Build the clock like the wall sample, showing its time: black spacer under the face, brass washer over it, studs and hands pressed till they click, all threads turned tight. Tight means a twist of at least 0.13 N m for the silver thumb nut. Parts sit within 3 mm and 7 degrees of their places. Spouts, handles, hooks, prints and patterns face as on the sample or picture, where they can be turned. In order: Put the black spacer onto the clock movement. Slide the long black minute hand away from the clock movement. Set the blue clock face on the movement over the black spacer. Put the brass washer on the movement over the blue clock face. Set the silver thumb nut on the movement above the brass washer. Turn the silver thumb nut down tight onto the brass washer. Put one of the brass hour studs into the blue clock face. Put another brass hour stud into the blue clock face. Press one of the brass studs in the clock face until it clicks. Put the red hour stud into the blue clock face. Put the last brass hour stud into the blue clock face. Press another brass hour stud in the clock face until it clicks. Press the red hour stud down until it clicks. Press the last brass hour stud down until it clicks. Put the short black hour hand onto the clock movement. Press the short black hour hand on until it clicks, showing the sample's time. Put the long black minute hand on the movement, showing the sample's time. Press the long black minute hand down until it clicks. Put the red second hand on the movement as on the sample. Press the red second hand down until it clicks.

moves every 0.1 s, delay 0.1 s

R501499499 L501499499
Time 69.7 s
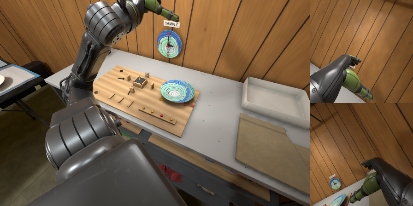C547 R592563267458515589580460545096t515488623i521606624m504606625r487607622l472604602e569621166 L510518372589522540530538412096t515512623i521394624m504394625r487393622l472396602e430578340 E553547

B500502501
R500500499 B499508505
B498517511
L497500502 B496526517
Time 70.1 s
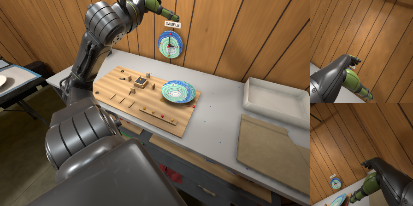C547 R592563268458515589580460545096t515488623i521606624m504606625r487607622l472604602e567621167 L510518372589523540530538412096t515512623i521394624m504394625r487393622l472396602e428578341 E553547

B495534522
B494540526
B493546529
B492552532
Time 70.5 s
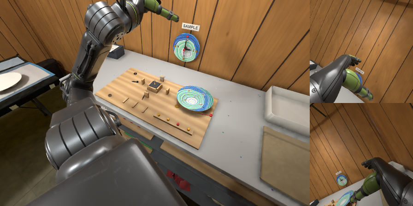C547 R592563267458515589580460545096t515488623i521606624m504606625r487607622l472604602e568621166 L510518372589522540530538412096t515512623i521394624m504394625r487393622l472396602e429578340 E553547

B491555535
B490558538
R499499500 B490560539
B490561539
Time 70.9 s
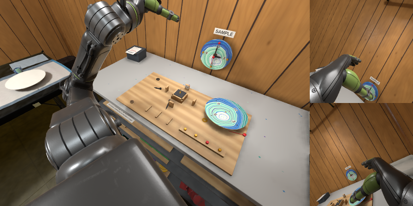C547 R592563267458515589580460545096t515488623i521606624m504606625r487607622l472604602e568621166 L510518372589522540530538412096t515512623i521394624m504394625r487393622l472396602e429578340 E553547

B490560538
B491558537
B491555535
B492550533
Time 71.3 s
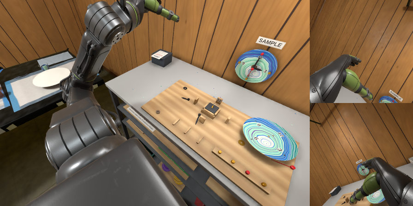C547 R592563267458515589580460545096t515488623i521606624m504606625r487607622l472604602e569621166 L510518371589522540530537412096t515512623i521394624m504394625r487393622l472396602e430578340 E553547

B493545529
B494539525
B495532521
B496525516
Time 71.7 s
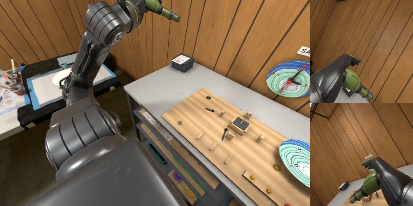C547 R593563267458515589580460545096t515488623i521606624m504606625r487607622l472604602e569621165 L511518371589522540530537412096t515512623i521394624m504394625r487393622l472396602e430577340 E553547

B498517511
B499508505
hold
hold
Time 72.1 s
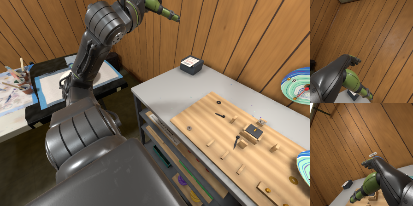C547 R593563267458515589580460545096t515488623i521606624m504606625r487607622l472604602e569620165 L511518371589522540530538412096t515512623i521394624m504394625r487393622l472396602e430577340 E553547

hold
hold
hold
hold
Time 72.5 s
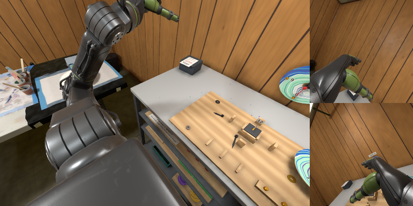C547 R592563267458515589580460545096t515488623i521606624m504606625r487607622l472604602e569621166 L510518372589522540530537412096t515512623i521394624m504394625r487393622l472396602e429578340 E553547

hold
hold
R501500499 L501500499
R501505499e500506500 L501505499e500506500
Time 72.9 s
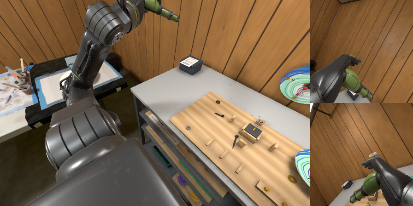C547 R592563267458515589580460545096t515488623i521606624m504606625r487607622l472604602e569621166 L510518372589522540530538412096t515512623i521394624m504394625r487393622l472396602e430578340 E553547

R500514499e500514500 L501513499e500513500
R500521499e499520499 L500520499e500521500
R500524499e497522498 L500523499e501526499
R501524499e497521498 L500524499e501526498
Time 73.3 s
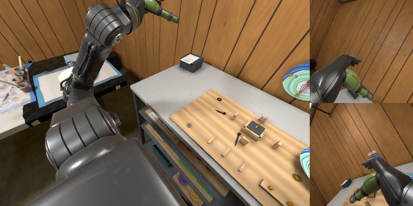C547 R592564267458515589580460545096t515488623i521606624m504606625r487607622l472604602e568621166 L510519372589522540530538412096t515512623i521394624m504394625r487393622l472396602e430579340 E553547

R501521499e500520500 L501520499e500521499
R501518500e502520501 L501517499e499517501
R501512500e506518504 L501511499e499510503
hold
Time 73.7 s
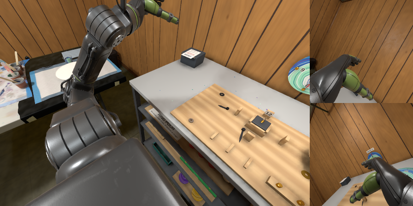C547 R592564268458515589580460545096t515488623i521606624m504606625r487607622l472604602e568621166 L510518372589522540530538412096t515512623i521394624m504394625r487393622l472396602e430578340 E553547

hold
hold
hold
hold
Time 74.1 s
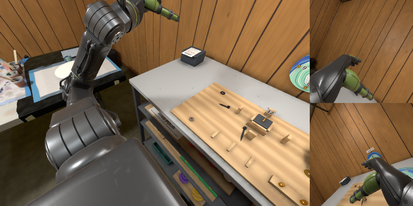C547 R592563268458515589580460545096t515488623i521606624m504606625r487607622l472604602e569621166 L510518372589522540530538412096t515512623i521394624m504394625r487393622l472396602e430578340 E553547

E496500
E478499
E448498
E414496
E386495
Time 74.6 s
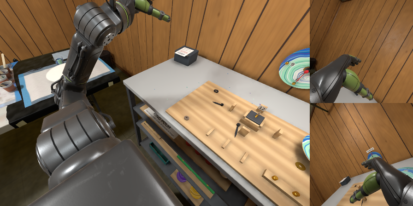C546 R587563279446515583573460555096t515488623i521606624m504606625r487607622l472604602e577621176 L492518372583522551541538417096t515512623i521394624m504394625r487393622l472396602e416578330 E545547

E370494
E369494
E384495
E413497
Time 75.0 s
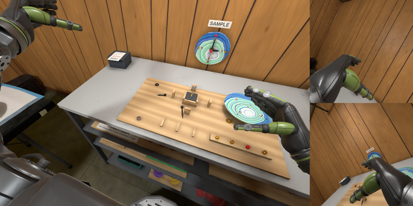C545 R549564317411515543534460585096t515488623i521606624m504606625r487607622l472604602e594621223 L420519347544522587578538450096t515512623i521394624m504394625r487393622l472396602e377578272 E514545

E448498
hold
hold
hold
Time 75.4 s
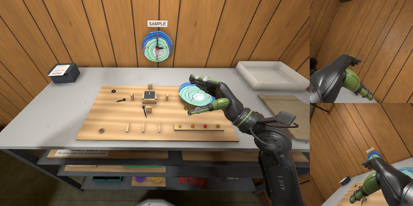C544 R528564326403515521513460591096t515488623i521606624m504606625r487607622l472604602e594621245 L395519325523522595588538470096t515512623i521394624m504394625r487393622l472396602e371578242 E500545

hold
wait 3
Li499500500m500508500r500503501
Li497500500m500530494r500525500l501510505
Li495500500m501553474r501555484l504540505
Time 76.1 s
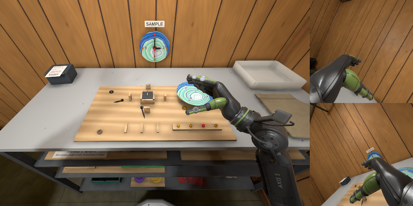C544 R527564326403515521513460591096t515488623i521606624m504606625r487607622l472604602e594621246 L395519324522522595588538471096t515512623i520394624m504406625r487401623l472398603e371578241 E500545

Li495500500m502551453r502558458l507562483
Lm502529458r502537446l506551456
Lm501509476r501512463l503523457
Lm500501492r501501485l500502474
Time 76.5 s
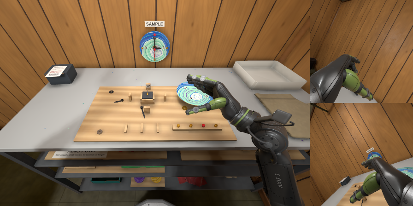C544 R527564326403515521513460591096t515488623i521606624m504606625r487607622l472604602e594621246 L395519324522522595588538471072t515512623i515395624m506456577r489460570l479462569e371579241 E500545

Lr501500496l500500494
Lm500500499l501500498
Lr500500499l501500498
Ri498500500m500487500r500495501
Ri496500500m500461491r500472499l501485506
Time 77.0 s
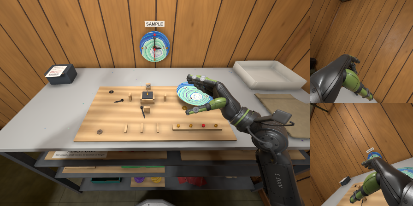C544 R527564326403515521513460591096t515488623i521606624m504606625r487607622l472604602e594621246 L395519324522522595588538471072t515512623i515395624m506456574r490460566l479461561e371579241 E500545

Ri495500500m501444468r501440477l505454502
Rm502454454r502442452l507437477
Ri498500500m502478461r505468448l506454454
Rl504483460
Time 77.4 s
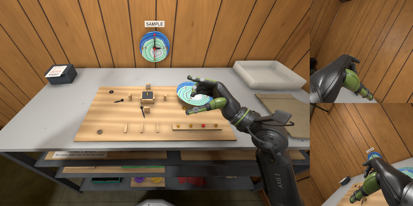C544 R527564326403515521513460591072t515488623i516604624m505546587r490542587l477545593e594621246 L395519324522522595588538471072t515512623i515395624m506456574r490460566l479461560e371579241 E500545

Rm500499493r500500489l501499481
Rm500500498l500501494
Rr500500499l501500496
R502500501500500499500 L502502502499501501500t500490501i500516501
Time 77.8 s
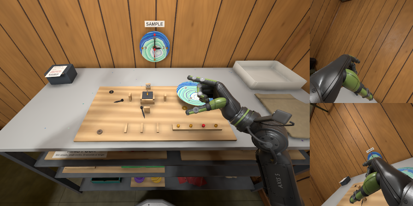C544 R527564326403515521513460591072t515488623i515605624m506544575r490540567l478539562e594621246 L395519324522522595588538471072t515512623i515395624m506456574r490460566l479461560e371579241 E500545

R503500503500501496500 L505507506498503503500t500488501i500517498
R505500505501501493500 L508512511496505505500t500487501i500515495
R506500508502501489500 L510516515494507507500t500490497i501513483
R507501511502502485500 L513520518493509509500t500489490i501511485
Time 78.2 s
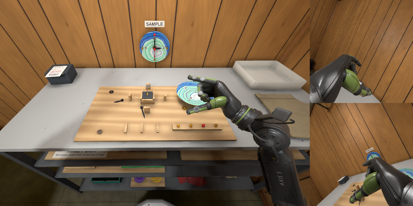C544 R529564328405523522511458590072t515488623i515606624m506544575r490540566l479539560e598618249 L397523327526528592584541464049t515499624i515414621m506456574r490460566l479461560e371580240 E500545

R508501512502502483500 L515524520492511510500t500487483i501510490
R509501512502502483500 L515526521492512511500t500491486i500503498
R508501512502502483500 L515526522492511511500t501490491i501504500
R508501512502502483500 L516527522491511511500t500496500i501506498m500500499r500500499l500500499
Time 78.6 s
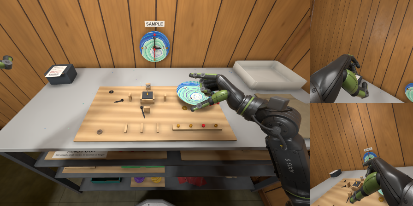C544 R532566333414545525502454589072t515488623i515606624m506544575r490540566l479539560e606610257 L403535336535543583570548446028t516484608i516426608m506456574r490460566l479461560e371580239 E500545

R508501512502503483500 L516526522491511511500t500499499i500502500m501500500r499500500e493479498
R508501512502503483500 L516526521492511511500t500497498i500504499r500500499e492473498
R508502512502502482500 L516526522491512511500t501487495i501510497m500500498r500500498l500499498e492467502
R508502512502502482500 L516526522491512511500t500499499i500501500m499500500r500500501l500499500e493460506
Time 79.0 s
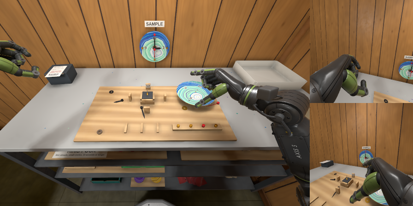C544 R536568338430565530492452587072t515488623i515606624m506544575r490540566l479539560e611600265 L411547345539560570551550430021t516479606i517431607m507456574r490460565l479461559e368568239 E500545

R507501512502502483500 L515526522492511511500t500502501i499495502r500500501l500500501e494445506
R507502512502502483500 L515527521492511511500t500505502e499432509
R507502511503502483500 L515526521491511511500m500500501e507425518
R508502511503503483500 L514525521491510511500i500499500
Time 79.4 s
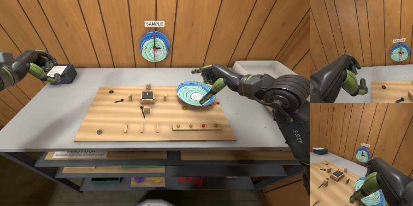C545 R540569344450580534482452586072t515488623i515606624m506544575r490540566l479539560e613593272 L417560355538575555529547416021t516478606i517429608m506456574r490460566l479461560e368540243 E500545

R508502512502503483500 L516526522491511511500
R507502511502502483500 L517526522492511511500
R506502510502502485500 L517527522492511511500
R504501508502501488500 L516526521491511511500
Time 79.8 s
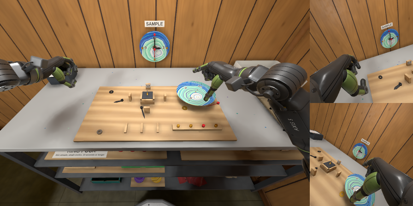C545 R544571349474589538473456585072t515488623i515606624m506544575r490540566l479539560e613587278 L424573364532587538506538408021t516478607i517428608m506456574r490460566l479461560e378518260 E500545

R503500505501501491500e495497509 L515525520491511511500
R503500502501501495500 L513520518494509510500
R502500500 L509511513497506506500e539483528
R500499499500500499500 L505506507498503503500e521495516
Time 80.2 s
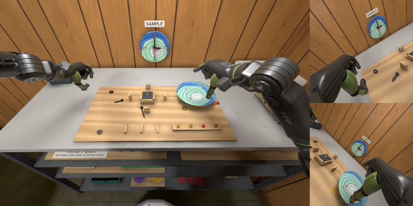C545 R545572351485591539469458585072t515488623i515606624m506544575r490540566l479539560e611586280 L430584372523594523487527405021t516478607i517428608m506456574r490460566l479461560e400503277 E500545

L504505504498503503500e509501511
L504505504498503503500e503505509
L504505505499502502500e501507509
L505505506499503502500e500508508
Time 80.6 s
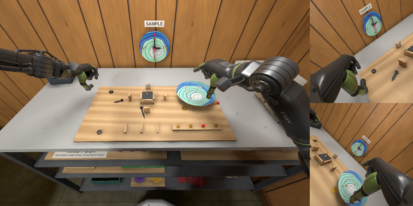C545 R546572352485591539468458585072t515488623i515606624m506544575r490540566l479539560e612585281 L432587374520596518481522404021t516478607i517428608m506456574r490460566l479461560e403504282 E500545

L506505506499503502500e500509509
L507507507498504503500e500511510
L509510509497506505500e501515514
L509514511496506506500e501519517
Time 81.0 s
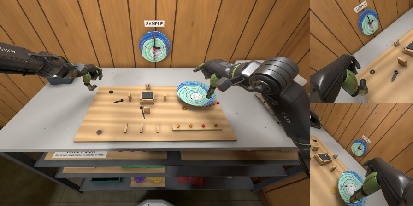C545 R546572352485591539468458585072t515488623i515606624m506544575r490540566l479539560e611585281 L435591377516598514475518405021t516478607i517428608m506456574r490460566l479461560e403509287 E500545

L510515513495506506500e502522519
L511516514495507507500e503527521
L511518515495509508500e504531521
L509516513495508506500e503531518
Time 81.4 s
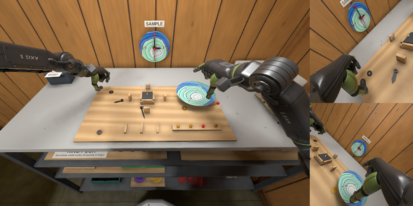C545 R545572352485591539468458585072t515488623i515606624m506544575r490540566l479539560e611585280 L439599383506600505464507407021t516478607i517428608m506456574r490460566l479461560e404521295 E500545

L507512509497506505500e501527513
L503506504499503503500
hold
hold
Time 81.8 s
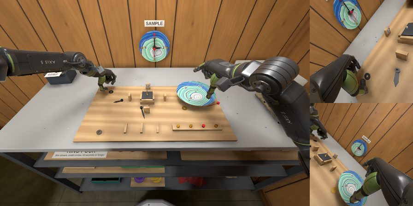C545 R545572351485591539468458585072t515488623i515606624m506544575r490540566l479539560e611585280 L440604386500600500457500410021t516478607i517428608m506456574r490460566l479461560e404527298 E500545

hold
hold
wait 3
R500498498
hold
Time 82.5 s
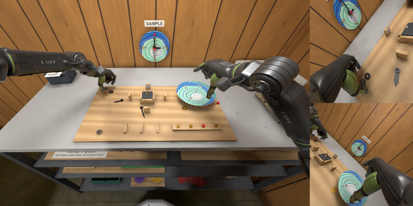C545 R545572351485591539468458585072t515488623i515606624m506544575r490540566l479539560e611585280 L440603386501600500457500410021t516478607i517428608m506456574r490460566l479461560e404527299 E500545

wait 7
L500498498
hold
L500498499
hold
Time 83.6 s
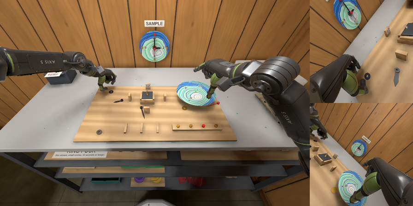C545 R546571351485591539468458585072t515488623i515606624m506544575r490540566l479539560e611585280 L440603386501600500457500410021t516478607i517428608m506456574r490460566l479461560e404527298 E500545

hold
L499490498
L498480497
L496469497
L496463496
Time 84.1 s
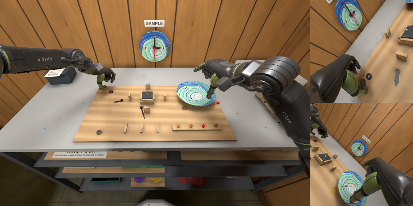C545 R546571351485591539468458585072t515488623i515606624m506544575r490540566l479539560e611585280 L440597386501600500457500410021t516478607i517428608m506456574r490460566l479461560e404523296 E500545

L497467497
L498478498
L498489499
hold
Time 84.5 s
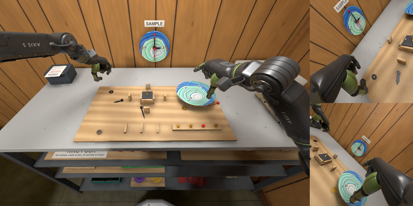C545 R546571351485591539469458585072t515488623i515606624m506544575r490540566l479539560e611585281 L439585385501600500457500410021t516478607i517428608m506456574r490460566l479461560e403519294 E500545

hold
hold
hold
L498498497501501499500
L495495496503502498500
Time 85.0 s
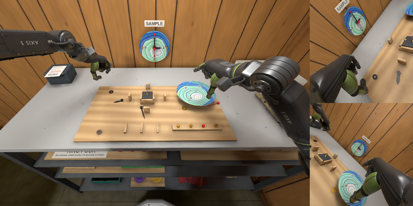C545 R546571351485591539468458585072t515488623i515606624m506544575r490540566l479539560e611585280 L438585385501600500457500410021t516478607i517428608m506456574r490460566l479461560e402519293 E500545

L492492494505504497500e487500490
L488489491508505496500e482499485
L485486489511505495500e477499479
L483485487513505494500e474502475
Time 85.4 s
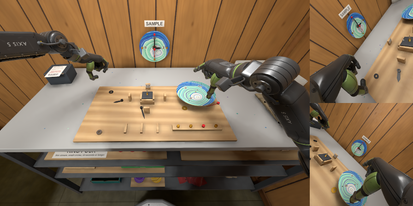C545 R546572351485591539468458585072t515488623i515606624m506544575r490540566l479539560e611585280 L434582383506599510452511413021t516478607i517428608m506456574r490460566l479461560e394519286 E500545

L482484485515505493500e472505471
L481484483517503493500e471508467
R500499499 L481483482519501493500e470512463
L480483480520499494500e470518460
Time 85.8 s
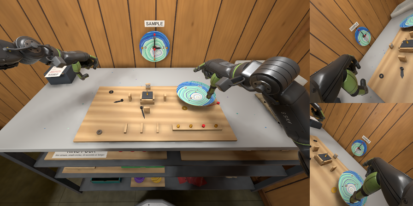C545 R546572351485591539468458585072t515488623i515606624m506544575r490540566l479539560e612585280 L427575377517593533450537422021t516478607i517428608m506456574r490460566l479461560e382522271 E500545

L480485478520496494500e472523460
L483489477518494495500e476527461
L486492476516492496500
L490497476514491497500e483536465
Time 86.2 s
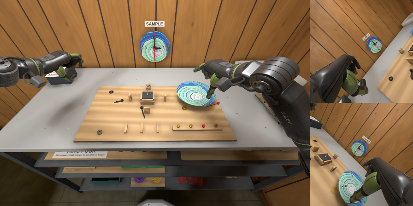C545 R546572352485591539468458585072t515488623i515606624m506544575r490540566l479539560e612585281 L418569369521578559459562433021t516478607i517428608m506456574r490460566l479461560e371534254 E500545

L494501475511490497500e487539468
L499505475507491498500e491540472
L505507476504493499500e495540478
L509509477501494500500e498537481
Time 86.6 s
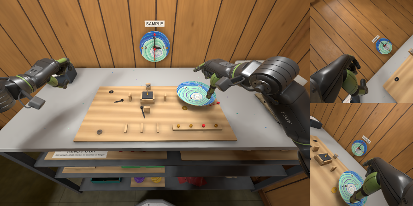C545 R546572352485591539468458585072t515488623i515606624m506544575r490540566l479539560e612585281 L416570359515567573471573438021t516478607i517428608m506456574r490460566l479461560e366551241 E500545

L513509479500496500500e501534487
L516508481499498501500e502532490
L516506483e503528492
L514505486499501501500e504520496
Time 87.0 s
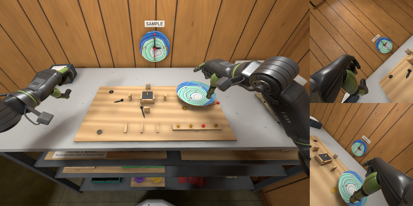C545 R546572352485591539468458585072t515488623i515606624m506544575r490540566l479539560e612585281 L421574351510567574475573437021t516478607i517428608m506456574r490460566l479461560e367566237 E500545

L510504490498501501500e502513497
L506502494
L503500498
hold
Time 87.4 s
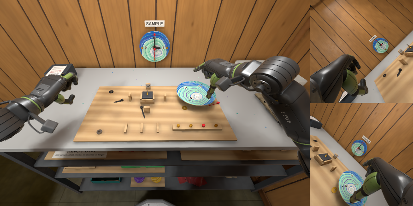C545 R546571352485591539468458585072t515488623i515606624m506544575r490540566l479539560e612585281 L424575347510568572474572436021t516478607i517428608m506456574r490460566l479461560e368569236 E500545

hold
hold
hold
L504501504498501500500
L504504508495501501500
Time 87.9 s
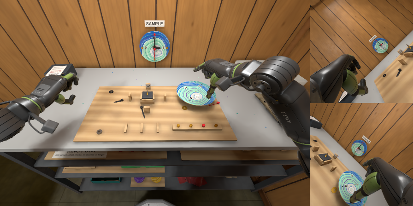C545 R546571352485591539468458585072t515488623i515606624m506544575r490540566l479539560e612585281 L425576347511569572474572435021t516478607i517428608m506456574r490460566l479461560e368567237 E500545

L503505510494501501500e498482515
L503505509495500501500e500496513
L503504508496500501500
L504504507495501502500
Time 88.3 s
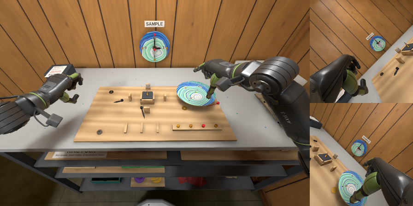C545 R546572352485591539468458585072t515488623i515606624m506544575r490540566l479539560e612585281 L426579351510574566472566430021t516478607i517428608m506456574r490460566l479461560e367564243 E500545

L505504508495501502500
L506507512493501502500
L508512521488502502500e514528535
L512515527485503503500e519529544
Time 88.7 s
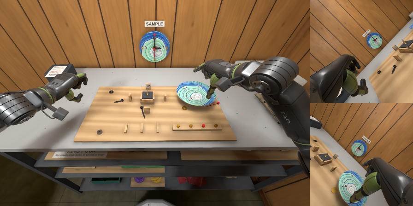C544 R546572352485591539468458585072t515488623i515606624m506544575r490540566l479539560e612585281 L428582357509581558470558424021t516478607i517428608m506456574r490460566l479461560e371573254 E500545

L514517529484503504500e523521548
L513516529484503505500e525511548
L512516529484502504500
L512516528484502504500
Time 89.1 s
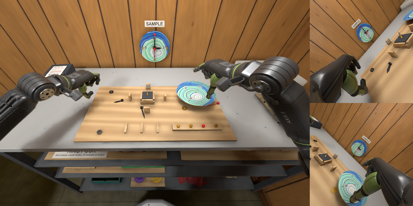C545 R546572352485591539468458585072t515488623i515606624m506544575r490540566l479539560e612585281 L433591369507593535464535414021t516478607i517428608m506456574r490460566l479461560e382580274 E500545

L512516528484502504500
L511515528485502504500
L510514526486502503500
L508511521489501503500
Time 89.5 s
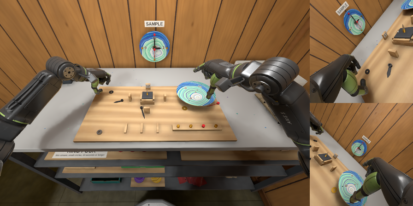C545 R546572351485591539468458585072t515488623i515606624m506544575r490540566l479539560e612585280 L438599380503599511459511409021t516478607i517428608m506456574r490460566l479461560e396578292 E500545

L505508515493501502500
L503504508496500501500
hold
hold
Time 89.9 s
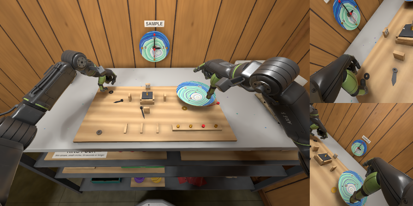C545 R545572351485591539468458585072t515488623i515606624m506544575r490540566l479539560e611585280 L441603386500600500458500409021t516478607i517428608m506456574r490460566l479461560e402576297 E500545

L499499499500500500500
hold
hold
L499506499
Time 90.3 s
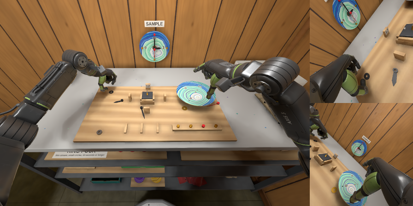C545 R546572351485591539468458585072t515488623i515606624m506544575r490540566l479539560e612585280 L440603386500600500458500409021t516478607i517428608m506456574r490460566l479461560e402576298 E500545

L498513499
L497516499
L498514500
L499511499
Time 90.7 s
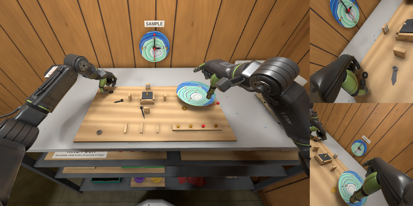C545 R546572351485591539468458585072t515488623i515606624m506544575r490540566l479539560e612585280 L439609386500600500458500409021t516478607i517428608m506456574r490460566l479461560e402579296 E500545

L500508499
hold
L500500499
hold
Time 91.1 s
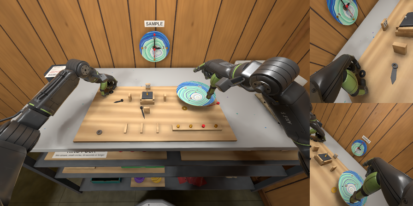C545 R546572351485591539468458585072t515488623i515606624m506544575r490540566l479539560e611585280 L439612386500600500458500409021t516478607i517428608m506456574r490460566l479461560e402580296 E500545

hold
hold
L500500499
hold
L500501499
hold
L500500499
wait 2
L500499499
L500498499
L499498499
hold
L499499500
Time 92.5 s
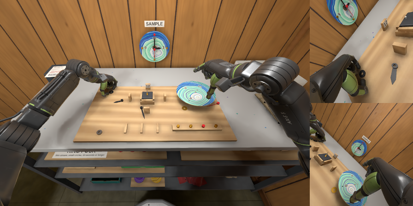C545 R546572351485591539468458585072t515488623i515606624m506544575r490540566l479539560e611585280 L439612386500600500458500409021t516478607i517428608m506456574r490460566l479461560e402580296 E500545

L499500500t501495500i500505500
L500500499
Li501505500
Li500505500
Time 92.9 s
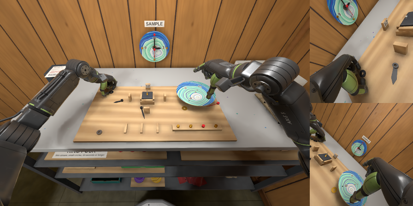C545 R545572351485591539468458585072t515488623i515606624m506544575r490540566l479539560e611585280 L439612386500600500458500409015t517474607i517432608m506456574r490460566l479461560e402580296 E500545

Lt500499499i501505500
Lt500498499i500505500
Lt500497500i500505500
Lt500496500i500505500
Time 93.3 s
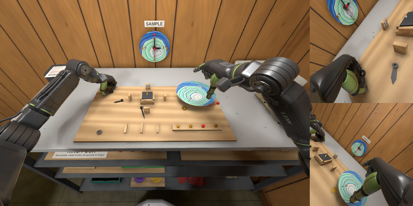C545 R546572351485591539468458585072t515488623i515606624m506544575r490540566l479539560e611585280 L439612386500600500458500409010t517472606i518437607m506457574r490460566l479461560e402580296 E500545

Lt500499500i500500501
Lt500499499i500502499m500500499r500500499l500500499
Lt501497498i501503498m500500497r500500497l501500497
L500497499
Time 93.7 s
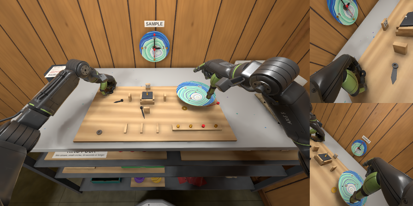C545 R546572351485591539468458585072t515488623i515606624m506544575r490540566l479539560e611585280 L439612386500600500458500409009t517471607i518438608m506457574r490460565l478461559e402580296 E500545

L500494499t501496498i501505498m500500497r500500497l501499497
L500490499t500497498m500500497r500500497l501500497
L500487499m500500497l500500498
L500487499m500500497r500500497l500500498
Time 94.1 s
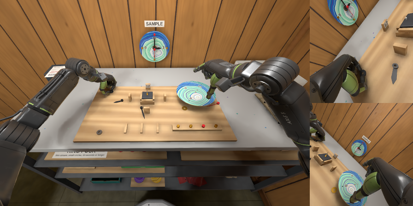C545 R546572351485591539468458585072t515488623i515606624m506544575r490540566l479539560e612585280 L439610386500600500458500409008t518470607i518438608m506456570r490460561l479461555e402579296 E500545

L500490499
L500494499m500500497r500499498l500499498
hold
hold
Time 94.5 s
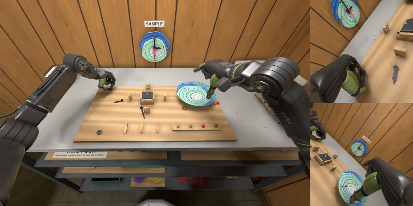C545 R546572351485591539468458585072t515488623i515606624m506544575r490540566l479539560e611585280 L439606386500600500458500409008t518470607i518438608m506456566r490460559l479460553e402578297 E500545

Lt499497499m500499499r499499499l500499499
hold
hold
L500491499
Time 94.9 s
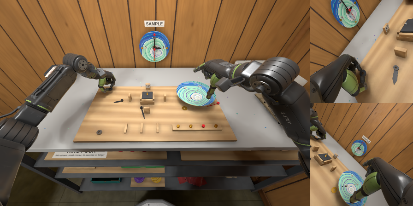C545 R546572351485591539468458585072t515488623i515606624m506544575r490540566l479539560e611585280 L439606386500600500458500409008t518470607i518438608m506456565r490459558l478459552e402578297 E500545

L500483499
L503472498500501500500
L508466496500502501500
L522473492500505501500
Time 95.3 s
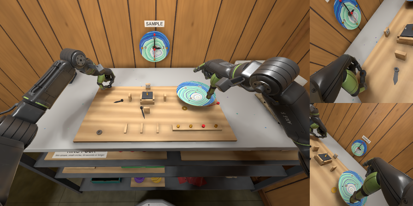C545 R546572351485591539468458585072t515488623i515606624m506544575r490540566l479539560e612585280 L440598386500600500457500410008t518470607i518438608m506456565r490459558l478459552e403573299 E500545

L537485488500508500500e509494508
L544494486500510500500
L545497486500510500500
L546499485500510500500
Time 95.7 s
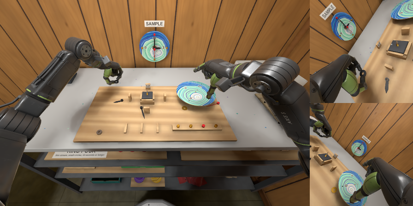C545 R546572351485591539468458585072t515488623i515606624m506544575r490540566l479539560e611585280 L456592381500600500446500416008t518470607i518438608m506456565r490459558l478459552e407572302 E500545

L546499485500510500500
L546500485500510500500
L544499486500510499500
L541499487500510499500
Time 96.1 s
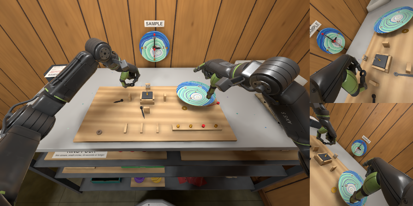C545 R545572351485591539469458585072t515488623i515606624m506544575r490540566l479539560e611585280 L477592375500600500434500425008t518470607i518438608m506456565r490459558l478459552e416574306 E500545

L535499488500508500500
L524501492500505500500
L513503495500503500500
L504502497
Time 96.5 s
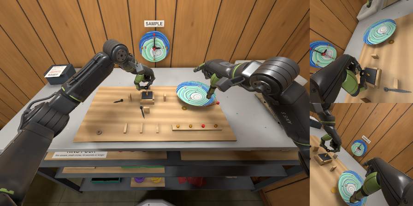C545 R545572351485591539469458585072t515488623i515606624m506544575r490540566l479539560e611585280 L490592371500600500427500432008t518470607i518438608m506456565r490459558l478459552e422574308 E500545

hold
L499499499500500499500
hold
hold
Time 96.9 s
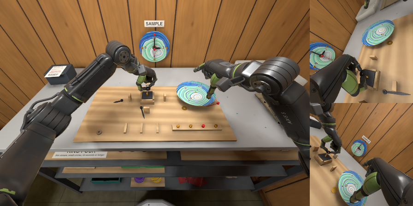C545 R545572351485591539469458585072t515488623i515606624m506544575r490540566l479539560e611585280 L491593371500600500426500433008t518470607i518438608m506456565r490459558l478459552e422574308 E500545

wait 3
L498499499
Lt499497497i501505498r500499500
hold
hold
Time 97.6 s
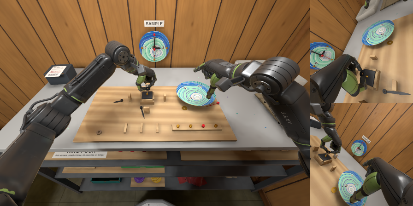C545 R545572351485591539469458585072t515488623i515606624m506544575r490540566l479539560e611585280 L491593371500600500426500433008t518470607i518438608m506456565r490458558l478459552e422574308 E500545

L498506500
L497513501
L497514501
L497513500
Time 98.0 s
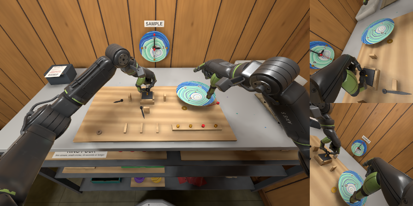C545 R545572351485591539469458585072t515488623i515606624m506544575r490540566l479539560e611585280 L490598371500600500426500433008t517469606i518437609m506456565r490458558l478459552e422577307 E500545

L499506500
hold
hold
hold
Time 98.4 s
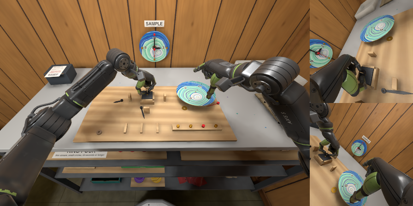C545 R545572351485591539469458585072t515488623i515606624m506544575r490540566l479539560e611585280 L490599372500600500426500433008t517469606i518437609m506456565r490458558l478459552e421578307 E500545

L499498499
R499499499
hold
hold
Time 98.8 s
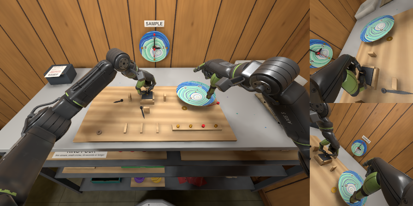C545 R545572351485591539469458585072t515488623i515606624m506544575r490540566l479539560e611585280 L490599371500600500426500433008t517469606i518437609m506456565r490458558l478459552e421578307 E500545

L500499499
hold
L500502498
L500504498
L500505499t500499500
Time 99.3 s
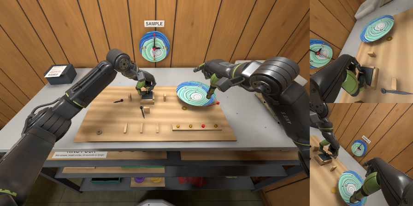C545 R545572351485591539468458585072t515488623i515606624m506544575r490540566l479539560e611585280 L490600371500600500426500433008t517469606i518437609m506456565r490458558l478459552e421578306 E500545

L500506499
L501507499
L500505499
L500503499
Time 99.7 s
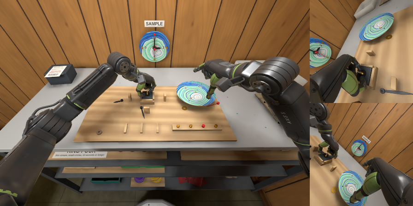C545 R545572351485591539469458585072t515488623i515606624m506544575r490540566l479539560e611585280 L490603371500600500426501433008t517470607i518438608m506456565r490458558l478459552e421580306 E500545

hold
hold
hold
hold
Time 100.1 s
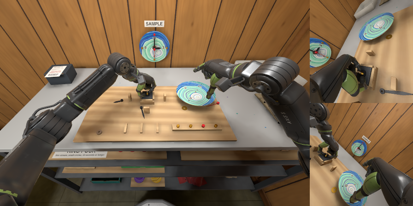C545 R545572351485591539469458585072t515488623i515606624m506544575r490540566l479539560e611585281 L490603372501600501426501433008t517470607i518438608m506456565r490458558l478459552e421580306 E500545

Lt500498499i500503499
Lt500499500i500500501
Lt500502500i500498500
Lt500505500i500495500
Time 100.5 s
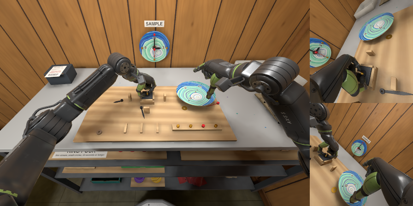C545 R545572351485591539469458585072t515488623i515606624m506544575r490540566l479539560e611585281 L490603372501600500426501433009t517471607i518438608m506456565r490458558l478459552e421580306 E500545

Lt500509500i499489500m500501502r500500502l500500502
Lt499510501i498489500m500501505r500500503l501502503
Lt499509501i498490500m500501507r500500504l501502503
Lt499505499m500500506r500500503l500501502
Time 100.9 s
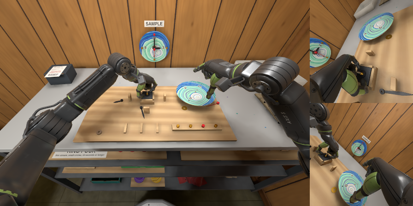C545 R545572351485591539469458585072t515488623i515606624m506544575r490540566l479539560e611585281 L490603372500600500426501433023t516480607i517427607m506457569r490458561l479460555e421580306 E500545

Lt500502499i499497500m500500505r500502505l500501505
Lt500496499i500504500m500500502l500500503
Lt501493499i501506500m500500497r500500499l501499500
Lm500500497r500500497l501499497
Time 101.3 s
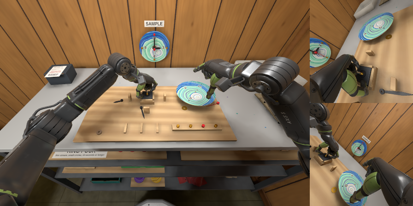C545 R545572351485591539469458585072t515488623i515606624m506544575r490540566l479539560e611585280 L490603372500600500426501433021t516479606i517428607m506457573r490460565l478461558e421580306 E500545

L499495499m500500497
L499488499m500500497r500500497l500500498
L499476499t500503501i499497501m500500504r500501503l500500503
L499464499t500503501r500501503e501478508
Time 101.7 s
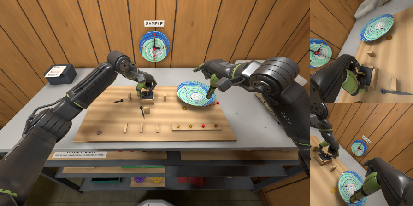C545 R545572351485591539469458585072t515488623i515606624m506544575r490540566l479539560e611585280 L490598371500600500426500433017t517476606i517430607m506457570r490460562l479460556e422577307 E500545

L499456498501501500500
L498454497502501498500r500500502
L497464494504502495500t498510505i498489507l500501501
L495481491507503490500t499513513i499485516r500499501
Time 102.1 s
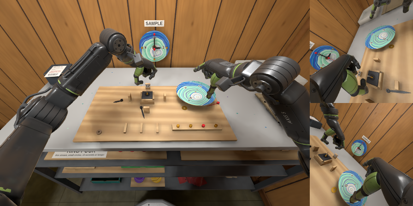C545 R545571351485591539469458585072t515488623i515606624m506544575r490540566l479539560e611585281 L490580371504600504425505434024t517480608i516425610m506457574r490461565l479460559e420569309 E500545

L493494488509504487500t498515515i499488514
L493501487510505486500
L494503487510505486500i500498502
L494505488510505486500t500501501
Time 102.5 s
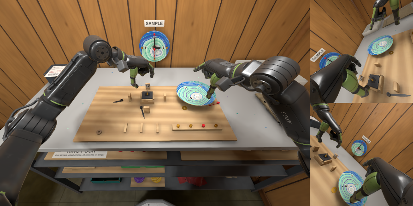C545 R545571351485591539468458585072t515488623i515606624m506544575r490540566l479539560e611585281 L488579366525595518425530442045t515495623i515413624m506457574r490460566l478461560e410579301 E500545

L494508488510505487500t500501500
L494513487510505487500t500501500
L496522490508504489500
L497532494505503493500
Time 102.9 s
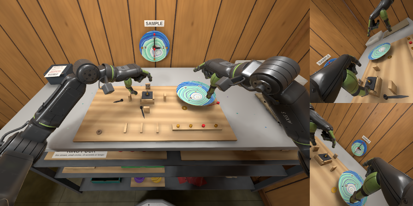C545 R545571351485591539468458585072t515488623i515606624m506544575r490540566l479539560e611585281 L486585362543586529429552452047t515496623i515411624m506457574r490460566l478461560e403592290 E500545

L499532497502502496500
L500524499
L501514499
hold
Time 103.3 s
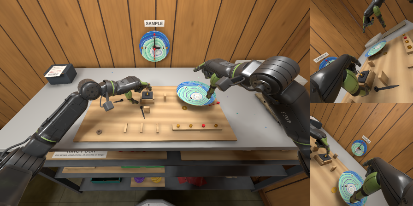C545 R545571351485591539469458585072t515488623i515606624m506544575r490540566l479539560e611585281 L486596362546584530430555454047t515496623i515411624m506457574r490460566l478461560e403598284 E500545

L500500499
hold
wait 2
L498503499
L496507499
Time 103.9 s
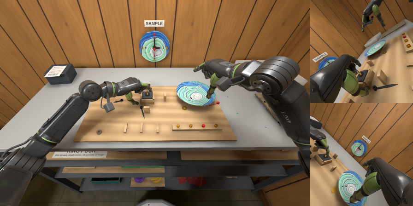C545 R545571351485591539468458585072t515488623i515606624m506544575r490540566l479539560e611585281 L486597362546584530430555454047t515496623i515411624m506457574r490460566l478461560e402598284 E500545

L496509500
L497508500
L499507499
L500505499
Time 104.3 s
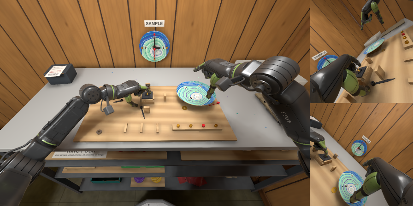C545 R545571351485591539468458585072t515488623i515606624m506544575r490540566l479539560e611585281 L485601362546584530430555454047t515496623i515411624m506457574r490460566l478461560e402600282 E500545

L500502499
Lt499501501
hold
hold
Lt498502500
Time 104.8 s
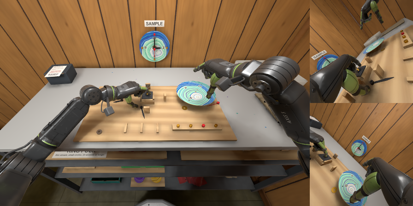C545 R545571352485591539469458585072t515488623i515606624m506544575r490540566l479539560e611585281 L485601362546584530430555454046t515495624i515411624m506457574r490460566l478461560e402600283 E500545

hold
Lt498502499
hold
L500500500
L500495500t498503500
L501490499
L506490498t502501500
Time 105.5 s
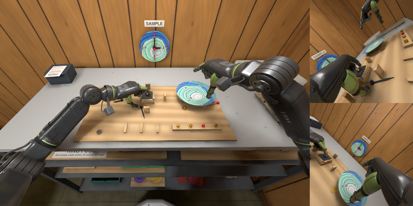C545 R545572351485591539468458585072t515488623i515606624m506544575r490540566l479539560e611585281 L485600362545584530430554454048t513497623i515411624m506457574r490460566l478461560e402599283 E500545

L510493497t502499500
L512497498t502499500
L510500499
L505502499
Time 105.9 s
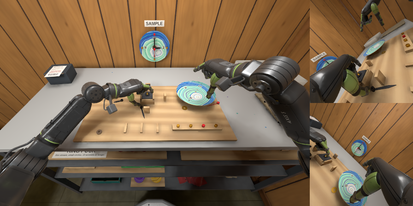C545 R545571351485591539468458585072t515488623i515606624m506544575r490540566l479539560e611585281 L489599362546584530430555454047t515496623i515411624m506457574r490460566l478461560e405599285 E500545

L500503498
L495502498
L490500497
L487500497t499501500
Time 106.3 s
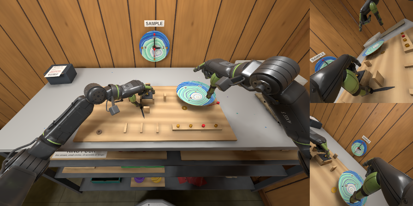C545 R545571351485591539469458585072t515488623i515606624m506544575r490540566l479539560e611585281 L488600361546584530430555454046t515495623i515411624m506457574r490460566l478461560e403600284 E500545

L485500497
L485500497
L486500496t499502500
L486500496
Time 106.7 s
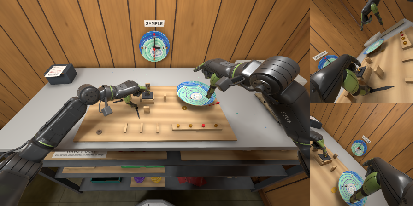C545 R545571351485591539468458585072t515488623i515606624m506544575r490540566l479539560e611585281 L482600360546584530430555454045t514494623i515411624m506457574r490460566l478461560e399599281 E500545

L485499497t499503500
L485500497t500504500
L486500497
L486500496
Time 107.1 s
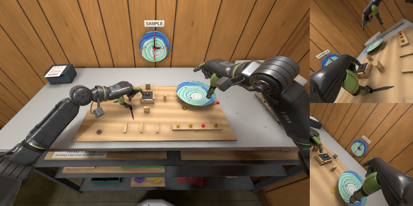C545 R545571351485591539469458585072t515488623i515606624m506544575r490540566l479539560e611585281 L476600359546584530430555454045t514494623i515411624m506457574r490460566l478461560e396598277 E500545

L485500496t500504499
L486500497t500504499
L486500497t499505499
L485500497t499504500
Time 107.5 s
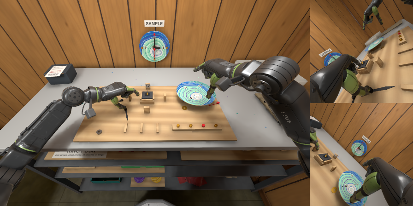C545 R545571352485591539468458585072t515488623i515606624m506544575r490540566l479539560e611585281 L470600358545584530430555454046t515495623i515411624m506457574r490460566l478461560e392597274 E500545

L485500496
L486500496
L486500497t498503500
L485500497
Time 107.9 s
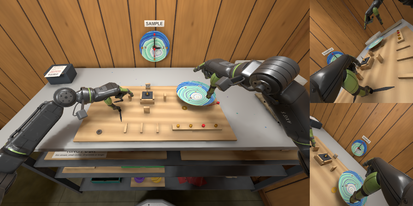C545 R545571352485591539468458585072t515488623i515606624m506544575r490540566l479539560e611585281 L463599357545584530430555454047t514496623i515411624m506457574r490460566l478461560e389596271 E500545

L486500497t498502500
L488500497t498502500
L490499498
L494496498t498502500
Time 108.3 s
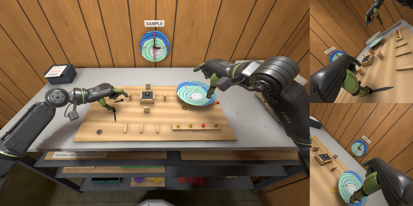C545 R545571352485591539468458585072t515488623i515606624m506544575r490540566l479539560e611585281 L458599356545584530430555454046t512495623i515411624m506457574r490460566l478461560e387595268 E500545

L498491499
L500488499t502500500
L500489499t504499500
hold
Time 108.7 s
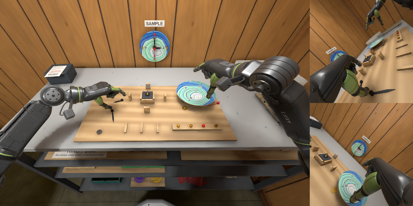C545 R545571351485591539468458585072t515488623i515606624m506544575r490540566l479539560e611585281 L457596355545584530430555454048t512497623i515411624m506457574r490460566l478461560e386594269 E500545

L501497499
Lt501500500
hold
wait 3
L501499499
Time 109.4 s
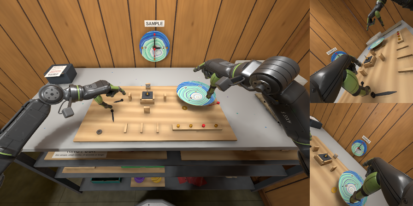C545 R545571351485591539468458585072t515488623i515606624m506544575r490540566l479539560e611585281 L457595355546584530430555454047t515496623i515411624m506457574r490460566l478461560e386593269 E500545

hold
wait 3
R499499498500500502500
R497499498499500504500
R495500497497500506500e502499498
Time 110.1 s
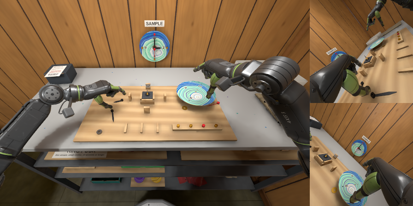C545 R545571351484591539469458585072t515488623i515606624m506544575r490540566l479539560e611586281 L457595355546584530430555454047t515496623i515411624m506457574r490460566l478461560e386593269 E500545

R493500496496500509500e503498497
R492499495495500512500e502499497
R490500494494501514500e503500496
R488499493492501516500e504499496
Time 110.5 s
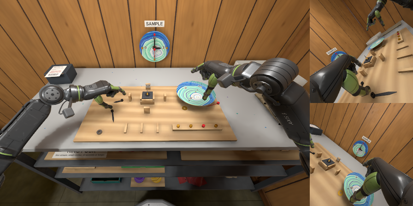C545 R541572350470590533476460588072t515488623i515606624m506544575r490540566l479539560e613585279 L457596355545584530430555454047t515496623i515411624m506457574r490460566l478461560e386594269 E500545

R486498492490501519500e503500496
R486496491488501522500e503500495
R486495490487501524500e504500494
R485493490484502525500e506500494
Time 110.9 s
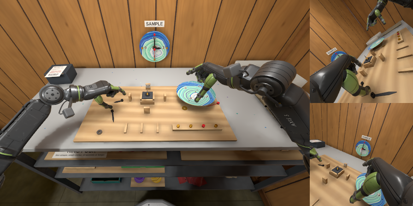C545 R534571346444581520489469594072t515488623i515606624m506544575r490540566l479539560e614586277 L457596355546584530430555454047t515496623i515411624m506457574r490460566l478461560e386594269 E500545

R486491489482503527500e504499495
R487489490480503529500e505499493
R488487490477503531500e506499492
R491484491474504532500e506499492
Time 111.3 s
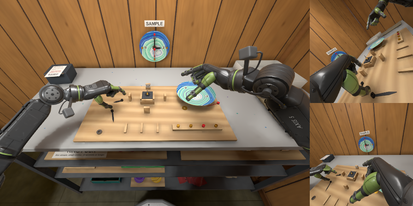C545 R526566341416554503501496600072t515488623i515606624m506544575r490540566l479539560e616585274 L457595355546584530430555454047t515496623i515411624m506457574r490460566l478461560e386594269 E500545

R493483492472504533500e505499492
R496481494470504535500e506499491
R499480496467504536500e506498491
R503480499464504536500e505498492
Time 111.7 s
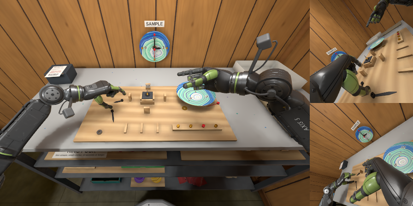C545 R523556338400504497499540592072t515488623i515606624m506544575r490540566l479539560e619584270 L457596355546584530430555454047t515496623i515411624m506457574r490460566l478461560e386594269 E500545

R507479503463504536500e506497492
R511481506462503537500e506497491
R515484509460503537500e505498491
R517486511459503538500e505497491
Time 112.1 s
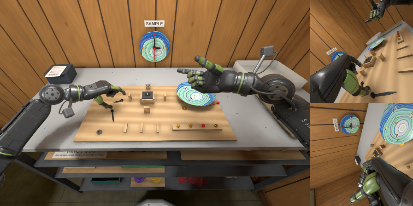C545 R527546341414453517469576557072t515488623i515606624m506544575r490540566l479539560e622583267 L457596355546584530430555454047t515496623i515411624m506457574r490460566l478461560e386594269 E500545

R520489513458502539500e506497491
R522493515458501539500
R524497516459501539500
R525500516459501540500
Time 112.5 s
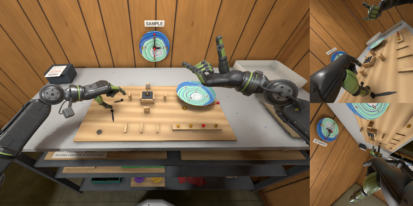C545 R538541349450435558425566510072t515488623i515606624m506544575r490540566l479539560e624581263 L457595355546584530430555454047t515496623i515411624m506457574r490460566l478461560e386594269 E500545

R526504516460501540500
R526508515461501540500
R525510514463501540500
R525512513465501540500
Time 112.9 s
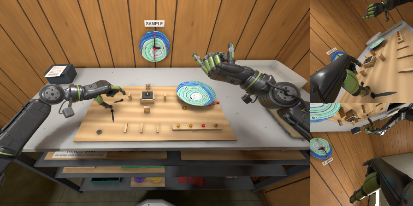C545 R551545358486463592401508488072t515488623i515606624m506544575r490540566l479539560e627578259 L457595356546584530430555454047t515496623i515411624m506457574r490460566l478461560e386594269 E500545

R524514512467501540500
R524515511469502540500e503497493
R523516509471503539500e504494493
R521516507473504538500e504494493
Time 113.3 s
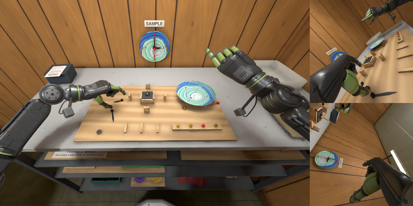C545 R562554364498508600415447502072t515488623i515606624m506544575r490540566l479539560e628576256 L457595355545584530430555454047t515496623i515411624m506457574r490460566l478461560e386594269 E500545

R520516505475505537500e503495494
R519515504478505534500e503495494
R519515504480505533500e503495494
R518514503482506531500
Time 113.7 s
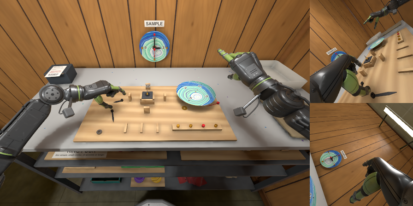C545 R571563367491541591456416533072t515488623i515606624m506544575r490540566l479539560e629575253 L457596355545584530430555454047t515496623i515411624m506457574r490460566l478461560e386594269 E500545

R516514501483507528500
R514513500485507525500e502495497
R513511500488507523500e502495497
R512510500490506521500e502496497
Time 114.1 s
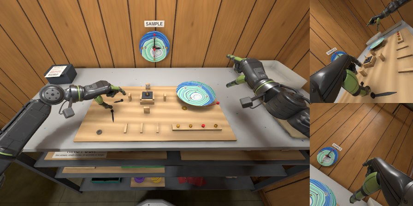C545 R578570367479556580497418556072t515488623i515606624m506544575r490540566l479539560e630573251 L457596355545584530430555454047t515496623i515411624m506457574r490460566l478461560e386594269 E500545

R511509500492505517500e502496497
R509507499493505514500
R507505499494505511500
R505504499496504509500
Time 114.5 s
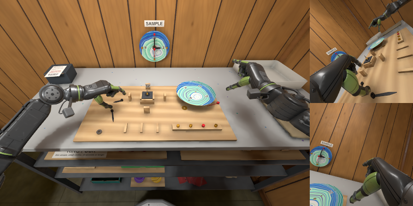C545 R582574367470559575522428565072t515488623i515606624m506544575r490540566l479539560e630572250 L457595356545584530430555454047t515496623i515411624m506457574r490460566l478461560e386594269 E500545

R503502499497502506500
hold
R500499499
R500499499500500500500
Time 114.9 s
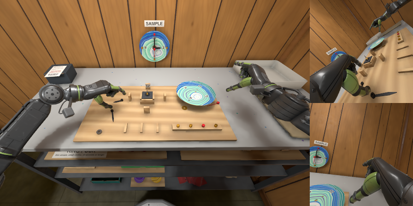C545 R583576367468559574529432567072t515488623i515606624m506544575r490540566l479539560e631572250 L457595356545584530430555454047t515496623i515411624m506457574r490460566l478461560e386594269 E500545

hold
hold
R498500499498500500500t500508502i500493502 L500491499
R497502499495500500500t500512501i500489501 L501484500499500500500
R496504500491499501500t500512501i500487501 L509478503497497500500
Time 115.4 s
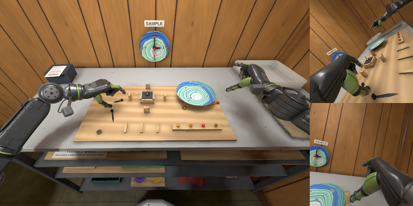C545 R583576367468562572530435570061t515495625i515598626m506544575r490540566l479539560e631571251 L457592356545584530430554454047t515496623i515411624m506457574r490460566l478461560e386592270 E500545

R496506500488499501500t500507500 L520477507494495500500
R496507501485499501500t500511501i500488501m500500498r500500499l500501499 L533484512491492500500
R495508501484499502500t500502500i500498499m500500499r500500499l500501500 L541494515488490500500
R494509501484498502500t500507500i500493500 L544497516487489500500
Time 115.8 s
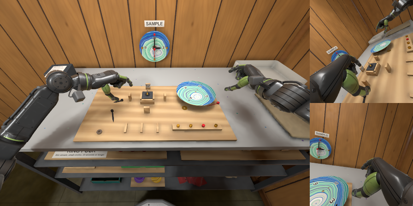C545 R581580367465575557530452582044t515506625i516586626m506544573r490540566l479539559e630568255 L471586360543587523436547440047t515496623i515411624m506457574r490460566l478461560e393589283 E500545

R494509501484498502500t501519499i501482498m500500498r500500498l500500498 L544498516487489500500
R493508500483498502500t500500499i500502500m500500501r500500501l500499500 L543498516488488500500
R493509500483498501500t499493499i499509499r500500501 L543498516488488500500
R493509501484498501500t498488499l500500501 L543497516488489500500
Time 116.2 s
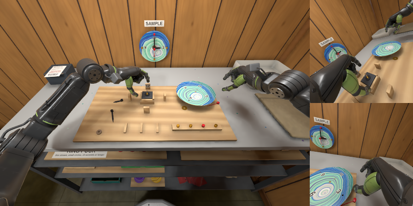C545 R578585367462586535528475592039t515510624i515585625m506544574r490540566l479539559e628568263 L490586367540591511447533422047t515496623i515411624m506457574r490460566l478461560e409586298 E500545

R493509501484499501500e491500521 L544497516487489500500
R494509501485499501500t500498499e492499518 L543498516487489499500
R494510500487499501500 L543498516488489499500
R496511500492499501500 L543498516488489500500
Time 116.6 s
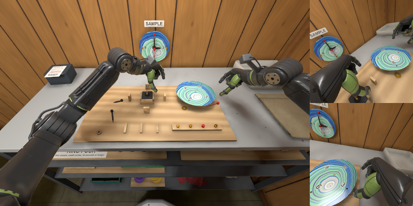C545 R576591367460590514527497596047t514504623i515589624m506544574r490540566l478539559e624569271 L510586374540592498461516409047t515496623i515411624m506457574r490460566l478461560e430580308 E500545

R498510499 L541499515488489500500
R499506499499500500500 L533508512491491500500
L524517509494494500500
L511518505497497499500
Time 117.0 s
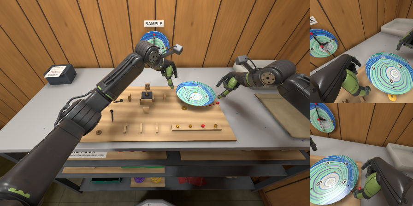C545 R575594367459591511526500596047t515504623i515589624m506544574r490540566l478539559e623570272 L525590380540591489473501404047t515496623i515411624m506457574r490460566l478461560e447574312 E500545

L502513501
L498507499
L499502498
hold
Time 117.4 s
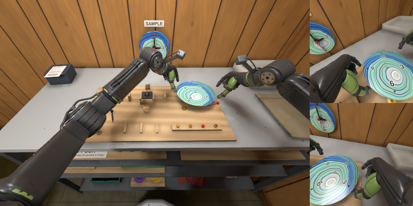C545 R575594367459591511526500596047t515504623i515589624m506544574r490540566l478539559e623570272 L526594380541591489473501404047t515496623i515411624m506457574r490460566l478461560e448576311 E500545

hold
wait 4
L498498499
R498498499 L497498499
hold
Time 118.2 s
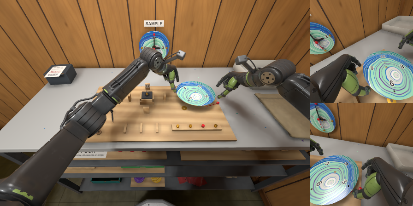C545 R575594367459591511526500596047t515504623i515589624m506544574r490540566l478539559e623570272 L526594380541591489473501404047t515496623i515411624m506457574r490460566l478461560e448576311 E500545

hold
hold
R498504498 L498506499
R496510498 L498513499
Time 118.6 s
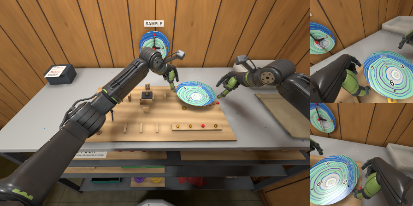C545 R575594367459591511526500596047t515504623i515589624m506544574r490540566l478539559e623570271 L526595380541591489473501404047t515496623i515411624m506457574r490460566l478461560e447577311 E500545

R494513499 L501513498
R493512499 L504508497
R493508499 L506504497
R492503500 L506500497
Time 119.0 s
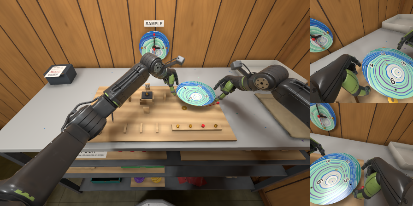C545 R573600367459591511526500596047t515504623i515589624m506544574r490540566l478539559e622572271 L527600380541591489473500404047t515496623i515411624m506457574r490460566l478461560e448579310 E500545

R491500501t499500500 L504498497500500500500
R490500501i501499500 L503498497t498500500
R491500501i502499500 Li502501500
Ri503498500
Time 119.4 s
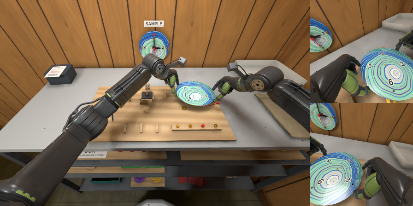C545 R571600367460591512527500596048t511504623i513591624m506544574r490540566l478539559e621573273 L527600380540591490474500403048t512496623i513409624m506457574r490460566l478461560e449579310 E500545

Rt504501500 Lt501500500
Lt502499500i504503501
Rt505501501i503498501
Rt505501501i503497501 L504498497t503499500i504504501
R493501500t506501500 L505498497i504504501
Rt506502500i503497501 Lt503500500
R493501499 L505498496i504505501
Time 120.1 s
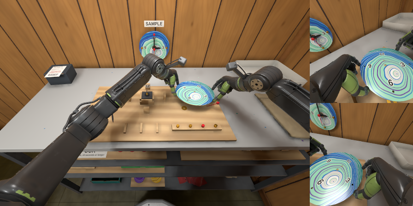C545 R571600368460591512527500596048t512504623i515590624m506544574r490540566l478539559e621573273 L527600380540591490475500403048t513496623i514409624m506457574r490460566l478461560e449579310 E500545

Rt506502500i504497501 Lt504500500
Rt505502500 Lt503500500i504506501
R493500499i504496501
R493497499t504502501 L505494495t502499500i505506501
R493492500t503502501 L505489495t501499500
R493484500 L505482495e502489504
R493478499t501503500i503496500 L505477495t500498501
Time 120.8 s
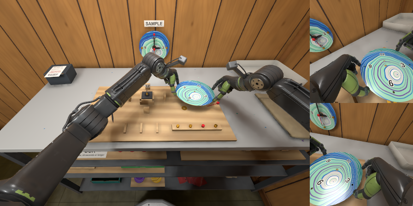C545 R570598367459591511527500596047t513504624i517588625m506544574r490540566l478539559e621572274 L528598380541591489474500403046t513496623i517412624m506457574r490460566l478461560e449577311 E500545

R498480498t501500500i498501500 L499480499t502500501i498499500
R499485498t501499499i497503499 L499485499t502500500i497496499
R499491499t501498500 L499491499i497496499
hold
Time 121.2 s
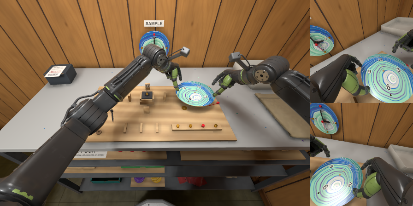C545 R569591367459591511526500596045t515506623i516588624m506544574r490540566l478539559e621570275 L529590379541591489473500404046t515495624i516412624m506457574r490460566l478461560e450573312 E500545

Rt500499500 Lt500501500i499499500
hold
hold
R501500496500502500500 L497502502500503500500
R503503492500505500500 L495505506500506500500
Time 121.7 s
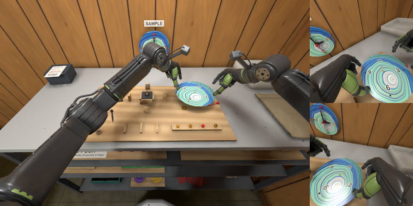C545 R570591367459591512528500596047t515504623i515589624m506544574r490540566l478539560e621570275 L528591380540591488472500404047t515496623i515411624m506457574r490460566l478461560e450573312 E500545

R505507488500508500500 L493509509500510500500
R506510486501510500500 L493513510500511500500e503493501
R504514488500509500500 L495518506500508500500e501495501
R502517492500506500500 L498519502500504500500e501502499
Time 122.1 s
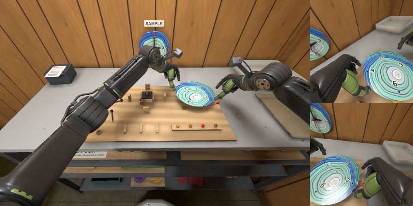C545 R572596362461590517540500592047t515504623i515589624m506544574r490540566l478539559e624571269 L526597383538591483459500409047t515496623i515411624m506457574r490460566l478461560e450571312 E500545

R499516496 L502514498e502504499
R497513499 L506506496e503501499
R494506502 L508500495e503497500
R492502502 L507499495e503496501
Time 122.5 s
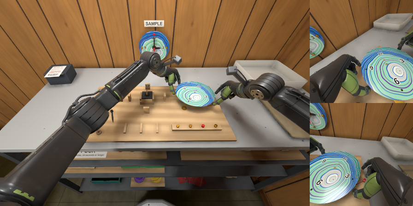C545 R571602362461590518542500591047t515504623i515589624m506544574r490540566l478539560e624573269 L528601383538591482458500409047t515496623i515410624m506457574r490460566l478461560e451572312 E500545

R491499502t498500500 L504499496t499500500
R491498503
Ri501499501 L502498497
Lt502499500i502502500
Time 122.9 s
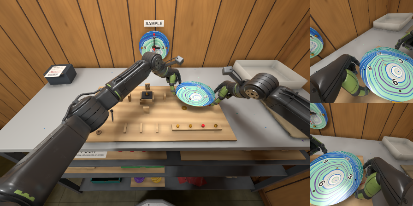C545 R570602363462591518542500591048t511504623i514591624m506544574r490540566l478539560e622574271 L529601382538591483458500409048t512496623i513409624m506457574r490460566l478461560e451571312 E500545

Rt503500500i502498501 Lt503499500
Rt504501500 Li503503501
R495497500i503497501 Lt504499500
Rt505501500 L504498496i503503501
R494497500t506501500 Le502497500
R494498500i503496500 L505498495t504499500
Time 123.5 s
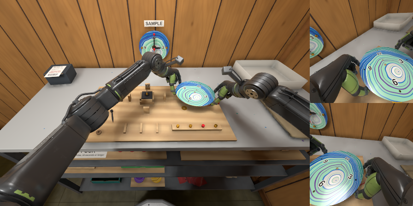C545 R570602363462591518543500591048t511505623i514591624m506544574r490540566l478539559e622574271 L529601382538591483459500409048t512496623i514409624m506457574r490460566l478461560e451571312 E500545

R494498500 Li503504501
hold
Lt504499500
R494496500t505501500i503496500 Lt503499500
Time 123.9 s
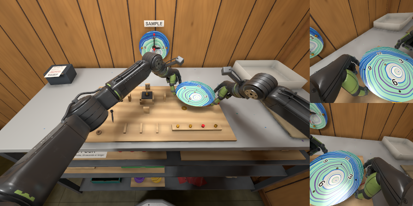C545 R569602363462591518542500591047t511504623i515590624m506544574r490540566l478539560e622574271 L529601382538591483459500409047t512495623i514409624m506457574r490460566l478461560e450571312 E500545

R494493500t504501500 L504494496t502499500i503505500
R494488500t503501500 L504489496i504505500
R495482500 L503482496i503505500
R495478499t502501500i501497501 L503477496t501499500
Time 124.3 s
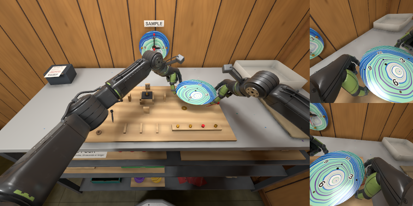C545 R569598363462590518543500591046t511505623i516588623m506544574r490540566l478539559e622573271 L529598382538591483459500409047t511495623i516410624m506457574r490460566l478461560e451569312 E500545

R495480499 L503479496
R495484500t502500501 L503484496
R496490500i501498501 L503490496
hold
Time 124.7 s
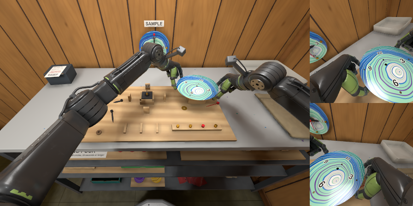C545 R569592363462590518543500591048t510503623i515589624m506544574r490540566l478539560e622571273 L529592382538591483459500409047t510495623i516411624m506457574r490460566l478461560e451566313 E500545

Rt502503500 Li502504501
hold
Rt502504500
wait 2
R489498501500497500500t502502501 L494498494500499500500
R480498503500494500500i502498500 L484498492500496500500
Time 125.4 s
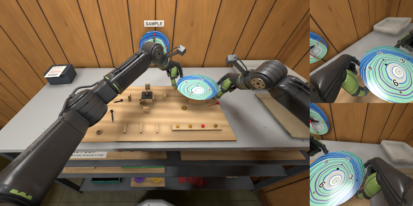C545 R569592363462591518542500591047t509505623i515589624m506544574r490540566l478539560e621571274 L529592382538591483459500409047t511495623i515411624m506457574r490460566l478461560e449567313 E500545

R470498504500491500500e489502516 L473499490500493499500i502504500e468508499
R463498505500489500500e486502520 L465499489500491499500t502499501
R460498506500488500500 L461499487500490500500
R459499507500488501500t503503500 L461500487499490500500i501503501
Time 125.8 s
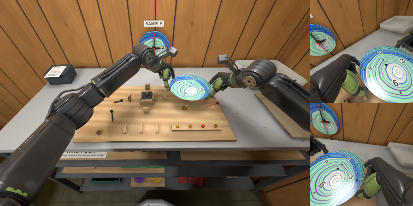C545 R557593365460591513531500595047t509504624i515589624m506544574r490540566l478539559e616573281 L516592379540591488471500404047t510497623i515412624m506457574r490460566l478461560e433571311 E500545

R458499506500488501500i501497500 L461499487499490500500
R457499506500487500500t503504500 L461499487499489500500t502497500
R457499506500487500500 L461498487500489500500t502496500
R456499506500487501500 L461498488500489500500
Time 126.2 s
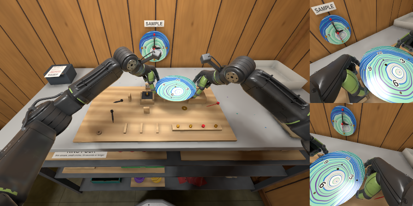C545 R541593368458591505514501599046t509505623i515589624m506544574r490540566l478539559e607575290 L498592375541591494488499401047t510497623i515411624m506457574r490460566l478461560e417574306 E500545

R456499506500488501500 L462499488500490500500i502503500
R456498506500488501500 L462499488499490500500
R457498506500488500500 L464498488499490500500e473499485
R459499505500488500500e473496519 L467498489500490500500i502502500e476498486
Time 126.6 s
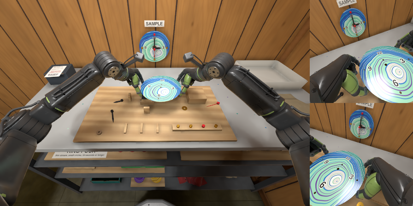C545 R524593371457590497497502600046t509505623i515589624m506544574r490540566l478539559e596576299 L481592371541591500505498400047t510496623i515411624m506457574r490460566l478461560e405575299 E500545

R468499503500491501500i502498501 L475498491500492500500t503496500
R478498501500494501500t503502501 L485498494500495500500
R487498500 L494498497
Lt503497501
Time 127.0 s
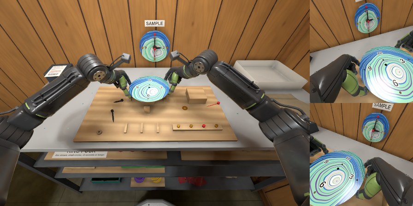C545 R513594373457590492486502599047t509505623i515590624m506544574r490540566l478539559e590574303 L470592368541591505516498401046t510495623i515410624m506457574r490460566l478461560e399575295 E500545

Rt503502500
Ri502496501 Lt503498501
hold
hold
R496499497500497501500i502496500 L502497496500499501500t503497500i502503501
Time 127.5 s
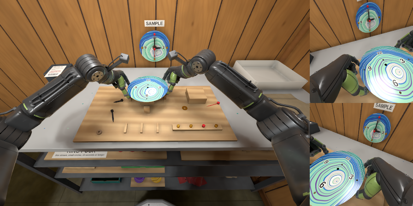C545 R513594373457590492486502599047t509505623i515590624m506544574r490540566l478539559e590574303 L470592368540591504516498401047t510495624i515410624m506457574r490460566l478461560e399575295 E500545

R495500496499496502500 L502498494499498501500
R496503497 L502501496
R496506497 L503505498
R496508497 L503507499
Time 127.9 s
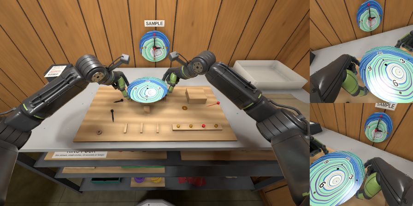C545 R512596373456589490484503599046t509505623i515589624m506544574r490540566l478539559e590576302 L470594367539592504518497402047t510495623i515410624m506457574r490460566l478461560e399575295 E500545

R496508498 L503507499i503504500
R496507498 L503507499
R496505497 L503506499t504496500
R497502497t503503501 L503503499
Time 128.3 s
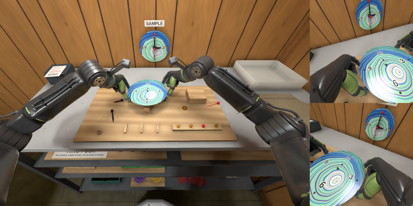C545 R512599373456589490484503599046t509505623i515589624m506544574r490540566l478539559e590578302 L470598367539592504518496402046t510495623i515411624m506457574r490460566l478461560e399577294 E500545

Rt503504501
Ri502498501 Lt503496501
hold
Rt503504500 Lt503495501i501503501
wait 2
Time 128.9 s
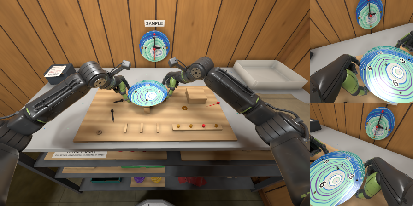C545 R512600373456589490483503599046t509506623i515590624m506544574r490540566l478539559e590578302 L469598367539592504518496402046t510494624i515410624m506457574r490460566l478461560e398577294 E500545

R495500498499498501500i503496500 L502498498500500501500
R495502498 L502500498
R495504498i502495500 L503502499t503496500
R496504498500499501500 L503503499500501500500
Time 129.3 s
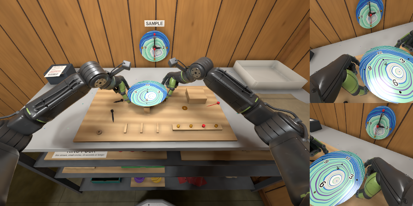C545 R512601373455589489483504598045t509507623i516590624m506544574r490540566l478539559e590579302 L469599366538592504519496402045t510494624i515410624m506457574r490460566l478461560e399578294 E500545

R496504497 L503503499
R496504497 L503504499i502505500
hold
Rt503504501
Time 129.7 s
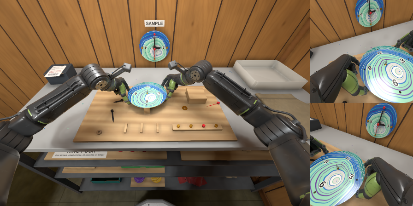C545 R512604373455589489483504598045t509506623i515589624m506544574r490540566l478539559e590580301 L469601366538592503519496402045t510494623i515411624m506457574r490460566l478461560e398579294 E500545

hold
Rt503504500
Rt503504500i501496501
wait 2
R500498498 L500498498t503496500
R503497499 L497497498i502503500
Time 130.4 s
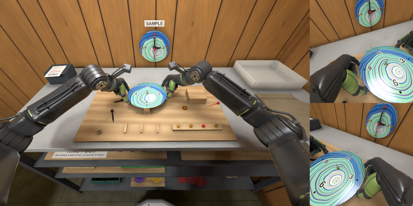C545 R512604373455589489483504598045t510507623i515589624m506544574r490540566l478539559e590580301 L469601366538592503519496402045t510494623i515411624m506457574r490460566l478461560e398579293 E500545

R505493500 L495494498t503496500
R506489500 L494490498
R506486500i500499500 L495486498
R505485499i499502500 L496486498t501503500i499499500
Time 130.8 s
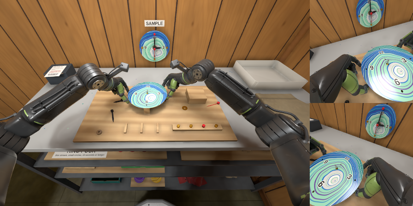C545 R514601373455588488482504598040t512510623i516586625m506544574r490540566l478539559e591578301 L467598366538592503518496402039t513490623i517414624m506457574r490460566l478461560e397577293 E500545

R502490499t501500500i499503500 L497491498t502506500i499497500
Rt502496500 L499496499i498497500
Rt502494500 Li499498500
Ri500501499
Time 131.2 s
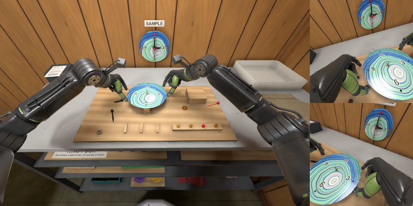C545 R515598373455588488482504598043t513508623i515588625m506544574r490540566l478539559e591577301 L466595366538592504518496402046t515495623i515411624m506457574r490460566l478461560e396576293 E500545

R501499499t501497500 Lt500501500
Rt501499500
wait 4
R501499499 L501499499
R502499499
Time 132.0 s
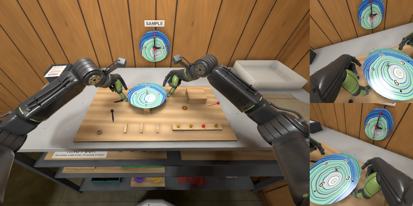C545 R515598373455588488482504598047t515504623i515589624m506544574r490540566l478539559e591577301 L466596366538592503518496402047t515496623i515411624m506457574r490460566l478461560e396576293 E500545

L501499499
R500499499
hold
R500499499500499500500t500501498i499496496 L500498499
R502499498501497499500t501508492i501488484 L500491499
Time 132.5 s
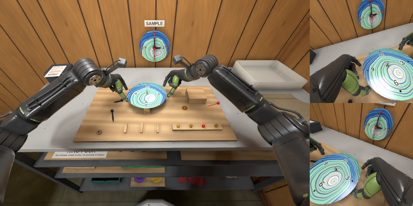C545 R515598373455588488482504598047t515505623i515589624m506544574r490540566l478539559e592577301 L466596366538592503518496402047t515496623i515411624m506457574r490460566l478461560e397576293 E500545

R503498497502495499500t501511484i501489485 L500482499
R505498495503491498500t501511486i502491490 L497471497502501502500e498484504
R506498493504488497500t500508491i500498497 L492465494504504504500
R507498492505485497500t500502497i500497499 L484472490508507506500
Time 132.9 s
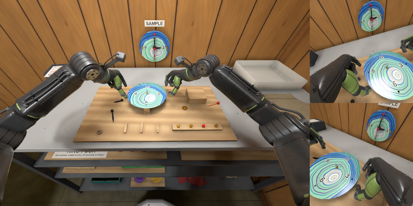C545 R517598372459590486471501596027t516517608i517575608m506544574r490540566l478539559e593577300 L465586365537593505517499401047t515496623i515411624m506457574r490460566l478461560e395570294 E500545

R508498492505484497500t500501499 L479483487510509507500
R508498492505484496500t500504499i501495499m500500499r500500499l501500499 L477488485511510507500
R507498491505484496500t500502500i500499500m500499500r500500501l501500500 L477490486512511508500
R508498492505484497500t500505499i500495499m500500499r500500499l500500499 L477491486512511508500
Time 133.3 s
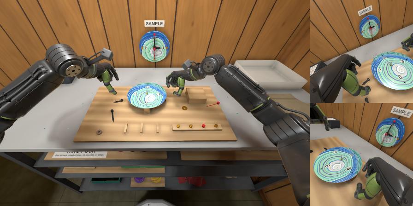C545 R520598369467593485449496586022t516521606i517571607m506544574r490540566l479539559e595576299 L456579360528595515502515401047t515496623i515411624m506457574r490460566l478461560e385568285 E500545

R508499492505484497500t500499500i499502501m500500501r500500501l500500501 L478491486511510508500
R508499492505484496500t500499500 L478491486511510508500
R508498491505483496500 L478490486511510507500
R508498491505483496500i500501500e503495499 L479491486511510507500
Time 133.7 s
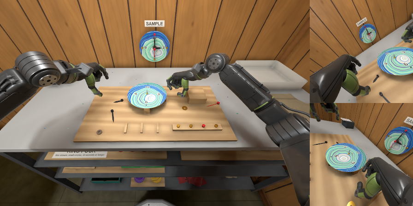C545 R524598366476596485429494570022t516521606i516573608m506543575r490540566l479539560e596576299 L445575355519594529484532407047t515496623i515411624m506457574r490460566l478461560e376565271 E500545

R508499492506484496500 L481493488509509507500
R509498492505484497500 L486494491507506505500
R509498492505484497500 L492496494504504503500
R508499492505484496500 L497497497502502501500
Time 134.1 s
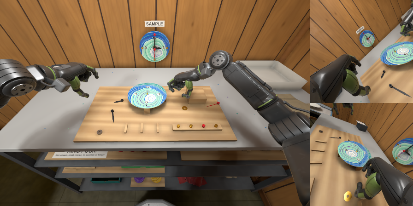C545 R528598363485598487414493550022t516521606i517573608m506544575r490540567l479539560e597574299 L437572351514591539471542414047t515496623i515411624m506457574r490460566l478461560e371562260 E500545

R509499491505484496500
R509499491505484496500
R508499491505484496500 L501499499
R508499491505484497500
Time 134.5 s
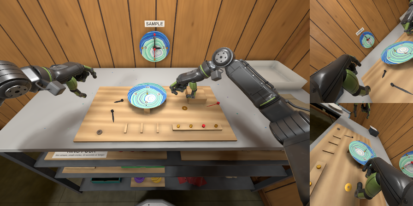C545 R532598359493599493404495527022t516521606i517573608m506544575r490540567l479539560e597573299 L437572351514590540470543415047t515496623i515411624m506457574r490460566l478461560e370562260 E500545

R508501491505484497500
R508506492505485496500
R507511493504488497500
R504514495502493498500
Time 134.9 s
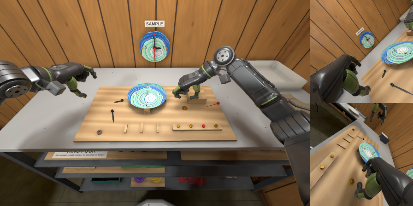C545 R535600356499600499400499504022t516521606i517573608m506544575r490540567l479539560e598574299 L437572351514590540470543415047t515496623i515411624m506457574r490460566l478461560e371562260 E500545

R502514497
R501508499
R501502500
hold
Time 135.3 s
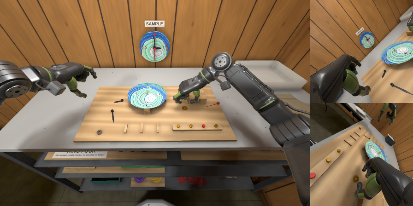C545 R536605355500600500400500499022t516521606i517573608m506544575r490540567l479539560e598576298 L437572351514590540470543415047t515496623i515411624m506457574r490460566l478461560e371562260 E500545

R500499499
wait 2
R500506498
R500513498
R500516498
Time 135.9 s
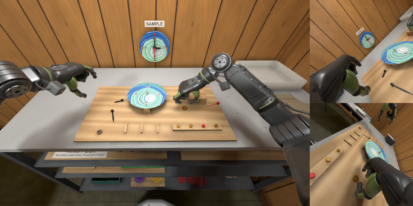C545 R536607355501600500400501499022t516521606i517573608m506544575r490540567l479539560e598577298 L437572351514590540470543415047t515496623i515411624m506457574r490460566l478461560e371562260 E500545

R500514499
R500511499
R500507499
R500504499
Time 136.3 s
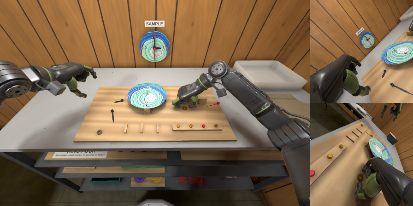C545 R535613355500600500400500500022t516521606i517573607m506544575r490540567l479539560e598580297 L437572351514590540470543415047t515496623i515411624m506457574r490460566l478461560e371562260 E500545

hold
hold
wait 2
R501500499
R501499499i500501502e502496500
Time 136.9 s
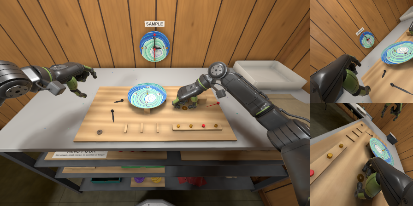C545 R535613355500600500400500500022t516521606i517572607m506544575r490540567l479539560e598580297 L437572351514590540470543415047t515496623i515411624m506457574r490460566l478461560e371562260 E500545

R502498498
R504499498i499502501
Ri499501501
R502501499
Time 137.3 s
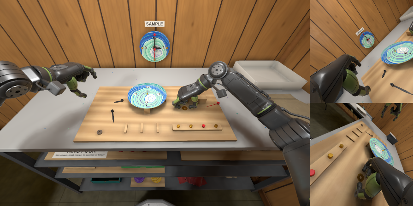C545 R536612355500600500400500500023t516521606i516574608m506544575r490540567l479539560e599579297 L437572351514590540470543415047t515496623i515411624m506457574r490460566l478461560e371562260 E500545

R501501499t501505500i501495500
hold
Ri501495500
R501501499t500502500i500495500
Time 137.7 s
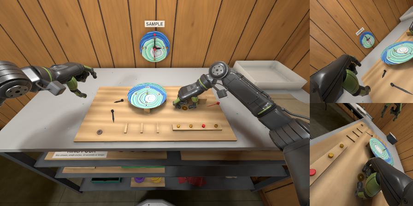C545 R536613355500600500400500500017t517525606i517570608m506544575r490540567l479539560e599579297 L437572351514590540470543415047t515496623i515411624m506457574r490460566l478461560e371562260 E500545

Ri500495500
Rt500501500i500495500
Rt500502500i500495500
Rt500503500i500496501
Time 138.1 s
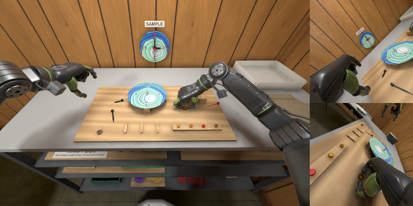C545 R536613355500600500400500500012t517526606i518565607m506543575r490540567l479539560e599579297 L437572351514590540470543415047t515496623i515411624m506457574r490460566l478461560e371562260 E500545

Rt500504500i500496501
Rt500500499i500499500
Rt500502498i500497498m500500498r500500498l500500498
Rt501503498i501497498m500500497r500500497
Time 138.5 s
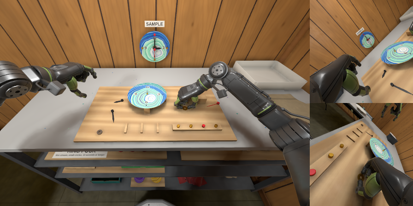C545 R536613355500600500400500500011t517527606i518563608m506543575r490540567l479539560e599579297 L437572351514590540470543415047t515496623i515411624m506457574r490460566l478461560e371562260 E500545

R501500499t501504499i501496499m500500497r500500497l501500497
R501497499m500500497r500500497
R501494499t499503499m500500497r500500497l501501497
R500490499m500500497r500500497
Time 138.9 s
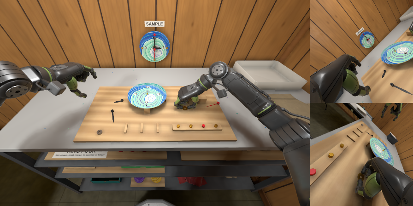C545 R536612355501600500400501500010t518529607i518563608m506544571r490540563l479539557e599578297 L437572351514590540470543415047t515496623i515411624m506457574r490460566l478461560e371562260 E500545

R500488499
R500488499m500500497r500500497l500500498
R501490499
R501494499
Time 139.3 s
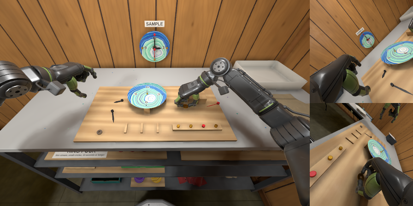C545 R536608355500600500400500500010t517529607i518563608m506544567r490540559l479540554e599577297 L437572351514590540470543415047t515496623i515411624m506457574r490460566l478461560e371562260 E500545

Rm500501498r499501499l500501499
hold
hold
Ri500495497r500502499
hold
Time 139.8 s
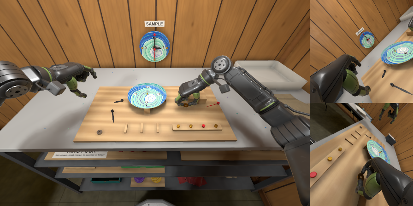C545 R536607355500600500400500500010t517529607i518563608m506545565r490541558l478541553e599576297 L437572351514590540470543415047t515496623i515411624m506457574r490460566l478461560e371562260 E500545

hold
R500491499
R499482499
R496471500500501501500
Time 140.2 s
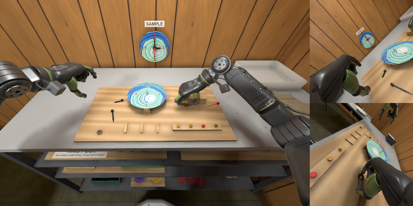C545 R536605355500600500400500500010t517529607i518563608m506545565r490542557l478541553e598575298 L437572351514590540470543415047t515496623i515411624m506457574r490460566l478461560e370562260 E500545

R490465502500502501500
R475473508500504500500
R461487513500506500500
R453495515500508500500
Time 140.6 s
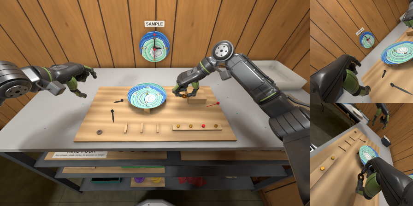C545 R528593358500600500400500504010t517529607i518563608m506545565r490542557l478541553e591570304 L437572351514590540470543415047t515496623i515411624m506457574r490460566l478461560e370562260 E500545

R453498515500509500500
R453499515500508500500e465492515
R454499515501508500500e465490513
R457499514501508500500
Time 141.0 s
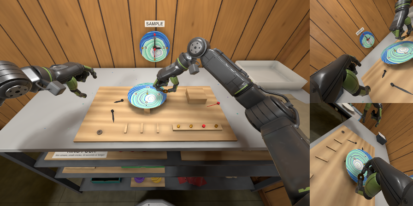C545 R507593365500600499401501517010t517529607i518563608m506545565r490542557l478541553e575566311 L437572351514590540470543415047t515496623i515411624m506457574r490460566l478461560e371562260 E500545

R463499512501507500500
R475501508501504501500
R487503504501502501500
R496503501
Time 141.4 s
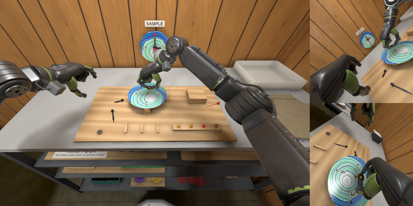C545 R493593370500600500403500525010t517529607i518563608m506545565r490542557l478541553e565565313 L437572351515590540470543415047t515496623i515411624m506457574r490460566l478461560e371562260 E500545

hold
R501499499
hold
hold
R500506498
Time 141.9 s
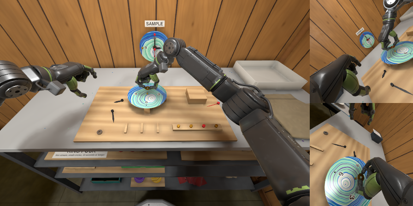C545 R492594370500600500403500525010t517529607i518563608m506545565r490542557l478541553e565565313 L437572351515590540470543415047t515496623i515411624m506457574r490460566l478461560e371562260 E500545

R500512498
R501513498
R501510499
R500505499
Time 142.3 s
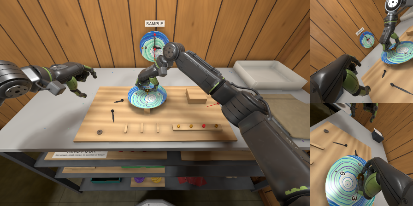C545 R492599370500600500403500525010t517529607i518563608m506545565r490542557l478541553e565568313 L437572351514590540470543415047t515496623i515411624m506457574r490460566l478461560e371562260 E500545

hold
hold
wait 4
R502498499
hold
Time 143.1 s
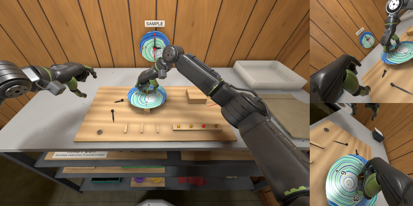C545 R491600370500600500403500525010t517529607i518563608m506545565r490542557l478541553e565568313 L437572351514590540470543415047t515496623i515411624m506457574r490460566l478461560e371562260 E500545

hold
R501499499
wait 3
R501499498
R501501498
R501503499
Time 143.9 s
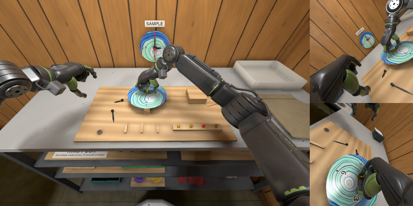C545 R492600369500600500403500525010t517529607i518563608m506545565r490542557l478541553e565569312 L437572351515590540470543415047t515496623i515411624m506457574r490460566l478461560e371562260 E500545

R501504499
R501504499
R501504499
R501503499
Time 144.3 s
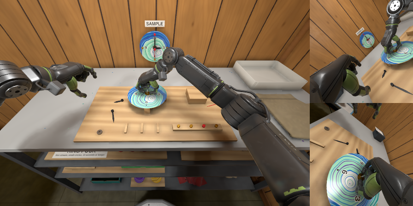C545 R492602370500600500403500525010t517529607i518563608m506545565r490542557l478541553e565570312 L437572351514590540470543415047t515496623i515411624m506457574r490460566l478461560e371562260 E500545

R501501499
hold
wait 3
Rt499501499i500498499 L502504495498501501500t500495495i500509488
Rt499500500i500499500 L503510490496501502500t501490487i501512483
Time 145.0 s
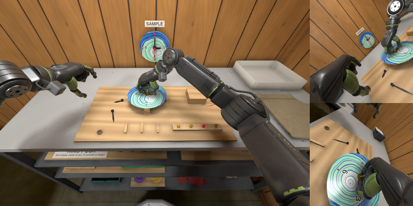C545 R492602370500600500403500525010t517529607i518564608m506545565r490542557l478541553e565570312 L437573350514591539469541414044t515494622i515414622m506457574r490460566l478461560e371562260 E500545

Rt500498500i500502500 L505517483493501503500t501489484i501510486
Rt500495500i500504500 L506523478491502504500t501490488i501509494
Rt499490501i499510500m500499502r500500502l500500502 L507527474489503505500t501491494i501503499
R502499499t499490501i498511500m500499505r500500503 L508531471488503505500t500496499i501504500
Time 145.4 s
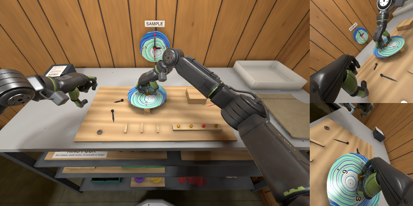C545 R492603370500600500403500525016t517524606i518567607m506544565r490542558l478541553e565570312 L439583341510596526464528411023t517481607i517427608m506457574r490460566l478461560e370562258 E500545

R502492499t499492500i498509500m500499507r500500504l501497503 L508532471488502505500t500497500i500502500
R501483499i499506500m500500506r500498506l501498503 L508531472488502505500
R500470499t500501499i500499500m500500504r500498504l500499504 L508527474489503505500
R502461498500501500500t500503500r500498503 L507524476490502504500t500497499i501505499m500500499r500500499l501500499
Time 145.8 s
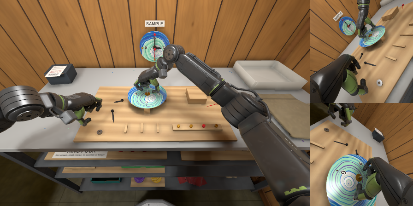C545 R492596370500600500403500525028t516517607i516576607m506543573r490541564l479539557e565567313 L442598328503600509460509409019t517478607i517429608m506457574r490460566l478461560e370563257 E500545

R512462494502506502500t500503500i500497500m500500501r500500502l500500502 L505518483492501503500t500499500i500501500m500499500r500500501l501500500
R522469491503510504500i500498500m500500501e534492495 L504511489495501502500t500497499i500504499m500500499r500500499l500500499
R530480489504513505500r500500501e541501491 L503504494t500501500i499498500m500500501r500500501l500500501
R532488487505515505500e543509486
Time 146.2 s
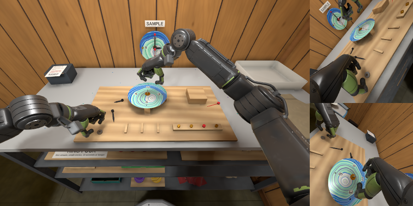C545 R500582367496600505408494538023t516520607i517573607m506543574r490540566l478539559e577563311 L444604323501600500458501409015t517475606i517432607m506457574r490460565l479461559e371565258 E500545

R532493486505515506500e541510484
R531493487505515506500 Li500499500
R532493487504516506500
R532493487504516506500
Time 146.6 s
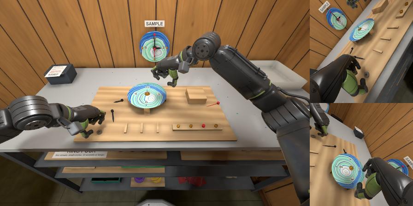C545 R513579362489598515420483558023t516520607i517573607m506543574r490540566l478539559e595567303 L443604323501600500458501409018t516477606i517430607m506457575r490460566l479461560e370564257 E500545

R532493487505515505500
R532493488505515505500
R531493487505515506500
R531494487505515506500
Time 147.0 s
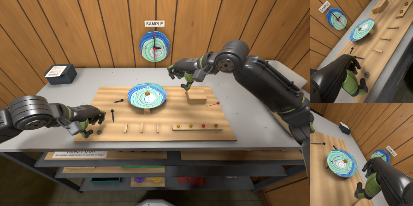C545 R526577357485596525438471573023t516520607i517573607m506543574r490540566l478539559e608570292 L443604323501600500458501409018t516477606i517430607m506457575r490460566l479461560e370565257 E500545

R531494487504516505500
R531493487504516505500
R528493488504514505500
R525495490504512504500
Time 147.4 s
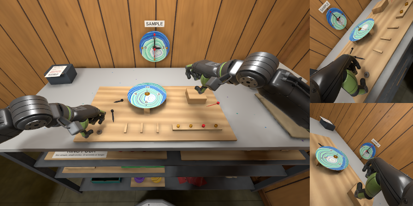C545 R540574352485592535459462583023t516520607i517573607m506543574r490540566l478539559e618570281 L443604323501600500458501409018t516477606i517430607m506457575r490460566l479461560e370565258 E500545

R518496492503509503500
R512497495502506502500
R506498498
hold
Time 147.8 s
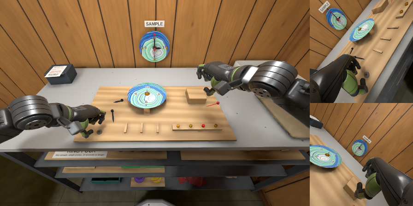C545 R545573350485591540469458585023t516520607i517573607m506543574r490540566l478539559e622570276 L443603323501600500458501409018t516477606i517430607m506457575r490460566l479461560e370565258 E500545

R500499499500500500500
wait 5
R499500500
hold
hold
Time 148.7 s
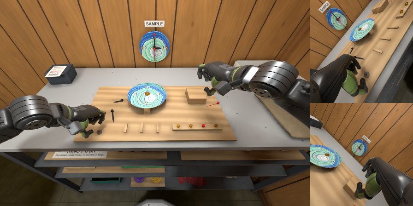C545 R545573350485591540469458585023t516520607i517573607m506543574r490540566l478539559e621570276 L443603323501600500458501409018t516477606i517430607m506457575r490460566l479461560e370565258 E500545

hold
L502506500
L503513501
L503516501
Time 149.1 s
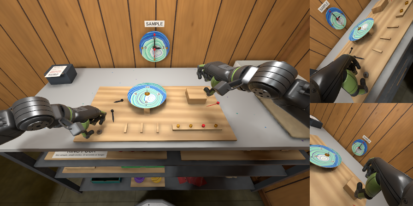C545 R545573350485591540469458585023t516520607i517573607m506543574r490540566l478539559e621570276 L444607324500600500458500409018t516477606i517430607m506457575r490460566l479461560e370566258 E500545

L502514500
L501511500
L501508499
hold
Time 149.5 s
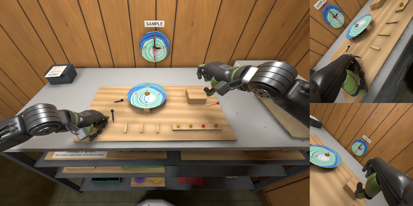C545 R545573350485591540469458585023t516520607i517573607m506543574r490540566l478539559e621570276 L444612324501600501458501409018t516477606i517430606m506457575r490460566l479461560e371568258 E500545

Li500499501
Lt501500501i500499502
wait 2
L500501499i499499502
L500499498t501501501
L500499497i499498502
L499500496
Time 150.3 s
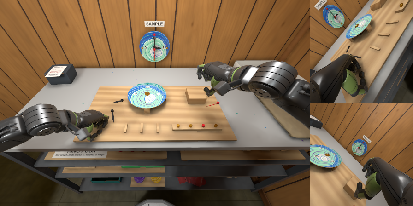C545 R545573350485591540469458585023t516520607i517573607m506543574r490540566l478539559e621570276 L444611324501600501458501409019t517477607i517430608m506457575r490460566l479461560e371567258 E500545

L499501497
L499502498t500500499
hold
hold
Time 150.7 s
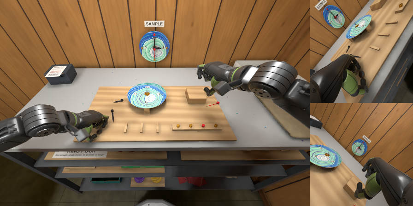C545 R545573350485591540469458585023t516520607i517573607m506543574r490540566l478539559e621570276 L444611324501600501458501409020t517477606i517428608m506457575r490460566l479461560e370567258 E500545

Lt500495500i501505500
hold
Li501506500
Li500505500
L500501498t500499500i500505500
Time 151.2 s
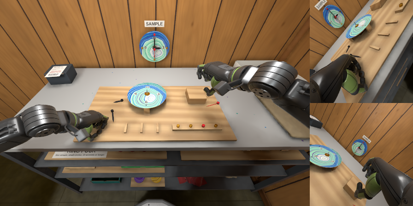C545 R545573350485591540469458585023t516520607i517573607m506543574r490540566l478539559e621570276 L444611324501600501458501409012t517472606i518434607m506457575r490460566l479461560e370567257 E500545

Lt500499500i500505500
Lt500497500i500504501
Lt500496500i500504501
Lt500497500i500502500
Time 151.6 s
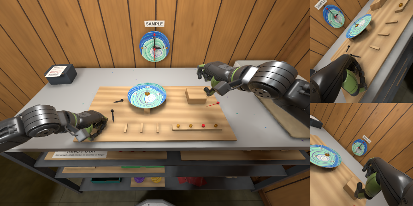C545 R545573350485591540469458585023t516520607i517573607m506543574r490540566l478539559e621570276 L444611324501600501458501409008t517470607i518438608m506457575r490460566l479461560e370567258 E500545

Lt500499499m500500499r500500499l500500499
Lt501498498i501503498m500500497r500500497l501500497
L500498498
L500495498t501497499i501504499m500500497r500500497l501500497
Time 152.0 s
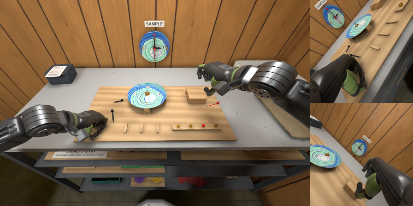C545 R545573350485591540469458585023t516520607i517573607m506543574r490540566l478539559e621570276 L444611323501600500458501409007t518469606i518438607m506457572r490460564l479461558e370567257 E500545

L500491499t500497499m500500497r500500497l500500497
L500488499m500500497r500500497
L500488500i500505498m500500497r500500497l500500498e500495502
L500490500e500495502
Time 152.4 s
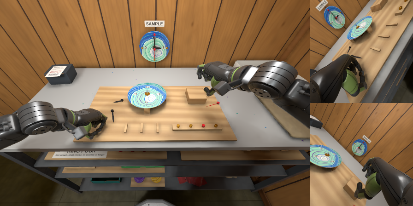C545 R545573350485591540469458585023t516520607i517573607m506543574r490540566l478539559e621570276 L444607323501600501458501409006t518469607i518439608m506457569r490460560l479461555e370566258 E500545

L500494499m500500497r500499498l500499498e500497501
Le500500500
hold
Lm500499498r499499499l500499499
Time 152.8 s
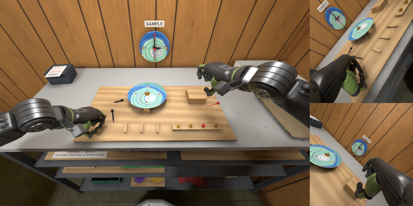C545 R545573350486591540469458585023t516520607i517573607m506543574r490540566l478539559e621570276 L444606323500600500458501409007t518469607i518439608m506456565r490459558l478460552e370565258 E500545

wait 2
L500491500
L500481500
L503471503500497501500
L507467506500493501500
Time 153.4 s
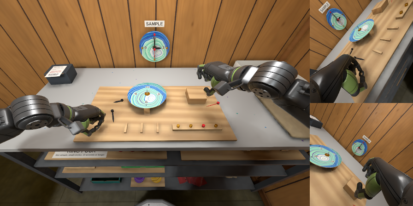C545 R545573350486591540469458585023t516520607i517573607m506543574r490540566l478539559e621570276 L444600323500600500459501409007t518469607i518439608m506456564r490459558l478459552e371564261 E500545

L512475512500488500500
L516486517500484500500
L518494518500482501500e524506542
L518498518501482501500
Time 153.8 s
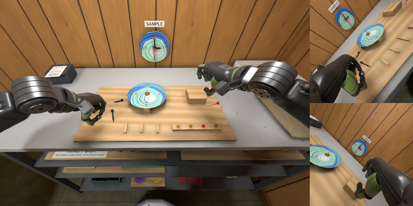C545 R545573350486591540469458585023t516520607i517573607m506543574r490540566l478539559e621570276 L450592329501600500477500403007t518469607i518439608m506456564r490459558l478459552e379567277 E500545

L518498518501482500500
L518498517501482500500
L518498517501482500500
L518499517501482500500e529496529
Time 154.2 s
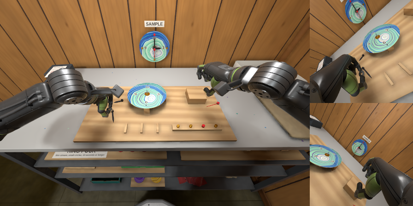C545 R545573350486591540469458585023t516520607i517573607m506543574r490540566l478539559e621570275 L458592337500600500505500400007t518469607i518439608m506456564r490459558l478459552e392569292 E500545

L518499517501482500500e529488527
L517498518501482500500e527485524
L517498518501482500500e528484522
L518499517500482500500e531484521
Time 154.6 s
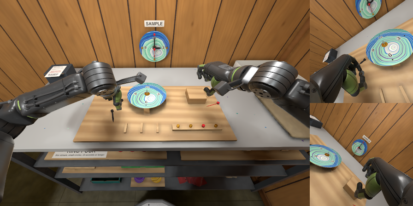C545 R545573350486591540469458585023t516520607i517573607m506543574r490540566l478539559e621570275 L466591346501600500532500405007t518469607i518439608m506456564r490459558l478459552e404563303 E500545

L518499517500483500500e530485518
L517498517501483500500e531484516
L517498517501482500500t499497498r500499499e531485514
L517499517501482500500e534485513
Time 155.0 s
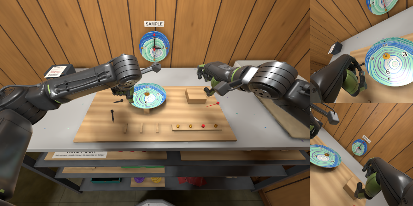C545 R545573350485591540469458585023t516520607i517573607m506543574r490540566l478539559e621570275 L474592353500600500557500418007t518469607i518439608m506456564r490459558l478459552e418556310 E500545

L517498518501482500500e534485511
L517498517501482500500e537485509
L517499517500483500500e536485506
Re501499500 L517499517500483500500e539486505
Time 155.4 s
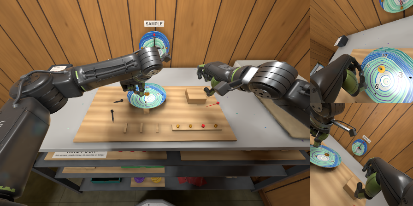C545 R545574350485591540469458585023t516520607i517573607m506543574r490540566l478539559e621570275 L482592361500600500577500436007t517469607i518439608m506456564r490458557l478459552e434550314 E500545

L515498516501483500500e538488502
L513497514501485500500e536488500
L509502509501490500500e526494499
L505503505501494500500e517497499
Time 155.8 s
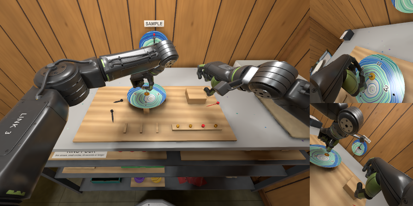C545 R545573350485591540469458585023t516520607i517573607m506543574r490540566l478539559e621569275 L488592368500600500590500456007t517469607i518439608m506456564r490458557l478459552e449545314 E500545

L501502502
hold
hold
hold
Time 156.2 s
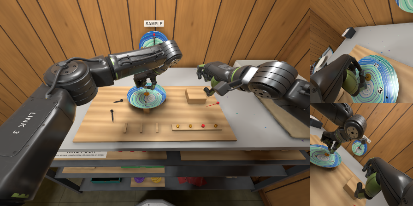C545 R545573350485591540469458585023t516520607i517573607m506543574r490540566l478539559e621569275 L490593370500600500591500459007t517469607i518439608m506456564r490458557l478459552e451545314 E500545

hold
hold
hold
L498499499
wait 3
L500506499e503500500
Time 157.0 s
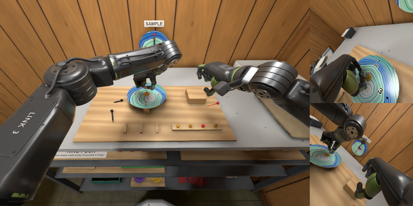C545 R545573350485591540469458585023t516520607i517573607m506543574r490540566l478539559e621569275 L489593370500600500591500459007t517469607i518439608m506456564r490458557l478459552e450545314 E500545

L500514498e503499500
L500515498
L500512498
L499507499t499499500i501505497
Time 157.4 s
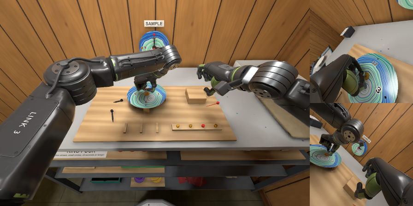C545 R545573350485591540469458585023t516520607i517573607m506543574r490540566l478539559e621569275 L490598369500600500591500459006t517468606i518439608m506456564r490458557l478459552e451545314 E500545

hold
hold
hold
hold
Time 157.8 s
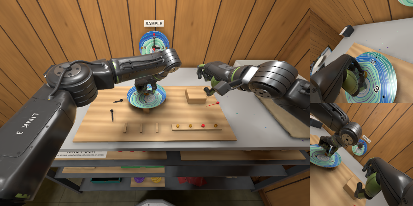C545 R545573350485591540469458585023t516520607i517573607m506543574r490540566l478539559e621569275 L490599369500600500591500459006t517468606i518439608m506456564r490458557l478459552e451546314 E500545

L499499500
L500499500
L500501499
L499502499
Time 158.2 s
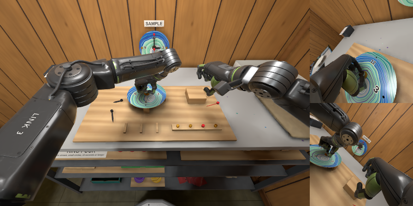C545 R545573350485591540469458585023t516520607i517573607m506543574r490540566l478539559e621569275 L490599370500600500591500460006t517468606i518439608m506456564r490458557l478459552e451546314 E500545

L499503499
L499502499
L499501499
hold
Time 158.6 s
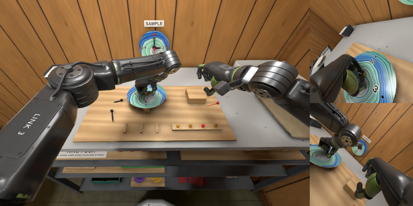C545 R545573350485591540469458585023t516520607i517573607m506543574r490540566l478539559e621569275 L490601369500600500591500459006t517468606i518439608m506456564r490458557l478459552e451547314 E500545

hold
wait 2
L498501500500517500500t500497498i502507496
L498501500499535500500m500500499r500499499l500499499
L498501500499544500500e457492498
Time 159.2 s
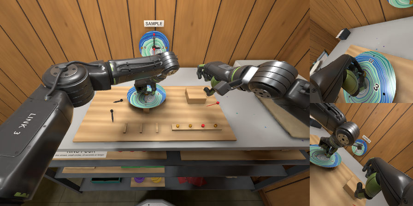C545 R545573350485591540469458585023t516520607i517573607m506543574r490540566l478539559e621569275 L490600370500600500578501438006t517468606i519439608m506456564r490458557l478459552e444546315 E500545

L498502500499547499500
L499502500498549500500
L499502500498550500500m500499499e457501491
L500503499499550500500t499497499r500500499
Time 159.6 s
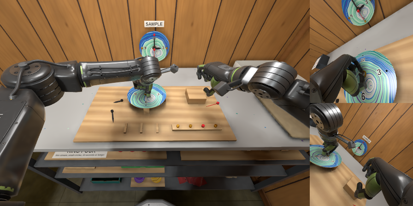C545 R545573350485591540469458585023t516520607i517573607m506543574r490540566l478539559e621569275 L490600371500600500517500401006t518468606i519439607m506455563r490457556l478458551e425544312 E500545

L500503498499550500500
L500504498498547500500e474507491
L500504498498543499500e484503494
L501504497499540499500e491507497
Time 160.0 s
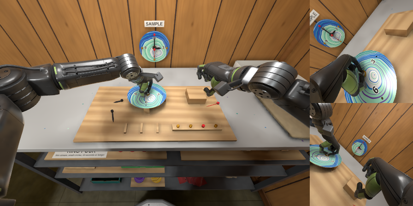C545 R545573350485591540469458585023t516520607i517573607m506543574r490540566l478539559e622569275 L491600371500600500450500413006t517468606i519438607m506455562r490457556l478458551e414546308 E500545

L501504497499540500500
L501504497499540500500
L502503497499540500500e513527506
L501502497499542500500e522531508
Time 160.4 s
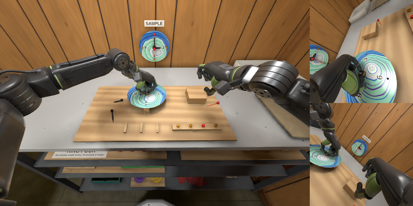C545 R545573350485591540469458585023t516520607i517573607m506543574r490540566l478539559e622569275 L491600371499600501411500455006t517468606i519438607m506455562r490457556l478458551e415553309 E500545

L501502498499543499500
L501502498499542500500
L501501497499533500500t500499500i500504499
L501501498499517500500t499500500i500500501
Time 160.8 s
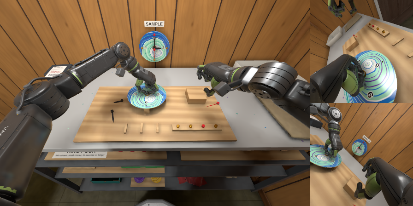C545 R545573350485591540469458585023t516520607i517573607m506543574r490540566l478539559e621569275 L491601371500600501401500510007t517468606i519439607m506455562r490457556l478458551e429558313 E500545

L500501498500506500500t500502500i500498500
L500501498500502500500t500504500i500495500
L499502498500491500500t500505501i500495500
L499501499500475500500e471502493
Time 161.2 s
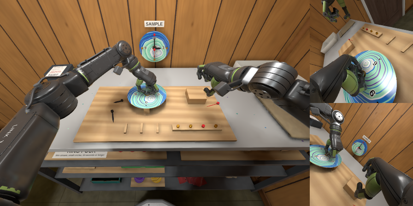C545 R545574350485591540469458585023t516520607i517573607m506543574r490540566l478539559e621569275 L491601371500600500400500510013t517472606i519434607m506455562r490457556l478458551e429559313 E500545

L498499498501463500500t500502500
L498498498501458500500i499499500m500501502r500501501l500501501
L498499498501458500500t500500499m500501503r500501502l500501502e474488491
L498500499501459500500m500501507r500501504l501502503
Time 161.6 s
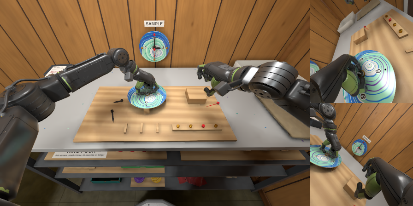C545 R545573350485591540469458585023t516520607i517573607m506543574r490540566l478539559e622569275 L491601371499600501412500453015t517474606i518433607m506455564r490458557l478459552e415556309 E500545

L499499499501459499500r500501503l501502503
L499499499501459499500i499499501m500501505l501501504
L498499500501459499500r500500502
L498499500501457500500r500500502l500500503
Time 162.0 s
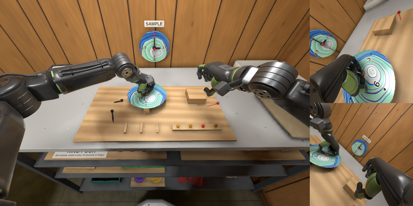C545 R545573350485591540469458585023t516520607i517573607m506543574r490540566l478539559e621569275 L490601371500600500454500411014t517474606i517433607m506457571r490459560l478461556e414551308 E500545

L498498499501454500500m500500501r500500502
L499498499501452500500r500500502
L499498499501450500500
L499498499501450500500r500501501e543500510
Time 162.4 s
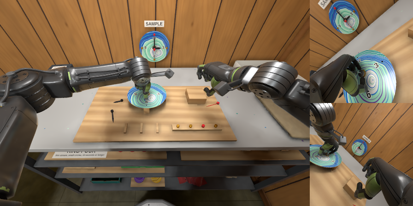C545 R545573350485591540469458585023t516520607i517573607m506543574r490540566l478539559e621569275 L490601370500600500524500403015t517474606i517432608m506457572r490459563l478461558e426549312 E500545

L499498498501451500500m500500501r500501501
L500498498501452500500m500500502r500500502l501500501e547503505
L500499497500455500500r500500502e546500502
L500499497500465500500e538495500
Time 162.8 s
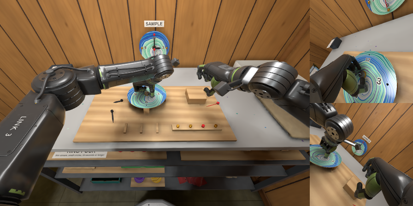C545 R545573350485591540469458585023t516520607i517573607m506543574r490540566l478539559e621569275 L490601370500600500582500442015t517474606i517432608m506457573r490459565l479461559e445550315 E500545

L500498498500482500500m500500501l500500501
L499498499500495500500r500500501
hold
hold
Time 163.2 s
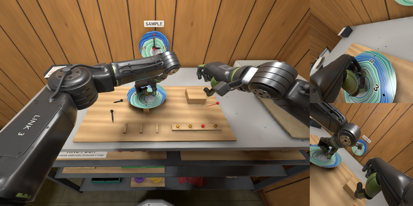C545 R545573350485591540469458585023t516520607i517573607m506543574r490540566l478539559e621569275 L490601369500600500590500457015t517474606i517432608m506457574r490460566l478461560e450549314 E500545

hold
hold
L500500499
L500501500t501495500i501505500
L500501500500498500500
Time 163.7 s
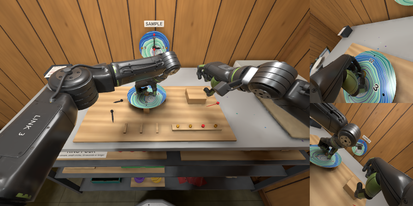C545 R545573350485591540469458585023t516520607i517573607m506543574r490540566l478539559e621569275 L490602370500600500590500456013t517473606i517433608m506457574r490460566l478461560e451549314 E500545

L499500499500497500500i501505500
L499499499501497500500t500503500i500505500
L499499499501501500500i500505500
L498500499500517500500t500500499i500501499
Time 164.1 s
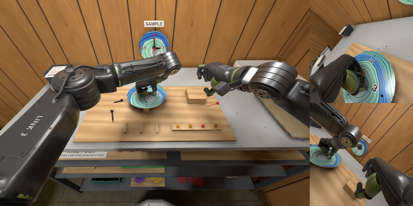C545 R545573350485591540469458585023t516520607i517573607m506543574r490540566l478539559e621569275 L490602370500600501591501459010t517473606i518439608m506457574r490460566l478461560e451549314 E500545

L498500499499533500500t500496499i500503498m500500498r500500498l500500498e466494500
L499500500499543500500t500494498i501504497m500500497r500500497l501500497
L498500500499547500500m500500497e456493496
L498501500498549500500i501505498m500500497r500500497l501499497
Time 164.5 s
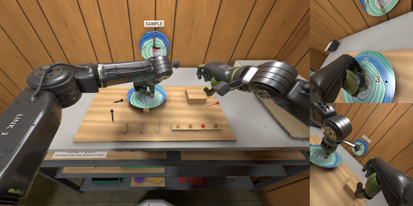C545 R545573350485591540469458585023t516520607i517573607m506543574r490540566l478539559e621569275 L491602370500600500552501414007t518470606i518439607m506457571r490460563l479461557e434546314 E500545

L498501500498550500500m500500497r500500497
L499501500499550499500i500504499m500500497l500500498e460504490
L500502500499549499500m500500497r500500497l500500498
L500502500498546500500
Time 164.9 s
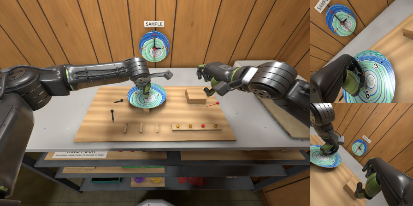C545 R545574350485591540469457585023t516520607i517573607m506543574r490540566l478539559e621569275 L491602371500600500480500402006t519469606i518439607m506457568r490460560l479460554e418548310 E500545

L500503500498543500500m500500497r500499497l500499498e485503494
L501503499499541499500
L501502499499539499500
L501502499498539500500i501504499m500499498r499499498l500499498
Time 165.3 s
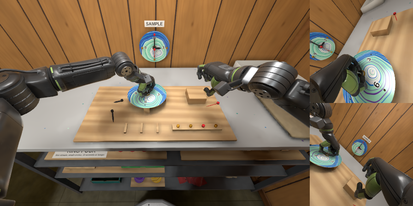C545 R545573350485591540469458585023t516520607i517573607m506543574r490540566l478539559e622569275 L491601371500600501427500432006t519469606i518439607m506457565r490459558l479459552e413550308 E500545

L502502499499541500500
L502501499499542499500e524527508
L502500499499542500500m500499499r500498499
L502500499499541500500t498498499r500499500
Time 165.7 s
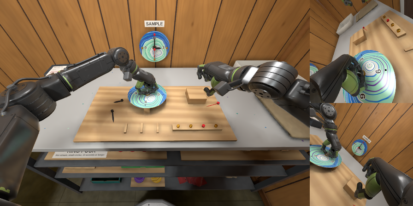C545 R545573350486591540469458585023t516520607i517573607m506543574r490540566l478539559e622569275 L491601371500600501401500486007t519469606i518439607m506455563r490458556l478458551e423559311 E500545

L502500498499531500500t499499499i500502499
L502500498499516500500t500501500i500499500m500501501r500501500
Lt500503500i500497500
Lt499504500i499495500
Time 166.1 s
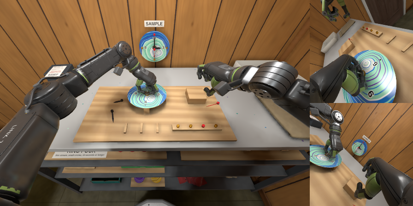C545 R545573350485591540469458585023t516520607i517573607m506543574r490540566l478539559e621569275 L491602371500600501401500515009t519471606i518438607m506456563r490458556l478458551e432559313 E500545

L500500499499489500500t499504501
L499500499500473500500t499502500i500498500
L498501498501462500500
L498501498501458500500t500501500e466493490
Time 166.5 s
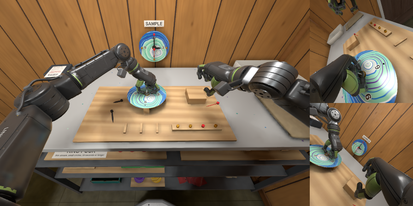C545 R545573350485591540469458585023t516520607i517573607m506543574r490540566l478539559e621569275 L491601371500600501402500481014t518474606i518434607m506456564r490458556l478458551e421560311 E500545

L498501498500458500500
L498501499500459499500
Re500500500 L498501500501459500500e492493497
L497500500501458500500t500499500i499499501
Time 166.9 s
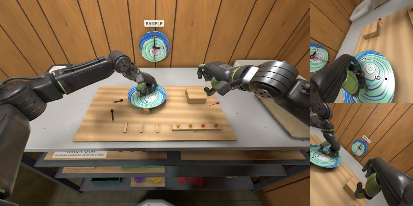C545 R545573350485591540469458585023t516520607i517573607m506543574r490540566l478539559e621569275 L491601371500600500431500428014t518475606i518435606m506456564r490458556l478458551e413554308 E500545

L497500500501457500500
L498500499501455500500t501499500
L499499499501453500500
L498499500501451501500i500499501e534493511
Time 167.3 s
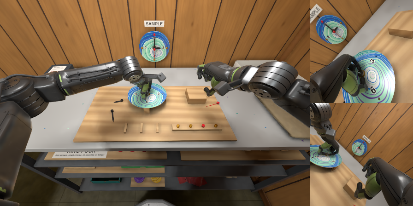C545 R545573350485591540469458585023t516520607i517573607m506543574r490540566l478539559e621569275 L491602370501600500490500401013t518473606i518434606m506456564r490458556l478458551e419552310 E500545

L498499500501450501500
L498498499501450500500
L499498498501451500500i500498501
L500498498501453500500t499501500i500499500m500500501r500501502l500501501e547501504
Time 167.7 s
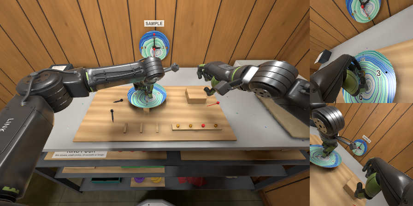C545 R545573350485591540469458585023t516520607i517573607m506543574r490540566l478539559e621569275 L490601370501600501560500420014t519474606i518433607m506456564r490458556l478458551e437552314 E500545

L500498497500456500500e546493501
L500498497500466500500t499495501i500504501m500500510r500501510l501502509e536491499
L499498498500482501500t499495501
L498498499500494500500i500505500m500500508
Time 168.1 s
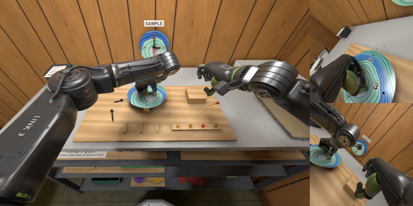C545 R545573350485591540469458585023t516520607i517573607m506543574r490540566l478539559e621569275 L490602370500600500591500458010t517471607i518436608m506456572r490460564l479461558e451550314 E500545

Lt500499500i501506500r500500502
L498499500500509500500t500503500
L499500500500525500500t500501499i500501499
L499501500499539500500t500497498i500502498m500500498r500500498l500500499e464493500
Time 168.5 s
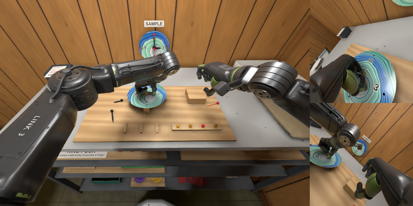C545 R545573350485591540469458585023t516520607i517573607m506543574r490540566l478539559e621569275 L490602370500600500583500444009t517472607i518439608m506456574r490460566l479461560e446549315 E500545

L499501499499546500500t500493497i500504497m500500497r500500497l500500497
L499500499499548500500m500500497r500500497l501500497
L499501500499549500500t500494498i501506498m500500497r500500497e456499492
L499501500499549500500m500500497r500500497l501499498
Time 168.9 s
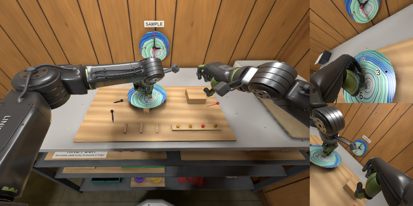C545 R545573350485591540469458585023t516520607i517573607m506543574r490540566l478539559e621569275 L491602370500600500526500403006t518469606i518439607m506456571r490460563l479461557e427547313 E500545

L500502500498549500500m500500497r500500497l500500498
L500502500498547499500m500500497r500500497l500500498e471505490
L500503499498545499500m500500497r500500497l500500498e479502492
L501503499499542500500
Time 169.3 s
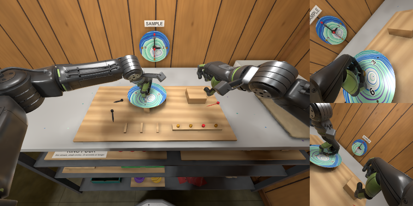C545 R545573350485591540469458585023t516520607i517573607m506543574r490540566l478539559e622569275 L491600371500600500456500410006t518469606i518439607m507456567r490460559l479460554e415547309 E500545

L501503499499540500500m500500497r500499498l500499498
L501503498498539499500
L501502499498539499500
L502501499498541500500m500499498r500499499l500499499
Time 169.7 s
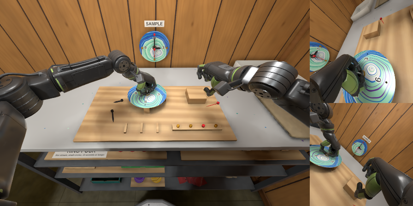C545 R545573350485591540469458585023t516520607i517573607m506543574r490540566l478539559e622569275 L491601371500600501414501450006t518469606i518439607m507456564r490459558l479459552e415554309 E500545

L502501499499542500500e530521510
L502500498499541500500
L502500498499537500500t500497498i501504499
L502500498499524500500t500499500i500501500
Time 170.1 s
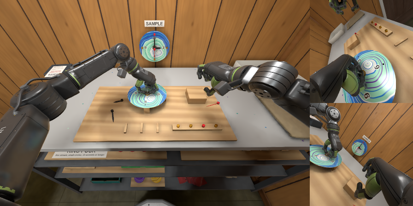C545 R545573350486591540469458585023t516520607i517573607m506543574r490540566l478539559e622569275 L491601371500600501400500507007t518469607i518439607m507455563r490458557l478459552e428559313 E500545

L502500498499510500500t500501500i500499500m500500501
Lt499504501i499497500
L501501498499496500500t499505501i499494500r500500501l500500501
L500501498499481500500t498505501i499494500m500501505r500501504l500500503
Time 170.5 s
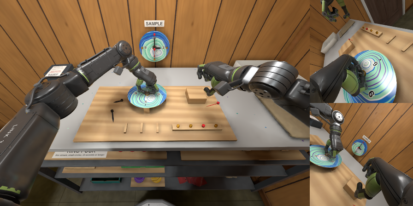C545 R545573350485591540469458585023t516520607i517573607m506543574r490540566l478539559e621569275 L492601371500600501401500513012t518472607i518436607m506455563r490458557l478459552e431558313 E500545

L498502499500466500500t498504500m500500506l500500503
L497502498500459500500t499503499i500499500m500500506r500503504l501502505
L497502498500457500500m500500506r500501505l500501503
L498501499500457500500t500501500e478486492
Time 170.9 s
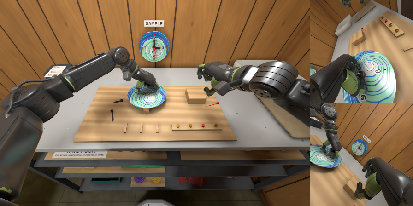C545 R545573350485591540469458585023t516520607i517573607m506543574r490540566l478539559e622569275 L491601371499600501409500459017t517476606i517433607m507456571r491461563l479460557e417558309 E500545

L498501499500459499500t501498500r500499503l500500502
L498501499501459499500m500500501l501501502e495494498
L498501500501458500500t501500500m500500501l501501502
L497500500501456500500t500498500i500501501
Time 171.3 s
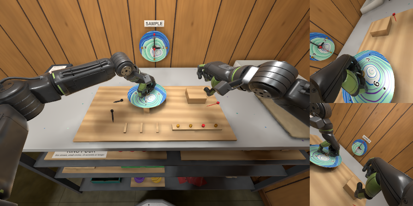C545 R545573350485591540469458585023t516520607i517573607m506543574r490540566l478539559e621569276 L491601371501600500449501414015t517474606i518433607m507456574r491460566l479461559e414554308 E500545

L498500499501454501500t500496499i500504499m500500497r499500498l500500498
L498499499501451501500r500500497
L499499499501449500500i500501500m500500497l501500497e536496511
L499498499501450500500t500503501i499495502m500500502r500500502l500500502
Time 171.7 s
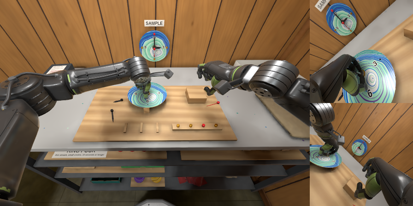C545 R545573350485591540469458585023t516520607i517573607m506543574r490540566l478539559e621569275 L491601370501600500518500402010t517471605i518437606m507456571r490460563l479461557e425552312 E500545

L499498499501450501500i499494503r500500502l500500502
L499498498501454501500t500503501i499496501m500500503e545502506
L499498497500471501500i500499500r500500501l500500501
L499498498500489500500t500500501
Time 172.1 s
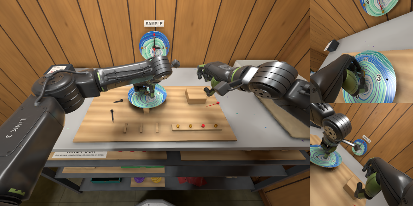C545 R545573350485591540469458585023t516520607i517573607m506543574r490540566l478539559e621569275 L490602370500600500571500430016t517475606i517431608m507456574r490460565l479461559e441553315 E500545

L499499498500498500500t500499500
hold
L499499499500498500500
L500499499500483500500e518497501
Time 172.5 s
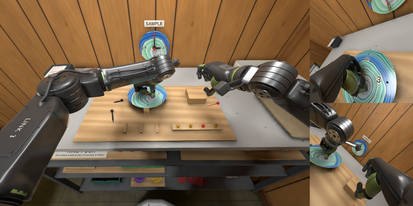C545 R545573350485591540469458585023t516520607i517573607m506543574r490540566l478539559e621569275 L490602370500600500574500432015t517474607i517431608m507456574r490460566l479461559e442553315 E500545

Re500499500 L500499498500471500500e532489500
L500498499501478500500
L499498499
L498498499500499500500
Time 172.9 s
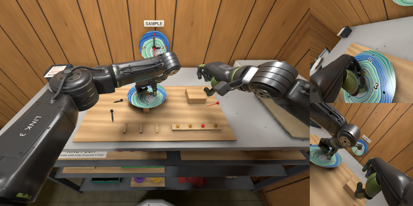C545 R545573350485591540469458585023t516520607i517573607m506543574r490540566l478539559e621569275 L490602370500600501590500457015t517474606i517431608m507456574r490460566l479461559e450550314 E500545

L498499499
hold
hold
hold
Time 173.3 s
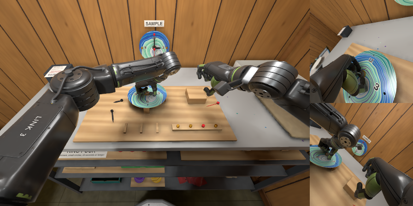C545 R545573350485591540469458585023t516520607i517573607m506543574r490540566l478539559e621569275 L491602370500600500590500456015t517474606i517431608m507456574r490460566l479461559e451550314 E500545

hold
L499499499
L500499499t500496500i500505500
L500499499500498500500
L500499499500496500500i501505500
Lt501498500i501505500
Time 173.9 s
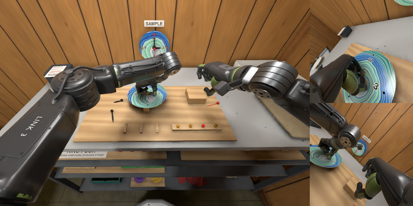C545 R545573350485591540469458585023t516520607i517573607m506543574r490540566l478539559e621569275 L491602370500600500591500458010t517471607i518436608m507456574r490460566l479461559e452550314 E500545

L499499499500502500500t500501500i500505500
L499499500500517500500t500501499i500502499
L499500500499533500500t500498498i500503498m500500497r500499498l500500498e467492500
L498500499499543500500t501496498i501504497r500500497l501500497
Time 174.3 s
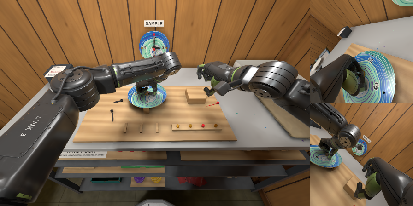C545 R545573350485591540469458585023t516520607i517573607m506543574r490540566l478539559e621569275 L491602370500600500583500444009t517471606i518438608m507456574r490460566l479461559e445549315 E500545

L498500499499547500500m500500497
L499500500499548500500t500496499i501505498m500500497r500500497l501499497e454498493
L499500500499549499500t499496499i501506499m500500497r500500497
L499501500498549499500m500500497l500500498
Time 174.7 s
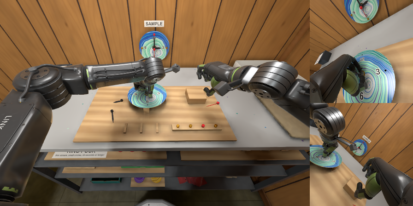C545 R545573350485591540469458585023t516520607i517573607m506543574r490540566l478539559e621569275 L491602370500600500525500403007t518469606i518439607m507456570r491460562l479460556e425548312 E500545

L500502500498549500500t499496498i501506498m500500497r500500497l500500498e468505490
L500502500499546500500m500500497l500500498
L500503500499542499500m500500497r500499497l500499498e483502493
L501503500498541499500
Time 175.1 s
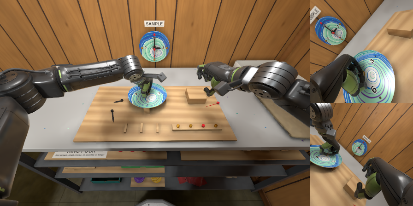C545 R545573350485591540469458585023t516520607i517573607m506543574r490540566l478539559e622569275 L491601371500600501456500410006t518469606i518439607m507456566r491460559l479460553e414549309 E500545

L501502499498539500500m500499498r499499498l500499498
L502502499499539500500
L502502500499540500500
L503501500499541499500m500500499r500498499e525522509
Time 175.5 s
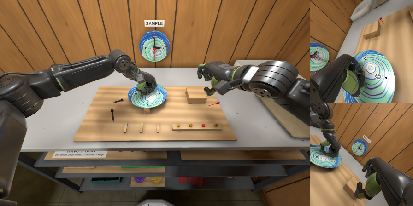C545 R545573350486591540469458585023t516520607i517573607m506543574r490540566l478539559e622569275 L491600371499600501413500450007t518469606i518439607m507455563r490459557l478459551e416554309 E500545

L503500500498541500500e536521510
L503500499498541500500i501505498l500499500
L503500499498531499500t499498499i500502499r500501500
L503500499499516500500t499500500i500500499m500500501l500501500
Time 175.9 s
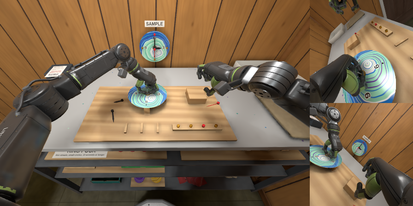C545 R545573350485591540469458585023t516520607i517573607m506543574r490540566l478539559e622569275 L492601371500600501400500507007t520469606i518439607m507455563r490457556l478458551e431559313 E500545

Lt499503500i500498500l500501500
L502500498t499505501i500496500
L501500498499489500500t498505500i499494500m500501503r500501502l500500501
L500501499499473500500t497504500m500501506r500501506l501501505
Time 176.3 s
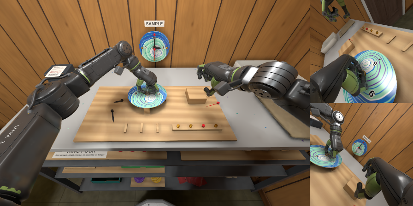C545 R545573350485591540469458585023t516520607i517573607m506543574r490540566l478539559e622569275 L492601371500600501401500514012t520473607i518436607m507455564r490459556l478459551e430560313 E500545

L498502498500462500500t496503499m500501507r500501505e462501490
L498501498501458500500i500499501m500500506l500501503
L498501498501457500500m500500505r500500502l501502503
L498501499500457499500t500498500r500500502l501501503
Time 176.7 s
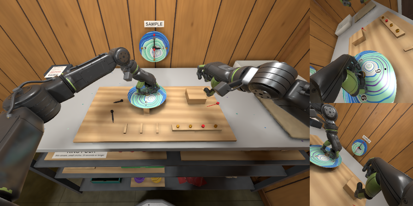C545 R545574350485591540469458585023t516520607i517573607m506543574r490540566l478539559e622569275 L492602371499600501409500458017t516477606i518433607m507457572r490460561l478460556e416558309 E500545

L498501499500458499500t501498500i499498501r500500502
L498501500501458500500r500500502
L497500500501457501500t501499501i499497502r500500502l500500501
L497500499500454501500r500500502l500500501
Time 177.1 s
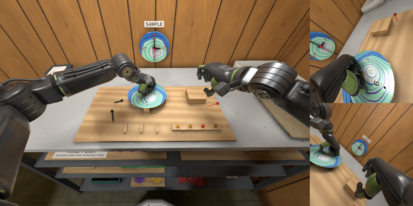C545 R545574350485591540469458585023t516520607i517573607m506543574r490540566l478539559e622569275 L491602371501600501451501413015t517475606i517433607m507456574r490460564l479461558e415554309 E500545

L498500499501452500500
L498500499501450500500
L498499499501450501500e542497512
L498499499500450501500
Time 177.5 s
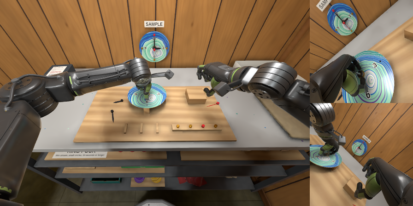C545 R545574350485591540469458585023t516520607i517573607m506543574r490540566l478539559e621569275 L491602371501600501520500402015t517474607i517432608m507456574r490460566l479461559e428553313 E500545

L498499498500450501500
L499499497500453501500e548498504
Re500499500 L499499497500457501500t500498500i500501500e546489501
L499498498500468500500t501495500i501505500
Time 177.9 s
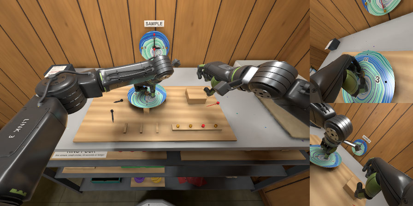C545 R545573350485591540469458585023t516520607i517573607m506543574r490540566l478539559e621569275 L491602370500600500579500439015t517474607i517431608m507456574r490460566l479461559e447552315 E500545

L499498498500483500500i501506500
L499498498500494500500i501506499
Li501506500
L499499499500511500500t499503499i500501499e492494501
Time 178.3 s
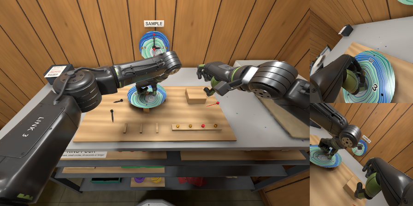C545 R545573350485591540469458585023t516520607i517573607m506543574r490540566l478539559e621569275 L491602370500600500592500460008t518470607i518437608m507456574r490460566l479461559e452551314 E500545

L499500499500527500500t499500498i500503498m500500499r500500499l500500499
L498500499499539500500t500497498i501504497m500500497r500500497l501500497
L498500500499546500500t500497499i501504498
L499500500499549500500i500504499m500500497r500500497
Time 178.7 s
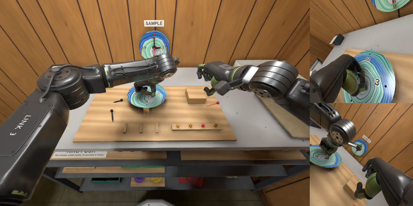C545 R545573350485591540469458585023t516520607i517573607m506543574r490540566l478539559e621569275 L491601370500600500565500424008t518470606i518439607m507456572r490460564l479461557e437548314 E500545

L500500500499549500500i500503500m500500497r500500497l500500497e456499492
L500501500499549500500i500504499m500500497
L500502500498549500500i501504499m500500497r500499497l500499498e466502490
L500502499498548500500t499496499i501506498m500500497
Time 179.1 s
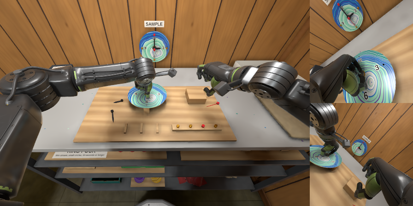C545 R545573350485591540469458585023t516520607i517573607m506543574r490540566l478539559e622569275 L491601371499600500496500400007t518470606i518438607m507456568r491460560l479461554e420549311 E500545

L500502499498544499500t499496498m500500497r499499498l500499499e481503493
L500503499498541499500t500495498i501507498m500500497r499499498l500499498
L500502499499540500500m500499498
L501502500499540500500m500499498r500499498
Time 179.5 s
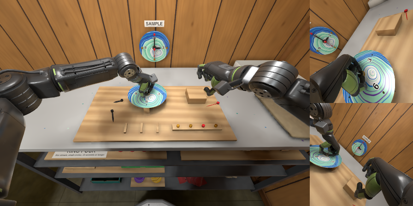C545 R545573350485591540469458585023t516520607i517573607m506543574r490540566l478539559e622569275 L491601371500600501436500423006t518469606i518439607m507456565r490459558l479460552e414551308 E500545

L502502499498541499500t499495498l500499499
L502501499498542499500
L502501499499542500500r500499499
L502501500499541500500
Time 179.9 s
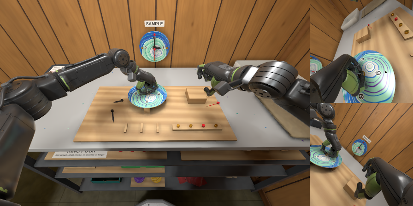C545 R545573350486591540469458585023t516520607i517573607m506543574r490540566l478539559e622569275 L492601371500600501403500474007t519469607i518440608m507455563r490458557l478459551e421557311 E500545

L502501499499535500500t499497498i501504498
L502501499499520500500t499499500i500501500r500501500
L502501499499508500500t500502500i500498500
Lt499504501i500496500
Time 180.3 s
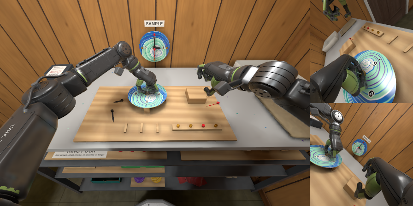C545 R545573350485591540469458585023t516520607i517573607m506543574r490540566l478539559e622569275 L492601371500600501401500515007t520470607i518439608m507455563r490458556l478458551e432558314 E500545

L501501498499494500500t498506501i499493500m500500502r500500502l500501501
L501501498499477501500t497506501i499494500m500501506r500501504
L499502498499464501500t496504500m500502507l501502505
L497502498500458500500t497502499m500501507r500501506l500500504e465496490
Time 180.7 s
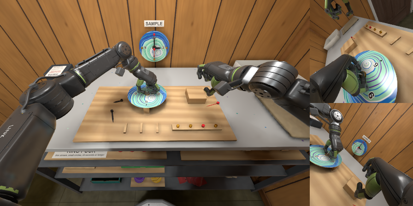C545 R545573350485591540469458585023t516520607i517573607m506543574r490540566l478539559e621569275 L492601371499600501400499494016t518476607i517432608m507456567r490459559l478459552e423558311 E500545

Re499502501 L497502498500457499500m499500505l500501503
L498502498500458499500t499501500r500500504l500500502e480485493
L498501499500459500500t501498500r500500502
L497501500501459500500m500500501r500500502l501500503e498491500
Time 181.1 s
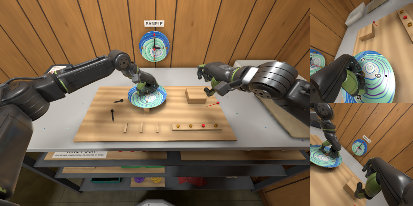C545 R545573350485591540469458585023t516520607i517573607m506543574r490540566l478539559e622569275 L492601371500600500423500437017t516477606i517433607m506457573r490460565l478460557e414552308 E500545

L498501500501459500500i500501501r500500501
L498500499501458500500t501496499i501504499m500500498r500499498l501500500
L498500499501454500500t501495499i501505499m500500497r500500497l500500497e522490508
L498499499501452500500i500503499m500500497r500500497
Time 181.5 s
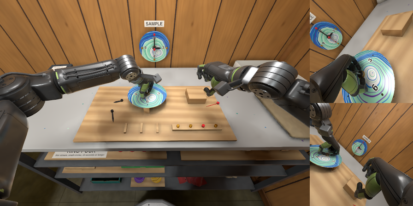C545 R545573350485591540469458585023t516520607i517573607m506543574r490540566l478539559e622569275 L491601371501600500474501403012t517473605i518435606m506457572r490459565l479460558e418549310 E500545

L498498499501450501500i500502500m500500497r500500497l500500498
L499498499500450501500t500501500i499499501m500500497r500500497l501499498
L499498498500450500500t500502500m500499498r500499498l500499499e546500508
L499498498501455500500m500500501r500500501l500500501
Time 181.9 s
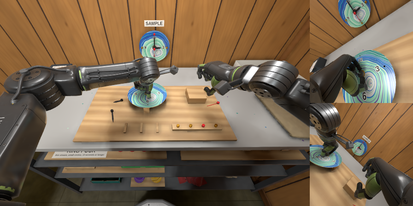C545 R545573350485591540469458585023t516520607i517573607m506543574r490540566l478539559e621569275 L491601371501600500546500411011t517472606i518436607m506457569r490460561l479460555e435549314 E500545

L500498498501473501500t500501501i500497501m500500503r500500503l500501502
Lt500501501m500500506
Lr500500502l500500502
Lr500500502l500500502
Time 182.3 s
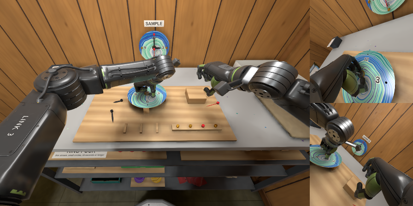C545 R545573350485591540469458585023t516520607i517573607m506543574r490540566l478539559e621569275 L491602370500600501573501431014t517474606i518433608m506457573r490460563l479461557e442549315 E500545

L499498499499496500500
L500498499500481500500r500500502l500500502
L501499498501471500500e531500499
L500499498500480500500
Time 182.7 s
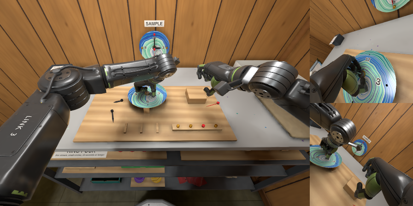C545 R545573350485591540469458585023t516520607i517573607m506543574r490540566l478539559e621569275 L491602370500600500584500446015t517474607i518433608m506456574r491460566l478461559e450550315 E500545

hold
hold
hold
L499499499
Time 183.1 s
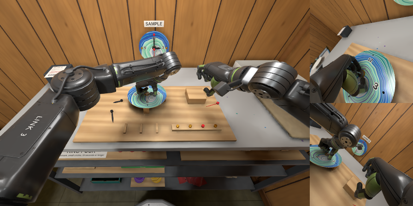C545 R545573350485591540469458585023t516520607i517573607m506543574r490540566l478539559e621569275 L491602370500600500590500456015t517474607i518433608m506456574r491460566l478460560e451550314 E500545

hold
hold
hold
hold
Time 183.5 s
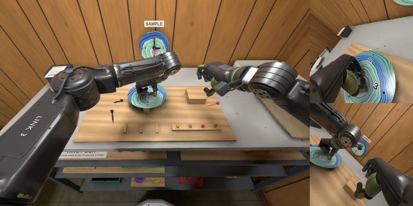C545 R545573350485591540469458585023t516520607i517573607m506543574r490540566l478539559e621569275 L491602370500600500590500456015t517474607i518433608m506456574r491460566l478460560e451550314 E500545

L499499500t500495500i500505500
L500499500501498500500
L500499499501496500500i500505500
Lt500498500i500505500
L499499498500502500500t500498500i500500499
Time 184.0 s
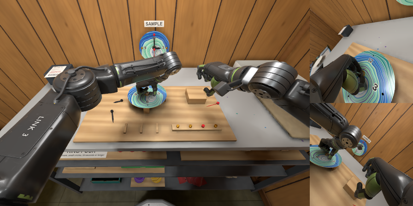C545 R545573350485591540469458585023t516520607i517573607m506543574r490540566l478539559e621569275 L491602370500600500591500459008t517470607i518437608m506456574r491460566l478460560e452550314 E500545

L499499499499517500500t500501499i500502499
L498500500499533500500t500499498i501504498m500500498r500500498l501500498
L498500500499542500500t500498498i501506497m500500497r500500497e459493499
L498500499499547500500t500498499i501504499m500500497l501500497
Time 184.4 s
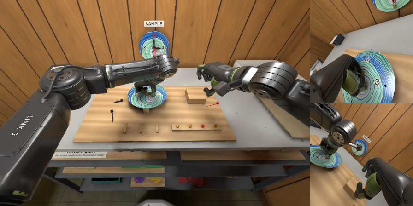C545 R545573350485591540469458585023t516520607i517573607m506543574r490540566l478539559e621569275 L491602370500600500566500425007t518470606i518439607m506456572r491460564l479460558e440548314 E500545

L498500500499549500500i501504499m500500497r500500497e453496493
L499501500499549499500t499497499i501504498m500500497r499500497l500500498
L499501500498549499500i501505498m500500497l500500498
L499502500498549500500t499497498m500500497r500500497l500500498e467506490
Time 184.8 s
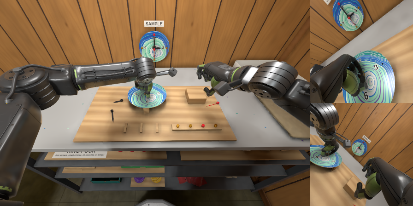C545 R545573350485591540469457585023t516520607i517573607m506543574r490540566l478539559e621569275 L491601371500600500498500400007t519469606i519439607m506456569r490460561l479460556e422548311 E500545

L500502500499546500500m500500497l500499498
L500502500499543499500i500505498m500500497r500499497l500499498e483501493
L500502500499541499500
L500502500499539500500m500500497r500499498l500499498
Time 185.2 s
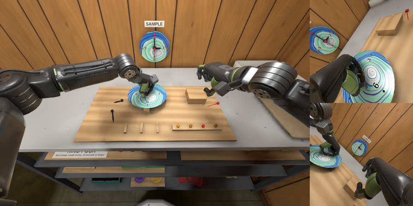C545 R545573350485591540469458585023t516520607i517573607m506543574r490540566l478539559e622569275 L492601371500600501437500423006t519469606i518439607m506456565r490459558l478459553e414549309 E500545

L501502501499539500500t498500499i501503499m500499498
L501501501498540500500i500502499m500499500r500499500
L501500501498541499500m500500502l501501501e524521508
L501500501499541499500t497499499i500501500r499500502
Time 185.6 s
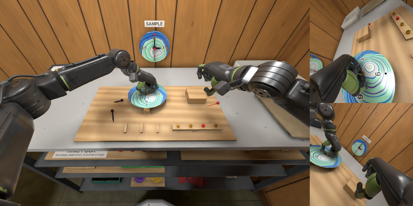C545 R545573350486591540469458585023t516520607i517573607m506543574r490540566l478539559e622569276 L492601371500600500404500472008t520470606i518440607m506455565r490458557l478459552e419556311 E500545

L502499501499541499500m500500502
L502499501499531499500t498499500m500499500r500500501
L502499500499515500500t500500499i500500499m500500499r501500499l500499499
Lt500502500i500498500
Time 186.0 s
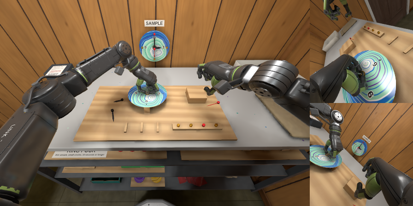C545 R545573350485591540469458585023t516520607i517573607m506543574r490540566l478539559e621569275 L492601371500600501401500515009t520471606i518439607m506455565r490459559l479459553e432558314 E500545

L501499499500501500500t500505502i500496500r500500499
L500499499500490500500t499504501
L499500499500473500500t499502500
L497502498500462500500t499501499
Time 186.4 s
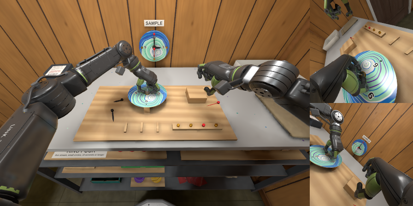C545 R545573350485591540469458585023t516520607i517573607m506543574r490540566l478539559e621569275 L492601372500600501400500496014t519475606i518435607m506456565r490459558l478459552e426558312 E500545

L497501498500458500500
L498501498501457500500i499500500e473486491
L498501499501458500500t500499500i499499500
Re500501500 L498500499501460499500e492490497
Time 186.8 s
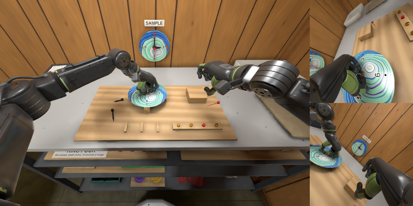C545 R545572350485591540469458585023t516520607i517573607m506543574r490540566l478539559e622569275 L492600371499600501421500439014t519475606i518436606m506456565r490459558l478459552e414553309 E500545

L498500500501459499500
L498500500501457500500
L499500499501455500500
L499499499501452500500i500499501
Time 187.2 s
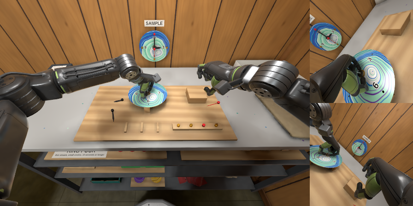C545 R545573350485591540469458585023t516520607i517573607m506543574r490540566l478539559e621569275 L491601371500600501473501404014t519474605i518435606m506456565r490459558l478459552e417550310 E500545

L499498499501451500500t501500501i499499501
L498498499501451500500e540497511
L499498498501450500500
L499498498501450500500i500499501m500500501r500500501l500501501
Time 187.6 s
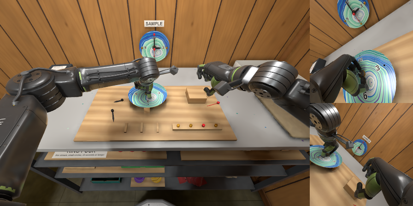C545 R545573350485591540469458585023t516520607i517573607m506543574r490540566l478539559e621569275 L491602371501600501545500411014t520474606i517434607m506456565r490459558l478459552e433550314 E500545

L500499497500453500500t499500500i500499500m500501505r500501504l500502504e548503504
L500498497500457500500t498500500i500499500m500500506l500501503e546497501
L500497498500467500500t498495500i500505500m500500508r500501507l501501506
L500497498500482500500i501504501
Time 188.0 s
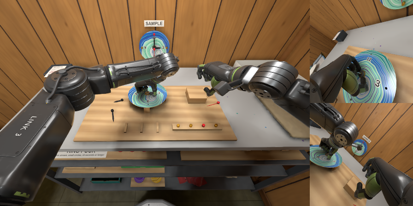C545 R545573350485591540469458585023t516520607i517573607m506543574r490540566l478539559e621569275 L491601370500600500589500454013t518473606i517434607m506456571r490460563l478460556e450550314 E500545

L499499498500494500500i501504501
L499500499500499500500t500498500i501505500m500500501l500500501
L499500499500509500500t500501500i500501500
L499500499500526500500t500500499i500502499m500500499r500500499
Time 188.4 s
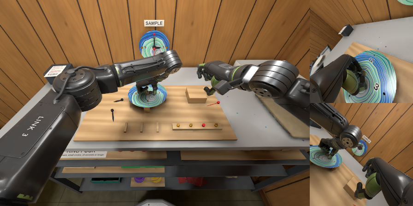C545 R545573350485591540469458585023t516520607i517573607m506543574r490540566l478539559e621569275 L491601370500600500589500455007t518470607i518438608m506456574r490460566l479461559e451550314 E500545

L498500500499539500500t500498498i500504497m500500497r500500497l500500498e461493500
L498501500499545500500t500496498i501506497
L499501500499548500500m500500497r500500497l501500497
L499501500499549500500t500494498i501506498m500500497r500500497
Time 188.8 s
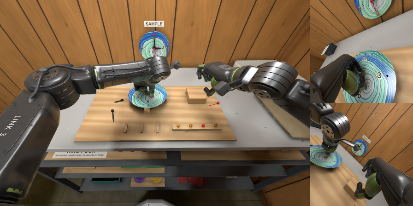C545 R545573350485591540469458585023t516520607i517573607m506543574r490540566l478539559e621569275 L491601371500600500543500410007t518469606i518438607m506456571r491460563l479461557e432549314 E500545

L500502500499549500500m500500497l501499498e460502491
L500502499498549500500i501507498m500500497r500500497l500500498
L500503499498547500500t501495498m500500497l500500498
Re501500500 L501503499499545499500m500500497r500500497l500500498e480503492
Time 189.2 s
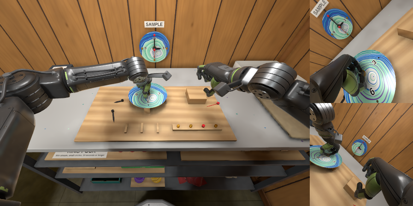C545 R545574350485591540469458585023t516520607i517573607m506543574r490540566l478539559e622570275 L491601371499600500471500404007t517469606i518438608m506456567r491460560l479461554e417550310 E500545

L501503499499542499500
L502503498498540500500m500500497r499499498l500499498
L502503498498540500500
L502503498498541500500
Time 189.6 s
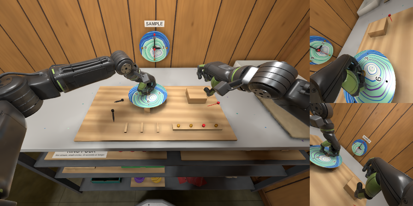C545 R545573350485591540469458585023t516520607i517573607m506543574r490540566l478539559e622569275 L491601372500600501421500439007t517469607i518439608m506456564r490459557l479460552e414553309 E500545

L503502498499541500500m500499499r500499499l500499499
L503502498499541499500
L502501498498542499500
L502501497498537500500t500496498i500504498
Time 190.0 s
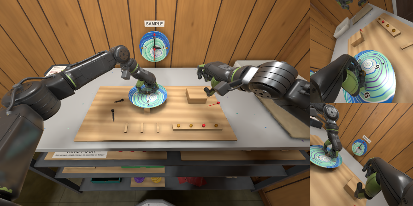C545 R545573350486591540469458585023t516520607i517573607m506543574r490540566l478539559e622569275 L492601372500600501400500495007t518469607i518439608m506455563r490459556l478459551e426558312 E500545

L502501497499522500500t500499500i500501500
L502501497499508500500t500502500i500498500
Lt500504501i500496500
L501501498499495500500t499506501i499493500m500501501r500501501l500501501
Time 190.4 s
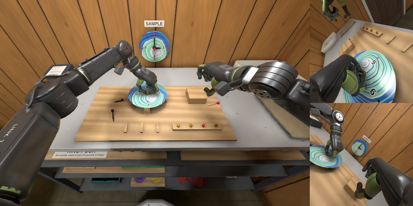C545 R545573350485591540469458585023t516520607i517573607m506543574r490540566l478539559e622569275 L492601371500600501401500515010t518471607i518437608m506455563r490459556l478459551e433558314 E500545

L500501499500480500500t499505501m500501505r500500504l501502503
L498502498500465500500t499504500m500502507r500501504l501502505
L497502498500458500500t500503499m500500508r500500507e462496489
L497502498500457500500m500500506
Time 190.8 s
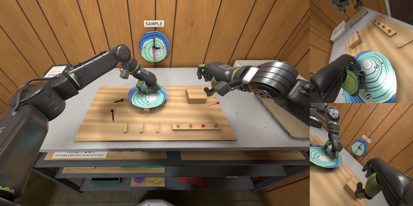C545 R545573350485591540469458585023t516520607i517573607m506543574r490540566l478539559e622569275 L492601371499600501404500472017t516476607i517432607m506457570r490460562l479461556e420558310 E500545

L497501499500458499500t501499500m500499504r500500504l500500502
L498501499501459499500t501497500
L498501500501459500500t500497500m500500501l500500502
L497501500500458500500i500501501l500500502
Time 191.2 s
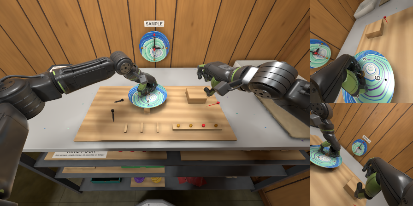C545 R545573350485591540469458585023t516520607i517573607m506543574r490540566l478539559e622569275 L492601371500600501437501422015t517475606i517433607m506456574r490460565l479461558e414552308 E500545

L497500500501457500500t500497499i500503500m500500499r500500499l501500500
L497500500501455501500t500495499i500505499m500500497r500500497l501500497
L498499499501451500500t500496499i500502499m500500497
L499499499501450500500t500498500i500502500m500500497r500500497
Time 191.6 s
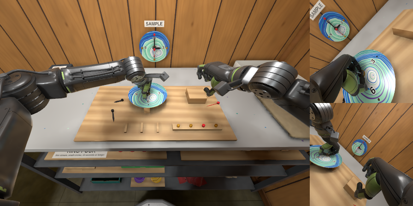C545 R545573350485591540469458585023t516520607i517573607m506543574r490540566l478539559e622569275 L491602371501600500500500400011t517472606i518436606m506456571r490460563l479461556e421549311 E500545

L499498499501450501500t501502500i500499501m500500497r500500497l500499498e543498510
L499498499501450501500m500500499r500499499l500499500
L499498498501453501500m500500501r500499501l500500501e545501505
L499498497500471501500i499497501m500500505r500501503l500501502
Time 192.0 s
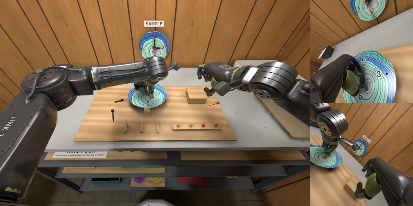C545 R545574350485591540469458585023t516520607i517573607m506543574r490540566l478539559e621569275 L491602370501600500566500425013t517474606i518435607m506456569r491459562l479460556e439550314 E500545

L499498498m500500505r500501503l500500502
L498499499500498500500l500500502
Li500499500r500500502l500500502
hold
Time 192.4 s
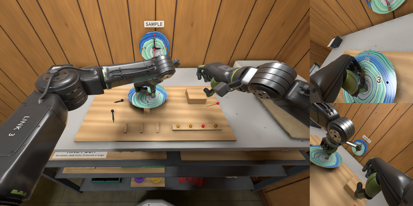C545 R545574350485591540469458585023t516520607i517573607m506543574r490540566l478539559e621569275 L491602370500600500573500432014t518474606i517432608m506457574r491460565l479461558e442550315 E500545

Ll500500501
hold
L499499499500491500500
L499499499501475500500
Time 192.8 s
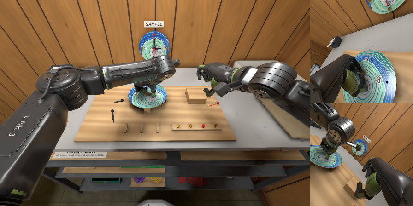C545 R545574350485591540469458585023t516520607i517573607m506543574r490540566l478539559e621569275 L491602370500600500577500436014t518474606i517432608m506457574r491460566l478461559e444550315 E500545

L500498498501473500500e530498499
L500498498500486500500
hold
hold
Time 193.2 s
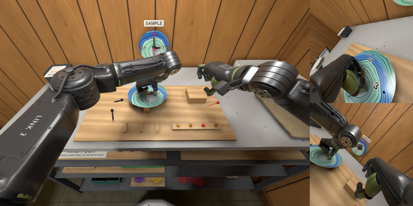C545 R545573350485591540469458585023t516520607i517573607m506543574r490540566l478539559e621569275 L491601370500600500590500457014t518474606i517432608m506457574r491460566l478461559e451549314 E500545

hold
hold
L500499499
hold
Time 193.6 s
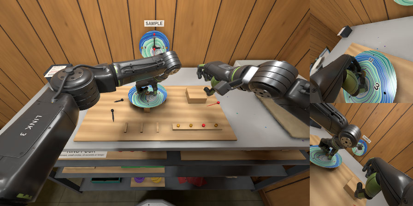C545 R545573350485591540469458585023t516520607i517573607m506543574r490540566l478539559e621569275 L491601370500600500590500456014t518474606i517432608m506457574r491460566l478461559e451549314 E500545

hold
R497500500499497499500t499491507i498512510
R495502502498494497500t500487513i499514516
R492504505497491495500t499486515
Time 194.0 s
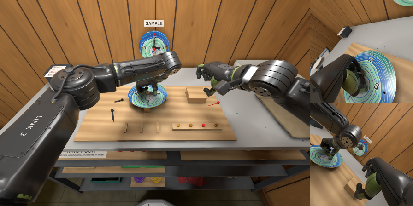C545 R544574350485591538464460584035t516513614i515584618m506543574r490540566l478539559e621569276 L491601370500600500590500456014t518474606i517432608m506457574r491460566l478461559e451549314 E500545

R490505508496487494500i500506506
R489506509495485493500
R488507509495484492500
R488508509495484492500t500499500
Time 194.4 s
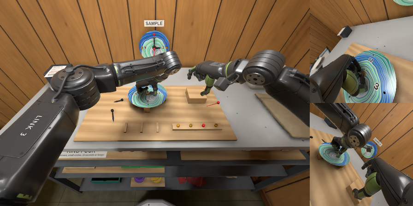C545 R540577354488595528443471577046t515505623i515590624m506543574r490540566l478539559e617568282 L491601370500600500590500456014t518474606i517432608m506457574r491460566l478461559e451549314 E500545

R488507509495484492500t500499500
R488508509495484492500
R488508509495484492500
R488508509495484492500
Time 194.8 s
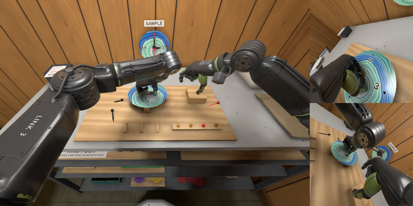C545 R535581358494598518423484562047t515504623i515590624m506543574r490540566l478539559e609567291 L491601370500600500590500456014t518474606i517432608m506457574r491460566l478461559e451549314 E500545

R488507509495484492500
R487507509495484492500
R487508509495484492500
R488508508495484492500
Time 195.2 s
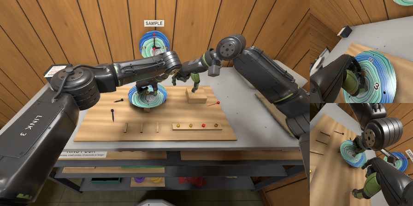C545 R530585362503600509409499541047t515504623i515590624m506543574r490540566l478539559e599565300 L491601370500600500590500456014t518474606i517432608m506457574r491460566l478461559e452549314 E500545

R488508508495484492500
R488507509495484493500
R487508509495484493500
R488508508496485492500
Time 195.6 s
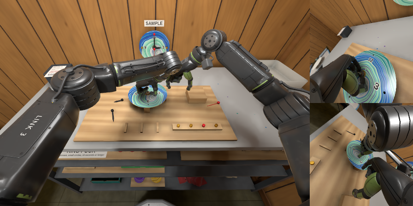C545 R526590366512599502402512517047t515504623i515590624m506543574r490540566l478539559e586562307 L491601370500600500590500456014t518474606i517432608m506457574r491460566l478461559e452549314 E500545

R489506506496487493500
R492504504497490495500
R494502502499493497500
R497501501500497498500
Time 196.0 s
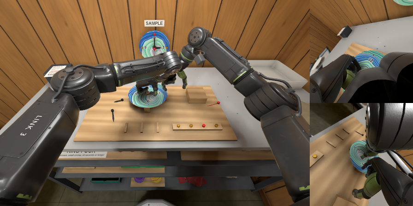C545 R523592369520598500402520500047t515504623i515590624m506543574r490540566l478539559e576559311 L491601370500600500590500456014t518474606i517432608m506457574r491460566l478461559e452549314 E500545

hold
R500499499500500500500
hold
hold
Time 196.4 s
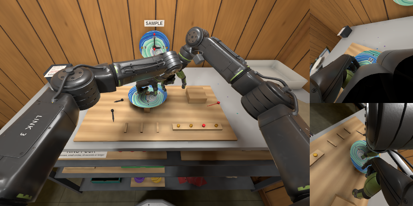C545 R523592369521598500402521500047t515504623i515590624m506543574r490540566l478539559e575559312 L491601370500600500590500456014t518474606i517432608m506457574r491460566l478461559e452549314 E500545

hold
hold
hold
R498498499
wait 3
R500501503
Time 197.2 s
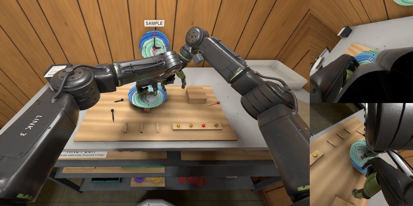C545 R522592369521598500402521500047t515504623i515590624m506543574r490540566l478539559e574558312 L491601370500600500590500456014t518474606i517432608m506457574r491460566l478461559e452549314 E500545

R501503507
R501505506
R500506503
R500506501
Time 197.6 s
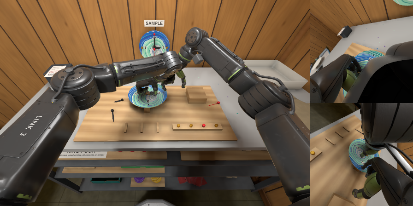C545 R523594372521598500402521500047t515504623i515590624m506543574r490540566l478539559e572559312 L491601370500600500590500456014t518474606i517432608m506457574r491460566l478461559e452549314 E500545

R499505499
hold
hold
hold
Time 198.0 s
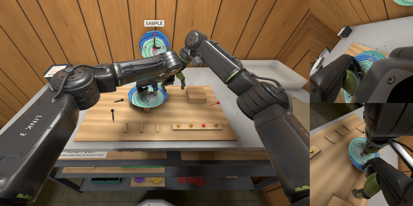C545 R523596372520598500402520500047t515504623i515589624m506543574r490540566l478539559e572559312 L491601370500600500590500456014t518474606i517432608m506457574r491460566l478461559e452549314 E500545

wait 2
L500499500
L501499500500503500500
Ri501501501 L500500500500516500500
L498500500500531500500
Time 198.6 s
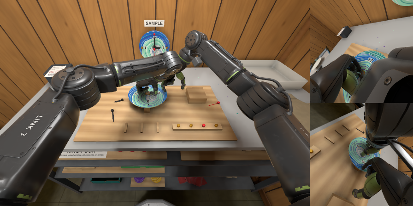C545 R523596372520598500402520500047t515504623i515589624m506543574r490540566l478539559e572559312 L492601370500600500588500452014t518474606i517432608m506457574r491460566l478461559e449549314 E500545

L497499500500538500500
Ri501501500 L498499499499536500500
L500500499499522500500e478496497
L500499499
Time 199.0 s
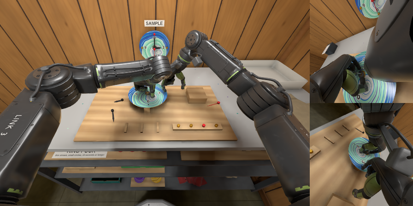C545 R523596372520598500402520500047t515504623i515588625m506543574r490540566l478539559e572559312 L491601370500600500552500415014t518474606i517432608m506457574r491460566l478461559e436547314 E500545

Ri500503500 L500499499500501499500
L500499499t500496501i501505500
Ri500502499
Lt500497500i501505500
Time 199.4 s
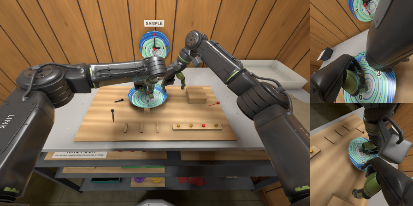C545 R523596372520598500402520500047t515504623i515589625m506543574r490540566l478539559e572559312 L492601370500600500550500413012t518472607i518435608m506457574r491460566l478461559e435547314 E500545

Lt500501500i500501500
Lt500496497i500505497m500500499r499499499
Lt500490496i501510495m500500497r500500497l501500497
L500499499500503500500t501486494i502513493r500500497
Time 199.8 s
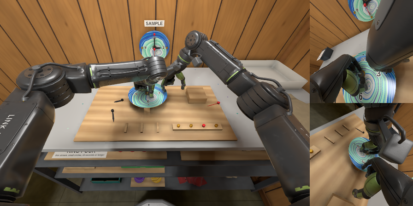C545 R523596372520598500402520500047t515504623i515589623m506543574r490540566l478539559e572559312 L492601370500600500550500413011t517472607i518436608m506456573r490460564l479461558e435547314 E500545

L500500499500517500500m500500497r500500497
L500500500499533500500t501485493i503515492m500500497r500500497l501500498
Ri500501501 L499501500499543500500m500500497r500500497l500500498e467502493
L501501500499547500500m500500497r500500497l500500498
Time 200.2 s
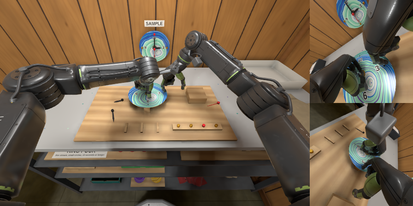C545 R523596372520598500402520500047t515504623i515589624m506543574r490540566l478539559e572559312 L491601371500600500510500400010t519471607i518437608m506456569r490460561l479461555e425547312 E500545

L504502499499549500500i503514493m500500497r500500497l500500498
Ri500503500 L504502498498548500500e478505492
L504502498498545500500i502512495m500500497r500499498l500499498e488502495
L504502498499541500500
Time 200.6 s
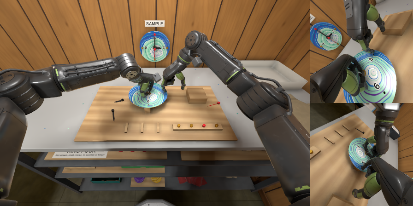C545 R523596372520598500402520500047t515504623i515589624m506543574r490540566l478539559e573559312 L492601372500600500443500418008t519471607i518438607m506456566r491460558l479460553e415549308 E500545

L504502497499540499500
Ri500503500 L505502497499540500500m500499498r499499499l500499499
L504502497499535500500
L504502497499521499500
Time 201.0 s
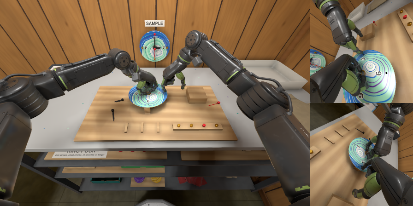C545 R523596372520598500402520500047t515504623i515589624m506543574r490540566l478539559e573559312 L492600372500600501408500460008t522471607i518439607m506456563r490459557l478459551e418555310 E500545

Lt495486492r500498499l500499499
hold
Ri500503499
Lt497491495i502508496
L503502498499499501500t499498499i500502499r500501500
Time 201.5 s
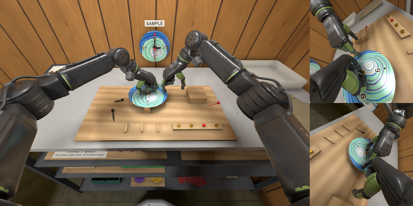C545 R523596372520598500402520500047t515504623i515590624m506543574r490540566l478539559e573559312 L492600372501600501406501465008t522471607i518439607m506455563r490457556l478458550e418556310 E500545

R501501499 Lt500502500i500499500
Lt500504501i499496500
L502502498500495501500t499505500i499494500
L500502499500480501500t500504500
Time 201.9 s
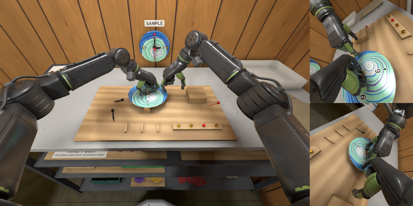C545 R523596372520598500402520500048t515504623i515590623m506543574r490540566l478539559e572559312 L492601372500600501408501462013t522474607i518435607m506455563r490458556l478458550e418555310 E500545

Ri499501501 L498502499500466501500e488484495
L497501498500461500500t501502501
L499501498501461500500t501502501i500499501e499497500
Ri500501500 L499501499501462500500e505510503
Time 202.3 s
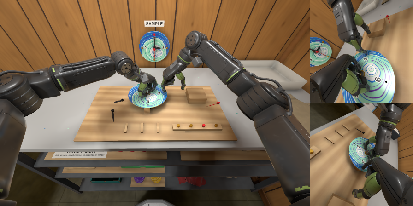C545 R523596372520598500402520500047t515504623i514590624m506543574r490540566l478539559e572560312 L492601371500600500439500421017t522476607i517433607m506455563r490458556l478458550e415551309 E500545

Ri500501500 L499500499501461500500t501502501i500500501
L499500499501472500500
Ri500501500 L501500500501488500500
hold
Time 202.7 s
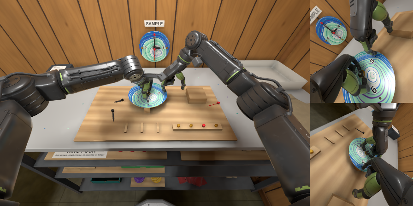C545 R523596372520598500402520500047t515504623i514590624m506543574r490540566l478539559e572560312 L492601371501600501474501404018t522477607i517433608m506455563r490458556l478458550e417552310 E500545

hold
Ri501500500 L499501499
hold
Lt501500501
hold
Li500500499
Lt501500500
Lt495497500i500502500m500501505r500501505l501502504
Lt495494500i500504501m500501512r500502510l501503509
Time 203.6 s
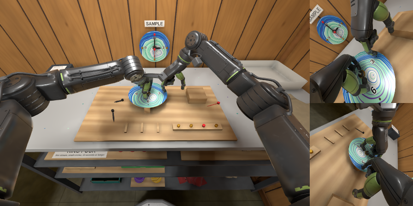C545 R523596372520598500402520500047t515504623i515590624m506543574r490540566l478539559e572560312 L492601371501600501474501403016t522476607i517434607m506456564r490459557l478459551e418552310 E500545

hold
Ri500500499 L499500500t498496499i500505500
Lt499500499i500501499
Lt500492496i502508496m500500498r500499499l500500499
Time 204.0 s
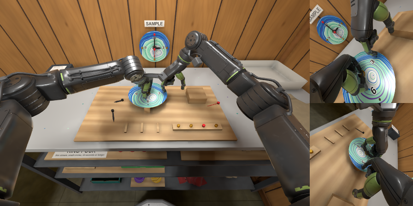C545 R523596372520598500402520500048t515504623i515590623m506543574r490540566l478539559e572560312 L492601371501600501474501403011t518473607i518437608m506457574r490460566l479461559e418552310 E500545

Lt501485493i503514492m500500497r500500497l500500497
Ri500499501 Lt502481491i504517490m500500497l501500497
L500500499i503518490m500500497r500500497
L500500499499506501500t502480490i504519489m500500497r500500497l501499498
L500500499499515500500m500500497l500500498
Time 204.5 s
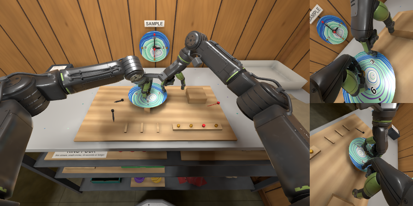C545 R523596372520598500402520500047t515504623i515590624m506543574r490540566l478539559e572560312 L492601371500600501473501404011t518472607i518436608m507456570r490460562l479461556e417552310 E500545

Ri500499501 L501500499500522500500m500500497r500500497l500500498
L501501499500525500500m500500497l500500498
L502501498499525500500m500500497r500499497l500499498
L503501497499524500500
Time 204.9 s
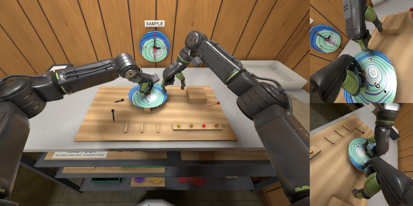C545 R523596372520598500402520500047t515504623i515588625m506543574r490540566l478539559e573560312 L491601372500600501444501417010t520471607i518437608m507456566r490460559l479460553e415554308 E500545

L504501497499517500500t498482490i504519489m500500497l500499498
Lm500499498r499499499
Ri500501499
L502501498500501500500
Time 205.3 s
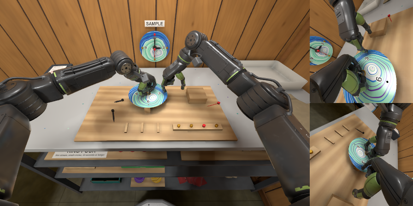C545 R523596372520598500402520500047t515504623i515589624m506543574r490540566l478539559e573560312 L492601372500600500430501429010t521471607i518437608m507456563r490459557l478459551e415555308 E500545

Lm500499499r500499499l500499499
Lt498483491i503517490l500499500
L502501498500500500500t499492496i502508496
L502501497500499500500t500501500i498500500m500501501r500501501l500501501
Lt500503500i494498499
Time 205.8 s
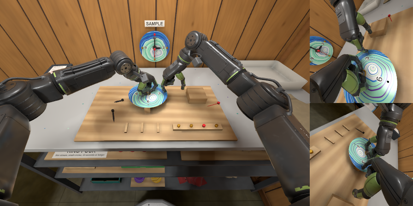C545 R523596372520598500402520500047t515504623i515589624m506543574r490540566l478539559e573560312 L492601372501600501430501428010t520471607i522437608m507455562r490458556l478458551e414555308 E500545

L502501498499499501500t501505500i497496500
Ri500500501 L500500499500490501500
L499500500500476500500
Ri500499501 L498500499501468500500i499497501e506491503
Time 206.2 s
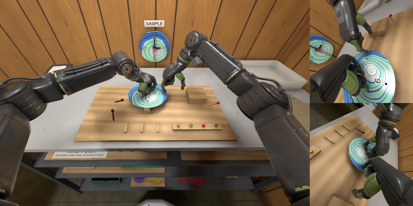C545 R523596372520598500402520500047t515504623i515590624m506543574r490540566l478539559e572560312 L492601371500600500439500421015t520475607i518434607m507456563r490459557l478459552e415554308 E500545

L499500499501467500500
L500499500501476500500t501501500
hold
L500500499500498501500
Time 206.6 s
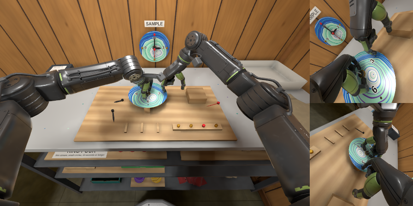C545 R523596372520598500402520500047t515504623i515589624m506543574r490540566l478539559e572560312 L492601371501600501473501404017t521476607i517433607m507456563r490459557l478459552e417552310 E500545

hold
Ri501500500 Lt500499500
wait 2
L500499499
Ri500499500 Lt496495500i500504501m500501511r500501509l501502508
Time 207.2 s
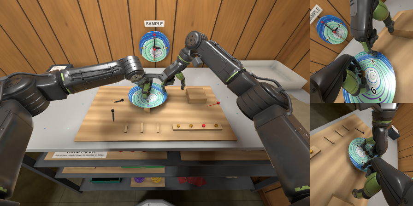C545 R523596372520598500402520500047t515504623i515589624m506543574r490540566l478539559e572560312 L492601371500600501474500403016t521475606i517433607m507456563r490459557l478459552e418552310 E500545

Ri500499499
L500499499t498495500i501505500
Lt499501500i501505500
Li500503500
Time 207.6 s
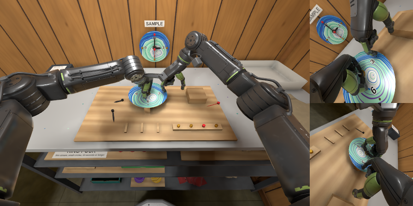C545 R523596372520598500402520500047t515504623i515589623m506543574r490540566l478539559e572560312 L492601371500600500474500403011t518472607i518437608m507457574r490460566l479461560e418552310 E500545

Lt500494497i501507497m500500499r500500499l500499499
Ri500499501 Lt501486494i502512493m500500497r500500497l501500497
Lt501483492i503515491l501500497
L500499499500501500500t502482491i504517489m500500497r500500497l501499497
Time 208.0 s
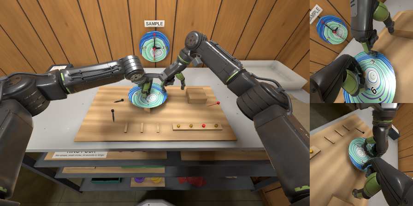C545 R523596372520598500402520500047t515504623i515589624m506543574r490540566l478539559e572560312 L492601371500600500474500403010t517472607i518437608m507457572r490460564l479461557e418552310 E500545

L500500500500510500500t501484492i503516490m500500497r500500497l501499497
L500500500499521500500t502482491i504517489m500500497r500500497
L501500499499527500500t501481490i504518488m500500497r500500497l500500498
L502500498499530500500m500500497r500499497l500500498
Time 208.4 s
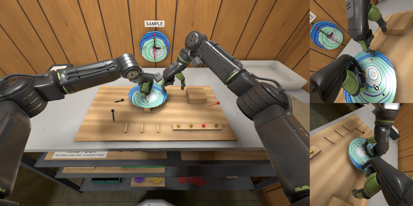C545 R523596372520598500402520500047t515504623i515589624m506543574r490540566l478539559e573560312 L491601372500600500450500413010t520472607i518437608m507457568r490460560l479460554e415553309 E500545

L503500498499531499500m500500497l500500498
L504500497499531499500m500500497r500499498l500499498
L504500497500529500500e506507502
L503499497500526500500t498482490i504518489m500499498r500499498e508504503
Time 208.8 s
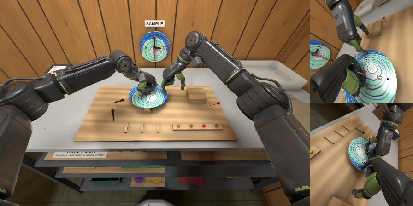C545 R523596372520598500402520500047t515504623i515589624m506543574r490540566l478539559e573560312 L492601372500600500418500443009t520472607i518437608m507457565r490459557l479459552e416556309 E500545

Ri499501501 L502499498500516499500
Lr499499499l500499499
Ri499501500
hold
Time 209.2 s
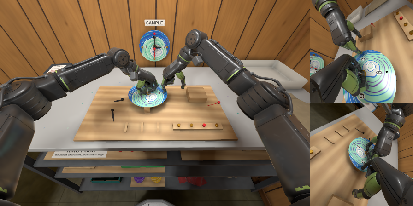C545 R523595372520598500402520500047t515504623i515589624m506543574r490540566l478539559e573559312 L492600372501600501411501454010t521471607i518437608m507456563r490458556l478458551e417556309 E500545

Lt498486493i503514492m500499499r500499500
L502500498500500501500t499495498i501505498m500500499
Ri499501500 L502500498500499501500t500501500i500499500m500501500r500501500
Lt500503500i500497500m500501501r500501500
L502500498500498500500t500505500i499495500
L500500499500486500500
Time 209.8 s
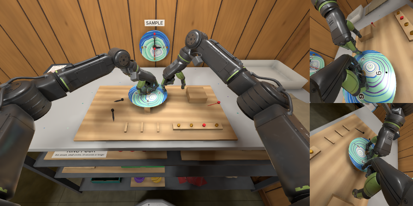C545 R523595372520598500402520500047t515504623i514589624m506543574r490540566l478539559e572559312 L492600372500600501412501453012t521473607i518436608m507456563r490459556l478458551e416556309 E500545

L498500500500472501500
L498500499501465501500
L498500499501462500500i500498501
Ri501500500 L499499500501462500500
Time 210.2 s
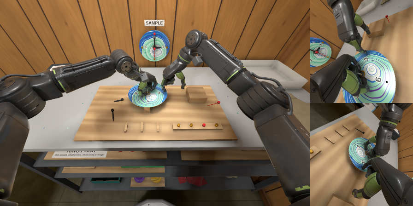C545 R523595372520598500402520500047t515504623i514590624m506543574r490540566l478539559e572559313 L492600371500600500438500421017t521476607i517433608m507456564r490459556l478458551e415551308 E500545

L500499500501466500500i499498501
L500499500501479500500t500499500
hold
L499499499500499500500
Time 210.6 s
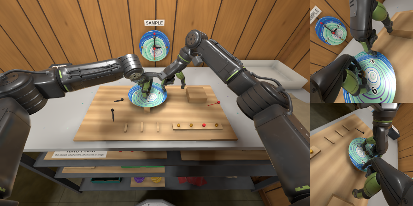C545 R523595372520598500402520500047t515504623i515590624m506543574r490540566l478539559e572559312 L492600372500600501474501403017t521476607i517432608m507456564r490459556l478458551e418549310 E500545

hold
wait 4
L501500499i500500501
hold
hold
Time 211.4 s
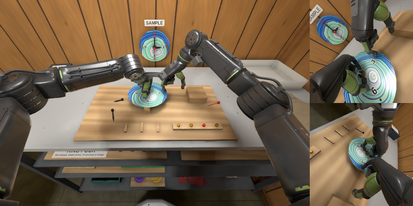C545 R523595372520598500402520500047t515504623i515589624m506543574r490540566l478539559e572559312 L492600371500600501474501403017t521476607i517432609m507456564r490459556l478458551e418549310 E500545

L501500498
Ri500499500 Lt496494499i501506499m500500511r500501510l501503509
L501500498
Li501506499
Lt499502500i501505500
Lt499498498i500504498
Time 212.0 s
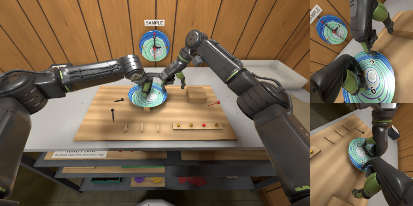C545 R523595372520598500402520500047t515504623i515589624m506543574r490540566l478539559e572559312 L492600371500600500474500403010t518472607i518437608m507456574r490460566l479461559e418549310 E500545

Lt500490495i502510494m500500497r500500497l500499498
Lt501482492i503515490l501500497
Lt502482491i504517489m500500497r500500497l501500497
L500499500500501500500t502481491i504520489m500500497r500500497l501500497
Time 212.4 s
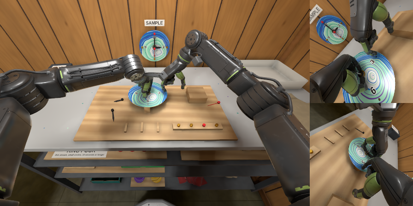C545 R523595372520598500402520500047t515504623i515589624m506543574r490540566l478539559e572559312 L492600371500600500474500403010t517472607i518437608m507456572r490460563l479461557e418549310 E500545

L501500500500509500500m500500497r500500497
Ri501499500 L501500500500518500500m500500497r500500497l500500498
Re498500500 L501501499499523500500t501480490m500500497r500500497l500500498e493502497
L502501499499526500500
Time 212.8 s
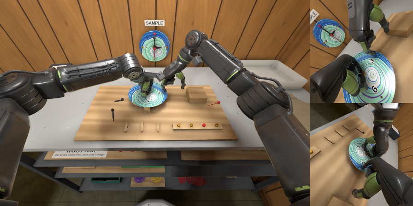C545 R523595372520598500402520500047t515504623i515589624m506543574r490540566l478539559e572559313 L492600372500600500458500409010t521472607i518437609m507456568r490460560l479461554e416550309 E500545

L503501498500525500500i504520487m500500497r500499497l500499498
L502501498500522500500
L501501499500514500500t498479489i504520488m500500497
Ri499500501 Lt497479489i503518489m500499498r500499499l500499499
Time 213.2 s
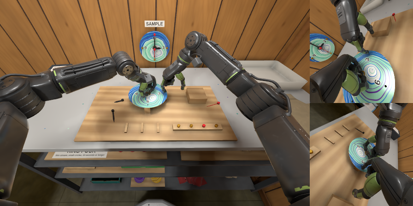C545 R523596372520598500402520500047t515504623i516589624m506543574r490540566l478539559e572560312 L492601371500600500431500428008t523471607i519439608m507456565r490459557l479460552e415553308 E500545

L501501499
hold
Ri500501500 Lt498485492i503515491r500499499
Lt499495498i501506498r499500500
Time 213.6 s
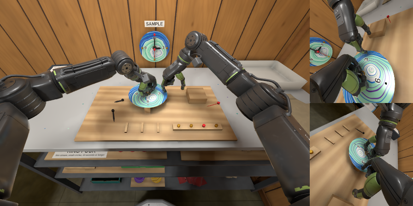C545 R523596372520598500402520500047t515504623i515588625m506543574r490540566l478539559e572560313 L492601372500600501429501429008t523470608i519439608m507455563r490458556l478459551e415553309 E500545

Lt500501500i499499500r500501500
Ri500502500 Lt499504500i498497500
Lt499506500i499494500
Lt497510501i498484500m500501505r500501503l500501504
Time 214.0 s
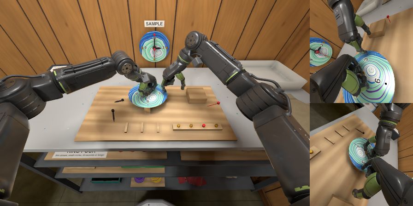C545 R523596372520598500402520500047t515504623i515589624m506543574r490540566l478539559e572560312 L492601371500600501429501429013t522474607i518437608m507455563r490459556l478459551e415553308 E500545

Lt495508501i498485499m500500506r500501506l500501503
Lt494506500i498487499m500500506l501501506
Lt495503499i499496500m499499505
Lt496502498i500502500m499500504r500500502l500501504
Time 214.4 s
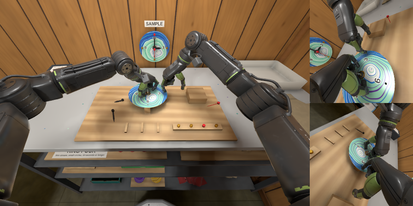C545 R523596372520598500402520500047t515504623i515589624m506543574r490540566l478539559e572560312 L492601371500600501429500429028t516482607i516421607m506455570r490460562l479460557e415553308 E500545

Ri499502499 Lt500494498i501505500m500501504r500500503
Lt502486497i502511498m500501500r500499500l500500499
Lt503480494i502516494m500500497r500499498l501499497
Ri500502500 Lt502486496i502513495m500500497
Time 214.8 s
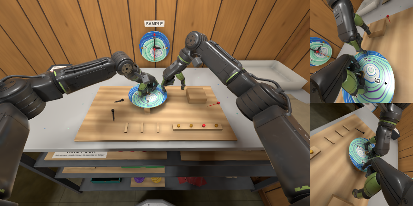C545 R523596372520598500402520500047t515504623i515589623m506543574r490540566l478539559e572560312 L492601371500600500429500429011t516471604i518433604m506456572r490459563l479461557e414553308 E500545

Lt501510502i499493503m500500502r500500502l500500502
Lt500514503i498489505m500500503r500501503l500501503
R501501498t500502498i500498496 Lt499515503i498489504m500500504
R501501492500502500500t501508492i501488484 Lt499504501i499496502m500500503r499500502l500500501
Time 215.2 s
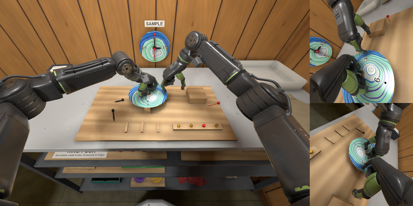C545 R523596372520598500402520500046t515505623i514589623m506543574r490540566l478539559e572560312 L492601371500600501429501429025t517482607i517427607m506456574r491460565l479461559e414553308 E500545

R502500483501505501500t501511484e522507494 L500498498m500500501
R502498473501508504500t501511486i502490490e535512487 L500492498t502497499r500500501
R503498463501511506500t500509491i501491498e541517482 L500482498t500498499i500499500
R503498456501513506500t501509497i501494500e542517478 L500467499500500500500
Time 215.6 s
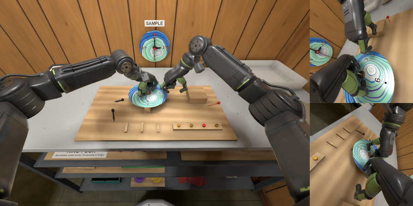C545 R524597361515599500402515512025t516518608i516573608m506543574r490540566l478539559e586565307 L492597371500600501429501429025t517480606i516425608m506456575r490460566l479461560e414551308 E500545

R503499451501514507500t501505499i501495500e543514474 L496459498500499500500t499500500i500501499
R503499450501514507500i500496499e540512472 L482462492503496498500
R502500451501514507500e534512472 L466472486507492496500
R500502456501513506500t500501500i500498500 L456481482509490494500
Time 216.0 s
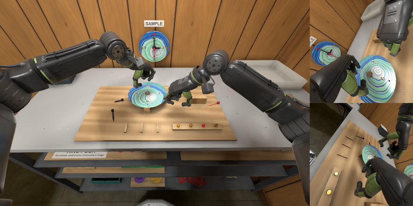C545 R524597340505600500406505533017t517523607i517567608m506543574r490540566l478539559e604571295 L485582368503600506434506425024t516480606i516426607m506456575r490460566l479461560e405545303 E500545

R500504463501511505500t500503500 L451487480509489493500
R500509479500506503500t500501500 L451491480509489493500e453505460
R500511493t500502499i501497499m500500499r500500499 L452491481509489494500e459504458
R500508499t500502500i500500499m500501500r499500500 L452490481509489494500e462505454
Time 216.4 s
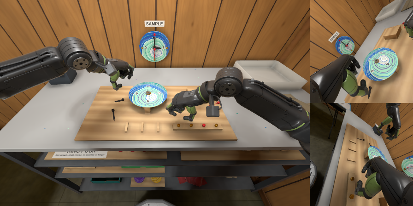C545 R525600331500600501409500542014t517525606i517566608m506543574r490540566l478539559e611574288 L463577361510597522449524417024t516480606i516426607m506456575r490460566l479461560e385547286 E500545

Rt500502499i500498499m500500499r500500499 L454490481509490494500
Rt500501500i500501500m500500501r500500501 L456491482509490494500
L460492483508491495500
Ri500501501 L471493487505493497500
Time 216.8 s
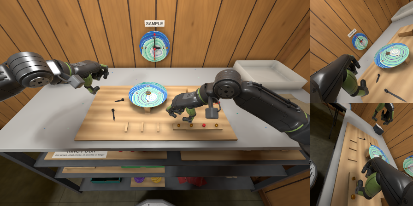C545 R525601331500600500409500542012t517527606i518566607m506543574r490540566l478539559e611574288 L444573354514592537465539415024t516480606i516426607m506456575r490460566l479461560e372550265 E500545

L482496492503496498500
L492497497502498499500
hold
hold
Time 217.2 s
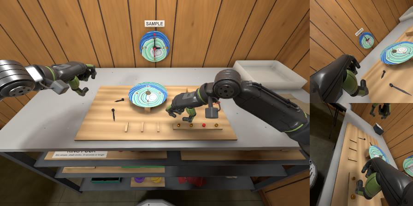C545 R525601331500600500409500542012t517527606i518566608m506543574r490540566l478539559e611574288 L439572352515590540469543415024t516480606i516426607m506456575r490460566l479461560e370551259 E500545

hold
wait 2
R501499499
R502499499
L502498499
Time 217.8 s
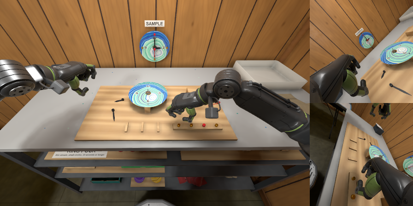C545 R525601331500600500409500542012t517527606i518566608m506543574r490540566l478539559e611574288 L439572352514590540469543415024t516480606i516426607m506456575r490460566l479461560e370551259 E500545

hold
hold
hold
R500506496
R500513493
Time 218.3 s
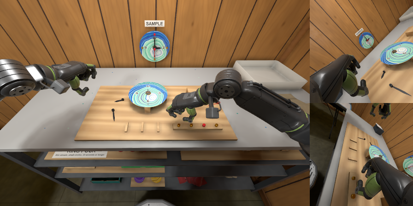C545 R525601331500600500409500542012t517527606i518566608m506543574r490540566l478539559e611575287 L439572352514590540469543415024t516480606i516426607m506456575r490460566l479461560e370551260 E500545

R500515492
R500514493
R500511496 L500499499
R500509498
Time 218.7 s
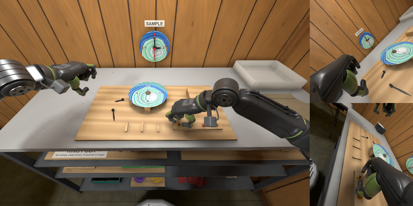C545 R525608328500600500409500542012t517527606i518566608m506543574r490540566l478539559e612578285 L439571352514590540469543415024t516480606i516426607m506456575r490460566l479461560e370551260 E500545

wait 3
L501499499
Ri499501501
hold
hold
R501501499t500505500i500496501
hold
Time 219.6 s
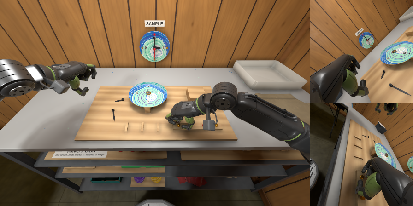C545 R525609328500600500409500542012t517527606i517566607m506543574r490540566l478539559e612578285 L439572352514590540469543415024t516480606i516426607m506456575r490460566l479461560e370551260 E500545

Ri500495500
Rt500502500i500495500
hold
Rt500498500i500496500
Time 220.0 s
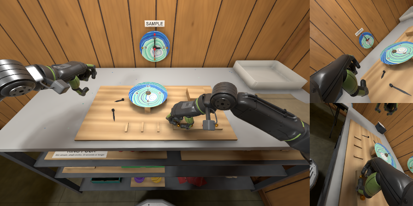C545 R525609328500600501409500542004t517532606i518560607m506543574r490540566l478539559e612578285 L439572352514590540469543415024t516480606i516426607m506456575r490460566l479461560e370551260 E500545

Rt500496500i500496500
Ri500496500
Ri500496501
Ri500496501
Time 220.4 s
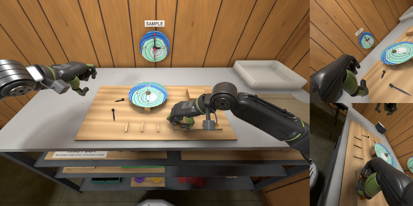C545 R525609328500600501409500542006t517529606i519556607m506543574r490540566l478539559e612578285 L439572352514590540469543415024t516480606i516426607m506456575r490460566l479461560e370551260 E500545

Ri500500501
Rt500502499i500499499m500500499r500500499
Rt501504499i501498498m500500497r500500497l501500498
hold
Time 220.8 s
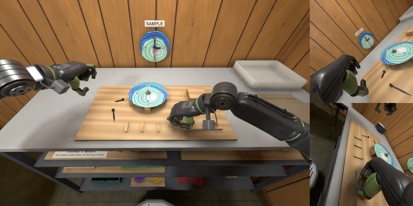C545 R524609328500600501409500542004t517530606i519555607m506544574r490540566l478539559e612578285 L439572352514590540469543415024t516480606i516426607m506456575r490460566l479461560e370551260 E500545

Rt500503499i500497499m500500497r500500497l501501497
Ri500496499m500500497r500500497
R502499498m500500497r500500497l500500498
R502497499m500500497r500500497l500500498
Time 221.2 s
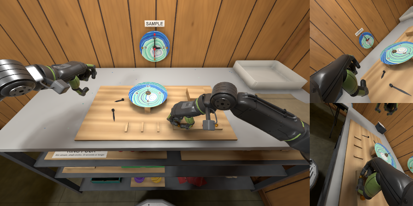C545 R525609328500600500409500542002t518532605i519556607m507544570r490540562l479540556e612578285 L439572352514590540469543415024t516480606i516426607m506456575r490460566l479461560e370551260 E500545

R501493499m500500497r500500497l500500498
R501489499m500500497r500501498l500501498
R501487498i501495497m500500497r500501498
R501488498t500502499i501495497m500501498l500501499
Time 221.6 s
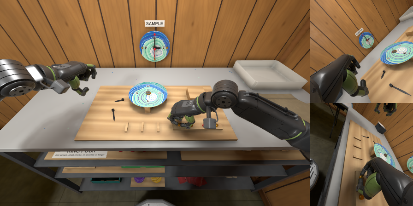C545 R525606328500600500409500542002t518532606i519555608m507544566r490540559l479540553e612577286 L439572352514590540469543415024t516480606i516426607m506456575r490460566l479461560e370551260 E500545

R501492499r500501499
Ri501495498
hold
Rt500502499r499501499
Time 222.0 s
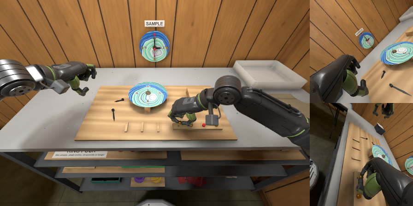C545 R525604328500600500409500542002t518533606i519555608m507545564r490541558l478541552e612576286 L439572352514590540469543415024t516480606i516426607m506456575r490460566l479461560e370551260 E500545

hold
hold
R500490499
R499481500
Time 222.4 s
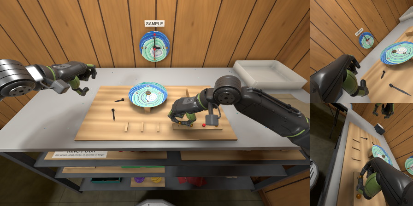C545 R525604328500600500409500542002t518533606i519555609m507545564r490542557l478541552e612575286 L439572352514590540469543415024t516480606i516426607m506456575r490460566l479461560e370551260 E500545

R494472504
R488468510500501500500
R476476520
R466490529500502500500
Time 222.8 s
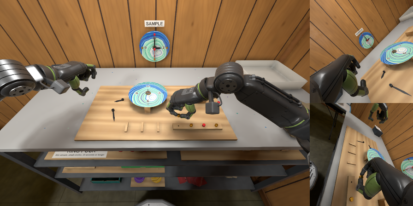C545 R521592331500600500410500543002t518533606i519555609m507545564r490542557l478541552e604571295 L439572352514590540469543415024t516480606i516426607m506456575r490460566l479461560e370551260 E500545

R462498533e462495528
R461499534500502500500
R461498534501502501500
R462499533501502501500
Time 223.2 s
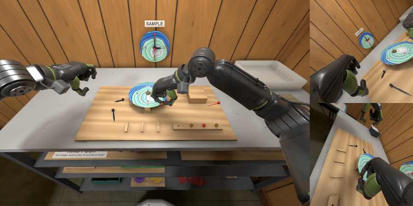C545 R504591346501600499411501545002t518533606i519556609m507545564r490542557l478541552e586569307 L439572352514590540469543415024t516480606i516426607m506456575r490460566l479461560e370551259 E500545

R462499533501502500500
R462499533501502500500
R461499534501502501500t499501499i501494496
R463501533501503501500
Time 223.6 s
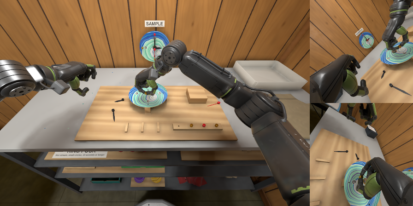C545 R486591361501600499412501547002t518533606i519555609m507545564r490542557l478541552e566565313 L439572352514590540469543415024t516480606i516426607m506456575r490460566l479461560e370551259 E500545

R469508528
R476515522
R488517512
R497515504
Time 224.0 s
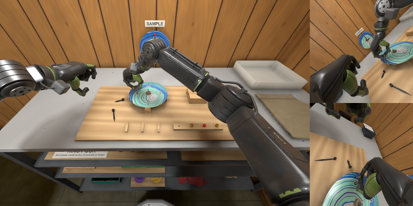C545 R474596372500600499413501549002t517533606i519555608m507545564r490542557l478541552e551564314 L439572352515590540469543415024t516480606i516426607m506456575r490460566l479461560e371551259 E500545

R502509500
R502503499501501500500
hold
hold
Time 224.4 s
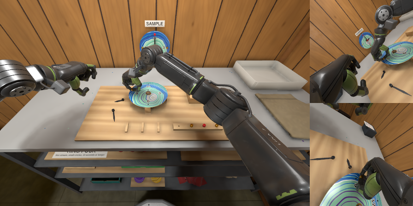C545 R473599373500600500413500550002t517533606i519555608m507545564r490542557l478541552e551565314 L439572352514590540469543415024t516480606i516426607m506456575r490460566l479461560e370551259 E500545

hold
hold
R501499495
R501500492
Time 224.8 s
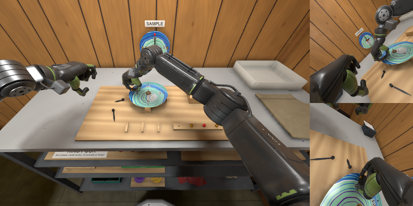C545 R473599372500600500413500550002t517533606i519555608m507545564r490542557l478541552e551565313 L439572352515590540469543415024t516480606i516426607m506456575r490460566l479461560e370551259 E500545

R500502494
R500503496
R501502498
hold
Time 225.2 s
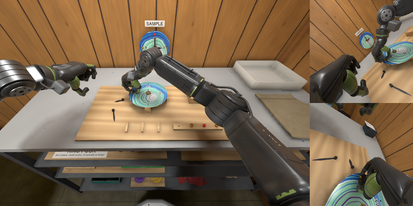C545 R473601371500600500413500550002t517533606i519555608m507545564r490542557l478541552e552567313 L439572352515590540469543415024t516480606i516426607m506456575r490460566l479461560e370551259 E500545

hold
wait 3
R502499499
R502500499
R501501499
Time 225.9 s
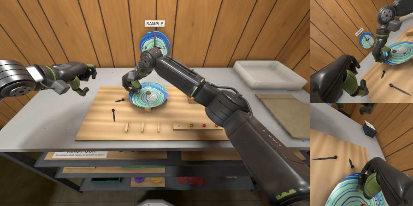C545 R473601371500600500413500550002t517533606i519555608m507545564r490542557l478541552e552567313 L439572352514590540469543415024t516480606i516426607m506456575r490460566l479461560e370551259 E500545

R501502499
R501502499
hold
R501500499
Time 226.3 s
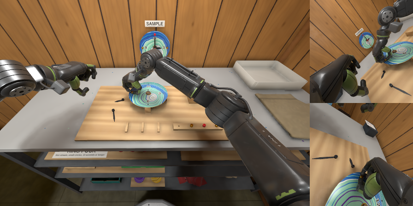C545 R473602371500600500413500550002t517533606i519555608m507545564r490542557l478541552e552568313 L439572352515590540469543415024t516480606i516426607m506456575r490460566l479461560e370551259 E500545

hold
hold
hold
Rt500501500i501497498
Rt500500501i500499500
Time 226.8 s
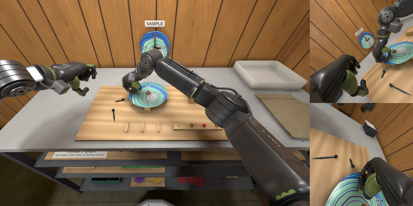C545 R473602371500600500413500550002t517533606i519555608m507545564r490542557l478541552e552568313 L439572352514590540469543415024t516480606i516426607m506456575r490460566l479461560e370551260 E500545

Rt500498500i500502500
Rt500495501i499504500
hold
Rt500498500i499505500m500500501r500500501l500500501
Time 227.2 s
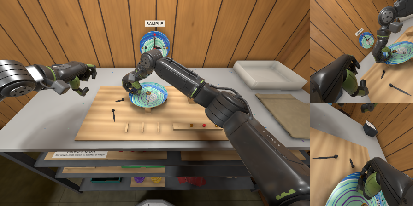C545 R473602371500600500413500550007t517529607i518558608m507545564r490542557l478541552e552568313 L439572352514590540469543415024t516480606i516426607m506456575r490460566l479461560e370551260 E500545

Rt500501499m500499502r500500502
hold
R501497499t500503499r500499501l500499501
R502494499t500502500m500500501
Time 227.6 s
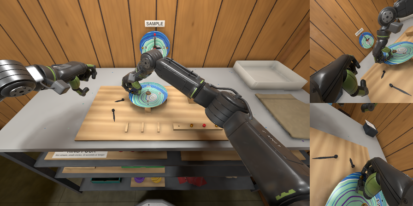C545 R473602371500600500413500550008t518530606i518562608m507544566r490542559l478541553e552568313 L439572352515590540469543415024t516480606i516426607m506456575r490460566l479461560e370551259 E500545

R503491498t500501500m500500503r500500502l500500502
R503491498m500500505r500500502l500500502
R502493499m500500505l500500503
Rm500500504r500500502l501500502e500494501
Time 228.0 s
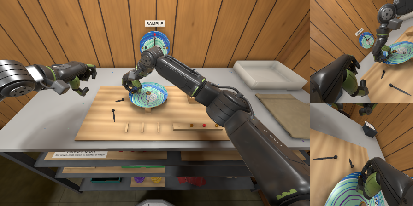C545 R474599371500600500413500550007t518531606i518562608m507543570r490541561l478540556e553566313 L439572352514590540469543415024t516480606i516426607m506456575r490460566l479461560e370551259 E500545

Rr500500502
Rm500500502r500500502l501500501
Rt500505500i501495500r500499504l501499503
hold
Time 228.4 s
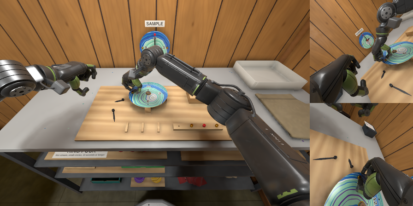C545 R474599371500600500413500550006t517531606i518562608m507543573r490541563l478540558e554565314 L439572352514590540469543415024t516480606i516426607m506456575r490460566l479461560e370551259 E500545

Ri501494499
Ri500494500
Rt500501500i500495500
Rt500496500i501495500
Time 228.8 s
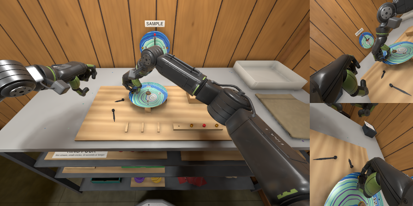C545 R474599371500600500413500550000t518536606i519555608m507543574r490540566l479539560e554565314 L439572352514590540469543415024t516480606i516426607m506456575r490460566l479461560e370551259 E500545

Rt500503498i501495497m500500499r500500499l500500499
Rt500503500i500498499m499500500
R501500498
R501502498t500503501m500500501
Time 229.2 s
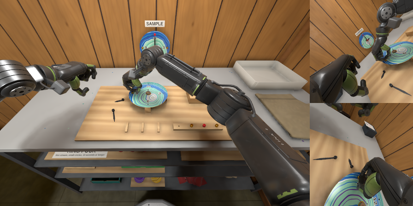C545 R474599371500600500413500550000t517538606i519551607m506543573r490540566l479539559e554565314 L439572352514590540469543415024t516480606i516426607m506456575r490460566l479461560e370551259 E500545

R501505499t500504500r500500501
R501507500t500505500
R501510499t501505497i501495497m500500499r500500499
R502514499t503513492i503487492m500500497r500500497l500500498
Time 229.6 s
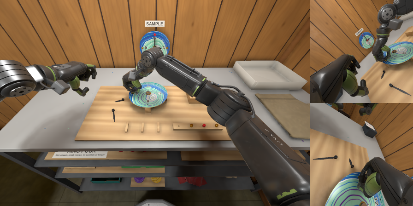C544 R474600371500600501413499550000t517541606i519552607m507543574r490540566l479539559e553566314 L439572352514590540469543415024t516480606i516426607m506456575r490460566l479461560e370551260 E500545

R502516500t504520486i505481486l501500497
Rt504521486m500500497r500500497
R503515501i504481487m500500497r500500497l501501498
R502514501t504520487m500500497l501501498
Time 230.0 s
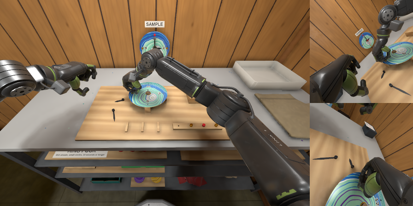C544 R473601371499600502413498550000t517541604i520551605m507543571r490540563l479539556e553567314 L439572352514590540469543415024t516480606i516426607m506456575r490460566l479461560e370551261 E500545

R502514500m500500497r500500497l500500498
R502515499m500500497l500500498
R503515498m500500497r500501497l500500498
R504514499m500500497l500501498
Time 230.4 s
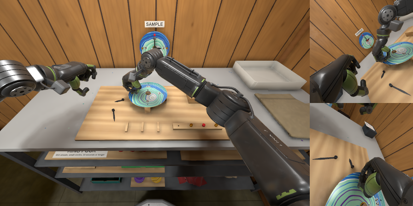C544 R473601371499600502413498550000t517541604i520551605m507544567r490540559l479540554e553567314 L439572352514590540469543415024t516480606i516426607m506456575r490460566l479461560e370551260 E500545

Rm500500497r500501498l500501498
R503514500m500501498r500501498
Rl500501499
Rm500501499r500501499
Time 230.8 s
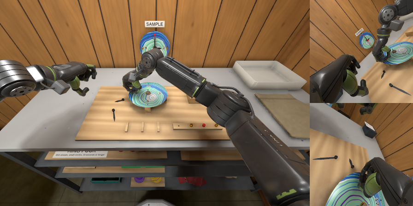C544 R473601371499600502413498550000t517541604i520551605m507544563r490541557l478541551e553567314 L439572352514590540469543415024t516480606i516426607m506456575r490460566l479461560e370551260 E500545

Rr500502499
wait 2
R502512499
R502510499
R502506499
R502503499
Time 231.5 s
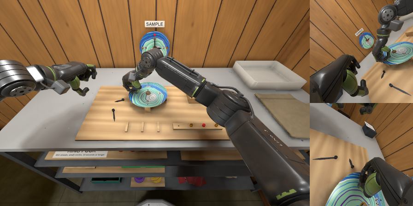C544 R473601371499600501413499550000t517541605i520551606m507545563r490543556l478542551e553567314 L439572352514590540469543415024t516480606i516426607m506456575r490460566l479461560e370551260 E500545

R502500499
R502497499t504521486
R502495499t504521485i504481485
R501492499r499500500
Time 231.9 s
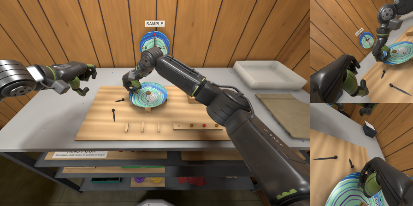C545 R474600371500600500413500550000t517541606i520550607m507545563r490543556l478542551e553566314 L439572352515590540469543415024t516480606i516426607m506456575r490460566l479461560e370551260 E500545

R501486498t503514490i503488490m500500502r499499502l501499501
R504481496t501500498i500504498m500499506r500499503l501497503
R518483488500499500500t500488500i498515501m500497509r500498508l501498507
R532488479i498516502m499499509r500499505
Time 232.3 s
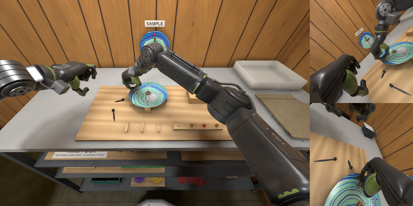C545 R475594369500600501413500550000t517541604i520553606m507544567r490542558l479540553e557564314 L439572352515590540469543415024t516480606i516426607m506456575r490460566l479461560e371551259 E500545

R542494473500499500500t500488502i498511502l500500504
R546498471500498500500t500495501r500500502l500500502
R547500470499498500500e551508486
R546500469499498500500r500500502
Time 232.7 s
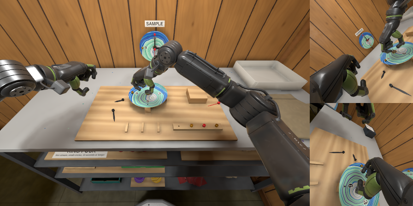C545 R493592358500600501412499548012t517528606i517566608m506543574r490541564l478539559e579568310 L439572352515590540469543415024t516480606i516426607m506456575r490460566l479461560e370551259 E500545

R546500469499498500500r500500502
R546500469499498500500
R547500470499498500500r500499501
R547500469499498499500
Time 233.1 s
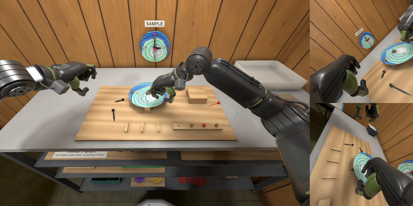C545 R512592345500600501411499546012t517528606i517566608m506543574r490541566l478539559e599571299 L439572352515590540469543415024t516480606i516426607m506456575r490460566l479461560e370551259 E500545

R546500469499498499500
R545502470500498500500
R539510475500498500500
R530519481
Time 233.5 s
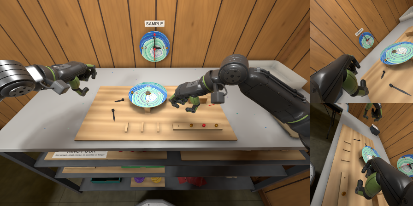C545 R532593332500600501410499543012t517528606i517566608m506543574r490540566l478539559e615571284 L439572352515590540469543415024t516480606i516426607m506456575r490460566l479461560e370551259 E500545

R516521489499499500500
R505517496e506502491
R500509500
R500502500
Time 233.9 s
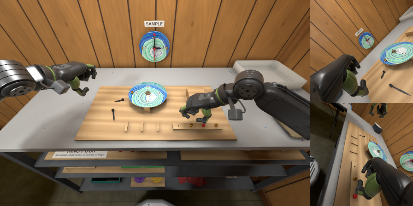C545 R537601329500600500409500542012t517528606i517566608m506543574r490540566l478539559e619572278 L439572352514590540469543415024t516480606i516426607m506456575r490460566l479461560e370551260 E500545

hold
hold
hold
R500506499
R500513498
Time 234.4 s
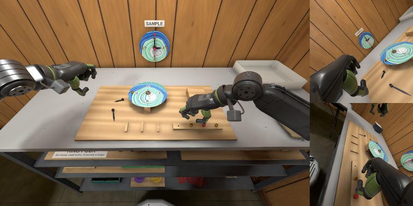C545 R537601329500600500409500542012t517528606i517566608m506543574r490540566l479539559e619573278 L439572352514590540469543415024t516480606i516426607m506456575r490460566l479461560e370551260 E500545

R500515497
R500514498
R500511498
R500508499
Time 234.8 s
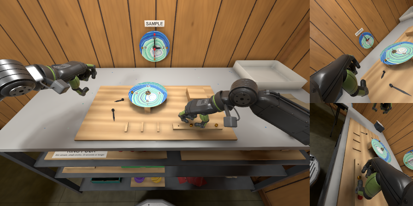C545 R537608328500600500409500542012t517528606i517566608m506543574r490540566l479539559e619575276 L439572352514590540469543415024t516480606i516426607m506456575r490460566l479461560e370551260 E500545

hold
hold
R501501499
hold
Ri500501501
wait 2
R501500499t500499501
R501499499i499501501
hold
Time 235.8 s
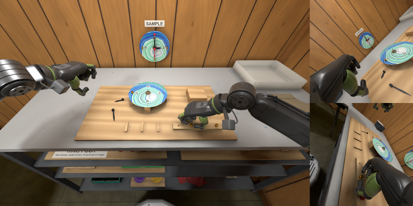C545 R537609328500600500409500542013t517527607i518566608m506543574r490540566l479539559e620575276 L439572352514590540469543415024t516480606i516426607m506456575r490460566l479461560e370551260 E500545

R502499498i499501501
R502500498
R501501499
Rt500500499
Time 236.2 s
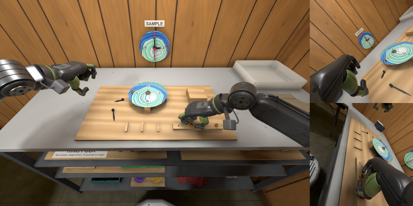C545 R538609328500600500409500542013t517527607i517567608m506543574r490540566l479539559e620575276 L439572352514590540469543415024t516480606i516426607m506456575r490460566l479461560e370551260 E500545

Rt500506499i500495500
Ri501495500
Rt500504500i501495500
Ri500495500
Ri500495500
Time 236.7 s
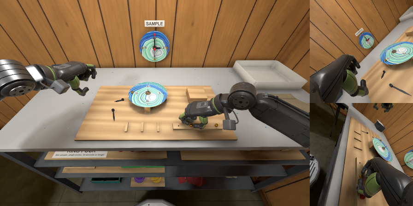C545 R538609328500600500409500542005t517532606i518562607m506543574r490540566l479539559e620575276 L439572352514590540469543415024t516480606i516426607m506456575r490460566l479461560e370551260 E500545

Rt500501500i500495500
Rt500503500i500495500
Rt500504500i500495500
Rt500499500i500499500
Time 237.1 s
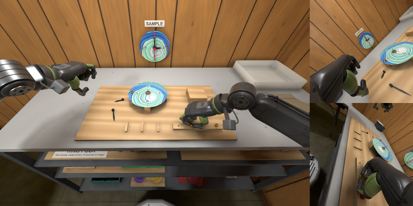C545 R538609328500600500409500542002t517534607i518558608m506543574r490540566l478539559e620575276 L439572352514590540469543415024t516480606i516426607m506456575r490460566l479461560e370551260 E500545

Rt500502498i500498498m500500499r500500499l500500499
Rt501503498i501497498m500500497r500500497l501500497
R500498499
R500494499m500500497r500500497
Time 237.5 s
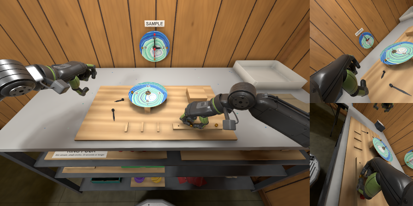C545 R538609328500600500409500542001t518534606i519557607m506543571r490540564l479539557e620575276 L439572352514590540469543415024t516480606i516426607m506456575r490460566l479461560e370551260 E500545

R500490499t500503499i500496499m500500497r500500497l500500498
R500488499m500500497l500500498
R500488499t500504499m500500497r500500497l500501498
R500490499
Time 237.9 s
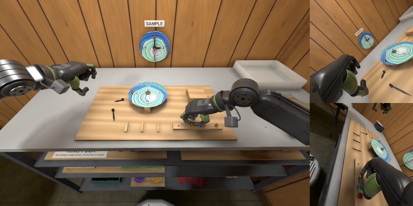C545 R538605328500600500409500542001t518534606i518557608m506543568r490540561l479540555e620574277 L439572352514590540469543415024t516480606i516426607m506456575r490460566l479461560e370551260 E500545

R501494499m500500497r500501498l500501498
hold
hold
R500499499i501496498m500501499r500501499l500501499
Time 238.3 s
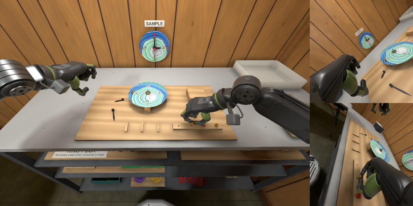C545 R538604328500600500409500542001t518534606i518557608m506543565r490541559l478541553e620573277 L439572352514590540469543415024t516480606i516426607m506456575r490460566l479461560e370551260 E500545

hold
hold
R500490499r500501499
R499481499500501500500
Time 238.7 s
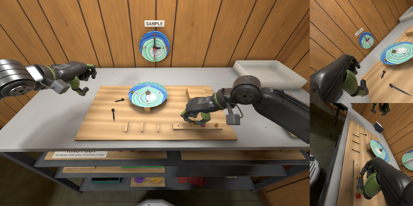C545 R538602328500600500409500542001t518534606i519557608m506544564r490542558l478542552e620573277 L439572352514590540469543415024t516480606i516426607m506456575r490460566l479461560e370551260 E500545

R495473501500504500500
R490470504500508500500
R485477508500513500500
R481489510500517500500
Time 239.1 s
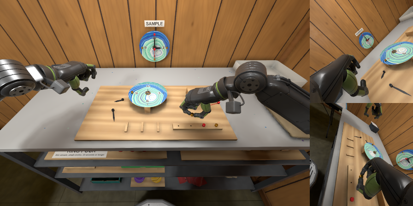C545 R533591330500600500415500553001t518534606i519557608m506544564r490542557l478542552e616569284 L439572352514590540469543415024t516480606i516426607m506456575r490460566l479461560e370551260 E500545

R479496511500519500500
R478498511500519500500
R479499510500518500500
R479500510501518501500
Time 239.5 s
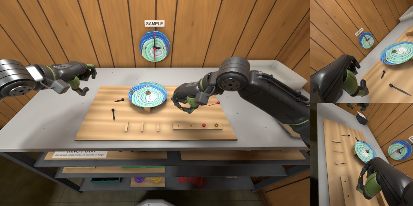C545 R524591335500600500433501574001t518534606i519557608m506544564r490542557l478542552e607569293 L439572352514590540469543415024t516480606i516426607m506456575r490460566l479461560e370551260 E500545

R479499510501519501500
R479499511500519500500
R479499511500518500500
R479499511500518500500
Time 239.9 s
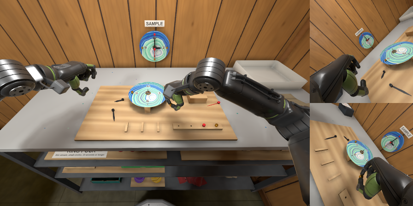C545 R514591341500600500457500590001t518534606i519557608m506544564r490542557l478542552e595569302 L439572352514590540469543415024t516480606i516426607m506456575r490460566l479461560e370551260 E500545

R479499510500519500500
R480499510501519500500
R479498510501518500500e469494514
R480499510500518500500e466492513
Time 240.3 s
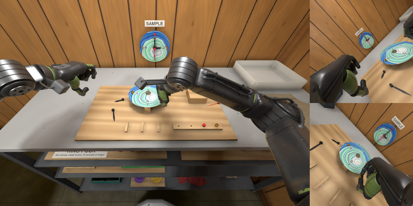C545 R505591346500600500484500599001t518534606i519557608m506544564r490542557l478542552e581568309 L439572352514590540469543415024t516480606i516426607m506456575r490460566l479461560e370551260 E500545

R479499511500518500500
R480501510500518500500e467491509
R482507509500516501500e472487507
R485514508501513501500e480491504
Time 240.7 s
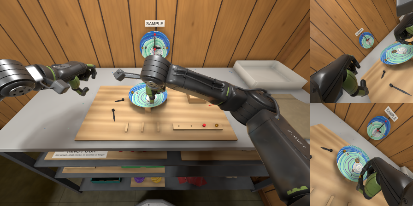C545 R496593350500600500511500599001t518534606i519557608m506544564r490542557l478542552e567564313 L439572352515590540469543415024t516480606i516426607m506456575r490460566l479461560e370551260 E500545

R492517504501508500500e489496502
R498515501e496498501
R501509499
hold
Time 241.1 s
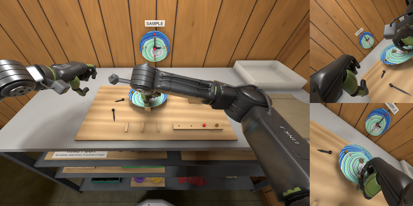C545 R494599352500600500518499598001t518534606i519557608m506544564r490542557l478542552e564562314 L439572352514590540469543415024t516480606i516426607m506456575r490460566l479461560e370550260 E500545

R501499499
hold
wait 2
R501502498
R501504498
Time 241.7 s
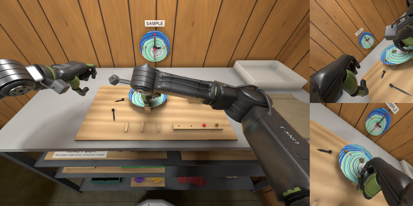C545 R494599352500600501517499598001t518534606i519557608m506544564r490542557l478542552e565563314 L439572352515590540469543415024t516480606i516426607m506456575r490460566l479461560e370550260 E500545

R501503499
hold
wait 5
R501500499
R501502499
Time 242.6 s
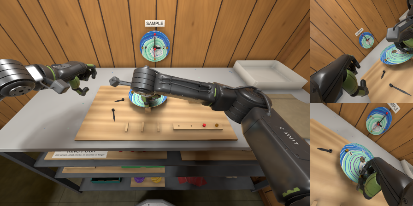C545 R494600352500600501517499598001t518534606i519557608m506544564r490542557l478542552e565563314 L439572352514590540469543415024t516480606i516426607m506456575r490460566l479461560e370550260 E500545

R501503499
R501502499
hold
R501500499
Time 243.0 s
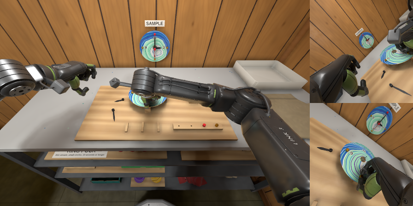C545 R494602352500600501517499598001t518534606i519557608m506544564r490542557l478542552e565564313 L439572352514590540469543415024t516480606i516426607m506456575r490460566l479461560e370550260 E500545

hold
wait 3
Rt500502499
Rt500501500i500499500
Rt500499500i500501500
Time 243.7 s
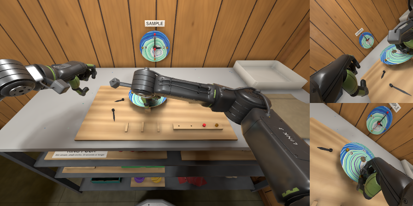C545 R494602352500600501517499598002t518534606i519557608m506544564r490542557l478542552e565564313 L439572352514590540469543415024t516480606i516426607m506456575r490460566l479461560e370551260 E500545

Rt500497500i500503500
Rt500496501i500504500
Rt500497501
Rt500500499i499503500m500500501r500500501l500500501
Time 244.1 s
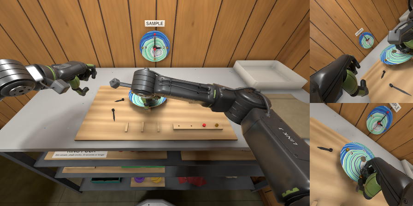C545 R494602352500600500517499598007t518531607i519561608m506544564r490542557l478542552e565564313 L439572352514590540469543415024t516480606i516426607m506456575r490460566l479461560e370550260 E500545

R501496498
R501492498
R501491499m500499503r500500502l500500502
R501492498t500500501m500500506r500500503
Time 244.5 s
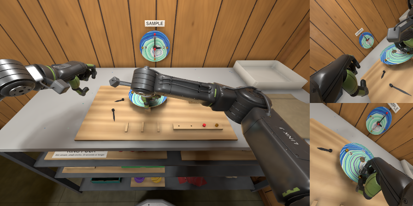C545 R494600351500600501517499598007t518531606i518562608m506544566r490542559l478542553e565563314 L439572352515590540469543415024t516480606i516426607m506456575r490460566l479461560e370550260 E500545

Rm500500506r499501504l501498503
R501497499m500500502
Rt500505500i501495500m500500504r500498505l501498505
hold
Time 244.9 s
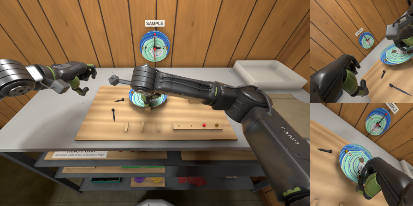C545 R494599351500600501517499598005t518532607i518562608m506543571r490542563l479539557e565563314 L439572352514590540469543415024t516480606i516426607m506456575r490460566l479461560e370550260 E500545

Ri501495500
Rt500502500i500495500
Ri500495500
Rt500501500i500495500
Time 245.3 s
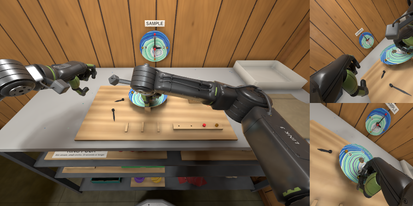C545 R494599351500600501517499598000t518537607i519555608m506544574r490540566l479539560e565563314 L439572352514590540469543415024t516480606i516426607m506456575r490460566l479461560e370550260 E500545

Rt500502500i501496500
Rt500503500
Rt500504500
R501501499t500505500
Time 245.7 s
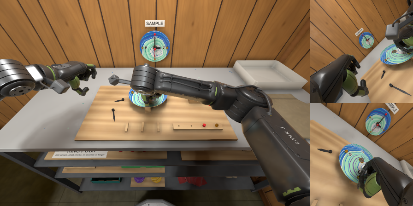C545 R494599351500600501517499598000t518539607i520552608m506544574r490540566l479539560e565563314 L439572352514590540469543415024t516480606i516426607m506456575r490460566l479461560e370550260 E500545

R501504499t500502498i500497498
R501506499t500502498m500500498r500500498l500500498
R501509499t501504497i501494497m500500497r500500497
R501512499t502513492i502487492m500500497l501500497
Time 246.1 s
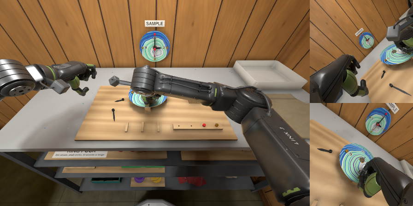C545 R494600352500600501518499598000t517540605i520551606m506544572r490540564l479539558e565564314 L439571352514590540469543415024t516480606i516426607m506456575r490460566l479461560e370551260 E500545

R501515499t504521486i504482486m500500497r500500497
R502516498t504522486i504481486m500500497r500500497l501501497
Rm500500497r500500497
R502515499m500500497r500500497l500500498
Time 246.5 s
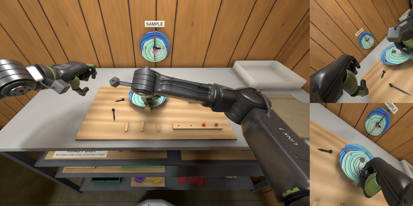C544 R493600352499600502518498598000t517541604i520551606m506544569r490540561l479540555e565564314 L439571352515590540469543415024t516480606i516426607m506456575r490460566l479461560e370551261 E500545

R502515500m500500497r500500497l500500498
R501515500m500500497l500500498
R500515499m500500497r500501498l500501498
R501515498
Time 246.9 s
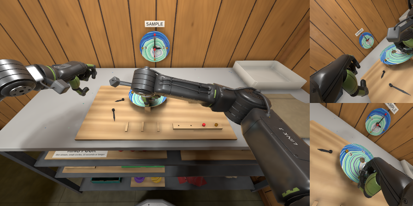C544 R493600353499600502518498598000t517541604i520551606m506544565r490540558l479540553e564564314 L439571352514590540469543415024t516480606i516426607m506456575r490460566l479461560e370551261 E500545

Rm500501498r500501499l500501499
Rr499501499l500501499
R502514499
Rr500501499l500501499
Rr500501499
Rr500502499
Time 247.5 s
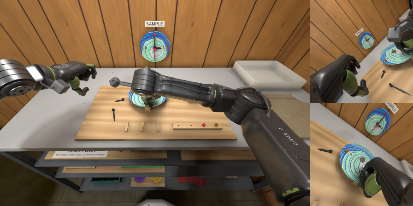C544 R493600352499600502518498598000t517541604i520550606m506545563r490543556l478542551e565564314 L439571352514590540469543415024t516480606i516426607m506456575r490460566l479461560e370551261 E500545

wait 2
R501512499
R501510499
R501507499
R501504499
R501501499
R501498499t504521485
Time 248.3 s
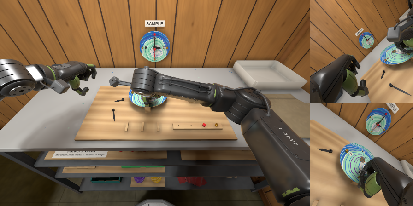C545 R493600352500600501517499598000t517541605i520550607m506545563r490543556l478542551e564564314 L439571352515590540469543415024t516480606i516426607m506456575r490460566l479461560e370551260 E500545

R501495499
R501493498
R501487498t503515490i503487490m500500502r500499502l500499501e500484502
R503483498500499500500t502501498i500502497m500498504r500497504l501499503e503476502
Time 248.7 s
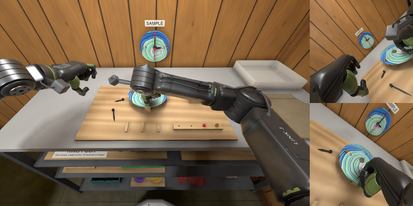C545 R493598351500600500517500598000t517541606i520550607m506545563r490543556l478542551e564561314 L439571352515590540469543415024t516480606i516426607m506456575r490460566l479461560e370551260 E500545

R511483495500494500500t501488500i498514500m500499509r500499506l501497506e516482499
R519487491500488500500t501487501i498516501m500499506r500499504l501498505
R526492490500484500500t499488502l500499503
R528497489500482500500m500500502r500500502l500500502
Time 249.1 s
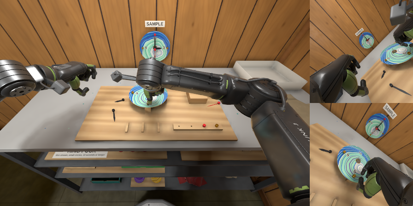C545 R499593349500600501505499600008t518531606i518564607m506543571r490541562l479539556e576557312 L439572352515590540469543415024t516480606i516426607m506456575r490460566l479461560e370551260 E500545

R528499488500482500500t500498500m500500504r500500502
R527499488500482500500r500500502l500500502
R527499488500482500500r500500502e539510481
R528499489499482500500l501500502e537509479
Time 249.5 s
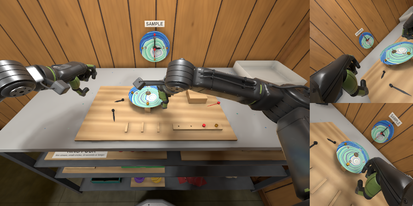C545 R511592344500600501478499597012t517528606i517567608m506543574r490541564l478539558e593559305 L439572352515590540469543415024t516480606i516426607m506456575r490460566l479461560e370551259 E500545

R528499489499482500500e537503477
R528499488500482500500r500499501
R528499488500482500500
R528500489500483500500
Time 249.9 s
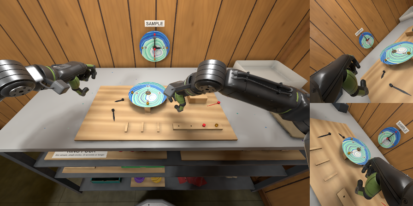C545 R523592339500600500452500588012t518528606i517567608m506543575r490541566l479539560e608560294 L439572352514590540469543415024t516480606i516426607m506456575r490460566l479461560e370551259 E500545

R528500489500482500500
R527499488500482500500
R527499488500482500500
R527500488500482500500
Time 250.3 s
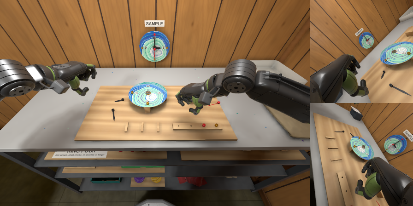C545 R534592334500600501430500571012t518528606i517567608m506543575r490540566l479539560e619560282 L439572352514590540469543415024t516480606i516426607m506456575r490460566l479461560e370551260 E500545

R528500489500482500500
R528501489500482499500
R523509490500484499500
R518518492499488500500
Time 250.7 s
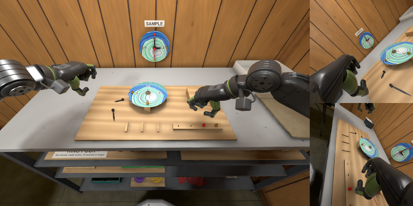C545 R546593330500600501414500550012t518528606i517567608m506543575r490540566l479539560e625560272 L439572352514590540469543415024t516480606i516426607m506456575r490460566l479461560e370551260 E500545

R511520495500493500500
R504517498
R501510499
hold
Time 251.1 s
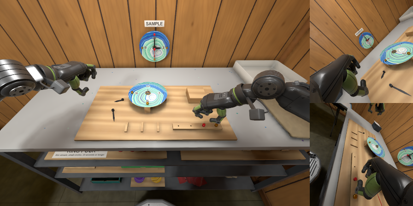C545 R550601328500600500409500542012t518528606i517567608m506543575r490540566l479539560e627562269 L439572352514590540469543415024t516480606i516426607m506456575r490460566l479461560e370551260 E500545

hold
hold
hold
R500506499
R500513499
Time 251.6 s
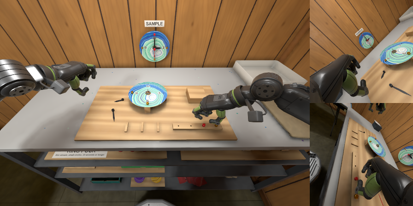C545 R550602328500600501410500543012t518528606i517567608m506543575r490540566l479539560e627563268 L439572352514590540469543415024t516480606i516426607m506456575r490460566l479461560e370551260 E500545

R500515499
R500514499
R500511499
R500508499
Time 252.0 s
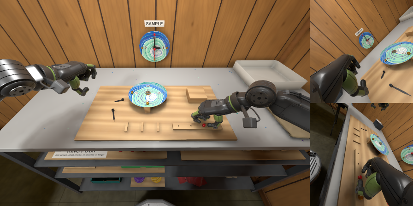C545 R550609328500600500410500543012t518528606i517567608m506543575r490540566l479539560e627565268 L439572352514590540469543415024t516480606i516426607m506456575r490460566l479461560e370551260 E500545

R500504499
hold
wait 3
Rt500505501i500496501
hold
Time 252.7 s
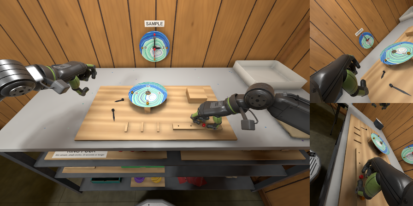C545 R550610328500600501410499543011t517528606i518566607m506543575r490540566l479539560e627565268 L439572352514590540469543415024t516480606i516426607m506456575r490460566l479461560e370551260 E500545

Rt500504500i500496500
Rt500502500i500495500
hold
Rt500498500i500496500
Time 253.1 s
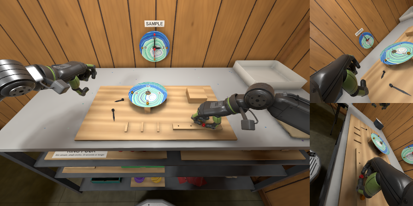C545 R550609328500600501410500543004t517532606i518560607m506543575r490540566l479539560e627565268 L439572352514590540469543415024t516480606i516426607m506456575r490460566l479461560e370551260 E500545

Rt500496500i501496501
Ri500496500
Ri500496500
Ri500496500
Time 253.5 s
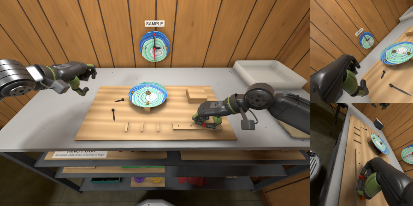C545 R550609328500600501410499543006t517529606i519556607m506543575r490540566l479539560e627565268 L439572352514590540469543415024t516480606i516426607m506456575r490460566l479461560e370551260 E500545

Ri500496500
Ri500496500
Rt500502500i500499500m500500499l500500499
Rt500504499i500498499m500500497r500500497l500500497
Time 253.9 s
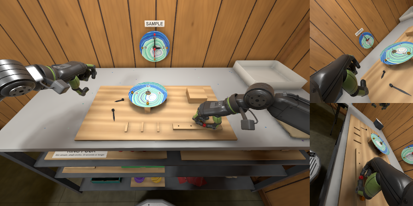C545 R550609328500600501410499543005t517529606i519554607m506543574r490540566l479539560e627565268 L439572352514590540469543415024t516480606i516426607m506456575r490460566l479461560e370551260 E500545

R502500498
R501497498t501504499i501497499m500500497r500500497l501500497
R501493499t500503499i501496498m500500497r500500497l501500497e500495501
R501489499t500502499i501495497m500500497e500494501
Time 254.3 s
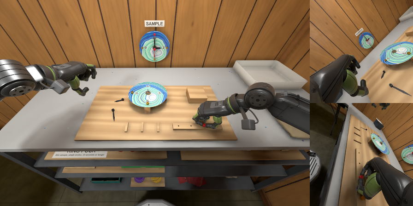C545 R550608328500600500410500543002t518533606i519555608m507543570r490540562l479539556e627564268 L439572352514590540469543415024t516480606i516426607m506456575r490460566l479461560e370551260 E500545

R501488499m500500497r500500497l500500498e500495501
R500489499m500500497l500501498
R500491499
Rm500500497r500501499
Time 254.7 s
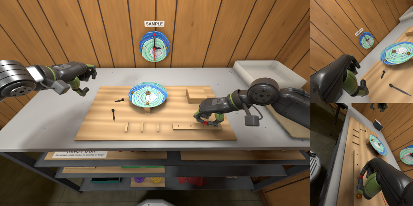C545 R550604328500600501410500543001t518533606i519555608m507543567r490540559l479540553e627563268 L439572352514590540469543415024t516480606i516426607m506456575r490460566l479461560e370551260 E500545

hold
Rm500501498r499501499l500501499
hold
hold
R500492499r500502499
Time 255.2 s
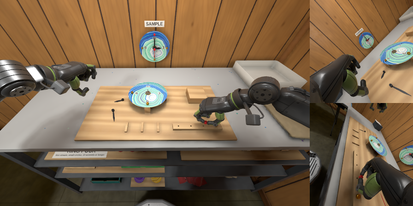C545 R550604328500600501410500543002t518533606i519555608m507544564r490541558l478541553e627563268 L439572352514590540469543415024t516480606i516426607m506456575r490460566l479461560e370551260 E500545

R499483500
R495472503
R491468509
R481477520
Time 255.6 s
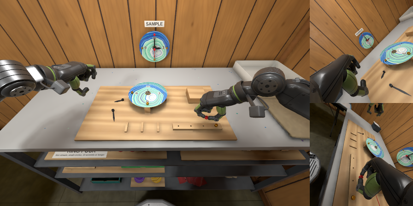C545 R548594330500600501410500543002t518533606i519555608m507544564r490543557l479541552e625561272 L439572352514590540469543415024t516480606i516426607m506456575r490460566l479461560e370551260 E500545

R471489530500501500500
R466496535500502500500
R465498536500502500500
R466499535e467497535
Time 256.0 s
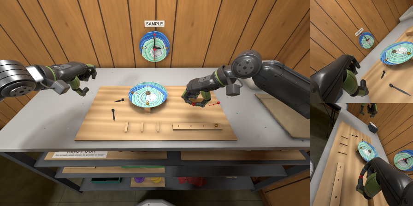C545 R534591345500600500410500544002t518533606i519555608m507544564r490543557l479541552e612562290 L439572352514591540469543415024t516480606i516426607m506456575r490460566l479461560e370551260 E500545

R467499534501501500500
R467498534501502500500
R467499535
R466500536501502500500
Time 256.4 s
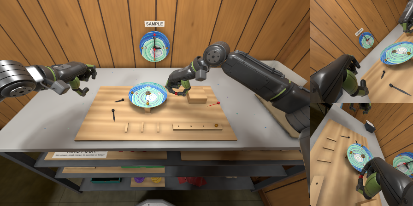C545 R520591361500600499411501546002t518533606i519555608m507544564r490543557l479541552e596560303 L439572352514590540469543415024t516480606i516426607m506456575r490460566l479461560e370551259 E500545

R466499535
R467498535501502501500
R467499535
R468499535501501500500
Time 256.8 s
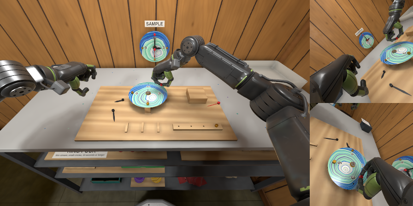C545 R504591376500600499412500548002t518533606i519555608m507544564r490543557l479541552e575558312 L439572352514590540469543415024t516480606i516426607m506456575r490460566l479461560e370551259 E500545

R469500534501502500500
R474507528
R481515521
R491518512t499500500i501494497
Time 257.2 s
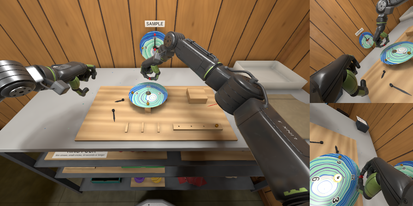C545 R493595389500600499413501550002t518533606i519555608m507544564r490543557l479541552e551555314 L439572352514590540469543415024t516480606i516426607m506456575r490460566l479461560e370551259 E500545

R499516504
R502509500
hold
R501499499
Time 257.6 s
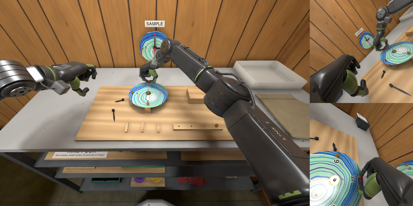C545 R492599390500600500413500550003t517532607i519554608m507544564r490543557l479541552e549557314 L439572352514590540469543415024t516480606i516426607m506456575r490460566l479461560e370551259 E500545

hold
hold
hold
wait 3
R502498498
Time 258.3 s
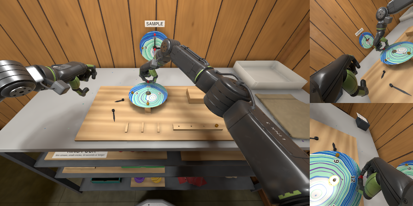C545 R492599390500600500413500550003t517532607i519554608m507544564r490543557l479541552e549557314 L439572352514590540469543415024t516480606i516426607m506456575r490460566l479461560e370551259 E500545

hold
hold
R501499498
hold
R501500499
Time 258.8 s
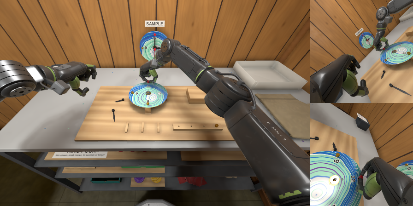C545 R492599390500600500413500550003t517532607i519554608m507544564r490543557l479541552e549557314 L439572352514590540469543415024t516480606i516426607m506456575r490460566l479461560e370551259 E500545

R502503500
R501504500
R501502499
hold
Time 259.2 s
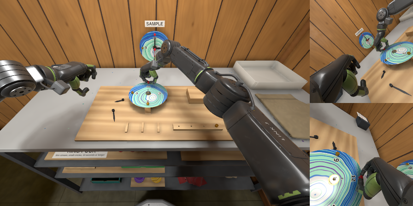C545 R492601391500600500413500550003t517532607i519554608m507544564r490543557l479541552e548557314 L439572352514590540469543415024t516480606i516426607m506456575r490460566l479461560e370551259 E500545

hold
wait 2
R500499499
hold
R500500499e499495499
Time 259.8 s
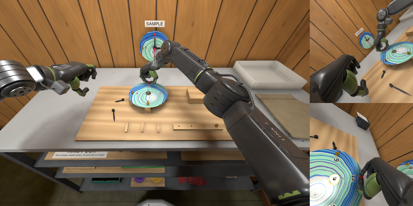C545 R492601391500600500413500550003t517532607i519554608m507544564r490543557l479541552e548557314 L439572352514590540469543415024t516480606i516426607m506456575r490460566l479461560e370551259 E500545

R501501499
R502501499
R501502498
hold
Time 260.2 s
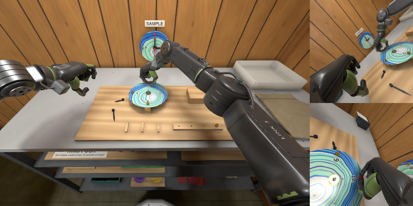C545 R492602391500600500413500550003t517532607i519554608m507544564r490543557l479541552e548556314 L439572352514590540469543415024t516480606i516426607m506456575r490460566l479461560e370551259 E500545

hold
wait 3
Ri501497498
Rt499500500i500499500
Rt500498500i500502500
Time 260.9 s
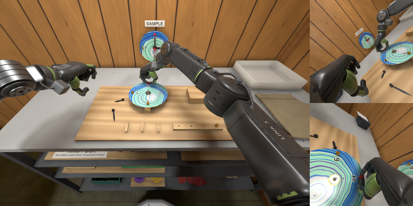C545 R492602391500600500413500550003t517532607i519554608m507544564r490543557l479541552e548556314 L439572352514590540469543415024t516480606i516426607m506456575r490460566l479461560e370551259 E500545

Rt500495500i499504500
hold
Rt500498500i499505500m500500501r500500501l500500501
Rt500504500i499505500m500499505r500500502l500498503
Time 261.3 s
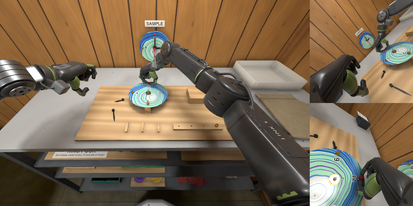C545 R492602391500600500413500550009t517527607i518558608m507544564r490543557l479541552e548556314 L439572352514590540469543415024t516480606i516426607m506456575r490460566l479461560e370551259 E500545

Rm500500506r500497504l501497503
R501497498i500502500m500500506r500498504l501498503
R502494498m500500505r500500502l501499502
R503492498m500500502r500500502l500500502
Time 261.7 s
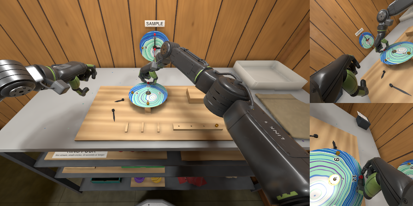C545 R492602391500600500413500550007t517531607i518563608m507544571r490540562l479538556e549556314 L439572352515590540469543415024t516480606i516426607m506456575r490460566l479461560e370551259 E500545

R503491497m500500502r500499503
R503493497l500500501
Rr500500502l500500501
Rm500500501r500500502
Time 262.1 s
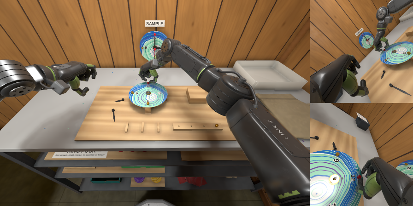C545 R493599390500600500413500550007t517531607i518563608m507544573r490540564l479538558e551555314 L439572352514590540469543415024t516480606i516426607m506456575r490460566l479461560e370551259 E500545

Rt500505500i500495500l500501502
Rr500500501
Ri500495500
Ri501494500
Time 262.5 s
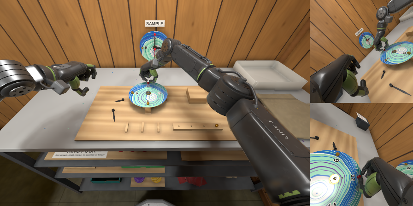C545 R493599390500600500413500550000t517536607i518558608m507543574r490540566l478539560e550555314 L439572352514590540469543415024t516480606i516426607m506456575r490460566l479461560e370551259 E500545

Ri501494500
Rt500501499i501494499
Rt500502499
Rt500503500
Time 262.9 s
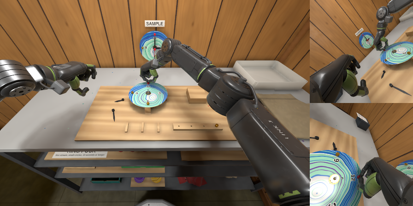C545 R493599390500600500413500550000t517538606i519552608m507543574r490540566l478539560e550555314 L439572352514590540469543415024t516480606i516426607m506456575r490460566l479461560e370551259 E500545

R501499499t500504500
R501501499t500504500
R501503499t500500499
R501506498t501502498i501497498m500500498r500500498l501500498
R501509498m500500497r500500497l501500497
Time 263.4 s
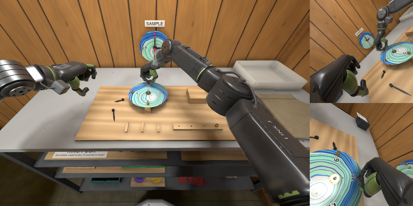C545 R493600390500600500413500550000t517539606i519552607m507544574r490540566l478539560e550556314 L439572352514590540469543415024t516480606i516426607m506456575r490460566l479461560e370551259 E500545

R502512498t502510495i502490495m500500497
R502515499t503517490i503484490m500500497r500500497l500500497
Rt504522486i504481486m500500497r500500497
R503515500m500500497r500500497l501501498
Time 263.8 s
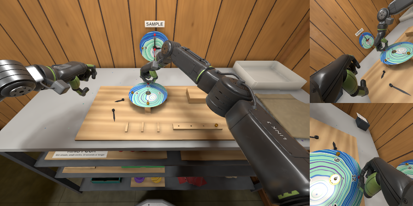C544 R492601391499600501413499550000t517540604i520550605m507544570r490540562l479539556e549557315 L439572352514590540469543415024t516480606i516426607m506456575r490460566l479461560e370551261 E500545

Rm500500497r500500497l501501498
R502515499m500500497l500501498
Rm500500497r500501497l500500498
R503515498m500500497l500500498
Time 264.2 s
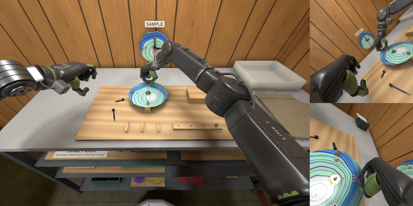C544 R492601391499600501413499550000t517540604i520550605m507544566r490540559l479540553e549557315 L439572352514590540469543415024t516480606i516426607m506456575r490460566l479461560e370551261 E500545

R504515499l500501498
R505515500m500501498r499501499
hold
Rr499501499
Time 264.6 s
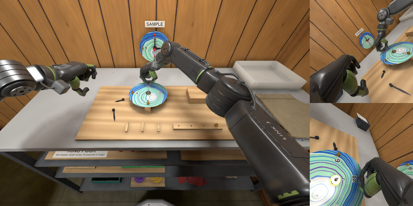C544 R492601391499600501413499550000t517541604i520551605m507544563r490541557l478541551e550557315 L439572352515590540469543415024t516480606i516426607m506456575r490460566l479461560e370551261 E500545

Rr500501499
Rr500502499
hold
hold
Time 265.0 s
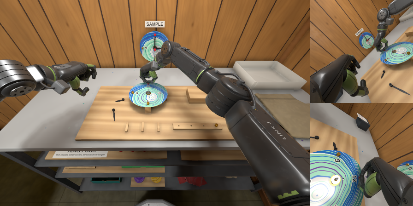C544 R492601391499600501413499550000t517541604i520551605m507545563r490543556l478541551e550557315 L439572352514590540469543415024t516480606i516426607m506456575r490460566l479461560e370551261 E500545

R503512500
R502510499
R502507499
R503504499
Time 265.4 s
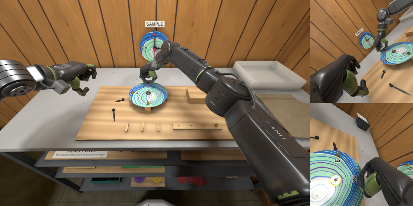C544 R492601391500600501413499550000t517541604i520551606m507545563r490543556l478541551e550556315 L439572352514590540469543415024t516480606i516426607m506456575r490460566l479461560e370551260 E500545

R502501499
R502498499
R502495499e502494499
R502492499t504520485
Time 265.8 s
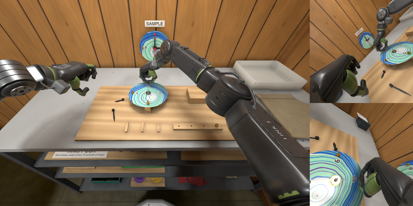C545 R492600390500600500413500550000t517541606i520550607m507545563r490543556l478541551e550555314 L439572352515590540469543415024t516480606i516426607m506456575r490460566l479461560e370550259 E500545

R502487499t503513491i503488490m500500502r500499502l500500501
R503483496t501498498i500503498m500498507r500499504l500499503
R512483488t500488501i498515501m499499507r500497507l501498507
R524487480t500487502i498516502r500498507l500499504
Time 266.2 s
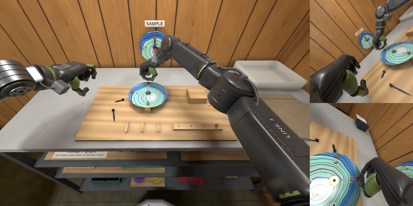C545 R493594389500600500413500550000t517540604i519552606m507543567r490542559l478541553e556553315 L439572352515590540469543415024t516480606i516426607m506456575r490460566l479461560e370551259 E500545

R534493473500499500500t500489502i498512502m500500502r500499505
R539497467m500500502l500500502
R540499465500498500500m500500504r500500502e557505485
R539499465e553501481
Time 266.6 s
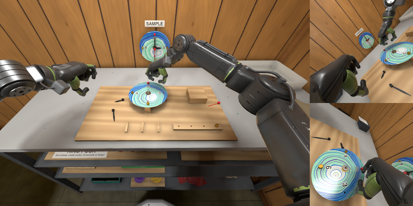C545 R507592377500600501413500549012t517528607i517567608m506543571r490540565l478540558e582555310 L439572352515590540469543415024t516480606i516426607m506456575r490460566l479461560e370550259 E500545

R539499465499498500500l501500501
R540500465
R540499466
R541500466499498500500
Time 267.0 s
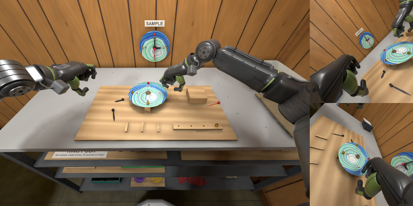C545 R524592362500600501412500547013t517527607i517567608m506543574r490540566l479539559e602556299 L439572352515590540469543415024t516480606i516426607m506456575r490460566l479461560e370551259 E500545

R540499467
R540499466
R540499466500498500500
R540500466
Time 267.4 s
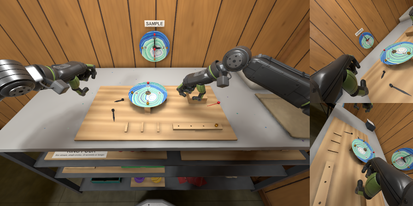C545 R541592347500600501411500545013t517527607i517567608m506543574r490540566l479540559e618557284 L439572352515590540469543415024t516480606i516426607m506456575r490460566l479461560e370551259 E500545

R540500466499498500500e528496458
R539500467
R532508472
R524519479500499500500
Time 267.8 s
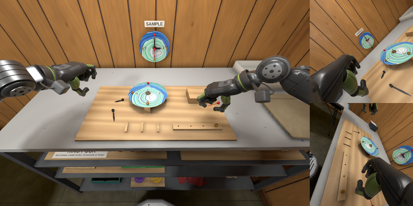C545 R558593333500600501410500543013t517527607i517567608m506543574r490540566l479540559e628556266 L439572352514590540469543415024t516480606i516426607m506456575r490460566l479461560e370551260 E500545

R514521489
R505517496
R500510500
hold
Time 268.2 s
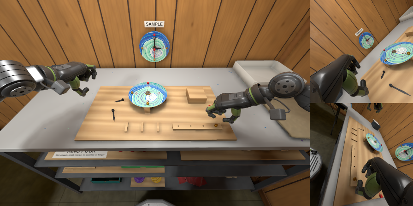C545 R563601329500600501409500542013t517527607i517567608m506543574r490540566l479540559e630558261 L439572352514590540469543415024t516480606i516426607m506456575r490460566l479461560e370551260 E500545

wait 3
R500499499
hold
R499499499
hold
R499500500
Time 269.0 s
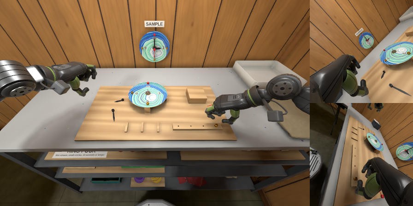C545 R563602329500600501409500542013t517527607i517567608m506543574r490540566l479540559e630558261 L439572352514590540469543415024t516480606i516426607m506456575r490460566l479461560e370551260 E500545

hold
hold
R500506498
R500512497
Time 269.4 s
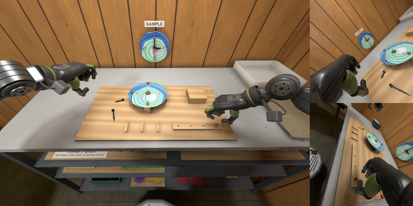C545 R563602329500600501409500543013t517527607i517567608m506543574r490540566l479540559e630558261 L439572352514590540469543415024t516480606i516426607m506456575r490460566l479461560e370551260 E500545

R500515497
R501514497
R501512498
R500508499
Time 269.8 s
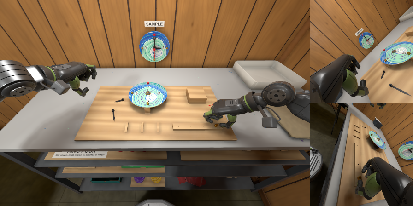C545 R563609328500600501409500542013t517527607i517567608m506543574r490540566l479540559e630559260 L439572352514590540469543415024t516480606i516426607m506456575r490460566l479461560e370551260 E500545

R500504499
R500502499
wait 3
R500500499i500500501
R500499499
R501499499
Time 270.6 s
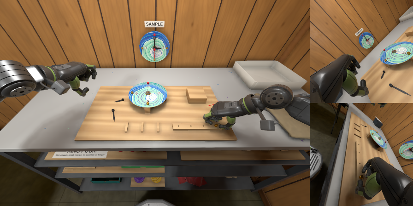C545 R563610328500600501409500542013t517527606i517567608m506543574r490540566l479540559e630559260 L439572352514590540469543415024t516480606i516426607m506456575r490460566l479461560e370551260 E500545

hold
R501500499
R501501499t500505500i500495500
hold
Ri501495500
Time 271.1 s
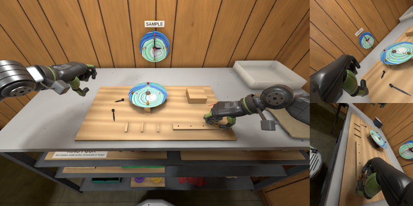C545 R563610328500600501409500543008t517531606i518563608m506543574r490540566l479540559e630559260 L439572352514590540469543415024t516480606i516426607m506456575r490460566l479461560e370551260 E500545

Rt500502500i500495500
hold
Rt500502500i500496500
Rt500502500i500496500
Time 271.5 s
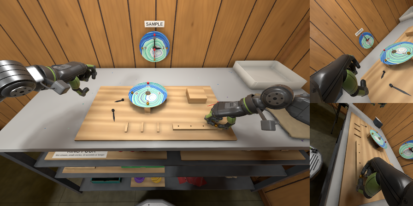C545 R563610328500600501409500543003t517533606i518559607m506543574r490540566l479540559e630559260 L439572352514590540469543415024t516480606i516426607m506456575r490460566l479461560e370551260 E500545

Rt500503500i500496500
Rt500499500i500499500
Rt501502498i501498498m500500498r500500498l500500499
Rm500500497r500500497l500500497
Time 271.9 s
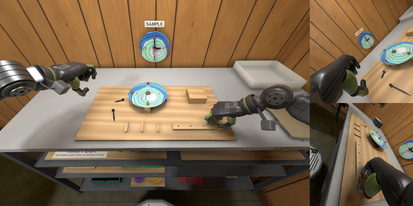C545 R563610328500600501409500543002t517533606i519558607m506543573r490540566l479540559e630559260 L439572352514590540469543415024t516480606i516426607m506456575r490460566l479461560e370551260 E500545

R500498499t500504498i500496499m500500497
R500494499t500503499m500500497r500500497l501500498
R500490500m500500497r500500497l501501498
R500488499t500503499i501496498m500500497l500501498
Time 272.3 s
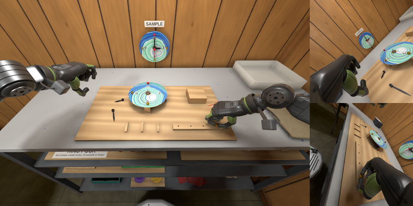C545 R563608328500600501409500542001t518534606i518557608m506543569r490540562l479540556e630559260 L439572352514590540469543415024t516480606i516426607m506456575r490460566l479461560e370551260 E500545

R500488499t500504499m500500497r500500497l500500498
R500490500m500500497l500500498
R500494500
Rm500501498r500501498l500501499
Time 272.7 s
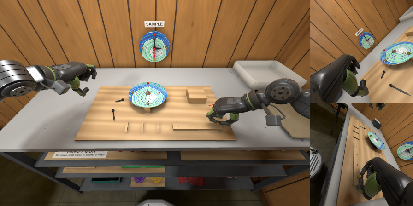C545 R563604328500600501409500542001t517534606i519557608m506544566r490540559l479540553e630558260 L439572352514590540469543415024t516480606i516426607m506456575r490460566l479461560e370551260 E500545

R500499499
hold
Rr500502499
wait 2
R500491499
R499481500
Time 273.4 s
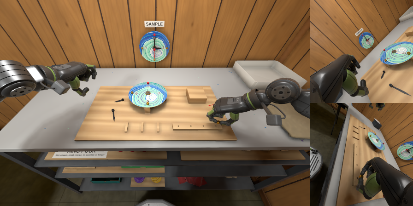C545 R563604328500600500409500542001t517534606i519557608m506545565r490542557l478541552e630558260 L439572352514590540469543415024t516480606i516426607m506456575r490460566l479461560e370551260 E500545

R493472504
R486468511e493493521
R475477521499501500500
R465491529499502500500
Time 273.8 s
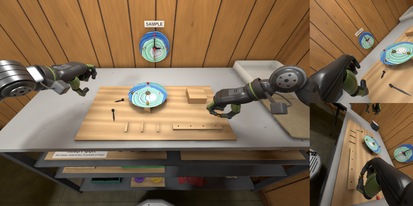C544 R559592332500600501410500543001t517534606i519557608m506545565r490542557l478541552e627556269 L439572352514590540469543415024t516480606i516426607m506456575r490460566l479461560e370551260 E500545

R460498532500502500500
R460499533501502500500
R460499532501502500500
R460499532501502500500
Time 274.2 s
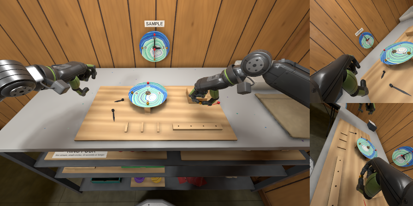C545 R542591346500600500411500545001t517534606i519557608m506545565r490542557l478541552e615557288 L439572352514590540469543415024t516480606i516426607m506456575r490460566l479461560e370551260 E500545

R460498532501502500500e464497535
R461498532501502500500e463495531
R461499533501502500500e460496529
R462501532501502501500e459498526
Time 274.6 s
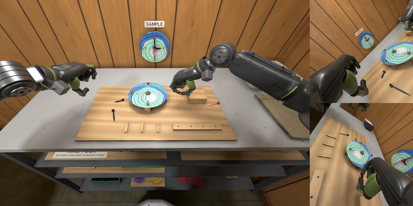C545 R524592361500600500412501548001t517534606i519557608m506545565r490542557l478541552e598556302 L439573352514590540469543415024t516480606i516426607m506456575r490460566l479461560e370551259 E500545

R468508526501502501500
R476515520
R488517511501501500500
R497516503
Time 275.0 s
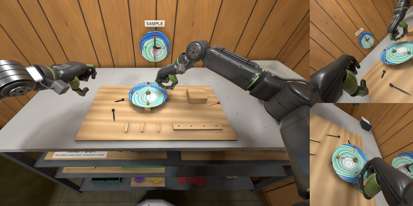C545 R511596372500600500413500550001t517534606i519557608m506545565r490542557l478541552e585557309 L439572352514590540469543415024t516480606i516426607m506456575r490460566l479461560e370551259 E500545

R502509499
hold
hold
hold
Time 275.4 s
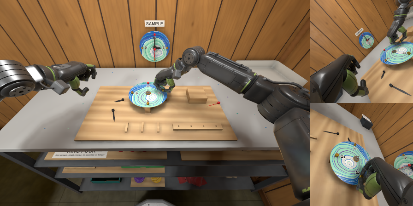C545 R511599372500600500413500550001t517534606i519557608m506545565r490542557l478541552e586559309 L439572352514590540469543415024t516480606i516426607m506456575r490460566l479461560e370551259 E500545

hold
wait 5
R502499499
hold
hold
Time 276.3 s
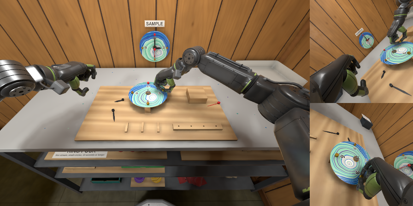C545 R511599372500600501413500550001t517534606i519557608m506545565r490542557l478541552e586559308 L439572352514590540469543415024t516480606i516426607m506456575r490460566l479461560e370551259 E500545

hold
R502501499
R503504499
hold
hold
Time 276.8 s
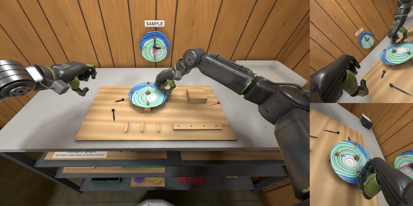C545 R512601372500600501413500550001t517534606i519557608m506545565r490542557l478541552e586560308 L439572352514590540469543415024t516480606i516426607m506456575r490460566l479461560e370551259 E500545

hold
Rt501503499
hold
hold
R500499499
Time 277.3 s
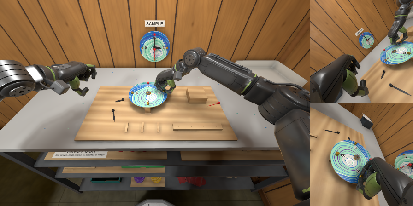C545 R512601372500600501413500550001t518534606i519557608m506545565r490542557l478541552e586559308 L439572352514590540469543415024t516480606i516426607m506456575r490460566l479461560e370551259 E500545

hold
R500501499
R501502499
R501502499
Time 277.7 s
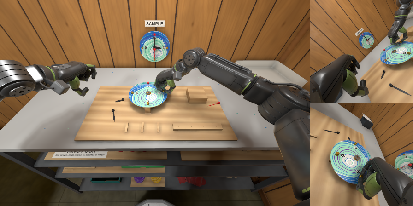C545 R511601372500600501413500550001t518534606i519557608m506545565r490542557l478541552e586560308 L439572352514590540469543415024t516480606i516426607m506456575r490460566l479461560e370551259 E500545

R501502499
hold
hold
hold
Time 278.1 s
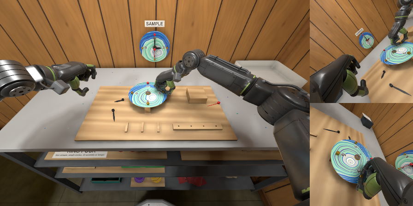C545 R511602372500600501413500550002t518534606i519557607m506545565r490542557l478541552e586560308 L439572352514590540469543415024t516480606i516426607m506456575r490460566l479461560e370551259 E500545

hold
hold
Rt500502500i500498499
Rt500500499i500499500
Rt500498500i500502500
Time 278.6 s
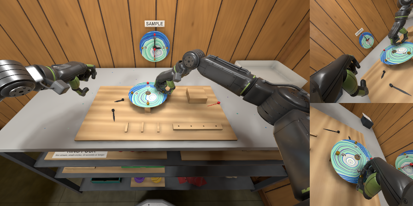C545 R511602372500600501413500550002t518534607i519557608m506545565r490542557l478541552e586560308 L439572352514590540469543415024t516480606i516426607m506456575r490460566l479461560e370551259 E500545

Rt500496501i500504500
hold
Rt500499500i500503500m500500501r500500501l500500501
R501497499m500499505r500499504l500498502
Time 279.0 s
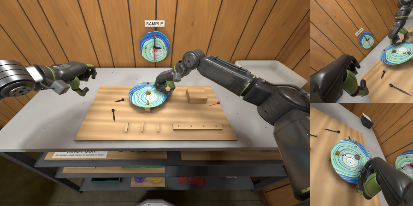C545 R511602372500600501413500550008t518530607i519561608m506545565r490542558l478541553e586560308 L439572352514590540469543415024t516480606i516426607m506456575r490460566l479461560e370551259 E500545

R502494499l501498503
R502492499i499501500m500500505r500499504l501498503
R502492499m500500504r500499504
R501493499m500500504r500499503l500500502
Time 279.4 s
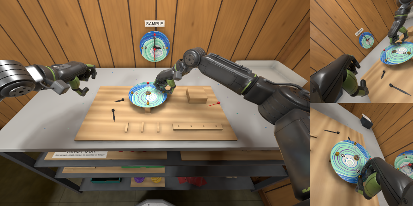C545 R512600372500600500413500550007t518531607i518562608m506544571r491541563l479539556e586559308 L439572352514590540469543415024t516480606i516426607m506456575r490460566l479461560e370551259 E500545

R501496499l500500502
Rm500500502r499500502
Rt500505500i501495500l500500502
hold
Ri500495500r500500501
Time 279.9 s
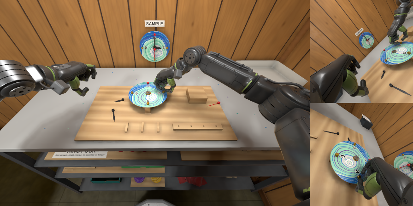C545 R512599372500600501413500550004t518533607i518560608m506543574r490540566l479539559e586559308 L439572352514590540469543415024t516480606i516426607m506456575r490460566l479461560e370551259 E500545

Ri500495500
Rt499501500i500495500
Rt500502500i501495500
Rt500503500i501496500
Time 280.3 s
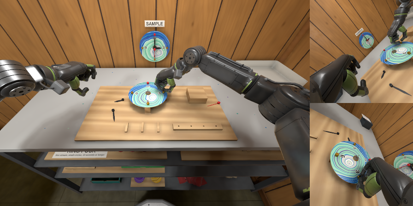C545 R512599372500600501413500550000t518536607i519554608m506543574r490540566l479539559e586559308 L439572352514590540469543415024t516480606i516426607m506456575r490460566l479461560e370551259 E500545

Rt500503500
Rt500504500
R501501499t500505499
R501503499t500502498i500497498
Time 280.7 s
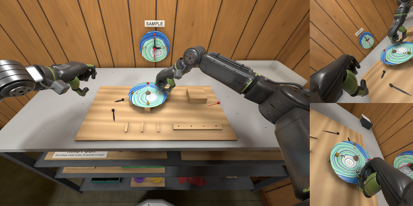C545 R512599372500600501413500550000t518539607i520552608m506543574r490540566l479539559e586559308 L439572352514590540469543415024t516480606i516426607m506456575r490460566l479461560e370551259 E500545

R501506499t500504497i500495497m500500497r500500497l501500497
R501509499t501505496i501493496
R502512499t502514492i503487492m500500497r500500497
R502515499t504521486i505481486m500500497r500500497l500501498
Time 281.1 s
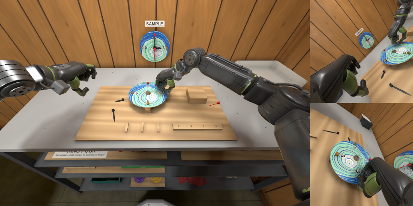C544 R511600373499600501413499550000t517540605i520550606m506543571r490540564l479539557e586560309 L439572352514590540469543415024t516480606i516426607m506456575r490460566l479461560e370551260 E500545

R502515499t504522486m500500497l501501498
R503515499498500499500m500500497r500500497l501501498
R502515500m500500497r500500497l500501498
R501515499m500500497l500500498
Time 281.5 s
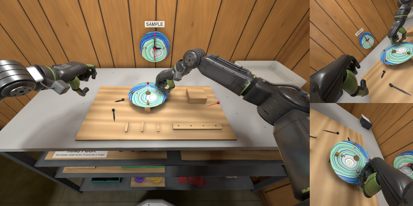C544 R511601373499600501414498550000t517541605i520550606m507544568r490540561l479540554e586561309 L439572352515590540469543415024t516480606i516426607m506456575r490460566l479461560e370551260 E500545

R502515497m500500497r500501497l500500498
R503515496m500500497l500501498
R504515497m500501498r500501498
R505515498m500501498r500501499
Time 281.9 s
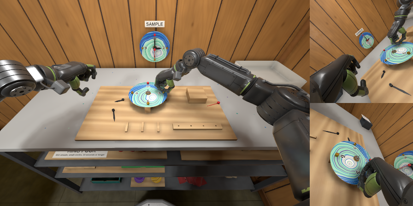C544 R511601373499600501414498550000t517541605i520550606m507544564r490541557l478541552e586560309 L439572352515590540469543415024t516480606i516426607m506456575r490460566l479461560e370551260 E500545

Rm500501499r500501499l500501499
R504515499
Rr499501499
hold
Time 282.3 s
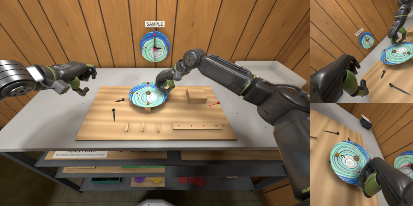C544 R511601373499600501414498550000t517541605i520550606m507545563r490542556l478542551e586561309 L439572352515590540469543415024t516480606i516426607m506456575r490460566l479461560e370551260 E500545

hold
R504511499
R504506499
R503502499e501495500
R503499499t504521485i505480485e501495500
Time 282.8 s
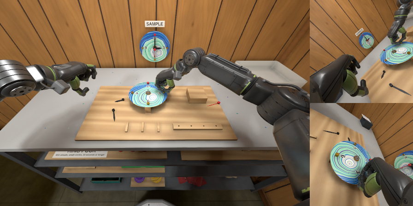C545 R511600372500600500413500550000t517541605i519550607m507545563r489543556l478542551e586559309 L439572352515590540469543415024t516480606i516426607m506456575r490460566l479461560e370551260 E500545

R503500499
R502503499
R502508498
R502512498
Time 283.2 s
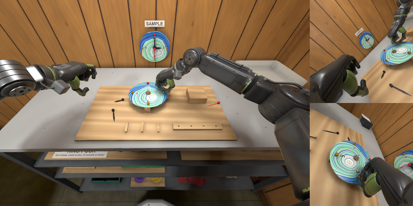C545 R512600372499600501414499550000t517541606i519550607m507545563r489543556l478542551e586559309 L439572352514590540469543415024t516480606i516426607m506456575r490460566l479461560e370551260 E500545

R503517499
R503520499
R504521499
hold
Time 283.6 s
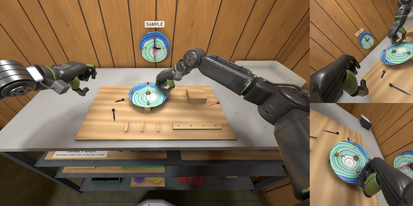C544 R511601373498600502414498550000t517541605i520550606m507545563r489543556l478542551e586560309 L439572352515590540469543415024t516480606i516426607m506456575r490460566l479461560e370551261 E500545

R503520499
hold
R503520498
R504520498
hold
hold
R504520499
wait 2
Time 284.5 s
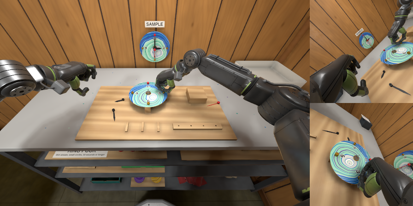C544 R512601373498600502414498550000t517541605i520550606m507545563r489543556l478542551e586560309 L439572352514590540469543415024t516480606i516426607m506456575r490460566l479461560e370551261 E500545

R503516499
R502511499
R502507499
R501502499
R501499499
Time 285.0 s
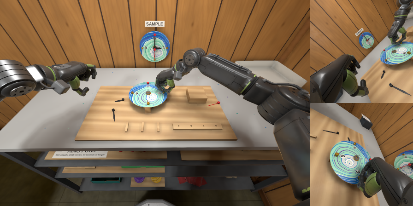C545 R512601373499600500414499550000t517541605i520550606m507545563r489543556l478542551e586560309 L439572352514590540469543415024t516480606i516426607m506456575r490460566l479461560e370551260 E500545

R501495499
R501492499
R501490498t504522484r500501500
R500488499t504521485i505482485
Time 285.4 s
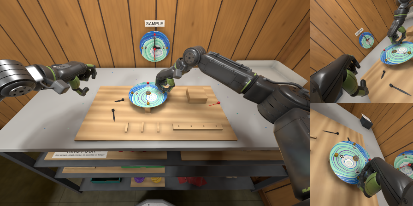C545 R511599372500600500414500550000t517541606i519550607m507545563r489543556l478542551e586558308 L439572352514590540469543415024t516480606i516426607m506456575r490460566l479461560e370551259 E500545

R497487502
R488491511500502500500i504482486l500500501
R478496520500503500500
R471498526500504500500
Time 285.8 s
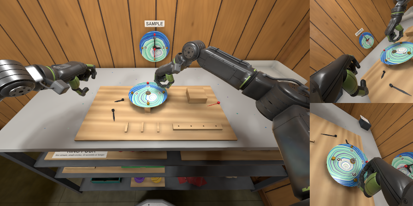C545 R508595376500600500414500552000t517541606i520550607m507545563r490543556l478542551e578556312 L439572352514590540469543415024t516480606i516426607m506456575r490460566l479461560e370551259 E500545

R468499529501504500500t503516489i503486489m500501498r500501498l500501498
R471500526501504500500t502512492i502490492m500501497
R477502521501503500500t502508494i502494495r500501498
R487506513t501503497i501497498m500501498r500501498l500501498
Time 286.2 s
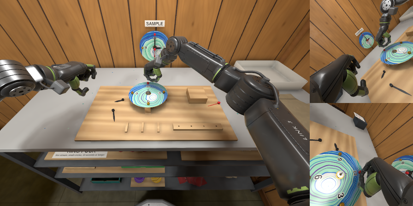C545 R495595388500600499418501557000t517541606i520550607m507546561r490544555l477543549e556554315 L439572352514590540469543415024t516480606i516426607m506456575r490460566l479461560e370551259 E500545

R496510504501501500500t500499499i500501500m500500499l500500499
R501507500m500499503r500499502l501498502
Ri500501500m500498506r500498504l502498504
Rm500498506r500498505l502498505
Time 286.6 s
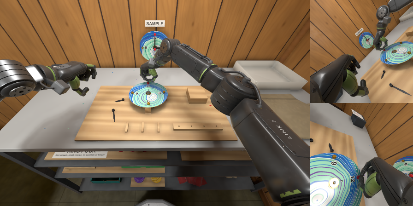C545 R492598390500600500418500557000t517539605i519552607m507545561r490543555l478542550e553555315 L439572352514590540469543415024t516480606i516426607m506456575r490460566l479461560e370551259 E500545

Rt501504498i501496498m500499505r500499504l501499504
Rt502513492i503488492
Rt504520485i505482485m500501500r500500499l501500500
Rt503517488i504486488m500500497r500501497l500501498
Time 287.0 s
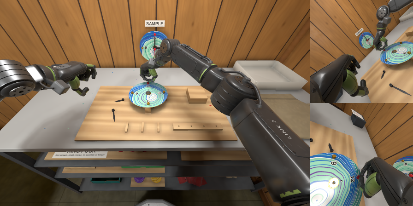C545 R492598390500600500418500558000t517540605i519550606m507544567r490542560l479541554e553555315 L439572352515590540469543415024t516480606i516426607m506456575r490460566l479461560e370551259 E500545

Rt502512492i503490493m500500497
Rt501507495i501494496m500500497r500501497l500500498
R501502498t501502498i501499499m500500497l500501498
R501505498t500499500i500502501r500501498
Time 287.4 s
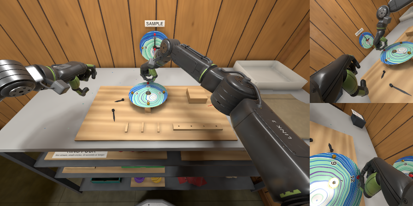C545 R492598390500600500418500558000t517540605i521550606m507544563r490543556l478541551e553556315 L439572352514590540469543415024t516480606i516426607m506456575r490460566l479461560e370551259 E500545

R501507499t500498500m500501500r499500500l500501500
R501507499m500500503r500499502l501499502
R502509499t501503498i501498499m500500505r500498504l501498503
R503512500t502513493i502490494
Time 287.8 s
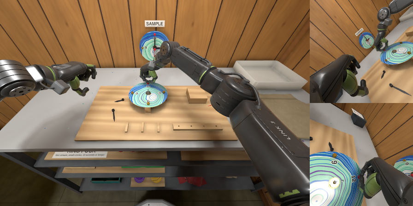C545 R492601391500600501418499558000t517539604i520551605m507544564r490542557l478542552e553557315 L439572352514590540469543415024t516480606i516426607m506456575r490460566l479461560e370551260 E500545

R504516500t504520487i504483488m500500501r500500501
R504518500t504521488m500500498r500501498l500501499
Ri504482489
R505518501m500501498l500501498
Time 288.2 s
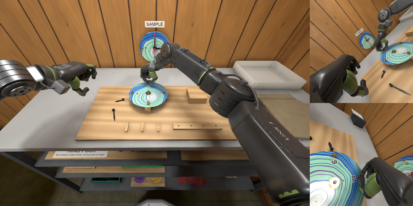C544 R492601392499600502418498557000t517540603i520551604m507544565r490542558l478541553e553558316 L439572352514590540469543415024t516480606i516426607m506456575r490460566l479461560e370551261 E500545

R504518501m500501498r500501498
R504518500t504521488
Ri504481489
R505519499t504522488
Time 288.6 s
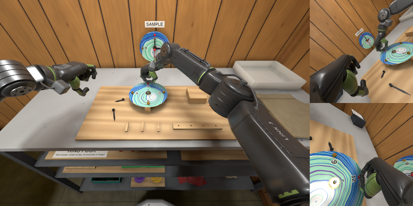C544 R492601392499600502418498557000t517540603i520551604m507545563r490543556l478542551e552558316 L439572352514590540469543415024t516480606i516426607m506456575r490460566l479461560e370551261 E500545

R505518500
Rt505522487i504481487
hold
hold
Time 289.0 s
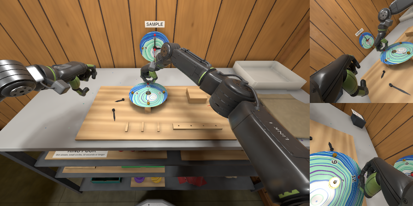C544 R492601392499600502418498557000t517541604i520551605m507545563r490543556l478542551e553558316 L439572352514590540469543415024t516480606i516426607m506456575r490460566l479461560e370551261 E500545

hold
R504515500e500503500
R503511500
R502507499i504480487
R502503499
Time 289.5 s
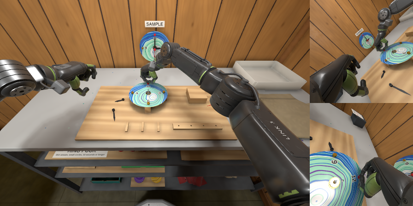C544 R492601391499600501418499558000t517541604i520551606m507545563r490543556l478542551e553556315 L439572352514590540469543415024t516480606i516426607m506456575r490460566l479461560e370551260 E500545

R502499499
R502496499t505522485i505481485
R502494499t505522484
R501491498t505521485i505481485
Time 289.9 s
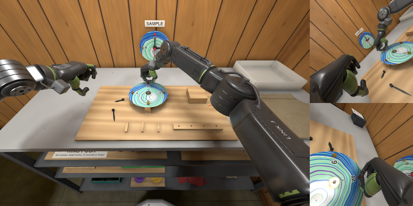C545 R493600391500600500418500558000t516541606i519550607m507545563r490543556l478542551e553555315 L439572352515591540469543415024t516480606i516426607m506456575r490460566l479461560e370550259 E500545

R500486497
R498483496t505520485i505482485
R490485487500501500500t504519487i504484487r499500500
R480490475500503500500i504483487m500500501e512495501
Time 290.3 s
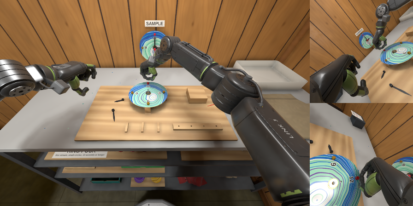C545 R491594389500600500418500558000t516541606i519550607m507545563r490543556l478542551e554553315 L439572352515590540469543415024t516480606i516426607m506456575r490460566l479461560e370550259 E500545

R473494468500504500500t504518488i504484488m500500499e512495499
R470498465500504501500t503513491i503488491m500501497r500501498l500501498e504495501
R473504468500504500500t502509494i502492494
R477508473500504500500t502505496i502496496m500501497r500501498
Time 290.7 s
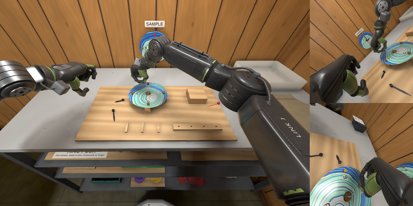C545 R479593376500600501422500562000t516541606i519550607m507546561r490543555l478542550e558551315 L439572352515590540469543415024t516480606i516426607m506456575r490460566l479461560e370551259 E500545

R487511484t501501498i501500499m500501498r500501498l500501498
R497512495t501499499i500501500m500499502r500500501l500500501
R501508499m500498505r500499503l501499503
Rm500498506r500498505l501498504
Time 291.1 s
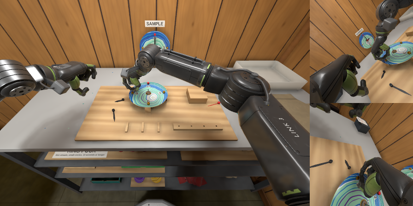C545 R474598371500600500424500564000t517540605i520552607m507546560r490544554l477543549e558553315 L439572352515590540469543415024t516480606i516426607m506456575r490460566l479461560e370551260 E500545

Rm499499505l501498504
Rt501509495i501492495m499499504r500499503
Rt503517488i503485488m500500502r500500501
Rt503519486i504484486m500501498r500501498l500501498
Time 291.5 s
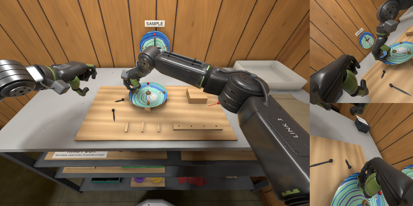C545 R474598371500600500423500564000t517540605i519551607m506544567r490542559l478540554e558553315 L439572352515590540469543415024t516480606i516426607m506456575r490460566l479461560e370551259 E500545

Rt503515490i504488490m500500497
Rt502510494i503492495m500500497r500501497
R501499499t501505497i502496498m500500497r500501498l500501498
R501502499t501500499i501501500r500501498
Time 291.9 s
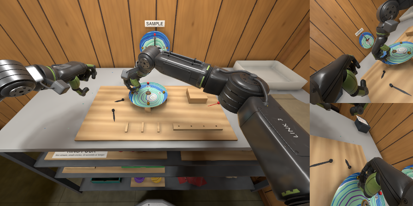C545 R474598371500600500423500564000t517540605i519550606m506544564r490543557l478541552e557553315 L439572352514590540469543415024t516480606i516426607m506456575r490460566l479461560e370551259 E500545

R501506499t501499500i501502501m500501498
R501507499t500499500m500500502r500499501l501499502
R501507499m500500504r500498503l501499503
R502509499t501508495i501493496m500499505r500498504l501498503
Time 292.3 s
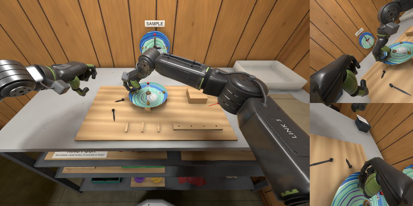C545 R474600371500600501423500564000t517539605i521552606m506545563r490543556l478542551e557555315 L439572352514590540469543415024t516480606i516426607m506456575r490460566l479461560e370551259 E500545

R502513499t503517489i503486490m500500502l501499502
R502516499t504520487i502483488m500500499r500501500l500500499
R503518499i500485492m500501498r500501498
Rt506520489i504482489m500501497
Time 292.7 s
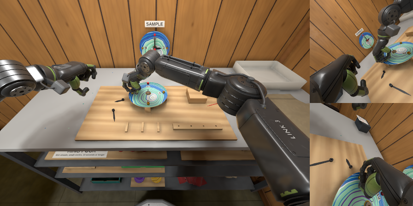C544 R473601372499600502423498564000t515541602i520551604m506544565r490542559l478541553e557556316 L439572352514590540469543415024t516480606i516426607m506456575r490460566l479461560e370551261 E500545

R505519501r499501498l500501499
R505518500t503500503i500501503m500499510r500498509l501498508
Rm500498511l501498508
hold
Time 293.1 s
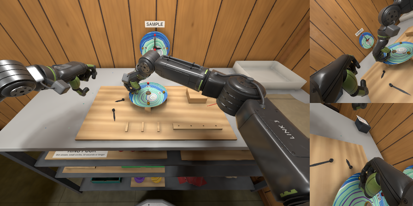C544 R473601372499600502423498564000t515541603i520551605m506544569r490541562l479539556e557556316 L439572352514590540469543415024t516480606i516426607m506456575r490460566l479461560e370551261 E500545

R505518499i499500503
Rt503501503
R506518500t503497503i499503503
Rt504505499i501495499m500500498r500500498l500500498
R505518500t505513493i502488493m500500497r500500497
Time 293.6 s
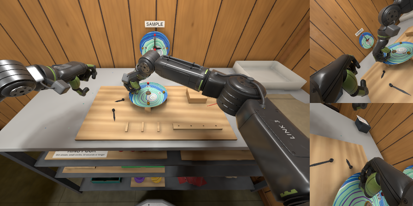C544 R473601372499600501423498564000t515542603i520552604m506543574r490540566l479539560e557556316 L439572352515590540469543415024t516480606i516426607m506456575r490460566l479461560e370551261 E500545

Rt506518490i503483490m500500497l501500497
Rm500500497r500500497
Rm500500497r500500497l501501497
Rm500500497r500500497
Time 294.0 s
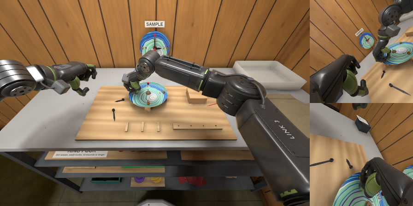C544 R473601372499600502423498564000t515542602i520552604m506543570r490540562l479539556e557556316 L439572352514590540469543415024t516480606i516426607m506456575r490460566l479461560e370551261 E500545

Rm500500497r500500497l500500498
R504514500m500500497r500500497l500500498
R504511500m500500497l500500498
R503507500m500500497r500501498l500501498
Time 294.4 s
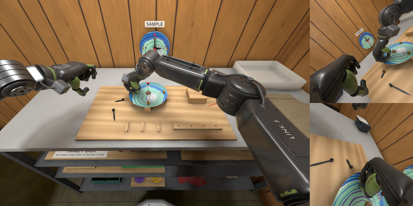C544 R473601371499600501423499564000t515542603i520552605m507543566r491540559l479540553e557556315 L439572352514590540469543415024t516480606i516426607m506456575r490460566l479461560e370551260 E500545

R502503499t506518489
R502499499i504483488m500501498r499501498l500501499
R502496499t506519487i504482487l500501499
R502493499m500501499r499501499
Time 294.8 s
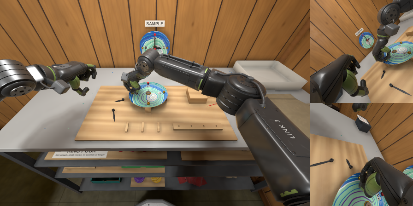C545 R474600371500600500423500564000t514542605i520551606m507544563r490541557l479541552e557555315 L439572352515591540469543415024t516480606i516426607m506456575r490460566l479461560e370551260 E500545

R502490499t506520486i504481486r500502499l500501499
R502485498t507521486e500490501
R502479498t507521485e499488500
R502483499t507522484i505480484e499491500
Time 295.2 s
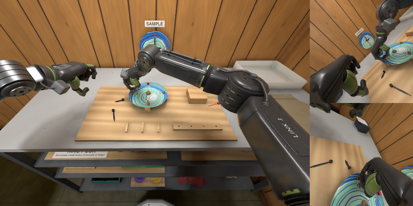C545 R474594371500600501423500564000t514542606i520551607m507545563r490543556l478542551e557551315 L439572352515590540469543415024t516480606i516426607m506456575r490460566l479461560e370551259 E500545

Rt506520486i504482486
R501497499t506519487i504483487l500500501
Rt506516489i503486489m500500501r500500501l500499501
Rt505512492i503489492m500501498r500501498l500500499
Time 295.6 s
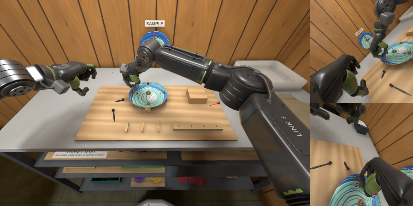C545 R474593370500600500423500564000t514542606i519550608m507545563r490543556l478542551e557550315 L439572352514590540469543415024t516480606i516426607m506456575r490460566l479461560e370551259 E500545

Rt504509494i502492494l500501498
Rt504506496i502495496m500501497l500501498
Rt503503498i501498498m500501498r499501498l500501498
Rt502500499i500501499m500500499r499501500l501500500
R501498499t502499499i499501500m500499502r500500501l500499501
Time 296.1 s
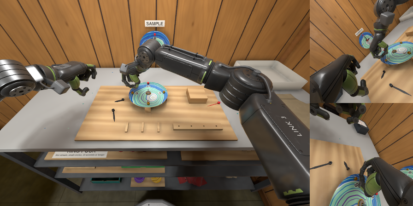C545 R474593370500600500423500564000t516542606i521551607m507546560r490544554l477543549e557550315 L439572352515590540469543415024t516480606i516426607m506456575r490460566l479461560e370551259 E500545

R501494499t501494501i499505501m500499505r500499503l501499503
R501489499t501487501i499513501m500497508r500497507l501499505
R501485499t500485501i498516501m500499508r500497509l501498506
R504481497501501501500i498512500m500500506
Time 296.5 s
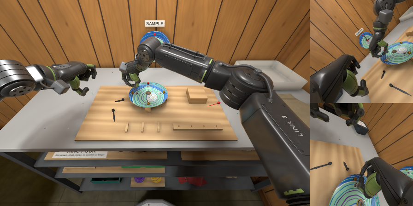C545 R474590370500600500423500564004t517533606i520560608m507544566r490541559l478541553e557548315 L439572352515590540469543415024t516480606i516426607m506456575r490460566l479461560e370551259 E500545

R516477494502503502500m500500506r500499504l500499503
R530477491504505503500m500500505r500500502
R542483489505508504500i499500500r500500502l500500502
R548490486506509504500t500501500e555495487 L503500500t501496500i501505500
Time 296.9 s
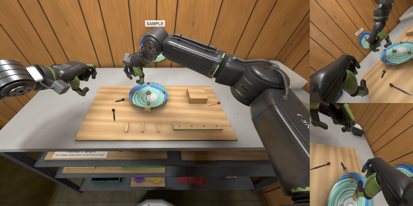C545 R483581368497600505427494569016t517525607i518569608m507544574r490540565l478540557e572545313 L439572352515590540469543415024t516480606i516426607m506456575r490460566l479461560e371551259 E500545

R550493485507510505500 L506503503497498501500
R549493485507510505500t501501500i500499500l501500501 L510509508494496502500i500505500
R550493486506510505500 L516516514491494502500t500497500i500503500
R550494486506509505500 L521521518489493503500
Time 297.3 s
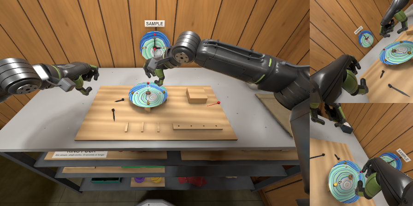C545 R504578363491598517440481578015t517526607i517568608m507544574r490540566l479540559e596546304 L442575355512593535472537411018t517476606i517431607m506456575r490460566l479461560e374550269 E500545

R550495485506509504500l500499501 L524524521487492504500t500498500
R549493485506510504500e542503466 L525525522486491504500i501503499m500500499
R549493485507510505500e538503463 L526526522486490503500t500501500i500501500m500501500
R548493485507509505500 L524526521487491503500t500497499i500503499m500500499r500500499
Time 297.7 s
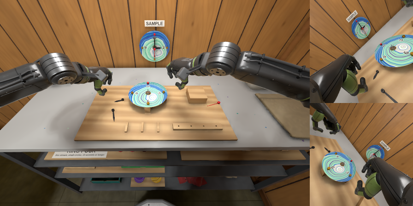C545 R525575357487595528454469583015t518526607i517568608m507544574r490540566l479539560e614548288 L452587363504599515482516403014t517474606i518434607m506456574r490460566l479461560e386551288 E500545

R544494486506509504500 L520529517489493503500t500499500i499499501m500500501r499500500
R537495489505508503500 L514529512492495502500e524505521
R526496492503505503500 L506524505m500500501
R516498494502503502500 L501514501500499500500
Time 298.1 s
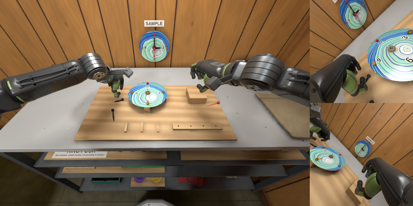C545 R543573352485591539467459585015t518526607i517568608m507544574r490540566l478539560e624551273 L460600370500600500491500400013t517473606i517433608m506456575r490460566l479461560e396553298 E500545

R506498497 L499506499r501500500
R501498499
hold
L500499499
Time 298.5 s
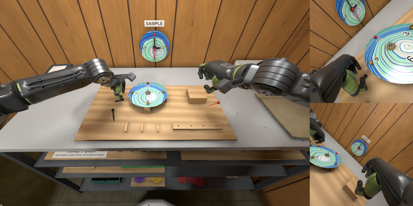C545 R546572351485590540469457585015t518526607i517568608m507544574r490540566l478539560e626551271 L460603370500600500492500400013t517473606i517433608m506456575r490460566l479461560e397554298 E500545

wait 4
R499499499
R498499499 L498499500
hold
L499499499
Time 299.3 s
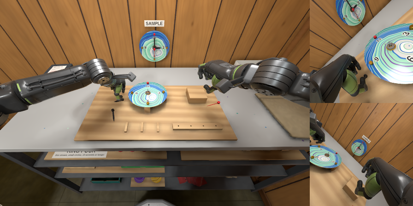C545 R546572351485591540469457585015t518526607i517568608m507544574r490540566l478539560e626551271 L460603370500600500492500400013t517473606i517433608m506456575r490460566l479461560e396554298 E500545

hold
hold
L499506499
L499513499
L499515499
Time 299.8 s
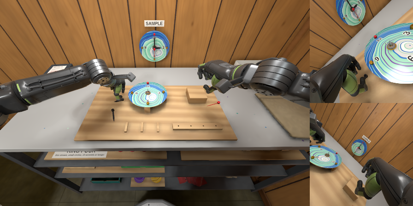C545 R546572351485591540469457585015t518526607i517568608m507544574r490540566l478539560e626551272 L459605370500600500492500400013t517473606i517433608m506456575r490460566l479461560e396555298 E500545

L499514500
L499511500
L499507499
L499504499
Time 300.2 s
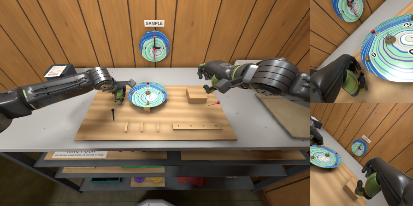C545 R546572351485591540469458585015t518526607i517568608m507544574r490540566l478539560e626551271 L459611370500600500492500400013t517473606i517433608m506456575r490460566l479461560e396558298 E500545

hold
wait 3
L499499498
L499498498
L499498498
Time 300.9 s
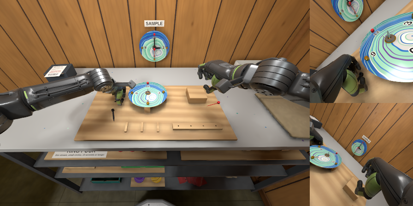C545 R546572351485591540469457585015t518526607i517568608m507544574r490540566l478539560e626551271 L459611370500600500492500400013t517473606i517433608m506456575r490460566l479461560e396558298 E500545

hold
hold
Lt501495500i501505500
hold
Lt500496500i500505500
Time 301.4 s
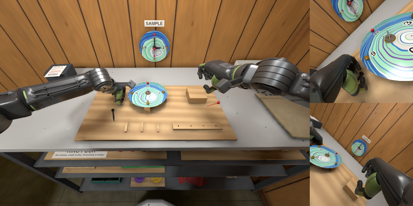C545 R546572351485591540469457585015t518526607i517568608m507544574r490540566l478539560e626551271 L459611370500600500492500400008t518470606i518436608m506456575r490460566l479461560e396558298 E500545

Lt500498500i501505500
Li501505500
Lt500498500i501506500
Lt500497500i500505500
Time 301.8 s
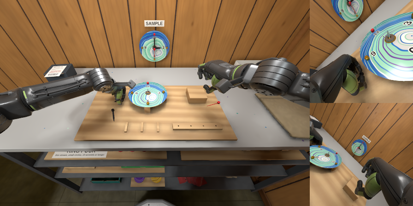C545 R546572351485591540469457585015t518526607i517568608m507544574r490540566l478539560e626551271 L459611370500600500492500400003t518467606i519442608m506457575r490460566l479461560e396558298 E500545

Lt500498500i500501500
Lt500497498i500504497m500500499r500500499
Lt501494496i502508495m500500497r500500497l500500497
Lt501490494i502511493l501500497
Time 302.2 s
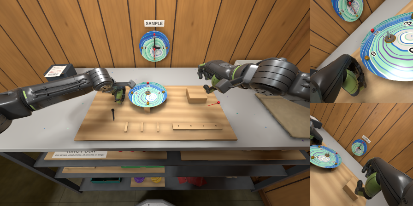C545 R546572351485591540469457585015t518526607i517568608m507544574r490540566l478539560e626551271 L459611370500600500492500400001t518466606i519443608m506456573r490460565l479461559e396558298 E500545

L500496499t501491495i502510494m500500497r500500497
L500493499t501489495i502512493m500500497r500500497l501499498
L499490499m500500497l501500498
L499488499m500500497r500500497l500500498
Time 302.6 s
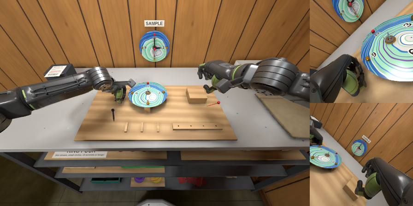C545 R546572351485591540469457585015t518526607i517568608m507544574r490540566l478539560e626551271 L459609370500600500492500400000t518466606i523444608m506456569r491460561l479460555e396557298 E500545

L500488499m500500497r500500497l500500498
L500490499
L500494499m500500497r499499498l500499498
hold
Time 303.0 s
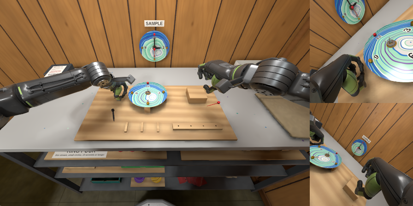C545 R546572351485591540469457585015t518526607i517568608m507544574r490540566l478539560e626551271 L459605370500600500492500400000t517466606i524445608m506456566r490460558l479460553e396555298 E500545

Lt503489494m500500497r500499498l500499498
L499499499
hold
Lm500499499r499498499l500499499
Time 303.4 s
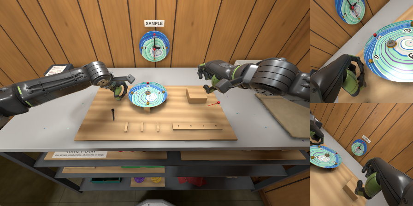C545 R546572351485591540469457585015t518526607i517568608m507544574r490540566l478539560e626551271 L459605370500600500492500400001t518466606i524444608m506456563r490458556l478458551e396555298 E500545

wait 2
L500491499
L500482499e500488501
L503473499500497500500
L506468499500493501500t504489494i497512492
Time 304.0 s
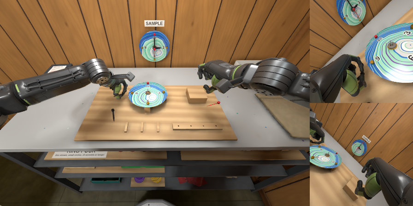C545 R546572351485591540469457585015t518526607i517568608m507544574r490540566l478539560e626551271 L459600370500600500492500400001t518466606i524444608m506455563r490457556l478458551e396551298 E500545

L511475500501488501500
L514485500501484500500
L516493500501483500500i501511493
L516497500500483500500
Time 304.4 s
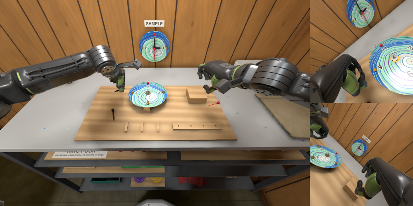C545 R546573351485591540469457585015t518526607i517568608m507544574r490540566l478539560e626551271 L464591370500600500512500401001t521466607i518444608m506455563r490457556l478458551e404548303 E500545

L516499500500482500500
L516498499501482500500
L516498499501483500500
L516499500500483500500e529495511
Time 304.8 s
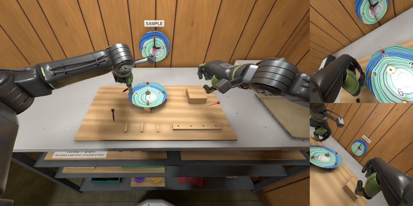C545 R546573351485591540469458585015t518526607i517568608m507544574r490540566l478539560e625551271 L472591370500600500538500408001t521466607i519444608m506455563r490457556l478458551e416547309 E500545

L516499500500483501500
L516498500501483501500t500489494i502510494
L516498499501483500500
L516499499501483500500
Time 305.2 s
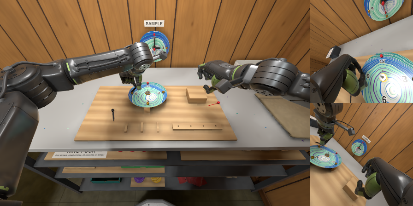C545 R546573351485591540469457585015t518526607i517568608m507544574r490540566l478539560e625551271 L479591370500600500561500421001t521466607i518444608m506455563r490457556l478458551e429546313 E500545

L516499500500483500500e532495504
L515499500500483500500e534491503
L514498499501484500500e532489501
L512499499501486500500e529492500
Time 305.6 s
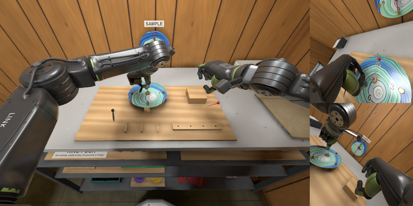C545 R546573351485591540469457585015t518526607i517568608m507544574r490540566l478539560e625551271 L487591370500600500579500439001t520466607i518444608m506455563r490457556l478458551e443543314 E500545

L508500500500490500500e521497499
L504503500500494500500e513500499
L501503499
Lt499489494i502511494
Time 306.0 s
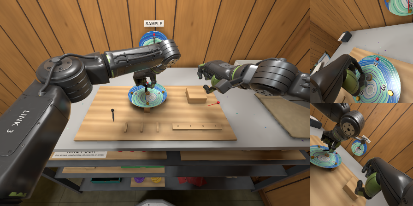C545 R545573351485591540469457585015t518526607i517568608m507544574r490540566l478539560e625551272 L490592371499600500587500450001t520466607i519444608m506455563r490457556l478458551e449542314 E500545

hold
hold
hold
L500502498
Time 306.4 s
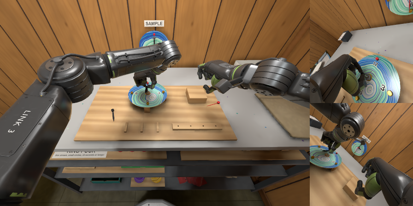C545 R545573351485590540469457585015t518526607i517568608m507544574r490540566l478539560e625551271 L490592370499600500587500450001t519466607i518444609m506455563r490457556l478458551e449542314 E500545

L501504498
L501503498
hold
hold
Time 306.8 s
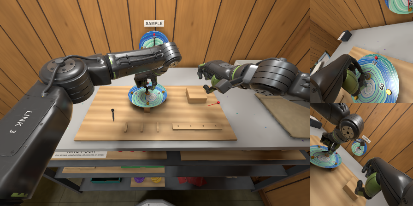C545 R546573351485591540469457585015t518526607i517568608m507544574r490540566l478539560e625551271 L491594370500600500587500450001t519466607i519444609m506455563r490457556l478458551e450543314 E500545

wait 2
L498499499
hold
L498501499
L499504499
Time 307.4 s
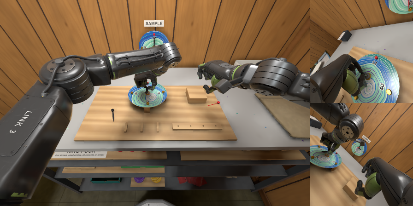C545 R546573351485591540469457585015t518526607i517568608m507544574r490540566l478539560e625551271 L491594370500600500587500450001t519466607i519444609m506455563r490457556l478458551e449543314 E500545

L499505499
L499505499
L499506499
hold
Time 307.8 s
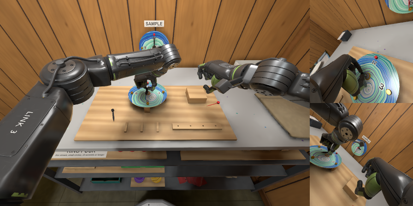C545 R546572351485590540469457585015t518526607i517568608m507544574r490540566l478539560e625551272 L490595371500600501587501450001t519466606i518444609m506455563r490457556l478458551e449544315 E500545

hold
hold
hold
hold
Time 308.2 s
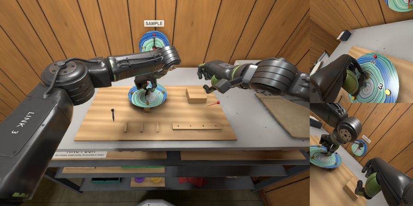C545 R545573351485591540469458585015t518526607i517568608m507544574r490540566l478539560e625551272 L490596370500600500587500450001t518466606i519444609m506455563r490457556l478458551e449544314 E500545

hold
L499500499
L498502498
L498502498
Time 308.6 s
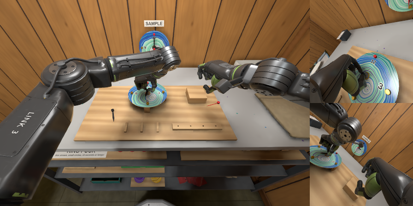C545 R545573351485590540469457585015t518526607i517568608m507544574r490540566l478539560e625551271 L490597370500600500587500450001t518466606i519444609m506455563r490457556l478458551e449545314 E500545

L498501499t500490494i503511492
hold
L498500498
hold
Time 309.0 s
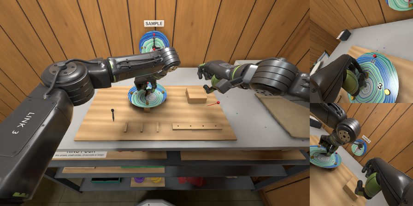C545 R545573351485590540469457585015t518526607i517568608m507544574r490540566l478539560e625551271 L490597370499600500587500450001t518466606i518444608m506455563r490457556l478458551e449545314 E500545

L499499499
hold
hold
hold
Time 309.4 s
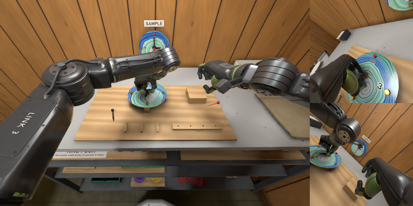C545 R545573351485591540469457585015t518526607i517568608m507544574r490540566l478539560e625551271 L490598370499600500587500450001t518466606i519444608m506455563r490457556l478458551e449545314 E500545

L499499500
hold
L498499499
hold
hold
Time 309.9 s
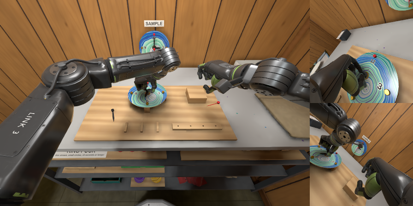C545 R545573351485590540469457585015t518526607i517568608m507544574r490540566l478539560e625551272 L490598370499600500587500450001t518466606i519444608m506455563r490457556l478458551e449545314 E500545

L498499498
hold
L499499498
hold
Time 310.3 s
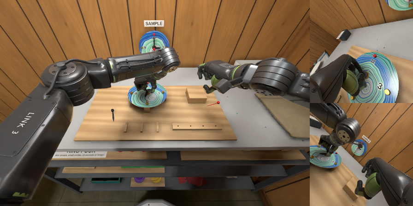C545 R545573351485591540469457585015t518526607i517568608m507544574r490540566l478539560e625551271 L490598370499600500587500450001t518466607i519444608m506455563r490457556l478458551e449545314 E500545

L500499499
L500500500
hold
L499499500
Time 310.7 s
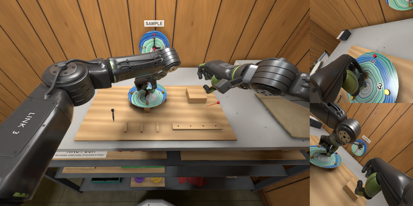C545 R545572351485590540469457585015t518526607i517568608m507544574r490540566l478539560e625551272 L490598370499600500587500450001t518466607i519444608m506455563r490457556l478458551e449545314 E500545

L498499499
hold
hold
hold
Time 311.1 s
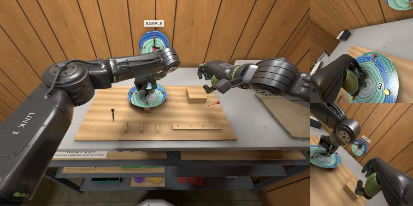C545 R545573351485591540469457585015t518526607i517568608m507544574r490540566l478539560e625551272 L490598370499600500587500450001t518466607i519444608m506455563r490457556l478458551e449545314 E500545

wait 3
L498501499
L498502498t500492496i502508495
Lt500497499i501503499
Lt500501500i500499500
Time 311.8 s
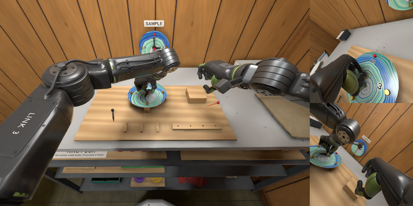C545 R545573351485590540469457585015t518526607i517568608m507544574r490540566l478539560e625551272 L490598370499600500587501450001t519466607i519444608m506455563r490457556l478458551e448546314 E500545

L498501499t499504501i499497500
Lt500506501i499494500
Lt499507500i498492500m500501505r500500503l500502504
Lt499503500m500502507r500501504l500501503
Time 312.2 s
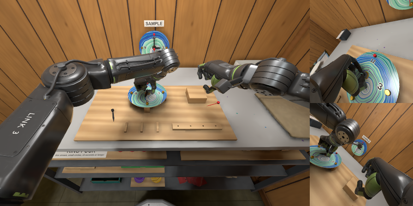C545 R545573351485591540469458585015t518526607i517568608m507544574r490540566l478539560e625551272 L490599370499600500587500450008t518471607i518440608m506455563r490457556l478458551e448546314 E500545

Lt499498499m500502508r500502507l501502506
Lm500500506r500501504l501501503
L502497500m500499504r500499503l500500503
L504496501500503499500i500501500m500499503r500500502l500500502
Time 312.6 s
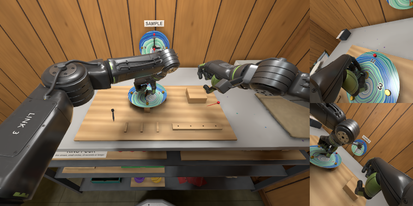C545 R546573351485590540469457585015t518526607i517568608m507544574r490540566l478539560e625551271 L490599370499600500587500450009t517471606i517435608m506457572r490459562l478461556e449546314 E500545

L502497501500517499500r500500502
L499499500500533500500
L497499500499543500500r500500501l501500501e458492497
L498500500499548500500r500501501
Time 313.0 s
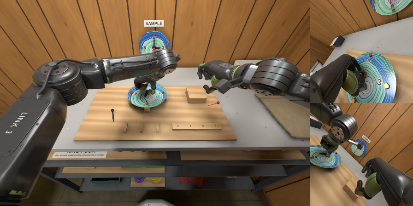C545 R545573351485590540469457585015t518526607i517568608m507544574r490540566l478539560e625551271 L491598371500600500565500424009t517470606i518436608m506457574r490459564l478461558e437544314 E500545

L500500500499549500500
L501500499498549500500r500501501l500500501
L500500499498550499500e463505490
L500500500499549499500
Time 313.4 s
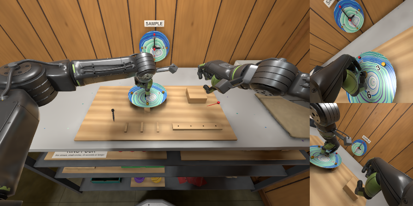C545 R546573351485590540469457585015t518526607i517568608m507544574r490540566l478539560e625551271 L491598371499600499496499400009t517470606i518436608m506457574r490460566l479461559e420545310 E500545

L500500500499546499500e480505493
L501500499499542499500
L501498500499540499500
L500499500499539499500
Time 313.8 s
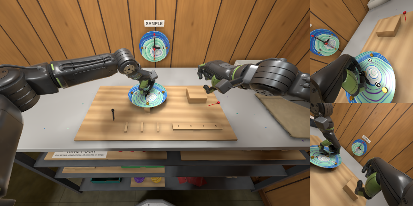C545 R546573351485591540469457585015t518526607i517568608m507544574r490540566l478539560e626551271 L492598371499600500434500425009t517470606i518436608m506457574r490460566l478461560e414548309 E500545

L500499499499532499500
L500499499500517499500
hold
hold
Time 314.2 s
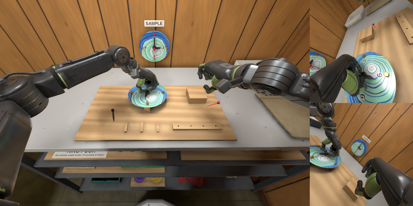C545 R546573351485591540469458585015t518526607i517568608m507544574r490540566l478539560e625551271 L492598372501600500412501453009t517470606i518436608m506457574r490460566l478461560e416553309 E500545

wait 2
L499499499
hold
L498499499
L497498500
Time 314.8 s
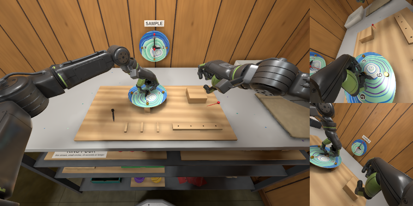C545 R546573351485591540469457585015t518526607i517568608m507544574r490540566l478539560e625551271 L492598372501600500412501453009t517470606i518436608m506457574r490460566l478461560e416552309 E500545

L497498500500500501500t501495500i501505500
hold
Lt500496500i500505500
Li501505500
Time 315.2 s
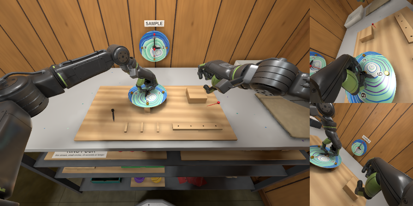C545 R546573351485591540469457585015t518526607i517568608m507544574r490540566l478539560e625551271 L491597372500600500412500453002t518466606i518441608m506457574r490460566l478461560e416552309 E500545

Lt500499500i501505500
Lt500500499i500503498
L498500499500494500500t500498498i500503497m500500499r500500499l501500499
L498500499500481500500t500496498i500505497m500500498r500499498l501500498e494489497
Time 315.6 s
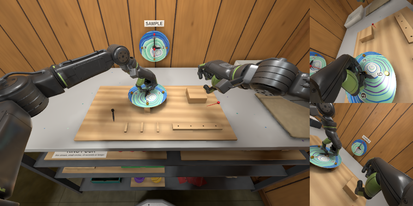C545 R546573351485591540469457585015t518526607i517568608m507544574r490540566l478539560e625551271 L491597372500600500414500450001t518466606i518443608m506457574r490460566l479461560e416552309 E500545

L497499499501471500500i501505498m500500497
L497499499501465500500t501495499i501506498r500500498l500500498
L497500499501462500500t501495498i501507497m500500498r500500498
L497500499501461500500
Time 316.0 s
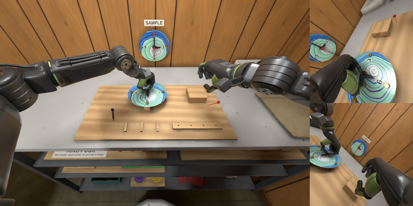C545 R546572351485590540469457585015t518526607i517568608m507544574r490540566l478539560e625551272 L491596372500600500448500415001t518465606i518442609m506456571r490460563l479460557e415544308 E500545

L496500499501461500500t501494497i502508496m500500499l500500499
L496499499502461500500t501493497i502509496m500500499r500499499
L497499499502461500500i502509495e524492507
L497499499501462500500t500492496i501509495m500500499l500500499
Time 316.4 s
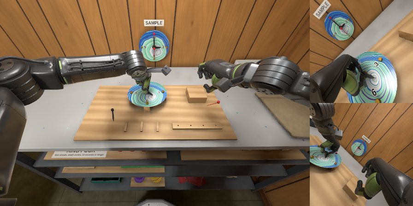C545 R546572351485591540469458585015t518526607i517568608m507544574r490540566l478539560e625551272 L491597371500600500503500400001t519466606i519443609m506456570r490459562l479460556e423541311 E500545

L497499499501462500500t500491495i501510494m500500499r500500499
L499499498501462500500t500489494i501510494m500500498
L500498498501463499500t501488494r500500498l501499499e537500506
L501498499501466499500i502510494
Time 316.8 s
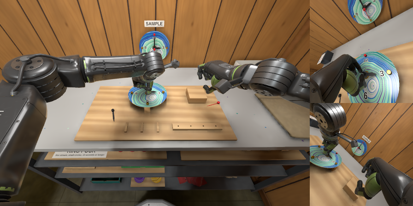C545 R546573351485591540469458585015t518526607i517568608m507544574r490540566l478539560e625551272 L490598371500600500557500418001t518466607i519445608m507456568r490459561l478460555e437541314 E500545

L500498499500474500500t501487493i502511494
L500498500500487500500t502486492
Lt502485492i502512493l500500499
Lt503485491i500512491m500500499
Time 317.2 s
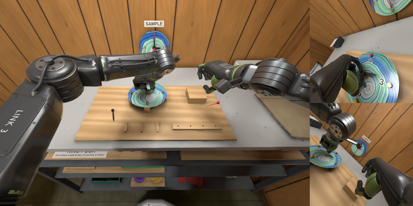C545 R545573351485591540469457585015t518526607i517568608m507544574r490540566l478539560e625551272 L490598371499600500575501434000t517466607i522445609m506456568r490459560l479459554e444542314 E500545

hold
L499499500t503483490i503513491r500499499
hold
Lt503482489i503514490m500499499
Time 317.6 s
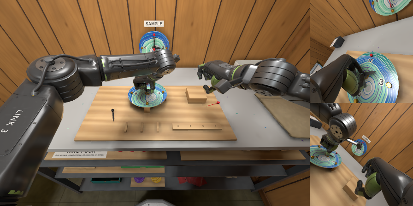C545 R545573351485590540469457585015t518526607i517568608m507544574r490540566l478539560e625551272 L490598371499600500575501434001t518466607i519445608m507456567r490458559l479460554e444542314 E500545

hold
L499499500500504499500t503481488i503515489l500500499
L499499501500512499500
L499499501499518500500t503480487i503516488m500500499r500500499
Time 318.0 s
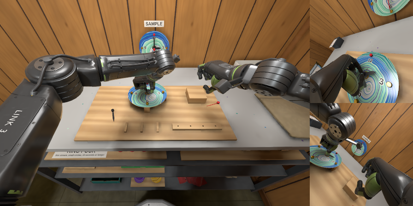C545 R545573351485590540469457585015t518526607i517568608m507544574r490540566l478539560e625551272 L490598371500600500570501428001t518466607i519445609m507455566r490458559l478460553e441542314 E500545

L499499501499520500500
L500499500499517499500t503479486i503517488l500499499e485496498
L500499500500509499500
Lt504478485i504518487m500500499r499499499
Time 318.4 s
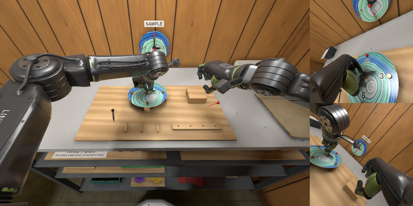C545 R546573351485590540469457585015t518526607i517568608m507544574r490540566l478539560e625551272 L490598371500600500553500415001t518466607i519445609m507455565r490458558l478459552e436540313 E500545

Lt503480487i503516489m500500498r499499498
Lt504478485i504518487l500500499
Lt504476483i505519485
Li505520485
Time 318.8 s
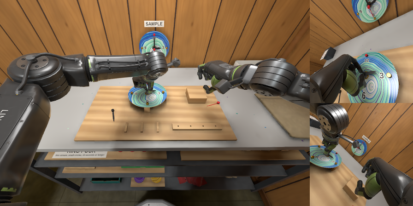C545 R546573351485590540469457585015t518526607i517568608m507544574r490540566l478539560e625551272 L490598371500600500552501415001t518466607i519445609m507455563r490457556l478459551e436540313 E500545

Lt504475482i505520484
hold
L500500500500505500500
L500500500499515500500
L499500500499518499500
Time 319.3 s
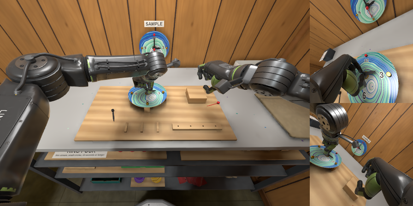C545 R546573351485590540469457585015t518526607i517568608m507544574r490540566l478539560e625551272 L490598371499600500544501410001t518466607i519444609m507456563r490457556l478459551e433540313 E500545

L499500499500511499500t504477483i505520485m500499499
Lt504476483
L500500499t504475482i505521484
hold
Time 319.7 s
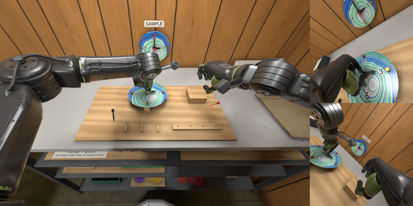C545 R546573351485590540469457585015t518526607i517568608m507544574r490540566l478539560e625551272 L490597371500600501535501406001t518466607i519444609m507455562r490457556l478459551e430541313 E500545

hold
L499500499499503500500
L499501499499505500500
L499506499
L500512499
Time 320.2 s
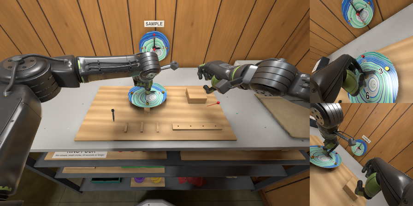C545 R546573351485590540469457585015t518526607i517568608m507544574r490540566l478539560e625551272 L490598371500600500531500405001t518466607i519444609m507455562r490457556l478459551e429541313 E500545

L500516499
L500520499499501500500t503476484i505522484
L500521500
hold
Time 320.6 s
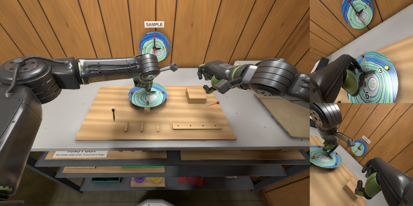C544 R546573352485590540469457585015t518526607i517568608m507544574r490540566l478539560e625551273 L491598373501600502530502405001t518465606i519443608m507455562r490457556l478459551e429542314 E500545

hold
L499515500e503502501
L499510499
L499505499
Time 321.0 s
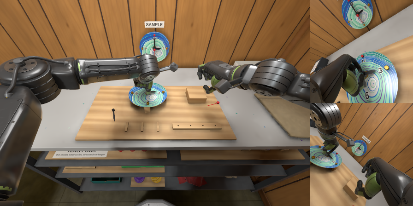C544 R546573352485590540469457585015t518526607i517568608m507544574r490540566l478539560e625551273 L491598372501600502530501405001t518466606i519444608m507455562r490457556l478459551e429541314 E500545

L499502499t502482489i504517489
L499501499t500493497i501506497
Lt500501500i500499500
Lt500504501i500497500
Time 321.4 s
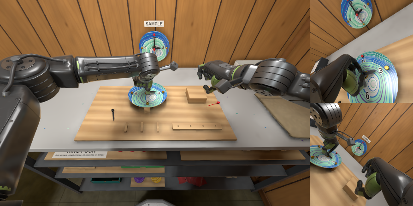C545 R546573351485591540469457585015t518526607i517568608m507544574r490540566l478539560e625551272 L490598371500600500530500405001t518466607i519444608m507455562r490457556l478459551e429541313 E500545

Lt500506501i499494500
Lt499513499i498483500m500501505r500501502l500501501
Lt499510499i498487500m500501506r500502506l501502505
Lt499506499m500500506r500501504l501501504
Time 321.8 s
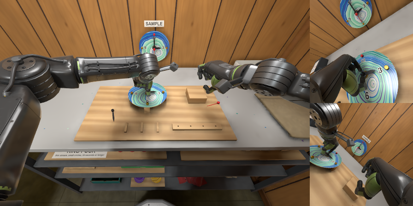C545 R546573351485591540469458585015t518526607i517568608m507544574r490540566l478539560e625551271 L490599371500600500530500405016t517476607i517433608m507455565r490458557l478459552e429541312 E500545

Lt500501500m500500506
Lm500501505r500500502l500500502
Lm500501504
Lr500500502
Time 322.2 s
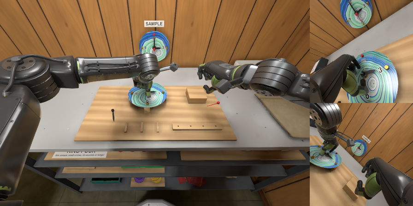C545 R546573351485590540469457585015t518526607i517568608m507544574r490540566l478539560e625551271 L490599371500600500530500405021t517478606i517428608m507456572r490459562l478460556e429541312 E500545

L499497499m500500501r500500502l501500502
L499491499r500500502
L498483499t500495500i501505500m500500501r500501503l501500502
L495477497500504500500
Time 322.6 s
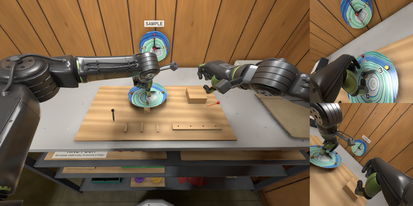C545 R546573351485591540469457585015t518526607i517568608m507544574r490540566l478539560e625551271 L490596371500600500530500405021t517478606i517428608m507456574r490459564l479461558e429539312 E500545

L492476495500509500500
L489485494500514500500t500496499i500505498m500500499r500500499
L487494493500517500500t500499500i499500500m499500500r501500500
L486499493499517500500t500498499i501504498m500500499r500500499e474501491
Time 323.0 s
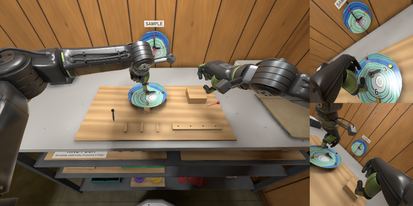C545 R546573351485590540469457585015t518526607i517568608m507544574r490540566l478539560e625551271 L487588369500600500514501401011t517472606i518435607m507456574r490460566l479461559e420537309 E500545

L487500493499517500500t500501501i500498501m500500501r500500501e475501490
L487500492499518499500e474503489
L486501492499518499500
L486501492500518500500t500501500
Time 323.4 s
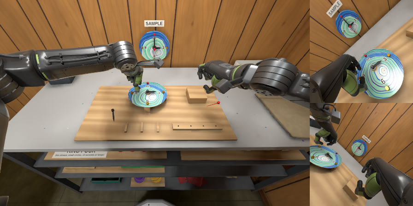C545 R546573351485591540469457585015t518526607i517568608m507544574r490540566l478539560e625551271 L481588367500600500488500401012t517473607i518433608m506457574r490460566l479461559e409538304 E500545

L487501493500518500500
L487500493499518500500
L487500493499518500500
L487500492499518499500
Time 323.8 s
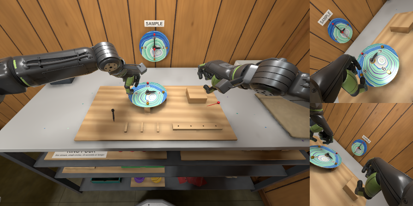C545 R546573351485590540469457585015t518526607i517568608m507544574r490540566l478539560e626551271 L475589364500600500461500408013t517473606i518433608m506457575r490460566l479461559e400541300 E500545

L486500492499517499500
L486500492500518500500
L487501493500518500500e488505491
L487500493499518500500e490504492
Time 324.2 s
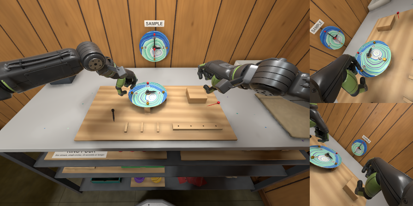C545 R546573351485591540469457585015t518526607i517568608m507544574r490540566l478539560e626551271 L470589361500600500438500422013t517473606i518433608m506457575r490460566l479461559e394544295 E500545

L487499493499518500500e492504493
L487500492500518500500
L487500492500518500500
L487500492499519500500
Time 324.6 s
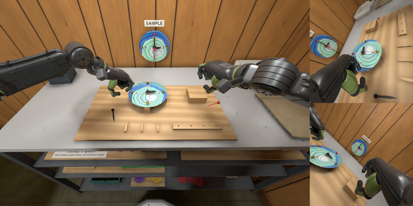C545 R546572351485591540469458585015t518526607i517568608m507544574r490540566l478539560e626551272 L464589358500600501419500441013t517473606i518433608m506457575r490460566l479461559e390546292 E500545

L487500493499519500500
L487501493500518500500
L487501493500518500500
L486503493500518500500
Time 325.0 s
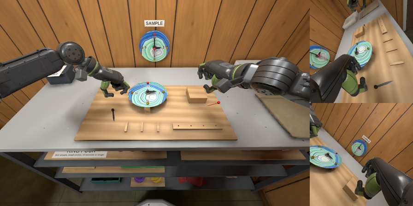C545 R546572351485591540469457585015t518526607i517568608m507544574r490540566l478539560e626551271 L458590356500600500406500465013t517473606i518433608m506457575r490460566l479461559e389549291 E500545

L487507493500517500500
L490517494499514500500
L493525496499510500500
L496524497500506500500e500507500
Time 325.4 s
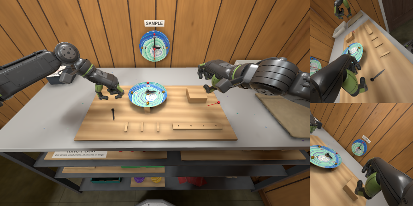C545 R546572351485591540469457585015t518526607i517568608m507544574r490540566l478539560e626551272 L453596353500600500401500488013t517473606i518433608m506457575r490460566l479461559e389554291 E500545

L499517498
L500508499
hold
L500499499
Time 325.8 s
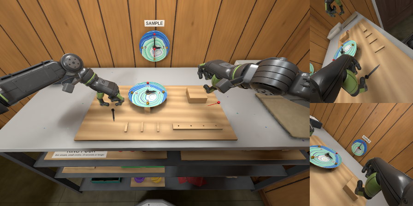C545 R546572351485591540469457585015t518526607i517568608m507544574r490540566l478539560e626551272 L453602353500600500400500491013t517473606i518433608m506457575r490460566l479461559e389555291 E500545

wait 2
L499505499
L498512499
L497515499
L497513500
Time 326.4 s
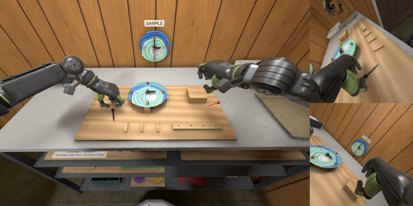C545 R546572351485591540469457585015t518526607i517568608m507544574r490540566l478539560e626551272 L452606353500600500400500491013t517473606i518433608m506457575r490460566l479461559e388557291 E500545

L498510499
L500507499
L500504499
hold
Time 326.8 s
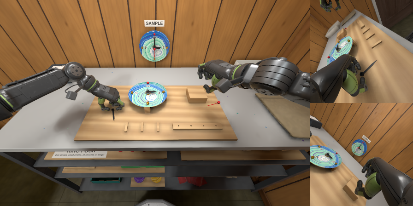C545 R546572351485591540469457585015t518526607i517568608m507544574r490540566l478539560e626551272 L452611353500600500400500491013t517473606i518433608m506457575r490460566l479461559e389559291 E500545

hold
hold
hold
L500500499i499500500
L500501499
hold
Li499499501
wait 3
L499499499
L499498499
L499498499i499499501
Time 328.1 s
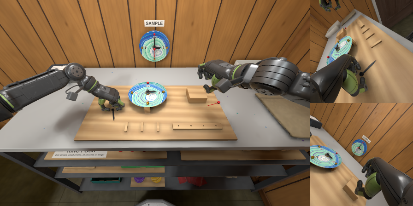C545 R546572351485591540469457585015t518526607i517568608m507544574r490540566l478539560e626551272 L451611353500600500400500491013t517473606i517433608m506457575r490460566l479461559e388559291 E500545

L499498500
Lt500495500i500505500
Li501505500
Li501506499
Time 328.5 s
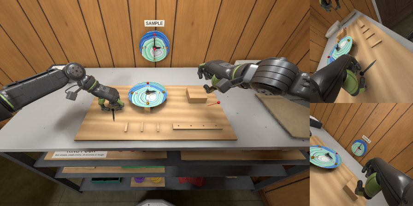C545 R546572351485591540469458585015t518526607i517568608m507544574r490540566l478539560e626551272 L451610353500600500400500491009t517470606i518436608m506457575r490460566l479461559e388559291 E500545

Li501506500
Li500505500
Lt500499500i500505500
Lt501497500i501505500
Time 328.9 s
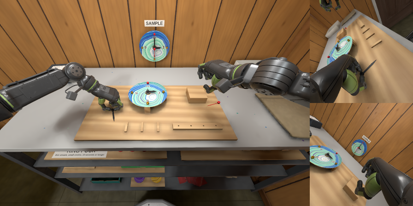C545 R546572351485591540469457585015t518526607i517568608m507544574r490540566l478539560e626551272 L451610353500600500400500491004t517468606i518442608m506457575r490460566l479461559e388559291 E500545

Lt501496500i501505500
Lt500499499i500502498m500500499r500500499
Lt501495497i501505496m500500497r500500497l500500498
Lt501490494i502509493
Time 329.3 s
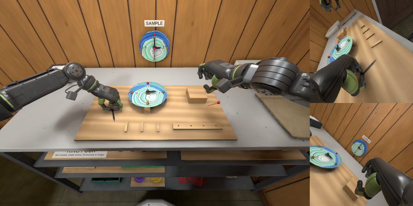C545 R546572351485591540469457585015t518526607i517568608m507544574r490540566l478539560e626551272 L451610353500600500400500491002t518467606i519444608m506456573r490460565l479460559e388559291 E500545

Lm500500497r500500497l501500497
Lt501489495i502511494m500500497r500500497
L500497499m500500497r500500497l501499498
L500494499m500500497r500500497l500500498
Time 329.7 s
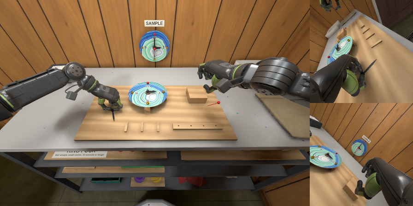C545 R546572351485591540469457585015t518526607i517568608m507544574r490540566l478539560e626551272 L451610353500600500400500491001t518466606i522444608m506456569r490460562l479460556e389559291 E500545

L500490499m500500497r500500497l500500498
L499488499
L499488499i498511493m500500497r500499497l500499498
L500489499
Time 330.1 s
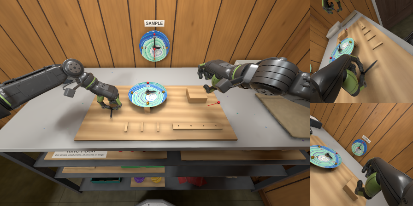C545 R546572351485591540469457585015t518526607i517568608m507544574r490540566l478539560e626551272 L451606353500600500400500491001t518466606i523444609m506456566r490460559l479460553e388557290 E500545

Lm500500497l500499498
L500498499
Lm500499498r500499499l500499499
hold
hold
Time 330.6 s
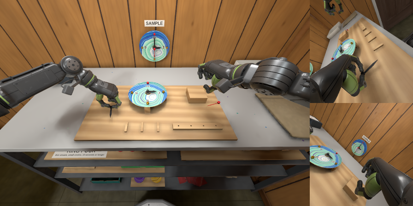C545 R546572351485591540469457585015t518526607i517568608m507544574r490540566l478539560e626551271 L451604353500600500400500491001t518466606i523444609m506455563r490458556l478458551e388557290 E500545

L500491499t502489494i498512492r499498499
L500482499500499500500
L502473500500496500500e499485500
L504470501500491500500e498484498
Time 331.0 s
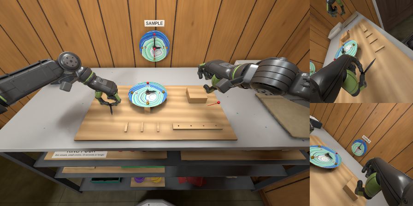C545 R546572351485591540469458585015t518526607i517568608m507544574r490540566l478539560e626551271 L452598353500600500401500488001t519466606i521444609m506455563r490457556l478458551e388553290 E500545

L507478502500487500500
L508488503500484500500
L508493502501482500500
L509495503501481500500
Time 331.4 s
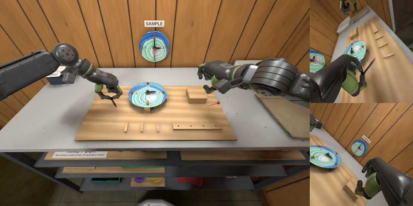C545 R546573351485591540469458585015t518526607i517568608m507544574r490540566l478539560e626551271 L455591355500600500406500466001t519466606i521444609m506455562r490457556l478458551e387550289 E500545

L509497503500482500500
L509498503500482500500
L508499503501482500500
L508499502501481500500e502490501
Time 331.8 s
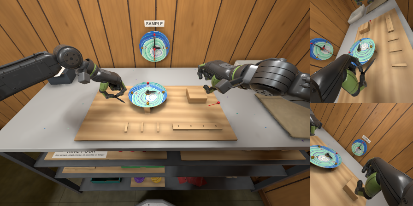C545 R546573351485591540469458585015t518526607i517568608m507544574r490540566l478539560e626551271 L459591356500600500419500441001t519466606i521444609m506455562r490457556l478458551e387548289 E500545

L508499502501481500500
L509499503501482500500
L509499503500482500500
L508499503500482500500
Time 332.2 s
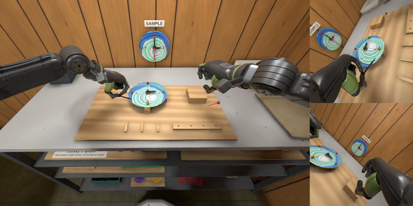C545 R546572351485591540469457585015t518526607i517568608m507544574r490540566l478539560e626551272 L463591358500600500438500421001t519466606i521444609m506455562r490457556l478458551e389544291 E500545

L508499504501481500500
L508499503501481501500
L508498503500481500500
L509498503500482500500e514492511
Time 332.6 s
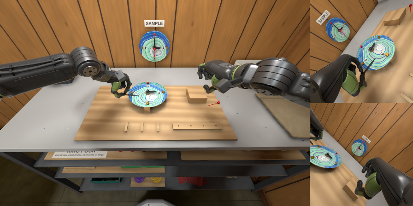C545 R546572351485591540469457585015t518526607i517568608m507544574r490540566l478539560e626551272 L466591360500600500462500407001t519466606i521444609m506455562r490457556l478458551e393542294 E500545

L509498503501482500500e515491511
L508498503501482500500
L508499503501482500500
L508499503501482500500t502490495
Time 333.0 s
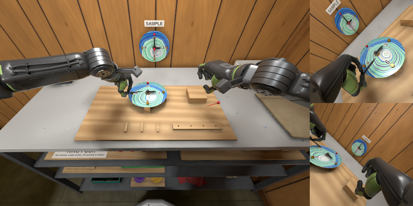C545 R546573351485591540469458585015t518526607i517568608m507544574r490540566l478539560e626551272 L470591361500600500489500401001t519466606i521444609m506455562r490457556l478458551e400539299 E500545

L508499503501481500500
L508498503500482500500
L508498503500482500500
L508499503501482500500e524493511
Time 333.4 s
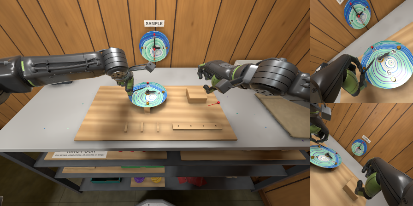C545 R546573351485591540469458585015t518526607i517568608m507544574r490540566l478539560e625551271 L474591363500600500517500401001t519466606i521444609m506455562r490457556l478458551e409538304 E500545

L508499502501482501500e524493510
L508498502500482501500
L508498503500482500500
L508499503501482500500
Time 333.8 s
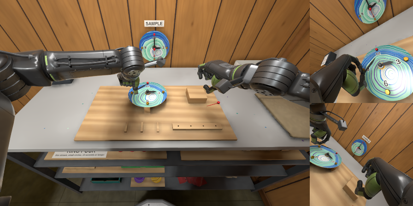C545 R546573351485591540469457585015t518526607i517568608m507544574r490540566l478539560e625551271 L478590364500600500543500410001t519466606i521444609m506455562r490457556l478458551e419536309 E500545

L508499503501482500500
L508499503501482500500
L508499503500483500500
L508498503500483500500
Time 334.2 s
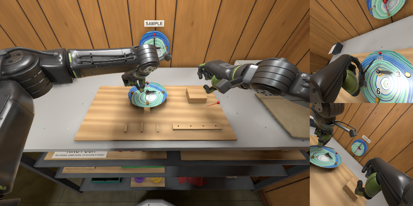C545 R546573351485591540469457585015t518526607i517568608m507544574r490540566l478539560e625551271 L482591366500600500566500425001t519466606i521444609m506455562r490457556l478458551e430537312 E500545

L507498502501482500500
L508499502501482500500
L508499503501482500500e528501502
L508499503501482500500e529500501
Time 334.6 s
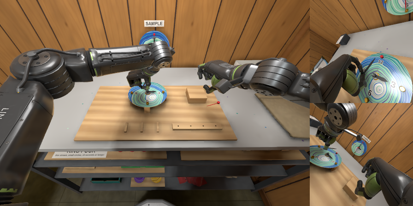C545 R546573351485591540469457585015t518526607i517568608m507544574r490540566l478539560e625551271 L486591367500600500584500446001t519466606i521444609m506455562r490457556l478458551e442538313 E500545

L508498504501483500500e530500500
L508499503500483500500e532502499
L507498502500484500500
L506499502501485500500
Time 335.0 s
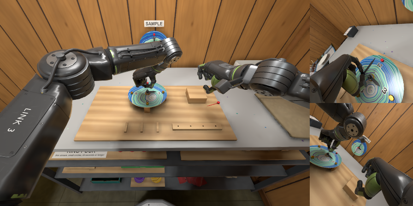C545 R545573351485591540469458585015t518526607i517568608m507544574r490540566l478539560e625551271 L490591369500600500595500470001t519466606i521444609m506455562r490457556l478458551e455539313 E500545

L504501501501490500500
L502503500500494500500
hold
hold
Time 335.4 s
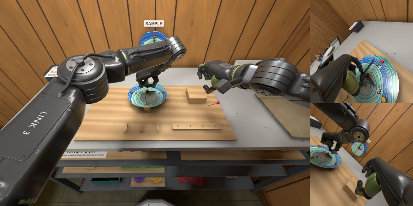C545 R545573351485591540469457585015t518526607i517568608m507544574r490540566l478539560e625551272 L491592370500600500598500481001t519466606i521444609m506455562r490457556l478458551e461541312 E500545

hold
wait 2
L498503498
L497506498
L498504498t503490495i500512491
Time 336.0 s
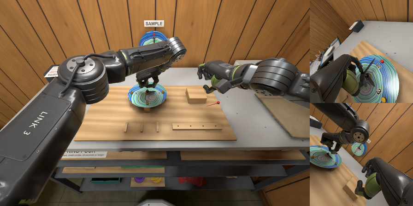C545 R545573351485590540469457585015t518526607i517568608m507544574r490540566l478539560e625551272 L491593370499600500598500480001t519466606i521444609m506455562r490457556l478458551e460542313 E500545

hold
hold
Li502511492
hold
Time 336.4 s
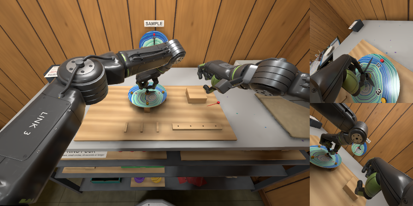C545 R545573351485591540469457585015t518526607i517568608m507544574r490540566l478539560e625551271 L491594369499600500598500480001t521466607i519444608m506455562r490457556l478458551e460542313 E500545

hold
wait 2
L499502499
L499504499
Lt500491496i502509495
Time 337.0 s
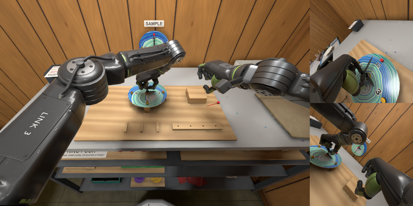C545 R545573351485590540469457585015t518526607i517568608m507544574r490540566l478539560e625551271 L491595370499600500598500481001t521466607i519444608m506455562r490457556l478458551e460543313 E500545

Lt499494498i501506497
Lt499495498i501505497
Lt499495498
hold
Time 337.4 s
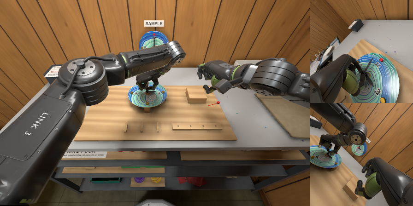C545 R545573351485591540469457585015t518526607i517568608m507544574r490540566l478539560e625551271 L491595370499600500598500480002t520466607i519444608m506455562r490457556l478458551e460543313 E500545

hold
L499501499t500494497
hold
L498501498i501505497
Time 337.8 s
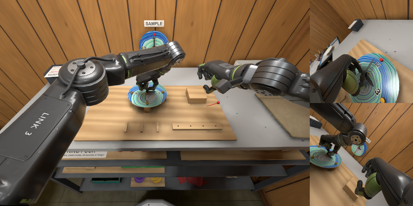C545 R545573351485591540469457585015t518526607i517568608m507544574r490540566l478539560e625551271 L491596370499600500598500481001t519467607i519445607m506455562r490457556l478458551e460543313 E500545

hold
Lt500493496i501506497
Lt500492496i501507497
L500499499
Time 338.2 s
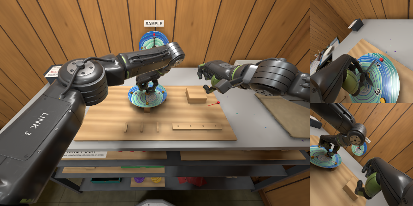C545 R545573351485591540469457585015t518526607i517568608m507544574r490540566l478539560e625551271 L490596369499600500598500481001t519466607i519445608m506455562r490457556l478458551e459543313 E500545

hold
hold
L499499500
hold
L498499499
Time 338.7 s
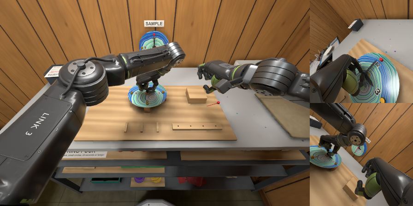C545 R545573351485590540469457585015t518526607i517568608m507544574r490540566l478539560e625551272 L491596370499600500598500481001t518466607i519445608m506455562r490457556l478458551e460543313 E500545

hold
L498499498
hold
L499499498
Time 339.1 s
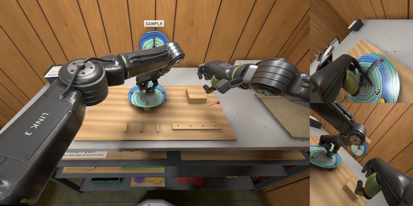C545 R545573351485591540469457585015t518526607i517568608m507544574r490540566l478539560e625551271 L490596369499600500598500480001t518466607i519445608m506455562r490457556l478458551e459543313 E500545

L500499498
hold
L500499499
L500499500
hold
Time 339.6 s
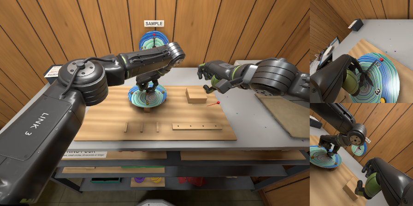C545 R545573351485591540469457585015t518526607i517568608m507544574r490540566l478539560e625551271 L491596369499600500598500481001t518466607i519445608m506455562r490457556l478458551e460543313 E500545

L499499500
L498500499
hold
Lt501492496
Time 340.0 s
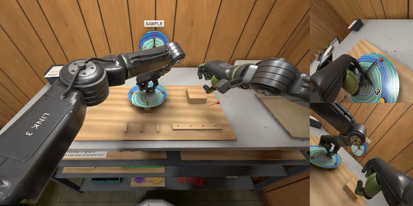C545 R545573351485590540469457585015t518526607i517568608m507544574r490540566l478539560e625551272 L491596370499600500598500480001t518466607i519445608m506455562r490457556l478458551e459543313 E500545

Lt501490495i501508495
Lt501489494i502509494
Li502510494
L499500499
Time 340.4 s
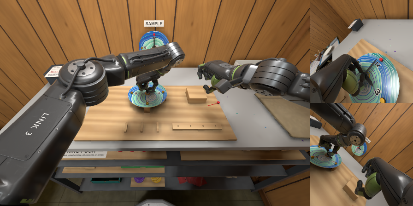C545 R545573351485590540469457585015t518526607i517568608m507544574r490540566l478539560e625551272 L491596370499600500598500480001t519466607i521445608m506455562r490457556l478458551e459543313 E500545

hold
Lt502488494i497511493
hold
Lt503485492i499513491
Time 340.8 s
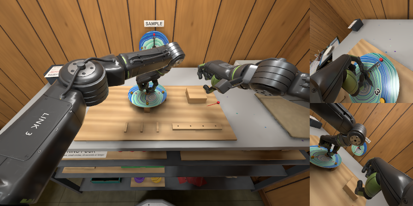C545 R545573351485591540469457585015t518526607i517568608m507544574r490540566l478539560e625551272 L491596370500600500598500481001t517466607i520445609m506455562r490457556l478458551e459544313 E500545

L499501498t503478486i504519486m500500501r500500501
L498502499t502481489i504516489
Lt500493497i501506497m500499500r500500499
Lt500501500i500499500m500500499r500500499
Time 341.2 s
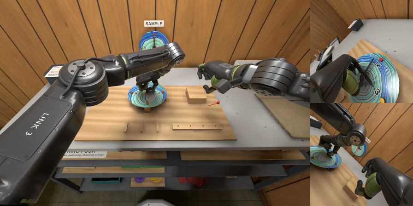C545 R545573351485590540469457585015t518526607i517568608m507544574r490540566l478539560e625551272 L491596370500600500598500480001t519466607i519445608m506455563r490457556l478458551e459544313 E500545

Lt500504500i500497500
Lt500506500i499494500
Lt499508502i498490500m500501505r500500503l500502504
Lt499503500i499494500m500502507r500501504l500501503
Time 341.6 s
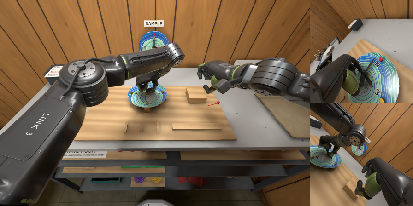C545 R545573351485591540469458585015t518526607i517568608m507544574r490540566l478539560e625551272 L490597370500600500598500481008t518471607i518440608m506455562r490457556l478458551e459544313 E500545

Lt500499499m500502508r500502507l501502506
Lt500497499m500500506r500501504l500500503
L501498500m500499505r500500503l500500503
L502497502r500500502l500500502
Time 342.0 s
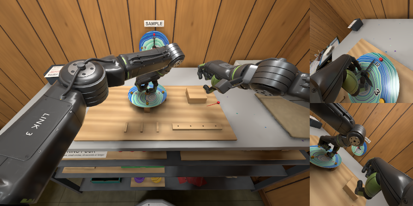C545 R545573351485590540469457585015t518526607i517568608m507544574r490540566l478539560e625551272 L490597370499600500598500481010t518471606i517435608m506457572r490459562l478460557e460544313 E500545

L502498502500505499500r500500502
L500499500500510499500
L498498499500507500500r500501501l501500501
Lr500501501
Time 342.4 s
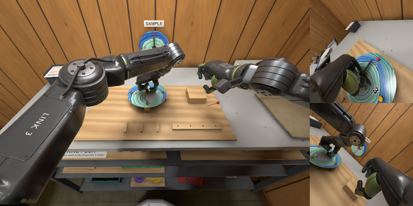C545 R545573351485590540469457585015t518526607i517568608m507544574r490540566l478539560e625551271 L491596371500600500596500472009t518470607i517435608m506456574r490459564l478460558e458543313 E500545

hold
Lt500495500i501506500r500501501l500501501
hold
Li501506500
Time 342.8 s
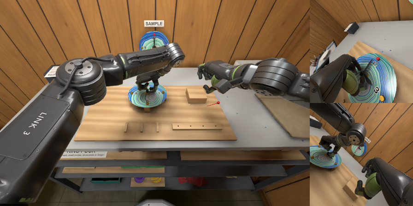C545 R545573351485590540469457585015t518526607i517568608m507544574r490540566l478539560e625551271 L491596371500600500596500472006t518468607i518438609m506456574r490460566l479461560e458543313 E500545

Li501506500
Lt500499500i501506500
Lt500503499i500501499
Lt501493495i501508494m500500499r500499498l501499498
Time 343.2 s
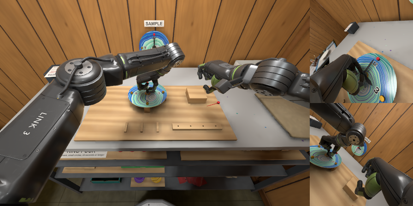C545 R545573351485591540469457585015t518526607i517568608m507544574r490540566l478539560e625551271 L491596371500600500596500472001t518466607i519444609m506456574r490460566l478461560e458543313 E500545

Lt502484490i503515488m500500497r500500497l501500497
Li504516489r500500497l501500497
Lt502482490i504518488m500500497r500500497l500500497
Lt502481489i504519487m500500497r500500497
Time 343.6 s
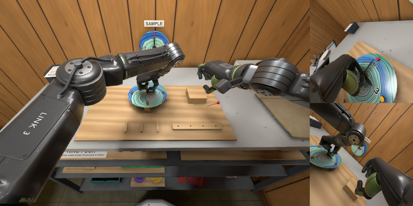C545 R545573351485590540469457585015t518526607i517568608m507544574r490540566l478539560e625551271 L491596371500600500596500472001t518466606i518444608m507456571r490460563l479461557e458543313 E500545

Lt502481488m500500497r500500497l501499498
Lt502480487i504520486m500500497r500500497l501499498
hold
Lt502479487i504521485m500500497r500499498l500500498
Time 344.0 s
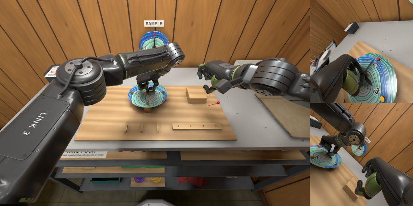C545 R546573351485590540469457585015t518526607i517568608m507544574r490540566l478539560e625551271 L491596371500600500596500472001t518466607i519444609m507456567r490460559l479460554e458543313 E500545

hold
Lt503478485i505522483m500500497r500499498l500499498
L499500499500501500500
L499500498500504500500
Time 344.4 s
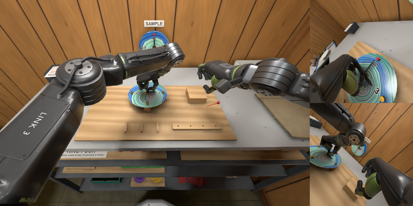C545 R546573351485591540469457585015t518526607i517568608m507544574r490540566l478539560e625551271 L491596371500600500596500471001t517466607i519444609m507456564r490459557l479459552e458543313 E500545

L499501498500507500500i505522482m500499499r499499499l500499499
L499506499500505500500
L499512499
L499516499r500499499
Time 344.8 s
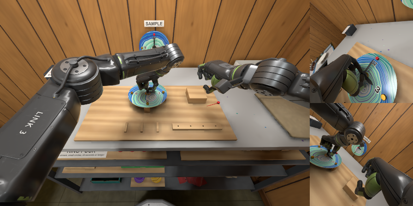C545 R545573351485590540469457585015t518526607i517568608m507544574r490540566l478539560e625551272 L491597371500600500594500465001t518466606i519443609m507455563r490458556l478458551e456543314 E500545

R499500501 L499520499
L499520499
hold
Lt502479488i504524485r500499500
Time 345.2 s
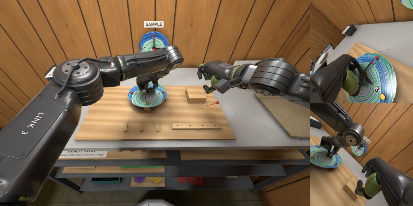C544 R545573352485590540469457585015t518526607i517568608m507544574r490540566l478539560e625551273 L491598372500600501594501465001t518465605i519442607m507455563r490458556l478458551e456545315 E500545

L499514500
hold
L499515500
L499518500
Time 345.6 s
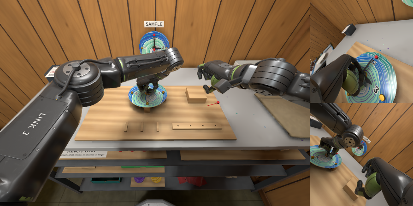C544 R545573352485590540469457585015t518526607i517568608m507544574r490540566l478539560e625551273 L491599372499600501594501465000t518464603i519443606m507455563r490457556l478458551e456545315 E500545

hold
L499518500
hold
hold
R504505505497502499500t500501500i500499500 L499514499
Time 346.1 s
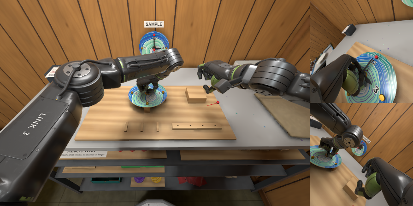C544 R545572352485590540469457585015t518526607i517568608m507544574r490540566l478539560e625551273 L491599372499600502594501465000t519464603i519443606m507455563r490457556l478458551e456545315 E500545

R511511508495504499500 L499510499
R520517511492506499500 L499506499
R528523512489509498500 L499502498t501485493i502517491
R533527513487510497500 L499502498t501495497i501506497
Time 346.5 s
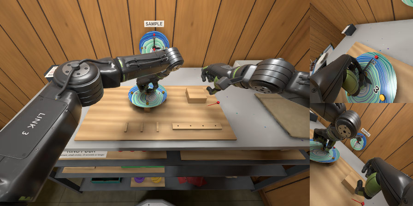C545 R554580355490595530476468592014t518527607i517567608m507544574r490540566l478539560e625552272 L491599371499600500594501465000t519464604i520443607m507455563r490457556l478458551e456544314 E500545

R534528514487511497500 Lt500501499i500499499
R535528514486511497500e498500505 Lt500503500i499497499
R535528514486511497500e497500507 L498500499t499506501i499496500
R532527513488510498500e496502508 L498492499t498514502i498486501m500501505r500502504l500502504
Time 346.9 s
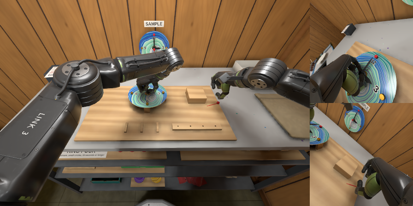C545 R571594360497599510491490599014t518527607i517567608m507544574r490540566l478539560e624553273 L491599370500600500594500465004t519467603i519440606m507455563r490457556l478458551e455545314 E500545

R527526510490508498500 L498482498t498516503i498487501m500502507r500501503l500501503
R516520506494505498500 L497467497501501500500t498509502i498492501m500502508r500502507l501502506
R506515502 L495460497502504500500t500501501m500500506r500501504l500500503e493476497
R500507499 L488467495503510501500t500498500r500500504l500500503e480471496
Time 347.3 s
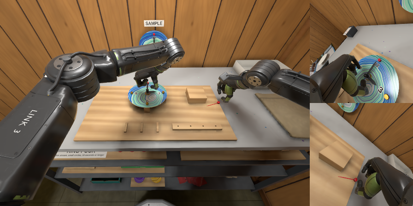C545 R579603363500600500499500600014t518527607i517567608m507544574r490540566l478539560e623554275 L490587370500600501593501462022t516480606i517428608m507457572r490459562l478460556e453537313 E500545

L480481491504515502500m500499502r500500502l500500502e466475496
L477491490504517502500r500500502e461483496
L477495491504517502500r500500502
L478495492504517502500m500500501r500500502l501500501
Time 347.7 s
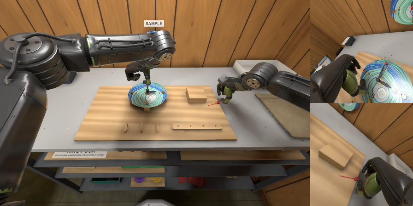C545 R579604363500600500499500600014t518527607i517567608m507544574r490540566l478539560e623555275 L482581367498600509580507441021t517478606i517428608m507456574r490459565l478460558e436529311 E500545

L479495491504517503500r500501501
R500499499 L479495490505517503500l500501501
L478495490505518502500
L478496491504518502500
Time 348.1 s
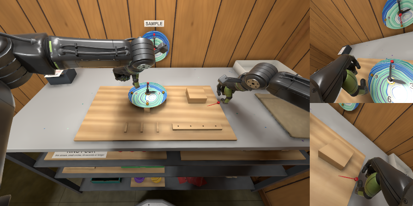C545 R579604363500600500499500600014t518527607i517567608m507544574r490540566l478539560e623555275 L473579363497598517562515423021t517478606i517428608m507456574r490460566l478461559e419527306 E500545

L478496491504517502500
L479495491504517502500
L478495491504517502500
L478496491505517502500
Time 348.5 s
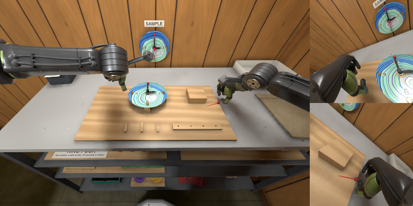C545 R579604363500600500499500600014t518527607i517567608m507544574r490540566l478539560e623555275 L464577360499597524538523411021t517478606i517428608m507456574r490460566l478461560e402528297 E500545

L478496491505518501500
L479495491504518501500
L478495492504517502500
L479495492505517502500
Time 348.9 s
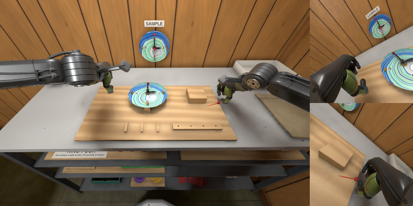C545 R579604363500600500499500600014t518527607i517567608m507544574r490540566l478539560e624555275 L454575357503595532513531406021t517478606i517428608m507456574r490460566l478461560e386532285 E500545

L479496491505518502500
L478496491504518502500
L479496492504517502500
L481496492504516502500
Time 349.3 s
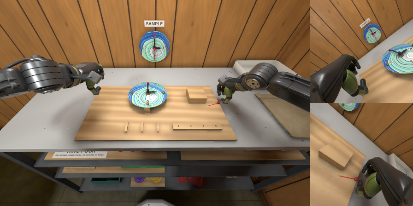C545 R579604363500600500499500600014t518527607i517567608m507544574r490540566l478539560e624555276 L445573354509592537486538409021t517478606i517428608m507456574r490460566l478461560e375539269 E500545

L483496493503515501500
L487497495503511501500
L491497496502507501500
L496498497501504501500
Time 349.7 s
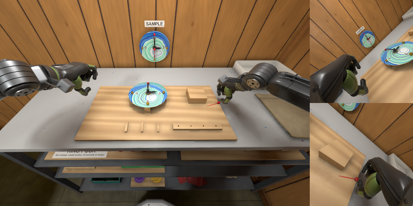C545 R579604363500600500499500600014t518527607i517567608m507544574r490540566l478539560e624555276 L439572352514591540470542414021t517478606i517428608m507456574r490460566l478461560e370543259 E500545

hold
L500500499
hold
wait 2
R500506499
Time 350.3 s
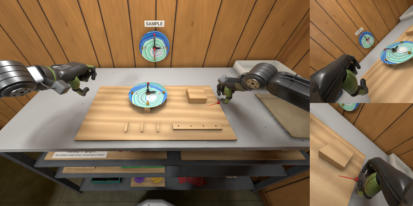C545 R579604363500600500499500600014t518527607i517567608m507544574r490540566l478539560e624555276 L439572352514591540469542415021t517478606i517428608m507456574r490460566l478461560e370543258 E500545

R500513499
R501516498
R501514498
R500511499
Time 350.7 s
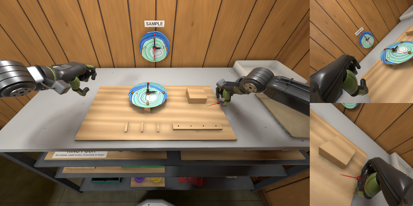C545 R580610363500600500499500600014t518527607i517567608m507544574r490540566l478539560e624557275 L439572352514591540469542415021t517478606i517428608m507456574r490460566l478461560e370543258 E500545

R500507499
R500504499
hold
hold
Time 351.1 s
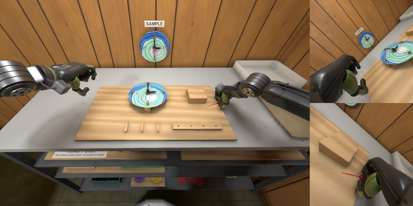C545 R580613363500600500499500600013t518527606i517567607m507544574r490540566l478539560e624558276 L439572352514591540469542415021t517478606i517428608m507456574r490460566l478461560e370543259 E500545

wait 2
R500500499
R501498499
hold
L500498499
R501499498t500504500i500495500
hold
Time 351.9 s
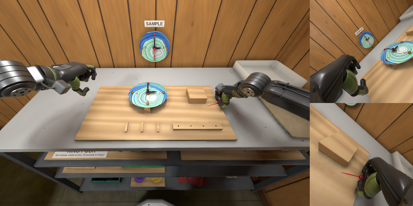C545 R580612363500600500499500600013t518527606i517567608m507544574r490540566l478539560e624558275 L439572352514591540469542415021t517478606i517428608m507456574r490460566l478461560e370543259 E500545

R500499499t500504500i501495500
Ri501495500
Rt500502500i501495500
Rt500502500i500495500
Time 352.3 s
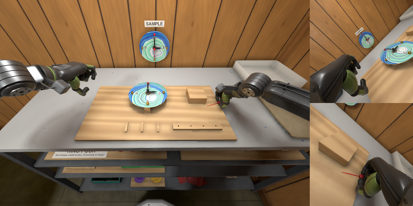C545 R580612363500600500499500600005t518532607i518560608m507544574r490540566l478539560e624558275 L439572352514591540469542415021t517478606i517428608m507456574r490460566l478461560e370543259 E500545

Rt500503500i500495500
Rt500500499i500499499
Rt501504497i501495497m500500498r500500498l501500498
Rt501509495i502492495m500500497r500500497
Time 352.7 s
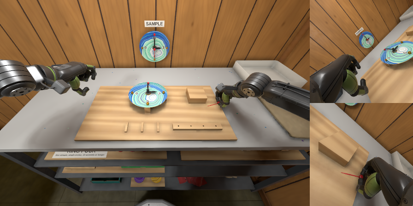C545 R580612363500600500499500600003t517532607i518557608m507544574r490540566l478539560e624558275 L439572352514591540469542415021t517478606i517428608m507456574r490460566l478461560e370543259 E500545

R500498499t501510495i502491495m500500497l501500497
R500496499t501510496i502490495m500500497r500500497
R500493499m500500497r500500497l501500497
R500490499t501510495i501489494m500500497r500500497
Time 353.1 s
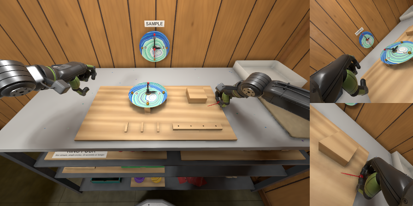C545 R580612363500600500499500600001t518534606i520556608m507544570r490540562l479539556e624557275 L439572352514591540469542415021t517478606i517428608m507456574r490460566l478461560e370543259 E500545

R500488499m500500497r500500497l500500498
R500488499m500500497r500501497l500500498
R500490499
R500494499m500500497r500501498l500501498
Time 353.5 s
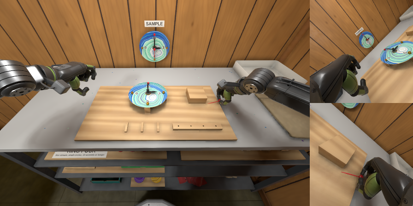C545 R580607363500600500499500600001t518534606i518556608m507544567r490540559l479539553e624556275 L439572352514591540469542415021t517478606i517428608m507456574r490460566l478461560e370543259 E500545

hold
hold
Rm500501498r500501499l500501499
hold
hold
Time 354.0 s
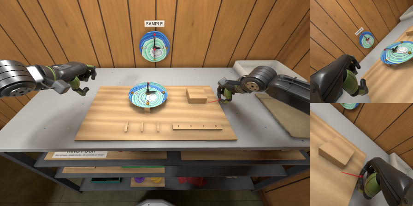C545 R580606363500600500499500600002t518534606i519556608m507545563r490542557l478541551e624556275 L439572352514591540469542415021t517478606i517428608m507456574r490460566l478461560e370543259 E500545

R500491499r499501499l500501499
R499481499
R494470500500498500500
R486465500500494500500e496486507 Le500500500
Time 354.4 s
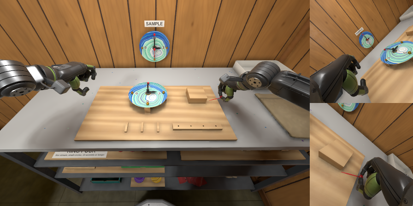C545 R579599363500600500498500600002t518534606i519556608m507545563r490542556l478542551e623554276 L439572352514591540469542415021t517478606i517428608m507456574r490460566l478461560e370543259 E500545

R473475501500489500500
R462488503500484500500
R458496504500482500500
R458499503500482500500
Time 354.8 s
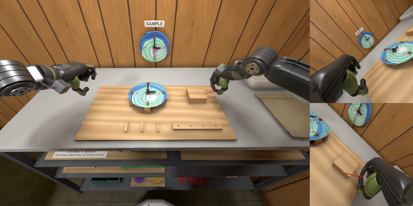C545 R564592365500600500477500597002t518534606i519556608m507545563r490542556l478542551e619551282 L439572352514591540469542415021t517478606i517428608m507456574r490460566l478461560e370543259 E500545

R458499502500482500500
R458499502500482500500
R458499503500482500500e480500521
R458499503500482500500e478499521
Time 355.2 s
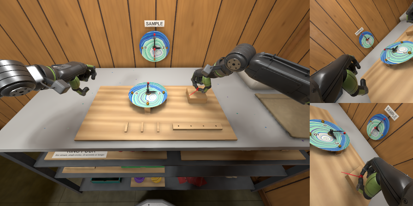C545 R545593366500600499451501587002t518534606i519556608m507545563r490542556l478542551e611552292 L439572352514591540469542415021t517478606i517428608m507456574r490460566l478461560e370543258 E500545

R458499503501482501500e476500520
R458499503501482501500e475503521
R459499503500483500500e473503521
R458499503500482500500e470502521
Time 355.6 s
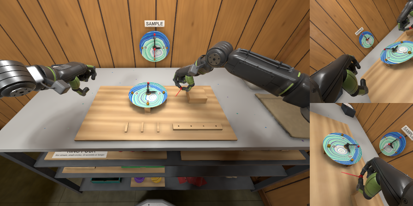C545 R527593368500600500429500570002t518534606i519556608m507545563r490542556l478542551e600552301 L439572352514591540469542415021t517478606i517428608m507456574r490460566l478461560e370543258 E500545

R459499503500482500500e468503519
R459498502500483500500e466502518
R459499502501482501500e464502517
R460499503501482501500
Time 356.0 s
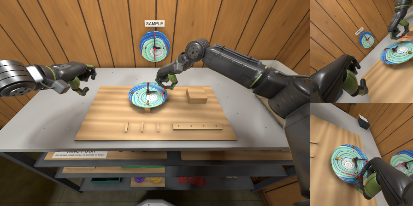C545 R508592370500600500412500548002t518534606i519556608m507545563r490542556l478542551e585553309 L439572352514591540469542415021t517478606i517428608m507456574r490460566l478461560e370543258 E500545

R463499503500484500500
R467499502500486500500
R477501501501490500500
R487503500501494501500
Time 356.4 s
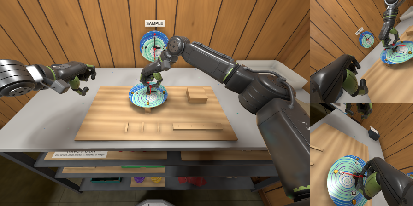C545 R494593371500600500404501529002t518534606i519556608m507545563r490542556l478542551e570554313 L439572352514591540469542415021t517478606i517428608m507456574r490460566l478461560e371543258 E500545

R495502499
hold
hold
R501499499
hold
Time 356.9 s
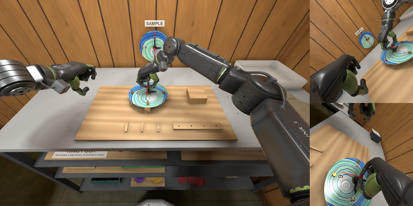C545 R492594371500600500404500527002t518534606i519556608m507545563r490542556l478542551e568555314 L439572352514591540469542415021t517478606i517428608m507456574r490460566l478461560e370543258 E500545

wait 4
R502499499
R503498499
Rt500510496i502489493r500501500
hold
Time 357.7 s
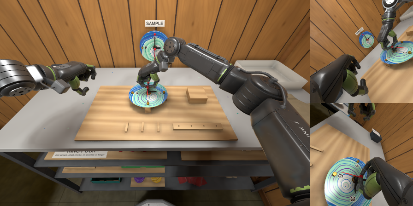C545 R492593371500600500404500527002t518534606i519556608m507545563r490542556l478542551e568555314 L439572352514591540469542415021t517478606i517428608m507456574r490460566l478461560e370543258 E500545

hold
R502500499
R503501498
hold
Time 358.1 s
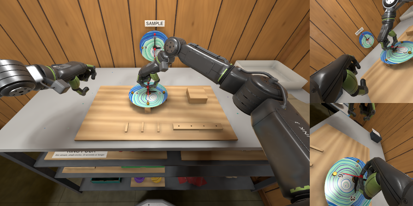C545 R493594371500600500404500527002t517534606i519556608m507545563r490543556l478542550e569555314 L439572352514591540469542415021t517478606i517428608m507456574r490460566l478461560e370543258 E500545

hold
hold
hold
hold
hold
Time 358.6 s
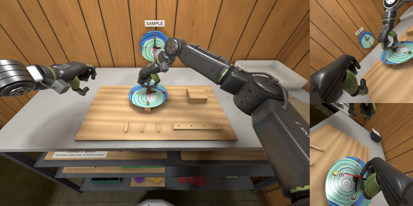C545 R493594371500600500404500527002t517534606i519556608m507545563r490543556l478542550e569555314 L439572352514591540469542415021t517478606i517428608m507456574r490460566l478461560e370543258 E500545

hold
R500501499
R500502500
R501502500 L501499499
hold
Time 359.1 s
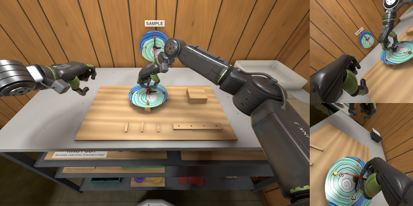C545 R493595371500600500404500527002t517534606i519556608m507545563r490543556l478542550e569555314 L439572352514591540469542415021t517478606i517428608m507456574r490460566l478461560e370543258 E500545

hold
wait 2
R501499498
hold
hold
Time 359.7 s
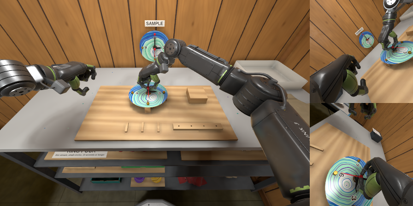C545 R493595371500600500404500527002t517534606i519556608m507545563r490543556l478542550e569556314 L439572352514591540469542415021t517478606i517428608m507456574r490460566l478461560e370543258 E500545

hold
R502499499
R502499500
hold
R500499500
hold
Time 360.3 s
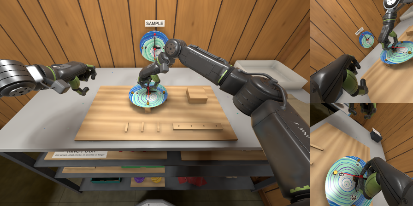C545 R493595371500600500404500527002t517534606i519556608m507545563r490543556l478542550e569556314 L439572352514591540469542415021t517478606i517428608m507456574r490460566l478461560e370543258 E500545

R500499499
R500499498
R500499497
hold
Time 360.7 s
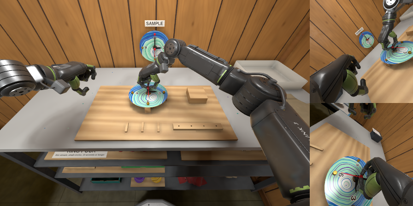C545 R493595371500600500404500527002t517534606i519556608m507545563r490543556l478542550e568556314 L439572352514591540469542415021t517478606i517428608m507456574r490460566l478461560e370543258 E500545

R502499498
hold
R502500499
R502500500
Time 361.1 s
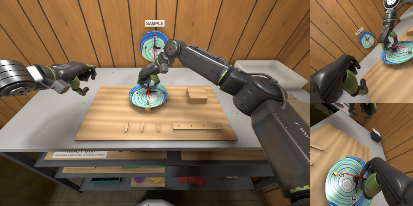C545 R493595371500600500404500527002t517534606i519556608m507545563r490543556l478542550e569556313 L439572352514591540469542415021t517478606i517428608m507456574r490460566l478461560e370543258 E500545

hold
hold
hold
hold
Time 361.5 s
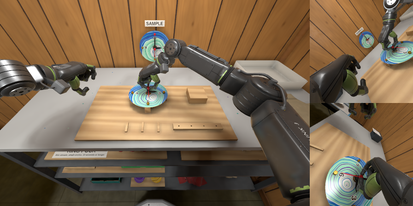C545 R493595371500600500404500527002t517534606i519556608m507545563r490543556l478542550e569556314 L439572352514591540469542415021t517478606i517428608m507456574r490460566l478461560e370543258 E500545

hold
R501499499
R501498499t502510495
hold
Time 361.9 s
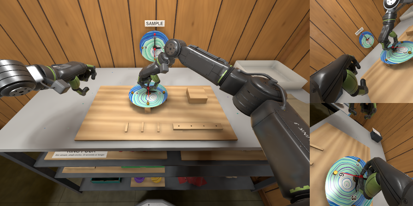C545 R493595371500600500404500527002t517534606i519556608m507545563r490543556l478542550e569556314 L439572352514591540469542415021t517478606i517428608m507456574r490460566l478461560e370543258 E500545

R501499499
R501499499500499500500
hold
R501499499500500500500
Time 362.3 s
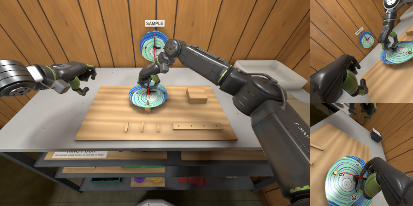C545 R493595371500600500403500526002t517534606i519556608m507545563r490543556l478542550e568556314 L439572352514591540469542415021t517478606i517428608m507456574r490460566l478461560e370543258 E500545

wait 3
R501500499
R501500500
hold
R500500499
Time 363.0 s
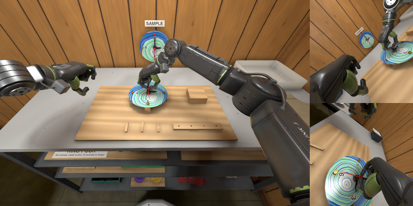C545 R493595371500600500403500526002t517534606i519556608m507545563r490543556l478542550e568556314 L439572352514591540469542415021t517478606i517428608m507456574r490460566l478461560e370543258 E500545

hold
R500500498
hold
R501500498
hold
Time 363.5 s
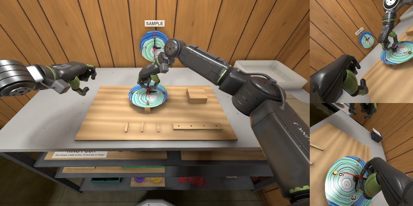C545 R493595371500600500403500526002t517534606i519556608m507545563r490543556l478542550e568556314 L439572352514591540469542415021t517478606i517428608m507456574r490460566l478461560e370543258 E500545

R502500498
hold
R502500499
R502500500
R501500500
R500500500
hold
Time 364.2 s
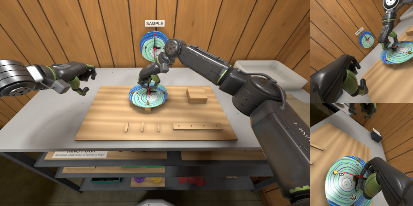C545 R493595371500600500403500526002t517534606i519556608m507545563r490543556l478542550e568556314 L439572352514591540469542415021t517478606i517428608m507456574r490460566l478461560e370543258 E500545

R500500499
R500500498
R500500497
R501500497
R502500498
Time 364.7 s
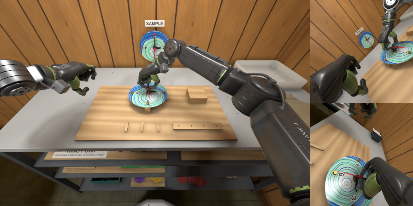C545 R493595371500600500403500526002t517534606i519556608m507545563r490543556l478542550e568556314 L439572352514591540469542415021t517478606i517428608m507456574r490460566l478461560e370543258 E500545

hold
R502501499
R501501499
hold
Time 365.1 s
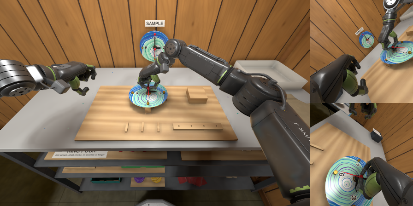C545 R493595371500600500403500526002t517534606i519556608m507545563r490543556l478542550e568556314 L439572352514591540469542415021t517478606i517428608m507456574r490460566l478461560e370543258 E500545

R501501499
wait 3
R501500499
R501499499
hold
hold
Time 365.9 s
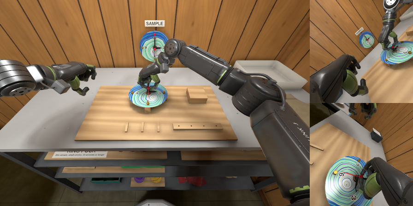C545 R493595371500600500403500526002t517534606i519556608m507545563r490543556l478542550e568556314 L439572352514591540469542415021t517478606i517428608m507456574r490460566l478461560e370543258 E500545

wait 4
R501500499
hold
hold
R501500498
hold
hold
hold
R502500499
hold
R502500500
R501500500
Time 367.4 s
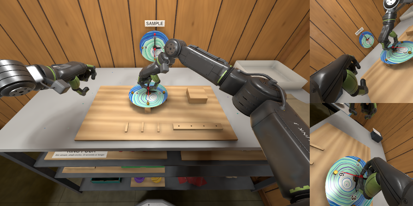C545 R493595371500600500403500526002t518534606i519556608m507545563r490543556l478542550e569556314 L439572352514591540469542415021t517478606i517428608m507456574r490460566l478461560e370543258 E500545

hold
R500500499
hold
R500500498
hold
R501500498
R502500498
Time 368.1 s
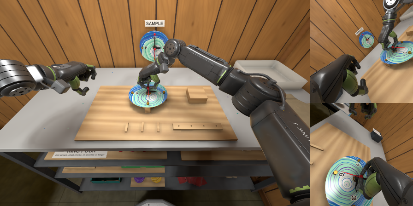C545 R493595371500600500403500526002t517534606i519556608m507545563r490543556l478542550e568556314 L439572352514591540469542415021t517478606i517428608m507456574r490460566l478461560e370543258 E500545

hold
R502501499
R502501500
hold
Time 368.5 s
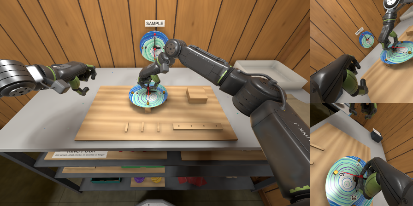C545 R493595371500600500403500526002t518534606i519556608m507545563r490543556l478542550e569556314 L439572352514591540469542415021t517478606i517428608m507456574r490460566l478461560e370543258 E500545

R500501501
hold
R499500499
R499500498
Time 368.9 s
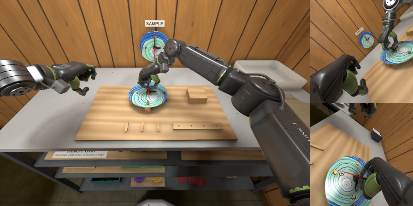C545 R493595372500600500403500526002t518534606i519556608m507545563r490543556l478542550e568556314 L439572352514591540469542415021t517478606i517428608m507456574r490460566l478461560e370543259 E500545

R500501497
hold
R501501497
R502501497
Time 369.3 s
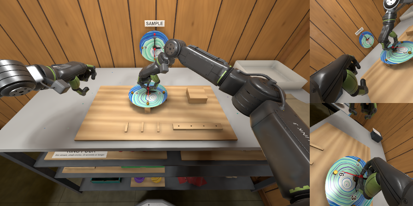C545 R493595371500600500403500526002t518534606i519556608m507545563r490543556l478542550e568556314 L439572352514591540469542415021t517478606i517428608m507456574r490460566l478461560e370543258 E500545

R503501498
R503501499
R502501499
R500502499
hold
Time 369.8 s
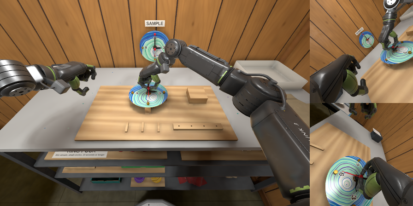C545 R493595371500600500403500526002t518534606i519556608m507545563r490543556l478542550e569556314 L439572352514591540469542415021t517478606i517428608m507456574r490460566l478461560e371543258 E500545

hold
hold
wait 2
R501500499
R501499499e500495500
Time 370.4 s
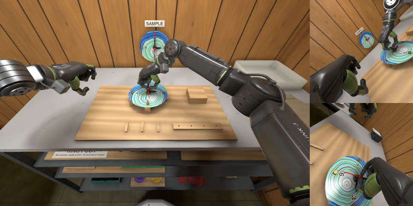C545 R493595371500600500403500526002t518534606i519556607m507545563r490543556l478542550e568556314 L439572352514591540469542415021t517478606i517428608m507456574r490460566l478461560e370543258 E500545

Re500496500
hold
hold
R500500499
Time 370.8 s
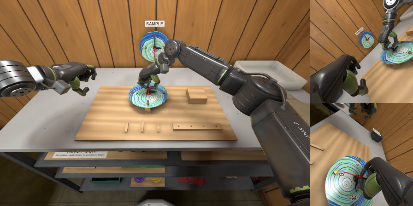C545 R493596371500600500403500526002t518534606i519556608m507545563r490543556l478542550e569555314 L439572352514591540469542415021t517478606i517428608m507456574r490460566l478461560e370543258 E500545

hold
R501500498
hold
hold
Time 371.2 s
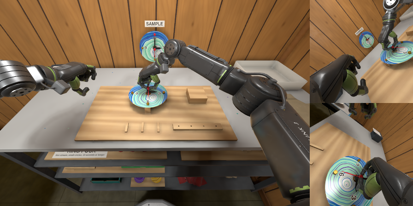C545 R493596371500600500403500526002t518534606i519556608m507545563r490543556l478542550e569556314 L439572352514591540469542415021t517478606i517428608m507456574r490460566l478461560e370543258 E500545

R502500499
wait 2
R501500500
hold
R500500499
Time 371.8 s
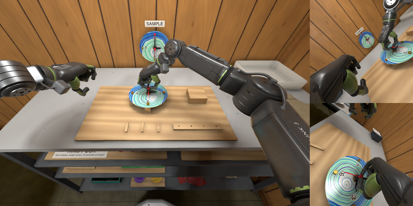C545 R493596371500600500403500526002t518534606i519556608m507545563r490543556l478542550e568556314 L439572352514591540469542415021t517478606i517428608m507456574r490460566l478461560e370543258 E500545

hold
R500501498
hold
R501501498
hold
R502501498
R502501499
hold
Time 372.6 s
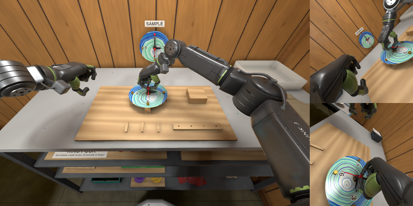C545 R493596371500600500403500526002t518534606i519556608m507545563r490543556l478542550e569556314 L439572352514591540469542415021t517478606i517428608m507456574r490460566l478461560e370543258 E500545

R501501500
hold
R500501500
R499501499
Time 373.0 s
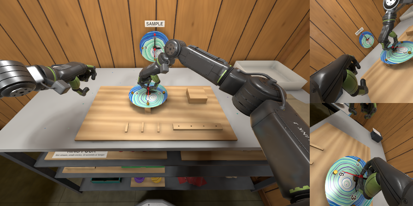C545 R493596371500600500403500526002t518534606i519556607m507545563r490543556l478542550e568556314 L439572352514591540469542415021t517478606i517428608m507456574r490460566l478461560e370543259 E500545

hold
R500501498
R501501497
R501501497
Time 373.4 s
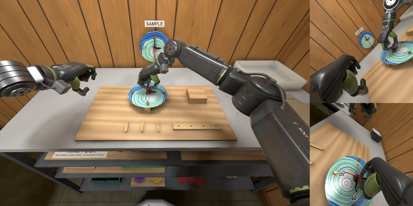C545 R493596371500600500403500526002t518534606i519556607m507545563r490543556l478542550e568556314 L439572352514591540469542415021t517478606i517428608m507456574r490460566l478461560e370543258 E500545

R502501497
R503501498
R503501499
R502501500
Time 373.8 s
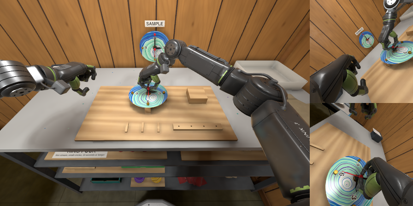C545 R493596371500600500403500526002t518534606i519556607m507545563r490543556l478542550e569556313 L439572352514591540469542415021t517478606i517428608m507456574r490460566l478461560e370543258 E500545

R501501501
R500501501
R499501500
R499502499
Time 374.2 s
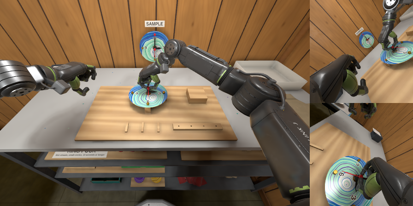C545 R493596372500600500403500526002t518534606i519556607m507545563r490543556l478542550e568556314 L439572352514591540469542415021t517478606i517428608m507456574r490460566l478461560e370543259 E500545

R500502498
R502502498
hold
hold
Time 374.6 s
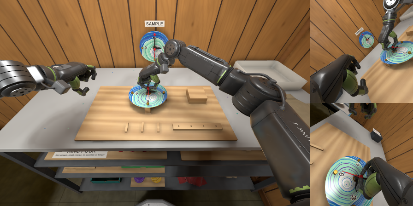C545 R493596371500600500403500526002t518534606i519556607m507545563r490543556l478542550e568556314 L439572352514591540469542415021t517478606i517428608m507456574r490460566l478461560e370543258 E500545

hold
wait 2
R501500498
R501498498
R500498499504500499500
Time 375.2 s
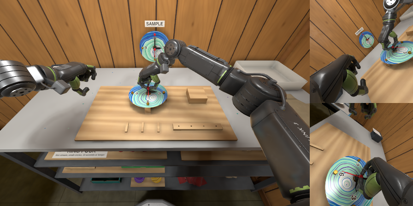C545 R493596371500600500403500526002t518534606i519556608m507545563r490543556l478542550e569556314 L439572352514591540469542415021t517478606i517428608m507456574r490460566l478461560e370543258 E500545

R500498499507500498500
R500498499508500498500
R499498499508500498500
R499498499505500499500
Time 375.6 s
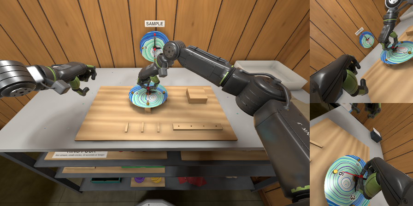C545 R492595371503599511403500526002t518534606i519556608m507545563r490543556l478542550e571555313 L439572352514591540469542415021t517478606i517428608m507456574r490460566l478461560e370543258 E500545

R501498499502500500500
hold
hold
hold
R501501499
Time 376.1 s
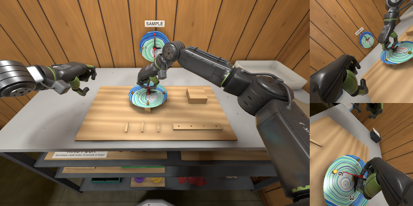C545 R492595372503599513403500526002t518534606i519556608m507545563r490543556l478542550e572555313 L439572352514591540469542415021t517478606i517428608m507456574r490460566l478461560e370543258 E500545

R501502499
R501502499
hold
hold
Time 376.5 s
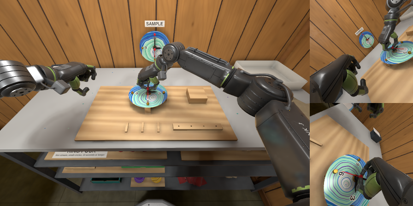C545 R492596372503599513403500526002t518534606i519556608m507545563r490543556l478542550e572555313 L439572352514591540469542415021t517478606i517428608m507456574r490460566l478461560e370543258 E500545

hold
hold
Rt501505498i501494497
Rt499500500i500499500
Rt500498500i500502500
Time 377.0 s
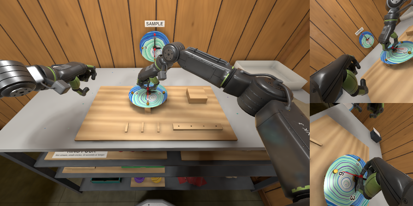C545 R492596372503599513403500526002t518534607i519557608m507545563r490543556l478542550e572555313 L439572352514591540469542415021t517478606i517428608m507456574r490460566l478461560e370543258 E500545

Rt500496500i500504500
Rt500494501i499507500m500499503r500499502l500499501
Rt500495500i499507500m500499507r500500504l501498505
Rt500499500i499504500m500498507r500499504l500499504
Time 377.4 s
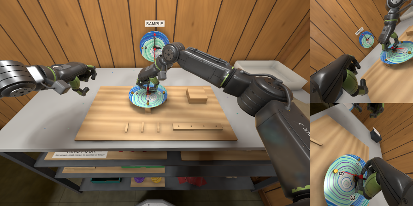C545 R492596372503599513403500526011t517528607i518563608m507544566r490542558l478541552e572556313 L439572352514591540469542415021t517478606i517428608m507456574r490460566l478461560e370543258 E500545

Rt500502499i500501500m500499507r500497504l501498504
R502498499498500500500m499500505r500498504l501499504
R502496499495500501500r500499505l501499504
R501495498493500502500
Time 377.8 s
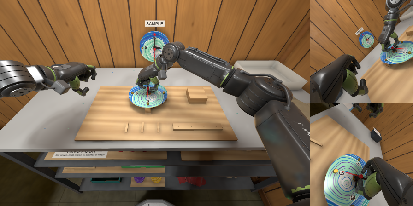C545 R493596371503600509403500526009t518529606i518565608m506543573r490540564l479539558e571555313 L439572352514591540469542415021t517478606i517428608m507456574r490460566l478461560e370543258 E500545

R501495498492500503500
R501496498494500502500m500500501r500500501l500500501
R501498498497500501500
hold
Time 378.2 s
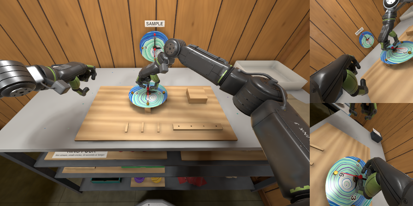C545 R493595371500600500403500526009t518530606i518565608m506543574r490540566l479539559e569556313 L439572352514591540469542415021t517478606i517428608m507456574r490460566l478461560e370543258 E500545

R501499499
Rt500505500i500495500
hold
Ri501495500
Ri501495500
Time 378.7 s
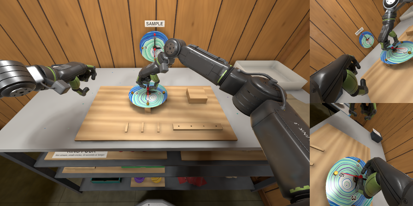C545 R493595371500600500403500526003t518534606i518561608m506543574r490540566l479539560e569556314 L439572352514591540469542415021t517478606i517428608m507456574r490460566l478461560e370543258 E500545

Ri501495500
Rt500497501i500495500
Rt500502498i500496497
Rt501511494i502488492m500500497r500500498l500501498
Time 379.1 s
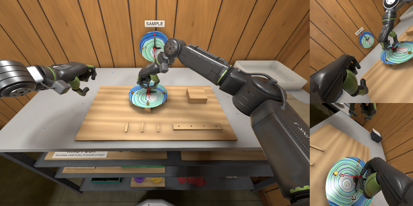C545 R493595371500600500403500526001t517533607i519557609m506543574r490540566l479539560e569556314 L439572352514591540469542415021t517478606i517428608m507456574r490460566l478461560e370543258 E500545

Rt502520488i504482486r500500497l501500497
Rt503522486i504480484m500500497l501501497
Rt503523485i503478483m500500497r500500497l501501497
Rm500500497r500500497
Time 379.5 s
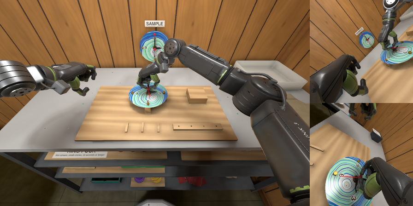C545 R493595371500600500403500526001t518534606i519557608m506543571r490540563l479539556e569556314 L439572352514591540469542415021t517478606i517428608m507456574r490460566l478461560e370543258 E500545

Ri505478484m500500497l500500498
Rm500500497r500500497l500500498
hold
Ri505478483m500500497r500501497l500501498
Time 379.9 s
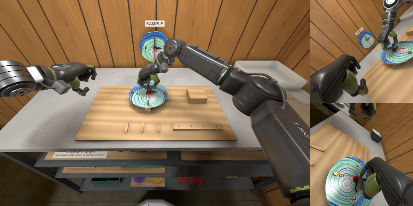C545 R493595371500600500403500526001t517534607i518557609m506543567r490540559l479540554e569556314 L439572352514591540469542415021t517478606i517428608m507456574r490460566l478461560e370543258 E500545

hold
hold
R502499499500503500500m500501498r500501499l500501499
R502500499500506500500
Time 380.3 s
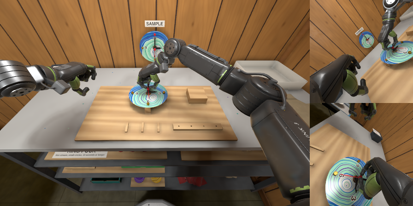C545 R493595371500600500404500528001t517534607i519557609m506544564r490541557l478541552e569556314 L439572352514591540469542415021t517478606i517428608m507456574r490460566l478461560e370543258 E500545

R502505499
R502511499m500501499r499501499l500500499e501503500
R502516499
R502520499
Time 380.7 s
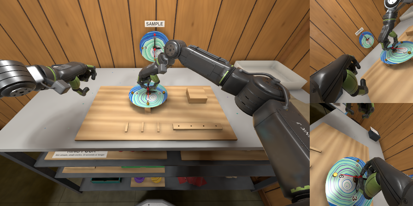C544 R492595371499600501405499531001t517535606i519557608m506545562r490542556l478542551e570555314 L439572352514591540469542415021t517478606i517428608m507456574r490460566l478461560e370543259 E500545

R503520499499500499500
hold
hold
R502515500
R502510500
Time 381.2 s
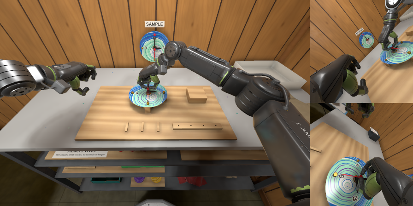C544 R493595372498600501405498532002t517535605i519558608m506545562r489543556l478542551e570556314 L439572352514591540469542415021t517478606i517428608m507456574r490460566l478461560e370543259 E500545

R503506500
R503503500t502518490i503482489
R503502500t501506497i501493497
Rt500499500i500501500
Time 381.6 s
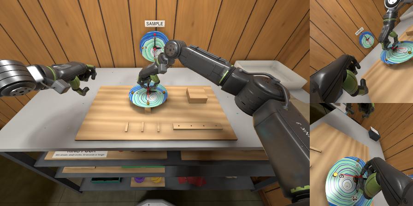C545 R493595371500600500405500531001t518535606i519558608m506545562r489543556l478542551e570555314 L439572352514591540469542415021t517478606i517428608m507456574r490460566l478461560e371543259 E500545

Rt500496500i500503500
R502502499t499494500i499506500
Rt499489501i498516500m500499505r500500503l501499504
Rt499490501i497515499m500498507r500499504l500499503
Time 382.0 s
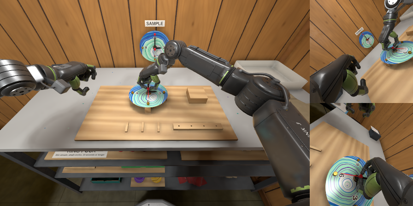C545 R493596371500600500405500532009t517530606i518562608m506545562r489543556l478542551e570555313 L439572352514591540469542415021t517478606i517428608m507456574r490460566l478461560e370543258 E500545

Rt500494501i499508500m500499508r501498507l501498506
Rt500498500i500501500m500500506l500499503
Ri500498500m500500505r500501503l500500503
Rr500500502l500500502
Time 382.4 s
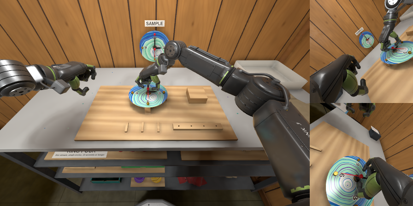C545 R493596371500600500405500531021t517522607i517573608m506544572r490541563l478540556e570555313 L439572352514591540469542415021t517478606i517428608m507456574r490460566l478461560e370543258 E500545

Rr500500502
R501498499
R501491499r500499501l501500501
R502483499
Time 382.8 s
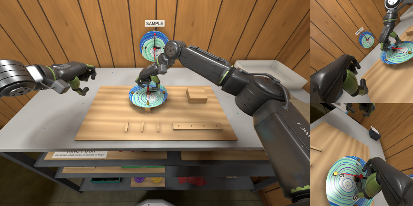C545 R493594371500600500405500531021t517522606i517572608m506543574r490541565l478539558e570555313 L439572352514591540469542415021t517478606i517428608m507456574r490460566l478461560e370543258 E500545

R506473497501503501500
R513467494502506502500l500500501
R523474491504510503500e535487490
R531485488505513505500
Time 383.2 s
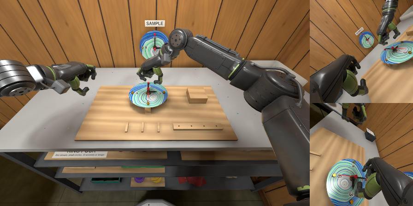C545 R498583369498600504408496540020t517522606i517572608m506543574r490540566l479539559e579550311 L439572352514591540469542415021t517478606i517428608m507456574r490460566l478461560e371543258 E500545

R535491487505515506500
R535493487505515506500
R533493486505515506500
R533493486505515506500
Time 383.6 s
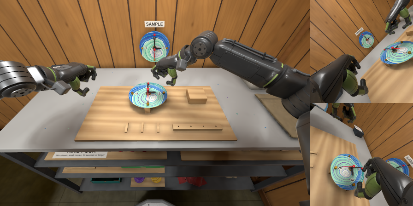C545 R513580364490599513421484559021t517522606i517572608m506543574r490540566l479539560e598550302 L439573352514591540469542415021t517478606i517428608m507456574r490460566l478461560e370543258 E500545

R534493486505515506500e536500473
R534492487505515506500e533498472
R533493487505515505500
R533493487505515505500
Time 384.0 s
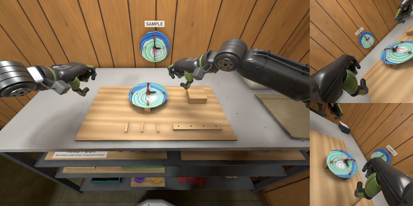C545 R527577359486596524438472573021t517522606i517572608m506543574r490540566l479539560e613550290 L439573352514591540469542415021t517478606i517428608m507456574r490460566l478461560e370543258 E500545

R533494486505516506500
R533493487505516506500
R530493488505514505500
R526494489504512504500
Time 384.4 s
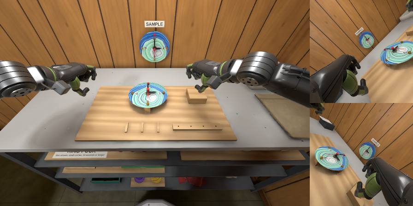C545 R541574354485592536459461583021t517522606i517572608m506543574r490540566l479539560e623552277 L439573352514591540469542415021t517478606i517428608m507456574r490460566l478461560e370543259 E500545

R519496492503509503500
R513497495502506502500
R506498497
hold
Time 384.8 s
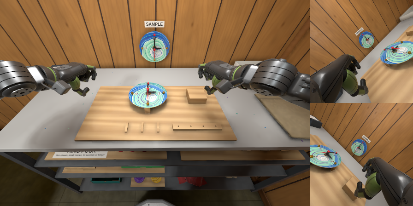C545 R547573352485590540469457585021t517522606i517572608m506543574r490540566l479539560e626553271 L439573352514591540469542415021t517478606i517428608m507456574r490460566l478461560e370543259 E500545

hold
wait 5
R499499499
hold
hold
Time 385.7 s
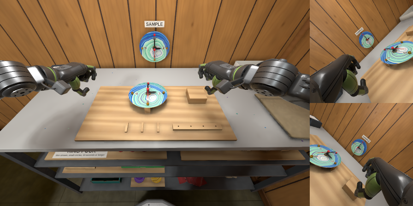C545 R547573352485591540468458585021t517522606i517572608m506543574r490540566l479539560e626553272 L439573352514591540469542415021t517478606i517428608m507456574r490460566l478461560e370543259 E500545

hold
hold
hold
hold
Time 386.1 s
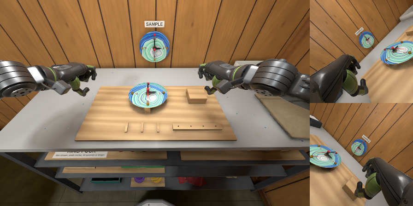C545 R547573352485591540468458585021t517522606i517572608m506543574r490540566l479539560e626553272 L439573352514591540469542415021t517478606i517428608m507456574r490460566l478461560e370543259 E500545

hold
hold
hold
hold
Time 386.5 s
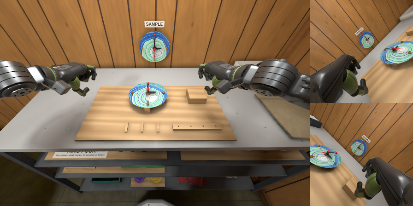C545 R547573352485591540468458585021t517522606i517572608m506543574r490540566l479539560e626553272 L439573352514591540469542415021t517478606i517428608m507456574r490460566l478461560e370543259 E500545

done
